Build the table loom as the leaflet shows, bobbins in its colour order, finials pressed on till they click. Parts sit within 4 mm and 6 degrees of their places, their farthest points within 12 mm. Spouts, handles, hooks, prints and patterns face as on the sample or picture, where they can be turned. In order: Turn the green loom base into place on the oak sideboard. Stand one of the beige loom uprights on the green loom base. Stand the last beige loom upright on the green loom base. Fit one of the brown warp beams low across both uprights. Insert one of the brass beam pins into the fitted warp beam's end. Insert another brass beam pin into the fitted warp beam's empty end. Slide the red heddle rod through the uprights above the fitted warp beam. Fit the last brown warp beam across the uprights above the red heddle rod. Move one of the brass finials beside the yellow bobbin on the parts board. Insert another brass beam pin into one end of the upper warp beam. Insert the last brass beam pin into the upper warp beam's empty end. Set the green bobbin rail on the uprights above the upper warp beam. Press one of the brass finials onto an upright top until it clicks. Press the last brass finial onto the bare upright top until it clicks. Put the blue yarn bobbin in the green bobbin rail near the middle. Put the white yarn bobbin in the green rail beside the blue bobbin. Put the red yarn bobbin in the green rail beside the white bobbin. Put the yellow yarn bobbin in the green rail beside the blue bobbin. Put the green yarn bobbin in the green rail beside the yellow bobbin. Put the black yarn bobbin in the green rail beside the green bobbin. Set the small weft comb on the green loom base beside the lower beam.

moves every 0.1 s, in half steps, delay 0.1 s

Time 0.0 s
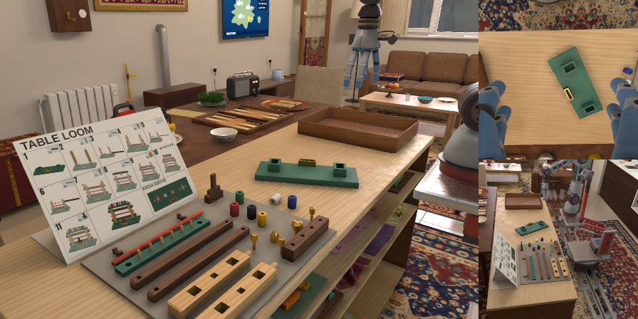C522 R594545533500600499437499422126t518426647i518574647m482574647r482426647e675452495

hold
B500504500
B500513500
B500527500
B500540499
B500550499
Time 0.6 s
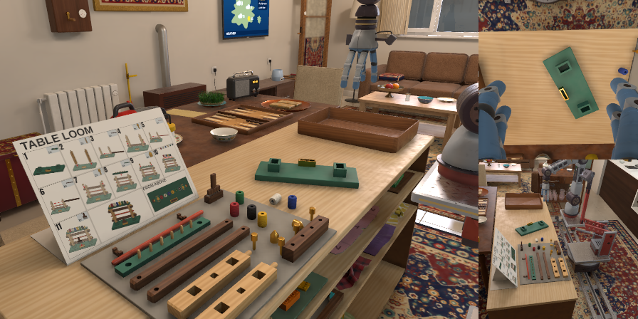C522 R587545525500600499437499422126t518426647i518574647m482574647r482426647e668452487

B501557499
B501562499
B500564499
B500562499
B500557499
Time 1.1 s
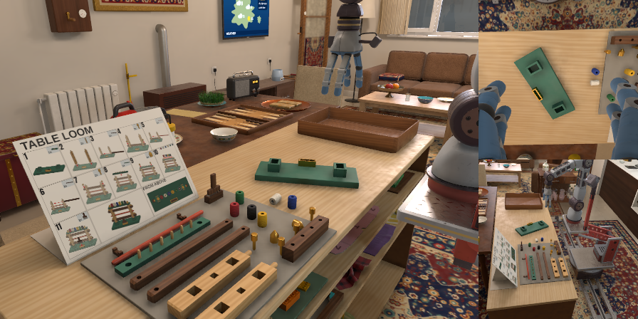C522 R567545500500600499437499422126t518426647i518574647m482574647r482426647e648452462

B500549499
B500540499
B500528500
B500515500
hold
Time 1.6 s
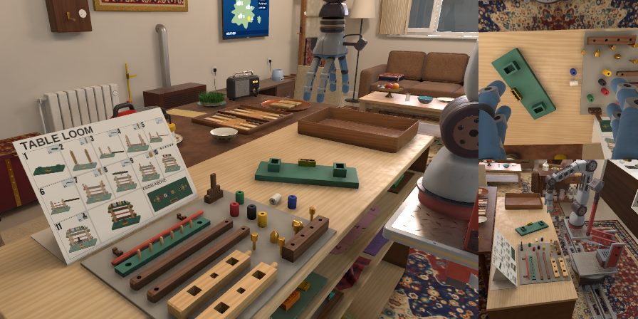C522 R555545486500600500437500423126t518426647i518574647m482574647r482426647e636452447

hold
hold
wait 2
E498500
E481500
E452500
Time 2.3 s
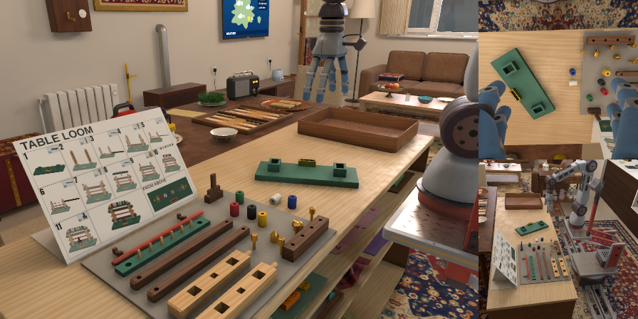C522 R555545486500600499437499423126t518426647i518574647m482574647r482426647e636452447

E421500
E402500
E404500
E427500
hold
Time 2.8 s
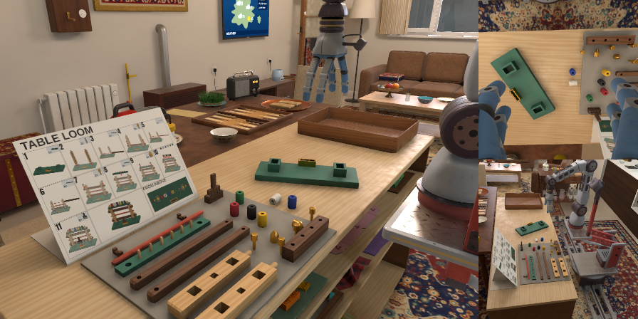C522 R555545486500600499437499423126t518426647i518574647m482574647r482426647e636452447

hold
hold
hold
hold
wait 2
R500506506500506500500
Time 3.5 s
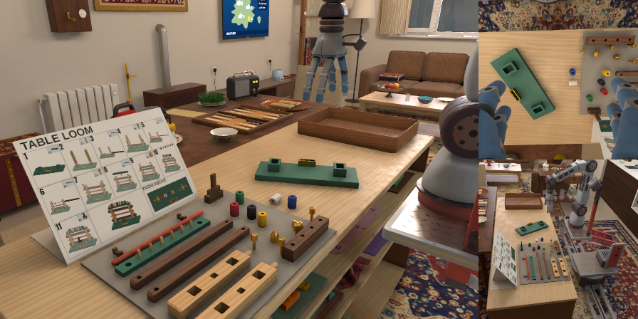C522 R555545486500600499437499423126t518426647i518574647m482574647r482426647e636452447

R501512511500516500500
R500524518500530500500
R500536527500542500500
R501550538500558500500
R502558545500570500500
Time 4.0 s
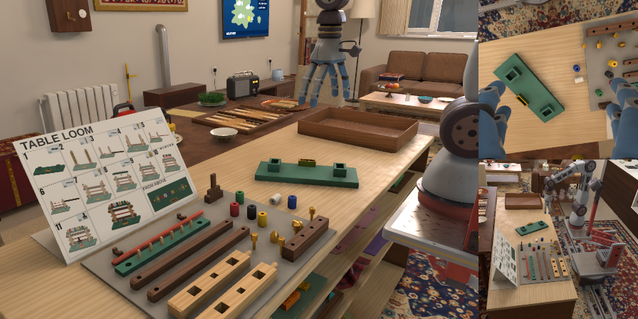C522 R555552491500600499419499442126t518426647i518574647m482574647r482426647e630452450

R501564550500574500500
R501564550500576500500
R501564550501578499500
R503564551503578500500
R501566552501578501500
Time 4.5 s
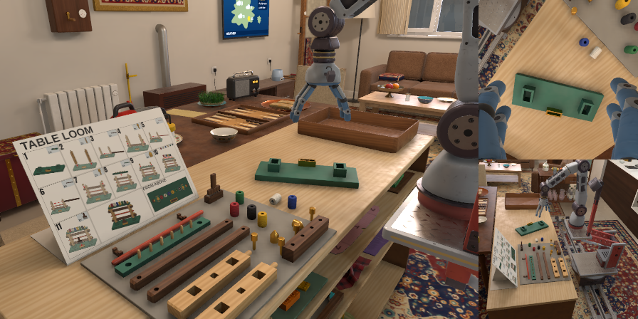C522 R556569504500600499400500509126t518426647i518574647m482574647r482426647e617453460

R500564551501578501500
R500564551501578499500
R501564550501578499500
R501566550501578501500
R501564550501576501500
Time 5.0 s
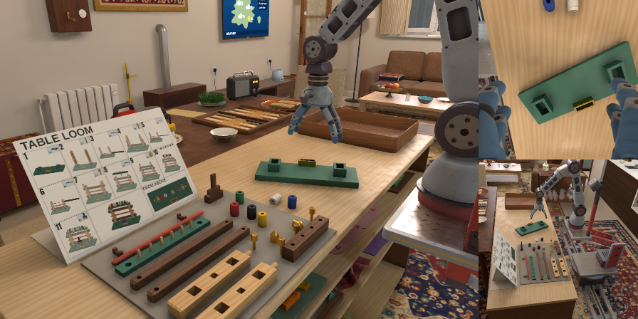C522 R556587518500600499432501573126t518426647i518574647m482574647r482426647e605458474

R501564552500576500500
R503564551500578500500
R501564550503578500500
R501562547503572500500
R501560538501556501500
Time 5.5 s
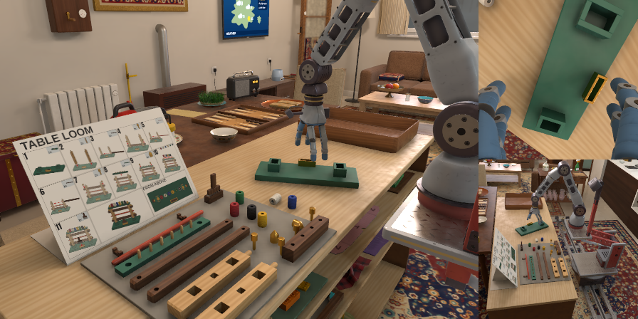C522 R556604532500600500497500600126t518426647i518574647m482574647r482426647e594467491

R501556525501540501500
R501546511500520500500
R500532503500506500500
R500516500
hold
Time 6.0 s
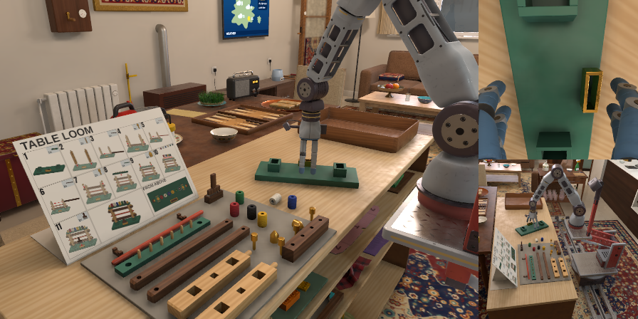C522 R556616536500600500522500598126t518426647i518574647m482574647r482426647e589473498

hold
hold
Rt500495498i500506498m500506498r500494498
hold
Rt500496498
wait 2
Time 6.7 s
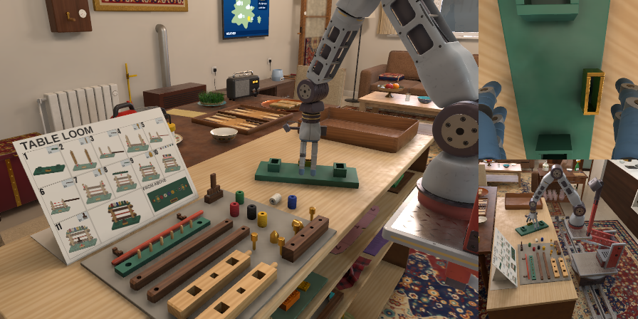C522 R557616536500600500521500598126t518421644i518579645m482579645r482421645e589473498

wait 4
R496506499
R491514498500502500500
R493524496
R496530499
R499528499
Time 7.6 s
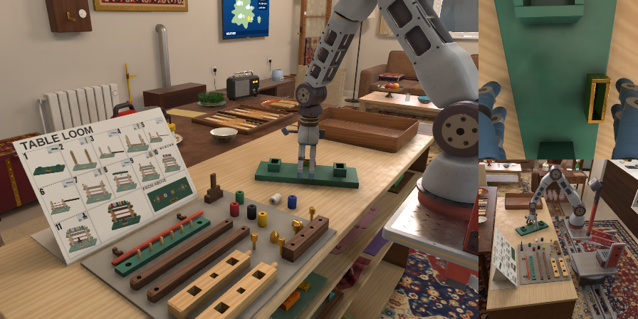C522 R555621536500600500522500598126t518421644i518579645m482579645r482421645e587476501

R500520500
R500510500
hold
hold
Rt500507503i500493502m500493502r500507502
Rt500510503i500490502m500490502r500510502
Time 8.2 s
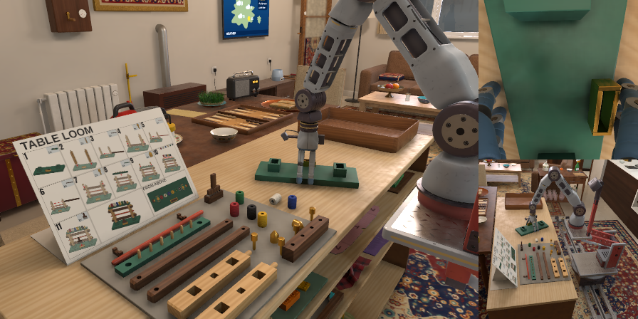C522 R555624536500600500522500598126t518423645i518578645m482578645r482422645e585478502

hold
Rt500503500i500500501m500500501r500501500
Rt500512504i500480506m500481506r500520506
Rt500526506i500457506m500457506r500542506
Rt500539505i500439501m500439501r500560501
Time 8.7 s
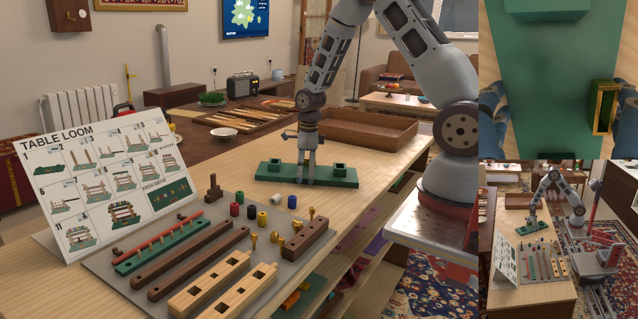C522 R555623536500600500522500598126t518429647i518570648m482570648r482429647e585478502

Ri500442501m500442501
hold
Ri500444501m500444501
Rt500539504
R501500499
R501492499
R501486499501500499500
R500478500501496499500
R501472501501492499500i500442500m500442500
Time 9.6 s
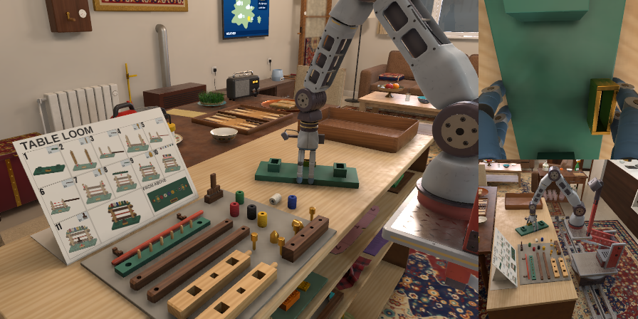C522 R555623536500600499521501598124t518429647i518569648m482569648r482429647e586477502

R502472504503482500500
R503478505501470501500
R505482510500458500500
R506468511500452500500
R508468510500450500500
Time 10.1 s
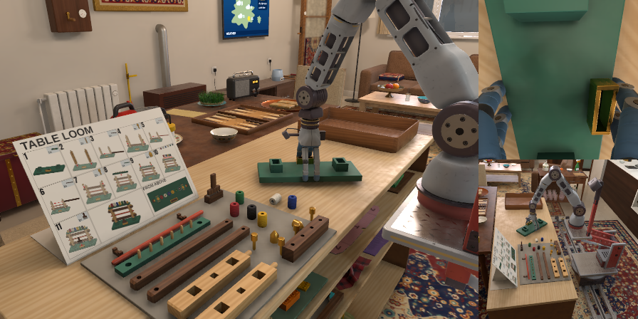C522 R557620538500600500491500600124t518429647i518569648m482569648r482429647e588476501

R508476510500450500500
R508490510500448500500
R508488510500448500500
R508488510501448499500
R508488510501450499500
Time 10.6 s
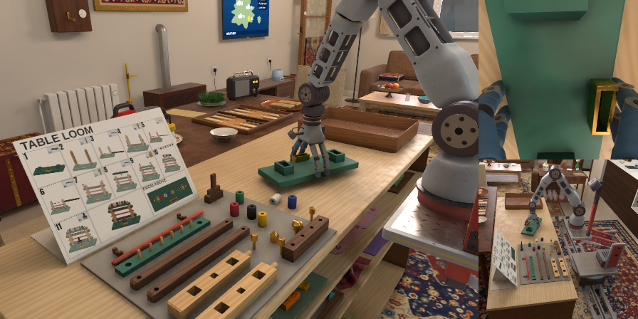C522 R558619540500600500445500584124t518429647i518569648m482569648r482429647e589476502

R509488508500458500500
R507490507500466500500
R504496504500478500500
R501502501500490500500
R500504500
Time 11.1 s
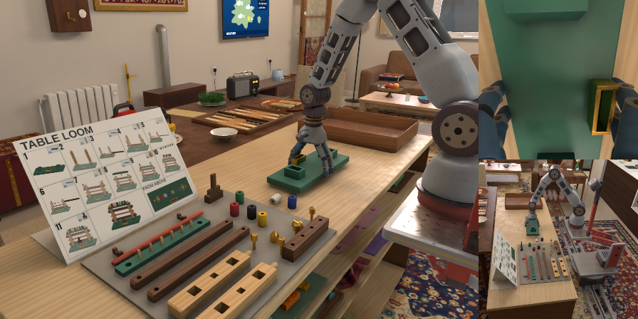C522 R560622542500600500424500566124t518429647i518569648m482569648r482429647e589477504

R500500500
R500494500
hold
hold
Rt500489496i500507498m500507498r500493498
Rt500486494
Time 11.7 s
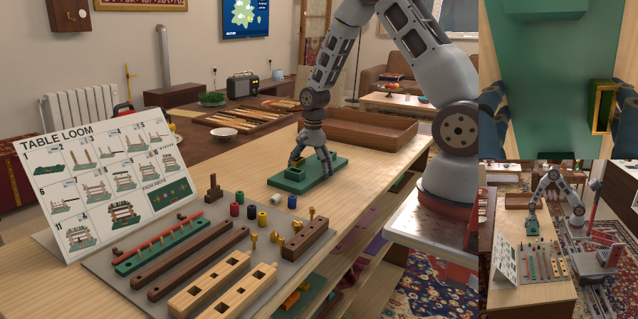C522 R560623542500600500425500566126t518428647i518570648m482570648r482428647e588478505

Rt500486494i500508498m500508498r500492498
Ri500508497m500508497r500492497
R501516499t500502501r500496498
Rt500506503i500502499m500502499r500500499
hold
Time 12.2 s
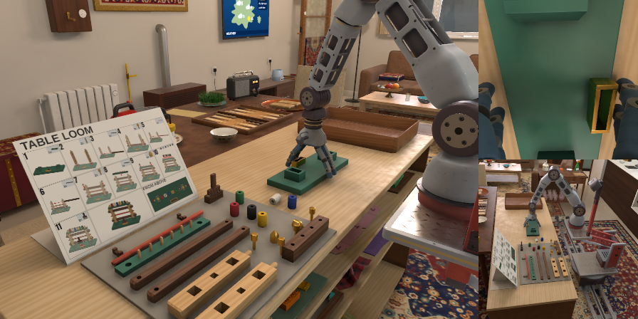C522 R560624542500600500425500566126t518418643i518579645m482579645r482420644e588478505

Rr500501500
hold
hold
R500490500500498500500t500509502i500491502m500491502r500509503
R501476499t500512502i500488502m500488502r500513503
R500452494500498500500t500514501i500486501m500486501r500514502
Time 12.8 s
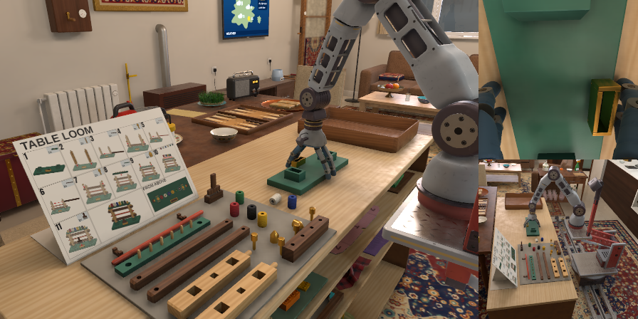C522 R560622542500600500424500565126t518426646i518574646m482574646r482425646e589477504

R495434488500492500500t500507501i500497501m500495501r500512501
R484424458499470501500t500494500i500504500m500504500r500511500
R471428428499448501500m500505500r500511500
R461440403499436501500i500502500r500511500
R455458392499430501500r500511500
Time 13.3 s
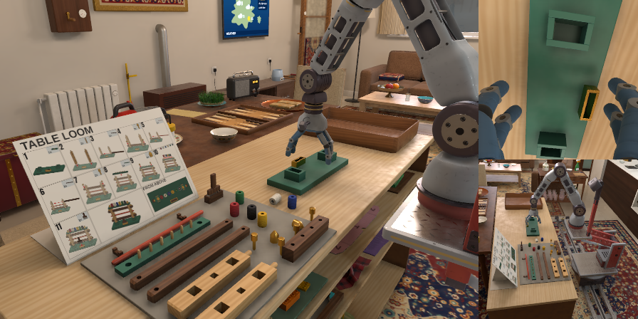C522 R555605531499600500410499543126t518428647i518572646m482571647r482445647e595465487

R453478385500430503500r500511500
R453494382500432503500r500511500
R451500381499432501500r500511500
R451500381497432503500r500511500
R451500381499432504500t500508501i500491502m500491502r500506499
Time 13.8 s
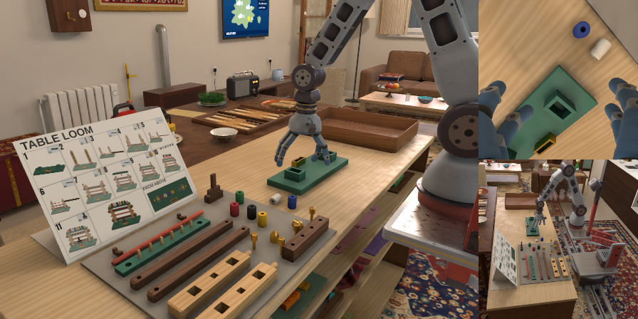C522 R543601499498600499402497479126t518427647i518572647m482571647r482461647e592461470

R448500381499432504500t500521504i500472505m500472505r500520496
R450500379497432503500t500504500i500499500m500498500r500502500
R451500381497432503500t500500499i500504498m500503498r500499501
R451502381500432503500t500499497i500506496m500506496
R448502381500432503500t500507499i500496498m500496498
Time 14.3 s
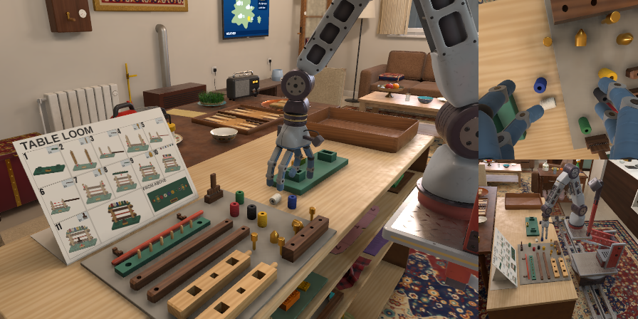C522 R530601467496600497434495425111t518436648i518563648m482562648r482470647e587462457

R448504381499432504500t500510499i500491499m500492499
R450506382499432504500t500510500i500490500m500490500
R451508381499432504500t500510500i500489500m500489500
R451510381500432506500t500510500i500489500m500489500
R450512382500432506500t500510500i500489500m500489500
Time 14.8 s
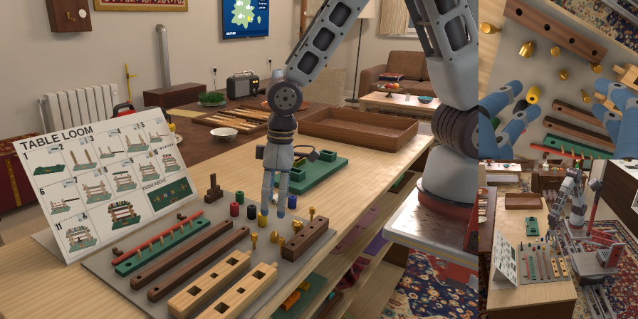C522 R517602435495600495492495400083t518451647i518550647m482549647r482468647e578466443

R450512382500432506500t500509500i500489500m500489500
R451512381500432506500t500508500i500489500m500488500
R451512381500432506500i500490500m500495500
R453512385500434506500t500505500i500495500m500495500
R455512392500438506500t500505500i500496500m500496500
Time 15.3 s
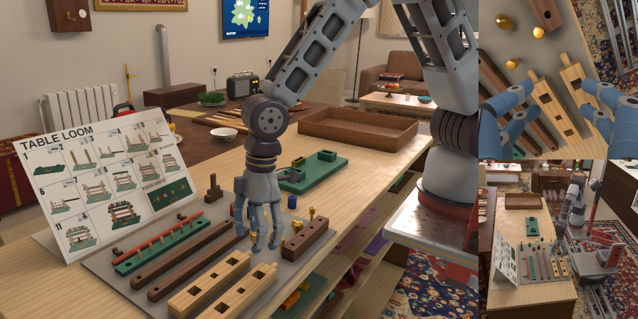C522 R503605403494600493553498415055t518464647i518534647m482535647r482468647e568475427

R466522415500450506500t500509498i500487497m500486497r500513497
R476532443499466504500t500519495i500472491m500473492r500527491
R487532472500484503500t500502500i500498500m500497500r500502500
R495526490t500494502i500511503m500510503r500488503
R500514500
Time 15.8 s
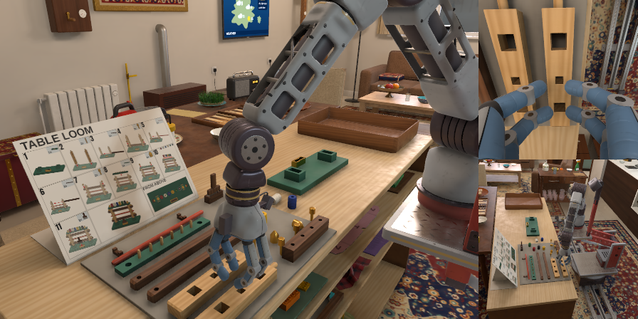C522 R497612386493599492578501438027t518476645i518519644m482520644r482482644e562483418

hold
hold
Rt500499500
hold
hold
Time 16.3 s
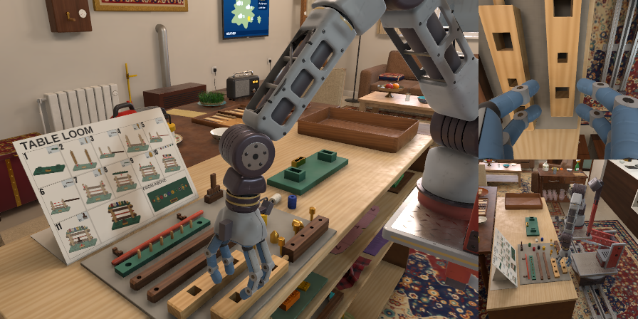C522 R497613386493599492578501437047t518469647i518531647m482531647r482469647e562484419

hold
hold
R503494503
R507484507499500499500
R516472515
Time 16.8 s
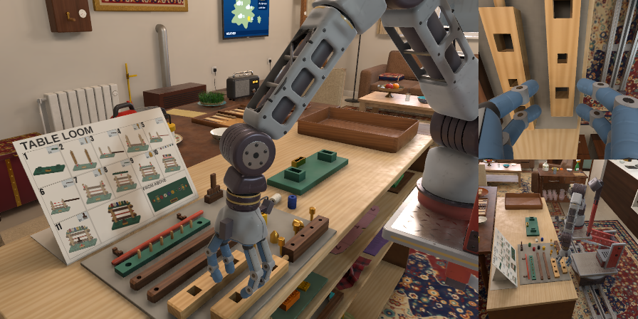C522 R497612387493599492578500437047t518468647i518531647m482531647r482469647e563482419

R524470521
R527494521500502500500
R524524521
R518532516
R512522511
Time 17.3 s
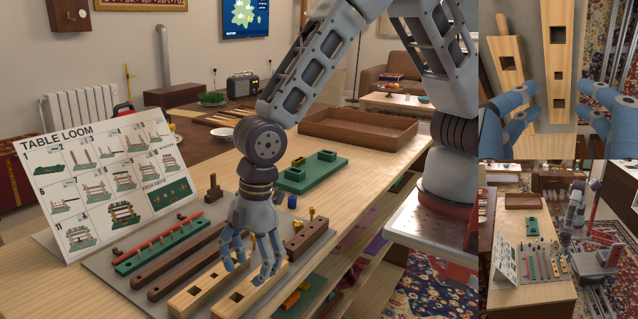C522 R503612392493599491577500437047t518468647i518531647m482531647r482469647e566479422

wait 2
R500500500
hold
R500502500
R500510500
R499520501500502497500
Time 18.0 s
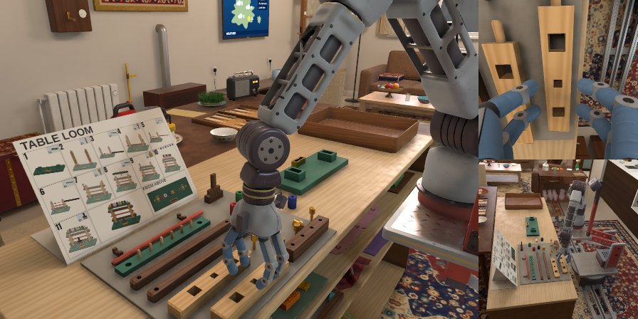C522 R504614393493599492577500437047t518468647i518531647m482531647r482469647e565480422

R499530501
R499534499500500500500
R500530497
R500524500
hold
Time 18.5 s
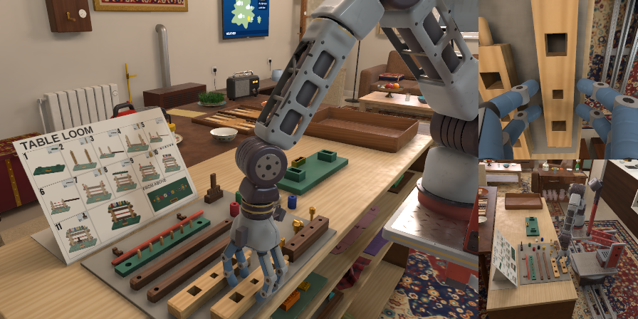C522 R504622393494599492577499436047t518468647i518531647m482531647r482469647e560484420

hold
R500500500
hold
Rt500502500i500498500m500498500r500502500
Rt500505500i500495500m500495500r500505500
Rt500505500i500495500m500495500r500505500
Rt500505500i500495500m500495500r500505500
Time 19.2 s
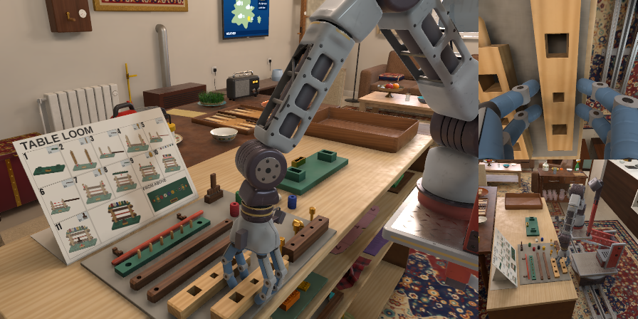C522 R504622393494599492577499436041t518472647i518529647m482528647r482472647e560484420

Rt500505500i500495500m500498500r500505500
Rt500501499i500498499m500498499r500502499
Rt500513496i500481494m500480494r500519494
Rt500525490i500464484m500464484r500535484
Rt500532484i500455475m500455475r500545475
Rt500532485i500456476m500456476
Rt500531485r500543476
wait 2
R500488500
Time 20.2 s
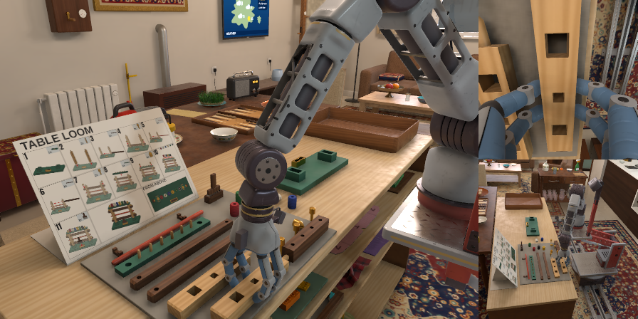C522 R504622393494599492577499436033t518476646i518525646m482525646r482476646e560484420

R500474500
R500454500
R501434501
R506418511503500497500
R511418529507500495500
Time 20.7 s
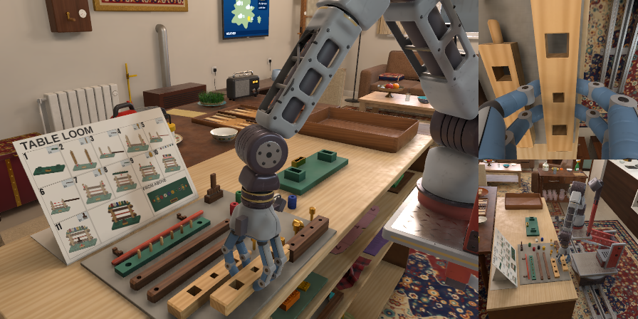C522 R504611393494599492577499436033t518476646i518525646m482525646r482476646e567477423

R526442564514500488500
R542468597520500483500
R550484612524502479500
R551484613524502479500
R550488615524500479500
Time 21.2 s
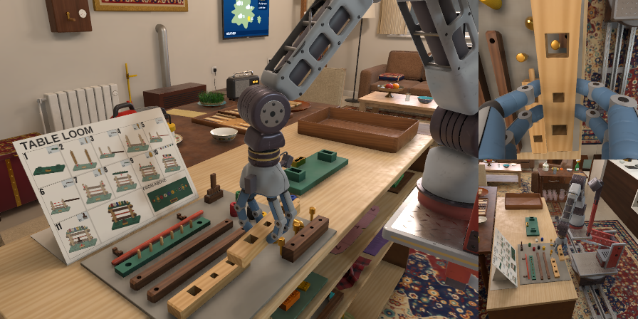C522 R514599415508599507576499436033t518476646i518525646m482525646r482476646e574470432

R550486615526500480500
R549486614527500479500
R550486615526500477500
R550488615524500479500
R550488615524500479500
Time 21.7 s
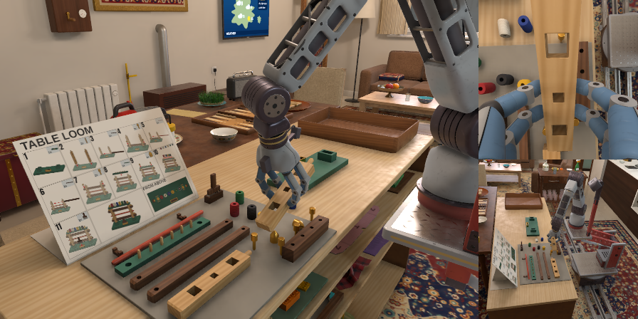C522 R528595446526592528576499435033t518476646i518525646m482525646r482476646e575468441

R549486614526500480500
R550488615527500479500
R551488613526500477500
R550488615524500479500
R550488615526500480500
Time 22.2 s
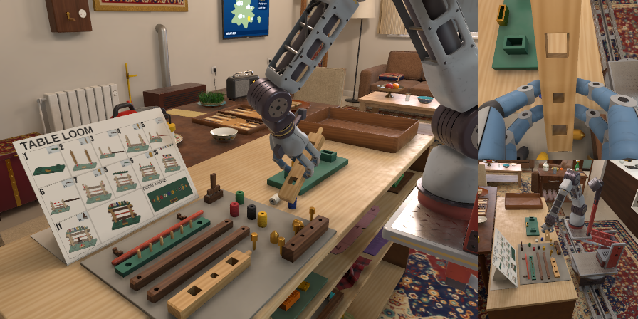C522 R542591477542578547576498435033t518476646i518525646m482525646r482476646e574468450

R550488615526500480500
R550488615524500479500
R553488615526500477500
R550490615526500477500
R550490615526500480500
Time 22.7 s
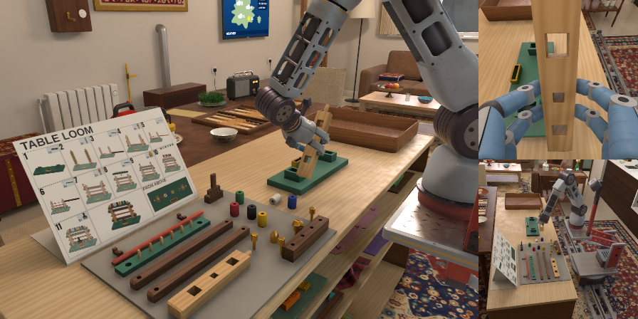C522 R556587509555556562575499434033t518476646i518525646m482525646r482476646e570472462

R551490616526500480500
R553490615524500479500
R550490615524500479500
R550490615524498479500
R551492613524498479500
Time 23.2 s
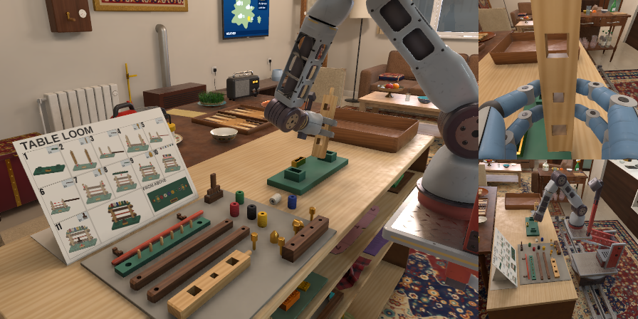C522 R569583540564531571574500433033t518476646i518525646m482525646r482476646e567479481

R548496605523500480500
R535514580518500486500
R523534553511498491500
R510538525505498494500
R503530508
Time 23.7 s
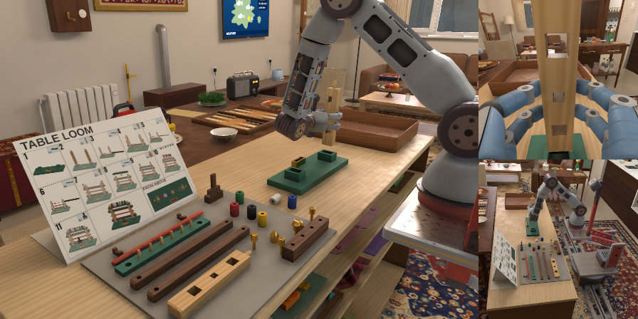C522 R579586561566511574575500433033t518476646i518525646m482525646r482476646e564491497

R500514500
R500506500
hold
hold
hold
R499504499
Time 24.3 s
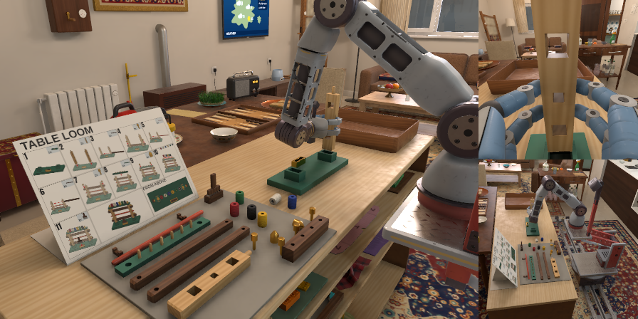C522 R579588561566510574575500434033t518476646i518525646m482525646r482476646e563492498

R497508497
R496510496
R496508496
R496510496
R497510497
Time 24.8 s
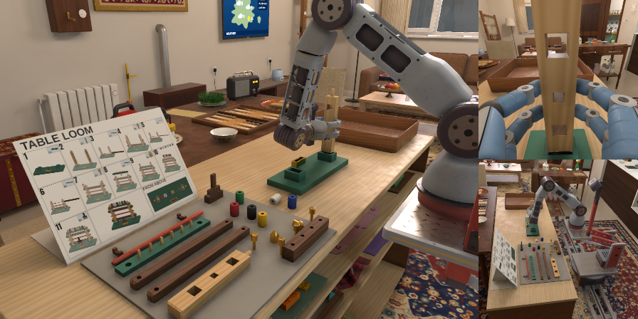C522 R578591561566510574575500434033t518476646i518525646m482525646r482476646e561494498

R500510500
hold
R500500500
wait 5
R500502500
R501508501
R501518501
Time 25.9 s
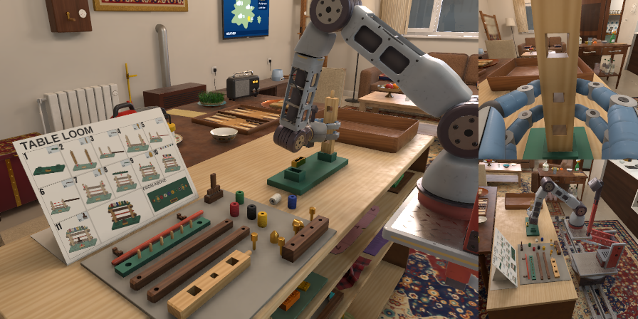C522 R578592560566510574575500434033t519476646i518525646m482525646r482476646e560495498

R499528501
R499534501499500499500
R500536500
R500538500
R501534501
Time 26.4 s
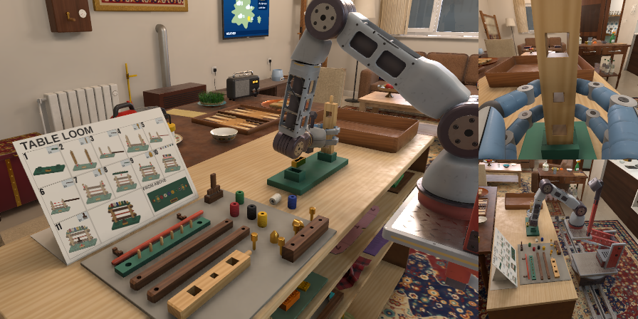C522 R578598560566509574575500434033t519476646i518525646m482525646r482476646e557501500

R501530501
R500526500
R500526500
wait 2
R500514500t500516494i500475491m500475491r500524491
R500502500t499500500i500499500m500499500r500501500
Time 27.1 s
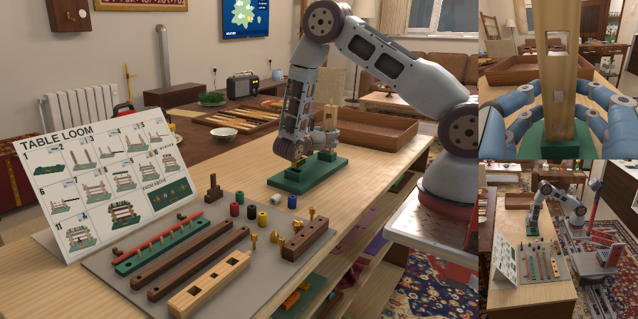C522 R578599560566509574575500434034t519476646i518525646m482525646r482476646e556502501

R500502500t500499500i500501500m500500501r500500501
R501502501m500501500r500500499
Rt500500499r500500499
Rt500499500i500500499
R500500500t500496500i500504500m500504500r500496500
Rt500491501i500508500m500508500r500491501
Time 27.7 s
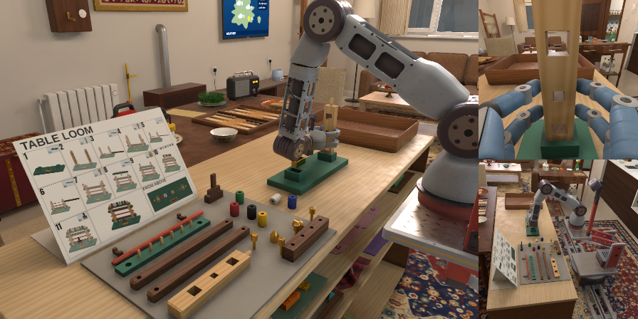C522 R578599561566510574575500434039t519473646i518528646m482528646r482473646e557501500

Rt499493501m500507500
Ri500504500m500504500r500495500
R499500499t499502500i500498500m500498500r500502500
R493498493t500505499i500492499m500492499r500508499
R483496482t500501500i500499500m500499500r500501500
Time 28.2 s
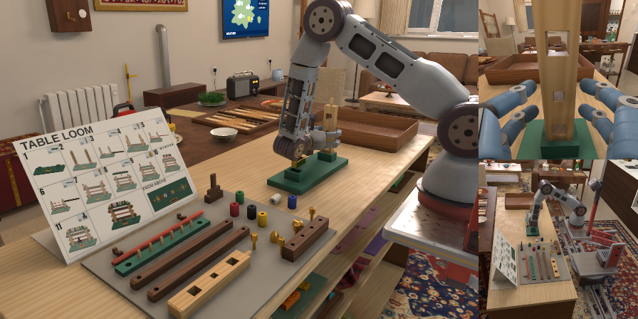C522 R578599560566510574575499434051t518467647i518534646m482533647r482467646e556501500

R470492468t500502500i500497500m500497500r500503500
R462488455t500499501i500501501m500501501r500498501
R457490446497500503500m500501500
R457494440492500506500m500501500r500499500
R454500426485500511500
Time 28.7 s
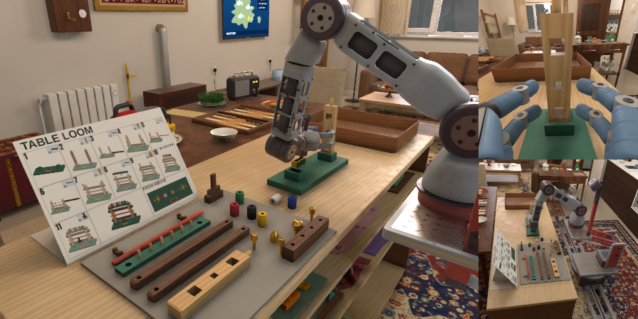C522 R569597549566512574575500434047t518468647i518531647m482531647r482469647e552498489

R449502411480500517500
R442504397477500520500
R439504391476500521500
R438506390474500523500
R439504389473502521500
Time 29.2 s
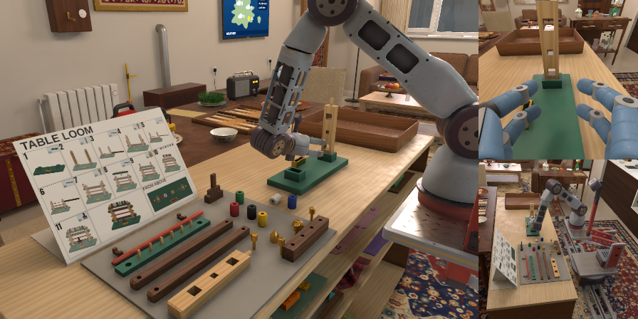C522 R554598523561536570576499435047t518468647i518531647m482531647r482469646e553488468

R437504387473502521500
R437506387473500524500
R438506390473500524500
R438506390473500521500
R438506390473500521500
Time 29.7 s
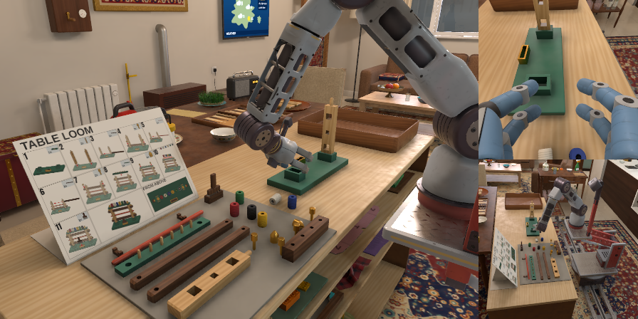C522 R537600493551563558576499435047t518468647i518531647m482531647r482469646e558481452

R438506390473500521500
R438506390473500521500
R438506390474500523500
R438506390473502524500
R438508390471502523500
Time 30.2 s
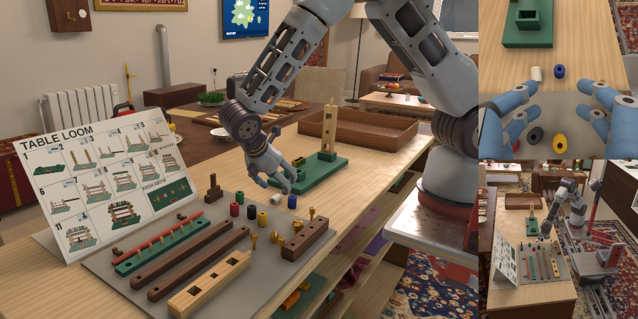C522 R520602462536584541577499436047t518468647i518531647m482531647r482469646e560479442

R438508390473500521500
R438508390474500523500
R439508391473500524500
R438508393471500523500
R436508392473500521500
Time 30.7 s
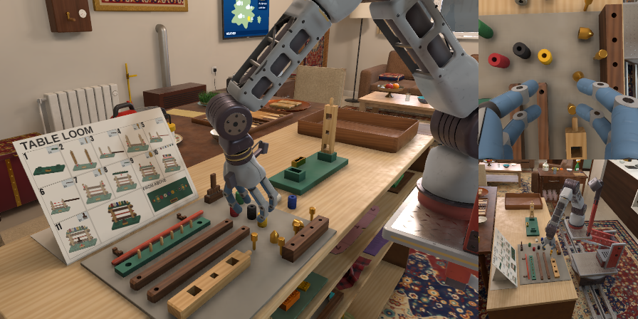C522 R503604432517597519577499436047t518468647i518531647m482531647r482469646e560480434

R438510390473500521500
R440510393474500523500
R442512400476500521500
R453520420480500517500
R466530445485500514500
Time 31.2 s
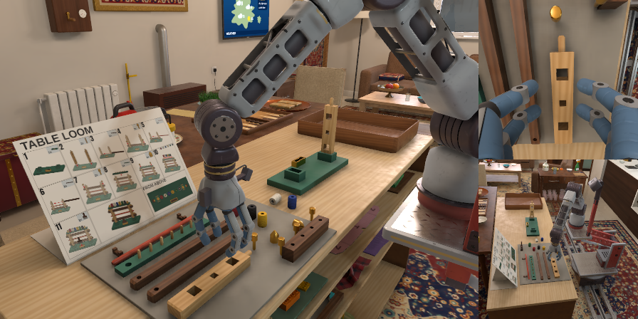C522 R487607403499600497577499437047t518468647i518531647m482531647r482469646e557485426

R482532473490500508500
R494528492
R499518501
hold
hold
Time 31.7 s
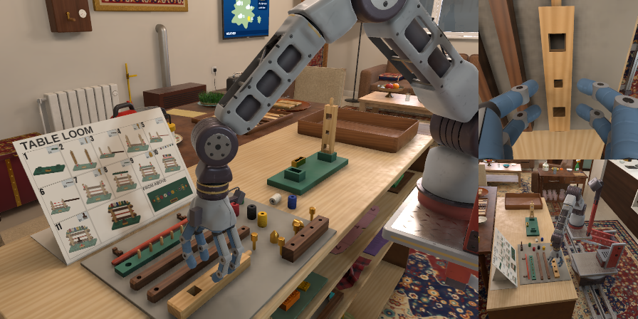C522 R483613397494599492577499437047t518468647i518531647m482531647r482469646e554489425

hold
R500508500
R501518499501500501500
R501530499
R501534499
R500532500
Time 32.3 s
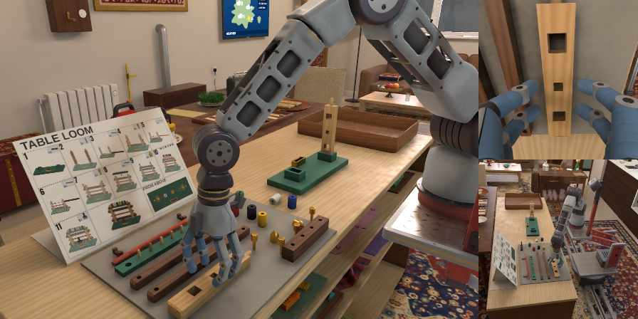C522 R483618397494600492577500437047t518468647i518531647m482531647r482469646e552491424

R500522500
R501512501
hold
R500500500
hold
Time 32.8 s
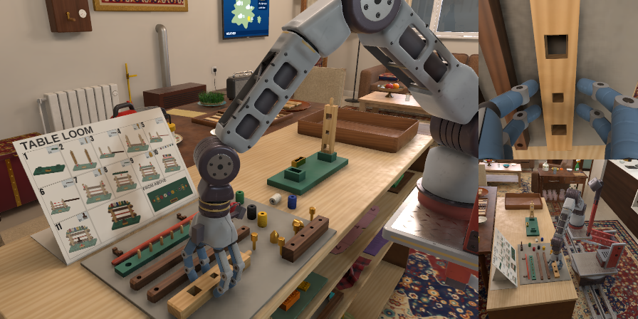C522 R484622397494600492577500437047t518468647i518531647m482531647r482469646e551493423

Rt500503500i500498500m500498500r500501500
Rt500506500i500495500m500495500r500505500
Rt500506500i500495500
Rt500506500i500495500m500495500r500505500
Rt500502500i500494500m500495500r500505500
Rt500502499i500499499m500499500r500501500
Rt500514495i500481494m500482494r500517495
Rt500527489i500465484m500466485r500534485
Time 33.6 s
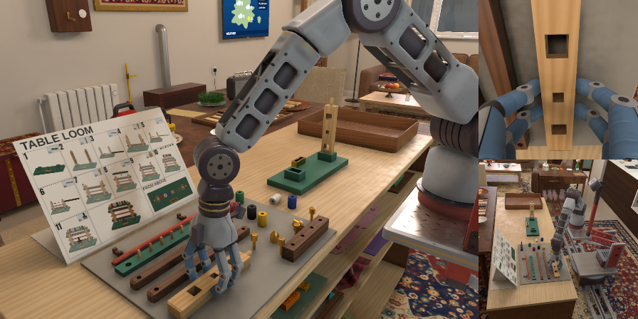C522 R484622397494599492577500437034t518476646i518526646m482525646r482475646e551493423

Rt500534483i500454475m500455475r500544475
Rt500533484m500456476r500543476
Rr500542477
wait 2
R500488500
R500472500
R500450500
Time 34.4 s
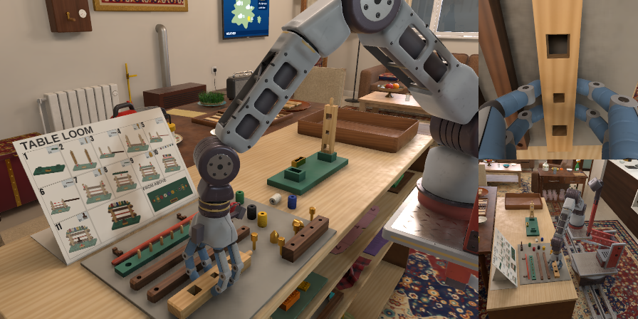C522 R484620397494599492577500437033t518477646i518526646m482525646r482476645e552491424

R502432504
R507416517504500496500
R516418536511500491500
R532440569520500483500
R546466598530500476500
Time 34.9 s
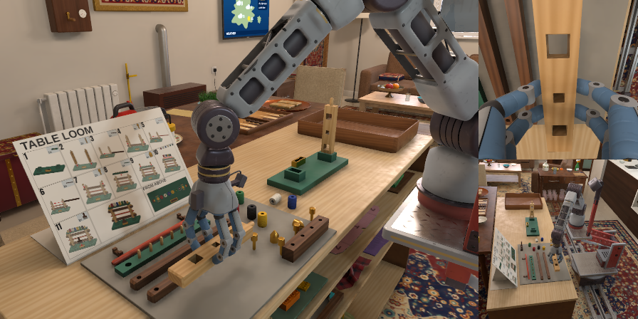C522 R486602403498600497577500437033t518477646i518526646m482525646r482476645e560482428

R553480615534502471500
R554480616534502471500
R554480616534500471500
R554482613535500470500
R554484616535500470500
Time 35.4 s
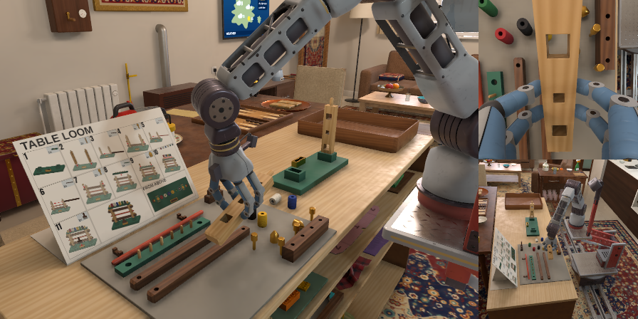C522 R501595434523594526577499436033t518477646i518526646m482525646r482476645e561480435

R554484616535500470500
R554482616537500471500
R554484616537500471500
R556484615534500471500
R556484615534500471500
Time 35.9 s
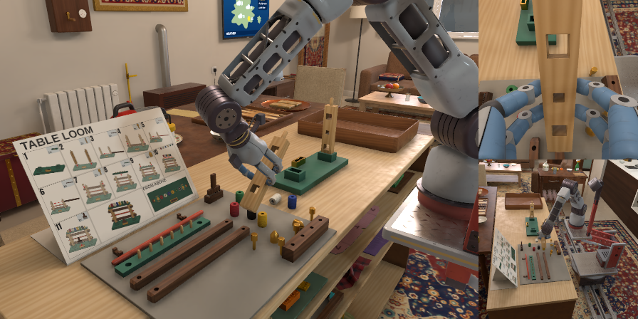C522 R516590465545572553577499436033t518477646i518526646m482525646r482476645e558482442

R556484617535500470500
R556486617535500470500
R556486617535500473500
R557486616535500473500
R556488615534500471500
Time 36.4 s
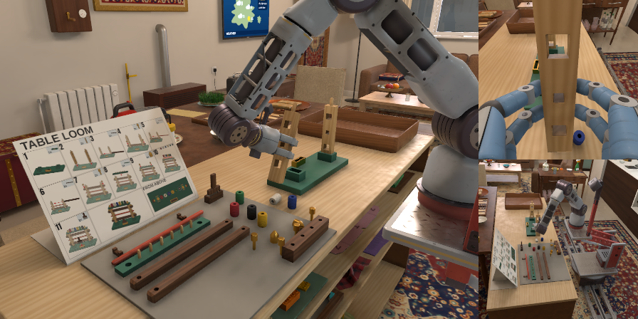C522 R532585497560539570576500435033t518477646i518526646m482525646r482476645e553486453

R553490609533500473500
R541510586526500477500
R528530555518500483500
R513536528
R505530510
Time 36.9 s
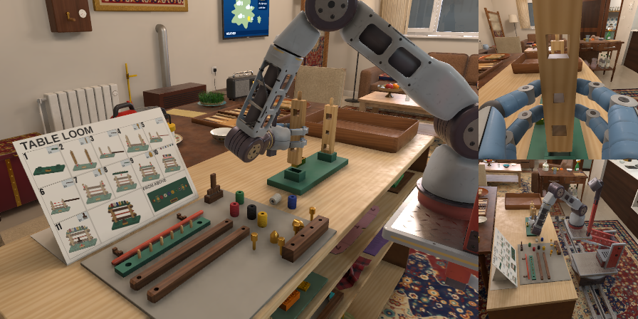C522 R543586519565511575576500435033t518477646i518526646m482525646r482476645e546496465

R501518501
hold
hold
hold
R499502499
R498506496501500499500
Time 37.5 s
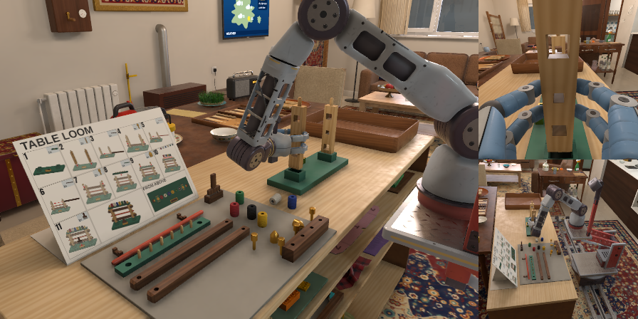C522 R543589520565511575576500435033t518477646i518526646m482525646r482476645e544498465

R497508495501502499500
R498510496
R499510499
R499510499
Rt500531486i500455475m500456476r500541478
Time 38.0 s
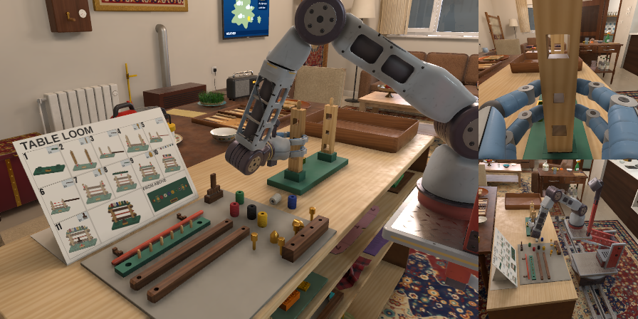C522 R542591519566510575575500434033t518477646i518526646m482525646r482476645e543501465

R500502500499500499500
R500500500500500500500
R500500500500500500500
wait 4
R500508500
R500518500
R500528500
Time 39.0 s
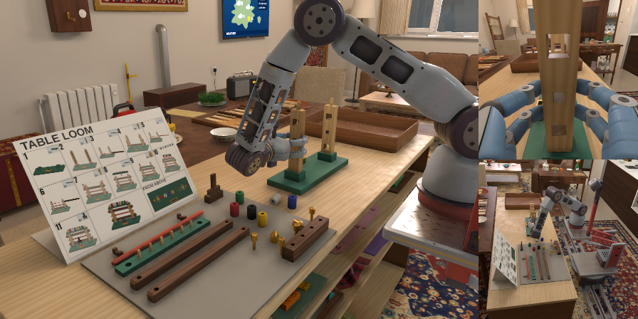C522 R542592519566509575575500434033t518476646i518525646m482525646r482476645e542502465

R500534503t500532485i500455476r500542478
R500536503
R501536501
R500534500
R500530500
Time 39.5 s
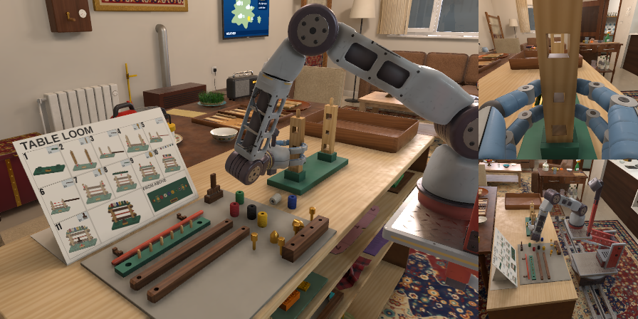C522 R542599519566508575575499434033t519477646i518526646m482525646r482476645e539507466

hold
R501524501
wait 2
R500512500t499517494i500475491m500476491r500523491
R500500500t499500500i500499500m500499500r500501500
R500500500t500499500i500500501m500500501r500500501
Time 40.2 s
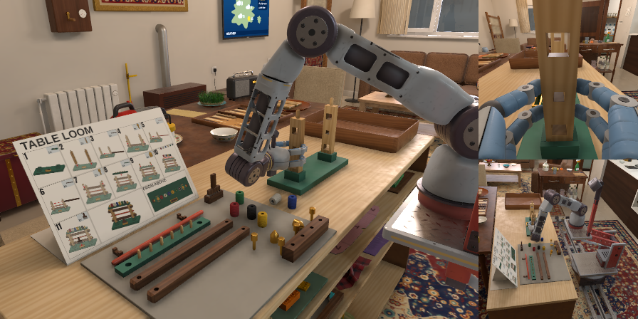C522 R542598519566509575575499434035t519476646i518526646m482526646r482475646e539506465

R501500501i500501500m500501500r500499500
Rt501500500
Ri500500499r500500499
Rt500495500i500504500m500504500r500496500
R500500500t499491500i500508500m500508500r500491500
Ri500506500
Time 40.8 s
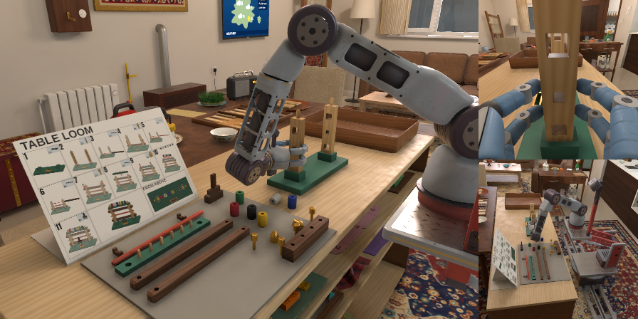C522 R542598519566509575575499434046t519469646i518531647m482531646r482470646e539506466

Rm500504500r500495501
R499500499t500502500i500498500m500498500r500502501
R491498492t500507500i500493500m500493500r500507500
R483496482t500510500i500490500m500490500r500510500
R471492466t500503499i500496499m500496499r500504499
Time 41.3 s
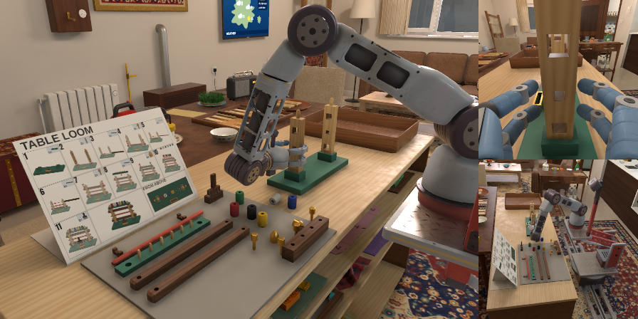C522 R541598517566510575575499434041t519472647i518529647m482529646r482471646e539506464

R461490454499500501500t500511497i500483496m500484496r500517496
R453492444489500509500t500521493i500470489m500471489r500530489
R452498440478500518500t500526490i500464483m500464484r500536483
R445502432465500530500t500493503i500509504m500509504r500490504
R439508421450500541500t500487506i500518508m500515507r500484507
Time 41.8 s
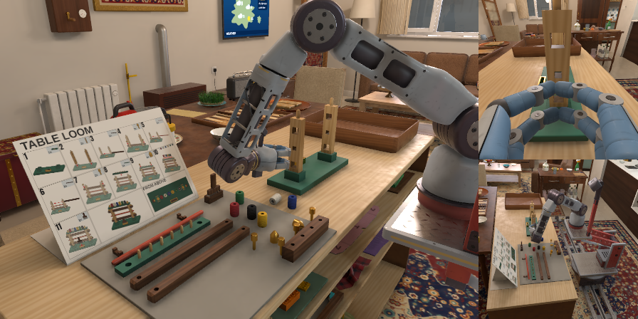C522 R528598502563529572575499434000t519490641i518504639m482507640r482494640e541501454

R433508413443498548500t500487505i500519507m500516506r500483506
R432512412440500551500i500509502r500492502
R430514410439500553500i500504501
R432514412438500551500
R432514412438500551500
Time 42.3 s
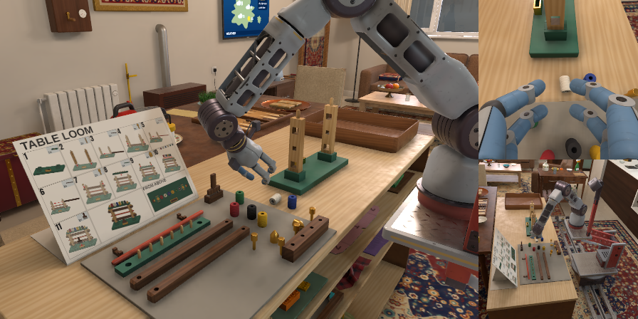C522 R509602477535584540577499436030t519477646i518523646m482522646r482477646e555484451

R433516413438500551500
R433518413439500553500
R438520417442500550500
R450528436454500539500
R464534457466500529500
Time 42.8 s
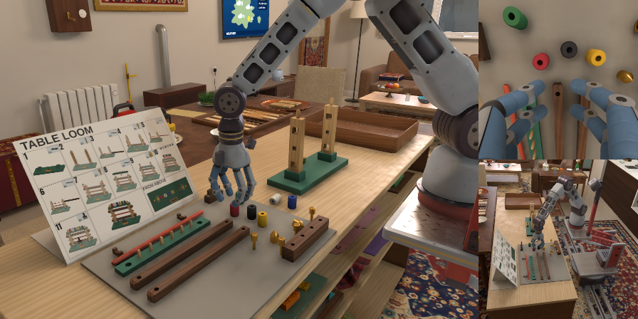C522 R490608453494600492577500436030t519477646i518523646m482523646r482477646e561478454

R482536478481500515500
R497530495
R503522500
hold
hold
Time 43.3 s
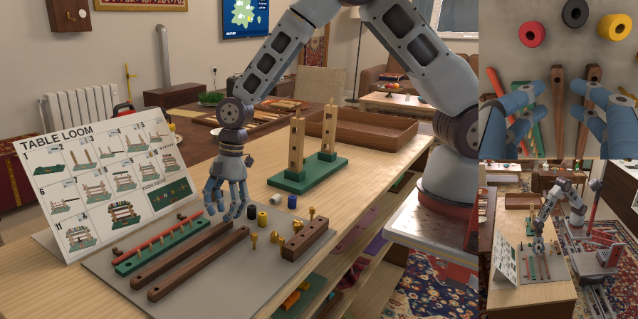C522 R488614450487598484577500436030t519477646i518523646m482523646r482477646e558481455

R501500501
hold
R499508501499500501500
R499520501
R499530501
R500534500
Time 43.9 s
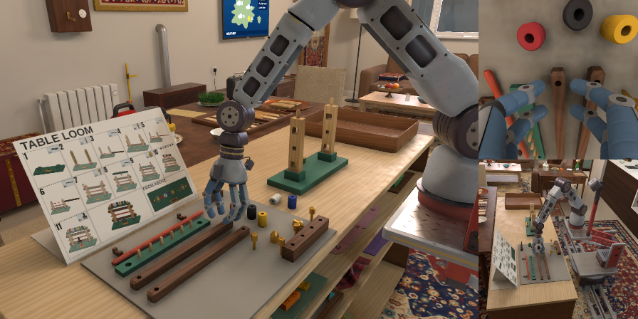C522 R488617451487598484577500436030t519477646i518523646m482523646r482477646e556483456

R500530500
R500524500
hold
R500504500
hold
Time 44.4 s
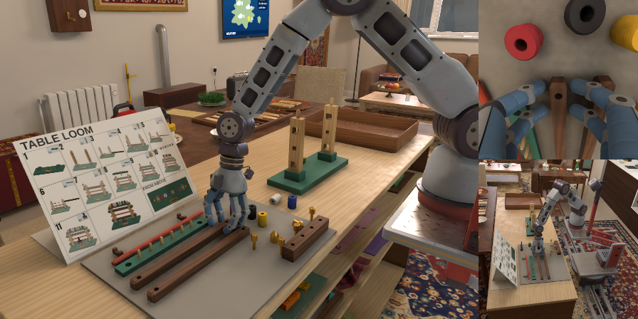C522 R488622451487598484577500436030t519477646i518523646m482523646r482477646e553486456

hold
Rt500501500i500499500m500499500r500501500
Rt500505500i500496500m500496500r500504500
hold
Rt500505500i500495500m500496500r500504500
Rt500505500i500495500m500496500r500504500
Rt500505500i500495500m500496500r500504500
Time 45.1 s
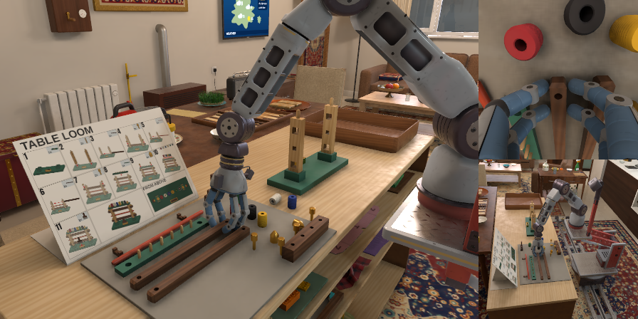C522 R488622451487598484577500436021t519483646i518520647m482518646r482482646e553486456

Rt500505500i500495500m500499500r500504500
Rt500499500i500494500m500501500r500504500
Rt500502499i500497499m500498499r500501499
Rt500512494i500482492m500482493r500515493
Rt500523489i500468483m500468484r500529484
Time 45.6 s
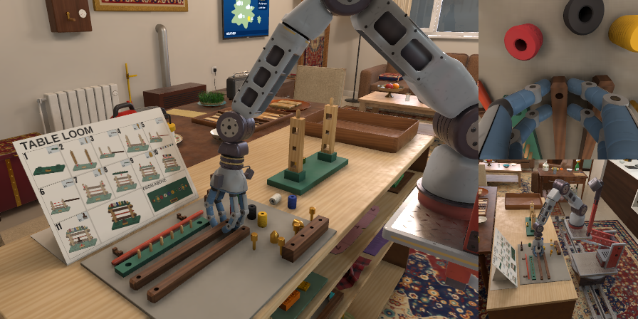C522 R488622451487598484577500436017t519485647i518518647m482518646r482484646e553486456

Rt500529484i500460476m500461477r500538477
hold
hold
R500488500r500536478
R501474499
R503454497500506500500
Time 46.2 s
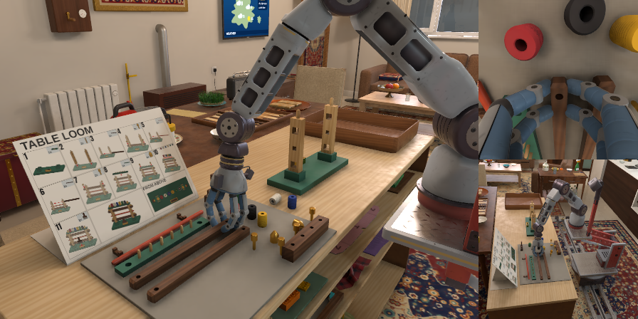C522 R488621451487598484577500436013t519487646i518516646m482516646r482486645e555484456

R507440495500516497500
R515430489500538494500
R525432482501558493500
R529430477502570491500
R530430476501574490500
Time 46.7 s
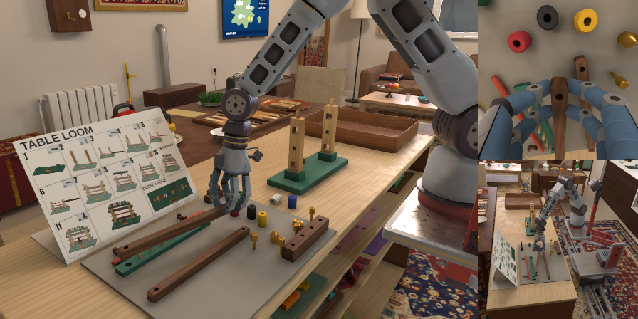C522 R492605448486598489553498415013t519487646i518516646m482516646r482486645e567473452

R531428477501576490500
R531428477501576490500
R529428477501576490500
R529430477501576490500
R530430476499576489500
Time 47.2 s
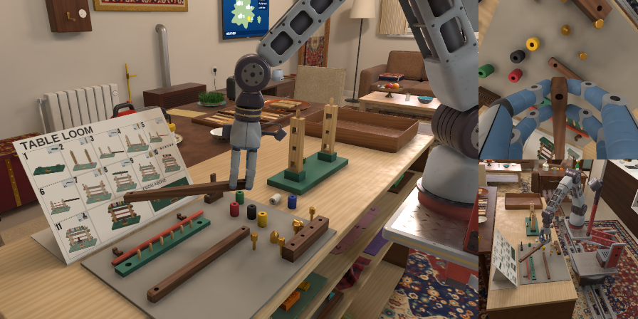C522 R500585442492600498485497401013t519487646i518516646m482516646r482486645e582464447

R530430479501574490500
R530436487501574490500
R528446499502576491500
R520474523505576494500
R508504542508576497500
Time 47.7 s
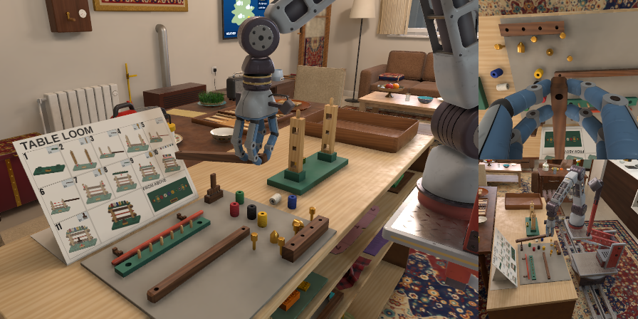C522 R508569439501600502425502434013t519487646i518516646m482516646r482486645e590460446

R487536547511576499500
R470554540513574501500
R461562535514574502500
R461562535514574502500
R461562535514574502500
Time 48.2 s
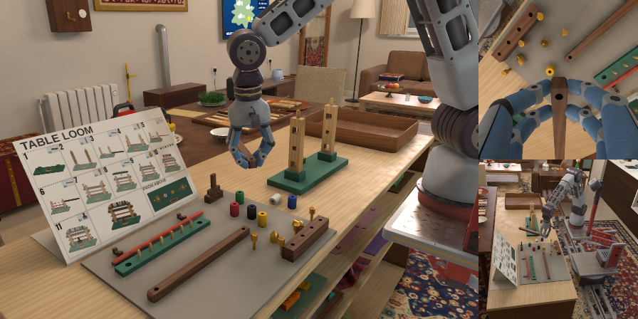C522 R503580450506599510400506498013t519487646i518516646m482516646r482486645e576467447

R461562535514574505500
R461560532514572505500
R466558532513568504500
R482560529510550501500
R496556526507528501500
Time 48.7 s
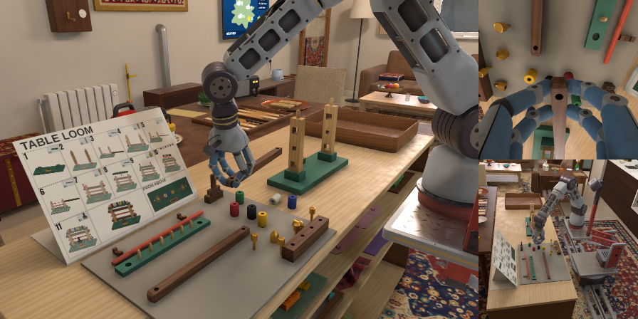C522 R493597459513598516419501559013t519487646i518516646m482516646r482486645e560479450

R504544520503512500500
R508528512
R506514505
hold
hold
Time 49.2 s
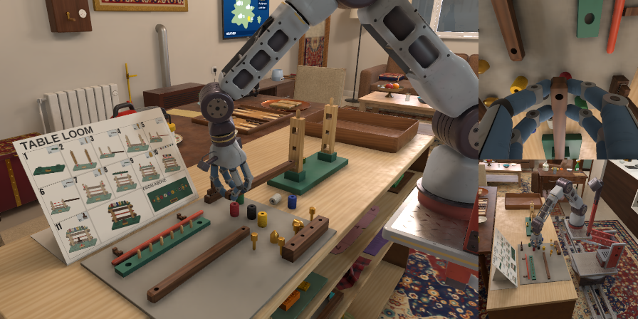C522 R494606463515598516425500566013t519487646i518516646m482516646r482486645e556482451

hold
R501502499
R503506500501498501500
R504508501
R504506504501498501500
R507506507
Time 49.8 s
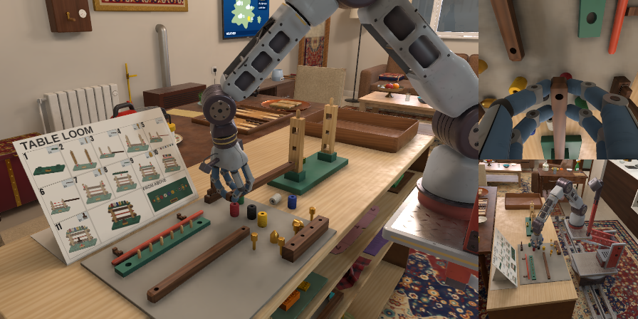C522 R495607463513598517424499565013t519487646i518516646m482516646r482486645e557482451

R509504508
R506504508
R506502508
hold
hold
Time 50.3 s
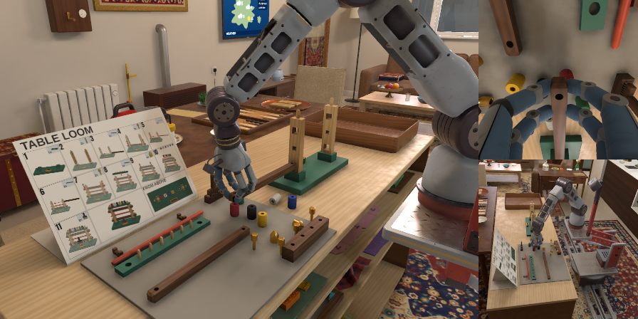C522 R497608465513598517424499565013t519487646i518516646m482516646r482486645e557482452

hold
R508498510
R517498520
R533500538
R545500551
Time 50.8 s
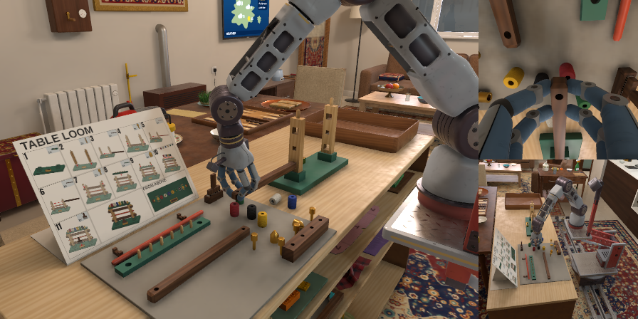C522 R501608470513598517424499565013t519487646i518516646m482516646r482486645e559480455

R554498562
R557500568501500499500
R559500569
R559500569
R560498568
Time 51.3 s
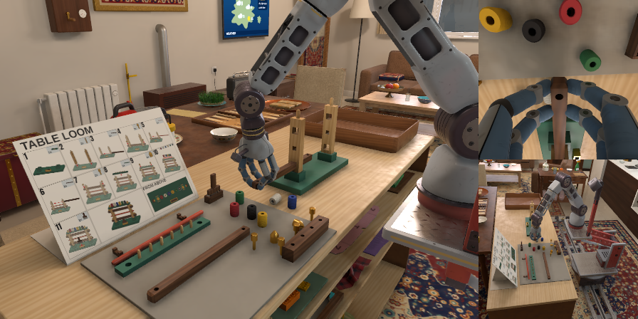C522 R516608487513598517424499565013t519487646i518516646m482516646r482486645e567474464

R560498568
R556498564
R550500558
R536498543
R524498527
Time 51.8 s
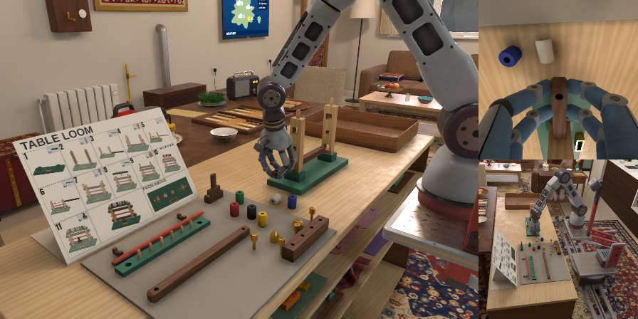C522 R530608503513598517424499565013t519487646i518516646m482516646r482486645e574471472

R511500512
R503500503501500499500
R500500500
hold
hold
R502498504
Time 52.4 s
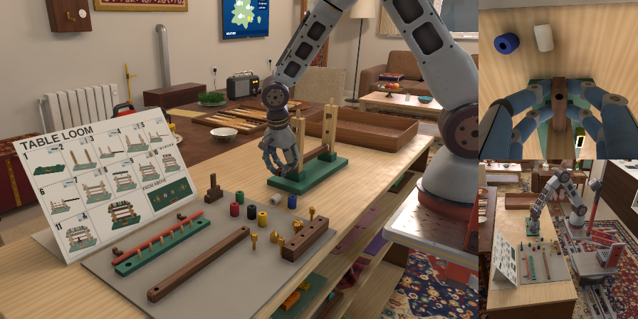C522 R531608505514598517424499565013t519487646i518516646m482516646r482486645e575471473

R506500508
R508500510
R506500508501500499500
R505500507
hold
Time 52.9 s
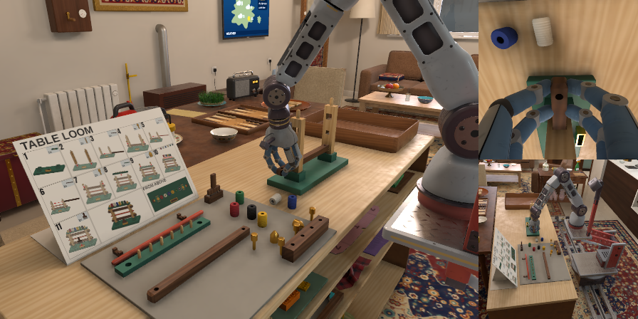C522 R532608507514597518424499565013t519487646i518516646m482516646r482486645e575471474

hold
hold
R500500500500500500500t500514494i500478491m500479491r500520491
Rt500499500i500499500m500499500r500501500
Ri500501500m500501500r500499500
hold
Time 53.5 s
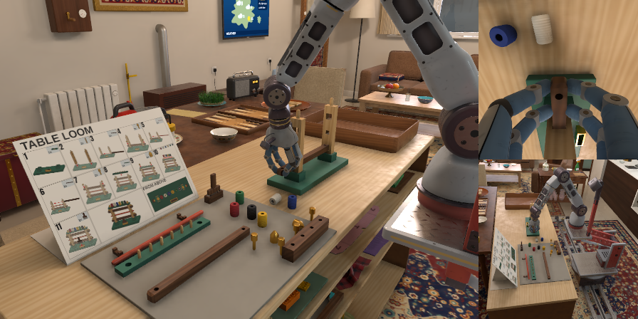C522 R533608507514598517424499565018t519485646i518518647m482518646r482484646e576471474

Rt500500499m500500499r500500499
Ri500500499
Rt500496500i500504500m500503500r500496500
Rt500496500i500504500m500504500r500496500
hold
Rt500498500i500501500m500501500
R496500496t500498500r500498500
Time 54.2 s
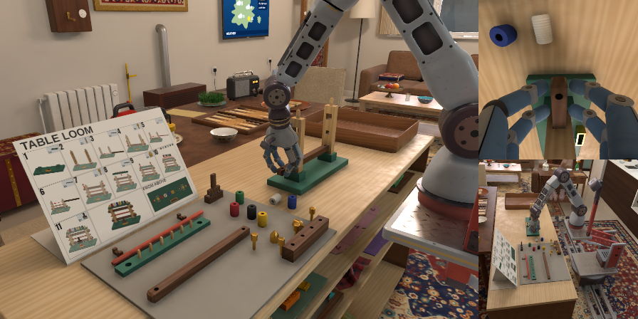C522 R533608507514597518424499565026t519480646i518522646m482522646r482480646e575471474

R489500488t500498501r500498501
R476502473m500500501
R459504455
R451506456
R450504474
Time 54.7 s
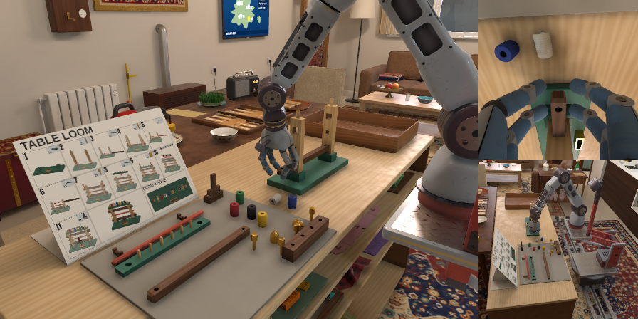C522 R526609500514597518424499565028t519478647i518522646m482522647r482478647e571473470

R462502498
R481502515
R503500527
R520500532
R529500534
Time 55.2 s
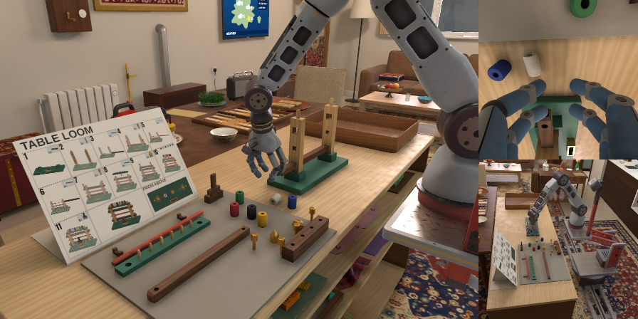C522 R521609502514597517424499565028t519478647i518522646m482522647r482478647e569475472

R529500534
R524498530
R518498522
R512500514
hold
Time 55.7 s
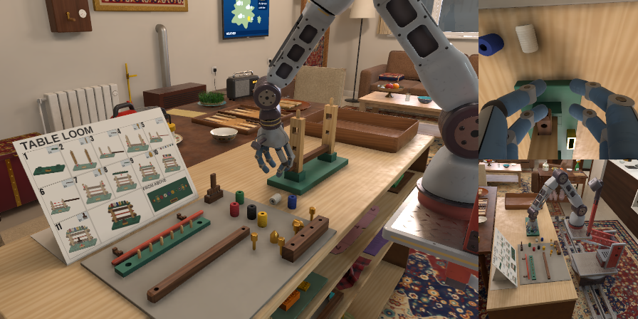C522 R527609510514598517424499565028t519478647i518522646m482522647r482478647e572473475

R501500501
hold
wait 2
R495494493
R489488485500502500500
R490482469500512500500
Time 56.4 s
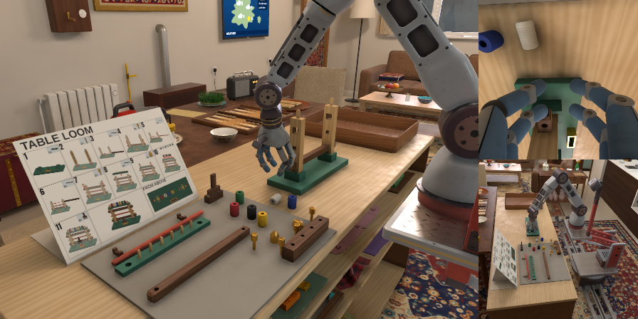C522 R526608508514597517424499565028t519478647i518522646m482522647r482478647e572473474

R496482453500524500500
R512488438499544501500
R525496428499562501500
R533498422497570500500
R535498419497572500500
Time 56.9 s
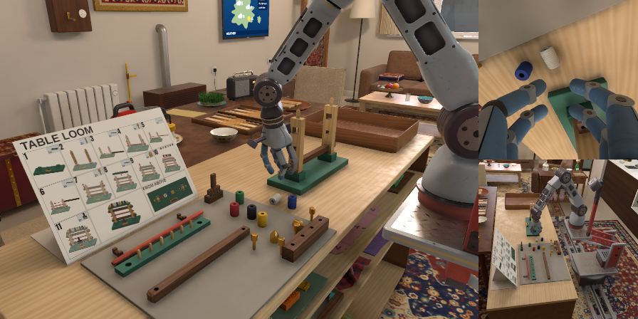C522 R530605491519598509459500591028t519478647i518522646m482522647r482478647e575470468

R535498419499574501500
R535498419499574501500
R535498422499572501500
R534500426497568500500
R527512441497554500500
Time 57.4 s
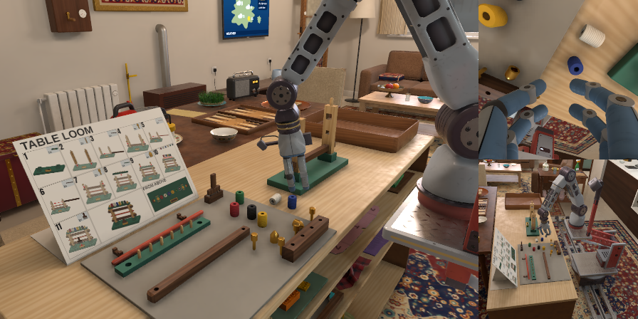C522 R540605470520598495525500597028t519478647i518522646m482522647r482478647e580465461

R516526461500536500500
R509530481500518500500
R503524494
R500514500
hold
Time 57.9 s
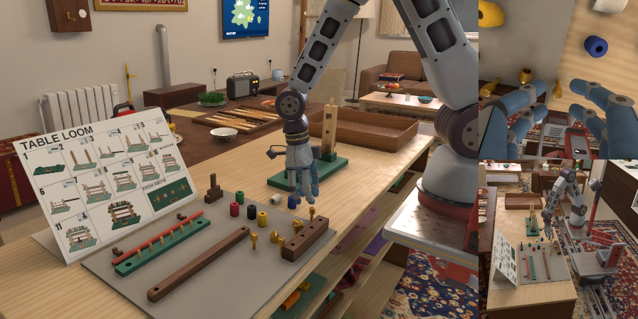C522 R542610464519598491541500591028t519478647i518522646m482522647r482478647e577467460

hold
R500510500
R500520500
R499530499499500499500
R499532499
R500530500
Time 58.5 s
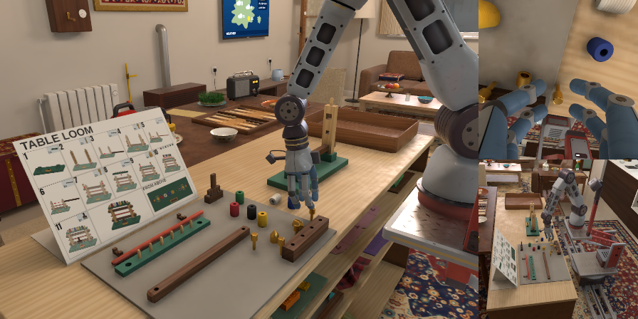C522 R542615464519598491541501591028t519478647i518522646m482522647r482478647e572470462

R500522500
R500512500
R500504500
hold
hold
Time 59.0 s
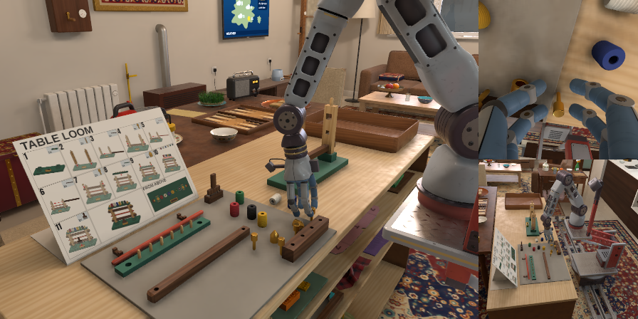C522 R542619464519598491541501591028t519478647i518522646m482522647r482478647e570472462

Rm500492500r500508501
hold
Rm500491500r500509500
Rr500506499
Rm500496499r500505499
Rm500493498r500508498
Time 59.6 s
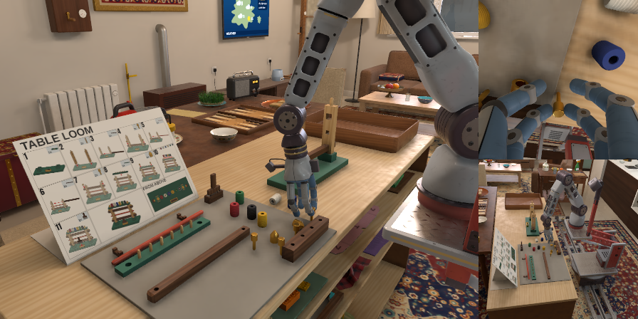C522 R542619464519598491541501591028t519478647i518522646m482514648r482485648e570472462

Rm500491497r500510496
Rm500489496r500512495
Rm500487495r500514494
Rm500486494r500514494
hold
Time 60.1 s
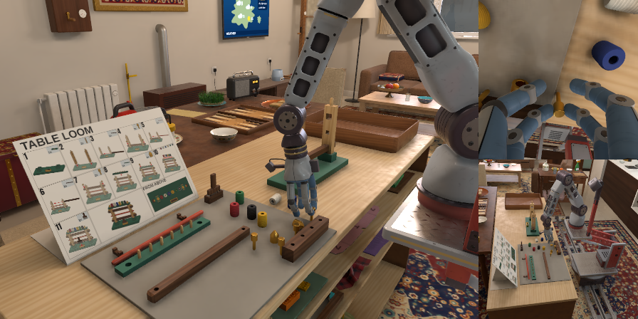C522 R542619464519598491541501591028t519478647i518522646m482514647r482487647e570472462

hold
R500490500
R499476501
R498456509500492500500
R497444521501482499500
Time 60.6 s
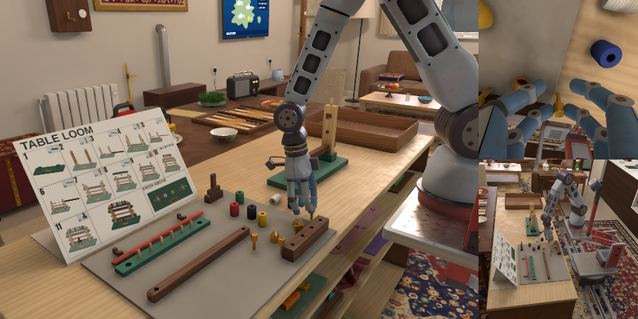C522 R542616464519598491540501592028t519478647i518522646m482513647r482487647e574469462

R490444547503460500500
R484454572503440500500
R480458585503428500500
R481458587503424500500
R482458589503422500500
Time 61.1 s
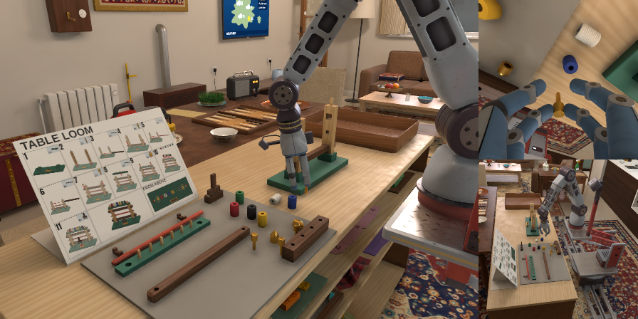C522 R538602481520598502493499600028t519478647i518522646m482513647r482487647e581465464

R482456589506422500500
R482456586504424501500
R483464582503430500500
R495486571503448500500
R507510555503466500500
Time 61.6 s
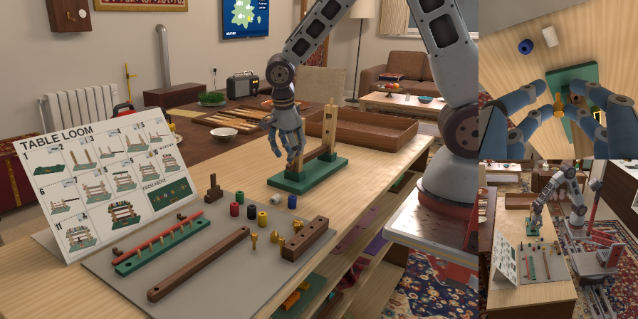C522 R534592504513598516432497573028t519478647i518522646m482513647r482487647e587463469

R512522535503484500500
R511520518
R507512507
R503504503500500500500
hold
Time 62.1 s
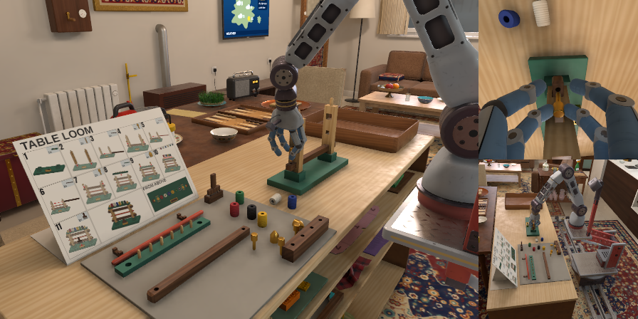C522 R536596511511598519425496565028t519478647i518522646m482513647r482487647e586464472

hold
hold
R499506499499500499500
R497510500498500496500
R499512501
R500510500
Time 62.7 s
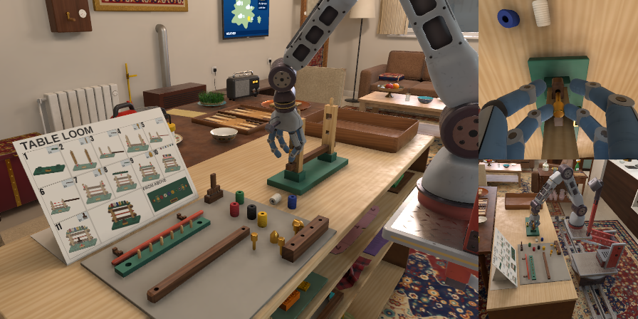C522 R536598511512598518424498565028t519478647i518522646m482513647r482487647e584466473

R500512500
R500512500
R500512500
R500510500
R500512500
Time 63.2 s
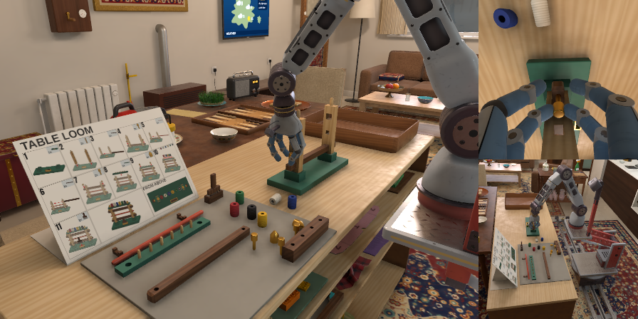C522 R536601511513598518424498565028t519478647i518522646m482513647r482487647e582467474

R500512500
R500512500
R500510500
R500512500
R500512500
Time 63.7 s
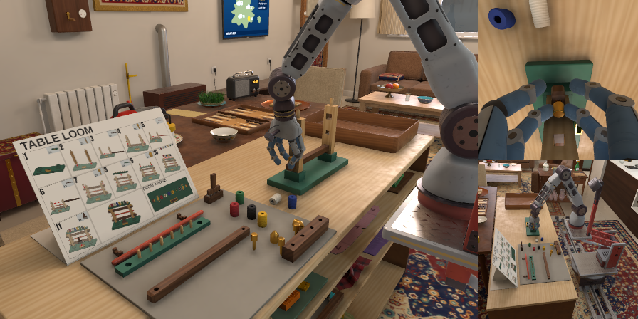C522 R536604511513598518424498565028t519478647i518522646m482513647r482487647e580468475

R500508500
hold
hold
Rm500508500r500492500
Rm500507499r500493499
hold
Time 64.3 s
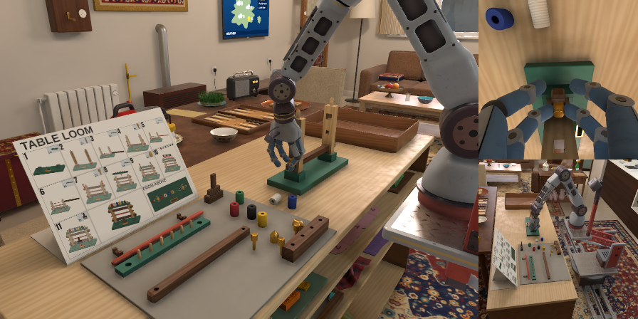C522 R536605511513598518424498565028t519478647i518522646m482516647r482485647e579469475

Rm500506500r500494500
Rm500503500r500497500
Rm500501500
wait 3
R496492496
R492482490499500499500
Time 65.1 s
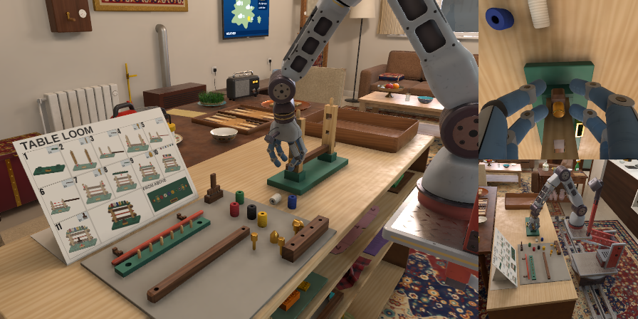C522 R536605511513598518424498565028t519478647i518522646m482522646r482478646e580468475

R486476471
R476478449
R467488420500498500500
R462498399
R459504387
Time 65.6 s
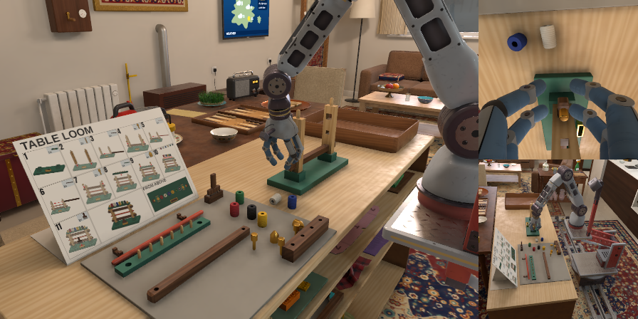C522 R530600498513598518424498565028t519478647i518522646m482522646r482478646e579467466

R458504385497498500500
R457504383
R458504382
R458504382
R458502382497498500500
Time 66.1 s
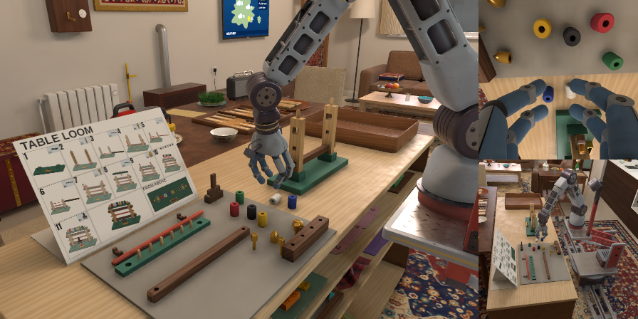C522 R518601466513598518423499564028t519478647i518522646m482522646r482478646e572469451

R455504382
R457504383
R459504387
R460506394497498500500
R469518415
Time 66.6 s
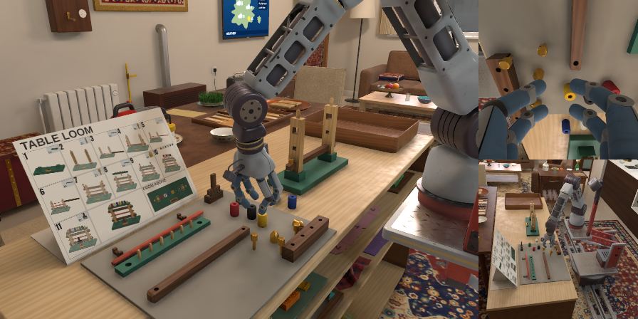C522 R507602435513598517423499563028t519478647i518522646m482522646r482478646e565476436

R481528443
R490530472
R495524493
R500514500
hold
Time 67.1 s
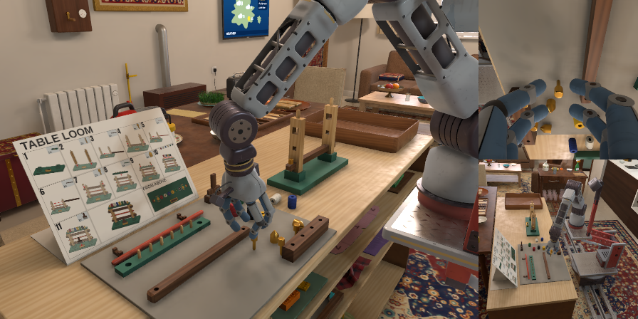C522 R503608425513598516422500563028t519478647i518522646m482522646r482478646e560481431

R500500500
hold
R499502501
R499508501
R499518501
R501528501
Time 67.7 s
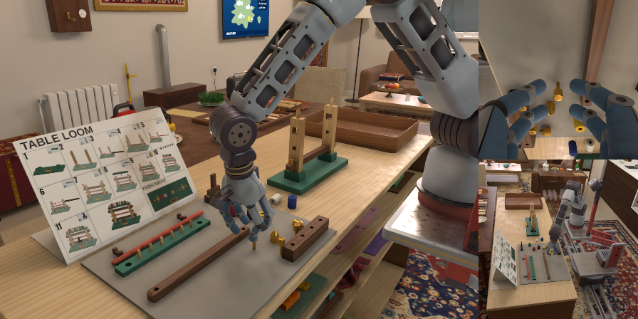C522 R503610425513598516422500563028t519478647i518522646m482522646r482478646e559482431

R501534501
R500532500
R500524500
R500512500
R500504500
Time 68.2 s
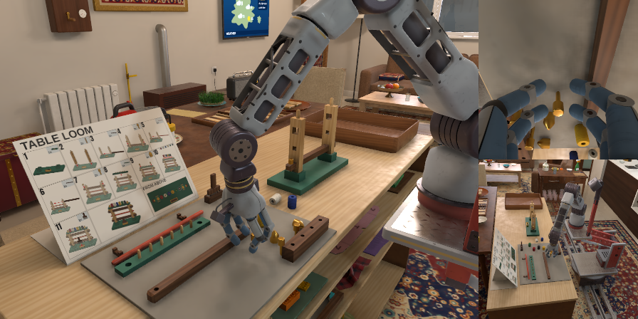C522 R503617425513598516422500563028t519478647i518522646m482522646r482478646e556485431

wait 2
Rm500493501r500507501
hold
Rm500492500r500508500
Rm500494499r500506499
hold
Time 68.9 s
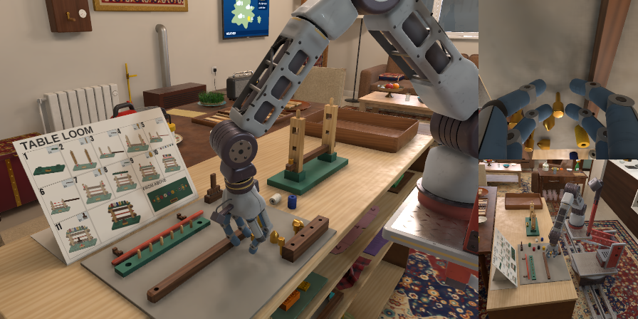C522 R503617425513598516422500563028t519478647i518522646m482515647r482485647e556485431

Rm500493499r500506499
Rm500491498r500509499
Rm500489498r500510499
Rm500488496r500511497
Rm500487495r500513495
hold
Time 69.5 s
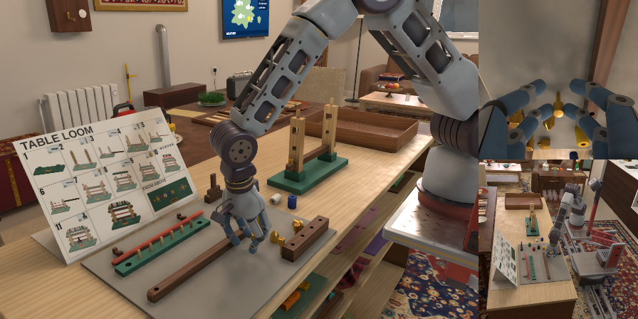C522 R503617425513598516422500563028t519478647i518522646m482513648r482486648e556485430

hold
R500490500
R500476500
R500452500
R500430500
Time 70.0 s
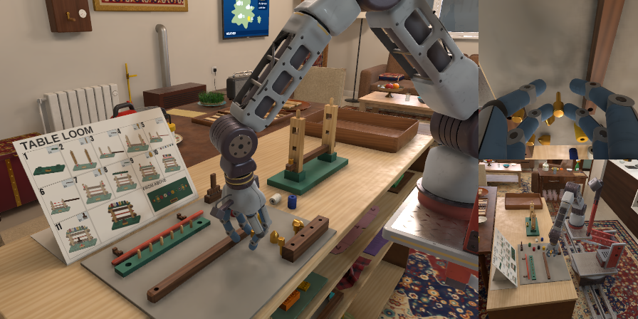C522 R503612425513598516422500563028t519478647i518522646m482513648r482487648e559482431

R500406500
R500390500
R500376500
R500372500
R501370501
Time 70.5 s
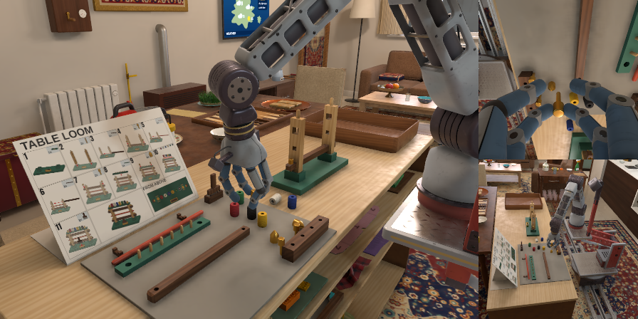C522 R503582425512598516422500563028t519478647i518522646m482513648r482487648e573470435

R503370508500504500500
R511376523500514500500
R525388544500526503500
R542420573500544506500
R558456597500560508500
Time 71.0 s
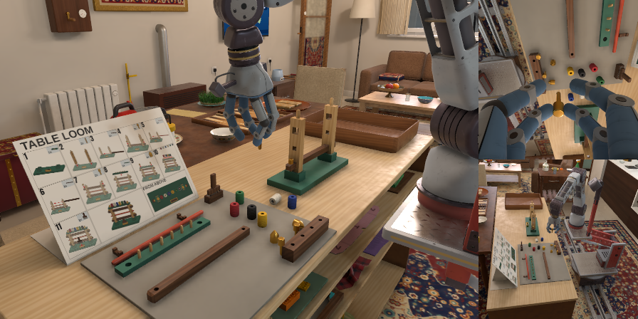C522 R509552434513598513436498576028t519478647i518522646m482513648r482487648e589461442

R562484610499566510500
R565494613499568510500
R567500614499570510500
R567500614499570510500
R568500613499568510500
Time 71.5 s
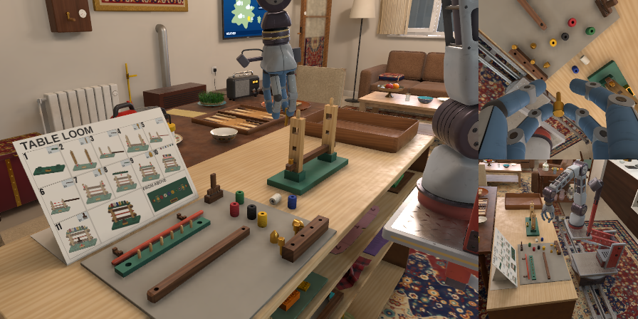C522 R526550464508600504495497600028t519478647i518522646m482513648r482487648e609454452

R567500614500568508500
R567500614502568510500
R567500614500568508500
R567500614499568507500
R567500614497568506500
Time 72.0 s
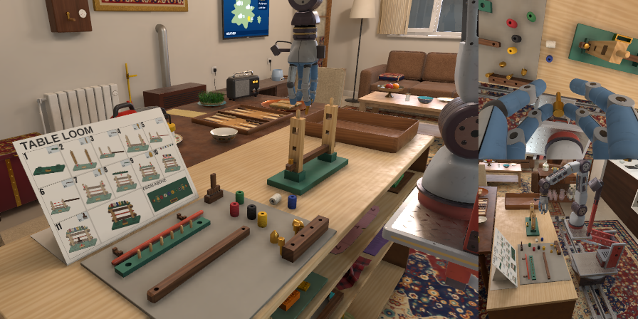C522 R544550495501600499556500583028t519478647i518522646m482513648r482487648e621452455

R565500613496568504500
R565500613494570500500
R566500615491570498500
R566500615491568498500
R566500615491568498500
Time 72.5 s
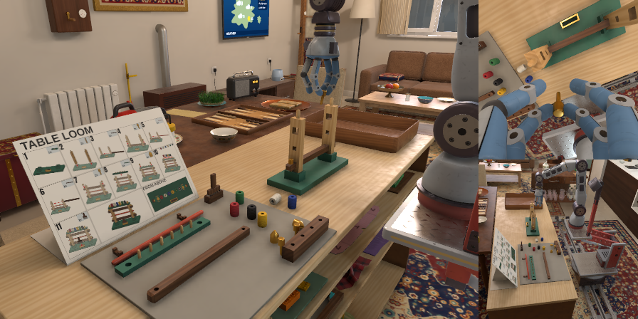C522 R562550525497600492595506532028t519478647i518522646m482513648r482487648e620453462

R566500615491568498500
R566502615490568499500
R566502615490568499500
R567502614490568499500
R564506611491568498500
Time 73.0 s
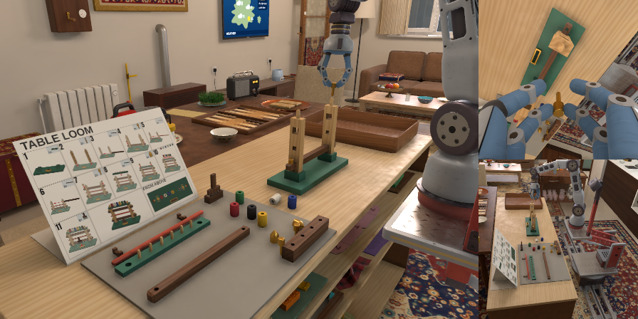C522 R579550556490598486595505468028t519478647i518522646m482513648r482487648e618457481

R558534600491560498500
R548568584493550499500
R533600554497532500500
R515620525500516500500
R502628507
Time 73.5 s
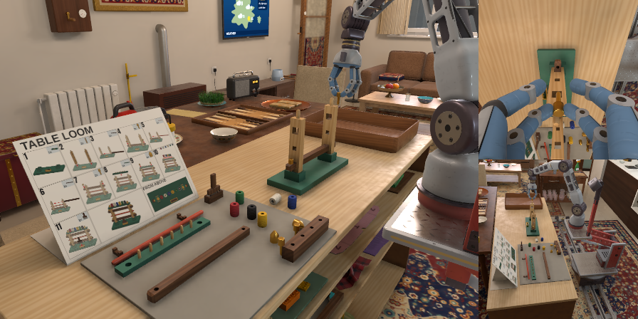C522 R590570574485598485575502434028t519478647i518522646m482513648r482487648e619466501

R497624500
R491602489
R483578482
R482548481
R488530486
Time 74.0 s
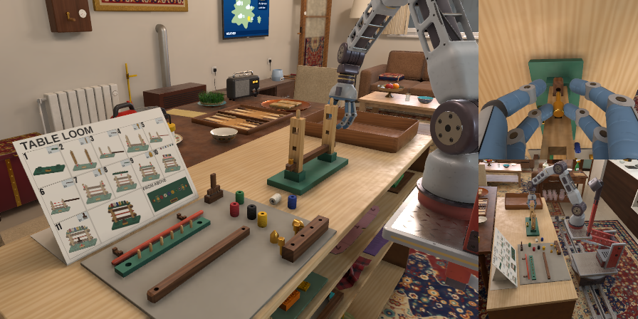C522 R587595572485598485575502434028t519478647i518522646m482513648r482487648e615473511

R495512490
hold
hold
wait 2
R499504501499500499500
R496508502496500499500
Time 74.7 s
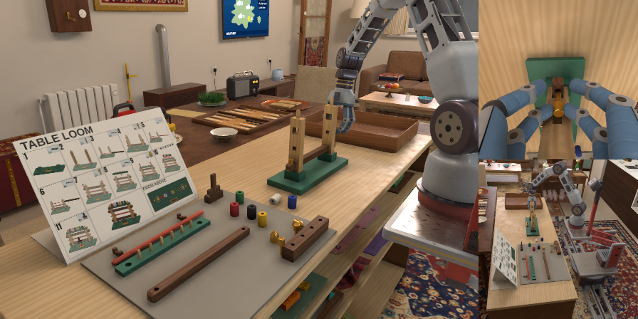C522 R587596571485598486575502434028t519478647i518522646m482513648r482487648e615473511

R496510502
R499510501
R500512500
R500512500
R500510500
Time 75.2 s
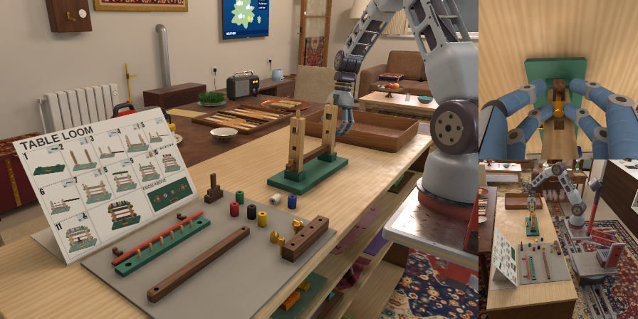C522 R586599571486598484575500434028t519478647i518522646m482513648r482487648e614475513

R500512500
R500512500
R500512500
R500510500
R500512500
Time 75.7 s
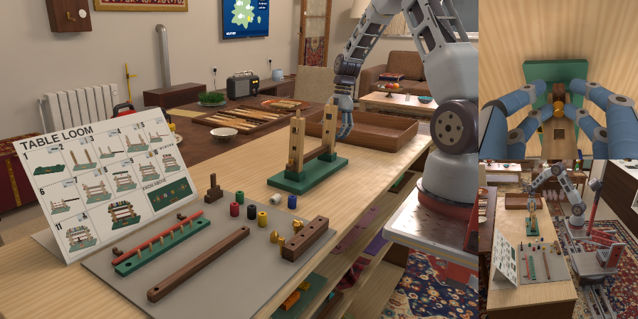C522 R586602571486598484575500434028t519478647i518522646m482513648r482487648e613476515

R500512500
R500510500
hold
hold
Rm500505500r500495500
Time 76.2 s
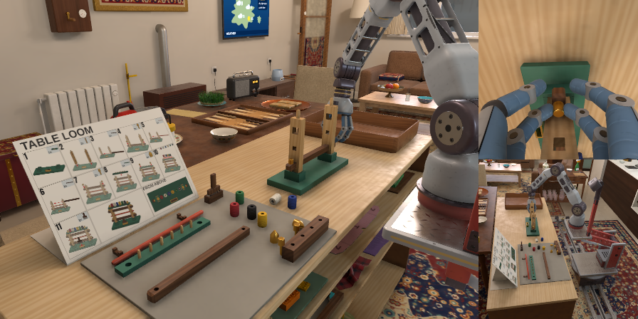C522 R586604571486598484575500434028t519478647i518522646m482513648r482487648e613477516

Rm500508500r500492500
Rm500507499r500493499
Rm500507499r500493499
Rm500503499r500497499
Rm500501500r500499500
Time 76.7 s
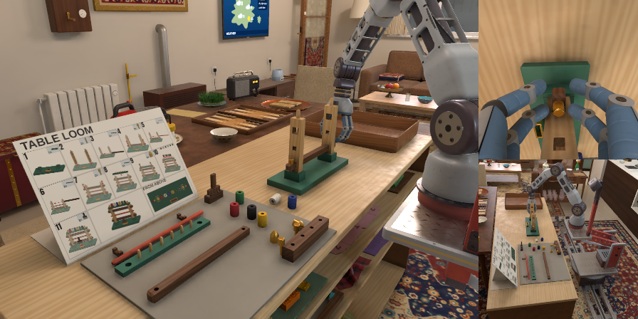C522 R586604571486598484575500434028t519478647i518522646m482521647r482479647e613477516

Rr500501500
Rm500499500
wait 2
Rt500498501i500502501m500502501r500498501
Rt500485504i500515504m500515503r500485503
Rt500467504i500533504m500534503r500466503
Rt500459500i500544500m500542500r500455499
Rt500465496i500537496m500538496r500462496
hold
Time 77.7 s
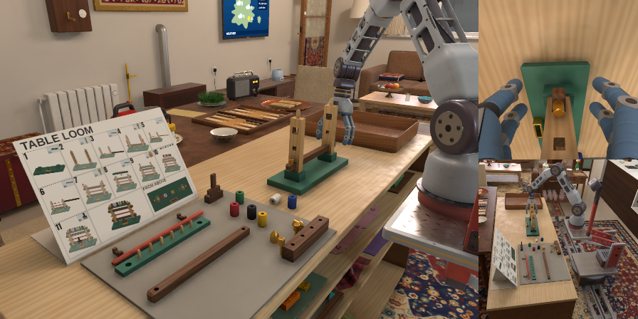C522 R586604571486598484575500434114t519435649i518565649m482563649r482435649e613477516

Rt500491497
hold
hold
hold
R504490504t500508500i500497500m500496500r500503500
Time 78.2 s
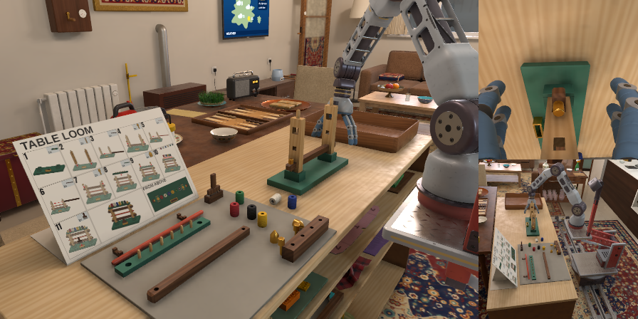C522 R586604571486598484575500434126t519426646i518574647m482574647r482426647e613477516

R507476507t500512500i500493500m500493500r500507500
R508452510t500512500i500490500m500490500r500510500
R505430507500498500500t500508500i500490500m500490500r500510500
R494404495503484500500t500506500i500490500m500490500r500510500
R481386483506466503500t500504500i500490500m500490500r500510500
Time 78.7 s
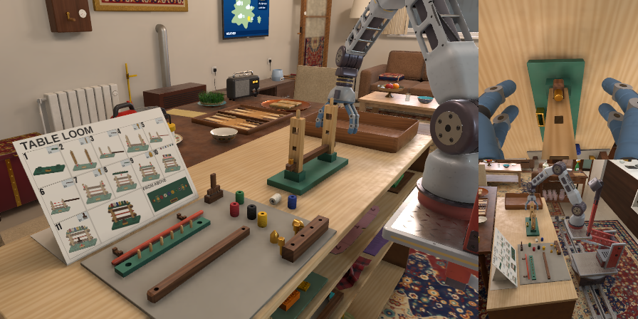C522 R587589572486598484578501438103t519442647i518560647m482560647r482440647e615471509

R470378473509452505500t500504500i500489500m500489500r500510500
R466378469509444505500t500505500i500489500m500489500r500510500
R454382461509440505500t500507500i500489498m500489498r500511499
R445394453509436505500t500507500i500489493m500489493r500511495
R429418439509434505500t500508500i500489489m500489489r500511491
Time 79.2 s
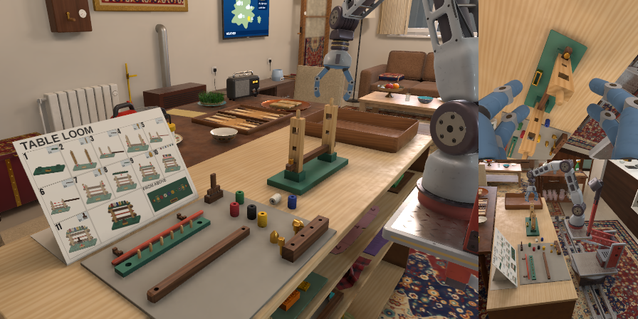C522 R576558563489599487599509486076t519451647i518542644m482542644r482457646e615461489

R414442428509432505500t500508497i500490486m500489486r500510487
R404470419507434507500t500508493i500490490m500490490r500509488
R401490416506440505500t500508490i500490495m500490495r500509493
R399498415507442504500t500509488i500490499m500490499r500510497
R399500415507442504500t500510491i500495500m500495500r500510499
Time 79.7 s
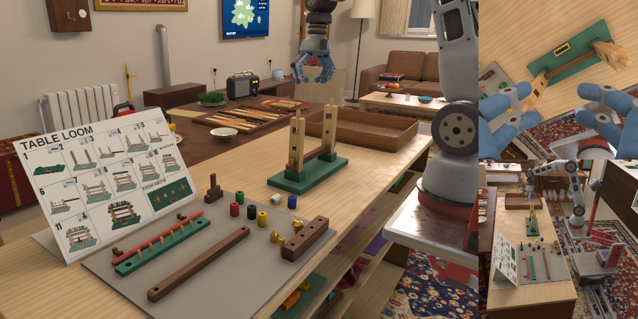C522 R551549541493599490589511544045t519465636i518526631m482526631r482472631e610457476

R399500412506442505500t500509495i500495500m500495500r500506500
R399502415506442505500t500507498i500495500m500496500r500505500
R399508415507440504500t500507499
R401518416506438503500t500506500
R404534419504438504500t500504500
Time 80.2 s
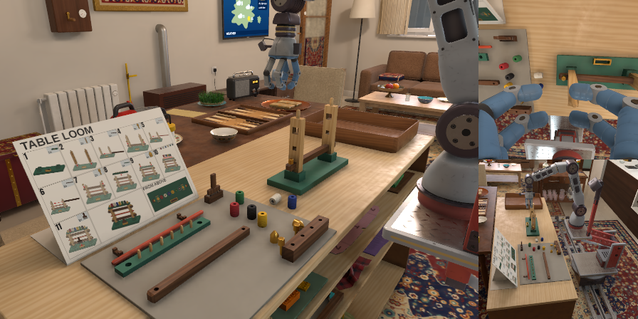C522 R524551518495600493551509585026t519477631i518519631m482520631r482480631e601459471

R408552423504438504500t500501500
R417572428504440501500t500501498i500495498m500495498r500505498
R423582433504440501500t500501500i500500499m500499500r500501500
R424588437503440503500t500502500i500501500
R426592439501440501500r500498501
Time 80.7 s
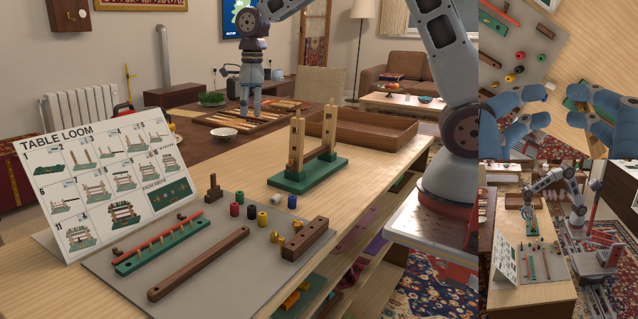C522 R502570499497600495496505600022t519480631i518518630m482518630r482482630e582466470

R427594437503442500500m500501500
R427592437504442501500m500501500r500499500
R427590437504442501500
R429592439504442501500
R429590439503442503500
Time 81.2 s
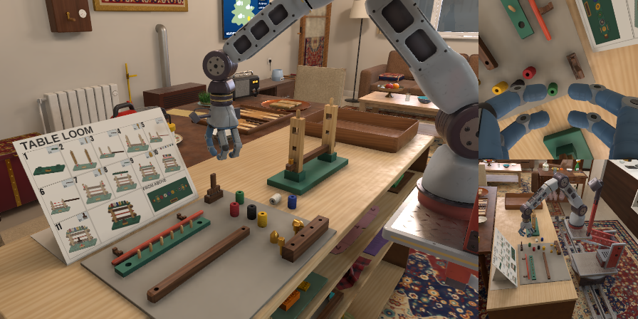C522 R482595482500600498445502583022t519481631i518519630m482519631r482481631e560481466

R435588444503446503500
R453584460503462500500
R473574476501478501500
R490554491
R499534499499498501500
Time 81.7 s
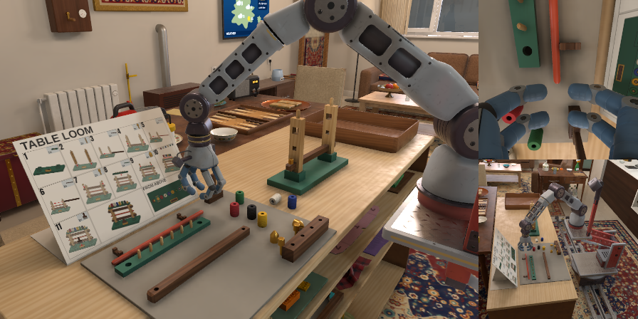C522 R472616472500600500422500563022t519481631i518519630m482519631r482481631e546495462

R501516501
R500504500500500500500
hold
hold
R500510500
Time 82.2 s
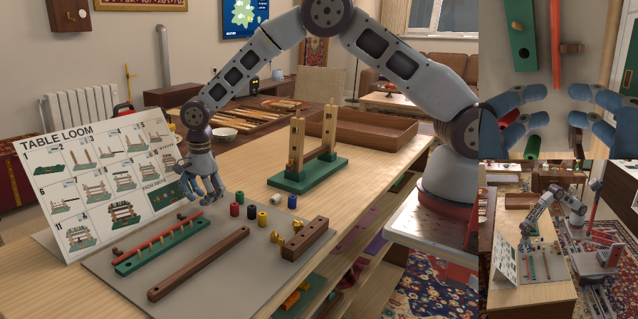C522 R472618472500600500422500562022t519481631i518519630m482519631r482481631e545496462

R500522500
R503534500
R503540500
R501534499
R500522500
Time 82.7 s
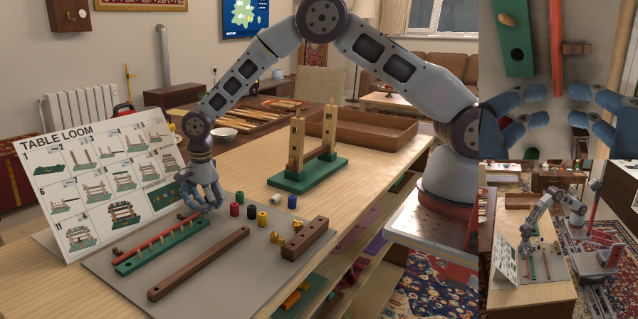C522 R472626472500600500422500562022t519481631i518519630m482519631r482481631e542501463

R500512500
hold
hold
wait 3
R500502500
R500504500
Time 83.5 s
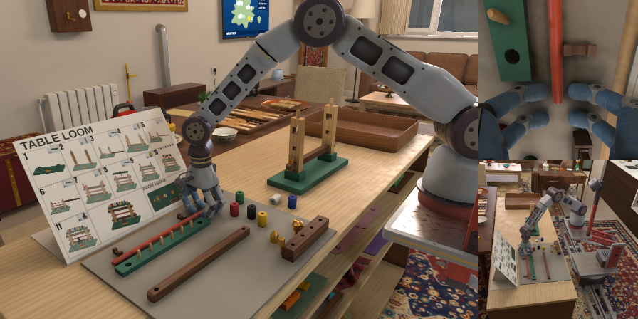C522 R472628472500600500422500562022t519481631i518519630m482519631r482481631e542501463

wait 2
Rt500502500i500498500m500498500r500502500
R500502500t500505500i500495500m500495500r500505500
hold
R500504500t500504500i500495500m500495500r500505500
Rt500503500i500495500m500495500r500505500
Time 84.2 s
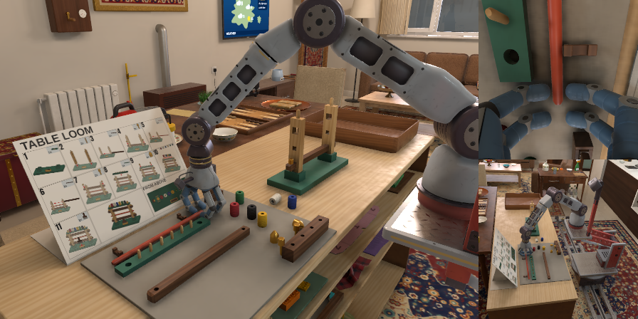C522 R472628472500600500422500562014t519485630i518515630m482515631r482485631e542502463

Rt500503500i500495500m500495500r500505500
R500502500t500503500i500495500m500495500r500505500
Rt500498500i500501500m500495500r500505500
Ri500501500m500495500r500505500
Rm500495500r500505500
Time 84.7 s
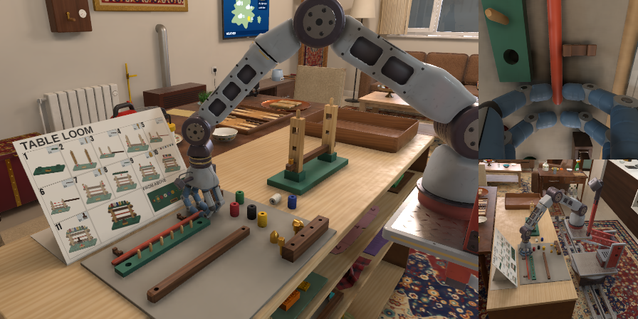C522 R472628472500600500422500562010t519486631i518512631m482508631r482492631e542502463

Rt500503499i500496498m500498498r500502498
Rt500506498i500493497m500496497r500504497
hold
R500502500
hold
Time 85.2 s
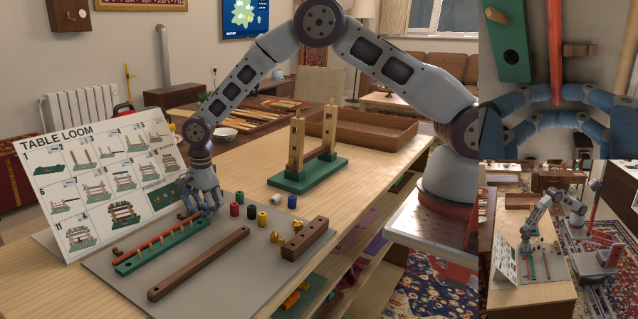C522 R472628472500600500422500562008t519487630i518511630m482506630r482494630e542502463

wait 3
R500504500
hold
R500502500
hold
hold
R497502497
R494502492
R491500489
R489500485
R489500485501500499500
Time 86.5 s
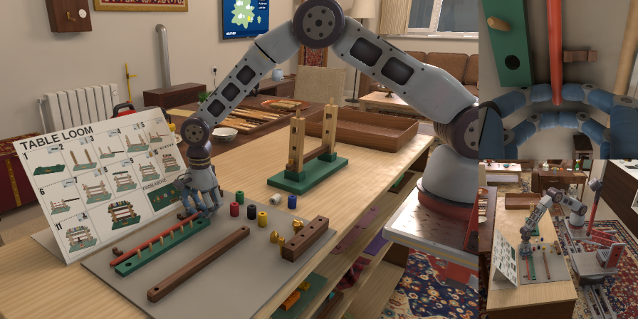C522 R471628471500600500422500562007t519487630i518511630m482506630r482494630e541503461

R489500485
R488500486
R488498486
R488498486501500499500
R488498486
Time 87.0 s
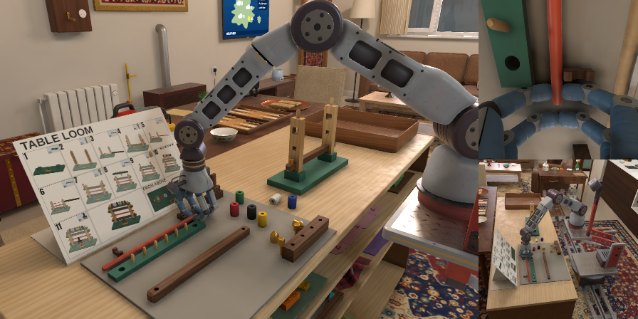C522 R468628467500600500422500562007t519488630i518511630m482506630r482494630e539505459

R489500485
R486498482
R485498481503498500500
R485498481
R488498484
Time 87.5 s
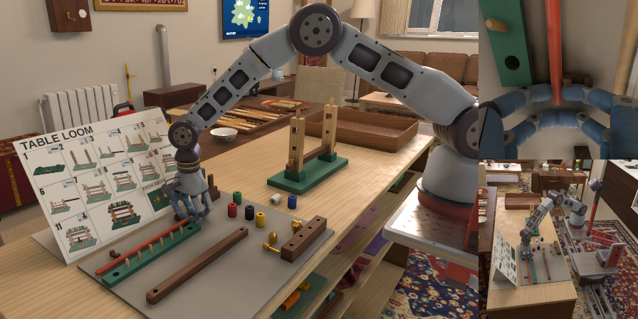C522 R465628463501600502422500562008t519488630i518511630m482506630r482494630e538507457

R488498484
R486498482
R485496481
R486496482501500499500
R486496482
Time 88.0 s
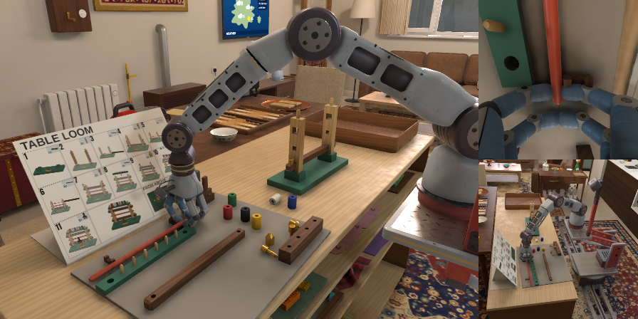C522 R462627460502600502422500562008t519488630i518511630m482506630r482494630e537509454

R486498482
R486498482
R486498482503498500500
R485496484
R485496481
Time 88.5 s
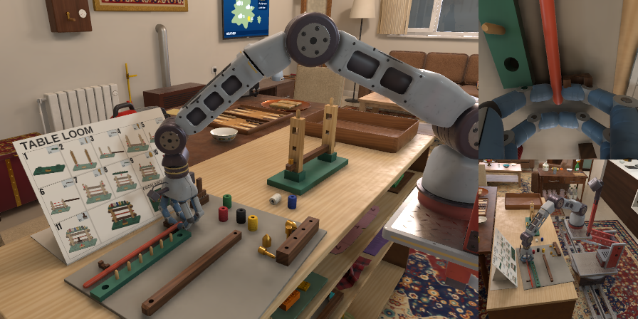C522 R459627456503600503422500562008t519488630i518511631m482506630r482494630e536511452

R488498484
R486496482500500500500
R485496481501500499500
R485496481
R486496485
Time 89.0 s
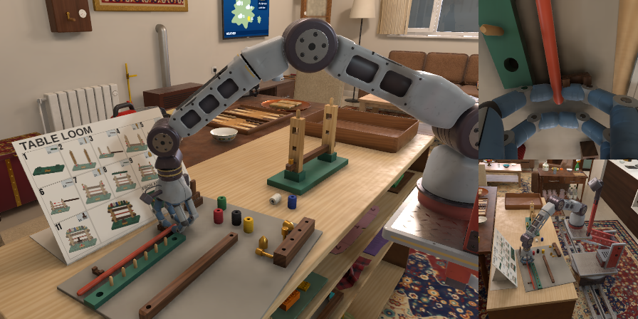C522 R456627452504600504422500562008t519488630i518511631m482506630r482494630e534514449

R486496485
R485496481
R485496481
R486496482501500499500
R485496484
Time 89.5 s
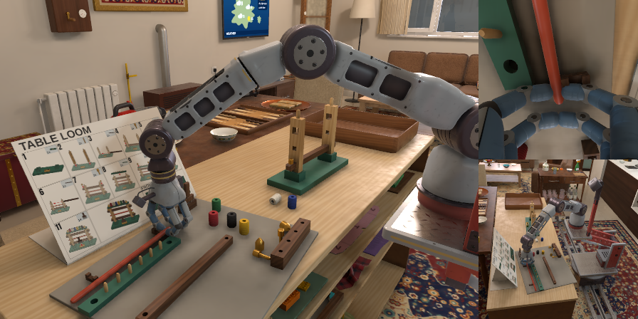C522 R453626448504600504422501562008t519488630i518511631m482506630r482494630e533517447

R483496482
R483496482501498501500
R485496484
R485496489500496500500
R484496497500492500500
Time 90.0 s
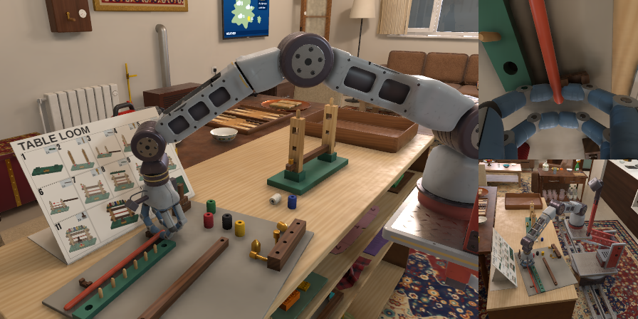C522 R450626445505600505421500562008t519487630i518511631m482506630r482494630e531521445

R485496502501490501500
R486498504500492503500
R488498505499492501500
R486498506500494500500
hold
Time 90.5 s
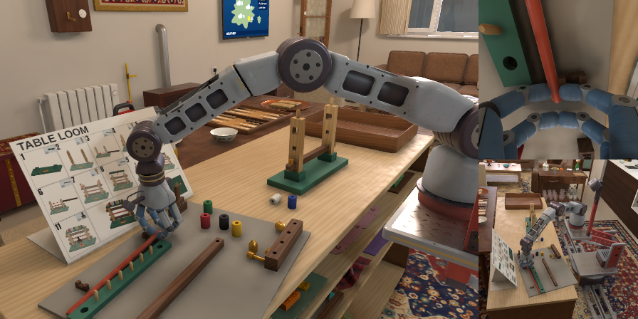C522 R448626445504600505416500555007t519485631i518509630m482506630r482494630e530523446

hold
hold
hold
R499500501500500500500
hold
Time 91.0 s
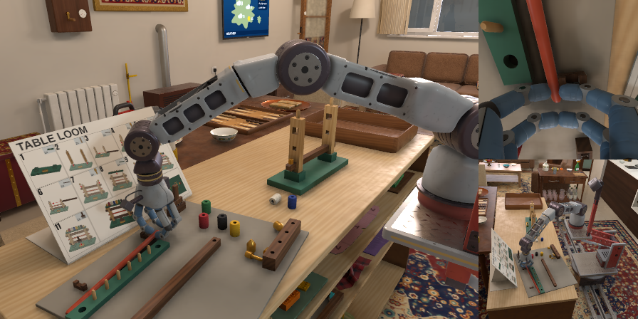C522 R447626446504600506416500554008t519486631i518509630m482506630r482494630e530524446

hold
hold
R499500501
hold
hold
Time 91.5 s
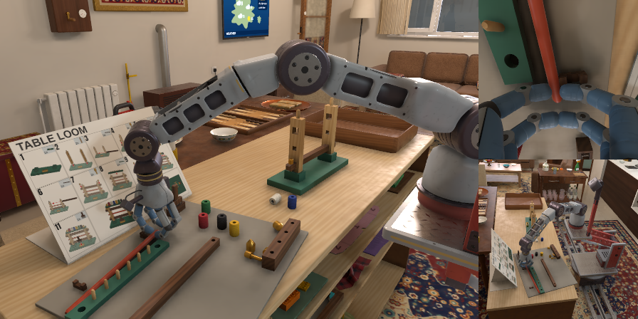C522 R447626446504600506416500554007t519486631i518510630m482506630r482494630e530524446

hold
hold
R501498501500498500500
R503498503500496500500t500506497i500496499m500496498r500504498
R503496503500496500500
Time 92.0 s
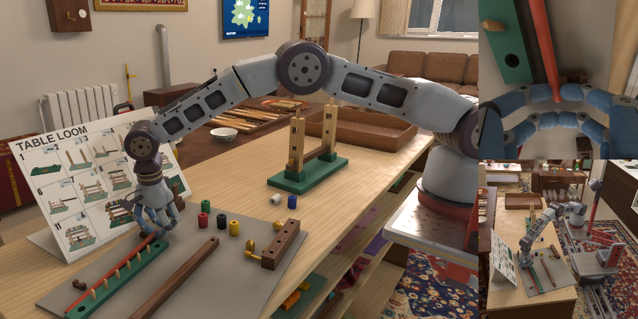C522 R447625446504600506415500553007t519487631i518510630m482506630r482494630e531523446

R503496503500496500500
R502496504500494500500t500504498i500494497
R503496505499494499500
R504496504499494499500
R505494507500494500500
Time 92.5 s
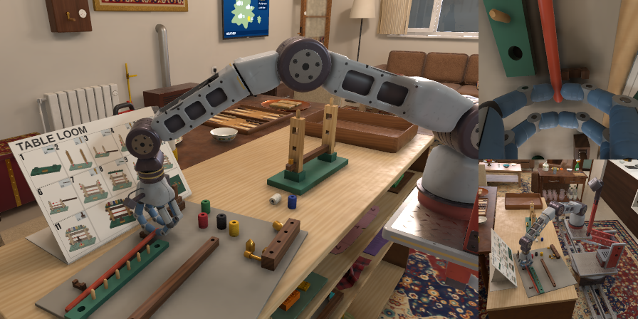C522 R448624447504600506413501549007t519488630i518511631m482506630r482494630e531522447

R503494511500494500500
R505494515500494500500
R502494518500494500500
R501494520500494500500
R495496520500494500500
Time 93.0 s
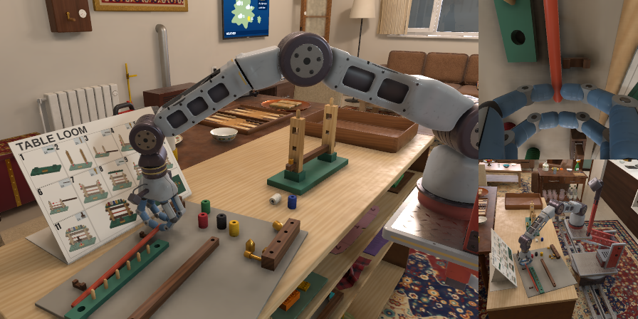C522 R449623451503600506410500544006t519488630i518511631m482506630r482494630e532519449

R491496519500494500500
R487500518500494500500
R487502515500494500500
R487502515
R488500513500496500500
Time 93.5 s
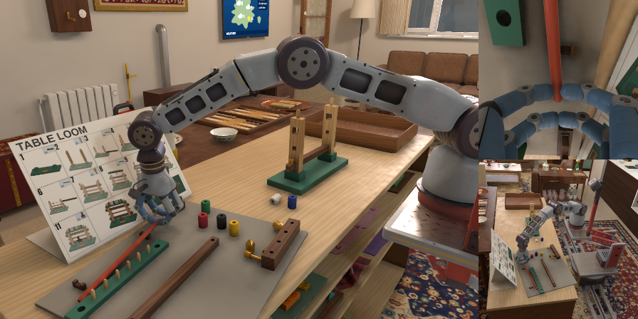C522 R446623455503600506408501539006t519488631i518511631m482506630r482494630e531523451

R493500507
hold
hold
hold
R500506500499500501500
R500512500496498502500
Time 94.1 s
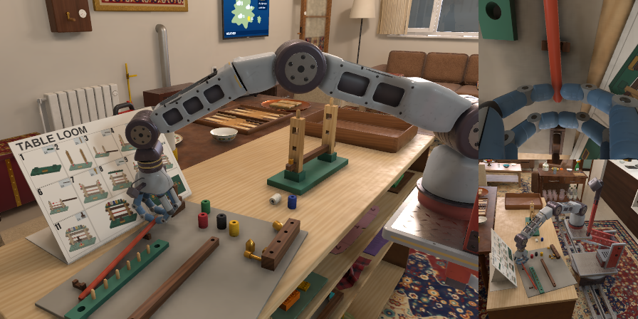C522 R445623457503600506407501538006t519488631i518511631m482506630r482494630e530524452

R500514500496498502500
R500512497495498503500
R500510497495500503500
R500506500496502502500
R501506501496502502500
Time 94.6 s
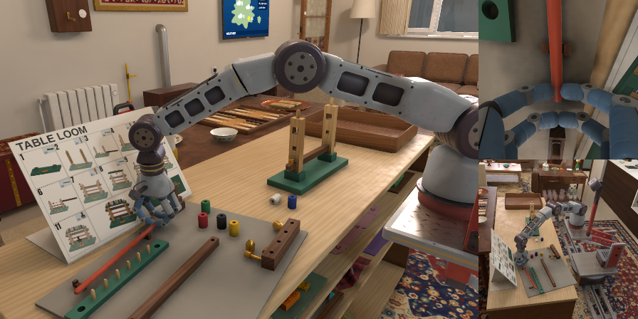C522 R445626456501600502407500537006t519489630i518510631m482506630r482494630e530524453

R500504500496500502500
R500504500496500502500
R500504500496502502500
R501502501496502502500
R501504501496500502500
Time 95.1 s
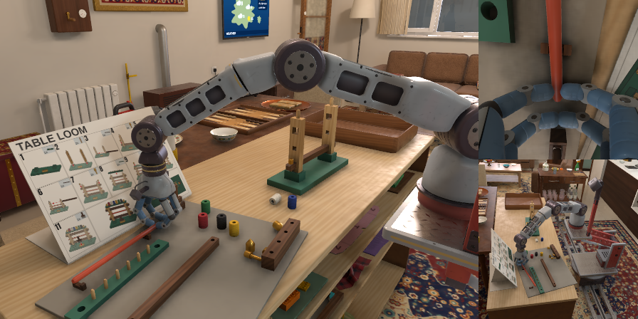C522 R445627456499600498408500538006t519489630i518511631m482506630r482494630e531523454

R501502499497502500500
R503502497497504500500
R503502497500504500500
R503500500500504500500
R503500500500506500500
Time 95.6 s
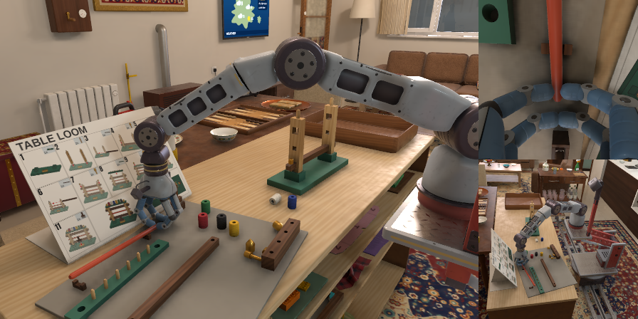C522 R445627456499600496409500540006t519489630i518511631m482506630r482494630e531522455

R503500500
R503500497500504500500
R503500497500504500500
R503502497500504500500
R501502499500504500500
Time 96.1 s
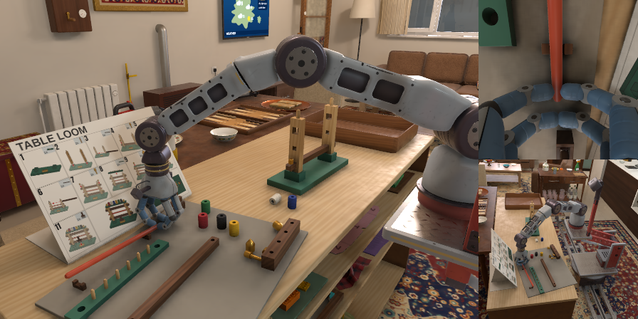C522 R446627456498600495410501544006t519489630i518511631m482506630r482494630e531521455

R503500500500504500500
hold
Rt500503499i500494496
R500502500
hold
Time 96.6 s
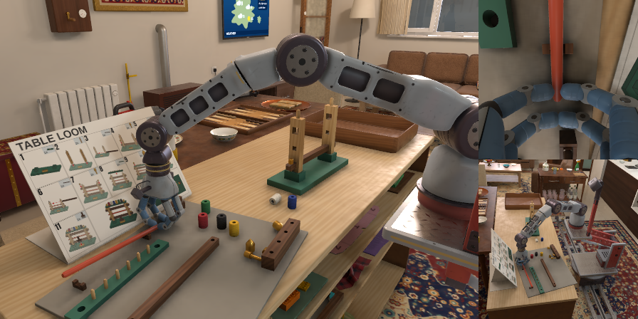C522 R446627455498600495411501546006t519488631i518510631m482506630r482494630e531521455

hold
R500500500501500499500
hold
R500500500503500500500
hold
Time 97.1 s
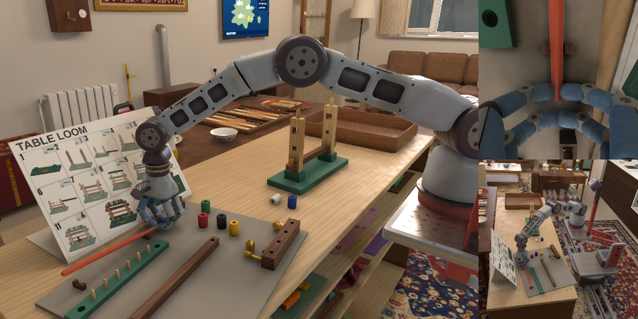C522 R446627456499600496411501547006t519488631i518510631m482506630r482494630e531521454

R497498500
R497498500501498499500
hold
R500500500501498499500
R500498500503500500500
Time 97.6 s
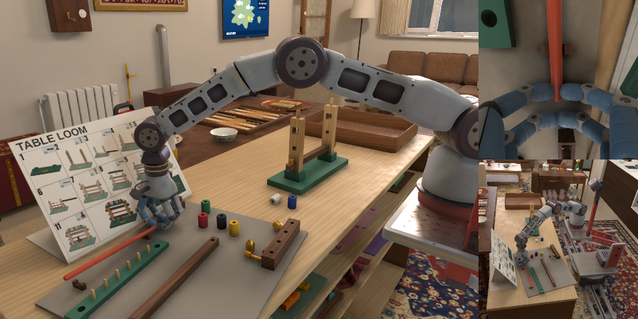C522 R446627456499600497411501546006t519488631i518510631m482506630r482494630e531522454

R500498500504500498500
hold
R500500500501500499500
R500498500501500499500
hold
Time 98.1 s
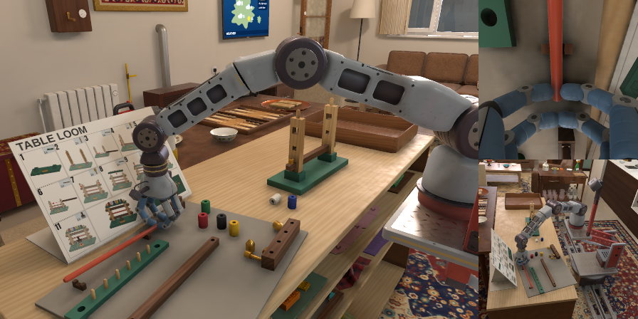C522 R446626456501600500411501545006t519488631i518510631m482506630r482494630e531522453

R500500500503500500500
R500498500
R500498500501500499500
R500498500501500499500
hold
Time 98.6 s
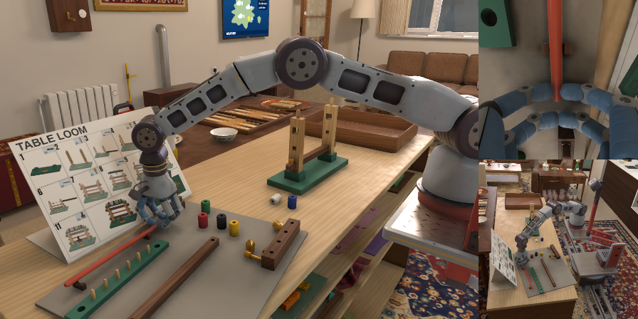C522 R446626456501600501411501546006t519488631i518510631m482506630r482494630e531523453

R500500500503500500500
hold
R499500499
hold
hold
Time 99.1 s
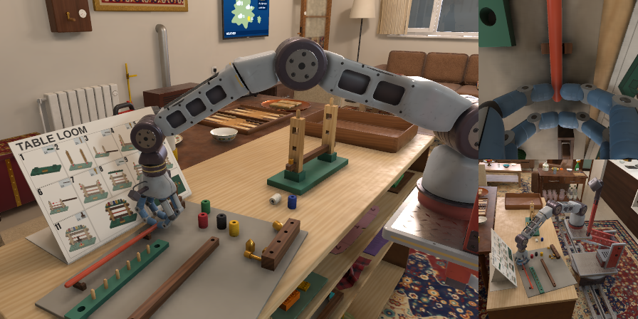C522 R446625456502600503411500546006t519488631i518510631m482506630r482494630e531523452

R500500500
R500500500501500499500
R500498500
R500498500501500499500
hold
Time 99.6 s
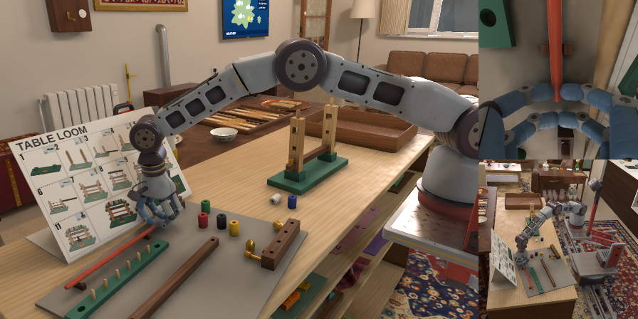C522 R446625456502600503411501546006t519488631i518510631m482506630r482494630e530523452

hold
Rt500502499i501495498m500497499r500503499
Rt500501499i500498499m500499499r500501499
Rt500499500i500501500m500501500r500499500
hold
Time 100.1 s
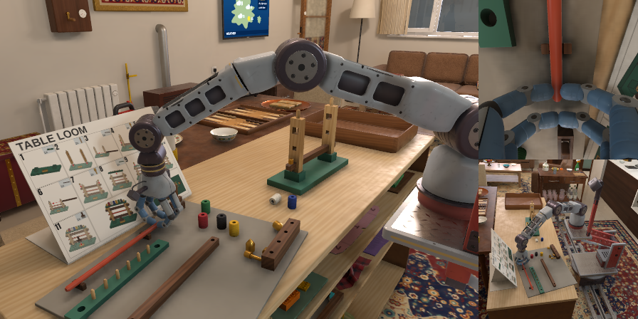C522 R446625456503600503411501546007t519488631i518511631m482507630r482493630e530523452

Rt500499500i500501500m500501500r500499500
Rt500499500i500501500m500501500r500499500
Rt500496500i500504500m500503500r500497500
Rt500493500i500507500m500509500r500491500
Rm500510501r500491501
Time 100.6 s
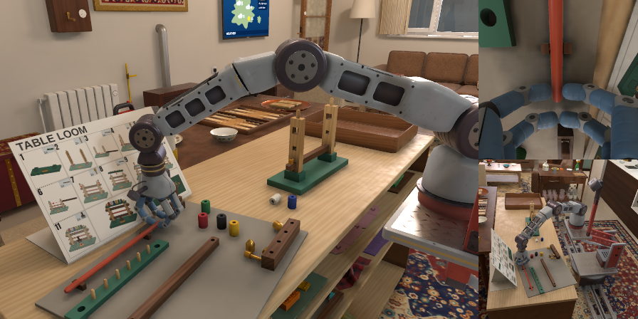C522 R446625456503600503411501546016t519483631i518515631m482511630r482489630e530523452

Rt500498500r500493501
hold
Rr500498500
Rm500501500
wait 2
R500490500
R501476499
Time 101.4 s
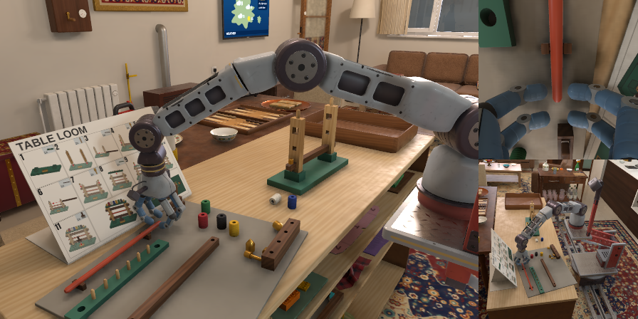C522 R446625456503600503411501546022t519481631i518518631m482519631r482482631e531523452

R507456498
R517444496
R539440489499500499500
R563442484
R585436480499500501500
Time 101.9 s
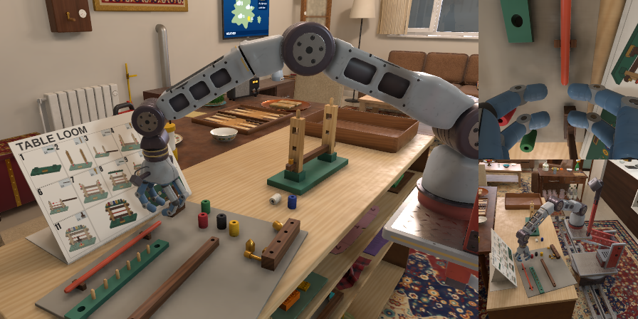C522 R452612454503600503411501545022t519481631i518519631m482519631r482482631e538507451

R599432476
R612436471497500500500
R619452470
R624472469
R627490469499502499500
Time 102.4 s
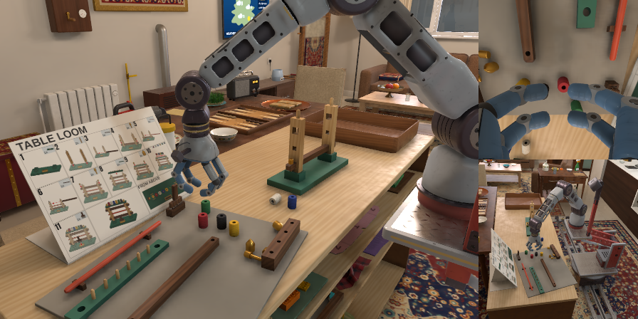C522 R481597447501600502411500546022t519481631i518519631m482519631r482482631e560479448

R629504468497502500500
R627514466
R626522468499500499500
R619526470497500500500
R594532477
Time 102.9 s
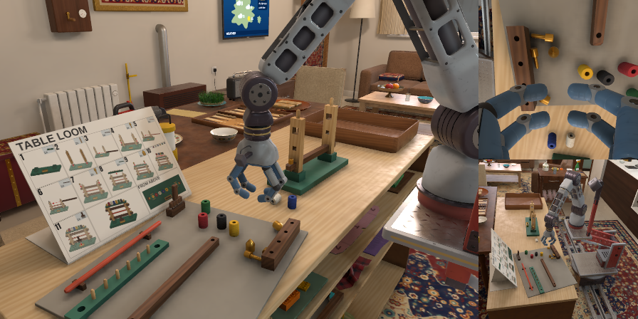C522 R515600439500600500411500546022t519481631i518519631m482519631r482482631e579466444

R564538485
R534538493
R511530497
R500516500
hold
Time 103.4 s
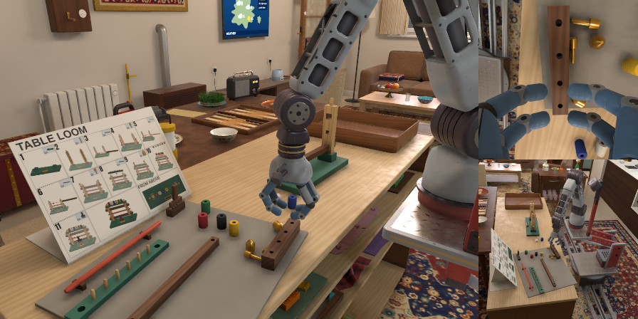C522 R527608436500600500411500546022t519481631i518519631m482519631r482482631e578466443

hold
hold
Rt500498502i500502502m500502502r500498502
Rt500487511i500513511m500513511r500486511
Rt500469516i500534517m500534517r500466517
Rt499458513i500543513m500543513r500457513
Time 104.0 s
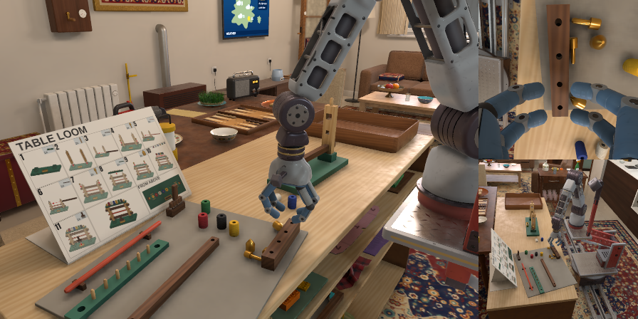C522 R527608436500600500411500546050t519467642i518533643m482533643r482467642e578466443

Rt499463505i500537505m500537505r500463505
Rt500475499i500525499m500525499r500475499
Rt500488498
hold
hold
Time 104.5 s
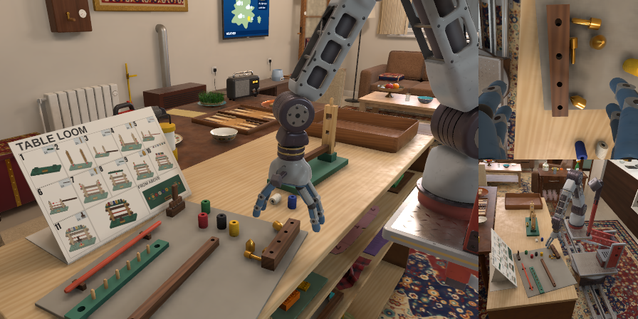C522 R527608436500600500411500546126t518426647i518574647m482574647r482426647e578466443

Rt500499499i500502499m500502499r500499499
Rt500506503i500496502m500496502r500504502
Rt500506503
Rt500506503r500504502
Rt500506502i500496501m500496501r500504501
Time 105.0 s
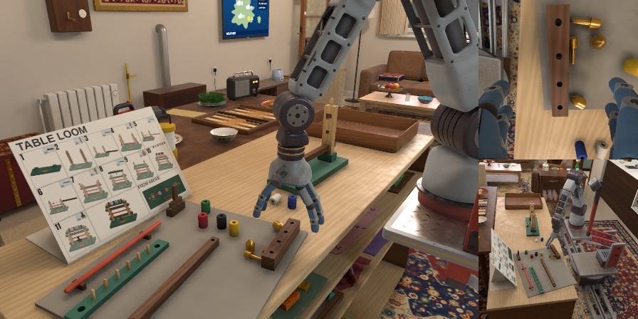C522 R527608436500600500411500546123t518432649i518571648m482571648r482429648e578466443

Rt500506502i500495501m500495501r500505501
Rt500505502i500495502m500495502
Rt500504501i500495501m500495501r500505501
Ri500495501m500495501r500505501
Ri500495501m500495501
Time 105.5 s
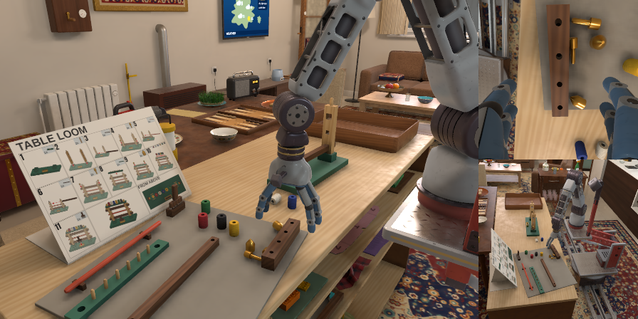C522 R527608436500600500411500546108t518439652i518563650m482563650r482436650e578466443

Rt500502500i500495501m500495501r500505501
Rt500503500i500495501m500495501r500505501
Rt500490495i500510496m500511496r500492497
R499504499t500492495i500509495m500509495r500494496
R499510499t500498496i500504496m500504496r500498497
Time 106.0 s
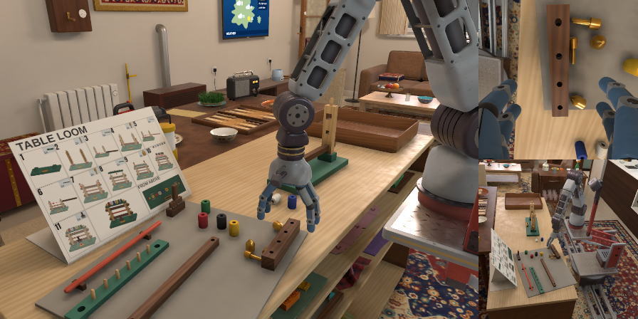C522 R526609436500600500411500546116t518434648i518566649m482566649r482435648e577467443

R500514500t500507499i500495498m500495498r500506498
R500516500t500510499i500491499m500491499r500509499
R499518499t500510500i500490500m500490500r500510500
R499518499t500508500i500490500m500489500r500510500
R500516500t500505500i500489500m500489500r500511500
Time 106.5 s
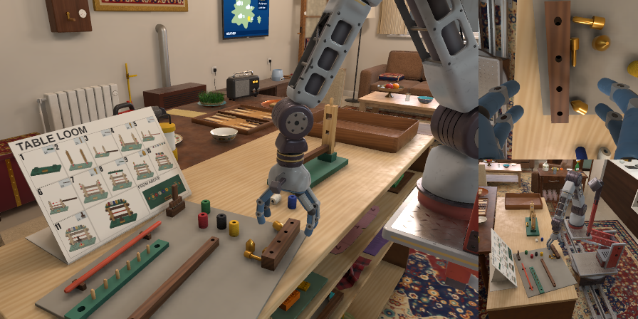C522 R526613436500600500411500546092t518447647i518555647m482555647r482447647e574469442

R500516500t500504500i500489500m500489500r500511500
R499518499t500505500i500489500m500489500r500511500
R499518499t500507500i500489500m500489500r500511500
R499516499t500508500i500488500m500488500r500512500
R500516500t500508500i500488500m500488500r500512500
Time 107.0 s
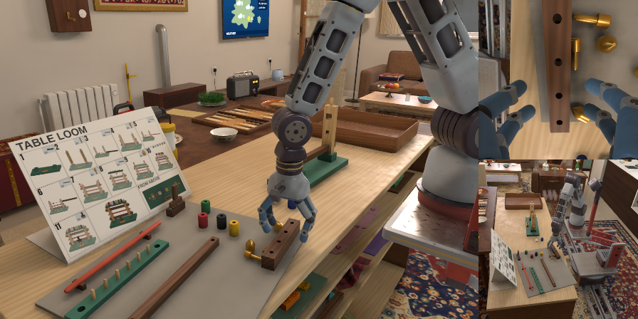C522 R526617435500600500411500546066t518456647i518538647m482538647r482464647e570471442

R499514501t500508500i500488500m500488500r500506500
R499510501t500509500i500495500m500495500r500505500
R499506499t500510500i500495500m500495500r500504500
Ri500499500m500499500r500501500
R500500500t500503499i500492498m500492498r500507498
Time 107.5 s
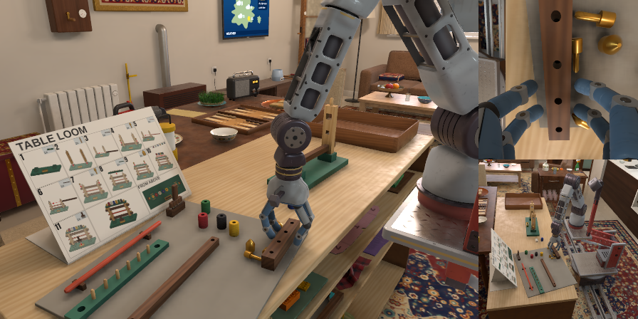C522 R526620435500600500411500546041t518470647i518527647m482527647r482473647e568473441

Rt500501500i500499500m500499500r500501500
Rt500504500i500498500m500498500r500502500
Ri500497501m500497501r500503501
Rt500505500i500496500m500496500r500504500
Rt500505500i500495500m500495500r500505500
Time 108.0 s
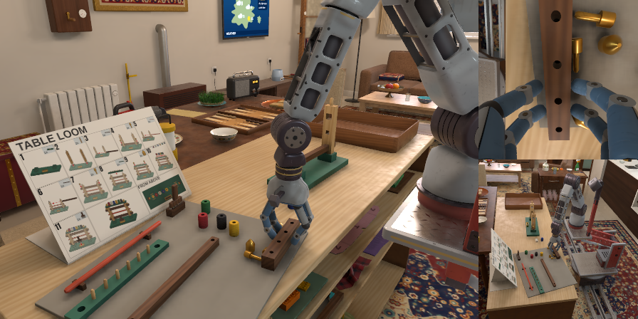C522 R526620436500600500411500546032t518475646i518522647m482522647r482477647e568473441

Rt500505500i500499500m500498500r500505500
Rt500505500m500499500r500500499
Rt500505498i500491497m500491497r500508497
Rt500516493i500473489m500473489r500526489
Rt500527486i500459477m500459477r500540478
Rt500530484i500456473m500456473r500543474
hold
Ri500457474
Rt500529485r500542475
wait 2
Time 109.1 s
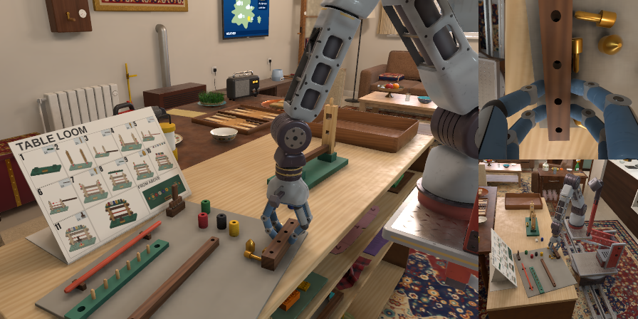C522 R526620436500600500411500546023t518481645i518520646m482520646r482480646e568473441

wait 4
R503498500
R504498501500502500500
R506498503
R509498502500502500500
R511498502499504499500
R514498502499504499500
R517498505500506500500
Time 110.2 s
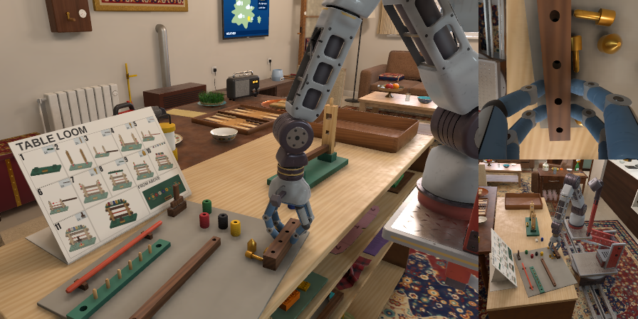C522 R527620436500600499412500548023t518480645i518519646m482520646r482481646e569472442

R522498506500508500500
R522498506500508500500
R522498506499508499500
R520498507499510499500
R522498509501510499500
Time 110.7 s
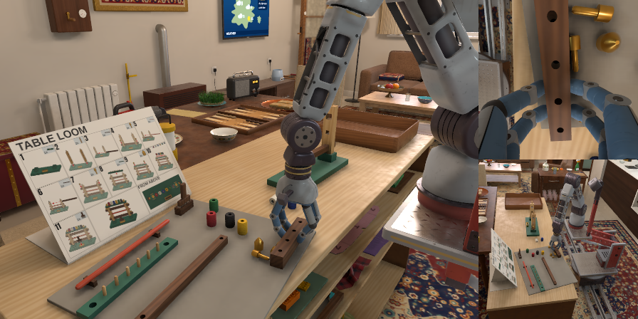C522 R532620437500600499415500552023t518480646i518519646m482520646r482481646e571471442

R523498507501512499500
R523498507500512500500
R523498507499512499500r500540476
R523498507499512499500
R520498507500514500500
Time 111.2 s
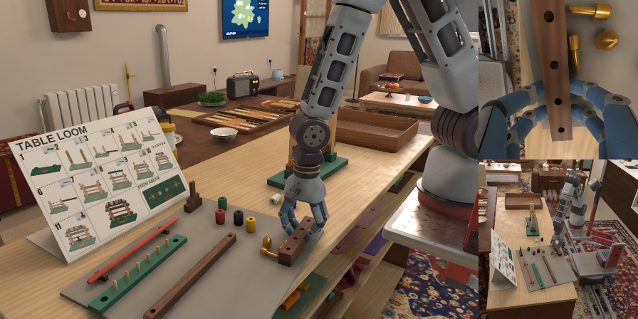C522 R537620439500600499417500556023t518479646i518518646m482521646r482482645e573470443

R520498507500514500500
R516498506500512500500i500460475r500540477
R516498506500512497500
R512498505
R512498505500510500500
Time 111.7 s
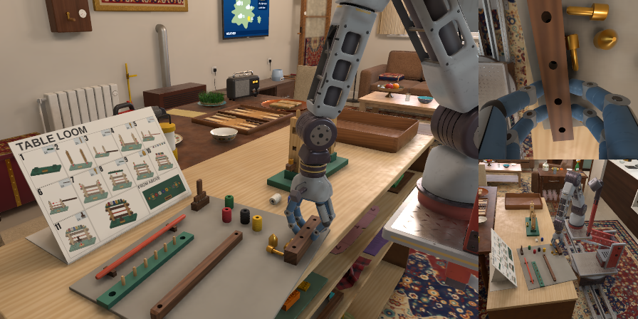C522 R540620440500600499420501560023t517479646i518518646m482521646r482482645e574469444

R510498504500510500500
R509498502
hold
R504498501500510500500
R503498503
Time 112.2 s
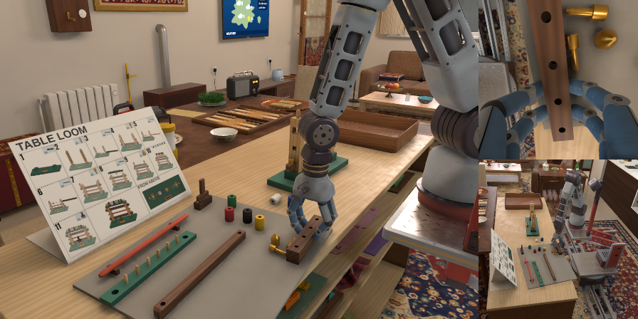C522 R542620440500600500421500561023t517479646i518518646m482521646r482482645e574468444

hold
hold
hold
R501498501500510500500
R500498503500512500500
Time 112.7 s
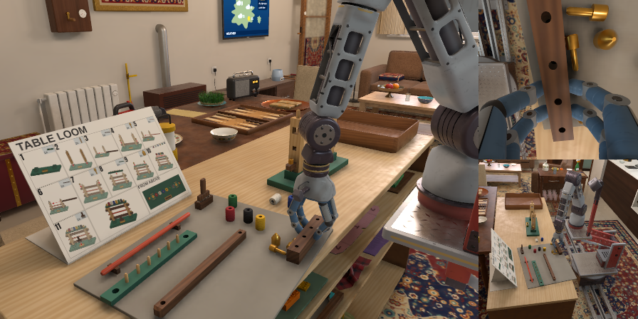C522 R542620440500600500421500561023t517479646i518518646m482521646r482482645e574468444

R500498503500512500500i499460475m499455472r499539477
R499498501500514500500
R499498501500516500500
R497498503500516500500t502532484i499461475m499455472r499538477
R497498503500516500500i499461476m499455472r499538478
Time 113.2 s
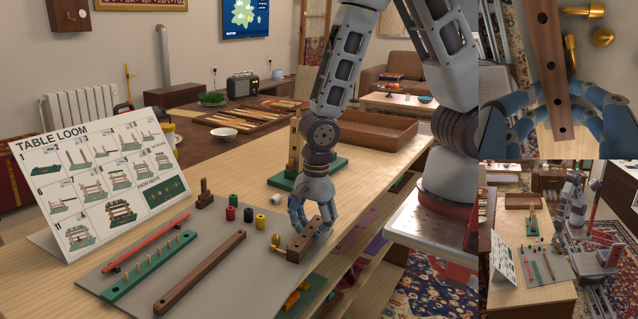C522 R542620440500600500424500565023t517478646i518517646m482521646r482482645e574468444

R497498503500518500500i499462476m499455472r499538478
R497498503500518500500i499462477m499454472r499538478
R497498503500518500500i499463477m499454472r499538478
R497498503500516500500i499463477m499454472r499538478
R499498501500514500500i499464478m499454472r499538478
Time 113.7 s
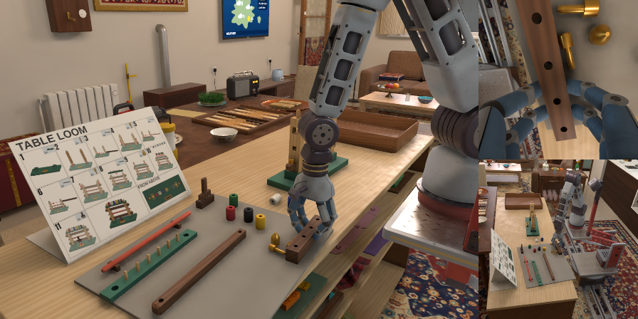C522 R542620440500600499428501569023t517476646i518515645m482522646r482482645e574468444

R499498501500514500500i498464478m499454472r498538478
Ri498464478m499454472r498538478
Ri498464478m498454472r498537478
Ri498464478m498454472r498537478
Ri498464478m498454472r498537478
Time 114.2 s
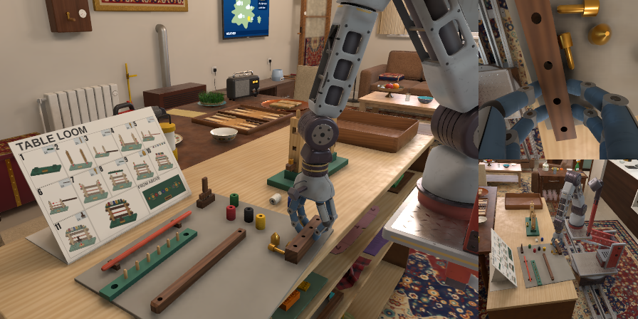C522 R542620440500600499428501570023t517476646i518516645m482522646r482482645e574468444

Ri498464478m498454472r498537479
R497498506i498464478m498454472r498537479
R496498507i498464478m498454472r498538479
R496498510i498464478m498454471r498538478
R496498513i498464478m498454471r498538478
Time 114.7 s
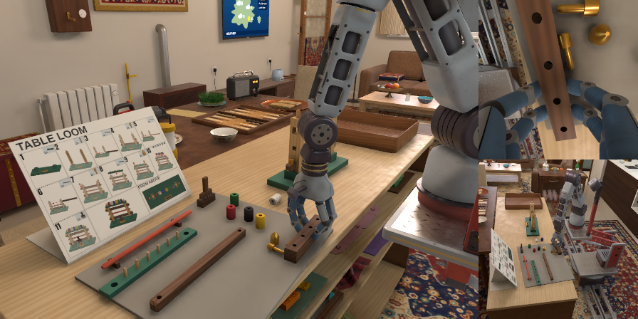C522 R541620441500600499429501570023t517476646i518516645m482522646r482482646e574469445

R495498514i498464478m498454472r498538478
R494498516t502534483i498464478m498454471r498538478
R494498516i498465479m498454472r498538479
R495498514501508501500i498465479m498454472r498538478
R496498510501502501500i498465479m498454472r498538478
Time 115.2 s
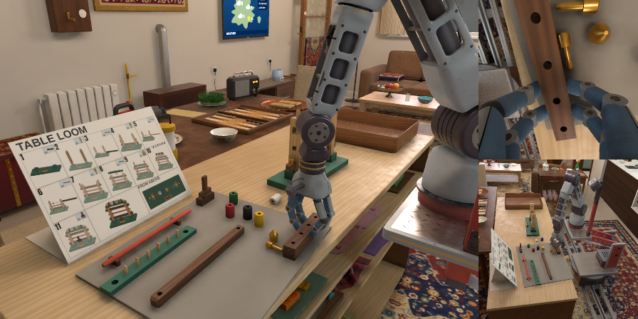C522 R541620444500600499428501570023t517476646i518515645m482522646r482482646e574469446

R496498507500496500500i497465479m498454472r497538478
R496498504500492500500i497464479m498454472r497538478
R497498503500492500500i497464478m498454471r497539477
R499498501501494501500t501534483i497463478m498455471r497540477
R499498501501496501500i497463477m498455471r497540477
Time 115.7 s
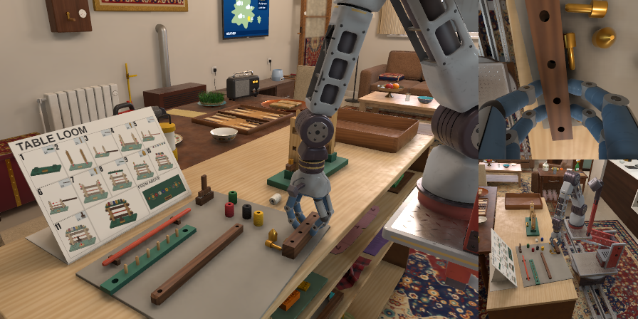C522 R540620445500600500422500562023t518478646i518517646m482520646r482481646e574469447

Ri497462477m498456472r497540477
Ri497461477m498455472r497540477
Ri497461477m498455472r497540477
Ri497461477m498455472r497540477
Rt501525489i498469485m498464481r498532485
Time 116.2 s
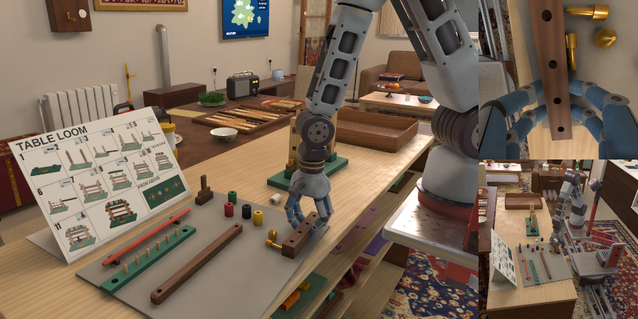C522 R540620445500600500421500562023t519478646i518517646m482520646r482481646e574469447

Rt500509497i499489496m499486495r499512496
Rt500499500i500500501m500500501r500500501
Ri500501500m500501500r500499500
hold
Rt500500499i500500499m500500499r500500499
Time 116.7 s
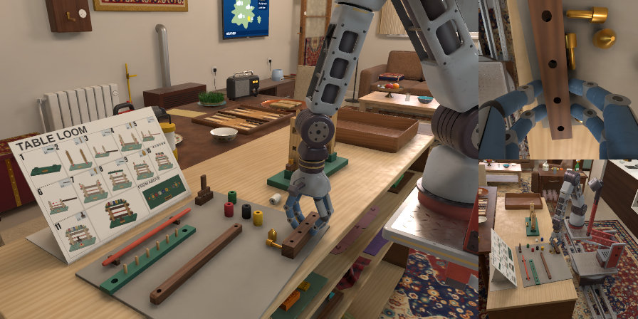C522 R540620445500600500421500562028t519476646i518520647m482523647r482479647e574468447

Rt500498499i500502499m500502499r500498499
Rt500494500i500508500m500507500r500492500
Rt500493501i500510500
Rt500496501i500507500m500504500r500495500
Rt500500501i500503500r500498500
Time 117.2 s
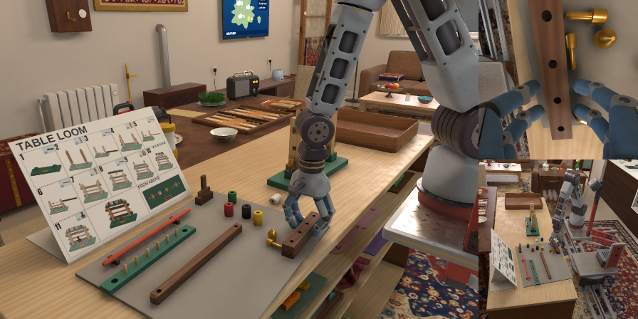C522 R540620445500600500421500562043t519469646i518528646m482529647r482472646e574469447

Rt500502500
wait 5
R500502500
hold
hold
hold
R500488500t500503500i500497500m500497500r500503500
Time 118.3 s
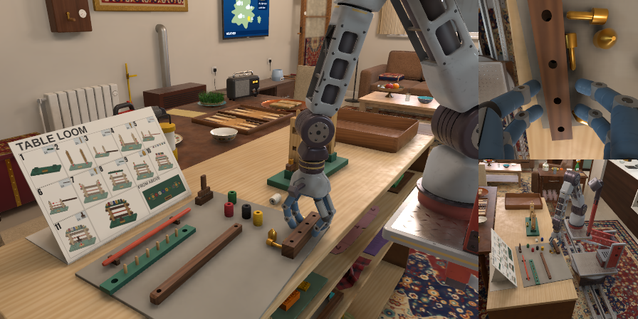C522 R540620445500600500421500562042t519471646i518529646m482529646r482471646e574469447

R497476500t500506500i500494500m500493500r500507500
R489458498t500506500i500491500m500495500r500505500
R473446497t500504500i500496500m500495500r500505500
R442452493501498499500t500504500i500496500m500495500r500505500
R406470491i500497499m500496499r500504499
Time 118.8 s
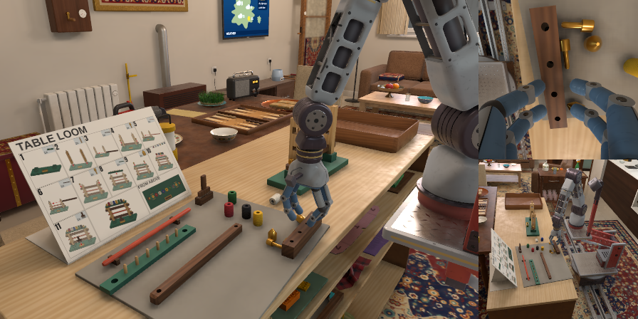C522 R536610444500600500421500562028t519477646i518522646m482523646r482477646e581465447

R383486486503498497500t500511497i500484495m500484495r500516495
R375494487503496497500t500502500i500499500m500499500r500501500
R372500484504496498500t500505498i500494498m500493498r500507498
R372502484504498498500t500496502i500506503m500506503r500494503
R372502484504498498500
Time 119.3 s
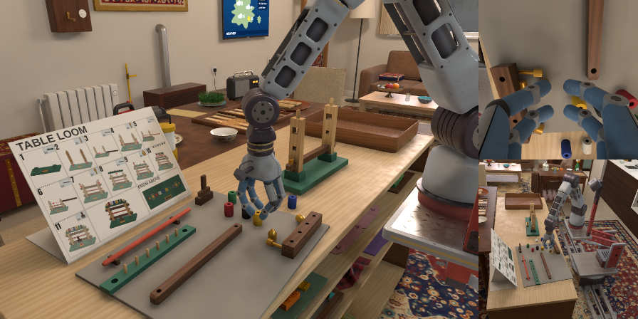C522 R504607440503600503420501560013t519485645i518514644m482514645r482487644e564476444

R372500487504496498500m500505502
R372498484503496500500
R372500484503496500500r500499500
R370502486504496498500
R373500485
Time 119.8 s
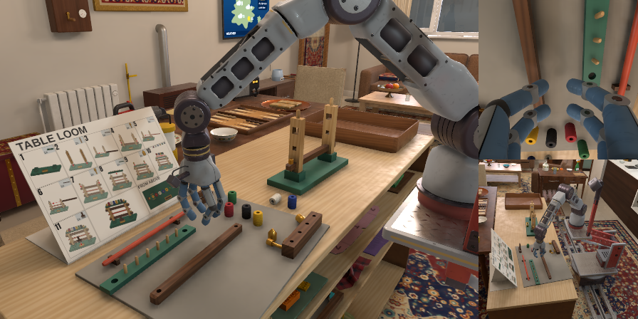C522 R470607437505600506418501557021t519481647i518518647m482519647r482481647e544498441

R389500486503498500500
R403498488503498500500
R415504490
R429514492501498501500
R446524494
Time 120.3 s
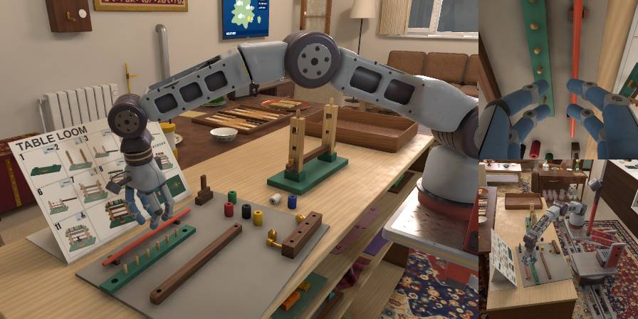C522 R443608433507599508417502555021t519481647i518518647m482519647r482481647e529529438

R470528497
R489524501501500501500
R497510500
R500504500
hold
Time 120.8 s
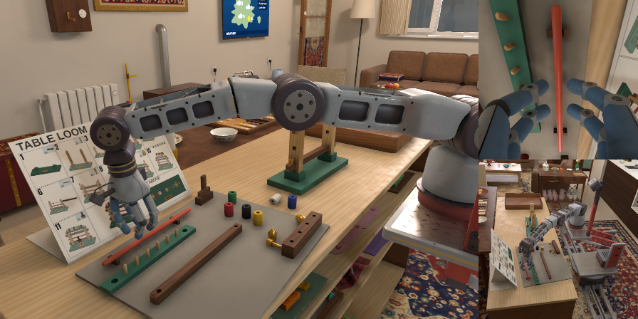C522 R438614433507599509416501555021t519481647i518518647m482519647r482481647e527540438

hold
R500510503
R502520504
R502530504
R500534503
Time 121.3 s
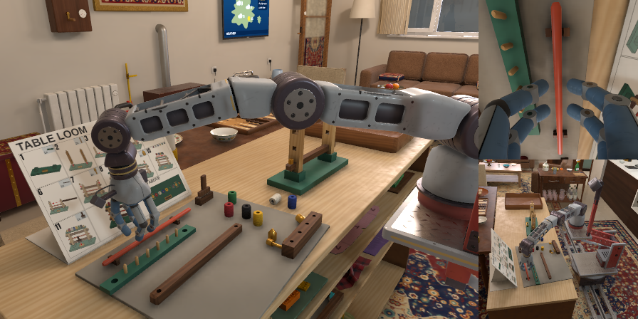C522 R438617433507599509416501555021t519481647i518518647m482519647r482481647e527540438

R499534501
R500524500
R499512499
hold
hold
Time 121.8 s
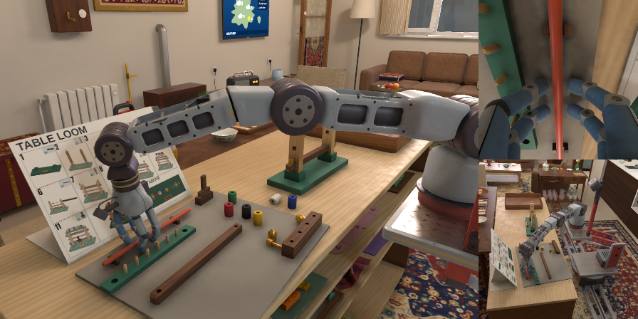C522 R438623434507599509416501555021t519481647i518518647m482519647r482481647e526544438

hold
Rm500492500r500508500
hold
Rm500492500r500508500
hold
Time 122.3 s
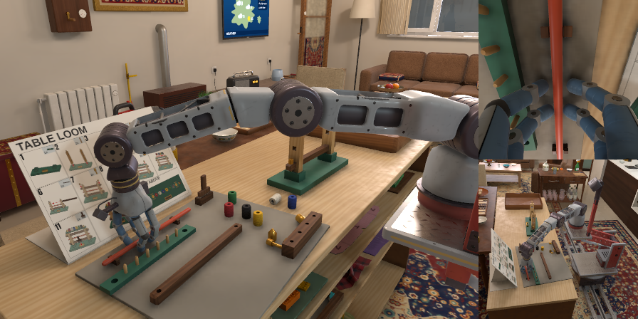C522 R438623434507599509416501555021t519481647i518518647m482513647r482487647e526544438

Rm500494499r500506499
Rm500492498r500508498
Rm500490496r500511496
Rm500488495r500513495
Rr500513494
Rm500487494r500514494
hold
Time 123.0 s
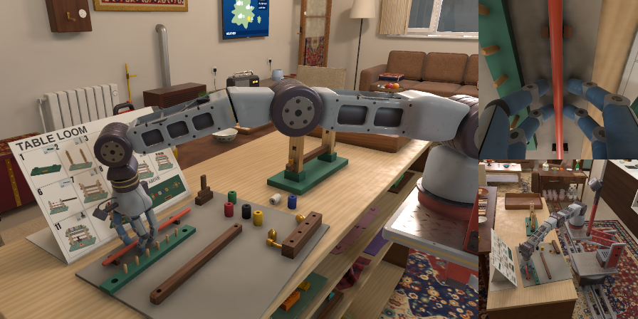C522 R438623434507599509416501555021t519481647i518518647m482512648r482489647e526544438

hold
R500490500
R503476500
R510456507
R522444514
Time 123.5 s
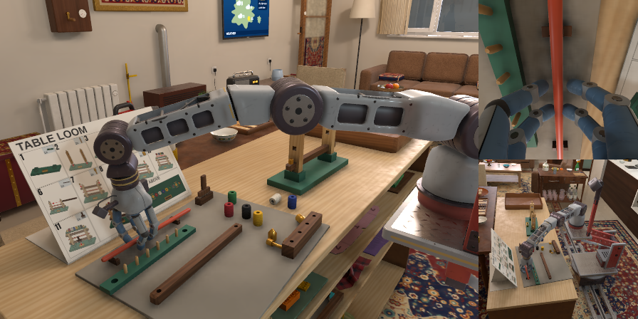C522 R438620434507599509416501555021t519481647i518518647m482512647r482489647e527538438

R544448529500502500500
R565462542500504500500
R582464552500504500500
R594460560500504500500
R601458564500506500500
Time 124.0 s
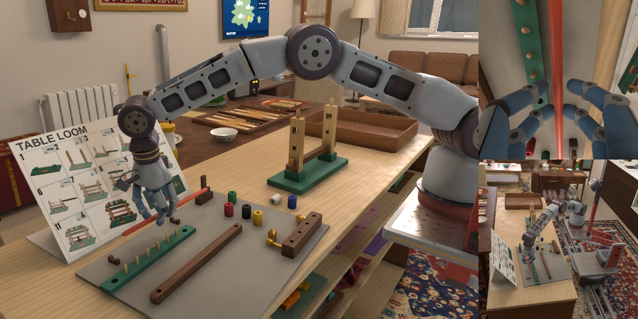C522 R454608444506599509418500557021t519481647i518518647m482512647r482489647e539505445

R604460567501506499500
R604460567500506497500
R603458568500506497500
R601458567500506497500
R603458565501506499500
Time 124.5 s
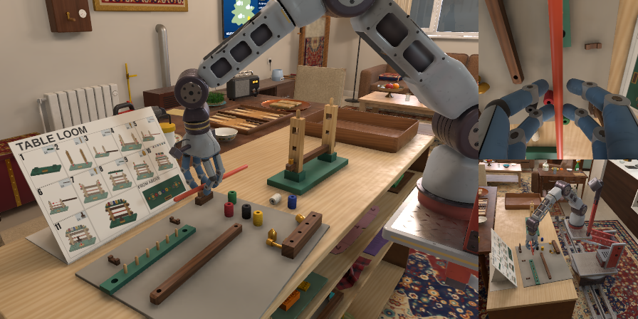C522 R481596462507599509421500561022t519481647i518518647m482512647r482489647e559480454

R603458565501506499500
R600458563
R585476558500504497500
R565506548
R540526533
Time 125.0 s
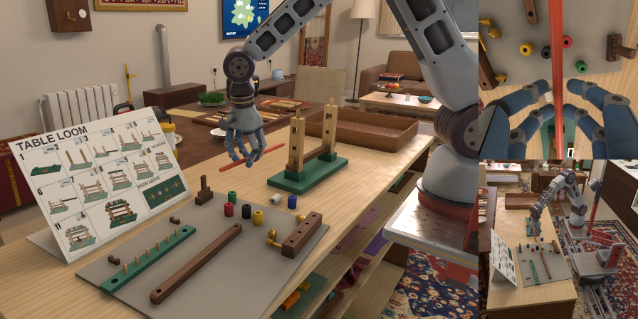C522 R507588479507599508424500565022t519481647i518518647m482512647r482489647e576468460

R521528519
R508520510
hold
hold
hold
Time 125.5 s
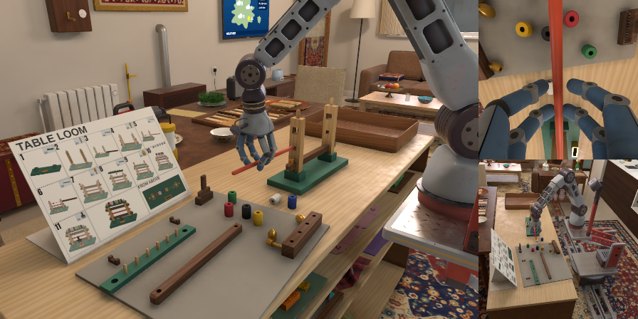C522 R511593482508599509424500565022t519481647i518518647m482512647r482489647e576468462

R500502500
R500508500501502499500
R501510501504502498500
R503510503
R506508505501500499500
R507506507
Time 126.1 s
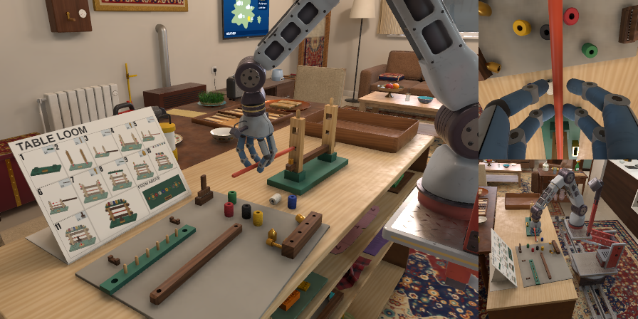C522 R511595483509599510425500566022t519481647i518518647m482512647r482489647e574469462

R507502507
R506500508
R505500507
hold
hold
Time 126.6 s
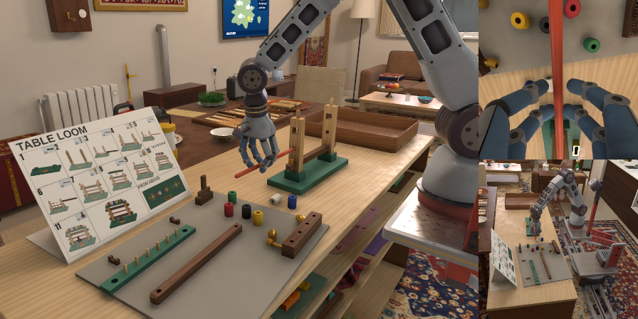C522 R513595485509599510425500566022t519481647i518518647m482512647r482489647e575469463

hold
R505500507
R514500515
R527500530
R538500542
R545500554
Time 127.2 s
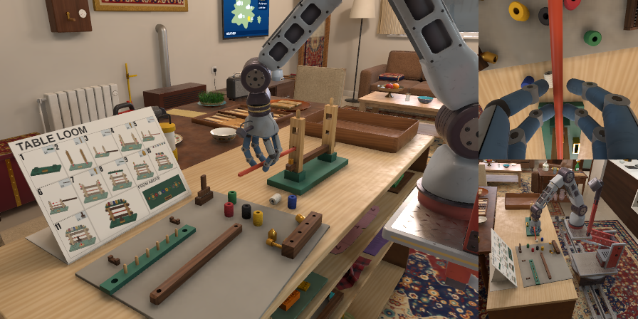C522 R517595489509599510425500566022t519481647i518518647m482512647r482489647e578467465

R551500560
R554500562
R553500561
R548500557501502499500
R541498550
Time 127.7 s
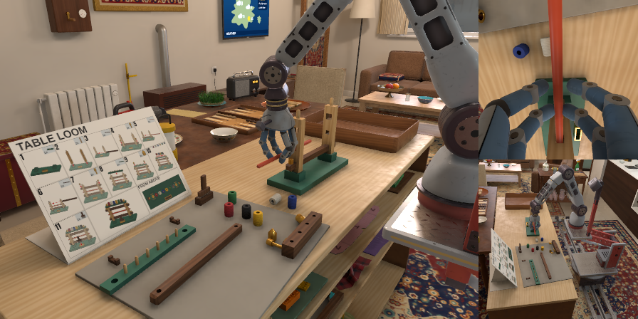C522 R531595505509599510425500566022t519481647i518518647m482512647r482489647e585465472

R530500535
R519500520
R508500510
hold
hold
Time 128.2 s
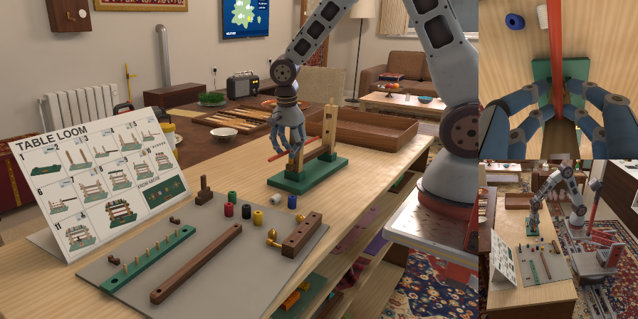C522 R536595512510599511425500566022t519481647i518518647m482512647r482489647e587464474

hold
Rm500508500r500492500
Rm500506499r500494499
Rm500506499r500494499
Rm500506500r500494500
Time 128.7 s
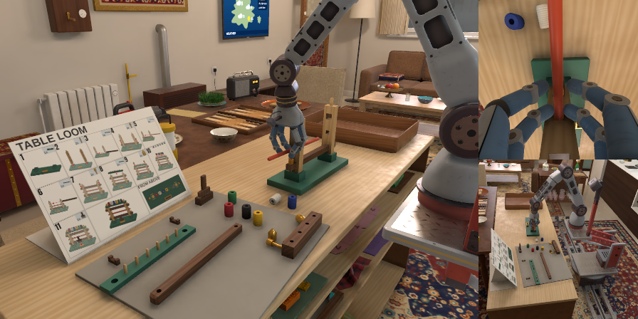C522 R536595512510599511425500566022t519481647i518518647m482516647r482484647e587464474

Rm500503500r500497500
hold
hold
hold
hold
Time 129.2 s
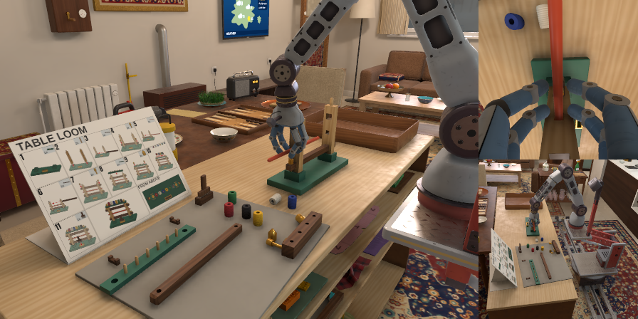C522 R536595512510599511425500566022t519481647i518518647m482520646r482481647e587464474

hold
hold
R497500495498498496500
R489500488494498492500
R479502478489498482500
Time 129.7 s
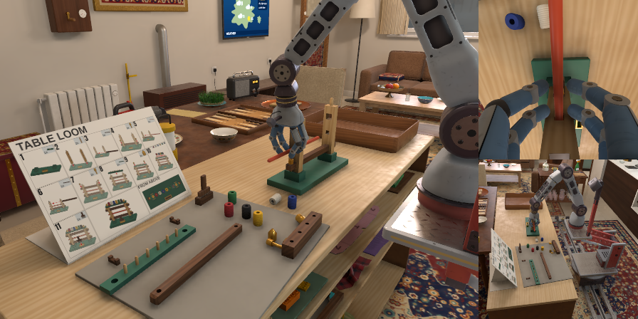C522 R536595511512599510425502566022t519481647i518518647m482520646r482481647e586465474

R469502469484498473500
R458504460480498466500
R452504452477498460500
R449504449474498457500
R449506449475498459500
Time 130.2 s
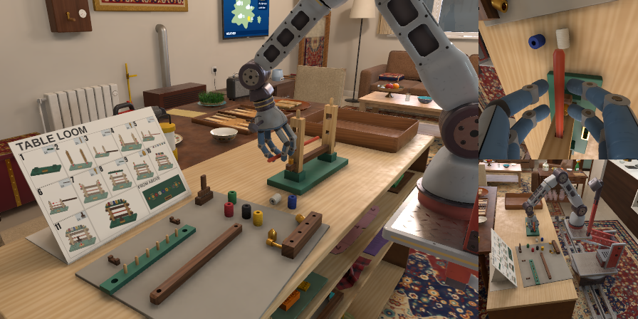C522 R527596501540592494429535561022t519481647i518518647m482520646r482481647e566479477

R455506454478496464500
R464504462481498470500
R476502476488500478500
R485504487491500486500
R494502492495500493500
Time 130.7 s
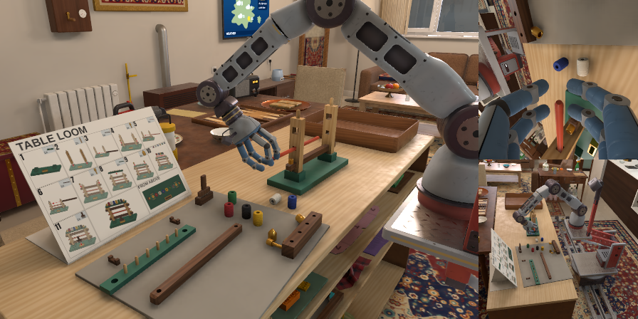C522 R518596491563575481441562552022t519481647i518518647m482520646r482481647e550495478

hold
hold
hold
Rm500493501r500508501
hold
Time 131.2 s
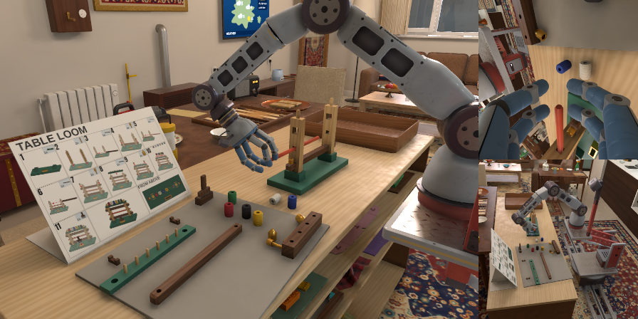C522 R517596490565574480442564551022t519481647i518518647m482519647r482482647e550495478

Rm500492500r500508500
Rm500494499r500505499
Rm500495499r500504499
Rm500492498r500506498
Rm500490497r500509497
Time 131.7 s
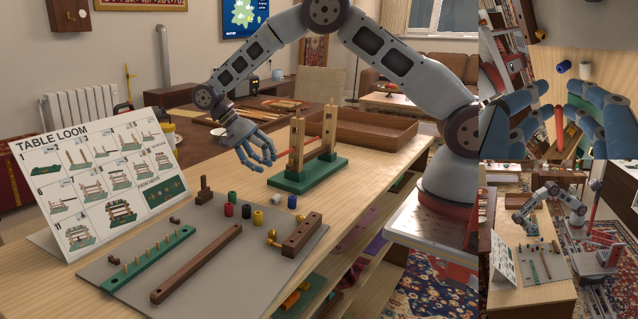C522 R517596490564574480442564551022t519481647i518518647m482512647r482488648e550495478

Rm500488497r500511496
Rm500488496r500513495
Rm500487495r500514494
hold
hold
R505500507
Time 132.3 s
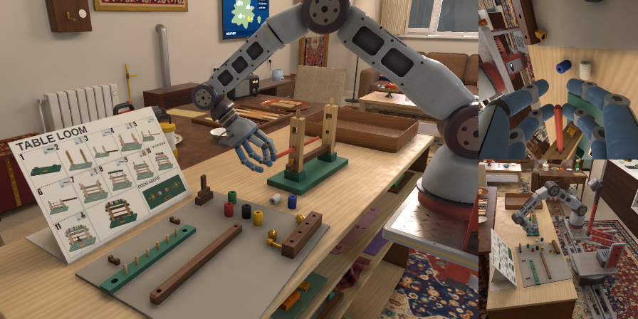C522 R517596490564574480442564551022t519481647i518518647m482511648r482488647e550495478

R512500514
R521500524
R529500534
R533500541
R533500538
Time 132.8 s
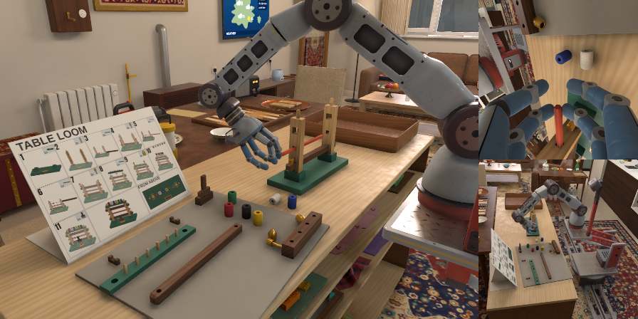C522 R523596497564574480443564551022t519481647i518518647m482511648r482488647e553493481

R524500530
R515500519
R508500510501498499500
hold
hold
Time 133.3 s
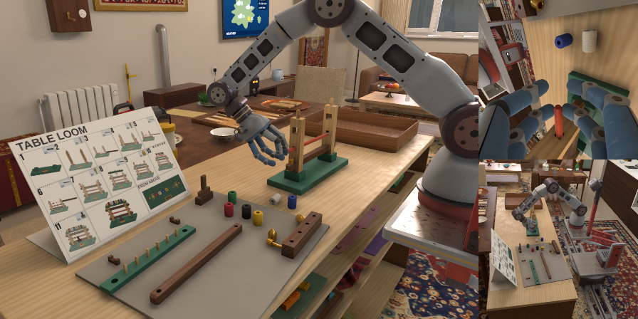C522 R527596502565573481442564551022t519481647i518518647m482511648r482488647e555492484

R499500501499502501500
R500498503
R503498505499502501500
R503498505497502503500
R506500508
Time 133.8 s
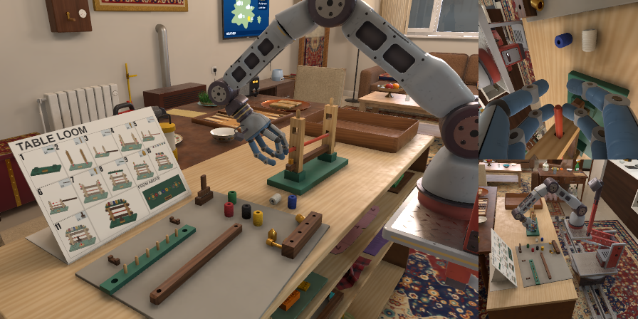C522 R527596503563574478442564551022t519481647i518518647m482511648r482488647e556492485

R508500510
R512500514
R518500522
R524500530
R527498535
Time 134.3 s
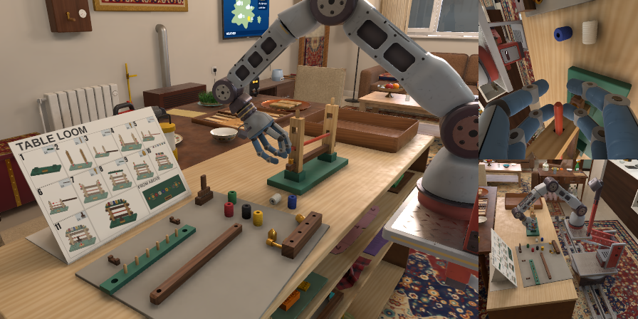C522 R531596507563574478442564550022t519481647i518518647m482510648r482490646e558491487

R524496530
R518496525
R508496515
hold
R500496506
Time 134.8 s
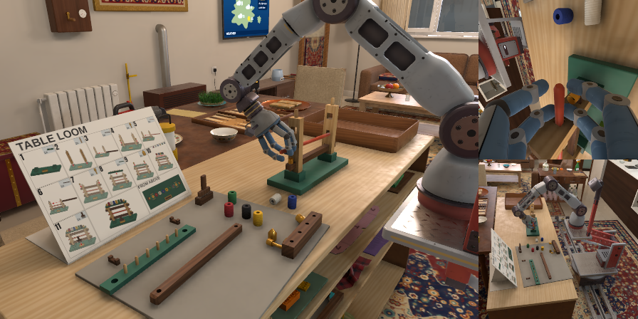C522 R535596511563574478442564550022t519481647i518518647m482511648r482491646e560490490

hold
Rm500507500r500492500
Rr500494499
Rm500507499r500494499
Rm500506499r500492499
Rm500503500r500494501
Rm500501500r500497501
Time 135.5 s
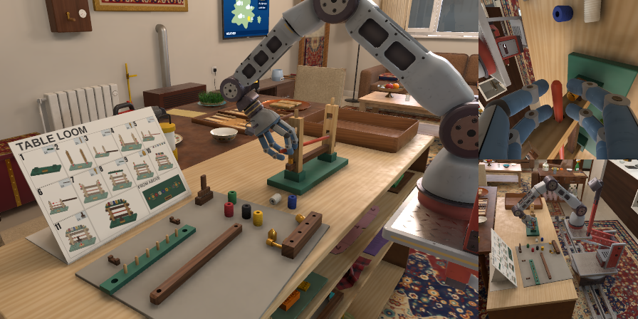C522 R535596512563574478442564551022t519481647i518518647m482519647r482482645e560490490

hold
hold
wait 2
R491498492
R483496482
R476496476
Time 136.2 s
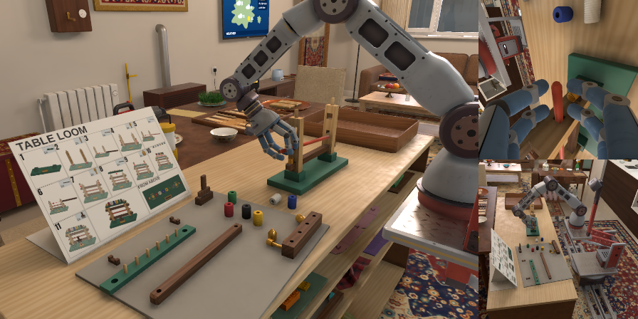C522 R534596511563574478442564551022t519481647i518518647m482519647r482480646e559490489

R472494472
R472496475
R481496480
R488498489
hold
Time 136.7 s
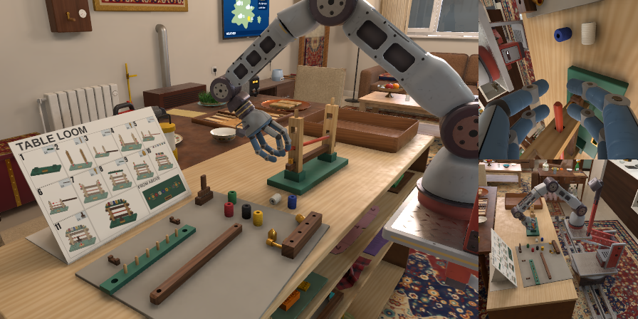C522 R528594504563574478442564550022t519481647i518518647m482519647r482480646e556491485

hold
hold
Rm500492499r500508500
Rm500491500r500507501
Rr500508500
Rm500496500r500505500
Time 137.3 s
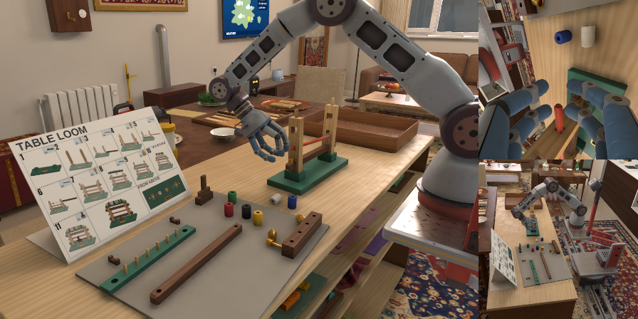C522 R527594504563574478442564550022t519481647i518518647m482513647r482486647e556491485

Rm500496499r500505499
Rm500493498r500508498
Rm500491497r500511497
Rm500489496r500511497
Rm500488495r500512496
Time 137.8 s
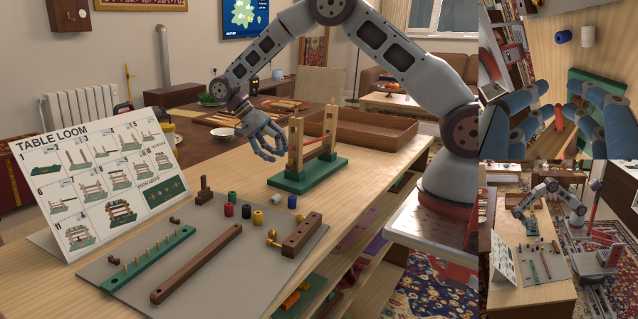C522 R527594504563574478442564550022t519481647i518518647m482512647r482488648e556491485

Rm500486494r500513495
Rr500514494
hold
hold
R500502500501500499500
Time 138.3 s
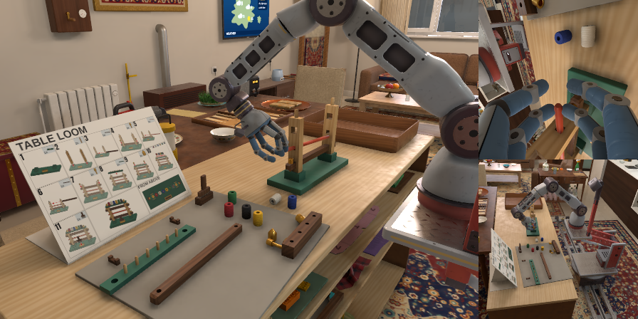C522 R527594504563574478442564551022t519481647i518518647m482511647r482488648e556491485

hold
R501504499501500499500
R501504499503498497500
R500504497503498497500
R500504497503498497500
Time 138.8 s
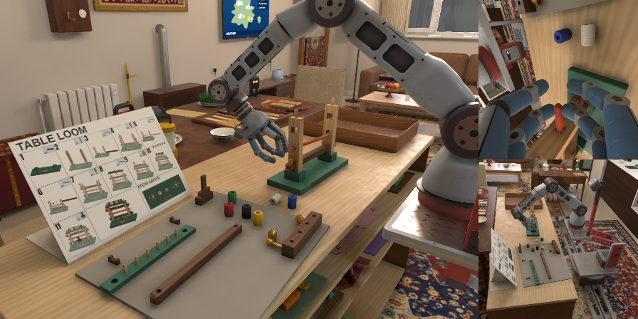C522 R527595504565573480443564551022t519481647i518518647m482511647r482488648e555492485

R500504500504500498500
R500504500504500498500
R501502499503498497500
R501504499503498497500
hold
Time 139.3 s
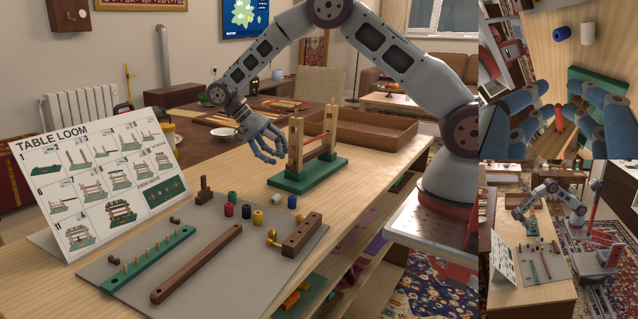C522 R528596504567572483444564553022t519481647i518518647m482511647r482488648e554493484

R500502500501500499500
hold
hold
hold
hold
R503500503
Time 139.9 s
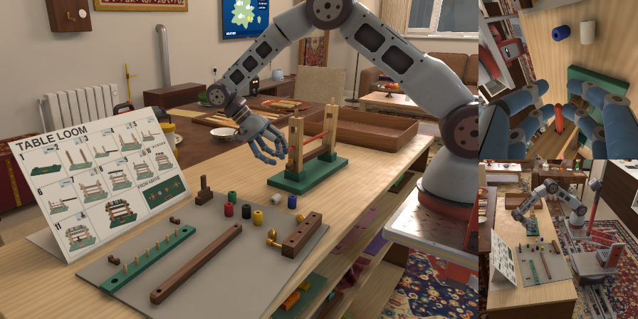C522 R528596504567572484444564553022t519481647i518518647m482511647r482488648e554493484

R506500505
R506500508
R506500508
R506500505
R504500504
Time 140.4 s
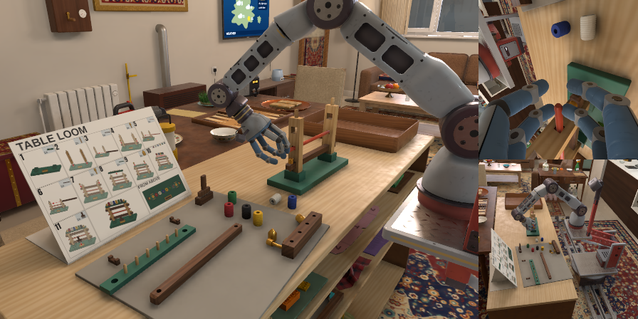C522 R529596506567572483445564553022t519481647i518518647m482511647r482488648e555493485

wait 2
R500500500
hold
R501500501
R503500503
R506500505
R506500508
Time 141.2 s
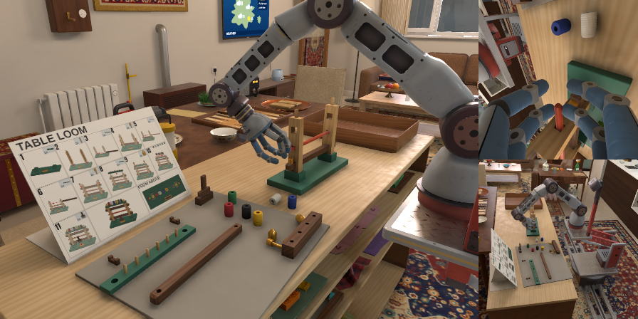C522 R530596506567572484444564553022t519481647i518518647m482511647r482488648e555493485

R508500510
R508500510
R508500510
R508500510
R509500508
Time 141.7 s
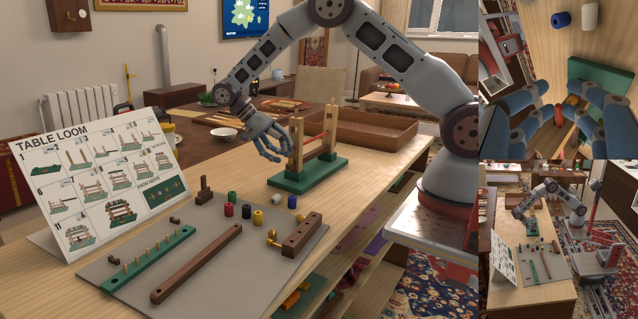C522 R532596509567572484444564553022t519481647i518518647m482511647r482488648e556492487

R507500507
R507500507
R508502510
R508500510
R508500510
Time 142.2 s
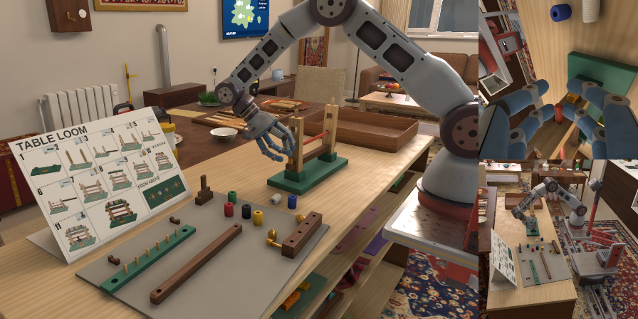C522 R534596511567572484444564553022t519481647i518518647m482511647r482488648e557492488

R507500507
R504500504
R503500503
hold
hold
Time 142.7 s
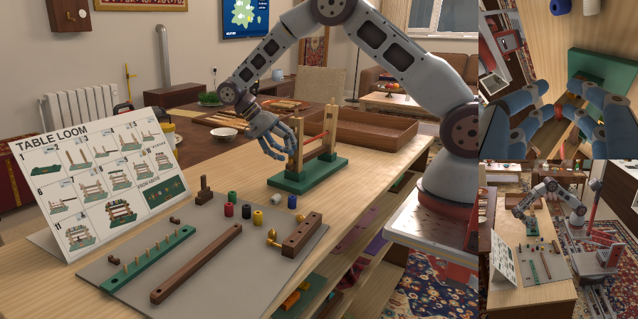C522 R535596512567572484444564553022t519481647i518518647m482511647r482488648e558491489

Rm500502500r500498500
Rm500508500r500492500
Rm500506499r500494499
Rm500507499r500493499
Rm500504500r500496500
Rm500502500r500498500
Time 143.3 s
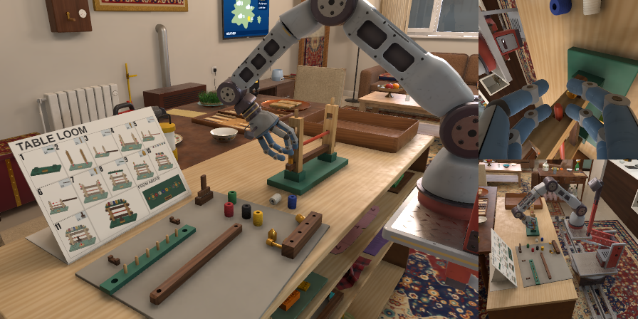C522 R535596512567572484444564553022t519481647i518518647m482519646r482481647e558491488

hold
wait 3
R493494493t500504500i500496500m500497500r500504500
R486484485t500506500i500495500m500495500r500506500
R482464478t500506500i500495500r500506500
R482440478501500501500t500505500i500495500m500495500r500506500
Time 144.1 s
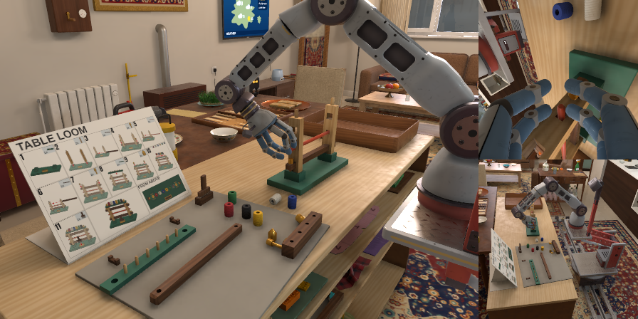C522 R533592510567572484444564553012t519486647i518514647m482516647r482485647e558490486

R492408490503502508500i500496500m500495500
R509384508505504515500t500503499i500496499m500496499r500505499
R525374523507504522500t500501500i500499500m500497500r500502500
R536380535510504528500
R555402558512506532500
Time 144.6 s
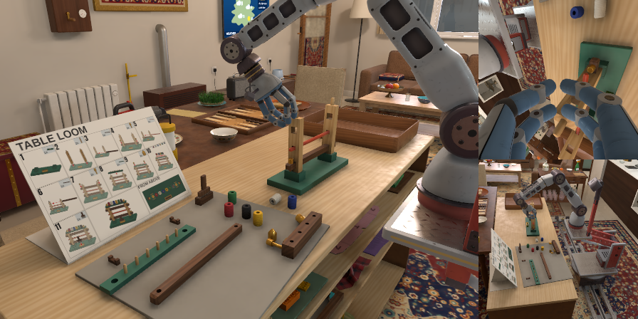C522 R536563513554583487436551558005t519490647i518511647m482511646r482490647e577472480

R572432578512508532500
R584466592510508531500
R590488597511506529500
R593502600511506529500
R592508599510506528500
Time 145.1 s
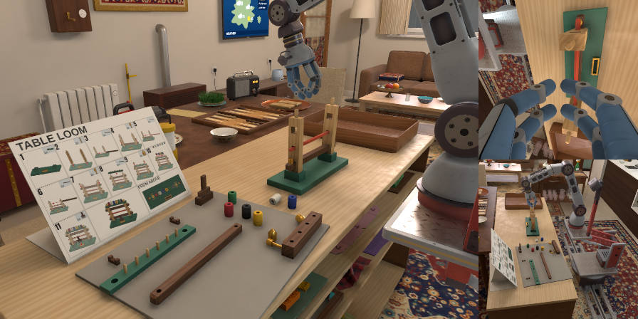C522 R557555537527596493430525567005t519490647i518511647m482510647r482490647e602460479

R590516597509506529500
R587520592508504526500
R575520578508504524500
R557520562507504519500
R539512543505504512500
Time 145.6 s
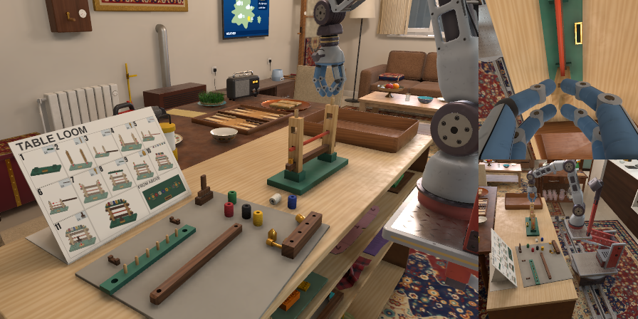C522 R577560560503600499430503571005t519490647i518511647m482510647r482490647e614459483

R524508527503502508500
R511504512
hold
hold
hold
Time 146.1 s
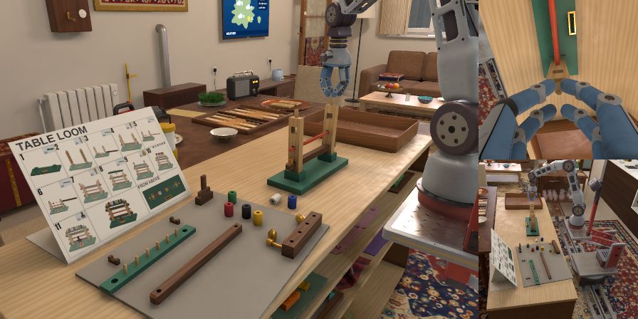C522 R580561564499600500430500572005t519490647i518511647m482510647r482490647e616459485

R496506496
R493514493
R491522495
R494526497
R496522496
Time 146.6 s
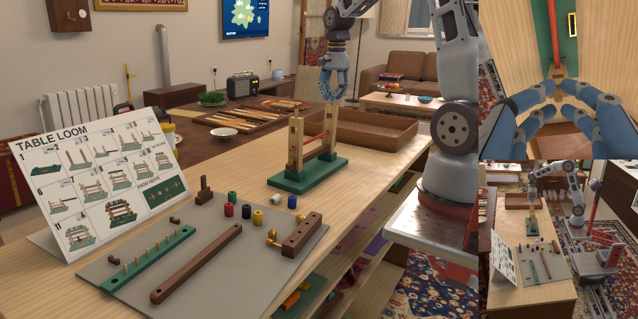C522 R579565563500600500430500572005t519490647i518511647m482510647r482490647e614460486

R495514493
R494506492
R491502492
R491500492
R493500493
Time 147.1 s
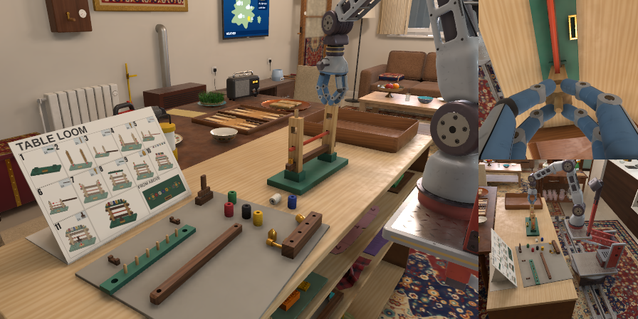C522 R577567561500600500430500572005t519490647i518511647m482510647r482490647e614460485

Rr500500499
hold
hold
R504494504499500499500t500497500i500502500m500503500r500497500
R507486507t500493500i500506500m500508500r500493500
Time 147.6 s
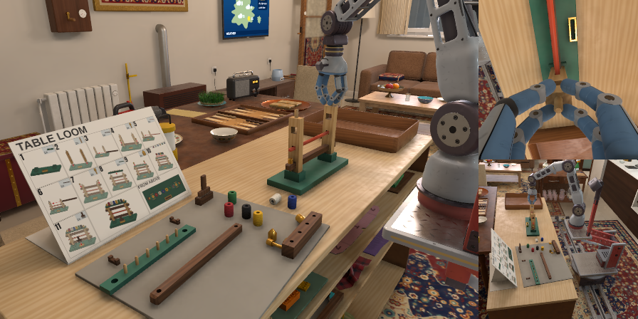C522 R577566560500600500430500572006t519489647i518511647m482511647r482489646e614460485

R503464500t500490500i500509500m500510500r500491500
R492444485t500490500i500510500m500510500r500490500
R471436458501498499500
R451440432501496499500
R437448411504496498500
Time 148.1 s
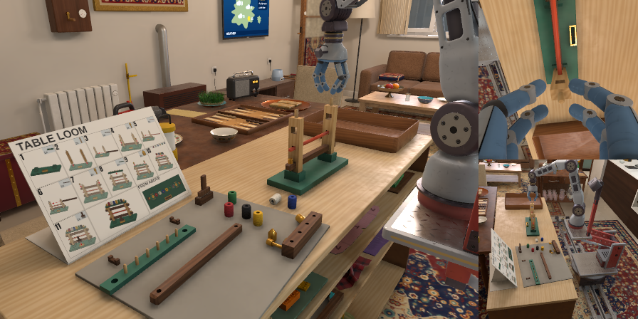C522 R572553552501600500429500571029t519477647i518522647m482523647r482477646e616456476

R432460402504496498500
R429476396501496499500
R428488395501496499500
R425498395501496499500
R425500395501496499500
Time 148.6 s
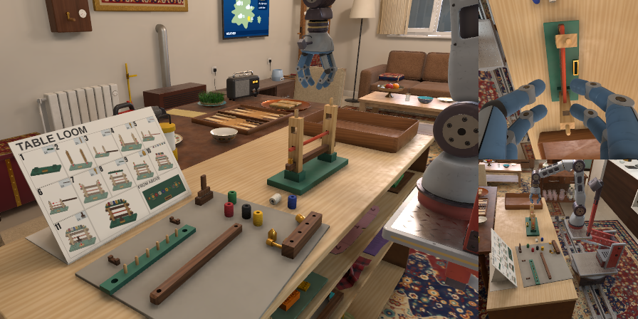C522 R553547525503600504427499568030t519477647i518523647m482523647r482477646e617454462

R425502395
R426500393501498499500
R426500393501496499500
R424502394501496499500
R425502395501496499500
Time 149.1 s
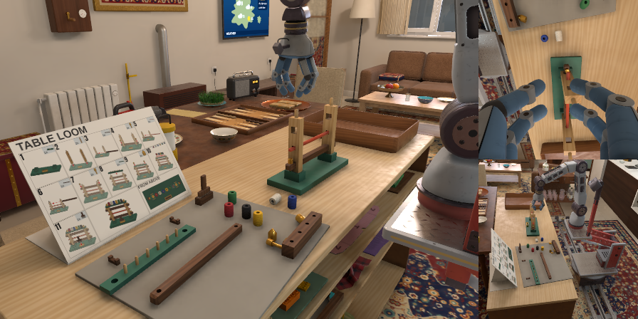C522 R533547496505600506425500566030t519477647i518523647m482523647r482477646e612454457

R425502395500496500500
R426502393500496500500
R424506394501496499500
R425514395501496499500
R427524396501496499500
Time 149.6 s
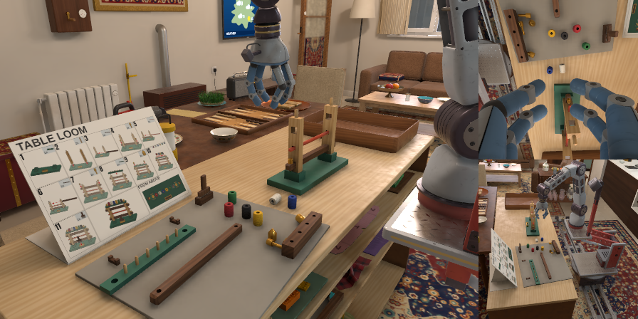C522 R513548468507599509422500563030t519477647i518523647m482523647r482477646e599457453

R429536399501496499500
R431550403501496499500
R434562409501496499500
R437570411501496499500
R439574413
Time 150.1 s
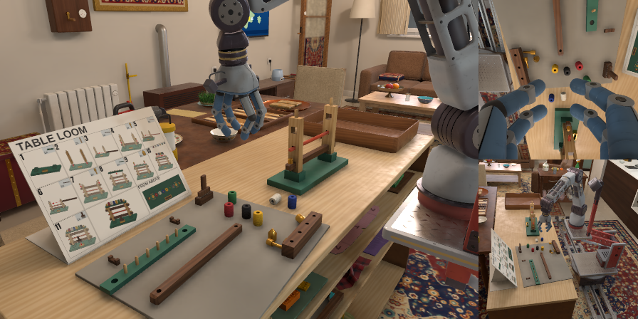C522 R495562442509599512420500560030t519477647i518523647m482523647r482477646e578466444

R439576413500496500500
R440576414501496499500
R440576414501496499500
R440576414501496499500
R440578414503496500500
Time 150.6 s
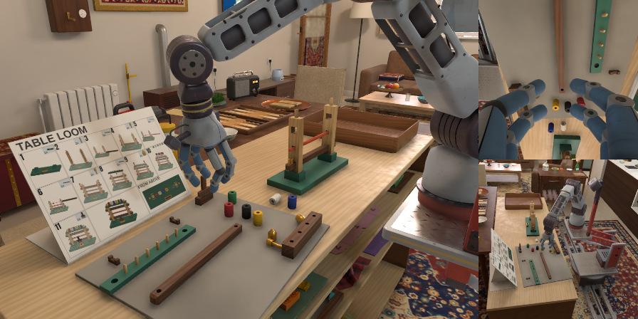C522 R479583418510599514418501557030t519477647i518523647m482523647r482477646e557484431

R440578414503496500500
R442576415501496499500
R440574417501496499500
R445572421
R458568438500498500500
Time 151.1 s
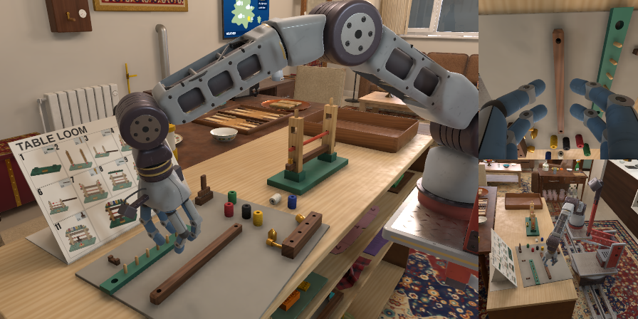C522 R464603396512598516416501555030t519477647i518523647m482523647r482477646e541512417

R472562459500498500500
R485546481
R494532495
R499514501
hold
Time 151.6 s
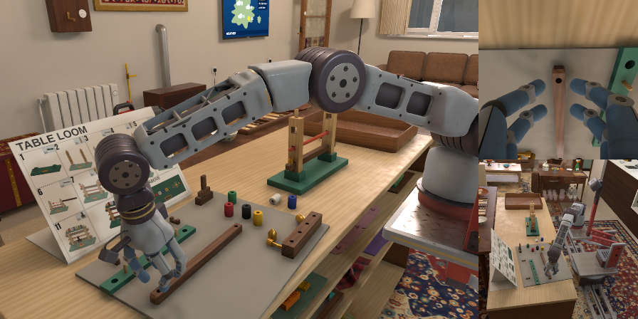C522 R460614390512598517416501554030t519477647i518523647m482523647r482477646e537525413

hold
hold
R501508501
R503518503501502501500
R500530503
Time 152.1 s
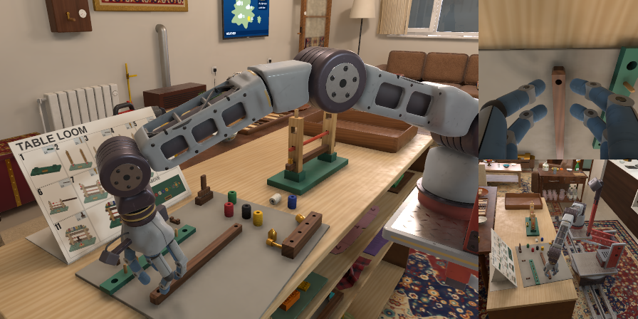C522 R460616391511598517416500554030t519477647i518523647m482523647r482477646e537525413

R500534500
R500532500
R501524501
R500514500
hold
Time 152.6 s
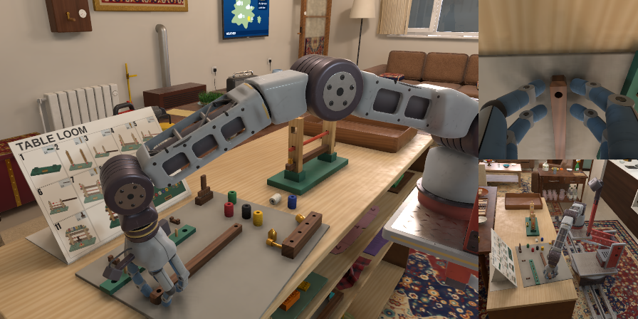C522 R460623391511598517416500555030t518477647i518523647m482523647r482477646e536529413

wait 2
Rt500504500i500496500m500496500r500503500
Rt500506500i500495500m500495500r500505500
Ri500495500m500495500
Rt500506500i500495500m500495500r500505500
Rt500506500i500495500m500495500r500505500
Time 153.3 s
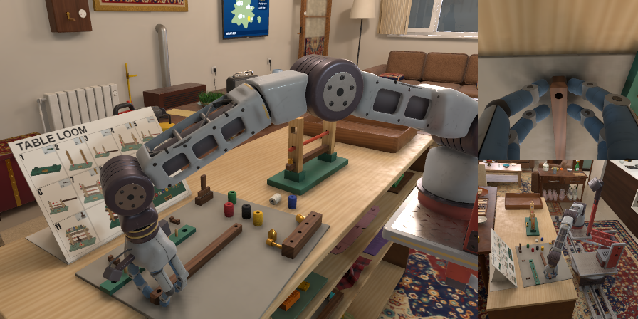C522 R460623391511598517416500555020t518482647i518518647m482518647r482482646e536529413

Rt500506499i500495500m500495500r500505500
Rt500503498i500498499m500498499r500502499
Rt500513494i500483492m500483492r500516493
Rt500523489i500469483m500468483r500530484
Rt500530484i500460475m500460475r500539476
Rt500529484i500461476m500462476
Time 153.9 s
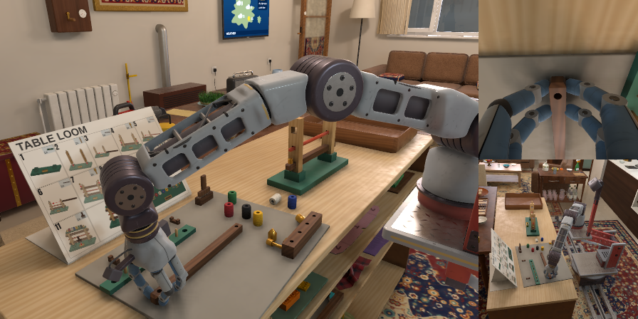C522 R460623391511598517416500555014t518485646i518515646m482515646r482485646e536529413

hold
hold
R500488500r500537477
R500476503
R505456510
R510442522
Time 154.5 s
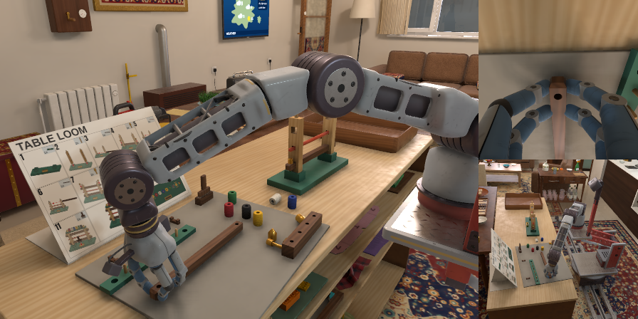C522 R460618392511598517416500555013t518486646i518515646m482515646r482485646e537525413

R522432550501502499500
R535438577501504499500
R543436593501506499500
R545436600501506499500
R546434601501506499500
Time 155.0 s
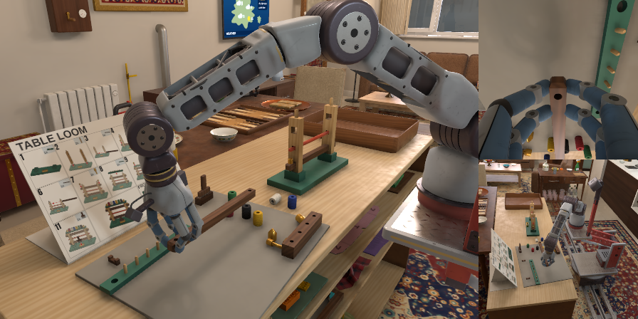C522 R469601412512598517418500558013t518486646i518515646m482515646r482485646e545500425

R546434601501506499500
R546434601501506499500
R546434601501506499500
R546434601501506499500
R545436600501506499500
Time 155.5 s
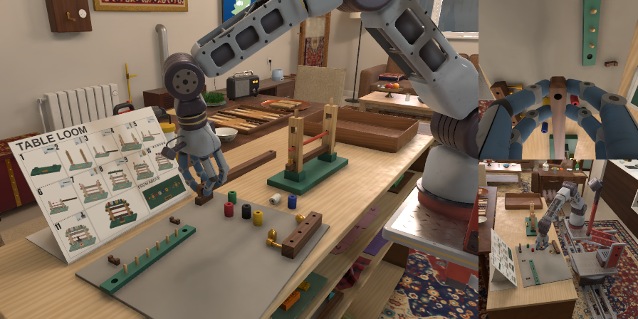C522 R482583439513598516422500562013t518486646i518515646m482515646r482485646e559481440

R543438598501506499500
R543444593501506499500
R539474576
R531506555503502497500
R519524533
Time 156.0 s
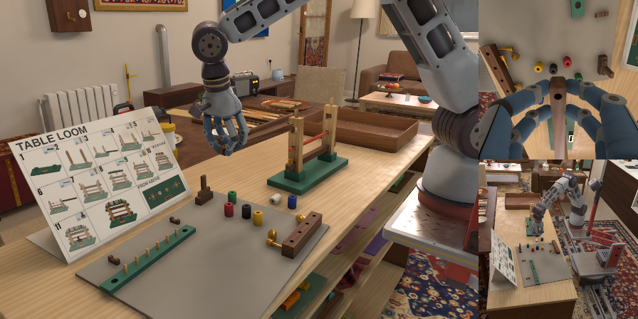C522 R493574461514598515424500565013t518486646i518515646m482515646r482485646e569472450

R511522515
R506514505
hold
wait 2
R497502500
R497506503
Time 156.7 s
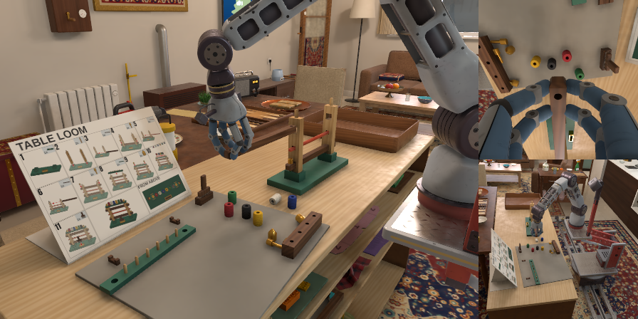C522 R494577463514598516424500565013t518486646i518515646m482515646r482485646e569472451

R497508506500502500500
R499508507
R500508508
R503506508
R505504510
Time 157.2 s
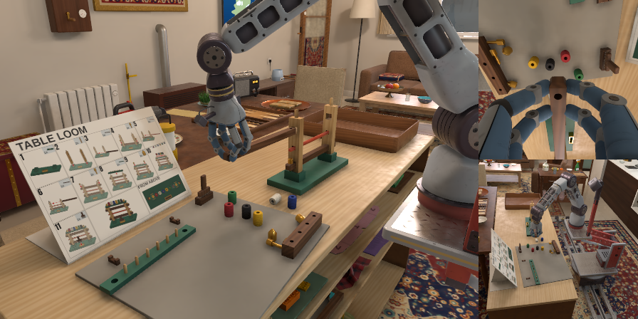C522 R494579465514598516425500566013t518486646i518515646m482515646r482485646e568473452

R506502508
R507500507
hold
hold
Rt500527485m500462476
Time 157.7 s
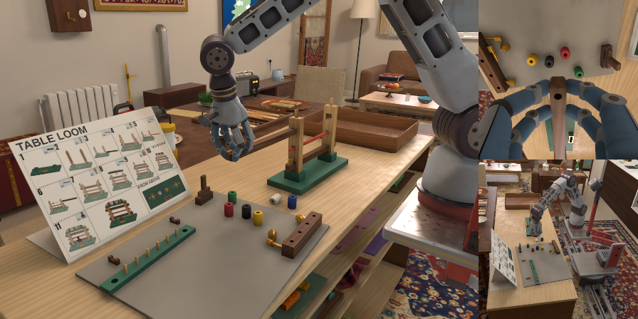C522 R495580466514598516425500566013t518485646i518515646m482515646r482485646e569472453

hold
R502500504
R509500511
R523500526
R539500543
R551500557
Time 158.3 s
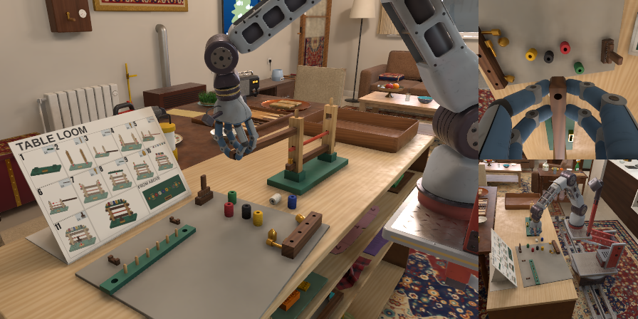C522 R500580472514598516425500566013t518485646i518515646m482515646r482485646e572470455

R557498565
R560500568
R560500568
R560498568
R562498569
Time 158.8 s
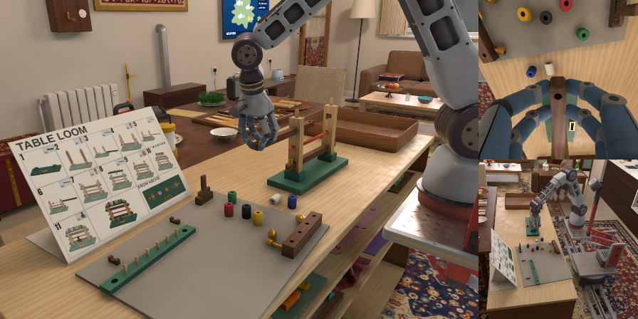C522 R516580490514598516425500566013t518485646i518515646m482515646r482485646e582464462

R559498566
R554500562
R547500553
R532500537
R518498519
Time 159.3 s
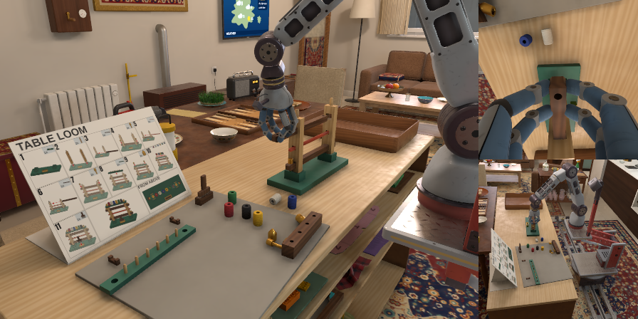C522 R529579505514598516425500566013t518485646i518515646m482515646r482485646e590461466

R507500507
hold
R500500500
R500498500501502499500
hold
R500500500501500499500
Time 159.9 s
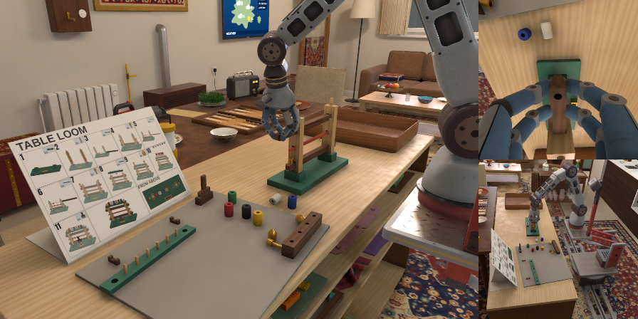C522 R529579506514598516425500566013t518485646i518515646m482515646r482485646e590461467

hold
R501500501
R503500505
R506498508501502499500
R508498510t500527486r500538476
R508500510
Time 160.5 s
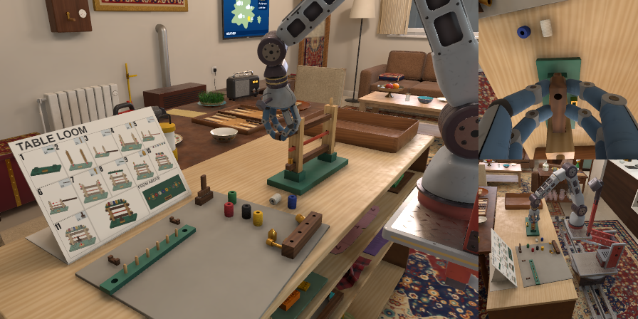C522 R530579507515597516425500567013t518485646i518515646m482515646r482485646e591461467

R506500508
hold
R501500501
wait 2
R500498500500500500500t500519491i500471485m500471485r500528485
Rt500506498i500491497m500491497r500509497
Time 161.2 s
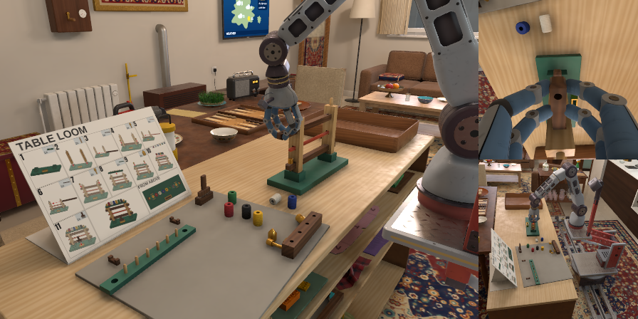C522 R531580508515598516426500567013t518485646i518515646m482515646r482485646e591461467

Rt500499500i500500501m500500501r500500501
R500500500i500501500m500501500r500499500
Rt500500499
Rt500500499i500500499m500500499r500500499
Rt500497499i500502499m500502499r500498499
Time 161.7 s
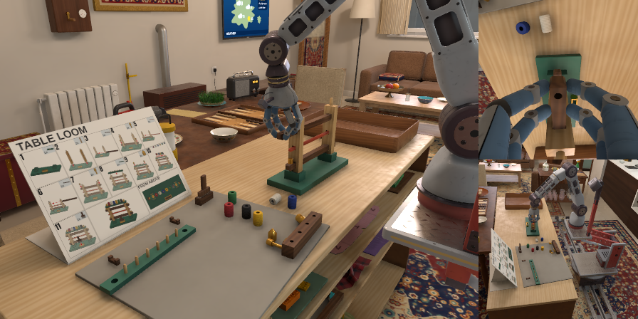C522 R531579508515598516425500567018t518483646i518517646m482517647r482483646e591461467

Rt500495500i500505499m500505499r500495499
Ri500505500r500495500
Ri500503501m500503501r500497501
R499500499m500501501
R492502490
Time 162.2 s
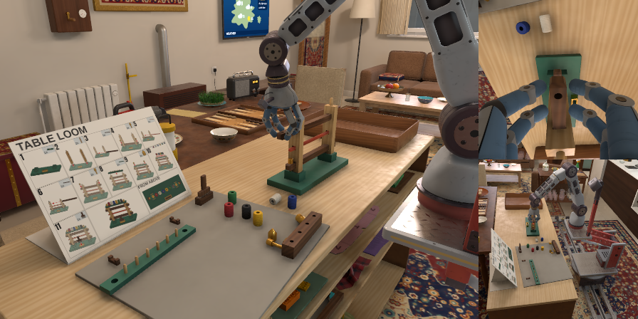C522 R531579508515598516426500567028t518478646i518522646m482522646r482478646e591461467

R485502478
R471504460
R459504450
R453506463
R457502485
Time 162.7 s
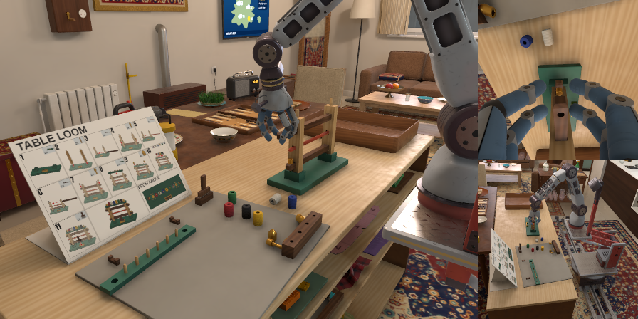C522 R524580499515597516425500567028t518478646i518522647m482522647r482478647e586463465

R475502507
R494500522
R513502530
R524500533
R529498534
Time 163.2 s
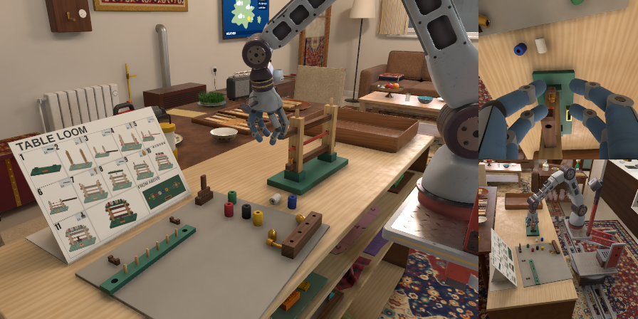C522 R522581503515598516426501567028t518478646i518522647m482522647r482478647e585464467

R527500533
R521500524
R515500516
R508500510
hold
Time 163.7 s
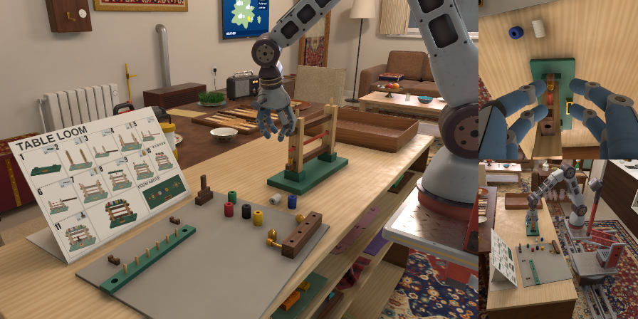C522 R527581510515598516426500567028t518478646i518522647m482522647r482478647e587463469

R500500500
hold
R499498499t500499501i500502500m500502500r500498500
R494494495
R489490485t500499500
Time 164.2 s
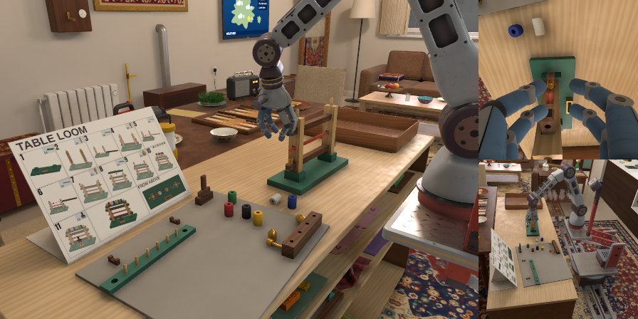C522 R527580510515598516426500567029t518477647i518523647m482523647r482477647e587463469

R484490467499494501500
R480498447496486502500
R483520426493476502500
R485540409492468503500
R489548399489462503500
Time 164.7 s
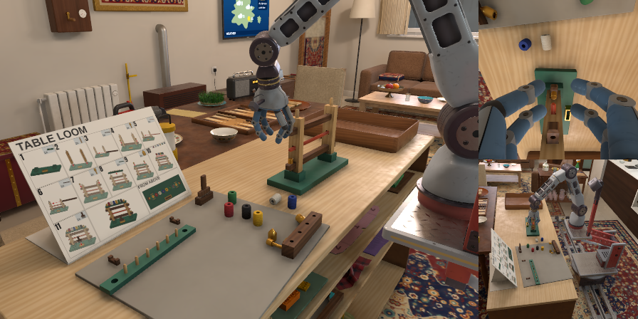C522 R523582496512598515417501556031t518477646i518524647m482524647r482476647e587463463

R490550394489460503500
R490552394488458505500
R489552393488458505500
R487552394488460505500
R489552396489460503500
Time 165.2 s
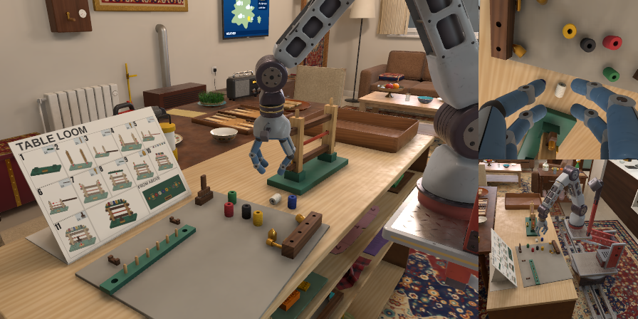C522 R520595468504600508402502522031t518477646i518524647m482524647r482476647e581464454

R490550400487460502500
R489548407489464503500
R491548433492476503500
R496548459493486502500
R499538483
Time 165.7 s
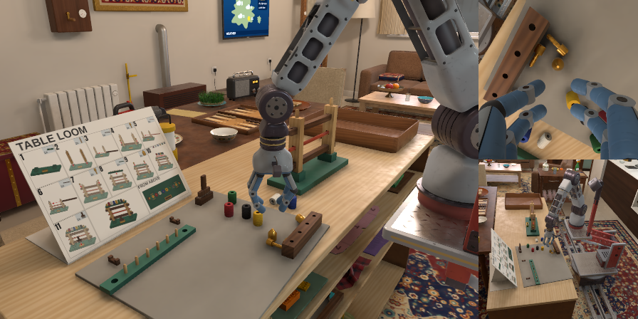C522 R517609445500600501400500492031t518477646i518524647m482524647r482476647e572470447

R498524496499498501500
R500510500
R500504500
hold
hold
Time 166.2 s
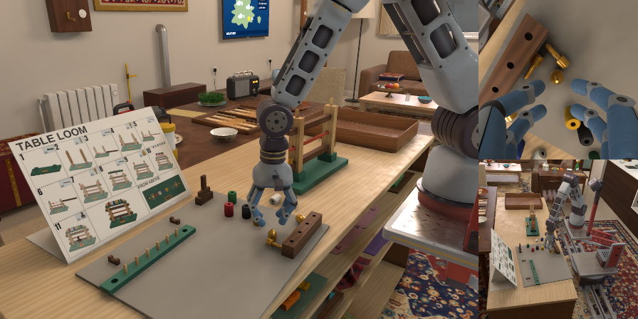C522 R517614443499600500401499490031t518477646i518524647m482524647r482476647e569472446

R501508501499500499500
R503518503
R500530503
R501534501
R500532500
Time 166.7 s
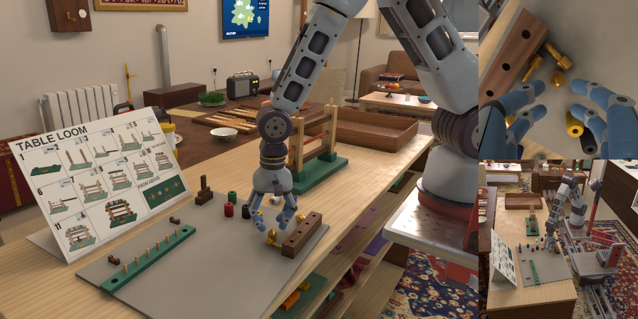C522 R517619444500600499401500490031t518477646i518524647m482524647r482476647e565475447

R500522500
R500512500
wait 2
R500500500
Rt500508500i500491500
Rt500509500
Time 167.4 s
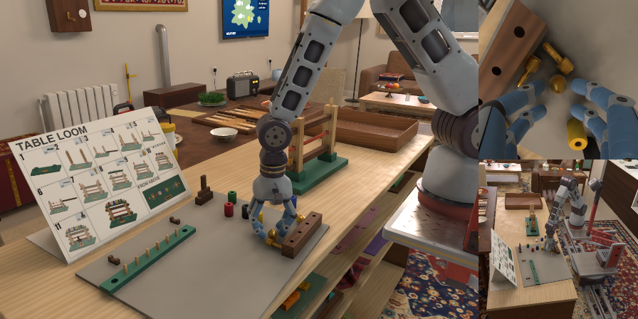C522 R517622444500600499401500490031t518477646i518524647m482524647r482476647e563476447

hold
Rt500504500i500495500
Rt500506500i500493499
Rt500508499i500490498
Rt500509498i500487496
Rt500510496i500486495
Rt500511494
Rt500512493
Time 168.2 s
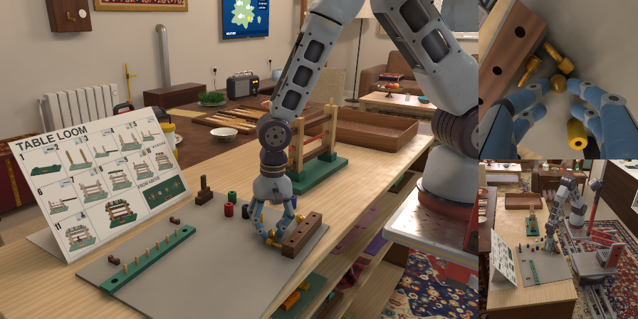C522 R518622444500600499401500490017t518484648i518517648m482524647r482476647e563476447

hold
hold
hold
R500490500
R500476500
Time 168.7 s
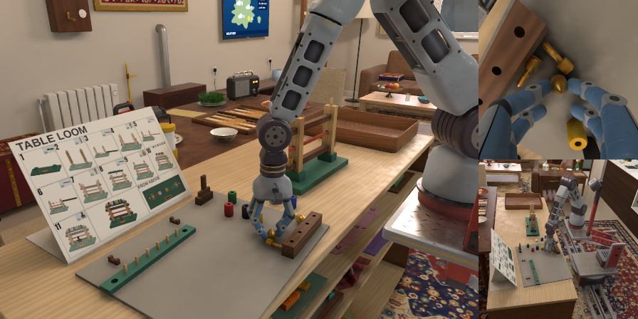C522 R517622444500600499401500490017t518486646i518518648m482524647r482476647e564476447

R502456507500504500500
R505442521500512500500
R513452557501520499500
R519478590501526499500
R521510597500526500500
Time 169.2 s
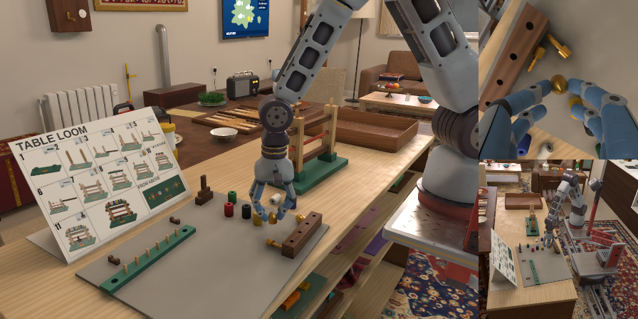C522 R519611452500600499400500500017t518486645i518518648m482524647r482476647e572469453

R519532584500522500500
R511544556501514499500
R507542528500508500500
R502536510
R500526503
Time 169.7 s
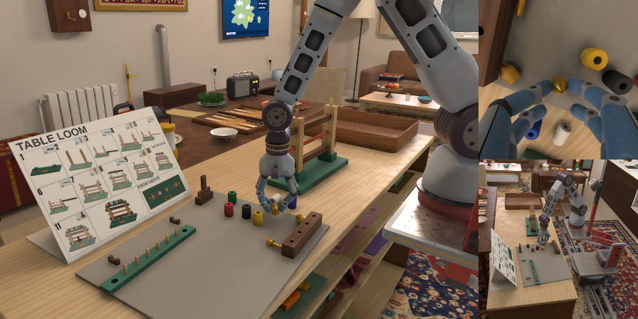C522 R523620468500600499401501515017t518486645i518518648m482524647r482476647e567474461

R499512499
hold
R500502500
hold
Rt500490500i500506500
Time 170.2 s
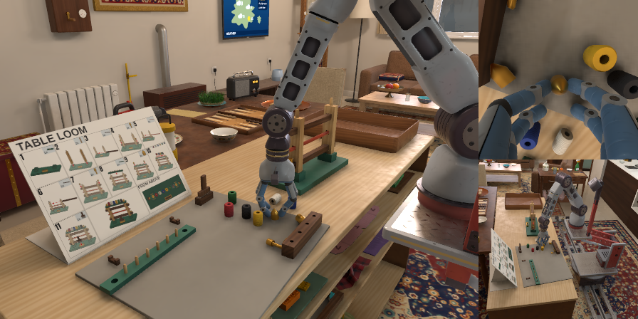C522 R523622468500600499401500515017t518486645i518518648m482524647r482476647e565475461

Rt500486500i500509500
Rt500487499
Rt500493500
Rt500500501i500500499
Rt500503502i500498499
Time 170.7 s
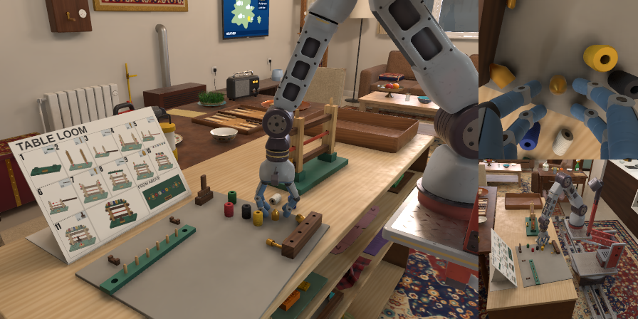C522 R523622468500600499401500515039t518472645i518527648m482524647r482476647e565475461

Ri500498499
Rt500502500
Rt500501500
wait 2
R500490500t500503500i500497500m500498500r500502500
R500478500t500505499i500492498m500493498r500507498
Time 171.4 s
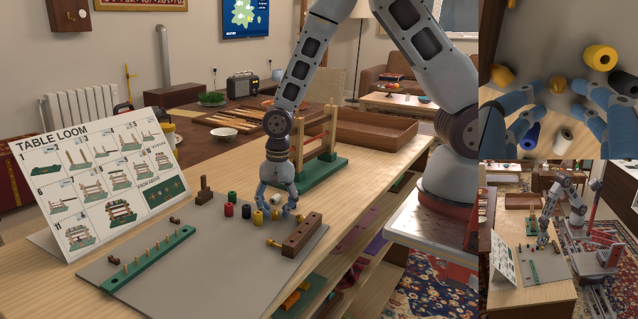C522 R523622468500600499401500515033t518475647i518525647m482524647r482476647e566475461

R498458496499498499500t500501500i500498500m500498500r500501500
R498444490494492495500t500500501
R494448476481478485500t500499501r500498501
R491462462466464475500i500501500
R486470453459456471500m500501500
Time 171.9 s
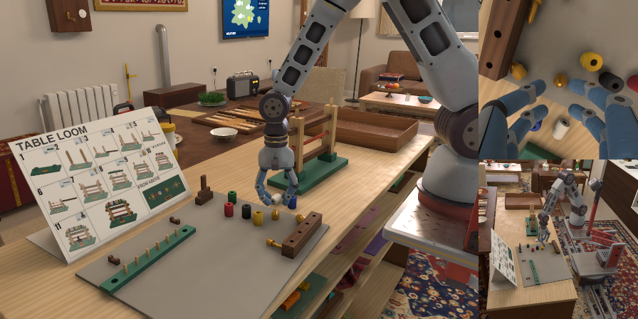C522 R522611464508599490400509503028t518478647i518522647m482521647r482478647e570472461

R486472447454452470500
R484482443450454471500
R484492440448456474500
R485500438444458479500
R485506438439462481500
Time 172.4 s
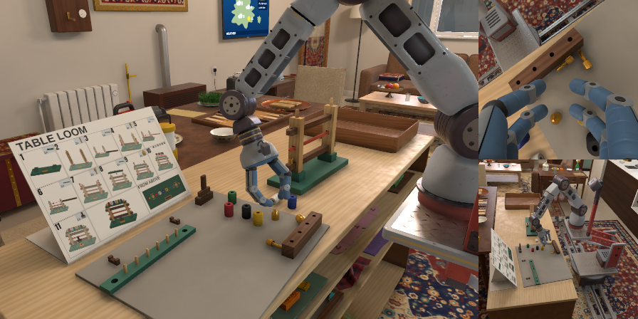C522 R519605448542581460414523455028t518478647i518522647m482522647r482478647e554486463

R486508441440468483500
R487510443443472486500
R490520454454478488500
R494532471468486493500
R498530487484494497500
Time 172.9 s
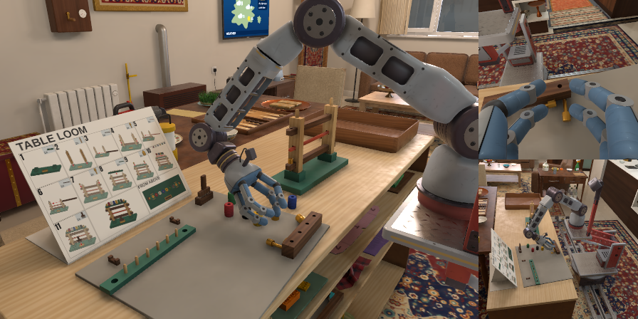C522 R517607434564550442432503427028t518478647i518522647m482522647r482478647e539507462

R500524494
R500514500
R500506500
hold
hold
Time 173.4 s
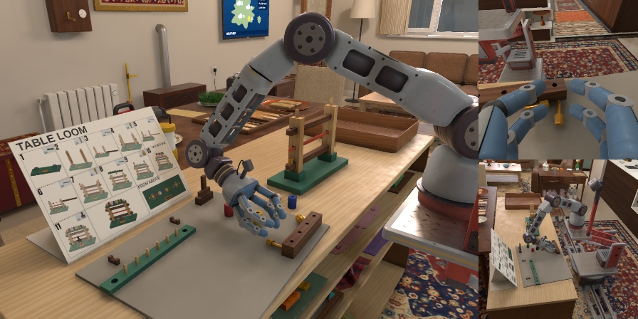C522 R516611432565547441433501426028t518478647i518522647m482522647r482478647e537510462

R500508500
R500518500500498500500
R500530500
R500534500
R500532500
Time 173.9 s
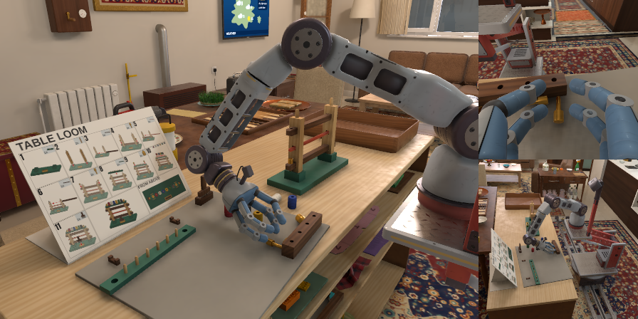C522 R516617432566547441433501425028t518478647i518522647m482522647r482478647e535514462

R500524500
hold
R500502500
R500500500
hold
Rm500491500r500508500
Rm500492501
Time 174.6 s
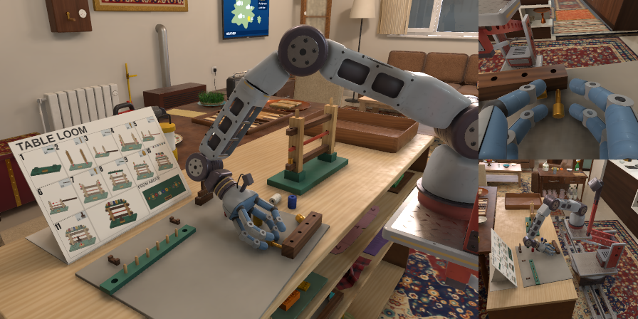C522 R516620432566547441433501425028t518478647i518522647m482522647r482478647e534516462

Rm500492500r500508500
Rm500495500r500506500
Rm500496499
Rm500493498r500507499
Rm500491497r500509498
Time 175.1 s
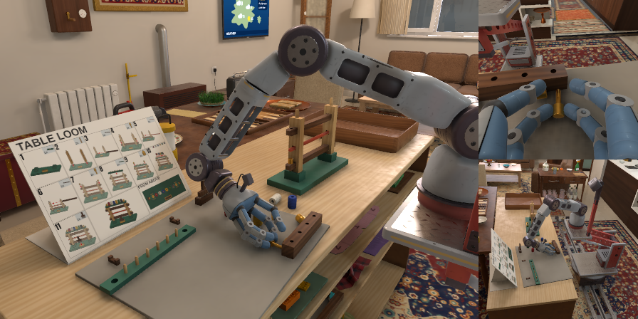C522 R516620432566547441433501425028t518478647i518522647m482514648r482486648e534516462

Rm500489496r500512496
Rm500487495r500513495
Rm500486494r500513494
hold
hold
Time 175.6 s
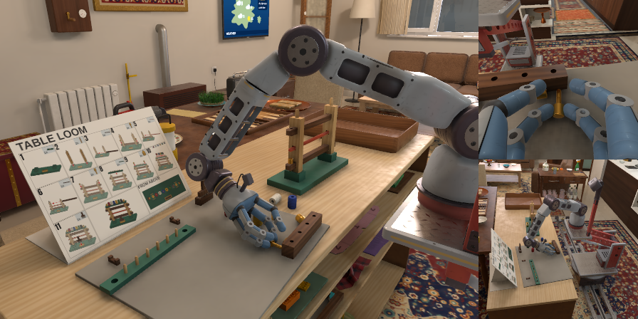C522 R516620432566547441433501425028t518478647i518522647m482513647r482487647e534516462

R500490500
R500476503
R502454510506504500500
R505440521513508501500
R512434546531520501500
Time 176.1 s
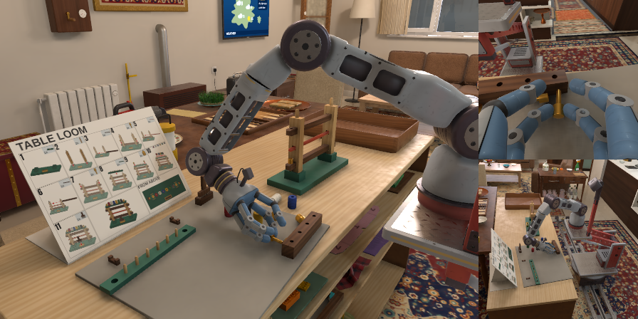C522 R517613434565549442432503427028t518478647i518522647m482513647r482487647e538508463

R517438571548534503500
R522436587558540504500
R520436591562542502500
R520436591562542502500
R522438589564542504500
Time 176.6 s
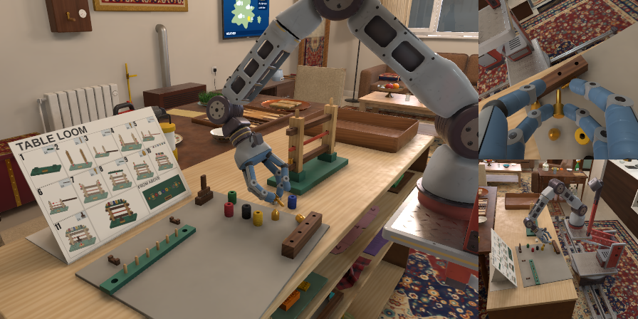C522 R521597455545576453412528461028t518478647i518522647m482513647r482487647e561481468

R522436589564542504500
R520436588564542504500
R520438588562542502500
R519438590564542501500
R519438590565542502500
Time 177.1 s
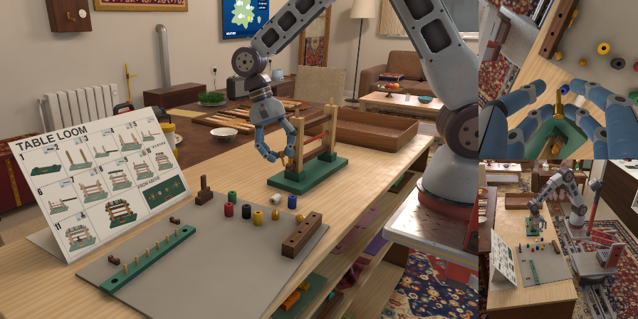C522 R526581480531594489407532517028t518478647i518522647m482513647r482487647e582465464

R517440588564540504500
R517442585562540502500
R517448583560540503500
R518474570545530500500
R520504556528518499500
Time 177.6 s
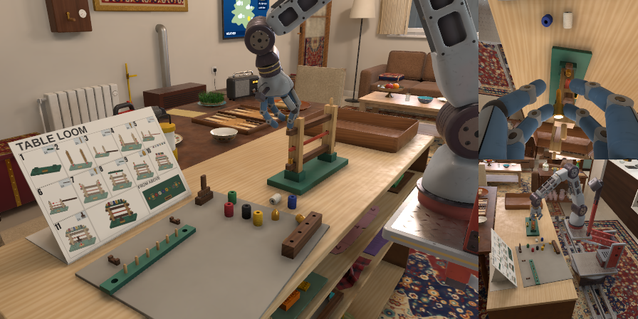C522 R531566504531590529422507562028t518478647i518522647m482513647r482487647e590461462

R519520536514508499500
R514520518
R505512507
hold
hold
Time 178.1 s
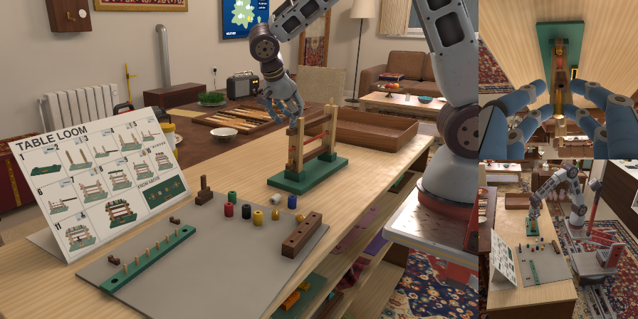C522 R535569511533587535425502567028t518478647i518522647m482513647r482487647e589462464

R500500500
hold
R501506501501500499500
R500510503
R497512503
R499510501
R500510500
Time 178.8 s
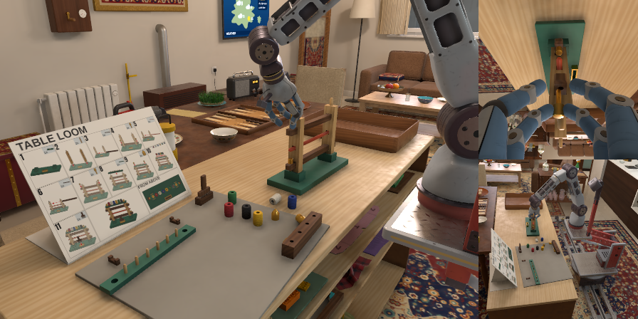C522 R535571511534587536425502566028t518478647i518522647m482513647r482487647e587462464

R500512500
R500498500
Rm500497500r500503500
Rm500496499r500505499
Rm500494499r500507498
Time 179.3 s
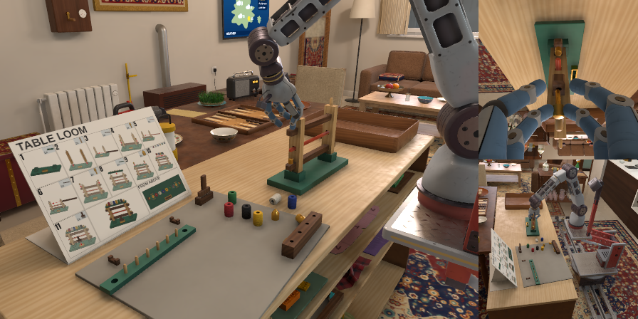C522 R535571511534587536425502566028t518478647i518522647m482514647r482486648e587462464

R500500500m500492497r500509497
Rm500490496r500511496
R500498500m500488495r500513495
R500492500
R500490500
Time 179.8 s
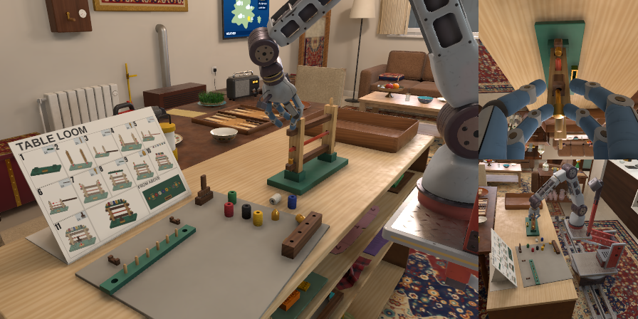C522 R535571511534587536425502566028t518478647i518522647m482513647r482487647e587462464

Rm500497499r500502499
Rm500496498r500504498
Rm500494497r500506497
Rm500491496r500508496
R500502500m500489496r500510496
R500504500504500501500m500488495r500511495
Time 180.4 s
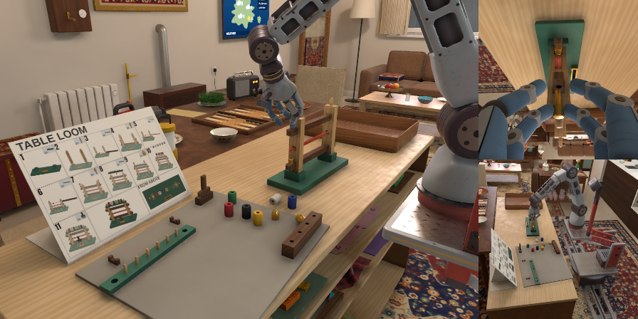C522 R535570511534587536425502566028t518478647i518522647m482513647r482487647e588462464

R499506499
R499508499503500503500
R497512500
R500512500
R500512500
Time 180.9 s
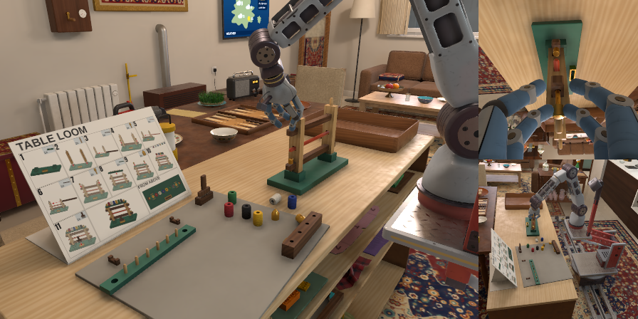C522 R535573511533587538425499567028t518478647i518522647m482513647r482487646e587463464

R500510500
R500512500
R500512500
R500512500
R500510500
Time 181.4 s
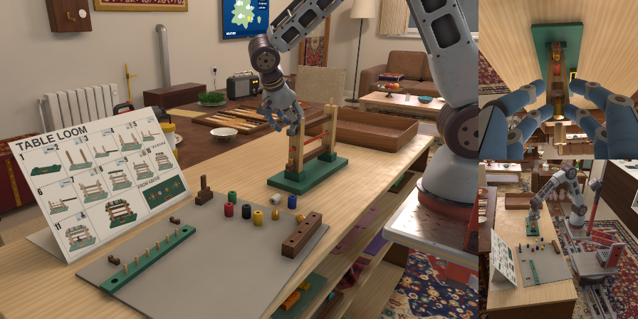C522 R535576511533587538425499567028t518478647i518522647m482513647r482487646e585463465

R500510500
R500512500
R500510500
R500506500
hold
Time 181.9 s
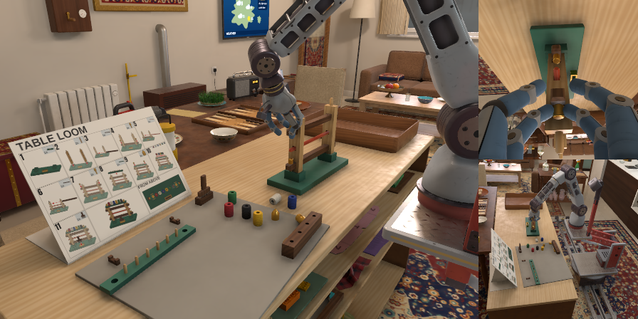C522 R535578511533587538425499567028t518478647i518522647m482513647r482487646e584464465

hold
Rm500501500r500499500
Rm500507499r500492500
Rr500494499
Rm500507499r500493499
Rm500505500r500496500
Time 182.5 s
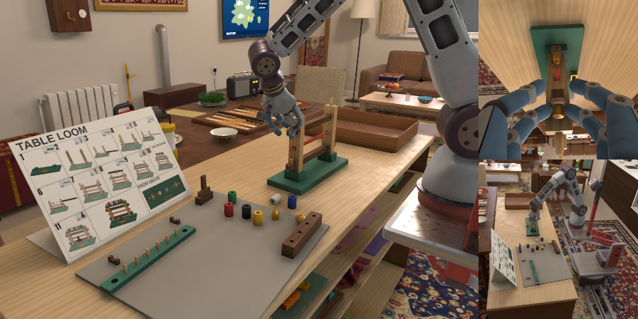C522 R535578511533587538425499567028t518478647i518522647m482518646r482481646e584464465

Rm500502501r500498501
Rr500500501
hold
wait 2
R497492497t500498499i500503500m500503500r500497500
R492482490501500501500t500494499i500506500m500507500r500493500
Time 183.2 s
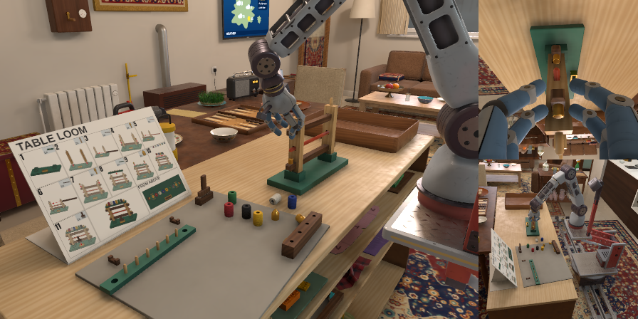C522 R534578511533587538425499567029t518477647i518522647m482522647r482478647e584464465

R489476474500506506500t500491500i500509500m500510500r500490500
R487476451501516511500t500490500i500510500m500510500r500490500
R486484423500532518500m500507500
R485496400500542524500
R484500389499550528500
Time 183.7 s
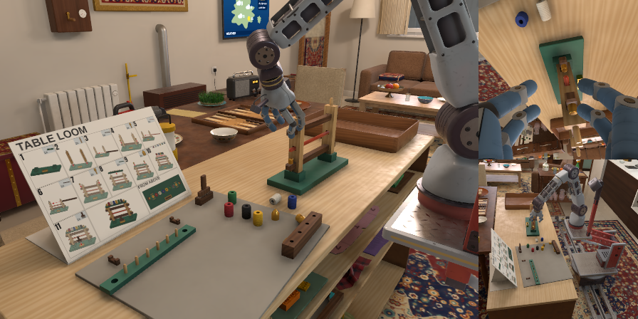C522 R531573495529590532441490580052t518466646i518534647m482533647r482467647e588461459

R485504382497554530500
R487516383496556529500
R487532386493558529500
R486552396492560527500
R488570406491560525500
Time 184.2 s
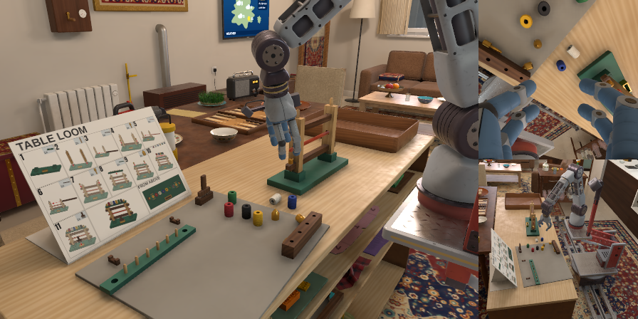C522 R527580464517597517493484598053t518465646i518534647m482534647r482466647e590460451

R490586416488560522500
R490592421487558521500
R492592428488556519500
R492588434490552518500
R496578451492538515500
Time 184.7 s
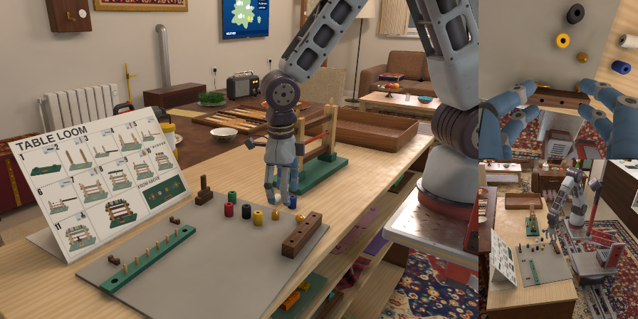C522 R524603443504600503546496589053t518465646i518534647m482534647r482466647e579466446

R497566470495522509500
R499546486496510504500
R498530496
R500514500
hold
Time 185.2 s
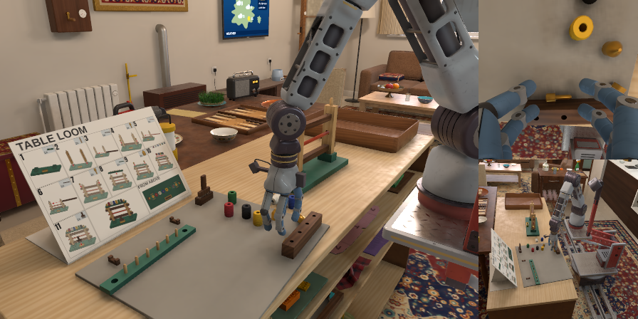C522 R523614439500600500555500583053t518465646i518534647m482534647r482466647e571470444

hold
hold
R503510500
R503520500
R501530499
R500532500
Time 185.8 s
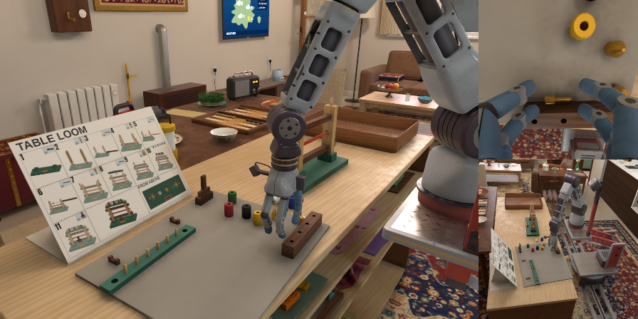C522 R524617439500600500555500584053t518465646i518534647m482534647r482466647e568472444

R500530500
R500522500
R500512500
R500504500
hold
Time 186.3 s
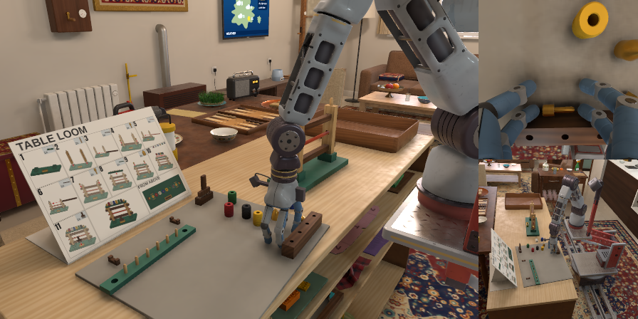C522 R524623439500600500555500584053t518465646i518534647m482534647r482466647e565475443

hold
Rm500492500r500508500
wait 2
Rm500496500r500504500
Rm500494499r500506499
Rm500492499r500508498
Rm500490498r500510497
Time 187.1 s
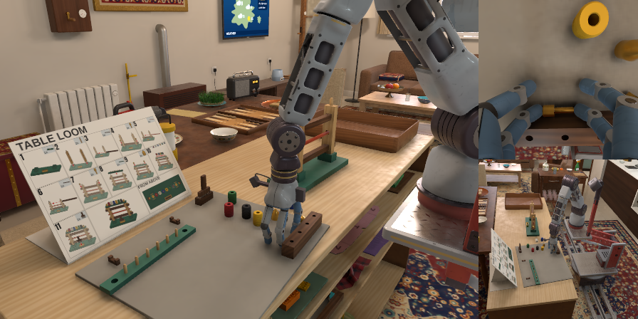C522 R524623439500600500555500584053t518465646i518534647m482528647r482472647e565475443

Rm500488498r500511497
Rm500487497r500512497
Rm500486497r500513497
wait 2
R493494502500502500500
R486490504500504500500
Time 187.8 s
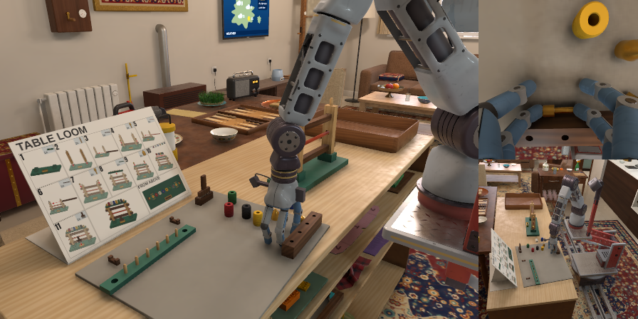C522 R524623439500600500555500583053t518465646i518534647m482528647r482472647e565475443

R479492505500510500500
R475496507500518500500
R472498507501522501500
R474500508501522501500
R475500507500522500500
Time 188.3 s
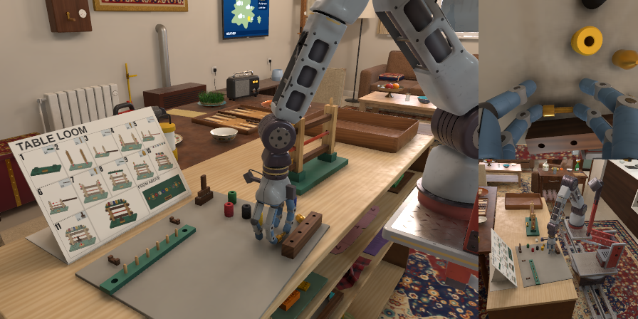C522 R517621441500600500566500575053t518465646i518534647m482528647r482472647e563476444

R475500507500520500500
R478506504500512500500
R486510504500506500500
R493508502
R497502500
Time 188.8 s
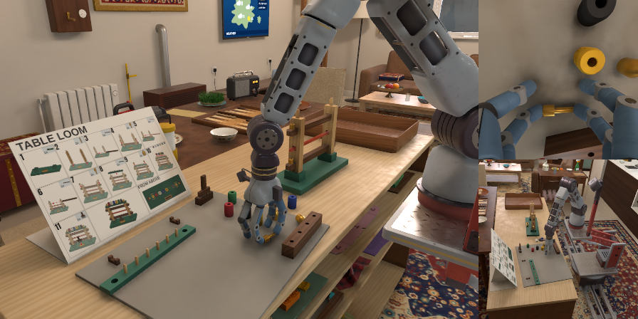C522 R512623442500600500575500566053t518465646i518534647m482528647r482472647e560479445

hold
hold
Rm500511500r500489500
Rm500512500
Rm500512500r500488500
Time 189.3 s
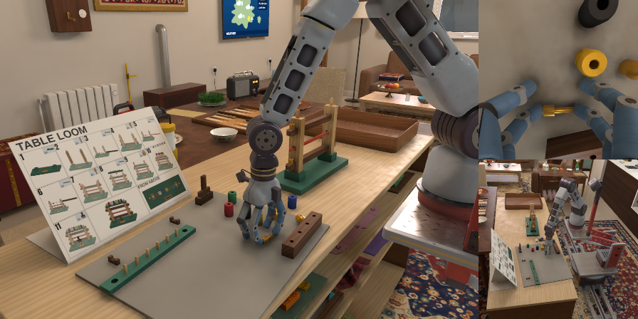C522 R512623442500600500575500566053t518465646i518534647m482531647r482469647e560479445

Rm500505500r500494500
Rm500499500r500499500
Rr500502500
Rm500497499r500503500
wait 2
R500490500t500503500i500496500m500497500r500503500
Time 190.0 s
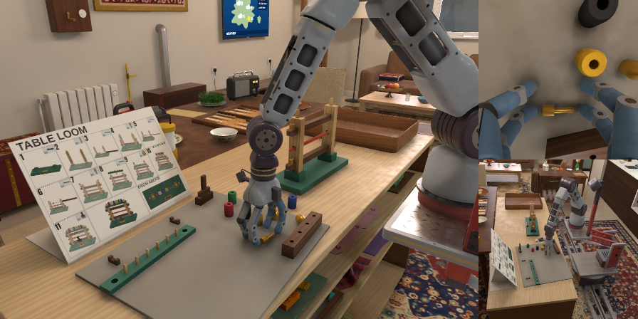C522 R512623442500600500575500566053t518465646i518534647m482536646r482463647e560479445

R500478500499498499500t500507500i500493500m500494500r500506500
R500464500498492496500t500510500i500490500m500491500r500509500
R500462500500482492500t500507500i500495500m500489500r500511500
R500472497499464483500t500505500i500495500m500495500r500506500
R500488494497450476500t500503500i500496500m500495500r500506500
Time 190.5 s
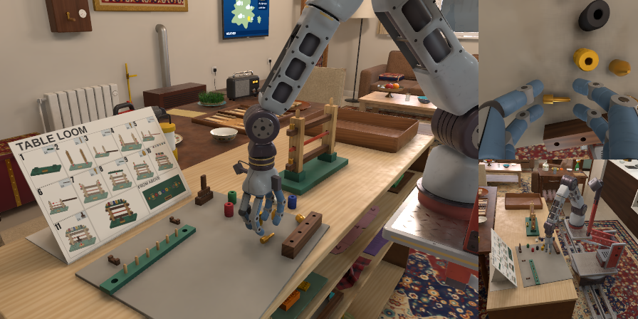C522 R512615442507600500564496577034t518476646i518525647m482525647r482474647e563476446

R501496493498440472500t500503499i500494499m500496499r500505499
R501496493498432469500t500510497i500485495m500485495r500515495
R500496492498430469500t500500501i500499500m500499500r500501500
R502496491498432469500t500498501i500504501
R502494491498432469500
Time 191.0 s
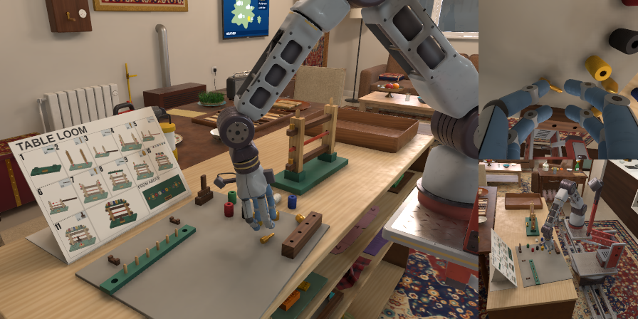C522 R513614440531594510506487599023t518479646i518519646m482519646r482481646e556484441

R501496490498432469500
R502496489498432469500
R504496490498436469500
R501496493500446473500
R503498494500456479500
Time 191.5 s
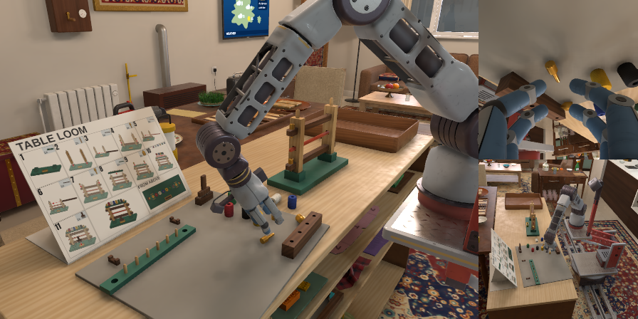C522 R514612438544584532447496585028t518478646i518522646m482522646r482478647e550491432

R503498497499470486500
R500500497500482492500
R499500499500492497500
hold
hold
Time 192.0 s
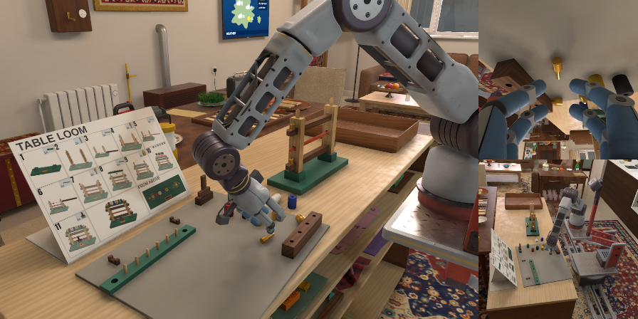C522 R515612438544581539434500575028t518478646i518522646m482522646r482478647e550493429

R500500500500500500500
R501502501
R503510500500498500500
R503520500
R500528500499498501500
R500534500499498501500
R500532500
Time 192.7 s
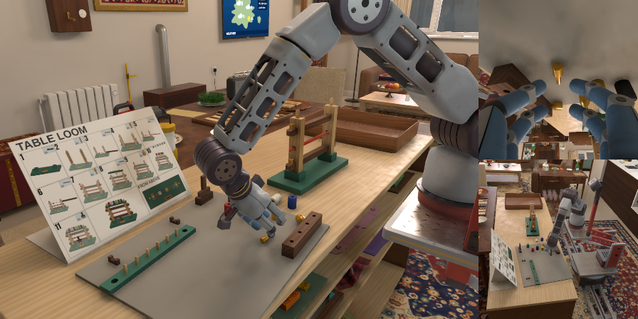C522 R515617438543581539433500574028t518478646i518522646m482522646r482478647e548495429

R500524500
R500512500
hold
hold
hold
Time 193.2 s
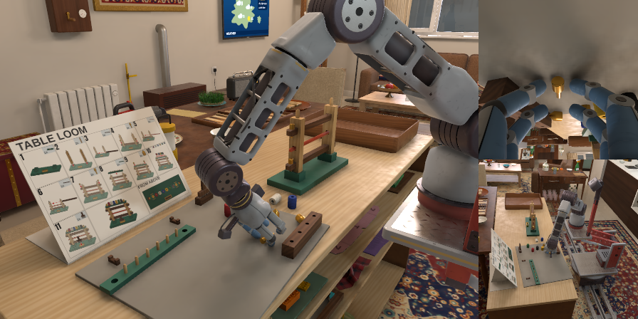C522 R515621438543581539432500574028t518478646i518522646m482522646r482478647e546497428

Rt500511500i500493501
hold
Rt500508500i500493501
Ri500492500
Ri500492500
Ri500491499
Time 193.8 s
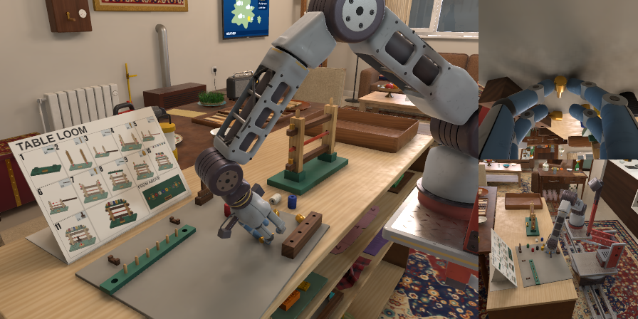C522 R515621438543581539432500574014t518488647i518518648m482522646r482478647e547497428

Rt500501500
Rt500502500
Rt500503499
Rt500504499
hold
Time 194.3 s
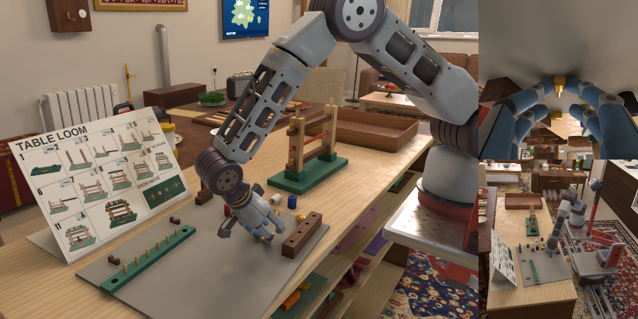C522 R515621438543581539432500574012t518488647i518516649m482522646r482478647e547497428

hold
Rt500504498
R501498499t500503498
R501486499
R504466504
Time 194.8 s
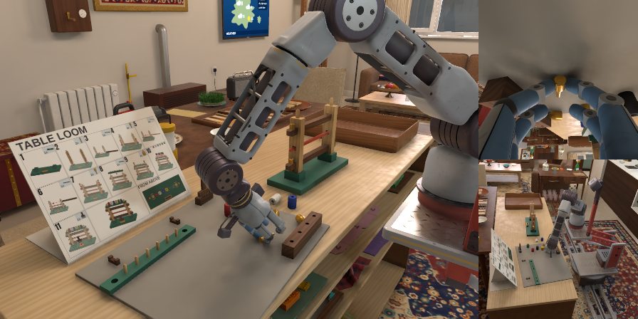C522 R515620437543581539432500574011t518489646i518516649m482522646r482478647e547496428

R506442511497500503500t500503498i500493498
R516424530492500506500i500492498
R530414554486498512500i500492499
R539410570481498518500t501504499
R544404577478498521500t501505500i500492498
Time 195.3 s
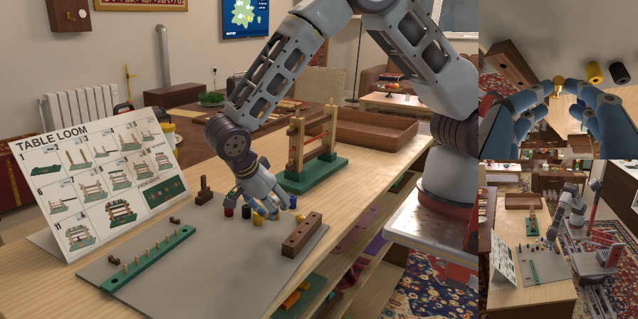C522 R519602446537587533432501573011t518488646i518514650m482522646r482478647e564477439

R547402580478498521500
R548402581478498521500
R547402582478498521500
R545402581478498521500
R547404580480500519500
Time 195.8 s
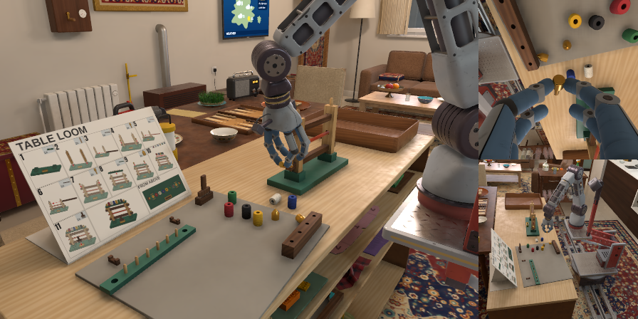C522 R531576467517598514430502572010t519488648i518514650m482522646r482478647e599457453

R547404582480500519500
R549408587478498521500
R551416589478496521500
R556430596477498522500
R559446604477498522500
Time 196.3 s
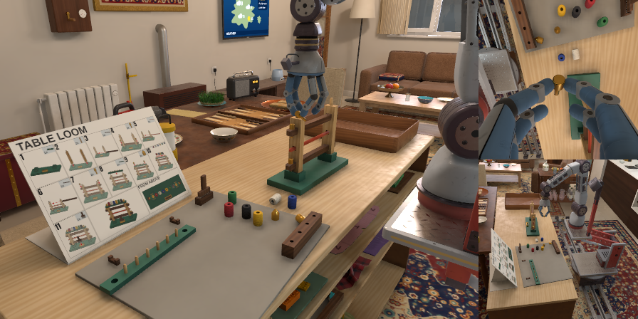C522 R543552489496600493429502570010t519488648i518514650m482522646r482478647e624452454

R563464613477498522500
R566480615478498521500
R566492618480498522500
R566500618480498522500
R566504618481498521500
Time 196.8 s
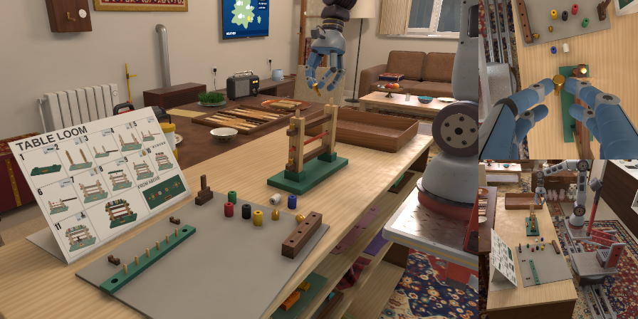C522 R560545519475593473428501569010t519488648i518514650m482522646r482478647e622453464

R567504617481496521500
R567504617480498522500
R566504618478498521500
R564516614478498521500
R561538609479498524500
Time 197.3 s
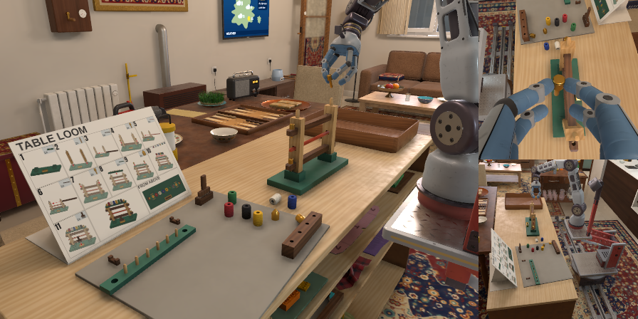C522 R577545551458579455426499567010t519488648i518514650m482522646r482478647e622463496

R555562600479498524500
R547586585479500524500
R531592558483500519500
R511582526488500513500
R495562503495500506500
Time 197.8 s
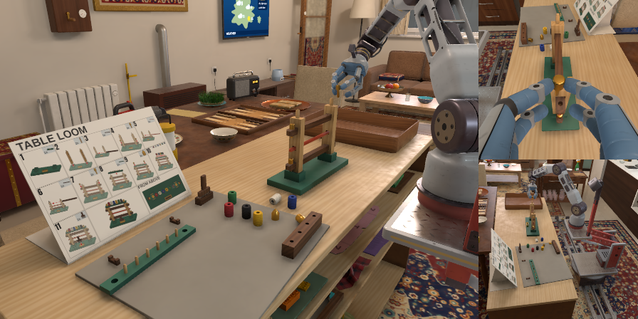C522 R589564572444559442426496567010t519488648i518514650m482522646r482478647e628484526

R488540492
R490520491
hold
hold
hold
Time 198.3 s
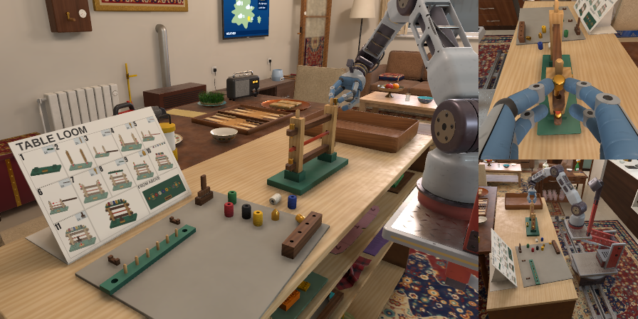C522 R587571571443557441426496567010t519488648i518514650m482522646r482478647e627486527

R500502500
R499506499500500497500
R499508499
R499510499500500497500
R500510500
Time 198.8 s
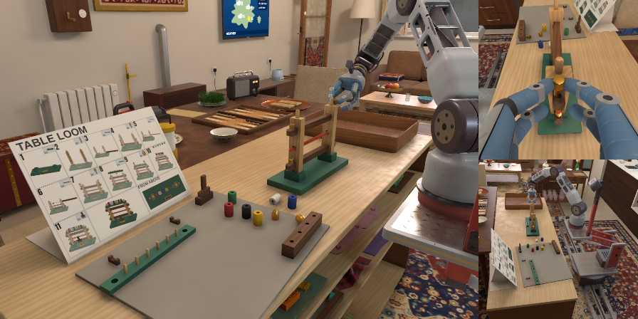C522 R587573571444558441426497567010t519488648i518514650m482522646r482478647e627486528

R500512500
R500500500
hold
Rt498496500i500496499
R500500500t498493500
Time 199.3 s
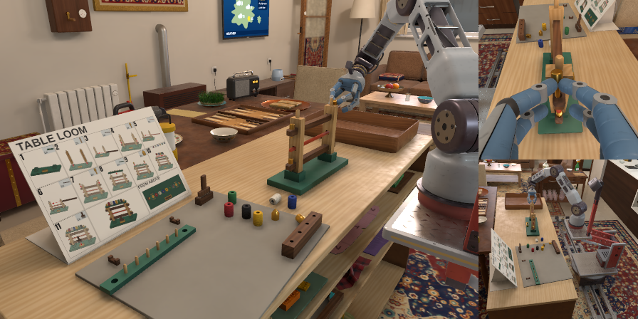C522 R587573571444559441426497567001t519491646i518508648m482522646r482478647e626486528

Rt497491500
Rt500498500
Rt501503500
hold
Rt501503500
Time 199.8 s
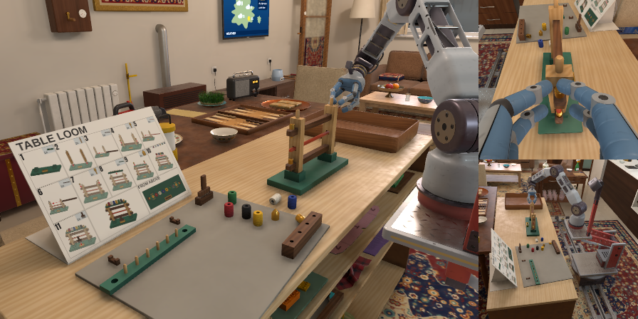C522 R587573571444559441426497567003t518487646i518506648m482522646r482478647e626486528

hold
hold
hold
hold
hold
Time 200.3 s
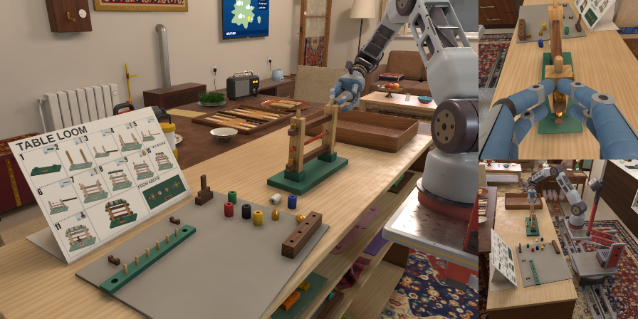C522 R587573571444559441426497567001t519489646i518506648m482522646r482478647e627486528

hold
hold
R506500505
R514502515
R527504527
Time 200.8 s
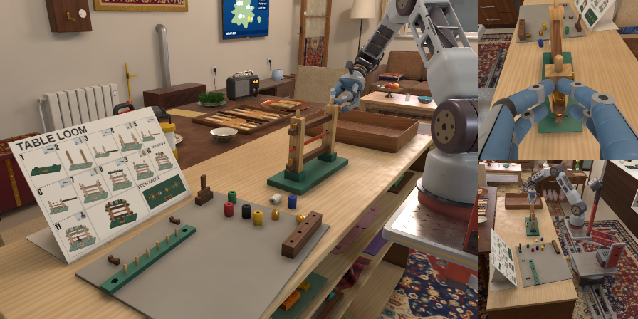C522 R588573572444559441426497567001t519489646i518506648m482522646r482478647e627487528

R534510534
R528524528
R515540516
R505544507
R499542499
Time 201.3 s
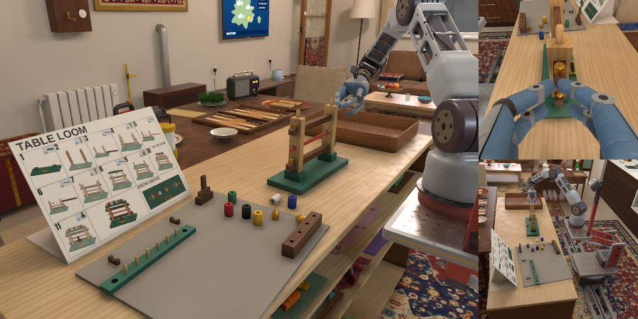C522 R594580578444558441426497567001t519489646i518506648m482522646r482478647e630494534

R494526492
R491510489
R489500488
R491500489
R492500490
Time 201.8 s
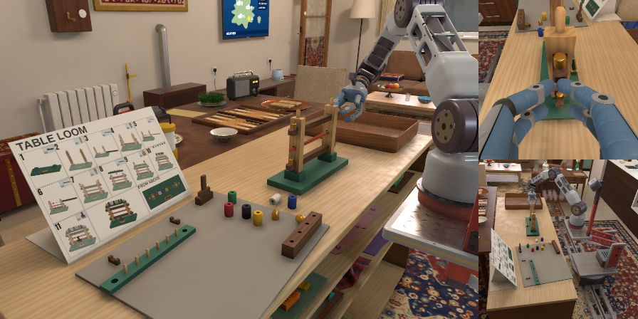C522 R592584576444559441426497567001t519489646i518506647m482522646r482478647e629494534

R493500493
hold
hold
hold
R507492507t500494500i500514499m500496500r500504500
R511482512t500490500i500520498m500499500r500501500
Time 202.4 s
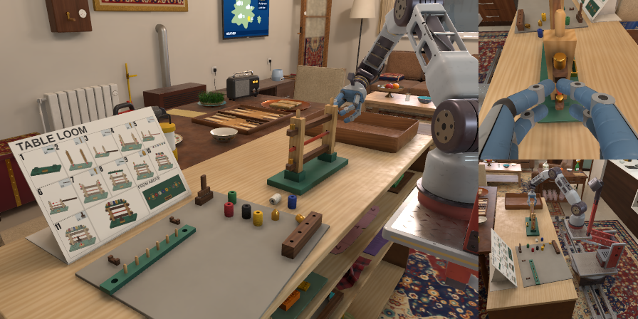C522 R591584575444559441426497567002t519489646i518506647m482522646r482478647e629493534

R506462505503500497500t500488500i500518499m500503500r500497500
R493438493507498495500t500489500i500513500m500508500r500492500
R473414473508498494500t500491500i500508501m500509500r500491500
R454404453510498492500m500506500r500494500
R440402435511498491500
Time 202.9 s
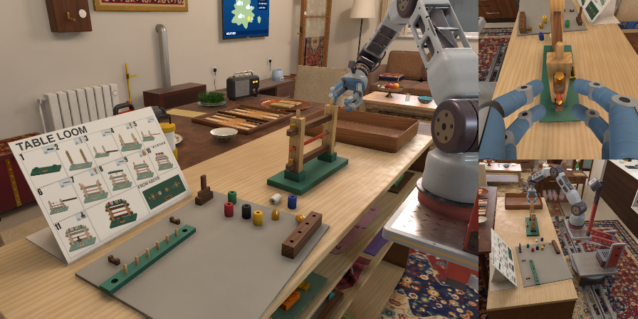C522 R588568572447563444425497566040t519472647i518528647m482528646r482472647e626481522

R431412427514498491500i500501500
R423434418514498491500
R416456408511498491500
R410478406511498491500
R407490403511498491500
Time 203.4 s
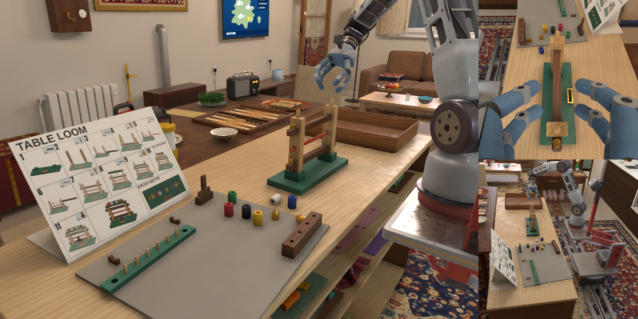C522 R568551551454574451424496565043t519470647i518529647m482529646r482471647e618463496

R408496401512498492500
R408498401512498492500
R408498401511498491500
R407500403511498491500
R407498403512498492500
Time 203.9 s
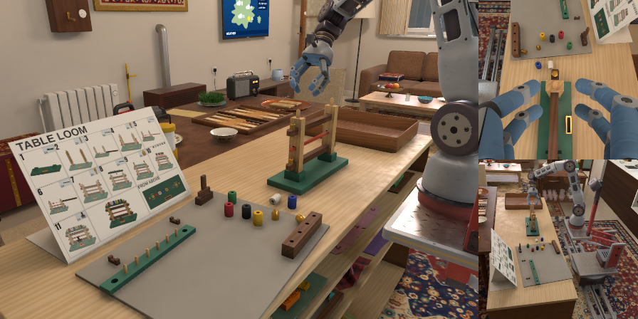C522 R544550524462583459422496563043t519470647i518529647m482529646r482471647e613457477

R408500401511498494500
R408500401510498492500
R407500403511498491500
R407506403512498492500
R410516403512498492500
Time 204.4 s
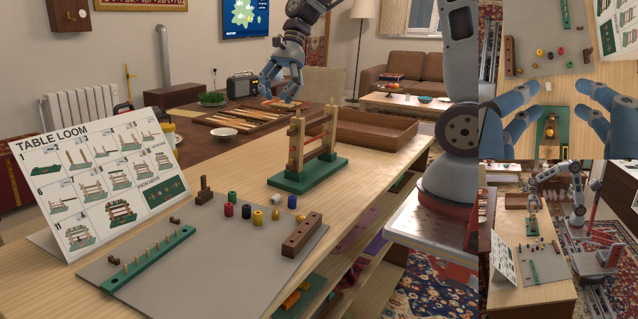C522 R519550498471590467421496561043t519470647i518529647m482529646r482471647e606456466

R410528406511498491500
R412542407511498491500
R416554411510498492500
R419562414510498492500
R421570418511498491500
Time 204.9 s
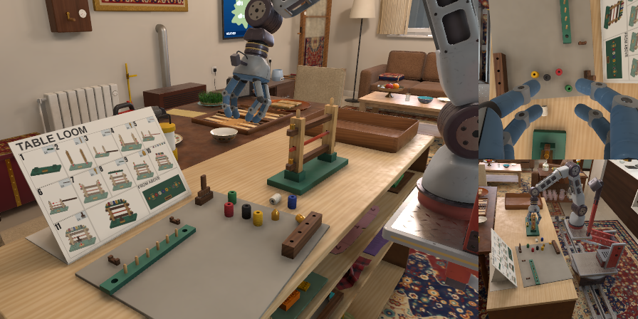C522 R496561473479595477419497559043t519470647i518529647m482529646r482471647e588462462

R423574418511498491500
R423576418510498492500
R423576418510498492500
R422576419511498491500
R422574419511498491500
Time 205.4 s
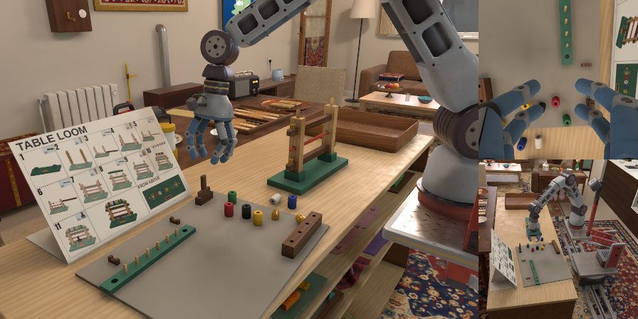C522 R475581451489598486418499557043t519470647i518529647m482529646r482471647e563477453

R423576418511498491500
R425574419510498492500
R424574421510496492500
R428572425511496494500
R444570439508498494500
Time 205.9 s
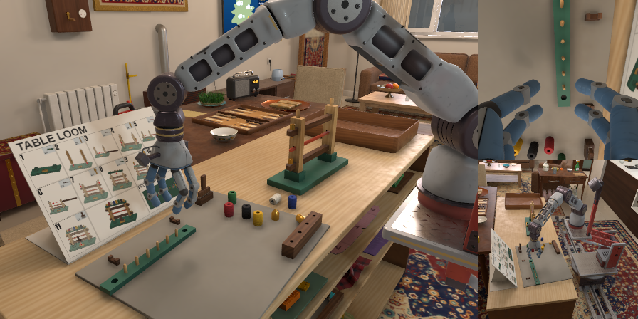C522 R455602429498600496416501554043t519470647i518529647m482529646r482471647e540503439

R462562458505500497500
R481548480
R494532492
R499514501
hold
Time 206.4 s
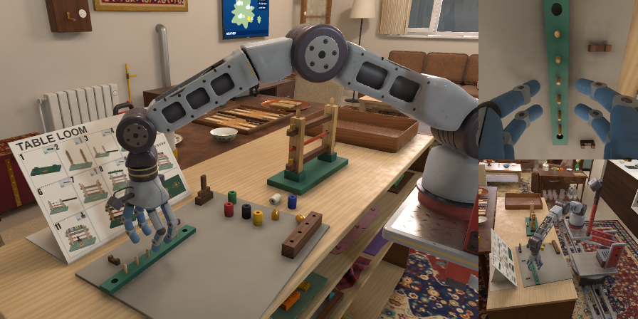C522 R448615422501600500416501554043t519470647i518529647m482529646r482471647e534516435

hold
hold
R500508500
R501518501
R501530501
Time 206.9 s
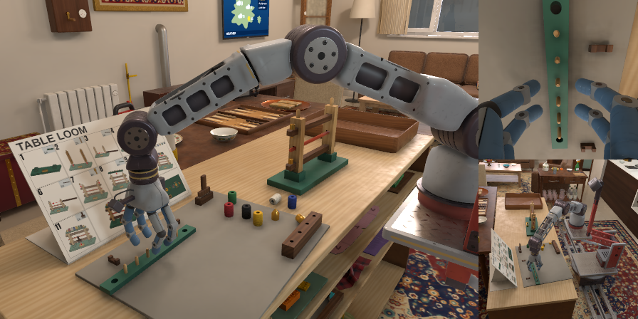C522 R448617422500600500416500554043t519470647i518529647m482529646r482471647e534516435

R500534500
R500532500
R500522500
R500512500
hold
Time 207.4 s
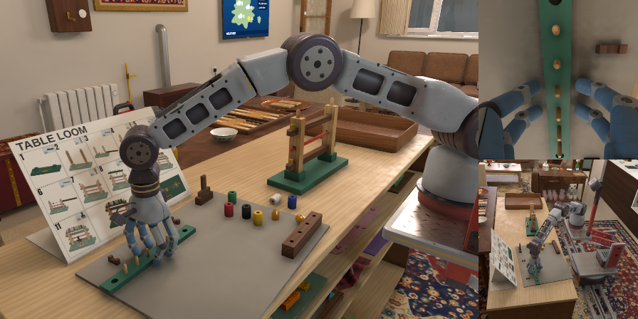C522 R448623422500600500416500554043t519470647i518529647m482529646r482471647e533520435

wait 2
Rt500503500i500496500m500497500r500504500
Rt500505500i500495500m500495500r500505500
Rt500505500i500495500r500505500
Rt500505500i500495500m500495500r500505500
Rt500505500i500495500m500495500r500505500
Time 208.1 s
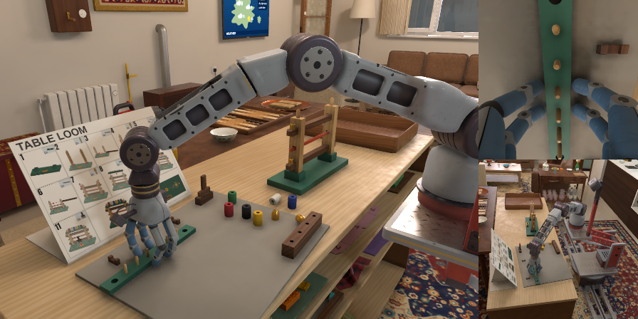C522 R448623422500600500416500554033t519475647i518525647m482525646r482475647e533520435

Rt500505500i500495500r500505500
Rt500501500i500498500m500499500r500502500
Rt500504498i500492497m500493498r500507497
Rt500508497i500486495m500487496r500513495
Rt500511496i500483494m500484495r500515494
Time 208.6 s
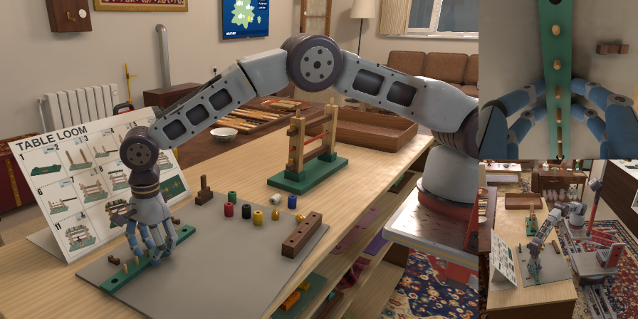C522 R448623422500600500416500554027t519478646i518522647m482522646r482479646e533520435

Ri500485495m500485495
Rm500486495r500514495
Ri500485495
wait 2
R500488500
R501476501
R505454507
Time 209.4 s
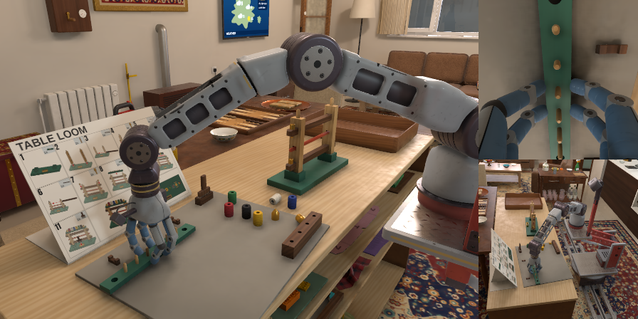C522 R448621422500600499416500554027t519479646i518522647m482522646r482479646e533519435

R512436516
R527424535
R544422553500502500500
R553416567500504500500
R558412571
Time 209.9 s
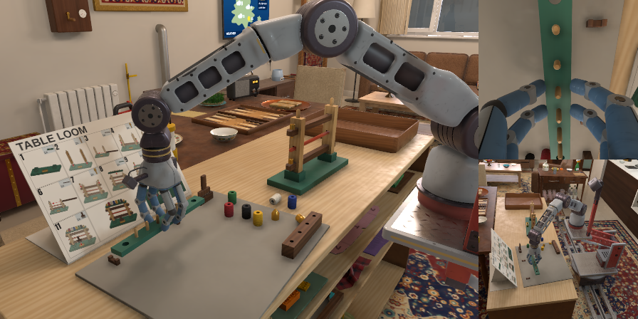C522 R457602433500600499417500555027t519479646i518522647m482522646r482479646e543499441

R561410573499502499500
R561412573500502497500
R559412575501504499500
R558412573
R558410573501502499500
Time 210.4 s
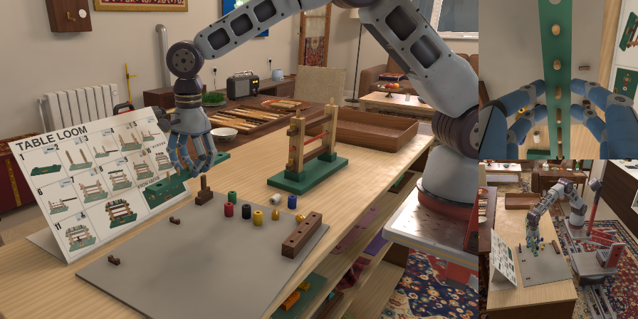C522 R473578453499600499418500557027t519479646i518522647m482522646r482479646e561478451

R558414573500504497500
R562418577
R567428581501502499500
R570440587501504499500
R573454592
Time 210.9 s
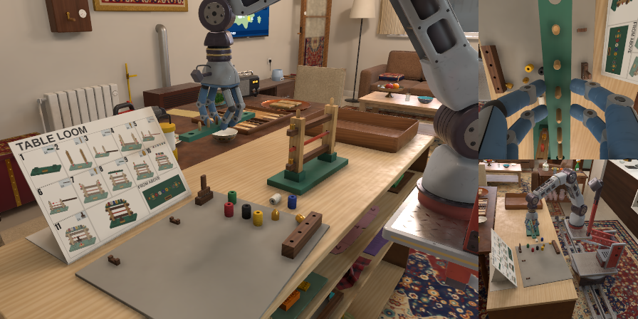C522 R490557474500600499420500560027t519479646i518522647m482522646r482479646e579466459

R577470596
R579482598500502500500
R580492599501504499500
R580498599501504499500
R580500599
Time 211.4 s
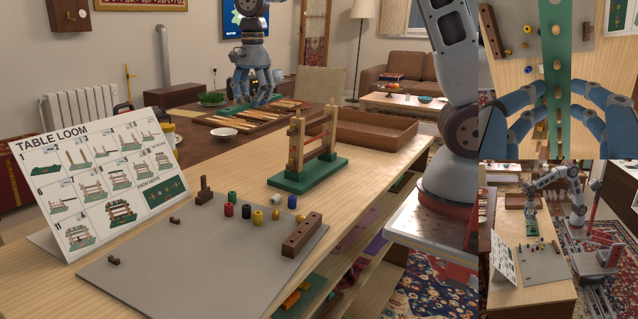C522 R511553501500600499421501562027t519479646i518522647m482522646r482479646e594460466

R582500600501502499500
R579500601501504499500
R579500601
R580498599501504499500
R580498599
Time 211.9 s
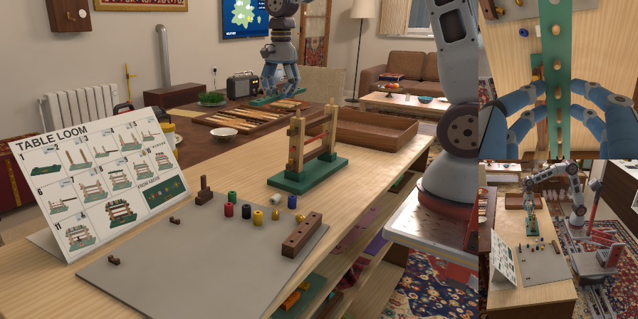C522 R533553528500600499423501564027t519479646i518522647m482522646r482479646e602458473

R579500598
R574502591500502500500
R564510566
R553520540501502499500
R533524514
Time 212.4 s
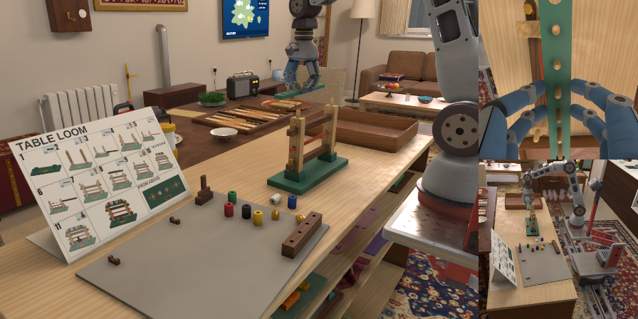C522 R551555548500600499424501565027t519479646i518522647m482522646r482479646e607459480

R518520498
R507512493
hold
hold
hold
R508502494
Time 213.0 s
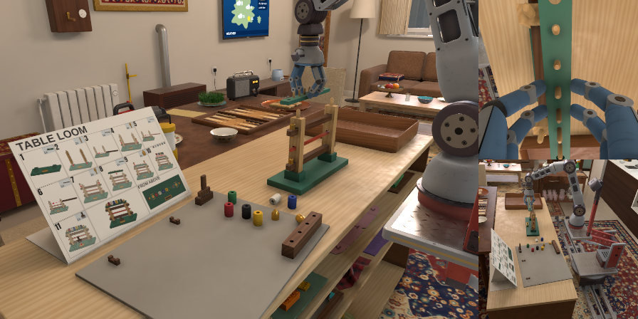C522 R554558548501600499424501565027t519479646i518522647m482522646r482479646e608459479

R518504486501502501500
R527506476
R534510471
R527514479
R514518488500502503500
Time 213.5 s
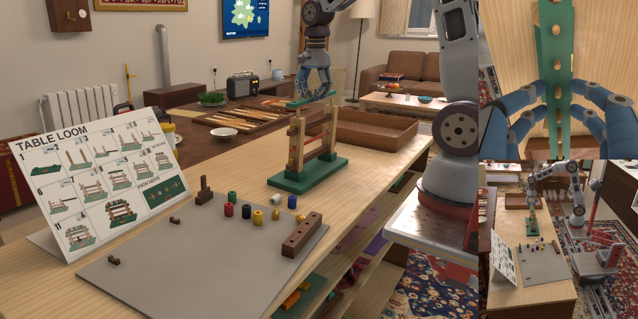C522 R560560542500600500425500566027t519479646i518522647m482522646r482479646e612456474

R504520496
R501518499500500500500
R499520499
R499522499
R499520499
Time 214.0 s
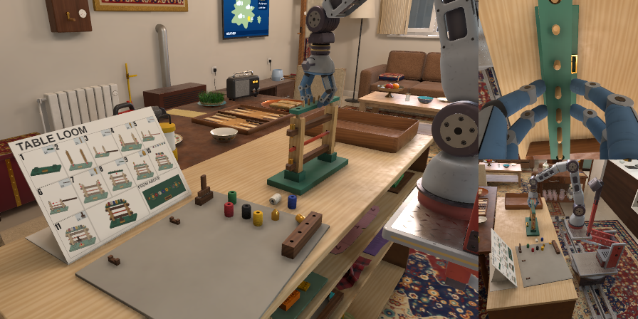C522 R561565541499600500425499566027t519479646i518522646m482522646r482479646e611457475

R499516499
R499508499
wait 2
Rt500507498i500488496m500489496r500510497
Rt500502499i500496499m500496499r500503499
Rt500499500i500501500m500501500r500499500
hold
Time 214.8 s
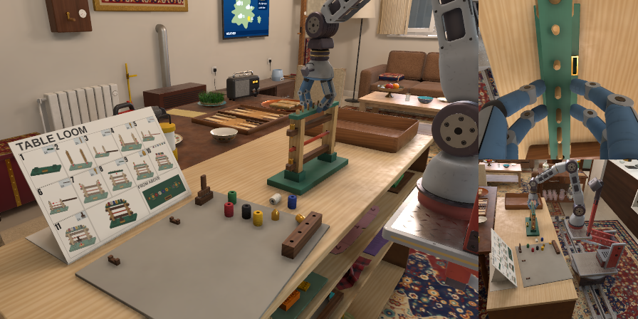C522 R561568541499600500425499566030t519477646i518523647m482523646r482477646e611457476

Ri500501500m500501500
Rt500499500i500501500m500501500r500499500
Rt500497500i500503500m500503500r500497500
Rt500494500i500506500m500505500r500495500
Rt500496500i500505500
R500502500i500503500r500497500
hold
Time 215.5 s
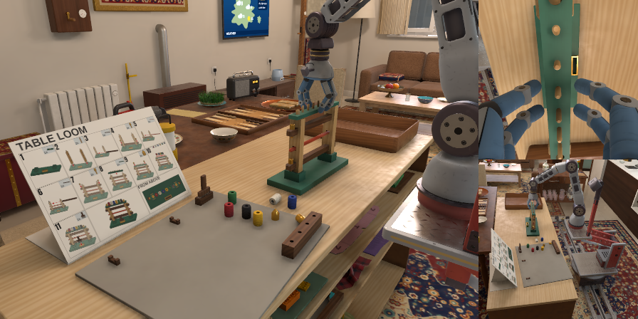C522 R561568541499600500425499566041t519472646i518529647m482528646r482472646e611457476

hold
Rt500499500
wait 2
R500490500t500503500i500496500m500497500r500503500
R500476497i500495499m500496499r500504499
R498456493t500512497i500483495m500483495r500517495
R492442485500498500500t500501500i500498500m500498500r500502500
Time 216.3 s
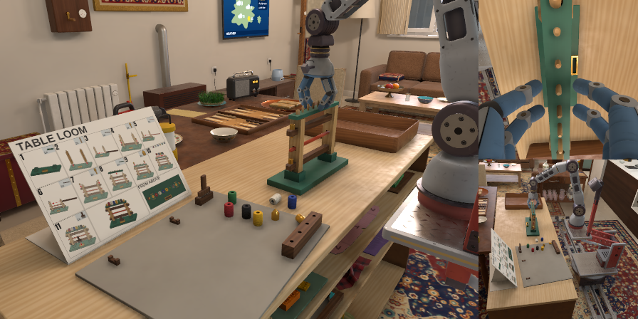C522 R560563541499600501425499566030t519476646i518522645m482523645r482478645e612456474

R479442457499494499500t500504499i500494499m500495499r500505499
R464452427499492499500t500497502i500506503m500506503r500494503
R451472405500492500500t500498501i500505501
R446492395500490500500i500505501
R445504391500490500500r500498500
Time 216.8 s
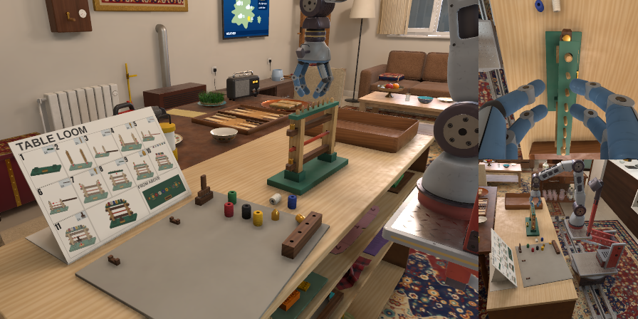C522 R550553521500600501421499561032t519476646i518524646m482524647r482477647e616454463

R445512391499490501500
R445528394497490500500
R449548401497490500500
R456570412499490501500
R460588421499490501500
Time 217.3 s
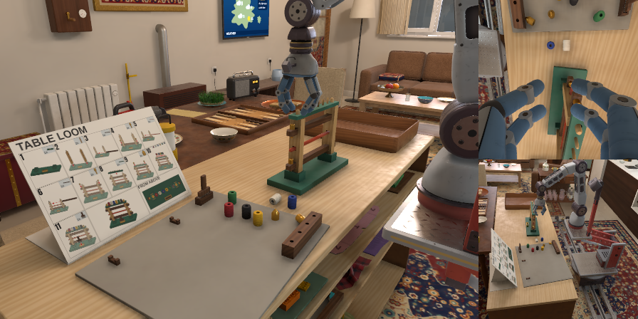C522 R537563493500600500415499553033t519476647i518524646m482524647r482476646e612454458

R464600433497490500500
R468604439497490500500
R470606444499490501500
R471606442500490500500
R472604445500490500500
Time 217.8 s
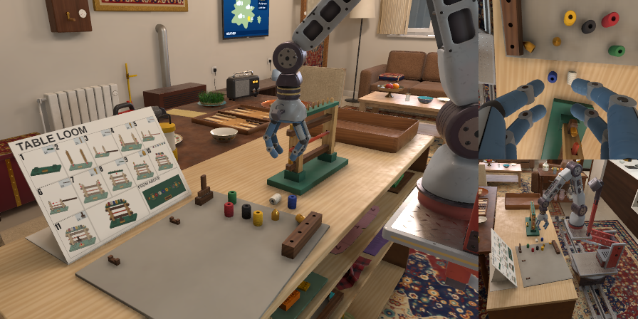C522 R528591477501600500411501545033t519475647i518524647m482524647r482476646e592460460

R475598450499492501500
R481584461499494501500
R487570475499496501500
R494550489
R500530497
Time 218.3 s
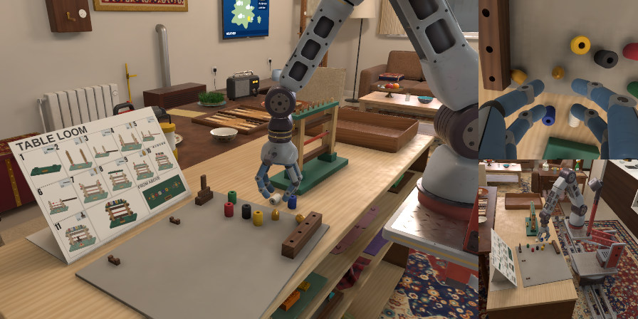C522 R524612468500600500409501541033t519475647i518524646m482524647r482476646e574469460

R500512500
hold
R500500500
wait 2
R500508500
R500518500
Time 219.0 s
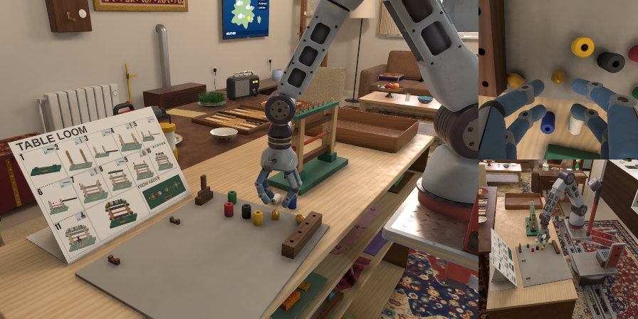C522 R524614468500600499409500541033t519475647i518524646m482524647r482476646e572470460

R500530500
R501534501500498500500
R500532500
R500524500
hold
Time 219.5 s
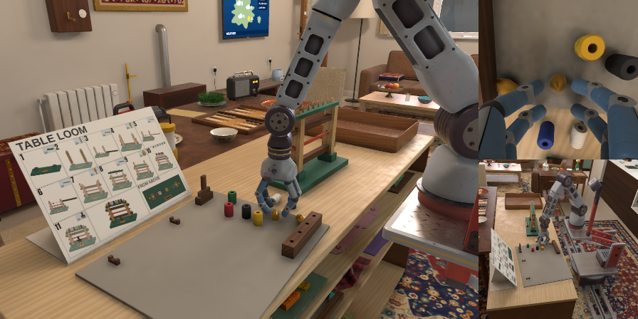C522 R524622468500600499408500540033t519475647i518524647m482524647r482476646e566475461

hold
R500500500
hold
Rt500509500i500492500
Rt500510500
Ri500492500
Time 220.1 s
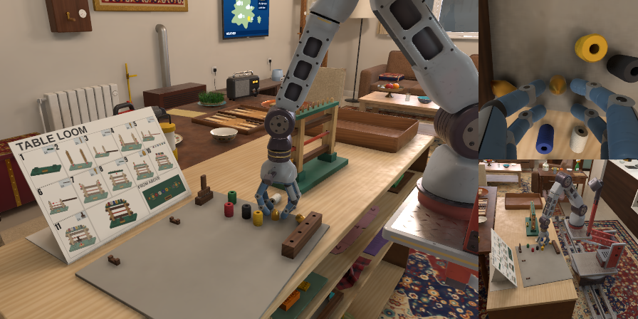C522 R524622468500600499408500540021t519482647i518519647m482524647r482476646e566475461

Rt500504500i500495500
Rt500505499i500493499
Rt500507499i500490499
Rt500508498i500489498
Rt500509497i500488497
Rt500510496i500486495
Rt499511494
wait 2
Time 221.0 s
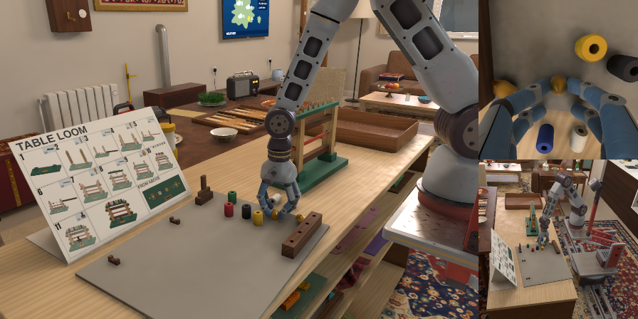C522 R524622468500600499408500540017t518485647i518517648m482524647r482476646e566475461

hold
R500490500
R500476500
R500454500
R501434501
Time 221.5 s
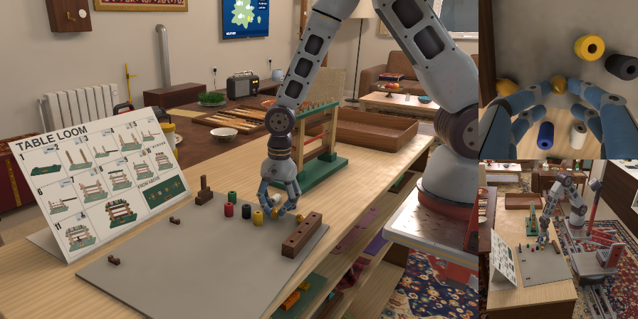C522 R524619468500600499408500540017t517485646i518518648m482524647r482476646e570472460

R506412511
R514400523
R525398544501502501500
R537402563
R542406573
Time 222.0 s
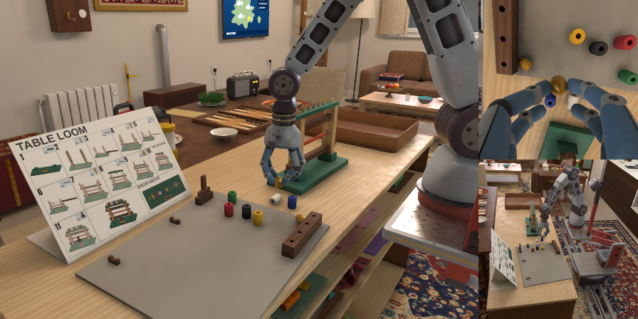C522 R528594475499600500409499541017t517485646i518518648m482524647r482476646e592460460

R544406574
R544404574501502499500
R544404574
R545410578
R547418582
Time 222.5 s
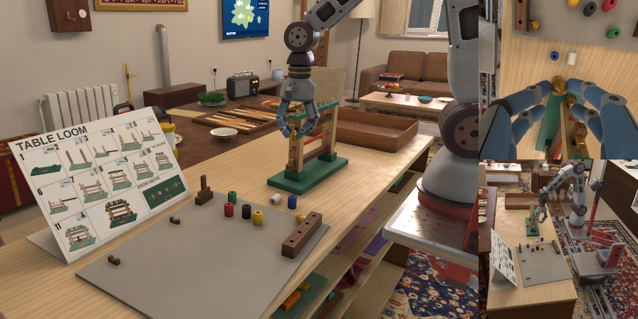C522 R540569495499600500409499541017t517485646i518518648m482524647r482476646e613454459

R551430589503502500500
R556444599
R559462604
R562478607
R565490610
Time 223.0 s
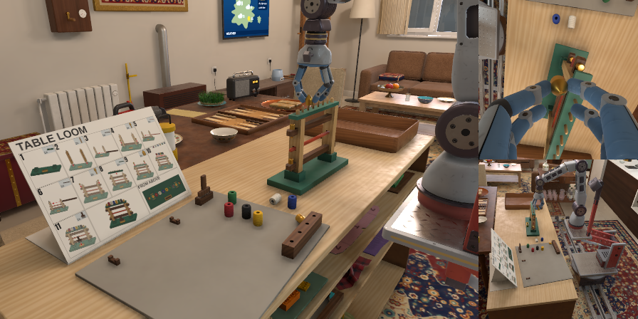C522 R554553520498600501409498542017t517485646i518518648m482524647r482476646e619453461

R564498611
R564502611503502500500
R564502611
R562502610
R558506603
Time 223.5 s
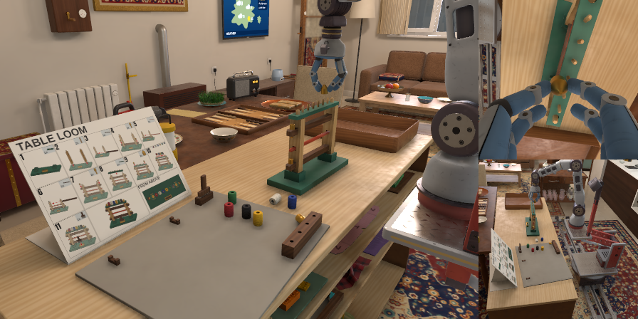C522 R572552550498600501410497543017t517485646i518518648m482524647r482476646e617456475

R545516581
R531528555
R516530527501500501500
R503526508
R500516500
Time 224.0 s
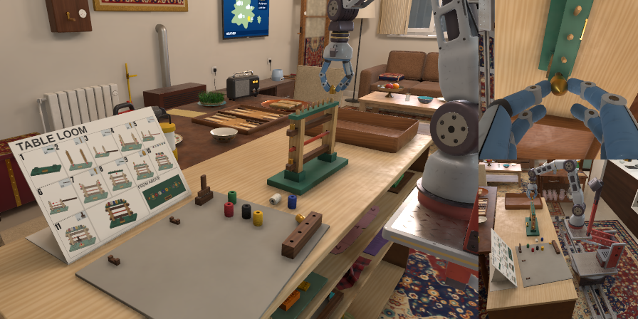C522 R581558566497600502410497543017t517485646i518518648m482524647r482476646e617459484

hold
hold
hold
hold
R501502499503500503500
R501504499504500504500
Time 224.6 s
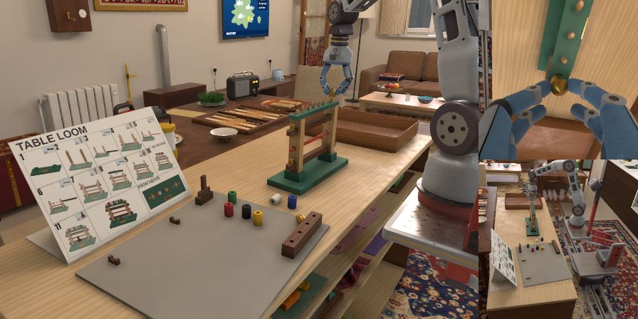C522 R581559566496600503410496543017t517485646i518518648m482524647r482476646e617459484

R501506499504500504500
R500510500502500504500
R500510500
R500510500501500501500
R499510499
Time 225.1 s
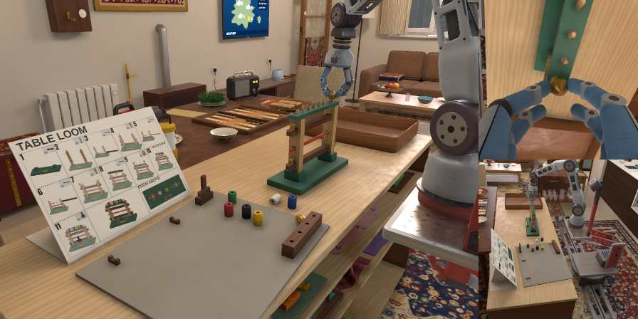C522 R581562566494600505410492543017t517485646i518518648m482524647r482476646e617458483

R500512500
R500512500
R500510500
hold
R500504500
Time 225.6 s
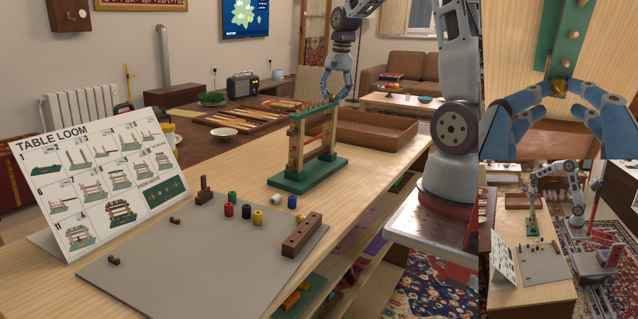C522 R581564566494600505410492543017t517486646i518518648m482524647r482476646e617459484

hold
hold
R500500500
R500496500
R500496500
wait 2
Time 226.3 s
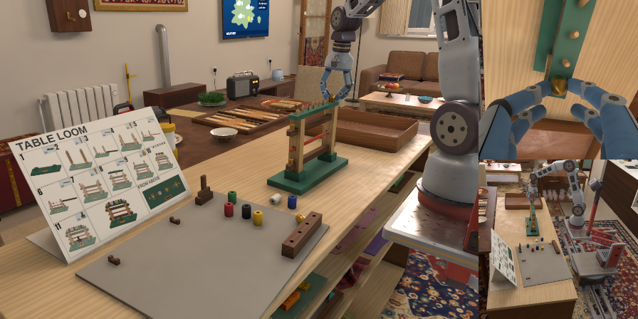C522 R581564566494600505410492543017t517485646i518518648m482524647r482476646e617459484

Rt500487500i500509500
Rt500487499
Rt500488498
Rt500496500i500504499
Rt501501502i500500499
Rt501503502i500498499
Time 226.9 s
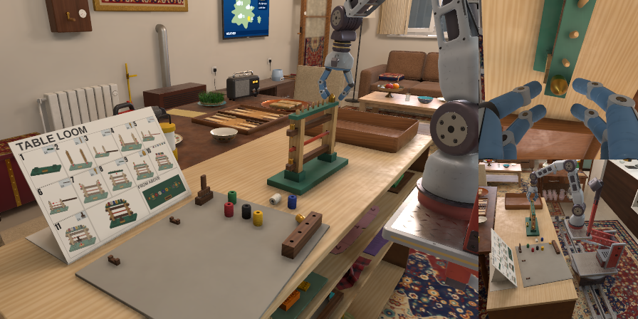C522 R581563566494600505410492543038t517472645i518526648m482524647r482476646e617459484

hold
hold
hold
R500490500t500501500i500498499m500499499r500501500
R499478499t500502500i500495499m500495499r500503500
R497462492500498500500t500506499i500489497m500490497r500509498
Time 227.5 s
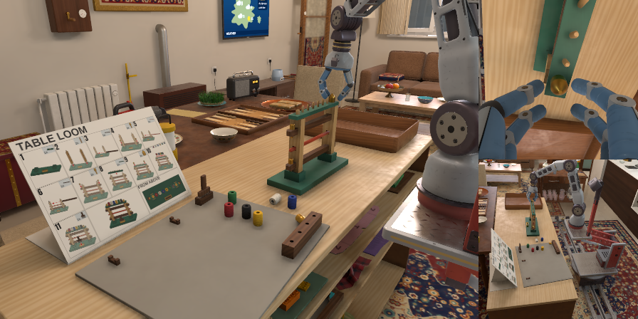C522 R581562566494600505410492543032t518476646i518524647m482524646r482476646e617458483

R493450481499496499500t500501500i500499500m500499500r500501500
R482450454499488499500i500503501m500503501
R468460431499480499500r500496501
R458474406500476497500
R452488392500474497500
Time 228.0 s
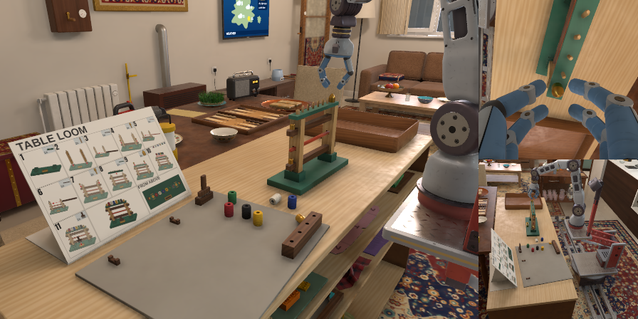C522 R576551554494600504406493533028t518478646i518522647m482522646r482478646e620454470

R449496384500472497500i500501500
R449500384499470499500
R449502384499470499500
R449506384499472499500
R450518385497470497500
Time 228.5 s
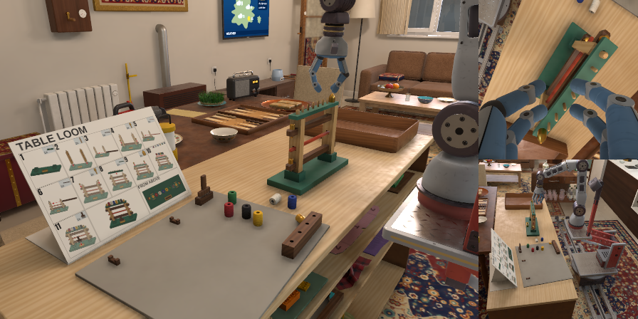C522 R562550523496600504400496507030t518477646i518523647m482522647r482477646e625452455

R452532389497470497500
R453550396499470499500
R455566403499468499500
R460584413499468499500
R463594421497470497500
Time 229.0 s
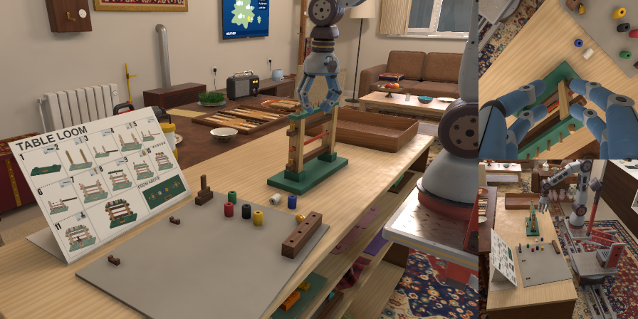C522 R550562495498600503402498478030t518477646i518523647m482522647r482477646e622452454

R466600427496472499500
R468602428497472500500
R468600428497472500500
R468600428499472499500
R469598429499472499500
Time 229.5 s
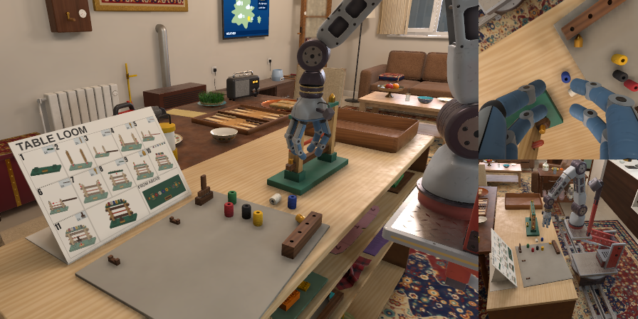C522 R542589475499600501411500454030t518477646i518523647m482522647r482477646e600457457

R471594434497474500500
R478584450497480500500
R486570468499488499500
R494550486500494500500
R497530497
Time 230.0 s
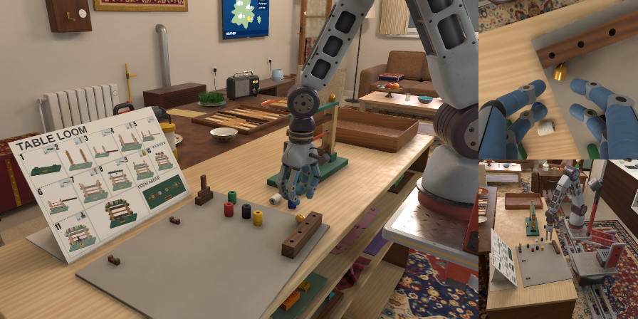C522 R536611461501600500421501439030t518477646i518523647m482522647r482477646e579466456

R500514500499500501500
hold
hold
hold
R500508500500502500500
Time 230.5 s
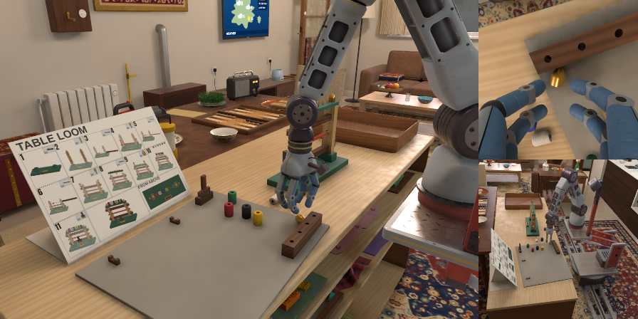C522 R536614461500600500421500438030t518477646i518523647m482522647r482477646e577466456

R501516501500506500500
R500528503
R500534500
R500532500500502500500
R500522500
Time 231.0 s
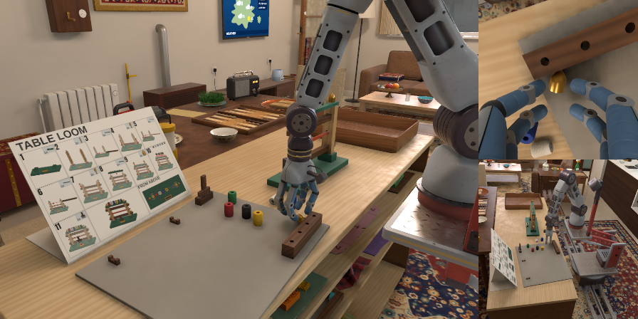C522 R536621461501600500419500441030t518477646i518523647m482522647r482477646e571471457

R500512500
hold
hold
hold
Rt500508500i500492499m500511500r500489500
Ri500492499
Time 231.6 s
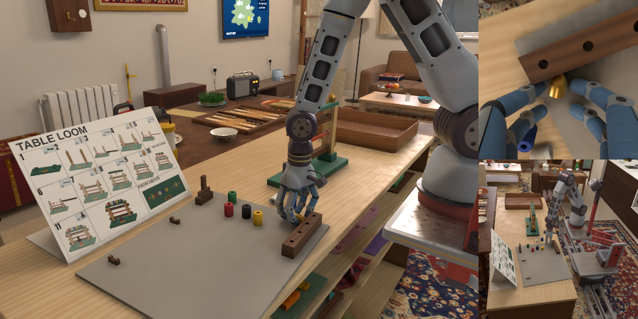C522 R536622462500600500419500441027t518479646i518522647m482525647r482475647e570471457

Ri500493500m500511500r500489500
Rt500504500i500495500m500508500r500492500
Rt500505500i500492500
Rt500507499i500490499
Rt500508498i500489498
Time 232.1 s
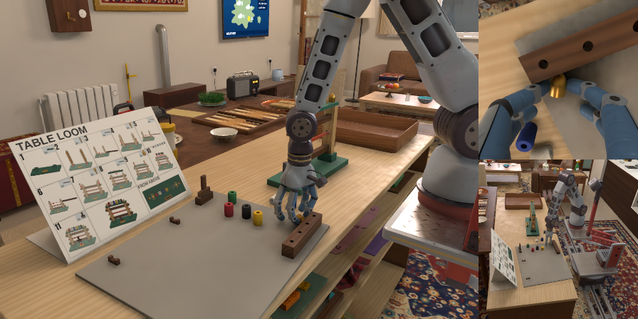C522 R536622461500600500419500441018t518484648i518518648m482537647r482463647e570471457

Rt500509497i500487495
Rt500509496
hold
hold
hold
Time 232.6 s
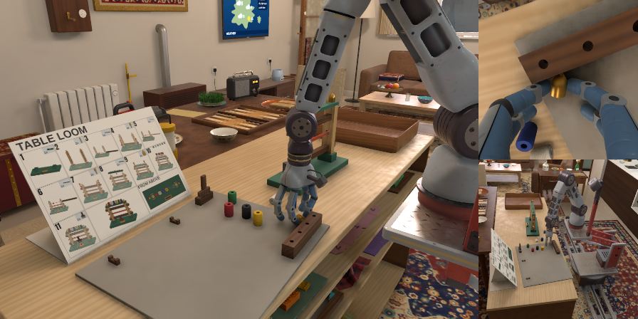C522 R536622462500600500419500441017t518485647i518518648m482537647r482462647e570471457

R497490503
R495476503
R490452508501496499500
R488432513503490494500
R493416523506474478500
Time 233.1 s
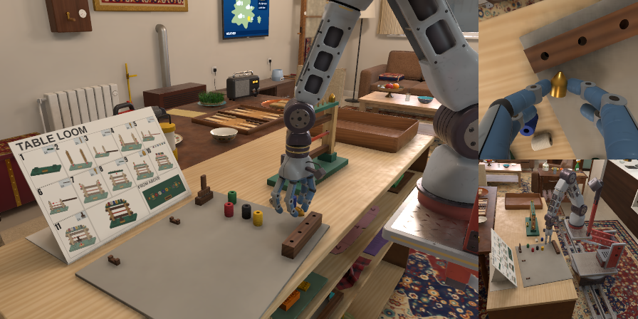C522 R534613463502600501421502438017t518485647i518518648m482537647r482462647e577467457

R497410530508458461500
R499402534512450451500
R499398537514444448500
R500396535514442445500
R502398537514442445500
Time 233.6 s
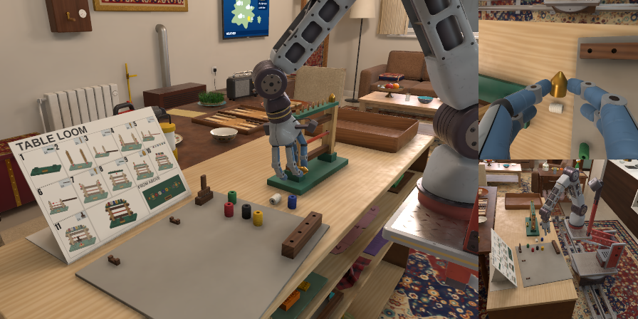C522 R535586472538590520464534413017t518485647i518518648m482537647r482462647e580465454

R502398534514442445500
R503400535514442445500
R503406538513442444500
R505412545510444441500
R507432558507452436500
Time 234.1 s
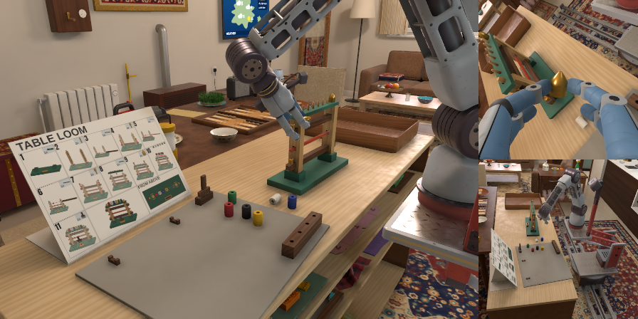C522 R537560484557562554532544416017t518485647i518518648m482537647r482462647e578466450

R511456574505460432500
R512482591502466426500
R514498601500474422500
R512516600500480422500
R513530590499482426500
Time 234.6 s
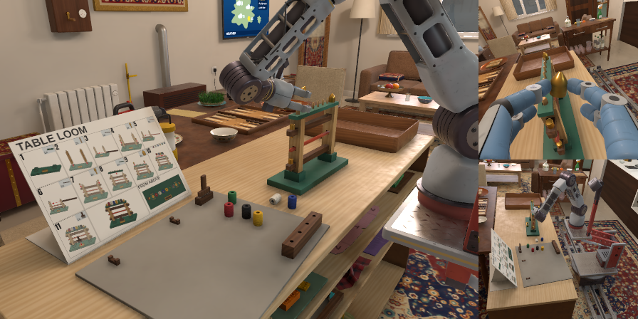C522 R541554508566520572572507431017t518485647i518518648m482537647r482462647e566474456

R511550566498488442500
R506562541499494459500
R502554518499498477500
R500536506
R500516500
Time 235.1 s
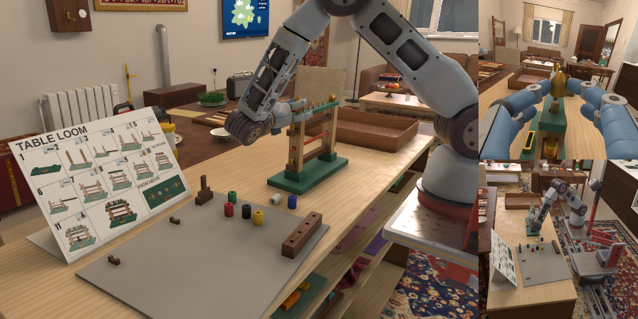C522 R542565518566500576574482436017t518485647i518518648m482537647r482462647e553487463

R500506500
hold
hold
R501502501501500501500
R500508503503500503500
R500510503
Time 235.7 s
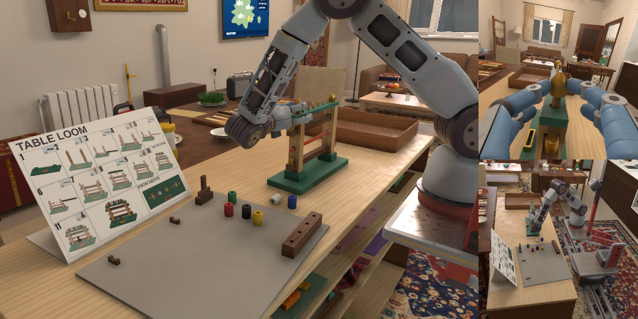C522 R542567519565500576574483435017t518485647i518518648m482537647r482462647e552488463

R500510503
R500510500
R500512500
R500512500
R500512500
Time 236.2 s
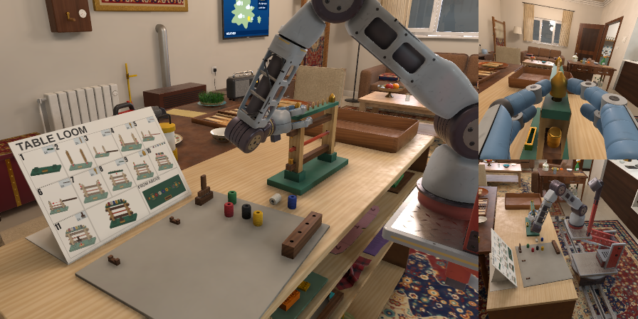C522 R542570519565499576575484435017t518485647i518518648m482537647r482462647e551490463

R500512500
R500510500
hold
R500504500499500501500
R500500500
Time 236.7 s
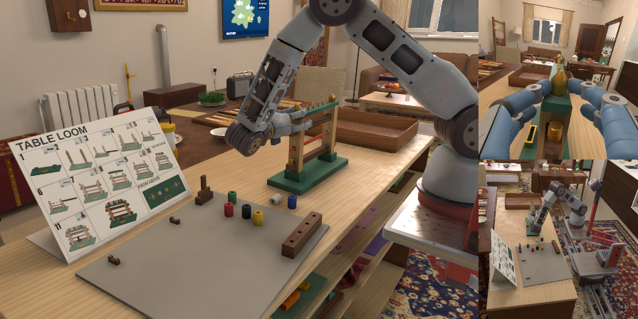C522 R542571519565500576575484435017t519486647i518518648m482537647r482462647e550491463

R500500500500500500500
hold
hold
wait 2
R500496500499500501500
R500494500
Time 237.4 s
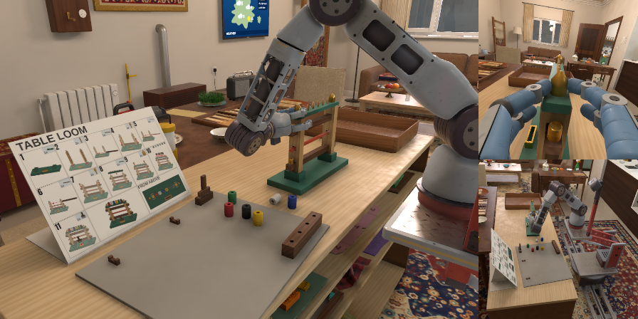C522 R542571519566500576575484435017t519486647i518518648m482537647r482462647e550490463

R500494500
hold
hold
hold
Rt500486500i500509500
Rt500488498
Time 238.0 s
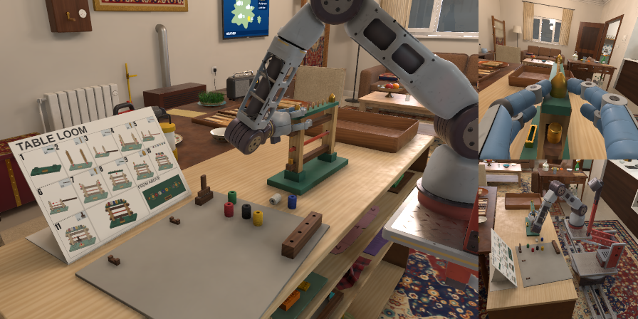C522 R542570519566500576575484435019t518483647i518518648m482537647r482462647e551490463

Rt500489498i500509500
Rt500495500
Rt500500501i500500499
Rt500503501i500498499
Rt500503501
hold
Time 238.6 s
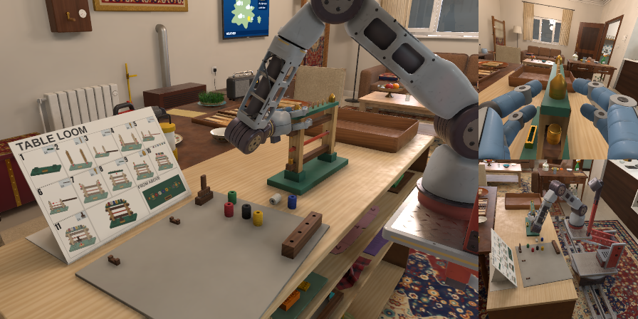C522 R542570519566500576575484435035t518474646i518525647m482537647r482462647e551490463

hold
hold
R494500495
R485500484
R471498466
R464498454
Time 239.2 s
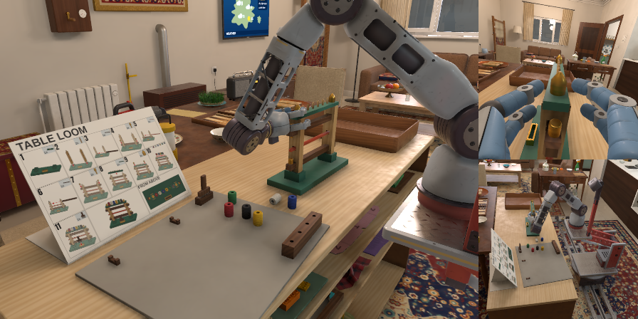C522 R539570515566500576575484435034t518475647i518525647m482537647r482462647e549491461

R465502447
R475510448
R498520458
R518526471
R525524482
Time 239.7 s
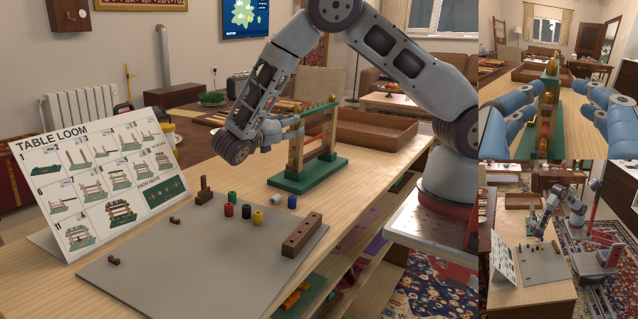C522 R536573503565500576575484435034t518475647i518525647m482537647r482462647e546494454

R518518489
R508510494
hold
hold
hold
R503500503
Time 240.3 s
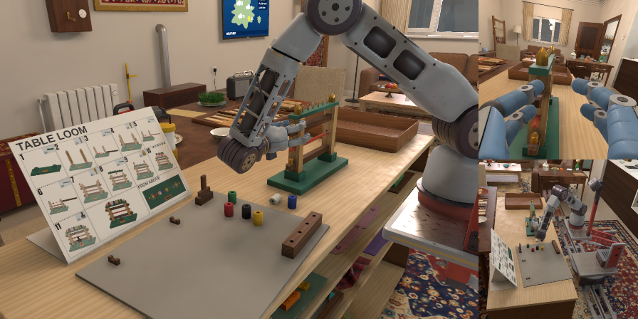C522 R538576501565500576575484435034t518475647i518525647m482537647r482462647e546495453

R504500504
R505500507
R505500507
R506500505
R506500505
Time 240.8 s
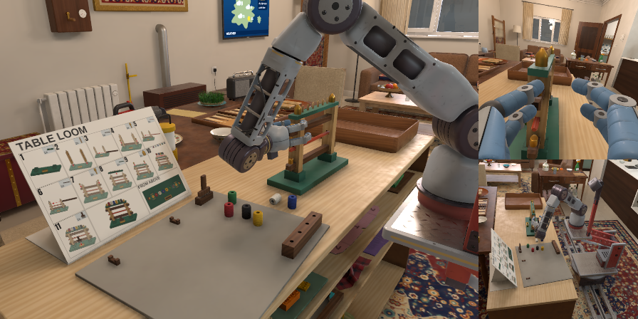C522 R539576503566500576575484435034t518475647i518525647m482537647r482462647e546494454

hold
hold
hold
R501500501
hold
R501500501
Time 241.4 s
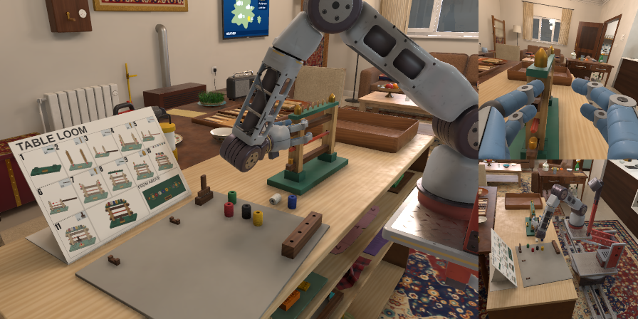C522 R540576503565500576575484435034t518475647i518525647m482537647r482462647e546494454

hold
Rr500501500
hold
R500498500t500498500i500502500m500498500r500502500
R494496495m500495500r500505500
R488494486499502501500m500491500r500508500
R482498475498506509500m500495500r500505500
R481504470493512520500m500495500r500505500
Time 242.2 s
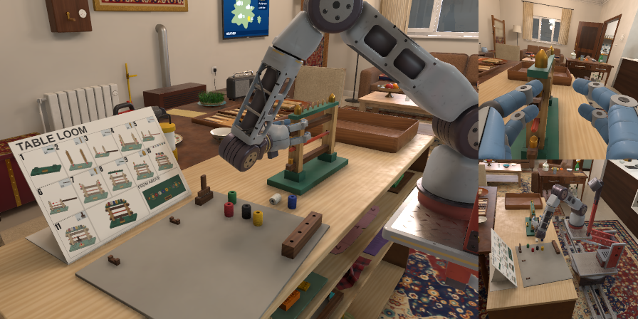C522 R538575502566501575574484435037t518473647i518526647m482532647r482468647e546494453

R490522469486520536500t500501500i500499500m500499500r500502500
R500538476480528549500t500504499i500494499m500494499r500506499
R506548478476534556500t501500500i500500499m500497500r500503500
R509550478476536559500t500499500i500501500
R509550478475536561500
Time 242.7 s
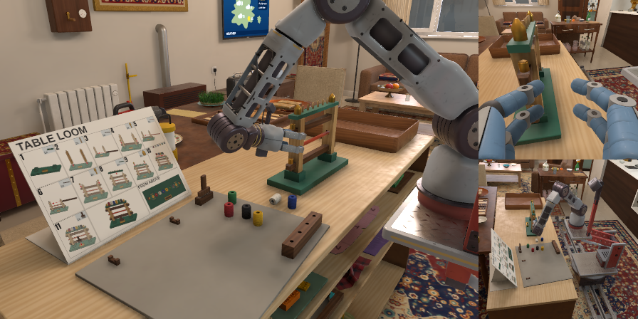C522 R537585494573540555560500420034t519475646i518524646m482527647r482473646e553486456

R509552478475536561500
R510552477475536561500
R512552478475536561500
R512550478475534561500
R510550480478532558500
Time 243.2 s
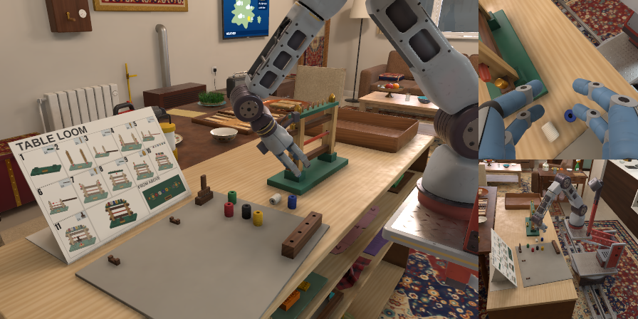C522 R539600486550584519527505404036t518474647i518526647m482527647r482473647e569473463

R509550484482524543500
R507550490489516528500
R501542496495508514500
R500530497497502506500
hold
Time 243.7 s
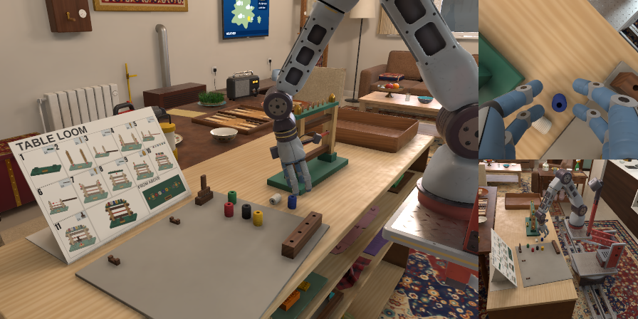C522 R540613483525597503510500401036t518474647i518526647m482527647r482473647e571472467

R500504500
hold
hold
R500508500
R500518500
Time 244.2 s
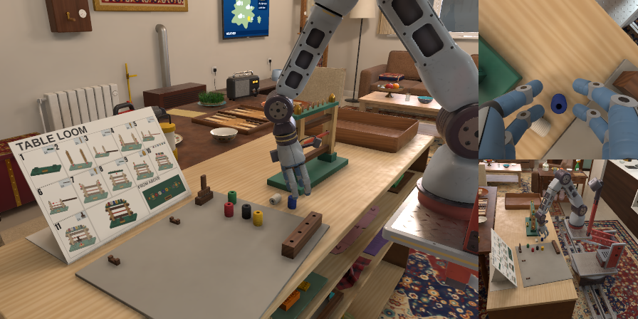C522 R540615483525597502510500401036t518474647i518526647m482527647r482473647e571473468

R500530500
R501534499
R500530500
R500522500
R500512500
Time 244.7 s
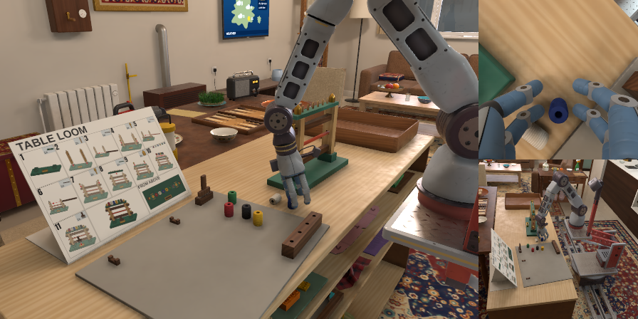C522 R540622483525597502510500401036t518474647i518526647m482527647r482473647e565477469

hold
hold
Rm500491500r500509500
hold
Rm500491500r500509500
hold
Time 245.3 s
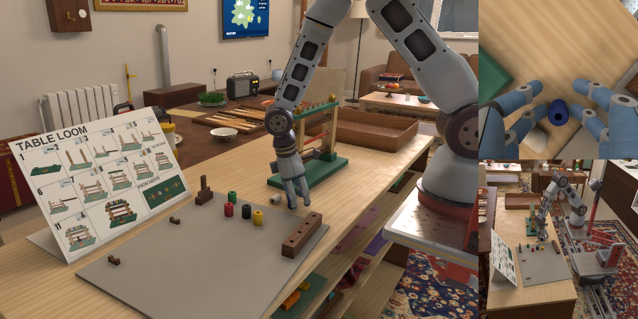C522 R540622483525597502510500401036t518474647i518526647m482519647r482481647e565477469

Rm500495499r500505499
Rm500493498r500507499
Rm500491497r500510498
Rm500489497r500511497
Rm500488496r500513496
Rm500486495r500513495
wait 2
R500490500
R500476500500502500500
R501454501500506500500
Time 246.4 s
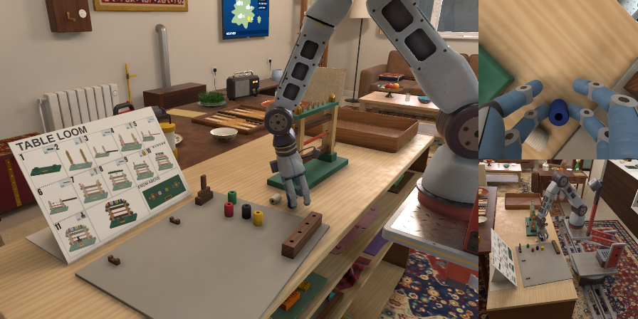C522 R540620483525597502510500400036t518474647i518526647m482518647r482483647e567476469

R502434504501512501500
R503410505503528503500
R503394508502548504500
R505382512500560506500
R505376512502564507500
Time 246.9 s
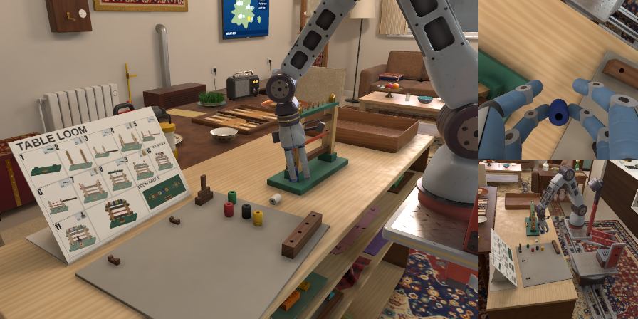C522 R541596484522598496477501403036t518474647i518526647m482518647r482483647e586463466

R505374512502564507500
R506374514502566507500
R507376517500568506500
R510380522502568504500
R517398544500570503500
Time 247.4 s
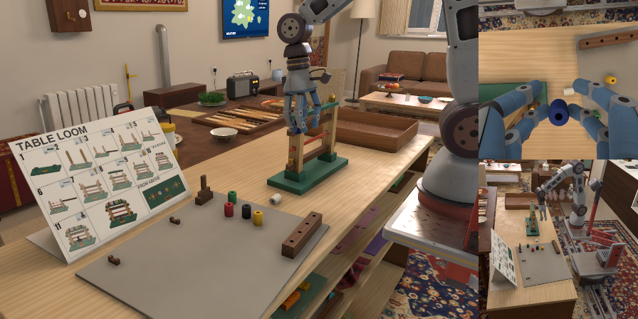C522 R542562489510599487425499434036t518474647i518526647m482518647r482483647e610454460

R526420567497572503500
R535454593493572502500
R544478610492570500500
R546496619491568498500
R546500619491564498500
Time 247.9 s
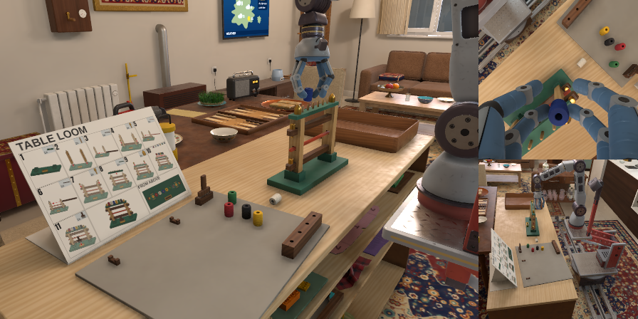C522 R551550513497598479400496494036t518474647i518526647m482518647r482483647e616454465

R545502618491562498500
R544502610491560498500
R536510589491548498500
R526520564494534497500
R513524533497518497500
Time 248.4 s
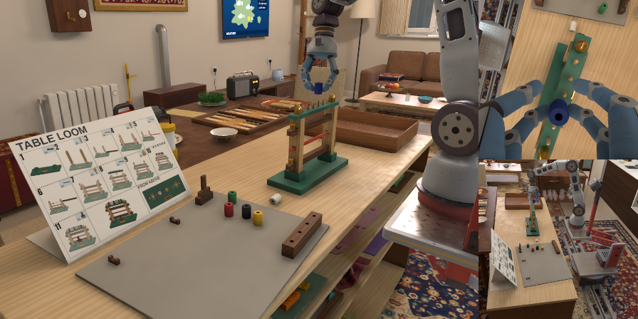C522 R561552539488596474409500542036t518474647i518526647m482518647r482483647e614458479

R503522511
R500514500
hold
hold
R497506500503500500500
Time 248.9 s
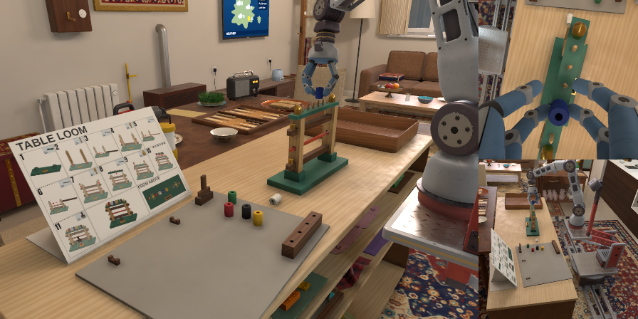C522 R562555541488596474410500544036t518474647i518526647m482518647r482483647e613458481

R496514502506500500500
R497518503
R500518500
R500520500
R500518500
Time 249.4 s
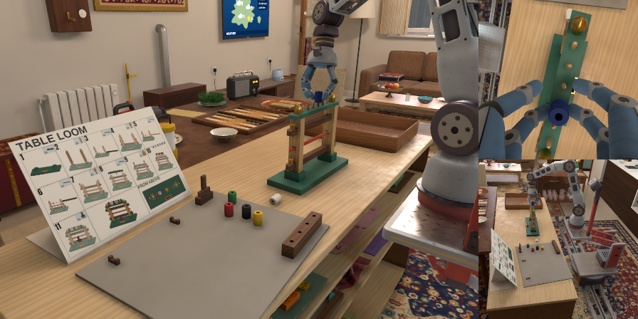C522 R561559541488596476410499544036t518474647i518526647m482518647r482483647e612459482

R500516500
R500514500
hold
hold
R500500500
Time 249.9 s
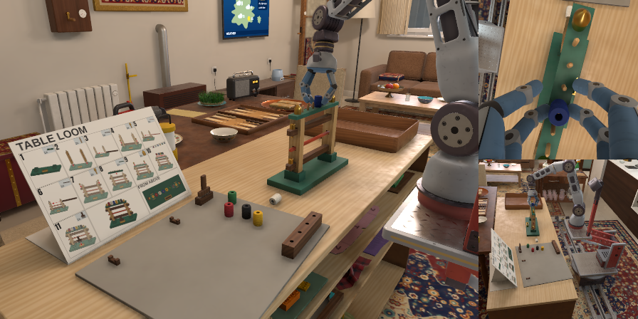C522 R561562541488596476410499544036t518474647i518526647m482518647r482483647e612459483

hold
Rm500508500r500491500
Rm500509500r500492499
hold
Rm500506500r500493500
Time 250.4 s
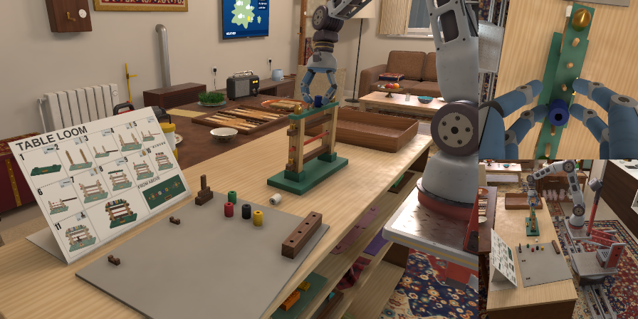C522 R561562541488596476410499544036t518474647i518526647m482525647r482476646e612459483

Rm500502500r500497500
Rm500500499r500499500
Rr500501500
Rm500499500
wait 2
R500488500
R500474497
R492456488501500499500
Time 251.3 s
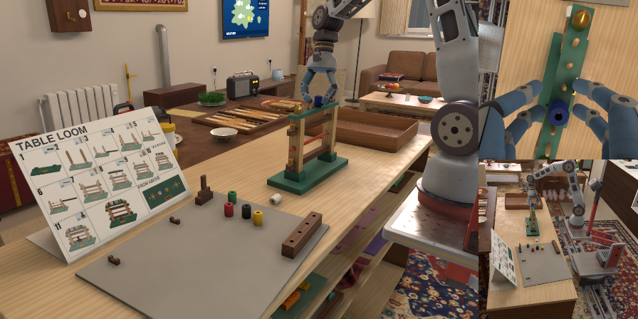C522 R561560541488596476410499544036t518474647i518526647m482526647r482474646e612459482

R479446473504502496500
R456450441511502491500
R436464413515504489500
R424474396518504489500
R421482394519504488500
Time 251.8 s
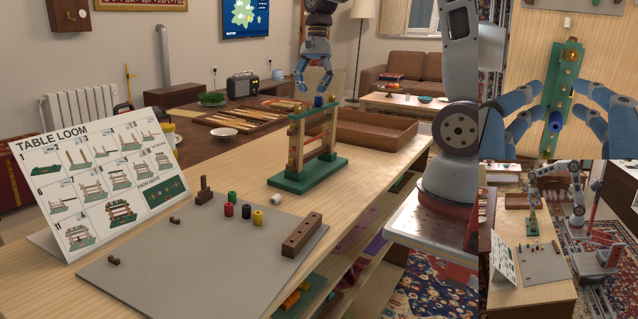C522 R551549526494599485411501546036t518474647i518526647m482526647r482474646e614455468

R419494392519504488500
R421512394521506489500
R433548407522506488500
R449586428523506486500
R468614455522506488500
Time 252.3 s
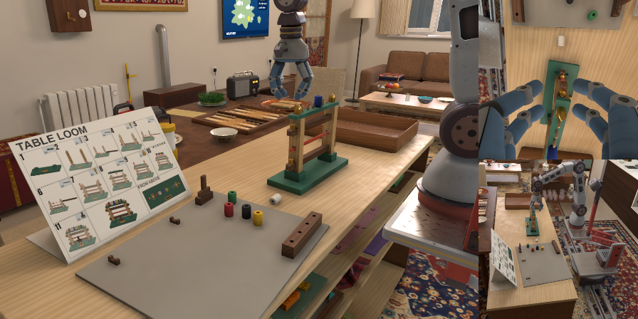C522 R531554500506600505414503550036t518474647i518526647m482526647r482474646e605456461

R482628475521504489500
R491634486519504490500
R492634488519504490500
R491632486521504492500
R491628486519504490500
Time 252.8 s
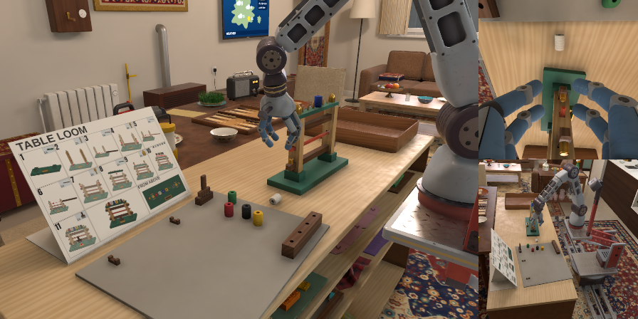C522 R528589494518595524416502555036t518474647i518526647m482526647r482474646e580466462

R494608489514504494500
R495588493508502497500
R500558497504500498500
R500536500
R500516500
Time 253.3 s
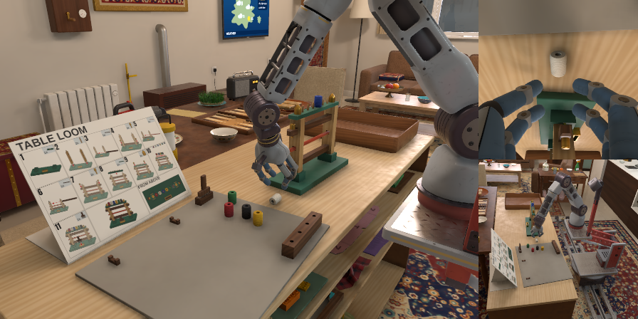C522 R527613493523592533417501556036t518474647i518526647m482526647r482474646e563477463

hold
hold
hold
R500508500501500501500
R500518500
R499530499
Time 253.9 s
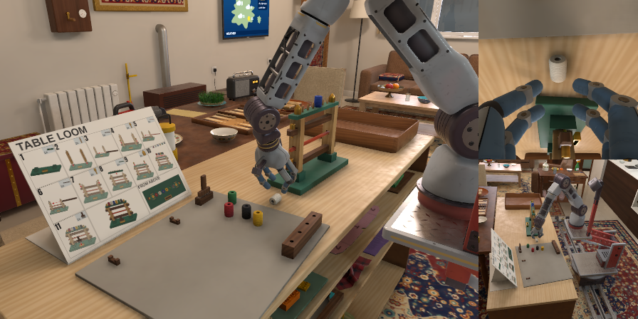C522 R527615493523592533417500556036t518474647i518526647m482526647r482474646e562478463

R497534500
R499530501
R500522500
R501512499
hold
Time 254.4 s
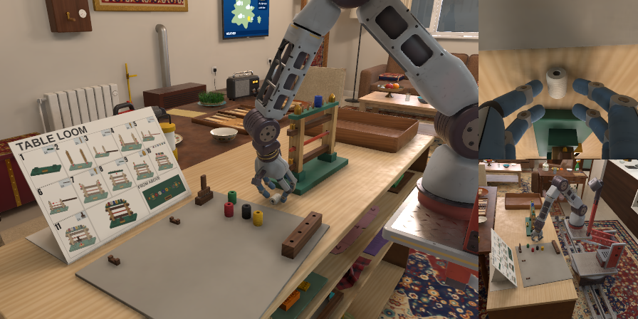C522 R527623493523592533417500556036t518474647i518526647m482526647r482474646e557483463

hold
hold
Rt500510500i500491500m500510500r500490500
hold
Ri500492500
hold
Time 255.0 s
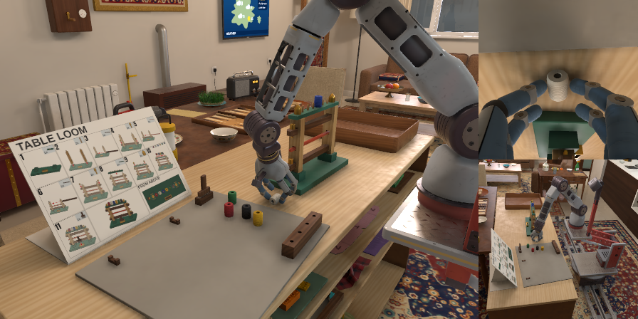C522 R527623493523592533417500556022t518482647i518520647m482534647r482466647e558482463

Rt501504500i500493499
Rt501506499i500490498
Rt501508498i500488496
Rt500509497i500486495
Rt499510496
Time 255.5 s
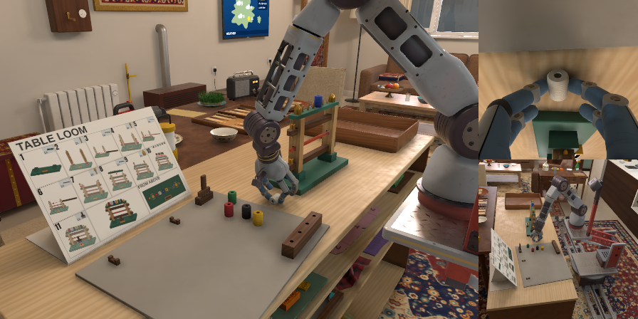C522 R527623493523592533417500556020t519482648i518518647m482536647r482464646e558482463

Rt499511495i500486495
hold
hold
R500490500
R500476500
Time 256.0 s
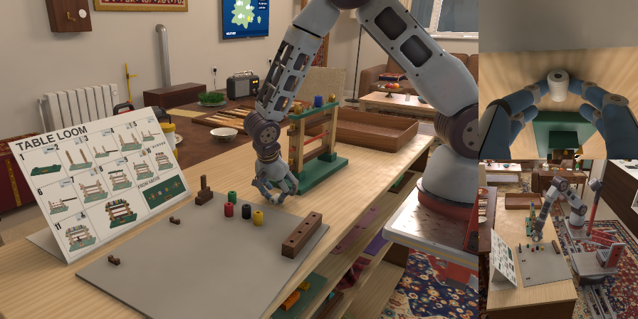C522 R527623493523592533417500556019t518483647i518518647m482536647r482464646e558482463

R501454501499500501500
R502436504495500503500
R505412507485502511500
R509398511477502520500
R512384514470502524500
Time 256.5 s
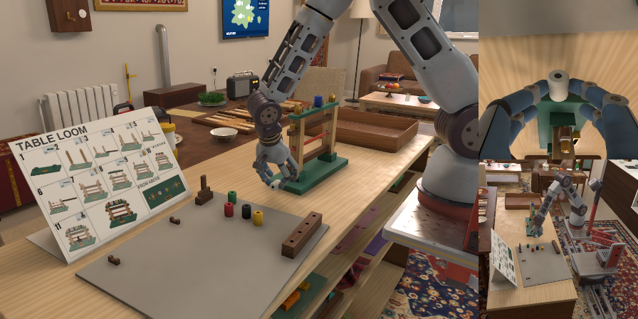C522 R527606493517595526418499557019t518483647i518518647m482536647r482464646e575469464

R512378516469504526500
R512374516467504527500
R512376516466502526500
R514378521465502527500
R521382527463502529500
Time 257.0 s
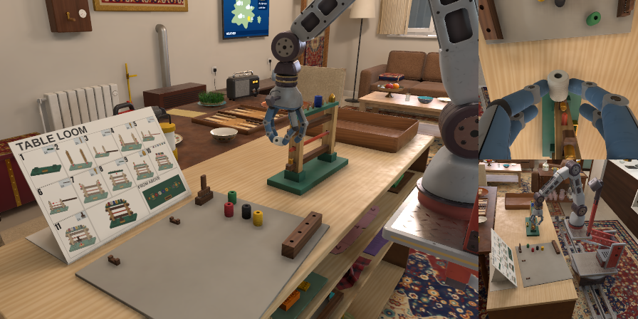C522 R529573497493600497420496560019t518483647i518518647m482536647r482464646e606456463

R538396548461502532500
R550416570458502532500
R564446587458502532500
R572472597460502529500
R576492604462502528500
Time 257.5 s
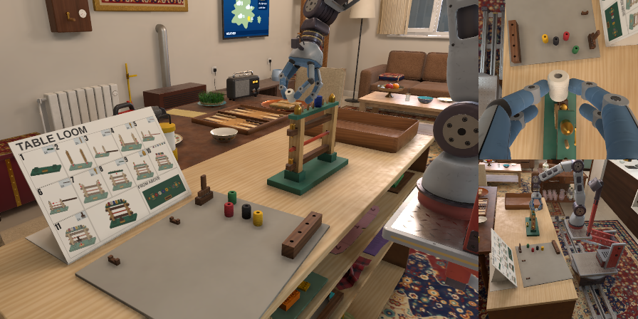C522 R541550513464586463423495563019t518483646i518518647m482536647r482464646e616455471

R576502604464502525500
R579508603464502525500
R578508602464502525500
R573518598467502524500
R567528590469500523500
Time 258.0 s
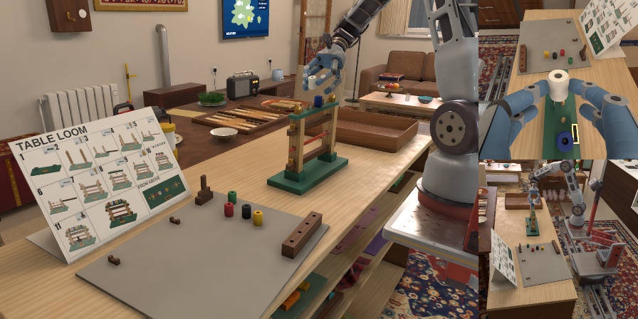C522 R561549540445558440425498566019t518483646i518518647m482536647r482464646e618467502

R550542567474500517500
R532552542481500512500
R515544519
R505532507
R499514499
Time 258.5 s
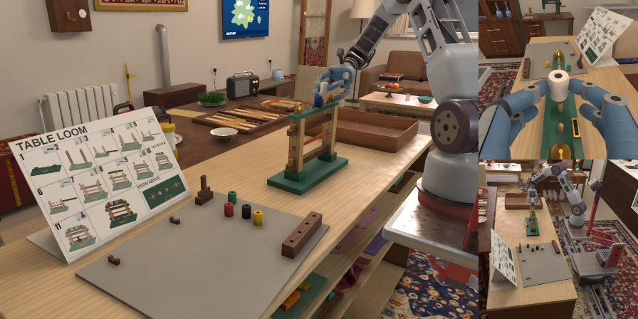C522 R571559553439540432425500566019t518483646i518518647m482536647r482464646e621479520

hold
hold
hold
R499506501
R499514501499500501500
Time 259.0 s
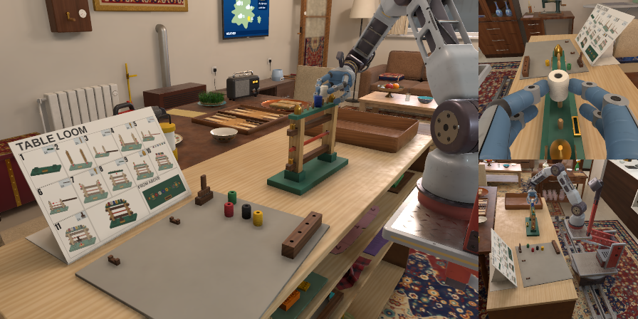C522 R571561553439540432425500567019t518483646i518518647m482536647r482464646e620480521

R499518501
R500518500
R500518500
R500518500
R500516500
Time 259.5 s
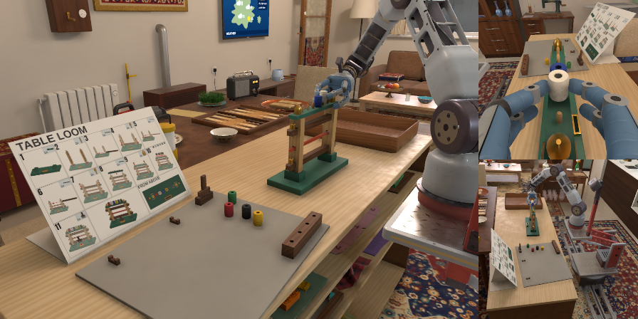C522 R571566553439539431425500566019t518483646i518518647m482536647r482464646e620482523

R500512500
R500508500
hold
hold
hold
Rt500487500i500509500
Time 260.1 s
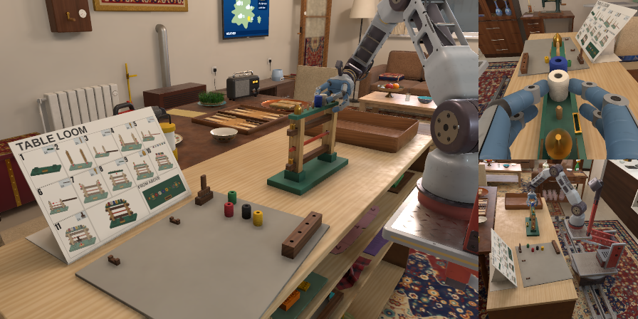C522 R571568553439539431425500566019t518483646i518518647m482536647r482464646e620483524

Rt500486499i500508500
Rt500487499i500508499
Rt500495500i500506500
Rt500502501i500502500
Rt500504501i500499500
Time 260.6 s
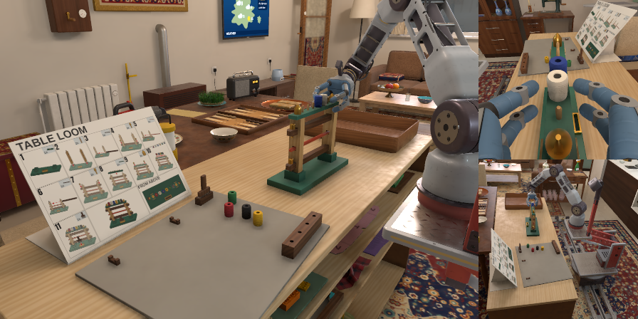C522 R571568553439539431425500566042t518470646i518527647m482536647r482464646e620483524

Rt500504501i500499500
Rt500502500
hold
hold
R499488499m500496500r500503500
R499472499m500495500r500505500
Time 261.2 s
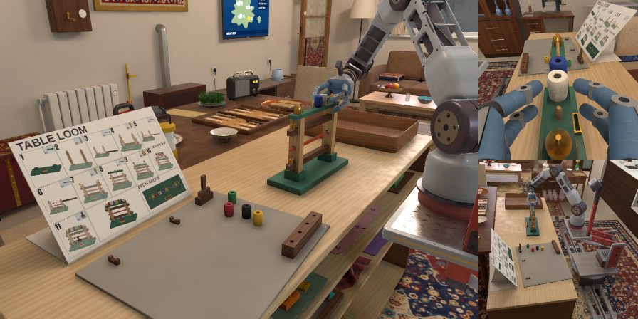C522 R571567553439539431425500567037t518474647i518527647m482535647r482464646e620482524

R500450500m500495500
R496430499499500499500m500495500r500505500
R477416487498498487500m500495500r500505500
R453416474497496470500m500499500r500501500
R421436453497494452500m500497500r500503500
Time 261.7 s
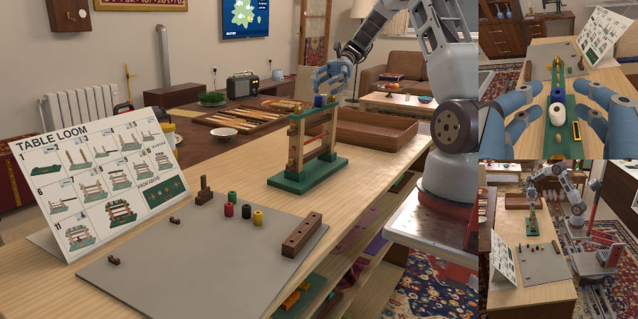C522 R566548550444545430425509565037t518474647i518527647m482528647r482471647e618474513

R396464439500494438500
R387498428505496432500
R391520424512500433500
R395536419519502439500
R401544416527502446500
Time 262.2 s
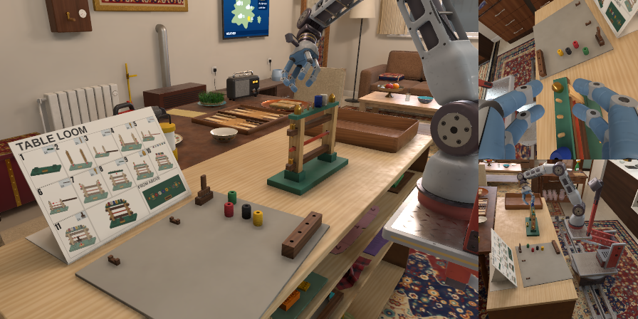C522 R539549531481573434440545566037t518474647i518527647m482526647r482473646e599470499

R406554416531504453500
R409558416535506461500
R415562415537506471500
R418566415536506478500
R422568414535506485500
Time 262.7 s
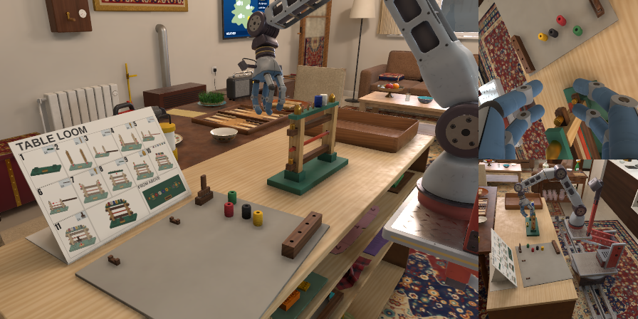C522 R515566509507591460458539582037t518474647i518527647m482526647r482473646e582470484

R423570412534506493500
R429570409533506500500
R433576410530504503500
R439580410526504507500
R444586412522504509500
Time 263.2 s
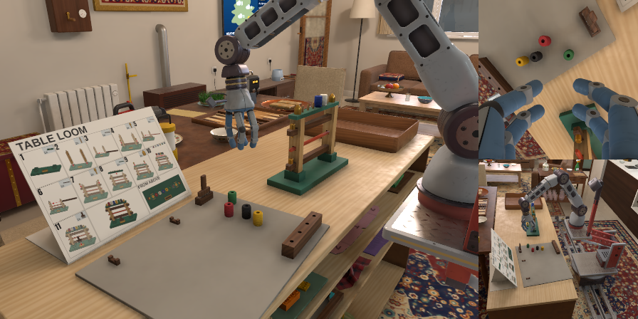C522 R497586485508599487463515592037t518474647i518527647m482526647r482473646e568475470

R450588415518502510500
R456590420513502512500
R467582438510502509500
R478570459507502507500
R489552479
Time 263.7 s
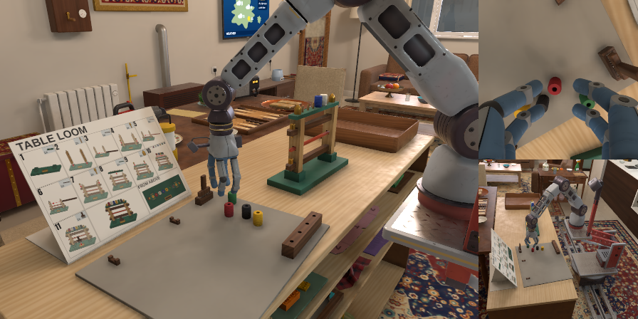C522 R486609468501600500464501593037t518474647i518527647m482526647r482473646e556483459

R497534495500500503500
hold
R501504501
hold
hold
R500508500
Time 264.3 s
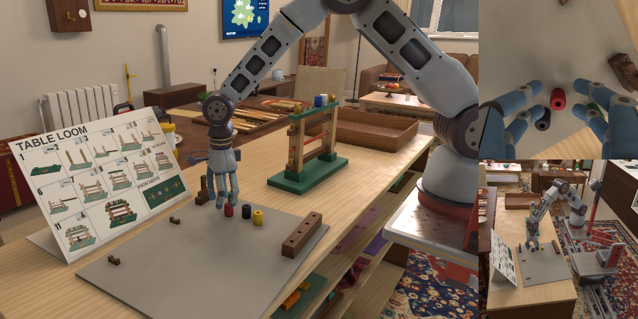C522 R486613467500600500464500593037t518474647i518527647m482526647r482473646e554485459

R500520500
R501530499
R501534499
R500532500
R500524500
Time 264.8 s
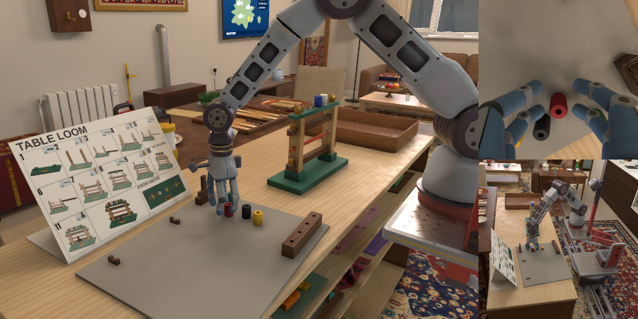C522 R486620467500600500464500593037t518474647i518527647m482526647r482473646e551489459

R500512500
hold
hold
R500500500m500492500r500509500
Rm500491500
Rm500491500r500509500
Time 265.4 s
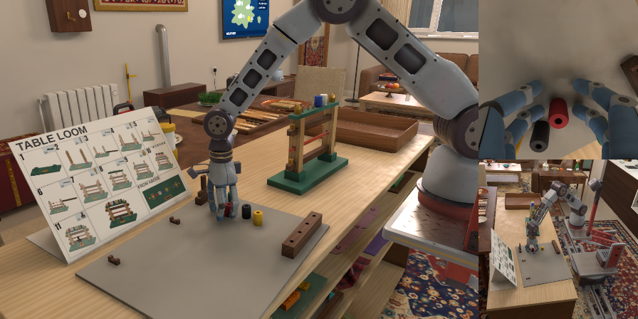C522 R486622467500600500464500593037t518474647i518527647m482523647r482477647e550490459

hold
Rm500495499r500505500
Rm500493498r500507499
Rm500491497r500509498
Rm500489496r500511497
Rm500487495r500513496
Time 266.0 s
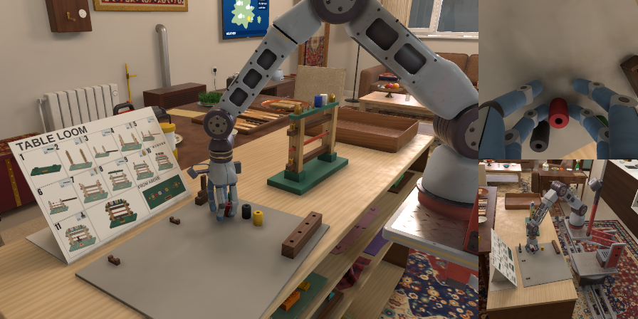C522 R486622467500600500464500593037t518474647i518527647m482518647r482482648e550490459

Rm500486495r500514495
hold
hold
R500490500
R500474500
R504452504500498500500
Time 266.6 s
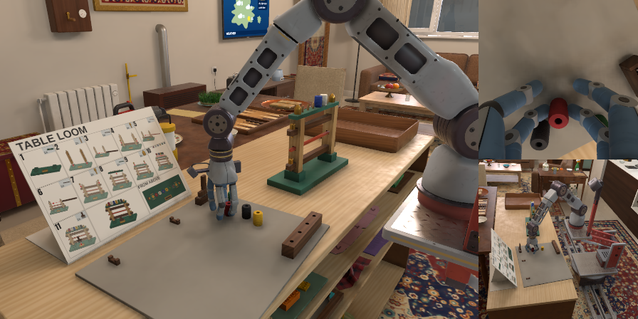C522 R486619467500600500464500593037t518474647i518527647m482518647r482482647e551488459

R512434511
R524416524500494500500
R537406539499492499500
R546396547499490499500
R549392550501490499500
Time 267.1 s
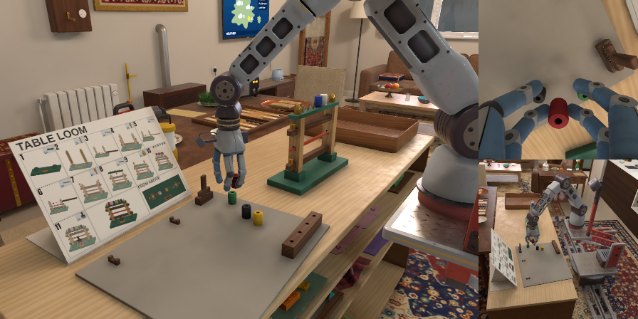C522 R494597474500600499459501591037t518474647i518527647m482518647r482482647e566475462

R549390550501490499500
R551392551500488497500
R550392553499488499500
R550390553500490500500
R551390551501490499500
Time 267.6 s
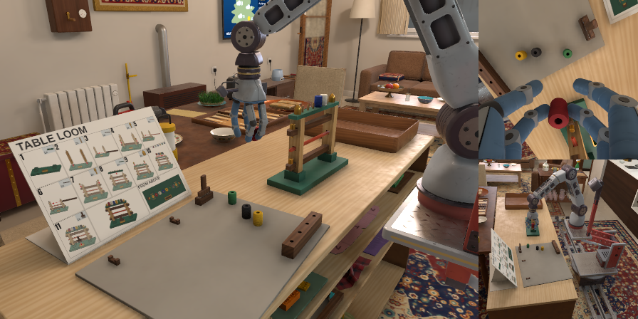C522 R507567488499600499450501586037t518474647i518527647m482518647r482482647e588462463

R552394552500488497500
R557404559500488497500
R566414567501488499500
R575432578501488499500
R582450585499488499500
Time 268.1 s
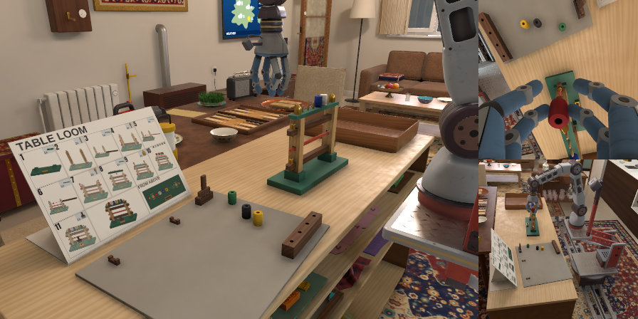C522 R524543505500600499440501580037t518474647i518527647m482518647r482482647e605456463

R587472589499488499500
R591488590501490499500
R591498593501490499500
R591500593500488497500
R591504593500488497500
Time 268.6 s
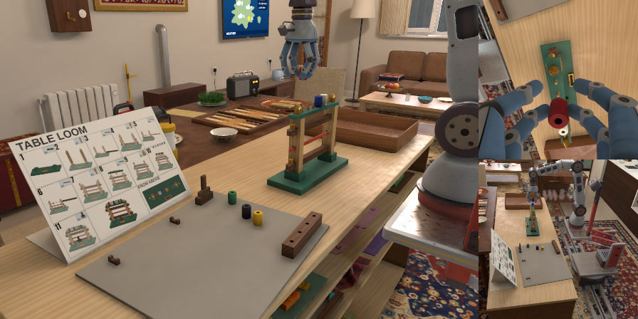C522 R548539530500600498432502573037t518474647i518527647m482518647r482482647e614455467

R590510592501490499500
R582532585501490499500
R572554573501490499500
R554566554501490499500
R536562538
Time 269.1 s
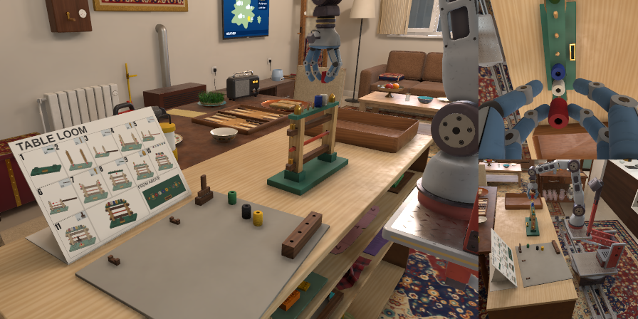C522 R568549551501600498425502566037t518474647i518527647m482518647r482482647e615456475

R518548519
R506532505500498500500
R499516499
hold
hold
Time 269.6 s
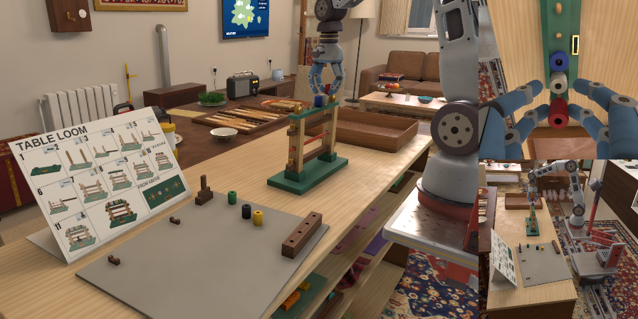C522 R571556553501600498424502565037t518474647i518527647m482518647r482482647e614457479

R500500500
hold
R500508500501500499500
R500514500
R499518501
R500518500
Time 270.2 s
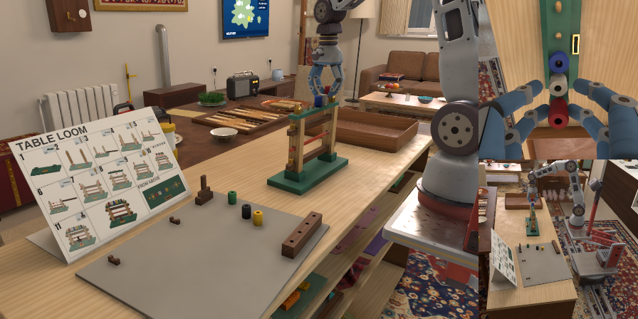C522 R571559553502600499424502565037t518474647i518527647m482518647r482482647e614458479

R500520500
R500518500
R500516500
R500512500
hold
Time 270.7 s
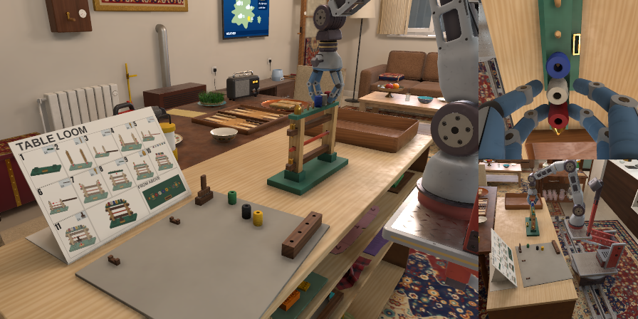C522 R571563553502600499424502565037t518474647i518527647m482518647r482482647e613458481

hold
hold
Rm500509500r500491500
Rm500508500r500492500
Rm500508499r500492499
Rm500506500r500494500
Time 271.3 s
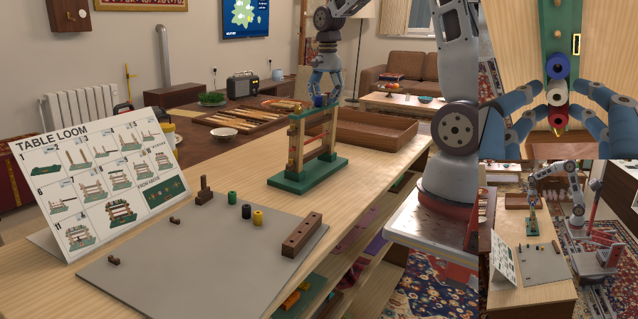C522 R571563553502600499424502565037t518474647i518527647m482524647r482476647e613458481

Rm500502500r500498500
hold
Rm500499500r500501500
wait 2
R500490500
R500478500
R497458492500502500500
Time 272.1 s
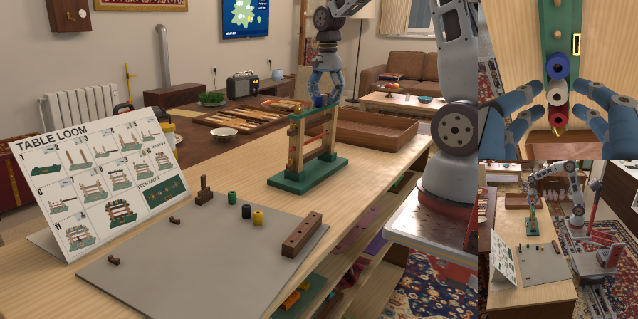C522 R571562553502600499424502565037t518474647i518527647m482526647r482474647e613458480

R489444482500506500500
R474444455500512500500
R458454427500518500500
R445472405500524500500
R438488396500526500500
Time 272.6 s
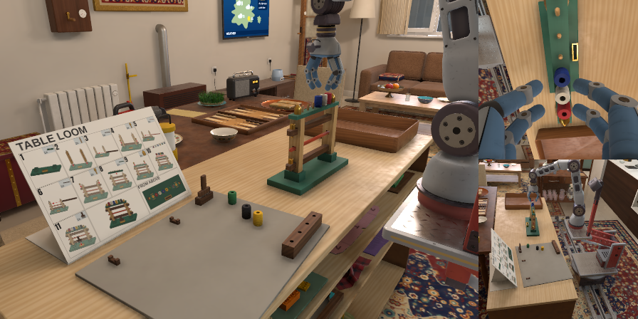C522 R564549541502600499432502573037t518474647i518527647m482526647r482474647e616455469

R435498393500526500500
R438500393501526501500
R438504393500526503500
R438506393499526501500
R438522396499528501500
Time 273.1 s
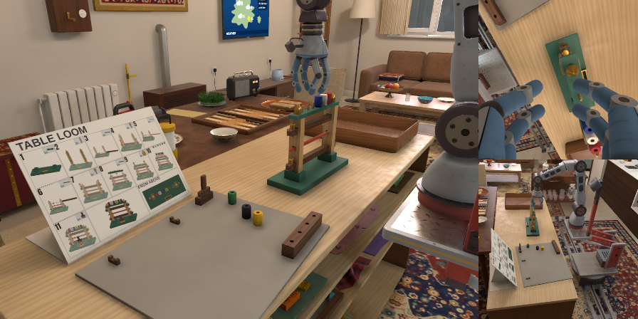C522 R547549512501600500451501587037t518474647i518527647m482526647r482474647e617453459

R439536397499528501500
R444554404499528501500
R447570412499528501500
R452584422499528501500
R457594429499526501500
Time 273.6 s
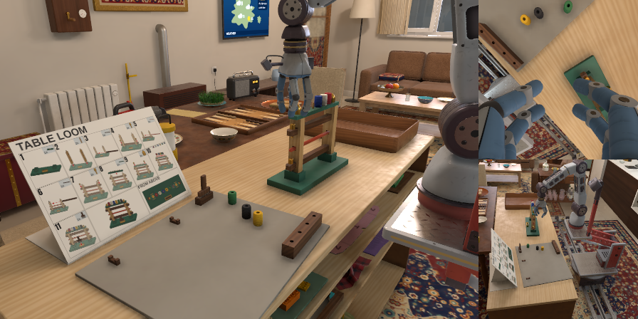C522 R532562486501600500476501597037t518474647i518527647m482526647r482474647e608455458

R461600433499526501500
R461600435500526503500
R461600435500526503500
R463598434499526501500
R464596435499524501500
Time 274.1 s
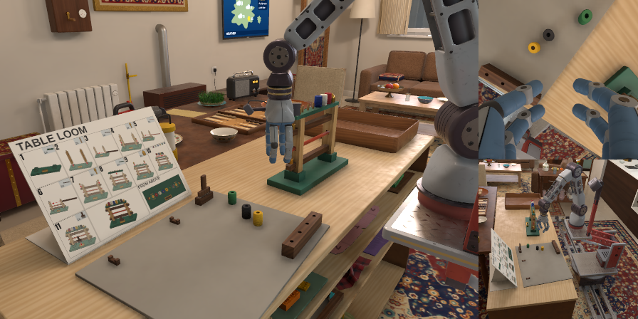C522 R521589468501600500500500600037t518474647i518527647m482526647r482474647e586462457

R466592440499522501500
R474582455500518500500
R484568473500512500500
R492548488
R497530497
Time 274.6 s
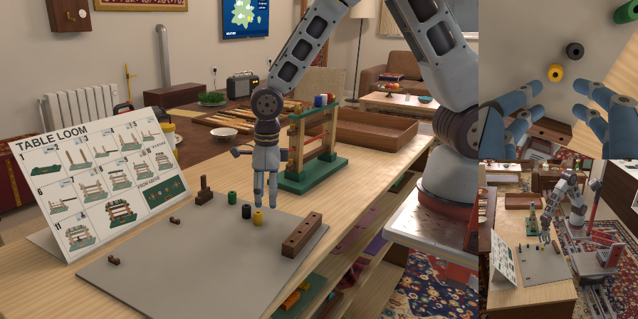C522 R515610456501600500516500599037t518474647i518527647m482526647r482474647e569472453

R500514500
hold
hold
hold
R500508500500500503500
R497518500
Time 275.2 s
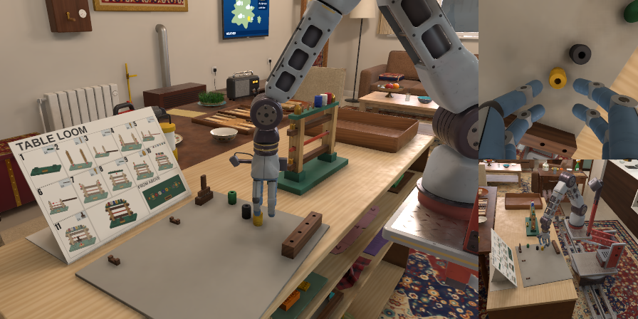C522 R514613456501600500516500599037t518474647i518527647m482526647r482474647e568473453

R499528499
R500534500
R500530500
R500524500
R500512500
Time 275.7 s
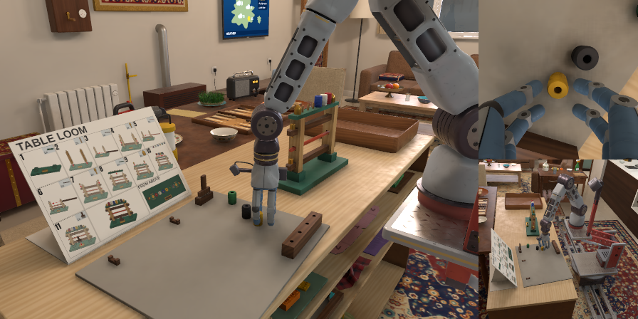C522 R514621456500600500516500599037t518474647i518527647m482526647r482474647e562477454

hold
R500500500
hold
Rt500509500i500491500
Rt500510500i500490500
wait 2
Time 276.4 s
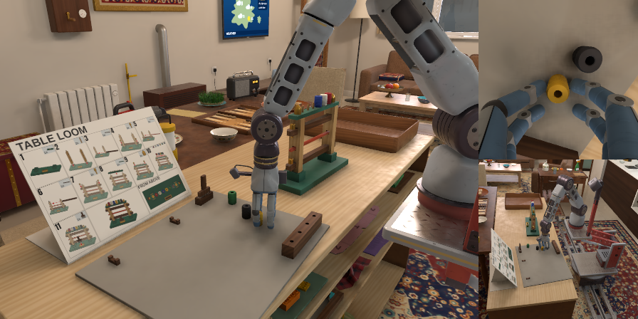C522 R514622456500600500516500599023t518481647i518520647m482526647r482474647e562477454

Rt501504499i500493498
Rt501506499i500490497
Rt501508498i500488496
Rt500509498i500486495
Rt500510497
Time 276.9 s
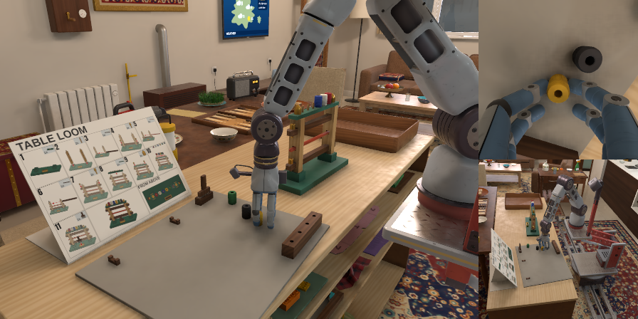C522 R514622456500600500516500599020t519482647i518519647m482526647r482474647e562477454

Rt499511496i500486495
hold
hold
R500490500
R501474501
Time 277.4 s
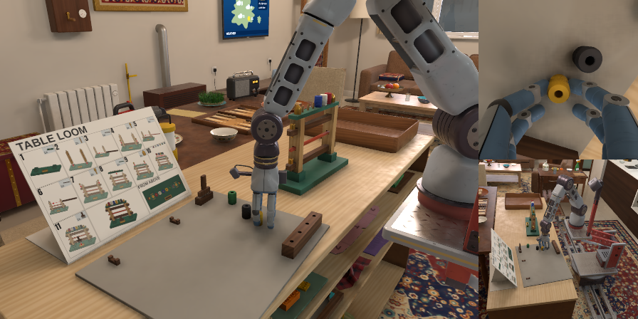C522 R514622456500600500516500599020t518483647i518519647m482526647r482474647e563477454

R503452505500498500500
R506432511500494500500
R516414527500486500500
R524402543500480500500
R530394554499476499500
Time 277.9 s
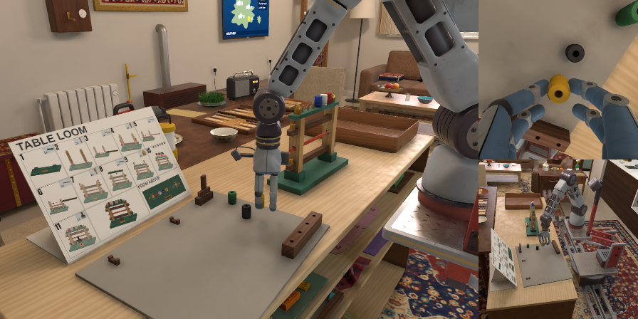C522 R517605460499600500509500600020t518483647i518519647m482526647r482474647e578466456

R530390556499474499500
R531386558500472500500
R531386558500472500500
R531388558500472500500
R531390558500472500500
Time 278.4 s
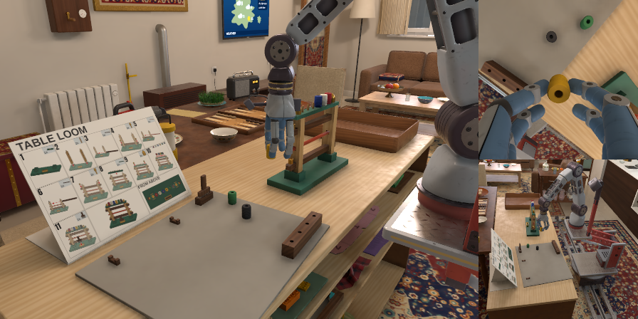C522 R525574475499600498484502599020t518483647i518519647m482526647r482474647e602456457

R536394565501472499500
R541402574501472499500
R547420588500470500500
R555438598500470500500
R558462606499470499500
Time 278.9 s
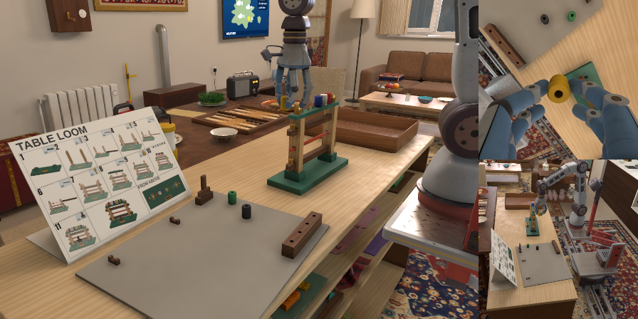C522 R536549496498600498458501591020t518483647i518519647m482526647r482474647e617453457

R561480611500470500500
R561496614501472499500
R563500613501472499500
R560512613500472500500
R557524605500474500500
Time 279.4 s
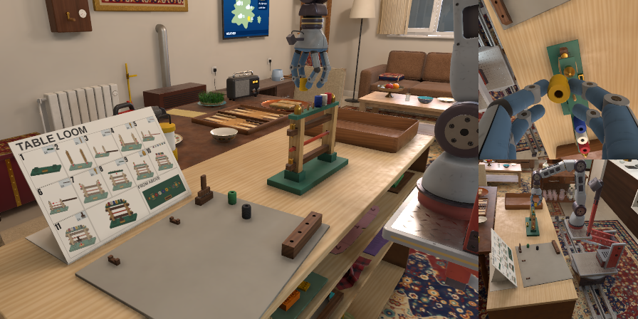C522 R552545525498600496435502576020t518483647i518519647m482526647r482474647e617454465

R544540583503480500500
R530548556503484500500
R514544526
R503532508
R500516500
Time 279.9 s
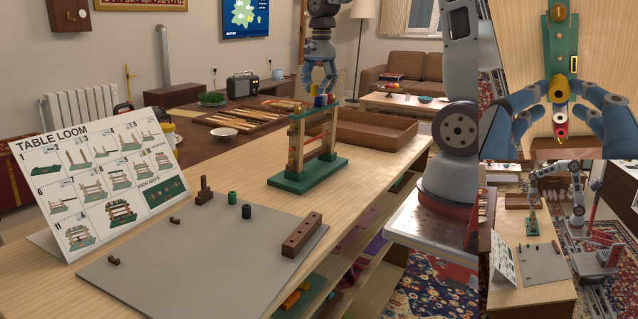C522 R561555541498600497425501566020t518483647i518519647m482526647r482474647e614456473

hold
hold
hold
R497508500
R497516500503500500500
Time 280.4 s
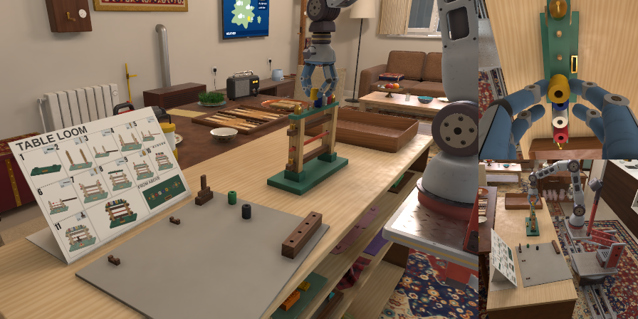C522 R561557541499600497425501566020t518483647i518519647m482526647r482474647e613456474

R497520500
R500518500
R499518501
R500518500
R500518500
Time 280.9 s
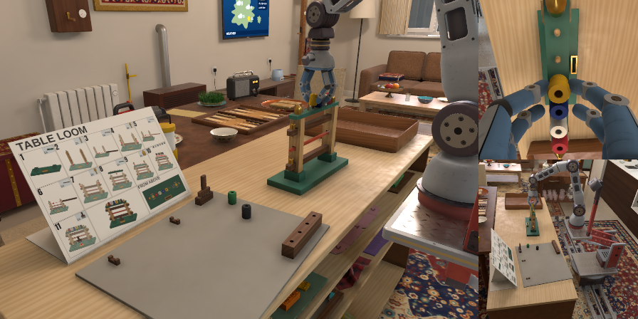C522 R561562541499600498425500566020t518483647i518519647m482526647r482474647e612457475

R500514500
hold
hold
hold
Rt500489500i500508500
Rt500486499i500509500
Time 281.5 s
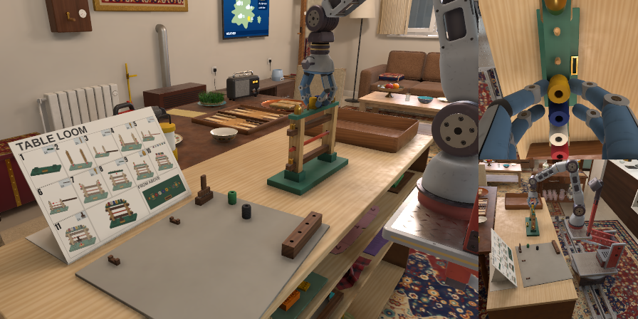C522 R561563541499600498425500566022t518482647i518519647m482526647r482474647e612457475

Rt500487498i500508499
Rt500493500i500506500
Rt500501501i500501500
Rt500504501
hold
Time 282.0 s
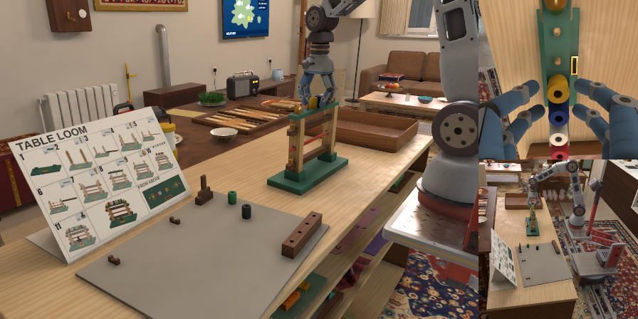C522 R561563541499600498425500566040t518471647i518527647m482526647r482474647e612457475

Ri500499500
Rt500501500
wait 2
R500490500
R500476500
R494456495
R482442487
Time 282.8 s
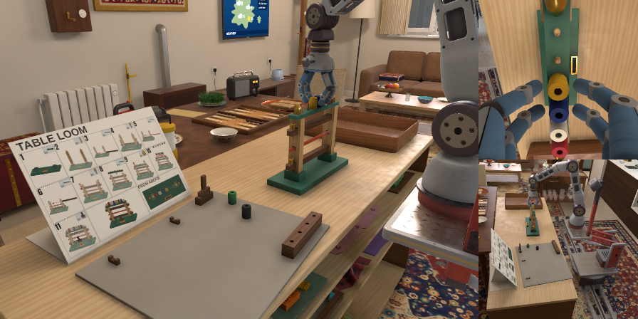C522 R560560541499600498425500566037t518473647i518526647m482526647r482474647e613456474

R457442467
R432454447500498500500
R413474432
R404492424
R398506422500498500500
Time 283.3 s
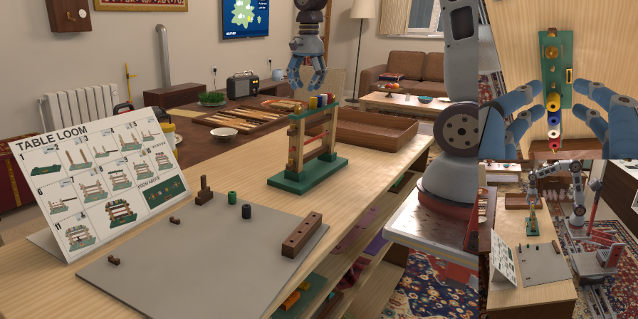C522 R544548529499600499424500565037t518473647i518526647m482526647r482474647e610456468

R400516423
R404534427
R411556431
R422578440500498500500
R434594448
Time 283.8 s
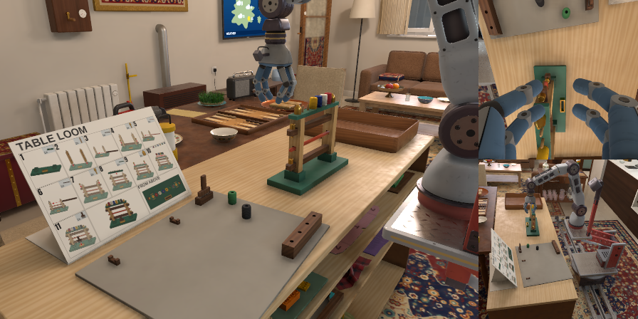C522 R519558509500600499424501565037t518473647i518526647m482526647r482474647e594460468

R442604456
R448608459499498501500
R450612460
R451612462
R453608463501498501500
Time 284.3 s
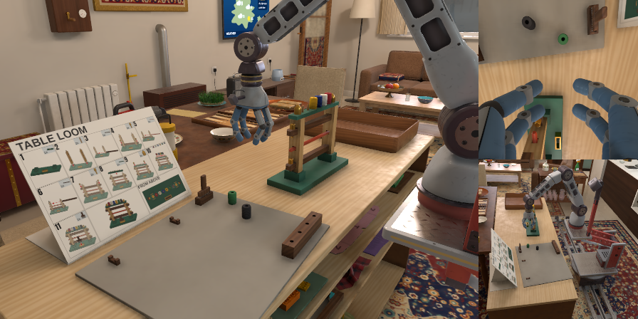C522 R504586497501600499423501563037t518473647i518526647m482526647r482474647e574471471

R454602464
R464590471
R478574483
R491550492
R499532499
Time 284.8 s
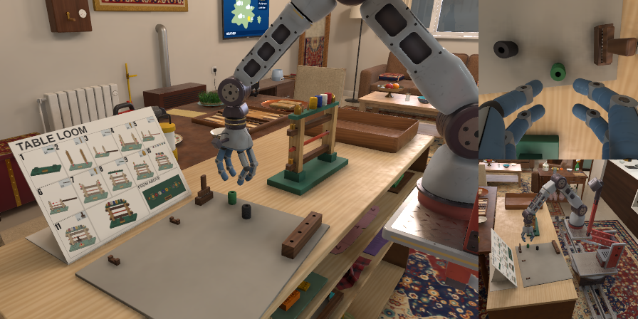C522 R495610490500600500422501563037t518473647i518526647m482526647r482474647e560482471

R500516500
hold
hold
R500508500
R501518499
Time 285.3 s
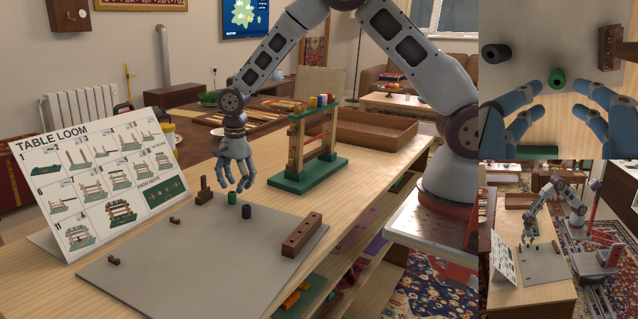C522 R495613490500600500422500563037t518473647i518526647m482526647r482474647e558484471

R501528499
R500532500
R500530500
R500522500
hold
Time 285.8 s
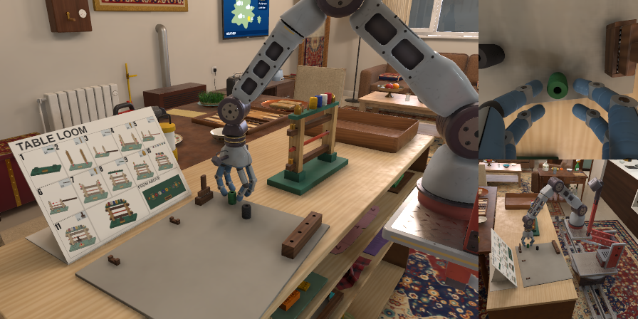C522 R495621490500600500422500563037t518473647i518526647m482526647r482474647e555487472

hold
hold
hold
Rt500510500i500491500
hold
Ri500491500
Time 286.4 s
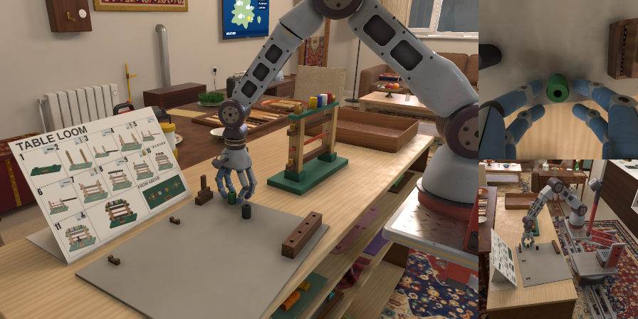C522 R495622490500600500422500563028t518479647i518523647m482526647r482474647e555487472

Rt500503500
Rt501504499i500492499
Rt501506498i500490497
Rt501508497i500488496
R500502500t500510496i500487495
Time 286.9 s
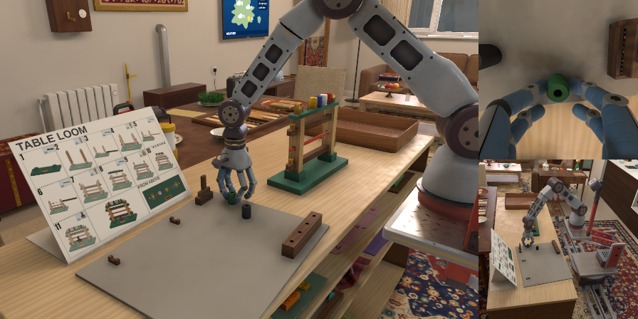C522 R495621490500600500422500563021t519482647i518518648m482526647r482474647e555487472

Rt499511496
Rt499512496i500486495
hold
hold
R500488500
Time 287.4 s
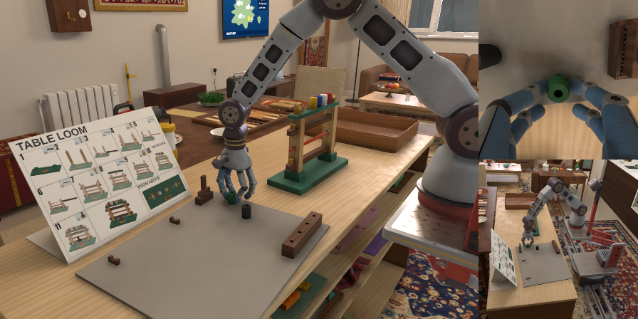C522 R495622490500600500422500563020t518483647i518518647m482526647r482474647e555488472

R501474501
R503450505
R506430514
R516408527
R524398543
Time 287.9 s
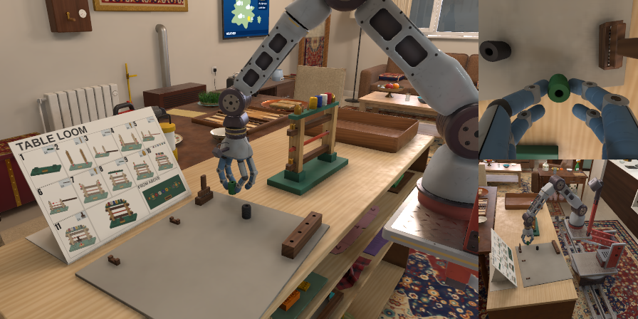C522 R496609492500600500422500563020t518483647i518519647m482526647r482474647e563479472

R531390552500502500500
R539388559
R546390563
R552396565
R559400566499502499500
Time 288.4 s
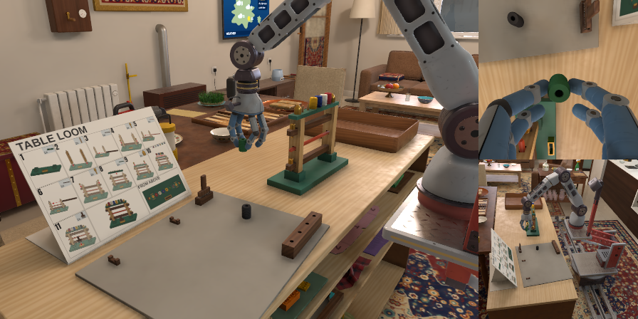C522 R506580507499600499423500563020t518483647i518519647m482526647r482474647e582467473

R567404566
R576410565
R583416564500502500500
R592426559
R602438554
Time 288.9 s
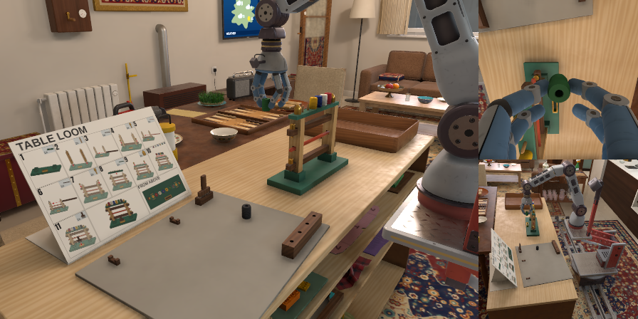C522 R526555524498600498424500565020t518483647i518519647m482526647r482474647e601459473

R610460548
R611484541500502500500
R594514528
R569536516
R536540508
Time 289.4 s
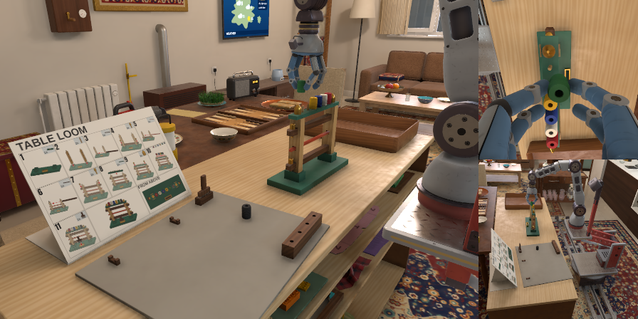C522 R553551535498600498424499565020t518483647i518519647m482526647r482474647e614455470

R511530502
R500516500
hold
hold
R500508500
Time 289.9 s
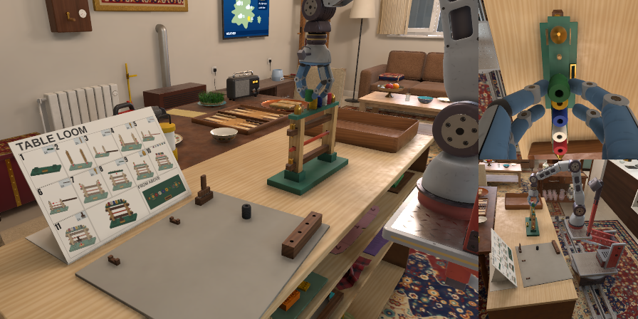C522 R556556535498600498424500565020t518483647i518519647m482526647r482474647e613455470

R499516501501500501500
R499520501
R499518499
R500520500
R500518500
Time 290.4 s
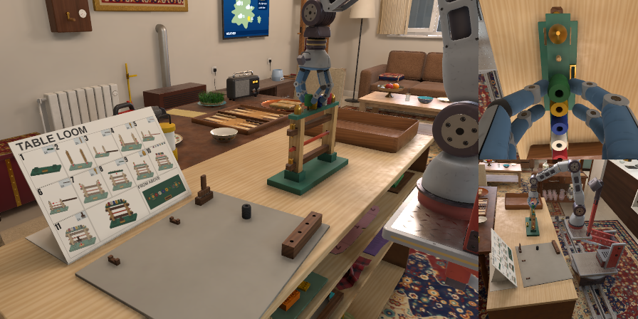C522 R556561536498600499424499565020t518483647i518519647m482526647r482474647e612456472

R500516500
R500512500
R499508501
hold
hold
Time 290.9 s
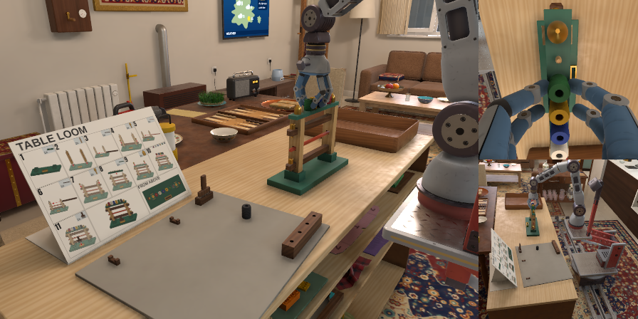C522 R556563536498600499424499565020t518483647i518519647m482526647r482474647e611456473

hold
Rt500485500i500509500
Rt500487499i500508500
Rt500488498i500508499
Rt500495500i500505500
Rt500501501i500501500
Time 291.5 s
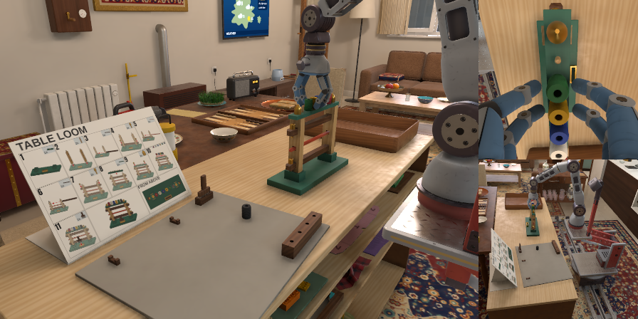C522 R556563536498600499424499565040t518470645i518526647m482526647r482474647e611456473

Rt500504501
hold
hold
hold
R500490500
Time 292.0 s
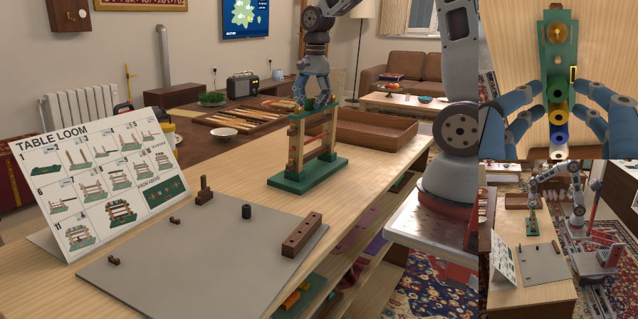C522 R556563536498600499424499565037t518473646i518527647m482526647r482474647e611456473

R500476497
R495456493
R488442484
R468442458
R447454431
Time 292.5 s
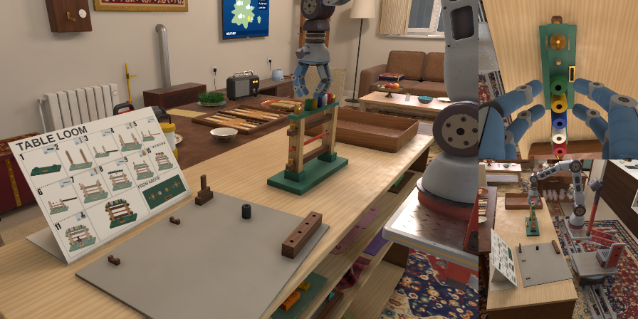C522 R552552531498600499424499565037t518474646i518527647m482526647r482474647e614455467

R430474413
R424492405500498500500
R423506401
R424516399
R425534403500500500500
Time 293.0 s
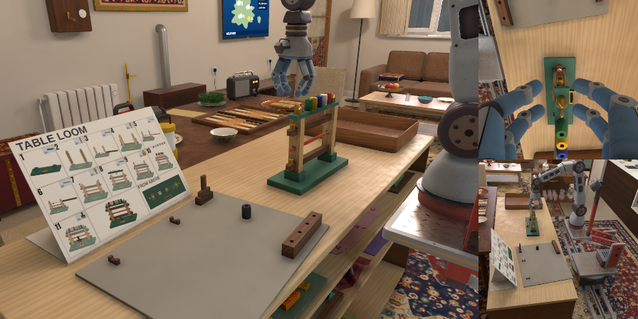C522 R533550506498600500424499565037t518474646i518527647m482526647r482474647e611455461

R430554410
R441578422499498499500
R450594433
R456606444
R460610448
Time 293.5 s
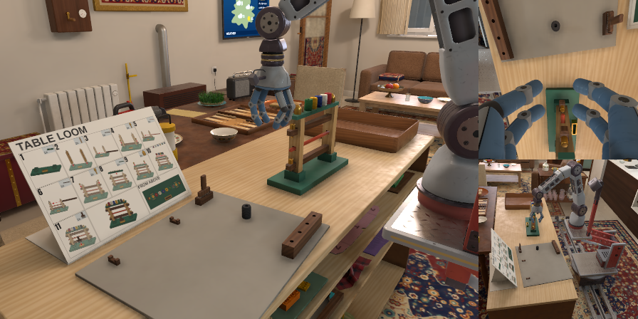C522 R517571485500600500423500564037t518474646i518527647m482526647r482474647e594459461

R462612450499498501500
R462612450
R463608451500498500500
R466602454
R473590465
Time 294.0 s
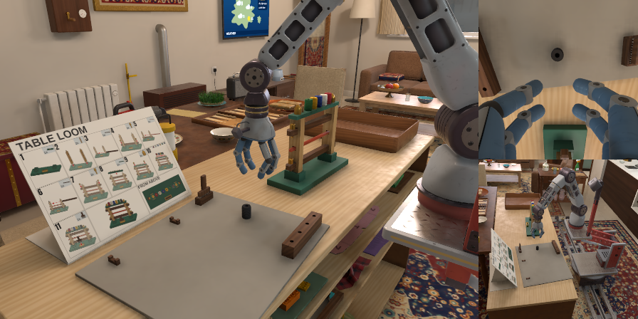C522 R508600472501600500422500563037t518474646i518527647m482526647r482474647e572470460

R482574478
R492552490
R498532496
R500514500
hold
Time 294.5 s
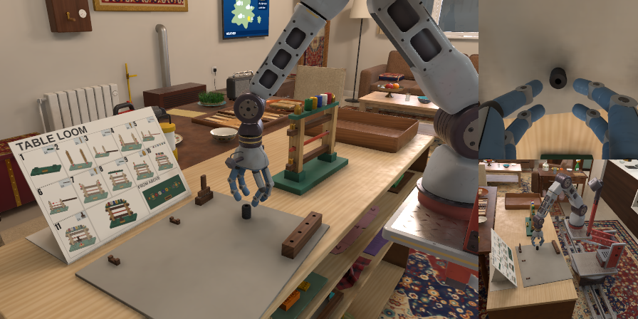C522 R505613469500600500422500563037t518474646i518527647m482526647r482474647e564477460

hold
R500500500
hold
R500508500
R501518499
R501530499
R500534500
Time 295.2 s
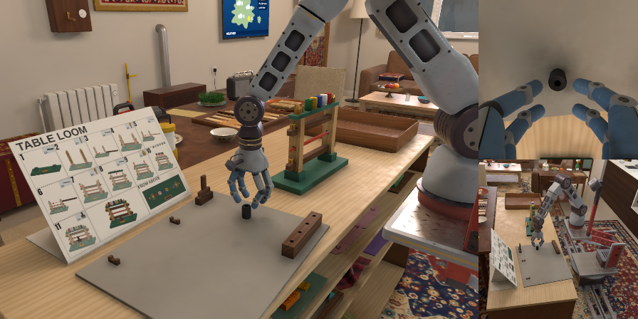C522 R505616469500600500422500563037t518474646i518527647m482526647r482474647e561478461

R500530500
R500522500
R500512500
hold
hold
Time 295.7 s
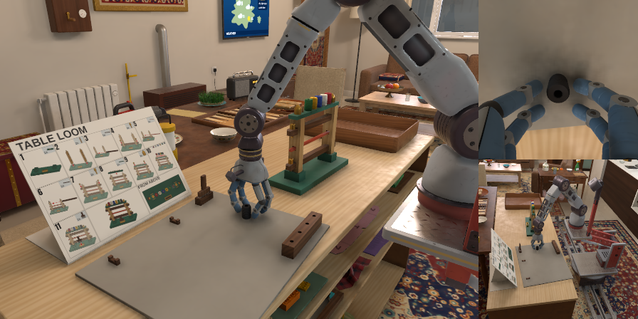C522 R505622469500600500422500563037t518474646i518527647m482526647r482474647e558481461

hold
Rt500510500i500490500
hold
hold
Rt500503500i500496499
Rt501504500i500493498
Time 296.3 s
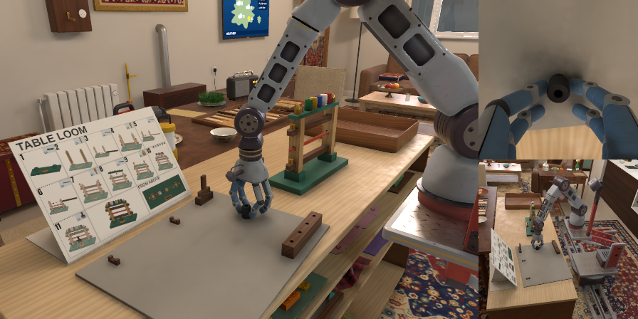C522 R505622469500600500422500563022t518482647i518520648m482526647r482474647e559481461

Rt501506499i500491497
Rt501508498i500488496
Rt500509497i500486495
Rt499510496
Rt499511495i500486495
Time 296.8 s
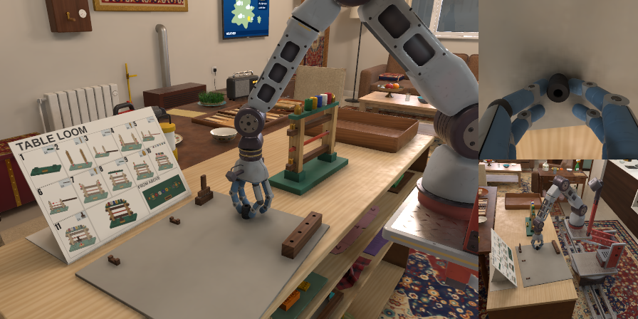C522 R505622469500600500422500563020t519483647i518518647m482526647r482474647e559481461

hold
hold
R500490500
R500474500
R500450506
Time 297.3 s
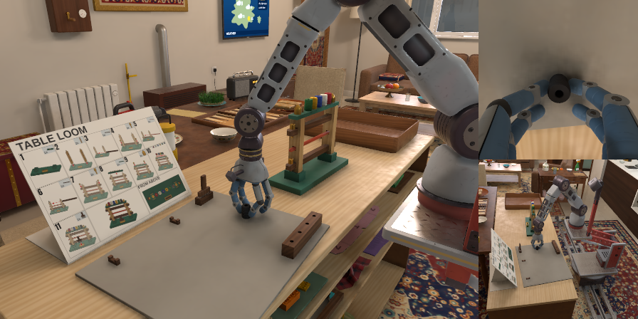C522 R505620469500600500422500563019t518484646i518519647m482526647r482474647e560480461

R502432513
R506412529
R511400548
R516392563499502499500
R519392568
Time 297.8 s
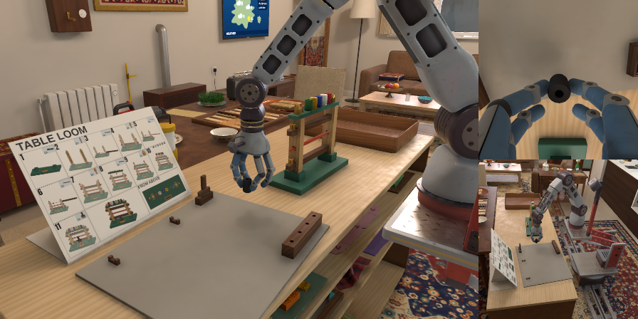C522 R507598477500600500422500563019t518484646i518519647m482526647r482474647e575469463

R525394574
R532398578
R540402581500502500500
R544406583
R554412584
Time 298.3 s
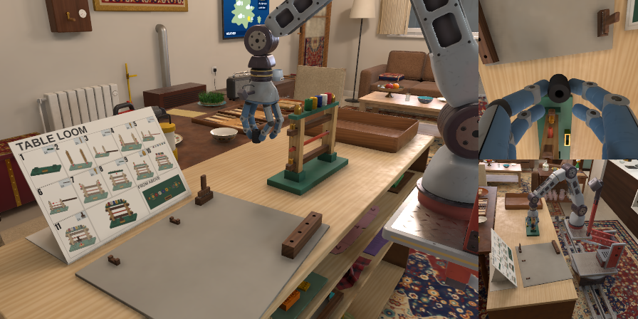C522 R515571497499600499423500564019t518484646i518519647m482526647r482474647e593460467

R562418583499502499500
R572426581
R581438578
R593456573500500500500
R596478567499500501500
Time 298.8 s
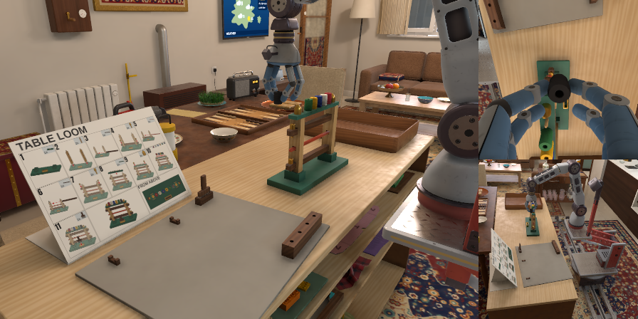C522 R534551519499600498424501565019t518484646i518519647m482526647r482474647e608456468

R583508551
R561532534
R533538514
R510530504
R500516500
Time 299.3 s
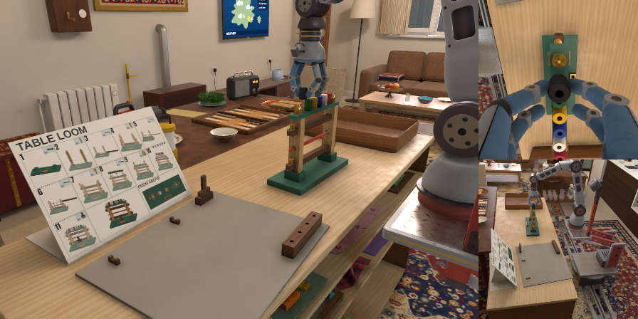C522 R551555529498600497424501565019t518484646i518519647m482526647r482474647e612455469

R500506500500502500500
R500500500
hold
hold
R500506500501500501500
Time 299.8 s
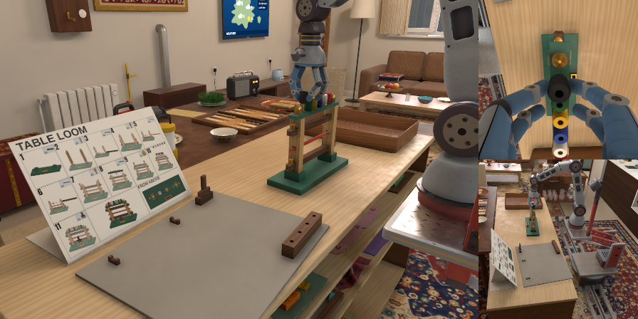C522 R551556529498600497424501566019t518484646i518519647m482526647r482474647e612455469

R501514499503500503500
R501518499
R500518500
R500518500
R500518500
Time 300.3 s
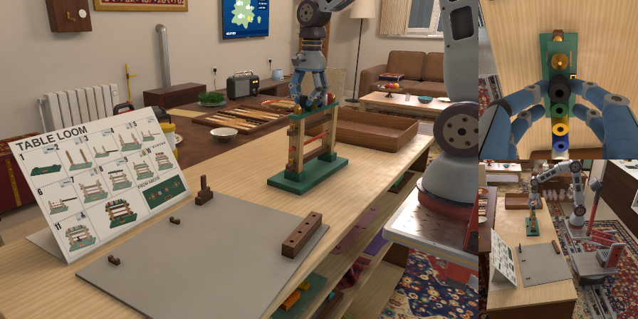C522 R551561529497600498425499566019t518484646i518519647m482526647r482474647e612456470

R500516500
R500514500
R500508500
hold
hold
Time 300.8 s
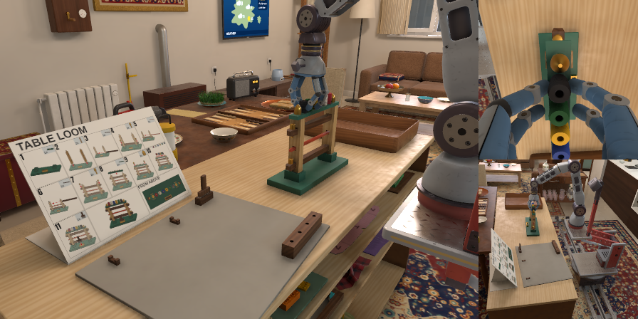C522 R551564529497600498425499566019t518484646i518519647m482526647r482474647e611456471

Rt500489500i500508500
Rt500486499i500509500
Ri500508499
Rt500493500i500506500
Rt500501501i500501500
Rt500503501i500499500
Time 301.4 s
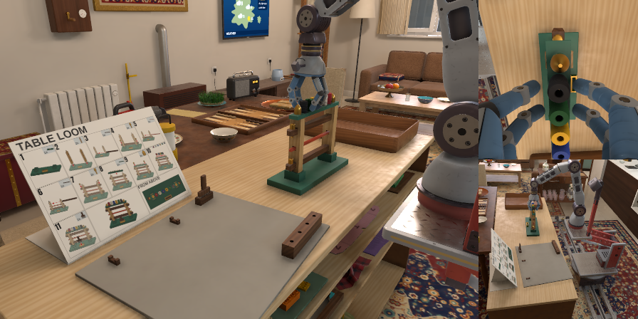C522 R551563529497600498425499566042t518470646i518528647m482526647r482474647e611456471

Rt500504501
Rt500502500
hold
hold
R501490501r500501500
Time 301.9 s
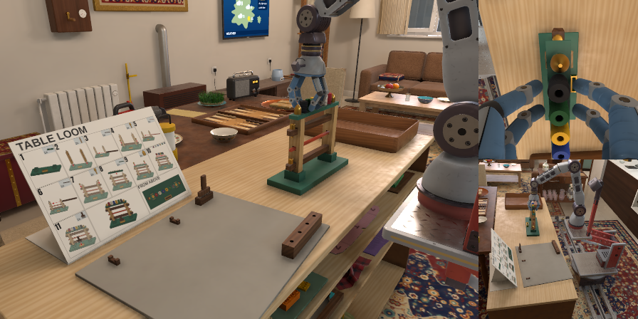C522 R551563529497600498425499566037t518474647i518527647m482526647r482474647e611456471

R500476500t500506499i500491498m500491498r500510498
R496456496500502500500t500501500i500498500m500499500r500502500
R481444491500508500500t500503499i500496499m500496499r500505498
R452444478500522497500t500500501i500502501m500502501r500497501
R420454466498534496500
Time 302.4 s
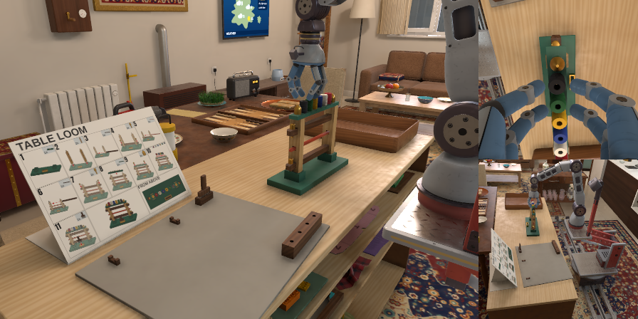C522 R546552527498600498430500571029t518477646i518522646m482522646r482479646e612455468

R397474456498540496500r500497501
R387490452498544496500r500499500
R383502451498546496500
R384508450500546497500
R386520451500546497500
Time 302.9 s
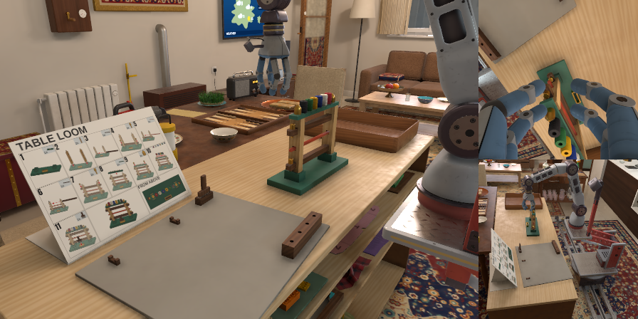C522 R517549514502600498463503593031t518477647i518524647m482524647r482477647e595460470

R390534452500548497500
R397554456498548496500
R404570460500548497500
R415586463501548496500
R423594466501546496500
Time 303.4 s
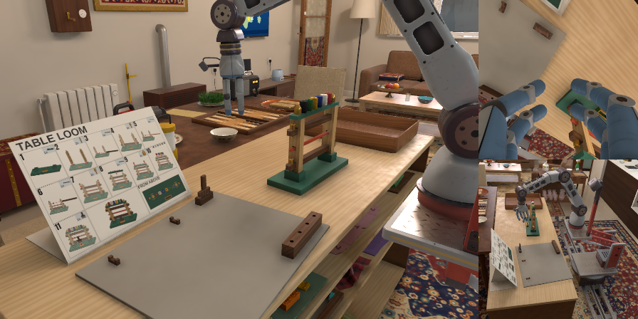C522 R490565502505600496507503600031t518477647i518524647m482524647r482476647e571473473

R428600470501544496500
R429600471501544496500
R430598470501544496500
R436594472503540497500
R452582478501530499500
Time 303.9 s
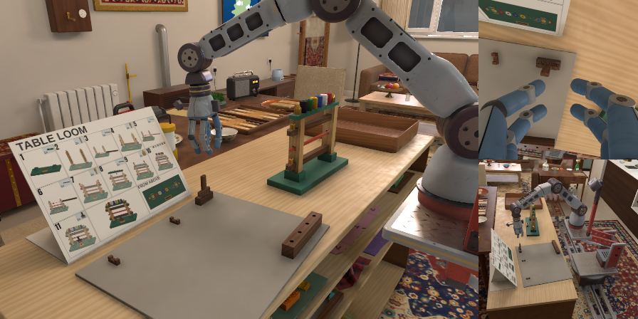C522 R471591494509599495546501589031t518477647i518524647m482524647r482476647e550493473

R471568487500520500500
R486548495
R494530497
R500514500500500500500
hold
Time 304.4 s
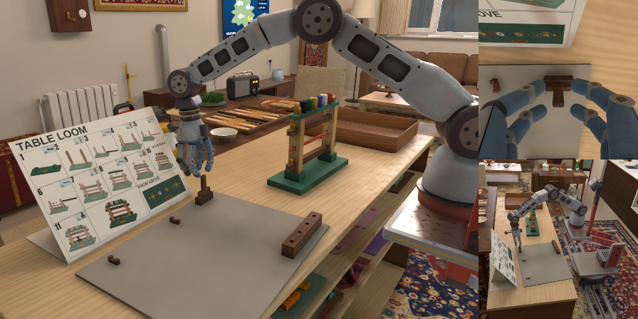C522 R467603492509599494554500584031t518477647i518524647m482524647r482476647e545501473

hold
hold
R500510500500502500500
R501520499
R501530499500502500500
R500532500
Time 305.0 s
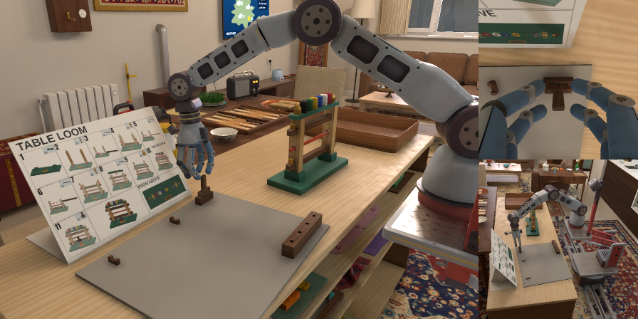C522 R467606492509599494554500584031t518477647i518524647m482524647r482476647e544502474

R500532500
R500524500
R500512500
hold
hold
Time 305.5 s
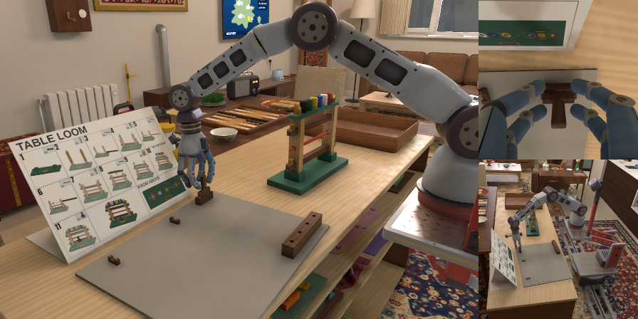C522 R467612492509599494555500584031t518477647i518524647m482524647r482476647e542505474

hold
Rm500491500r500509500
hold
Rm500491500r500509500
hold
Rm500495500r500505500
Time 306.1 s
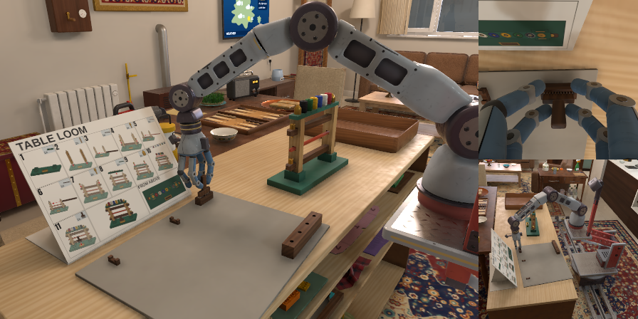C522 R467612492509599494555500584031t518477647i518524647m482515648r482485648e542504474

Rm500493499r500507499
Rm500491498r500509498
Rm500489496r500511496
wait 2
R500490500
R500478500
R500466500
R501460501
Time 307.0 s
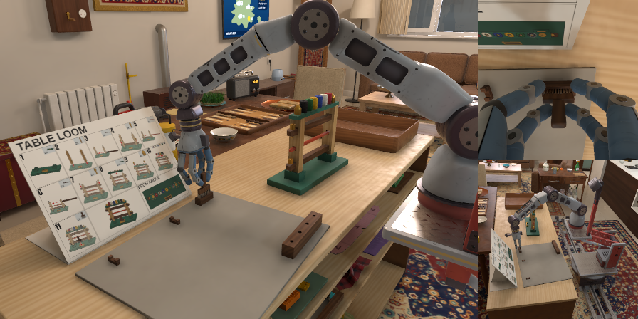C522 R467608492509599494555500584031t518477647i518524647m482515648r482485648e544502474

R509454508
R521454519500502500500
R548466543
R573484566499504499500
R589490580499506499500
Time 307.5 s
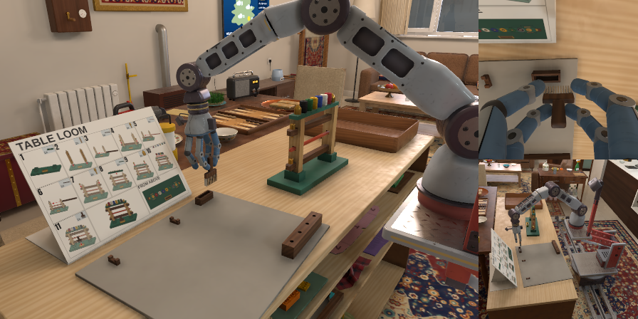C522 R477598501509599493556501583031t518477647i518524647m482515648r482485648e551493477

R595492583
R597490584500504500500
R597492584500506500500
R597490584
R595490586501504499500
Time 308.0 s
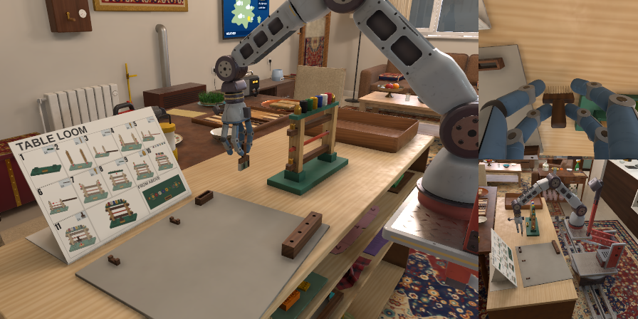C522 R503596524508599493560501580031t518477647i518524647m482515648r482485648e567483488

R594490584501504499500
R595492583500504497500
R597492584499506499500
R594492584500506500500
R594492581
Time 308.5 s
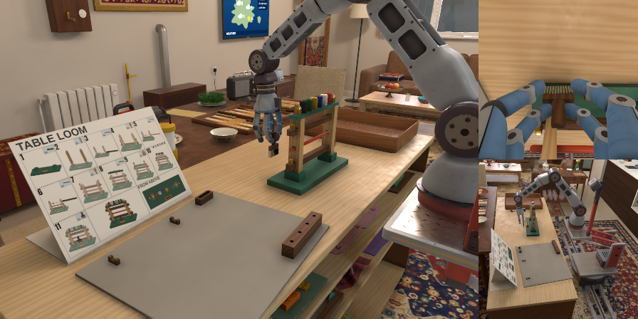C522 R528594546507599492564502577031t518477647i518524647m482515648r482485648e580478498

R590498570501504499500
R576518536
R555536498
R535534485
R519522488
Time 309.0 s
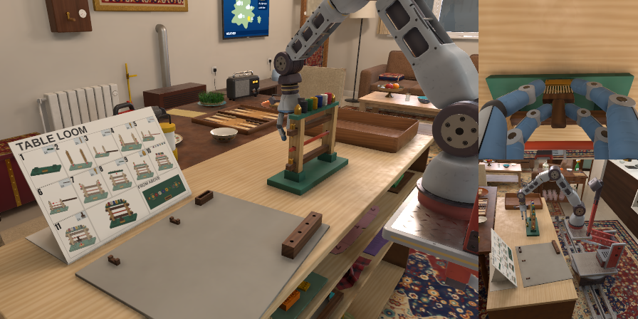C522 R546599554508599492565501576031t518477647i518524647m482515648r482485648e588476502

R507510493
hold
hold
hold
R500502500500502500500
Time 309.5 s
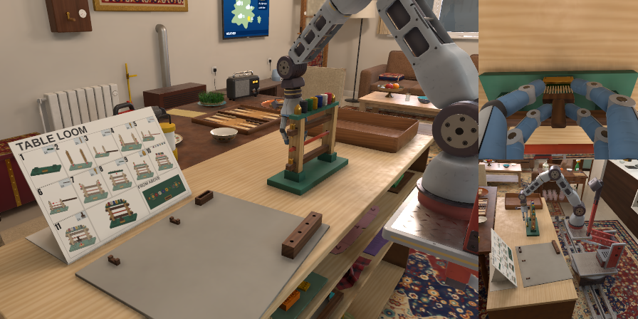C522 R547600553508599492565501576031t518477647i518524647m482515648r482485648e588476502

R500508500
R500512500500502500500
R500512500500502500500
R501510501
R501510501
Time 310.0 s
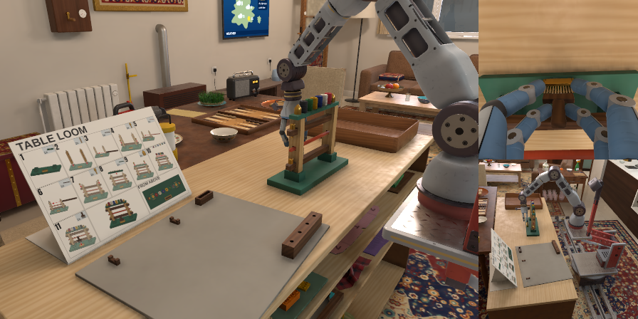C522 R547603553508599492566501575031t518477647i518524647m482515648r482485648e587477503

R500512500
R500512500
R500512500
R500510500
R500510500
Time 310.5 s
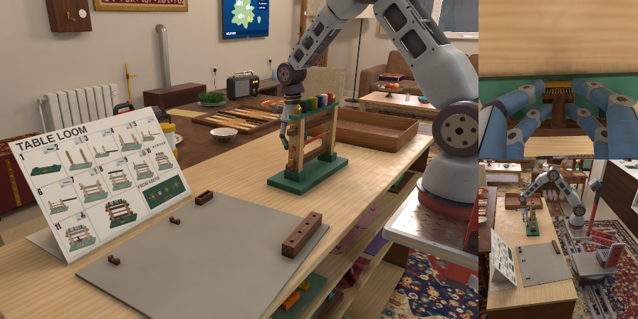C522 R547606553508599492566501575031t518477647i518524647m482515648r482485648e586479505

R500510500
R500508500
hold
hold
Rm500507500r500493500
Rm500508499r500492499
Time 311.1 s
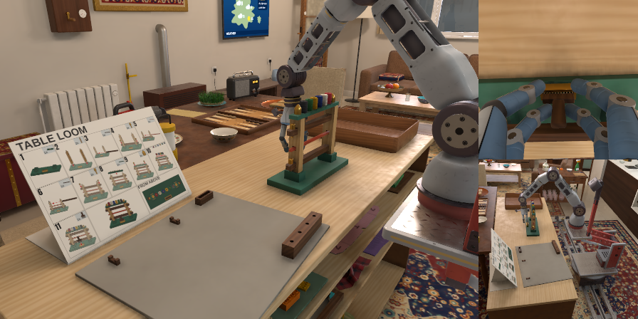C522 R547607553508599492566501575031t518477647i518524647m482515648r482485648e586480505

hold
Rm500508500r500492500
Rm500504500r500496500
Rm500502500r500498500
hold
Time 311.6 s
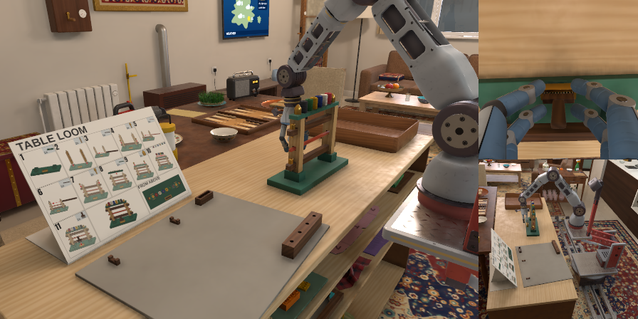C522 R547607553508599492566501575031t518477647i518524647m482525647r482475647e586480505

hold
hold
hold
hold
hold
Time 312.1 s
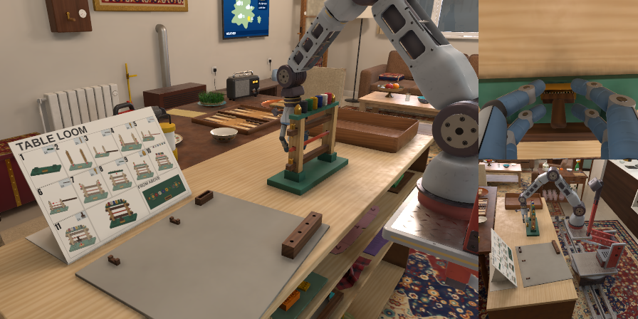C522 R547607553508599492566501575031t518477647i518524647m482525647r482475647e586480505

hold
hold
hold
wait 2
R499490501t500499500
R495476503t500495500i500504500m500503500r500497500
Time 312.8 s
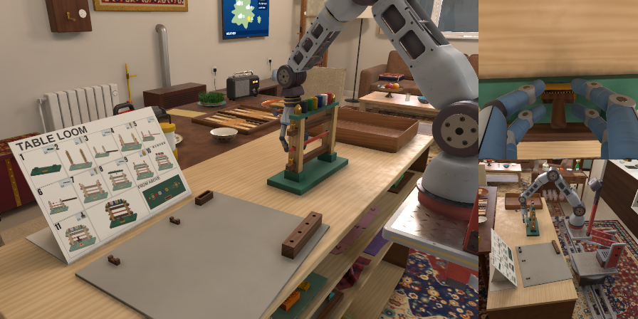C522 R547607553508599492566501575031t518477647i518524647m482525647r482475647e586479505

R490458508t500492500i500508500m500507500r500494500
R486444512t500490500i500510500m500510500r500491500
R478434518t500490500i500511500m500511500r500489500
R472428526t500489500i500511500m500511500r500488500
R463412532t500491500i500510500m500509500r500490500
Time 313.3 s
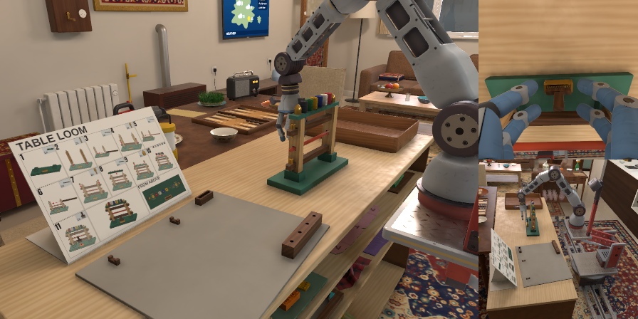C522 R543594556508599492566501575055t518464647i518535647m482536647r482465647e588476502

R461396535
R466384529r500497499
R476376521
R485374514
R489380509
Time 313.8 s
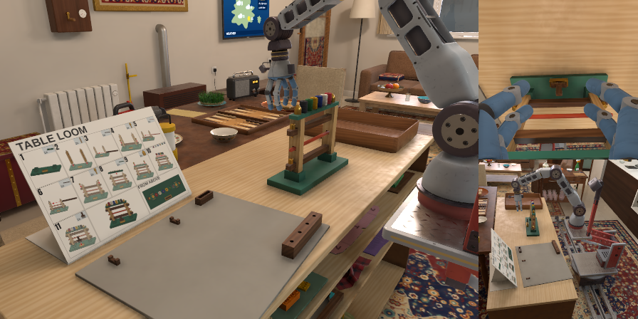C522 R535564564507599492566501575070t518457647i518543647m482542647r482457646e589474499

R492396506
R495420506500502500500
R496446504
R497466503
R499486501
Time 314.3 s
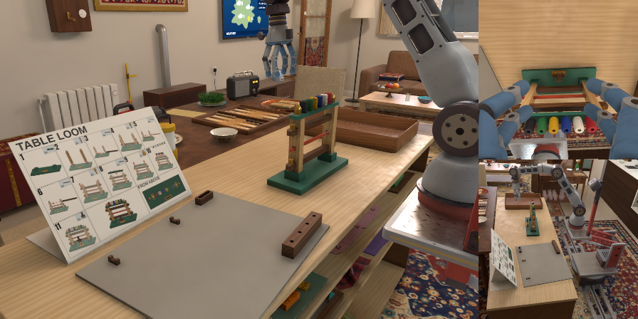C522 R533541565507599493567501574070t518457647i518543647m482543647r482457646e590473498

hold
hold
hold
R500500500
hold
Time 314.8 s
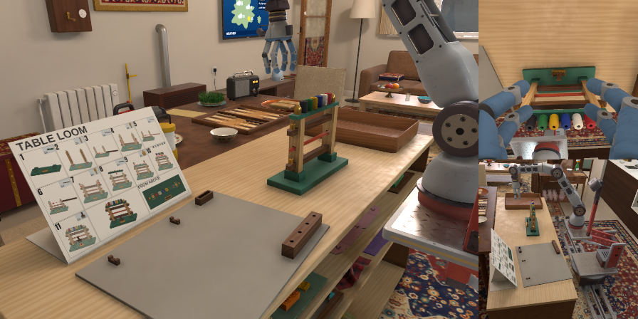C522 R533540565507599492567501574070t518457647i518543647m482543647r482457646e590473498

hold
hold
hold
hold
hold
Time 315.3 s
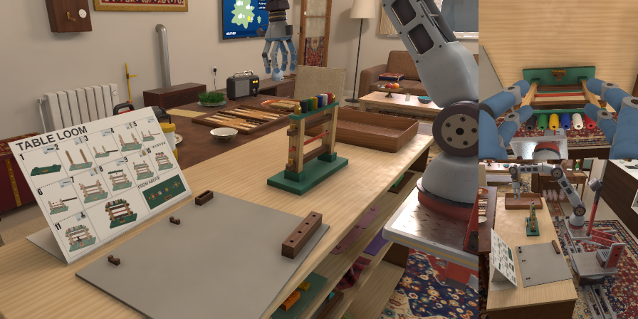C522 R533540565507599492567501574070t518457647i518543647m482543647r482457646e590473498

done
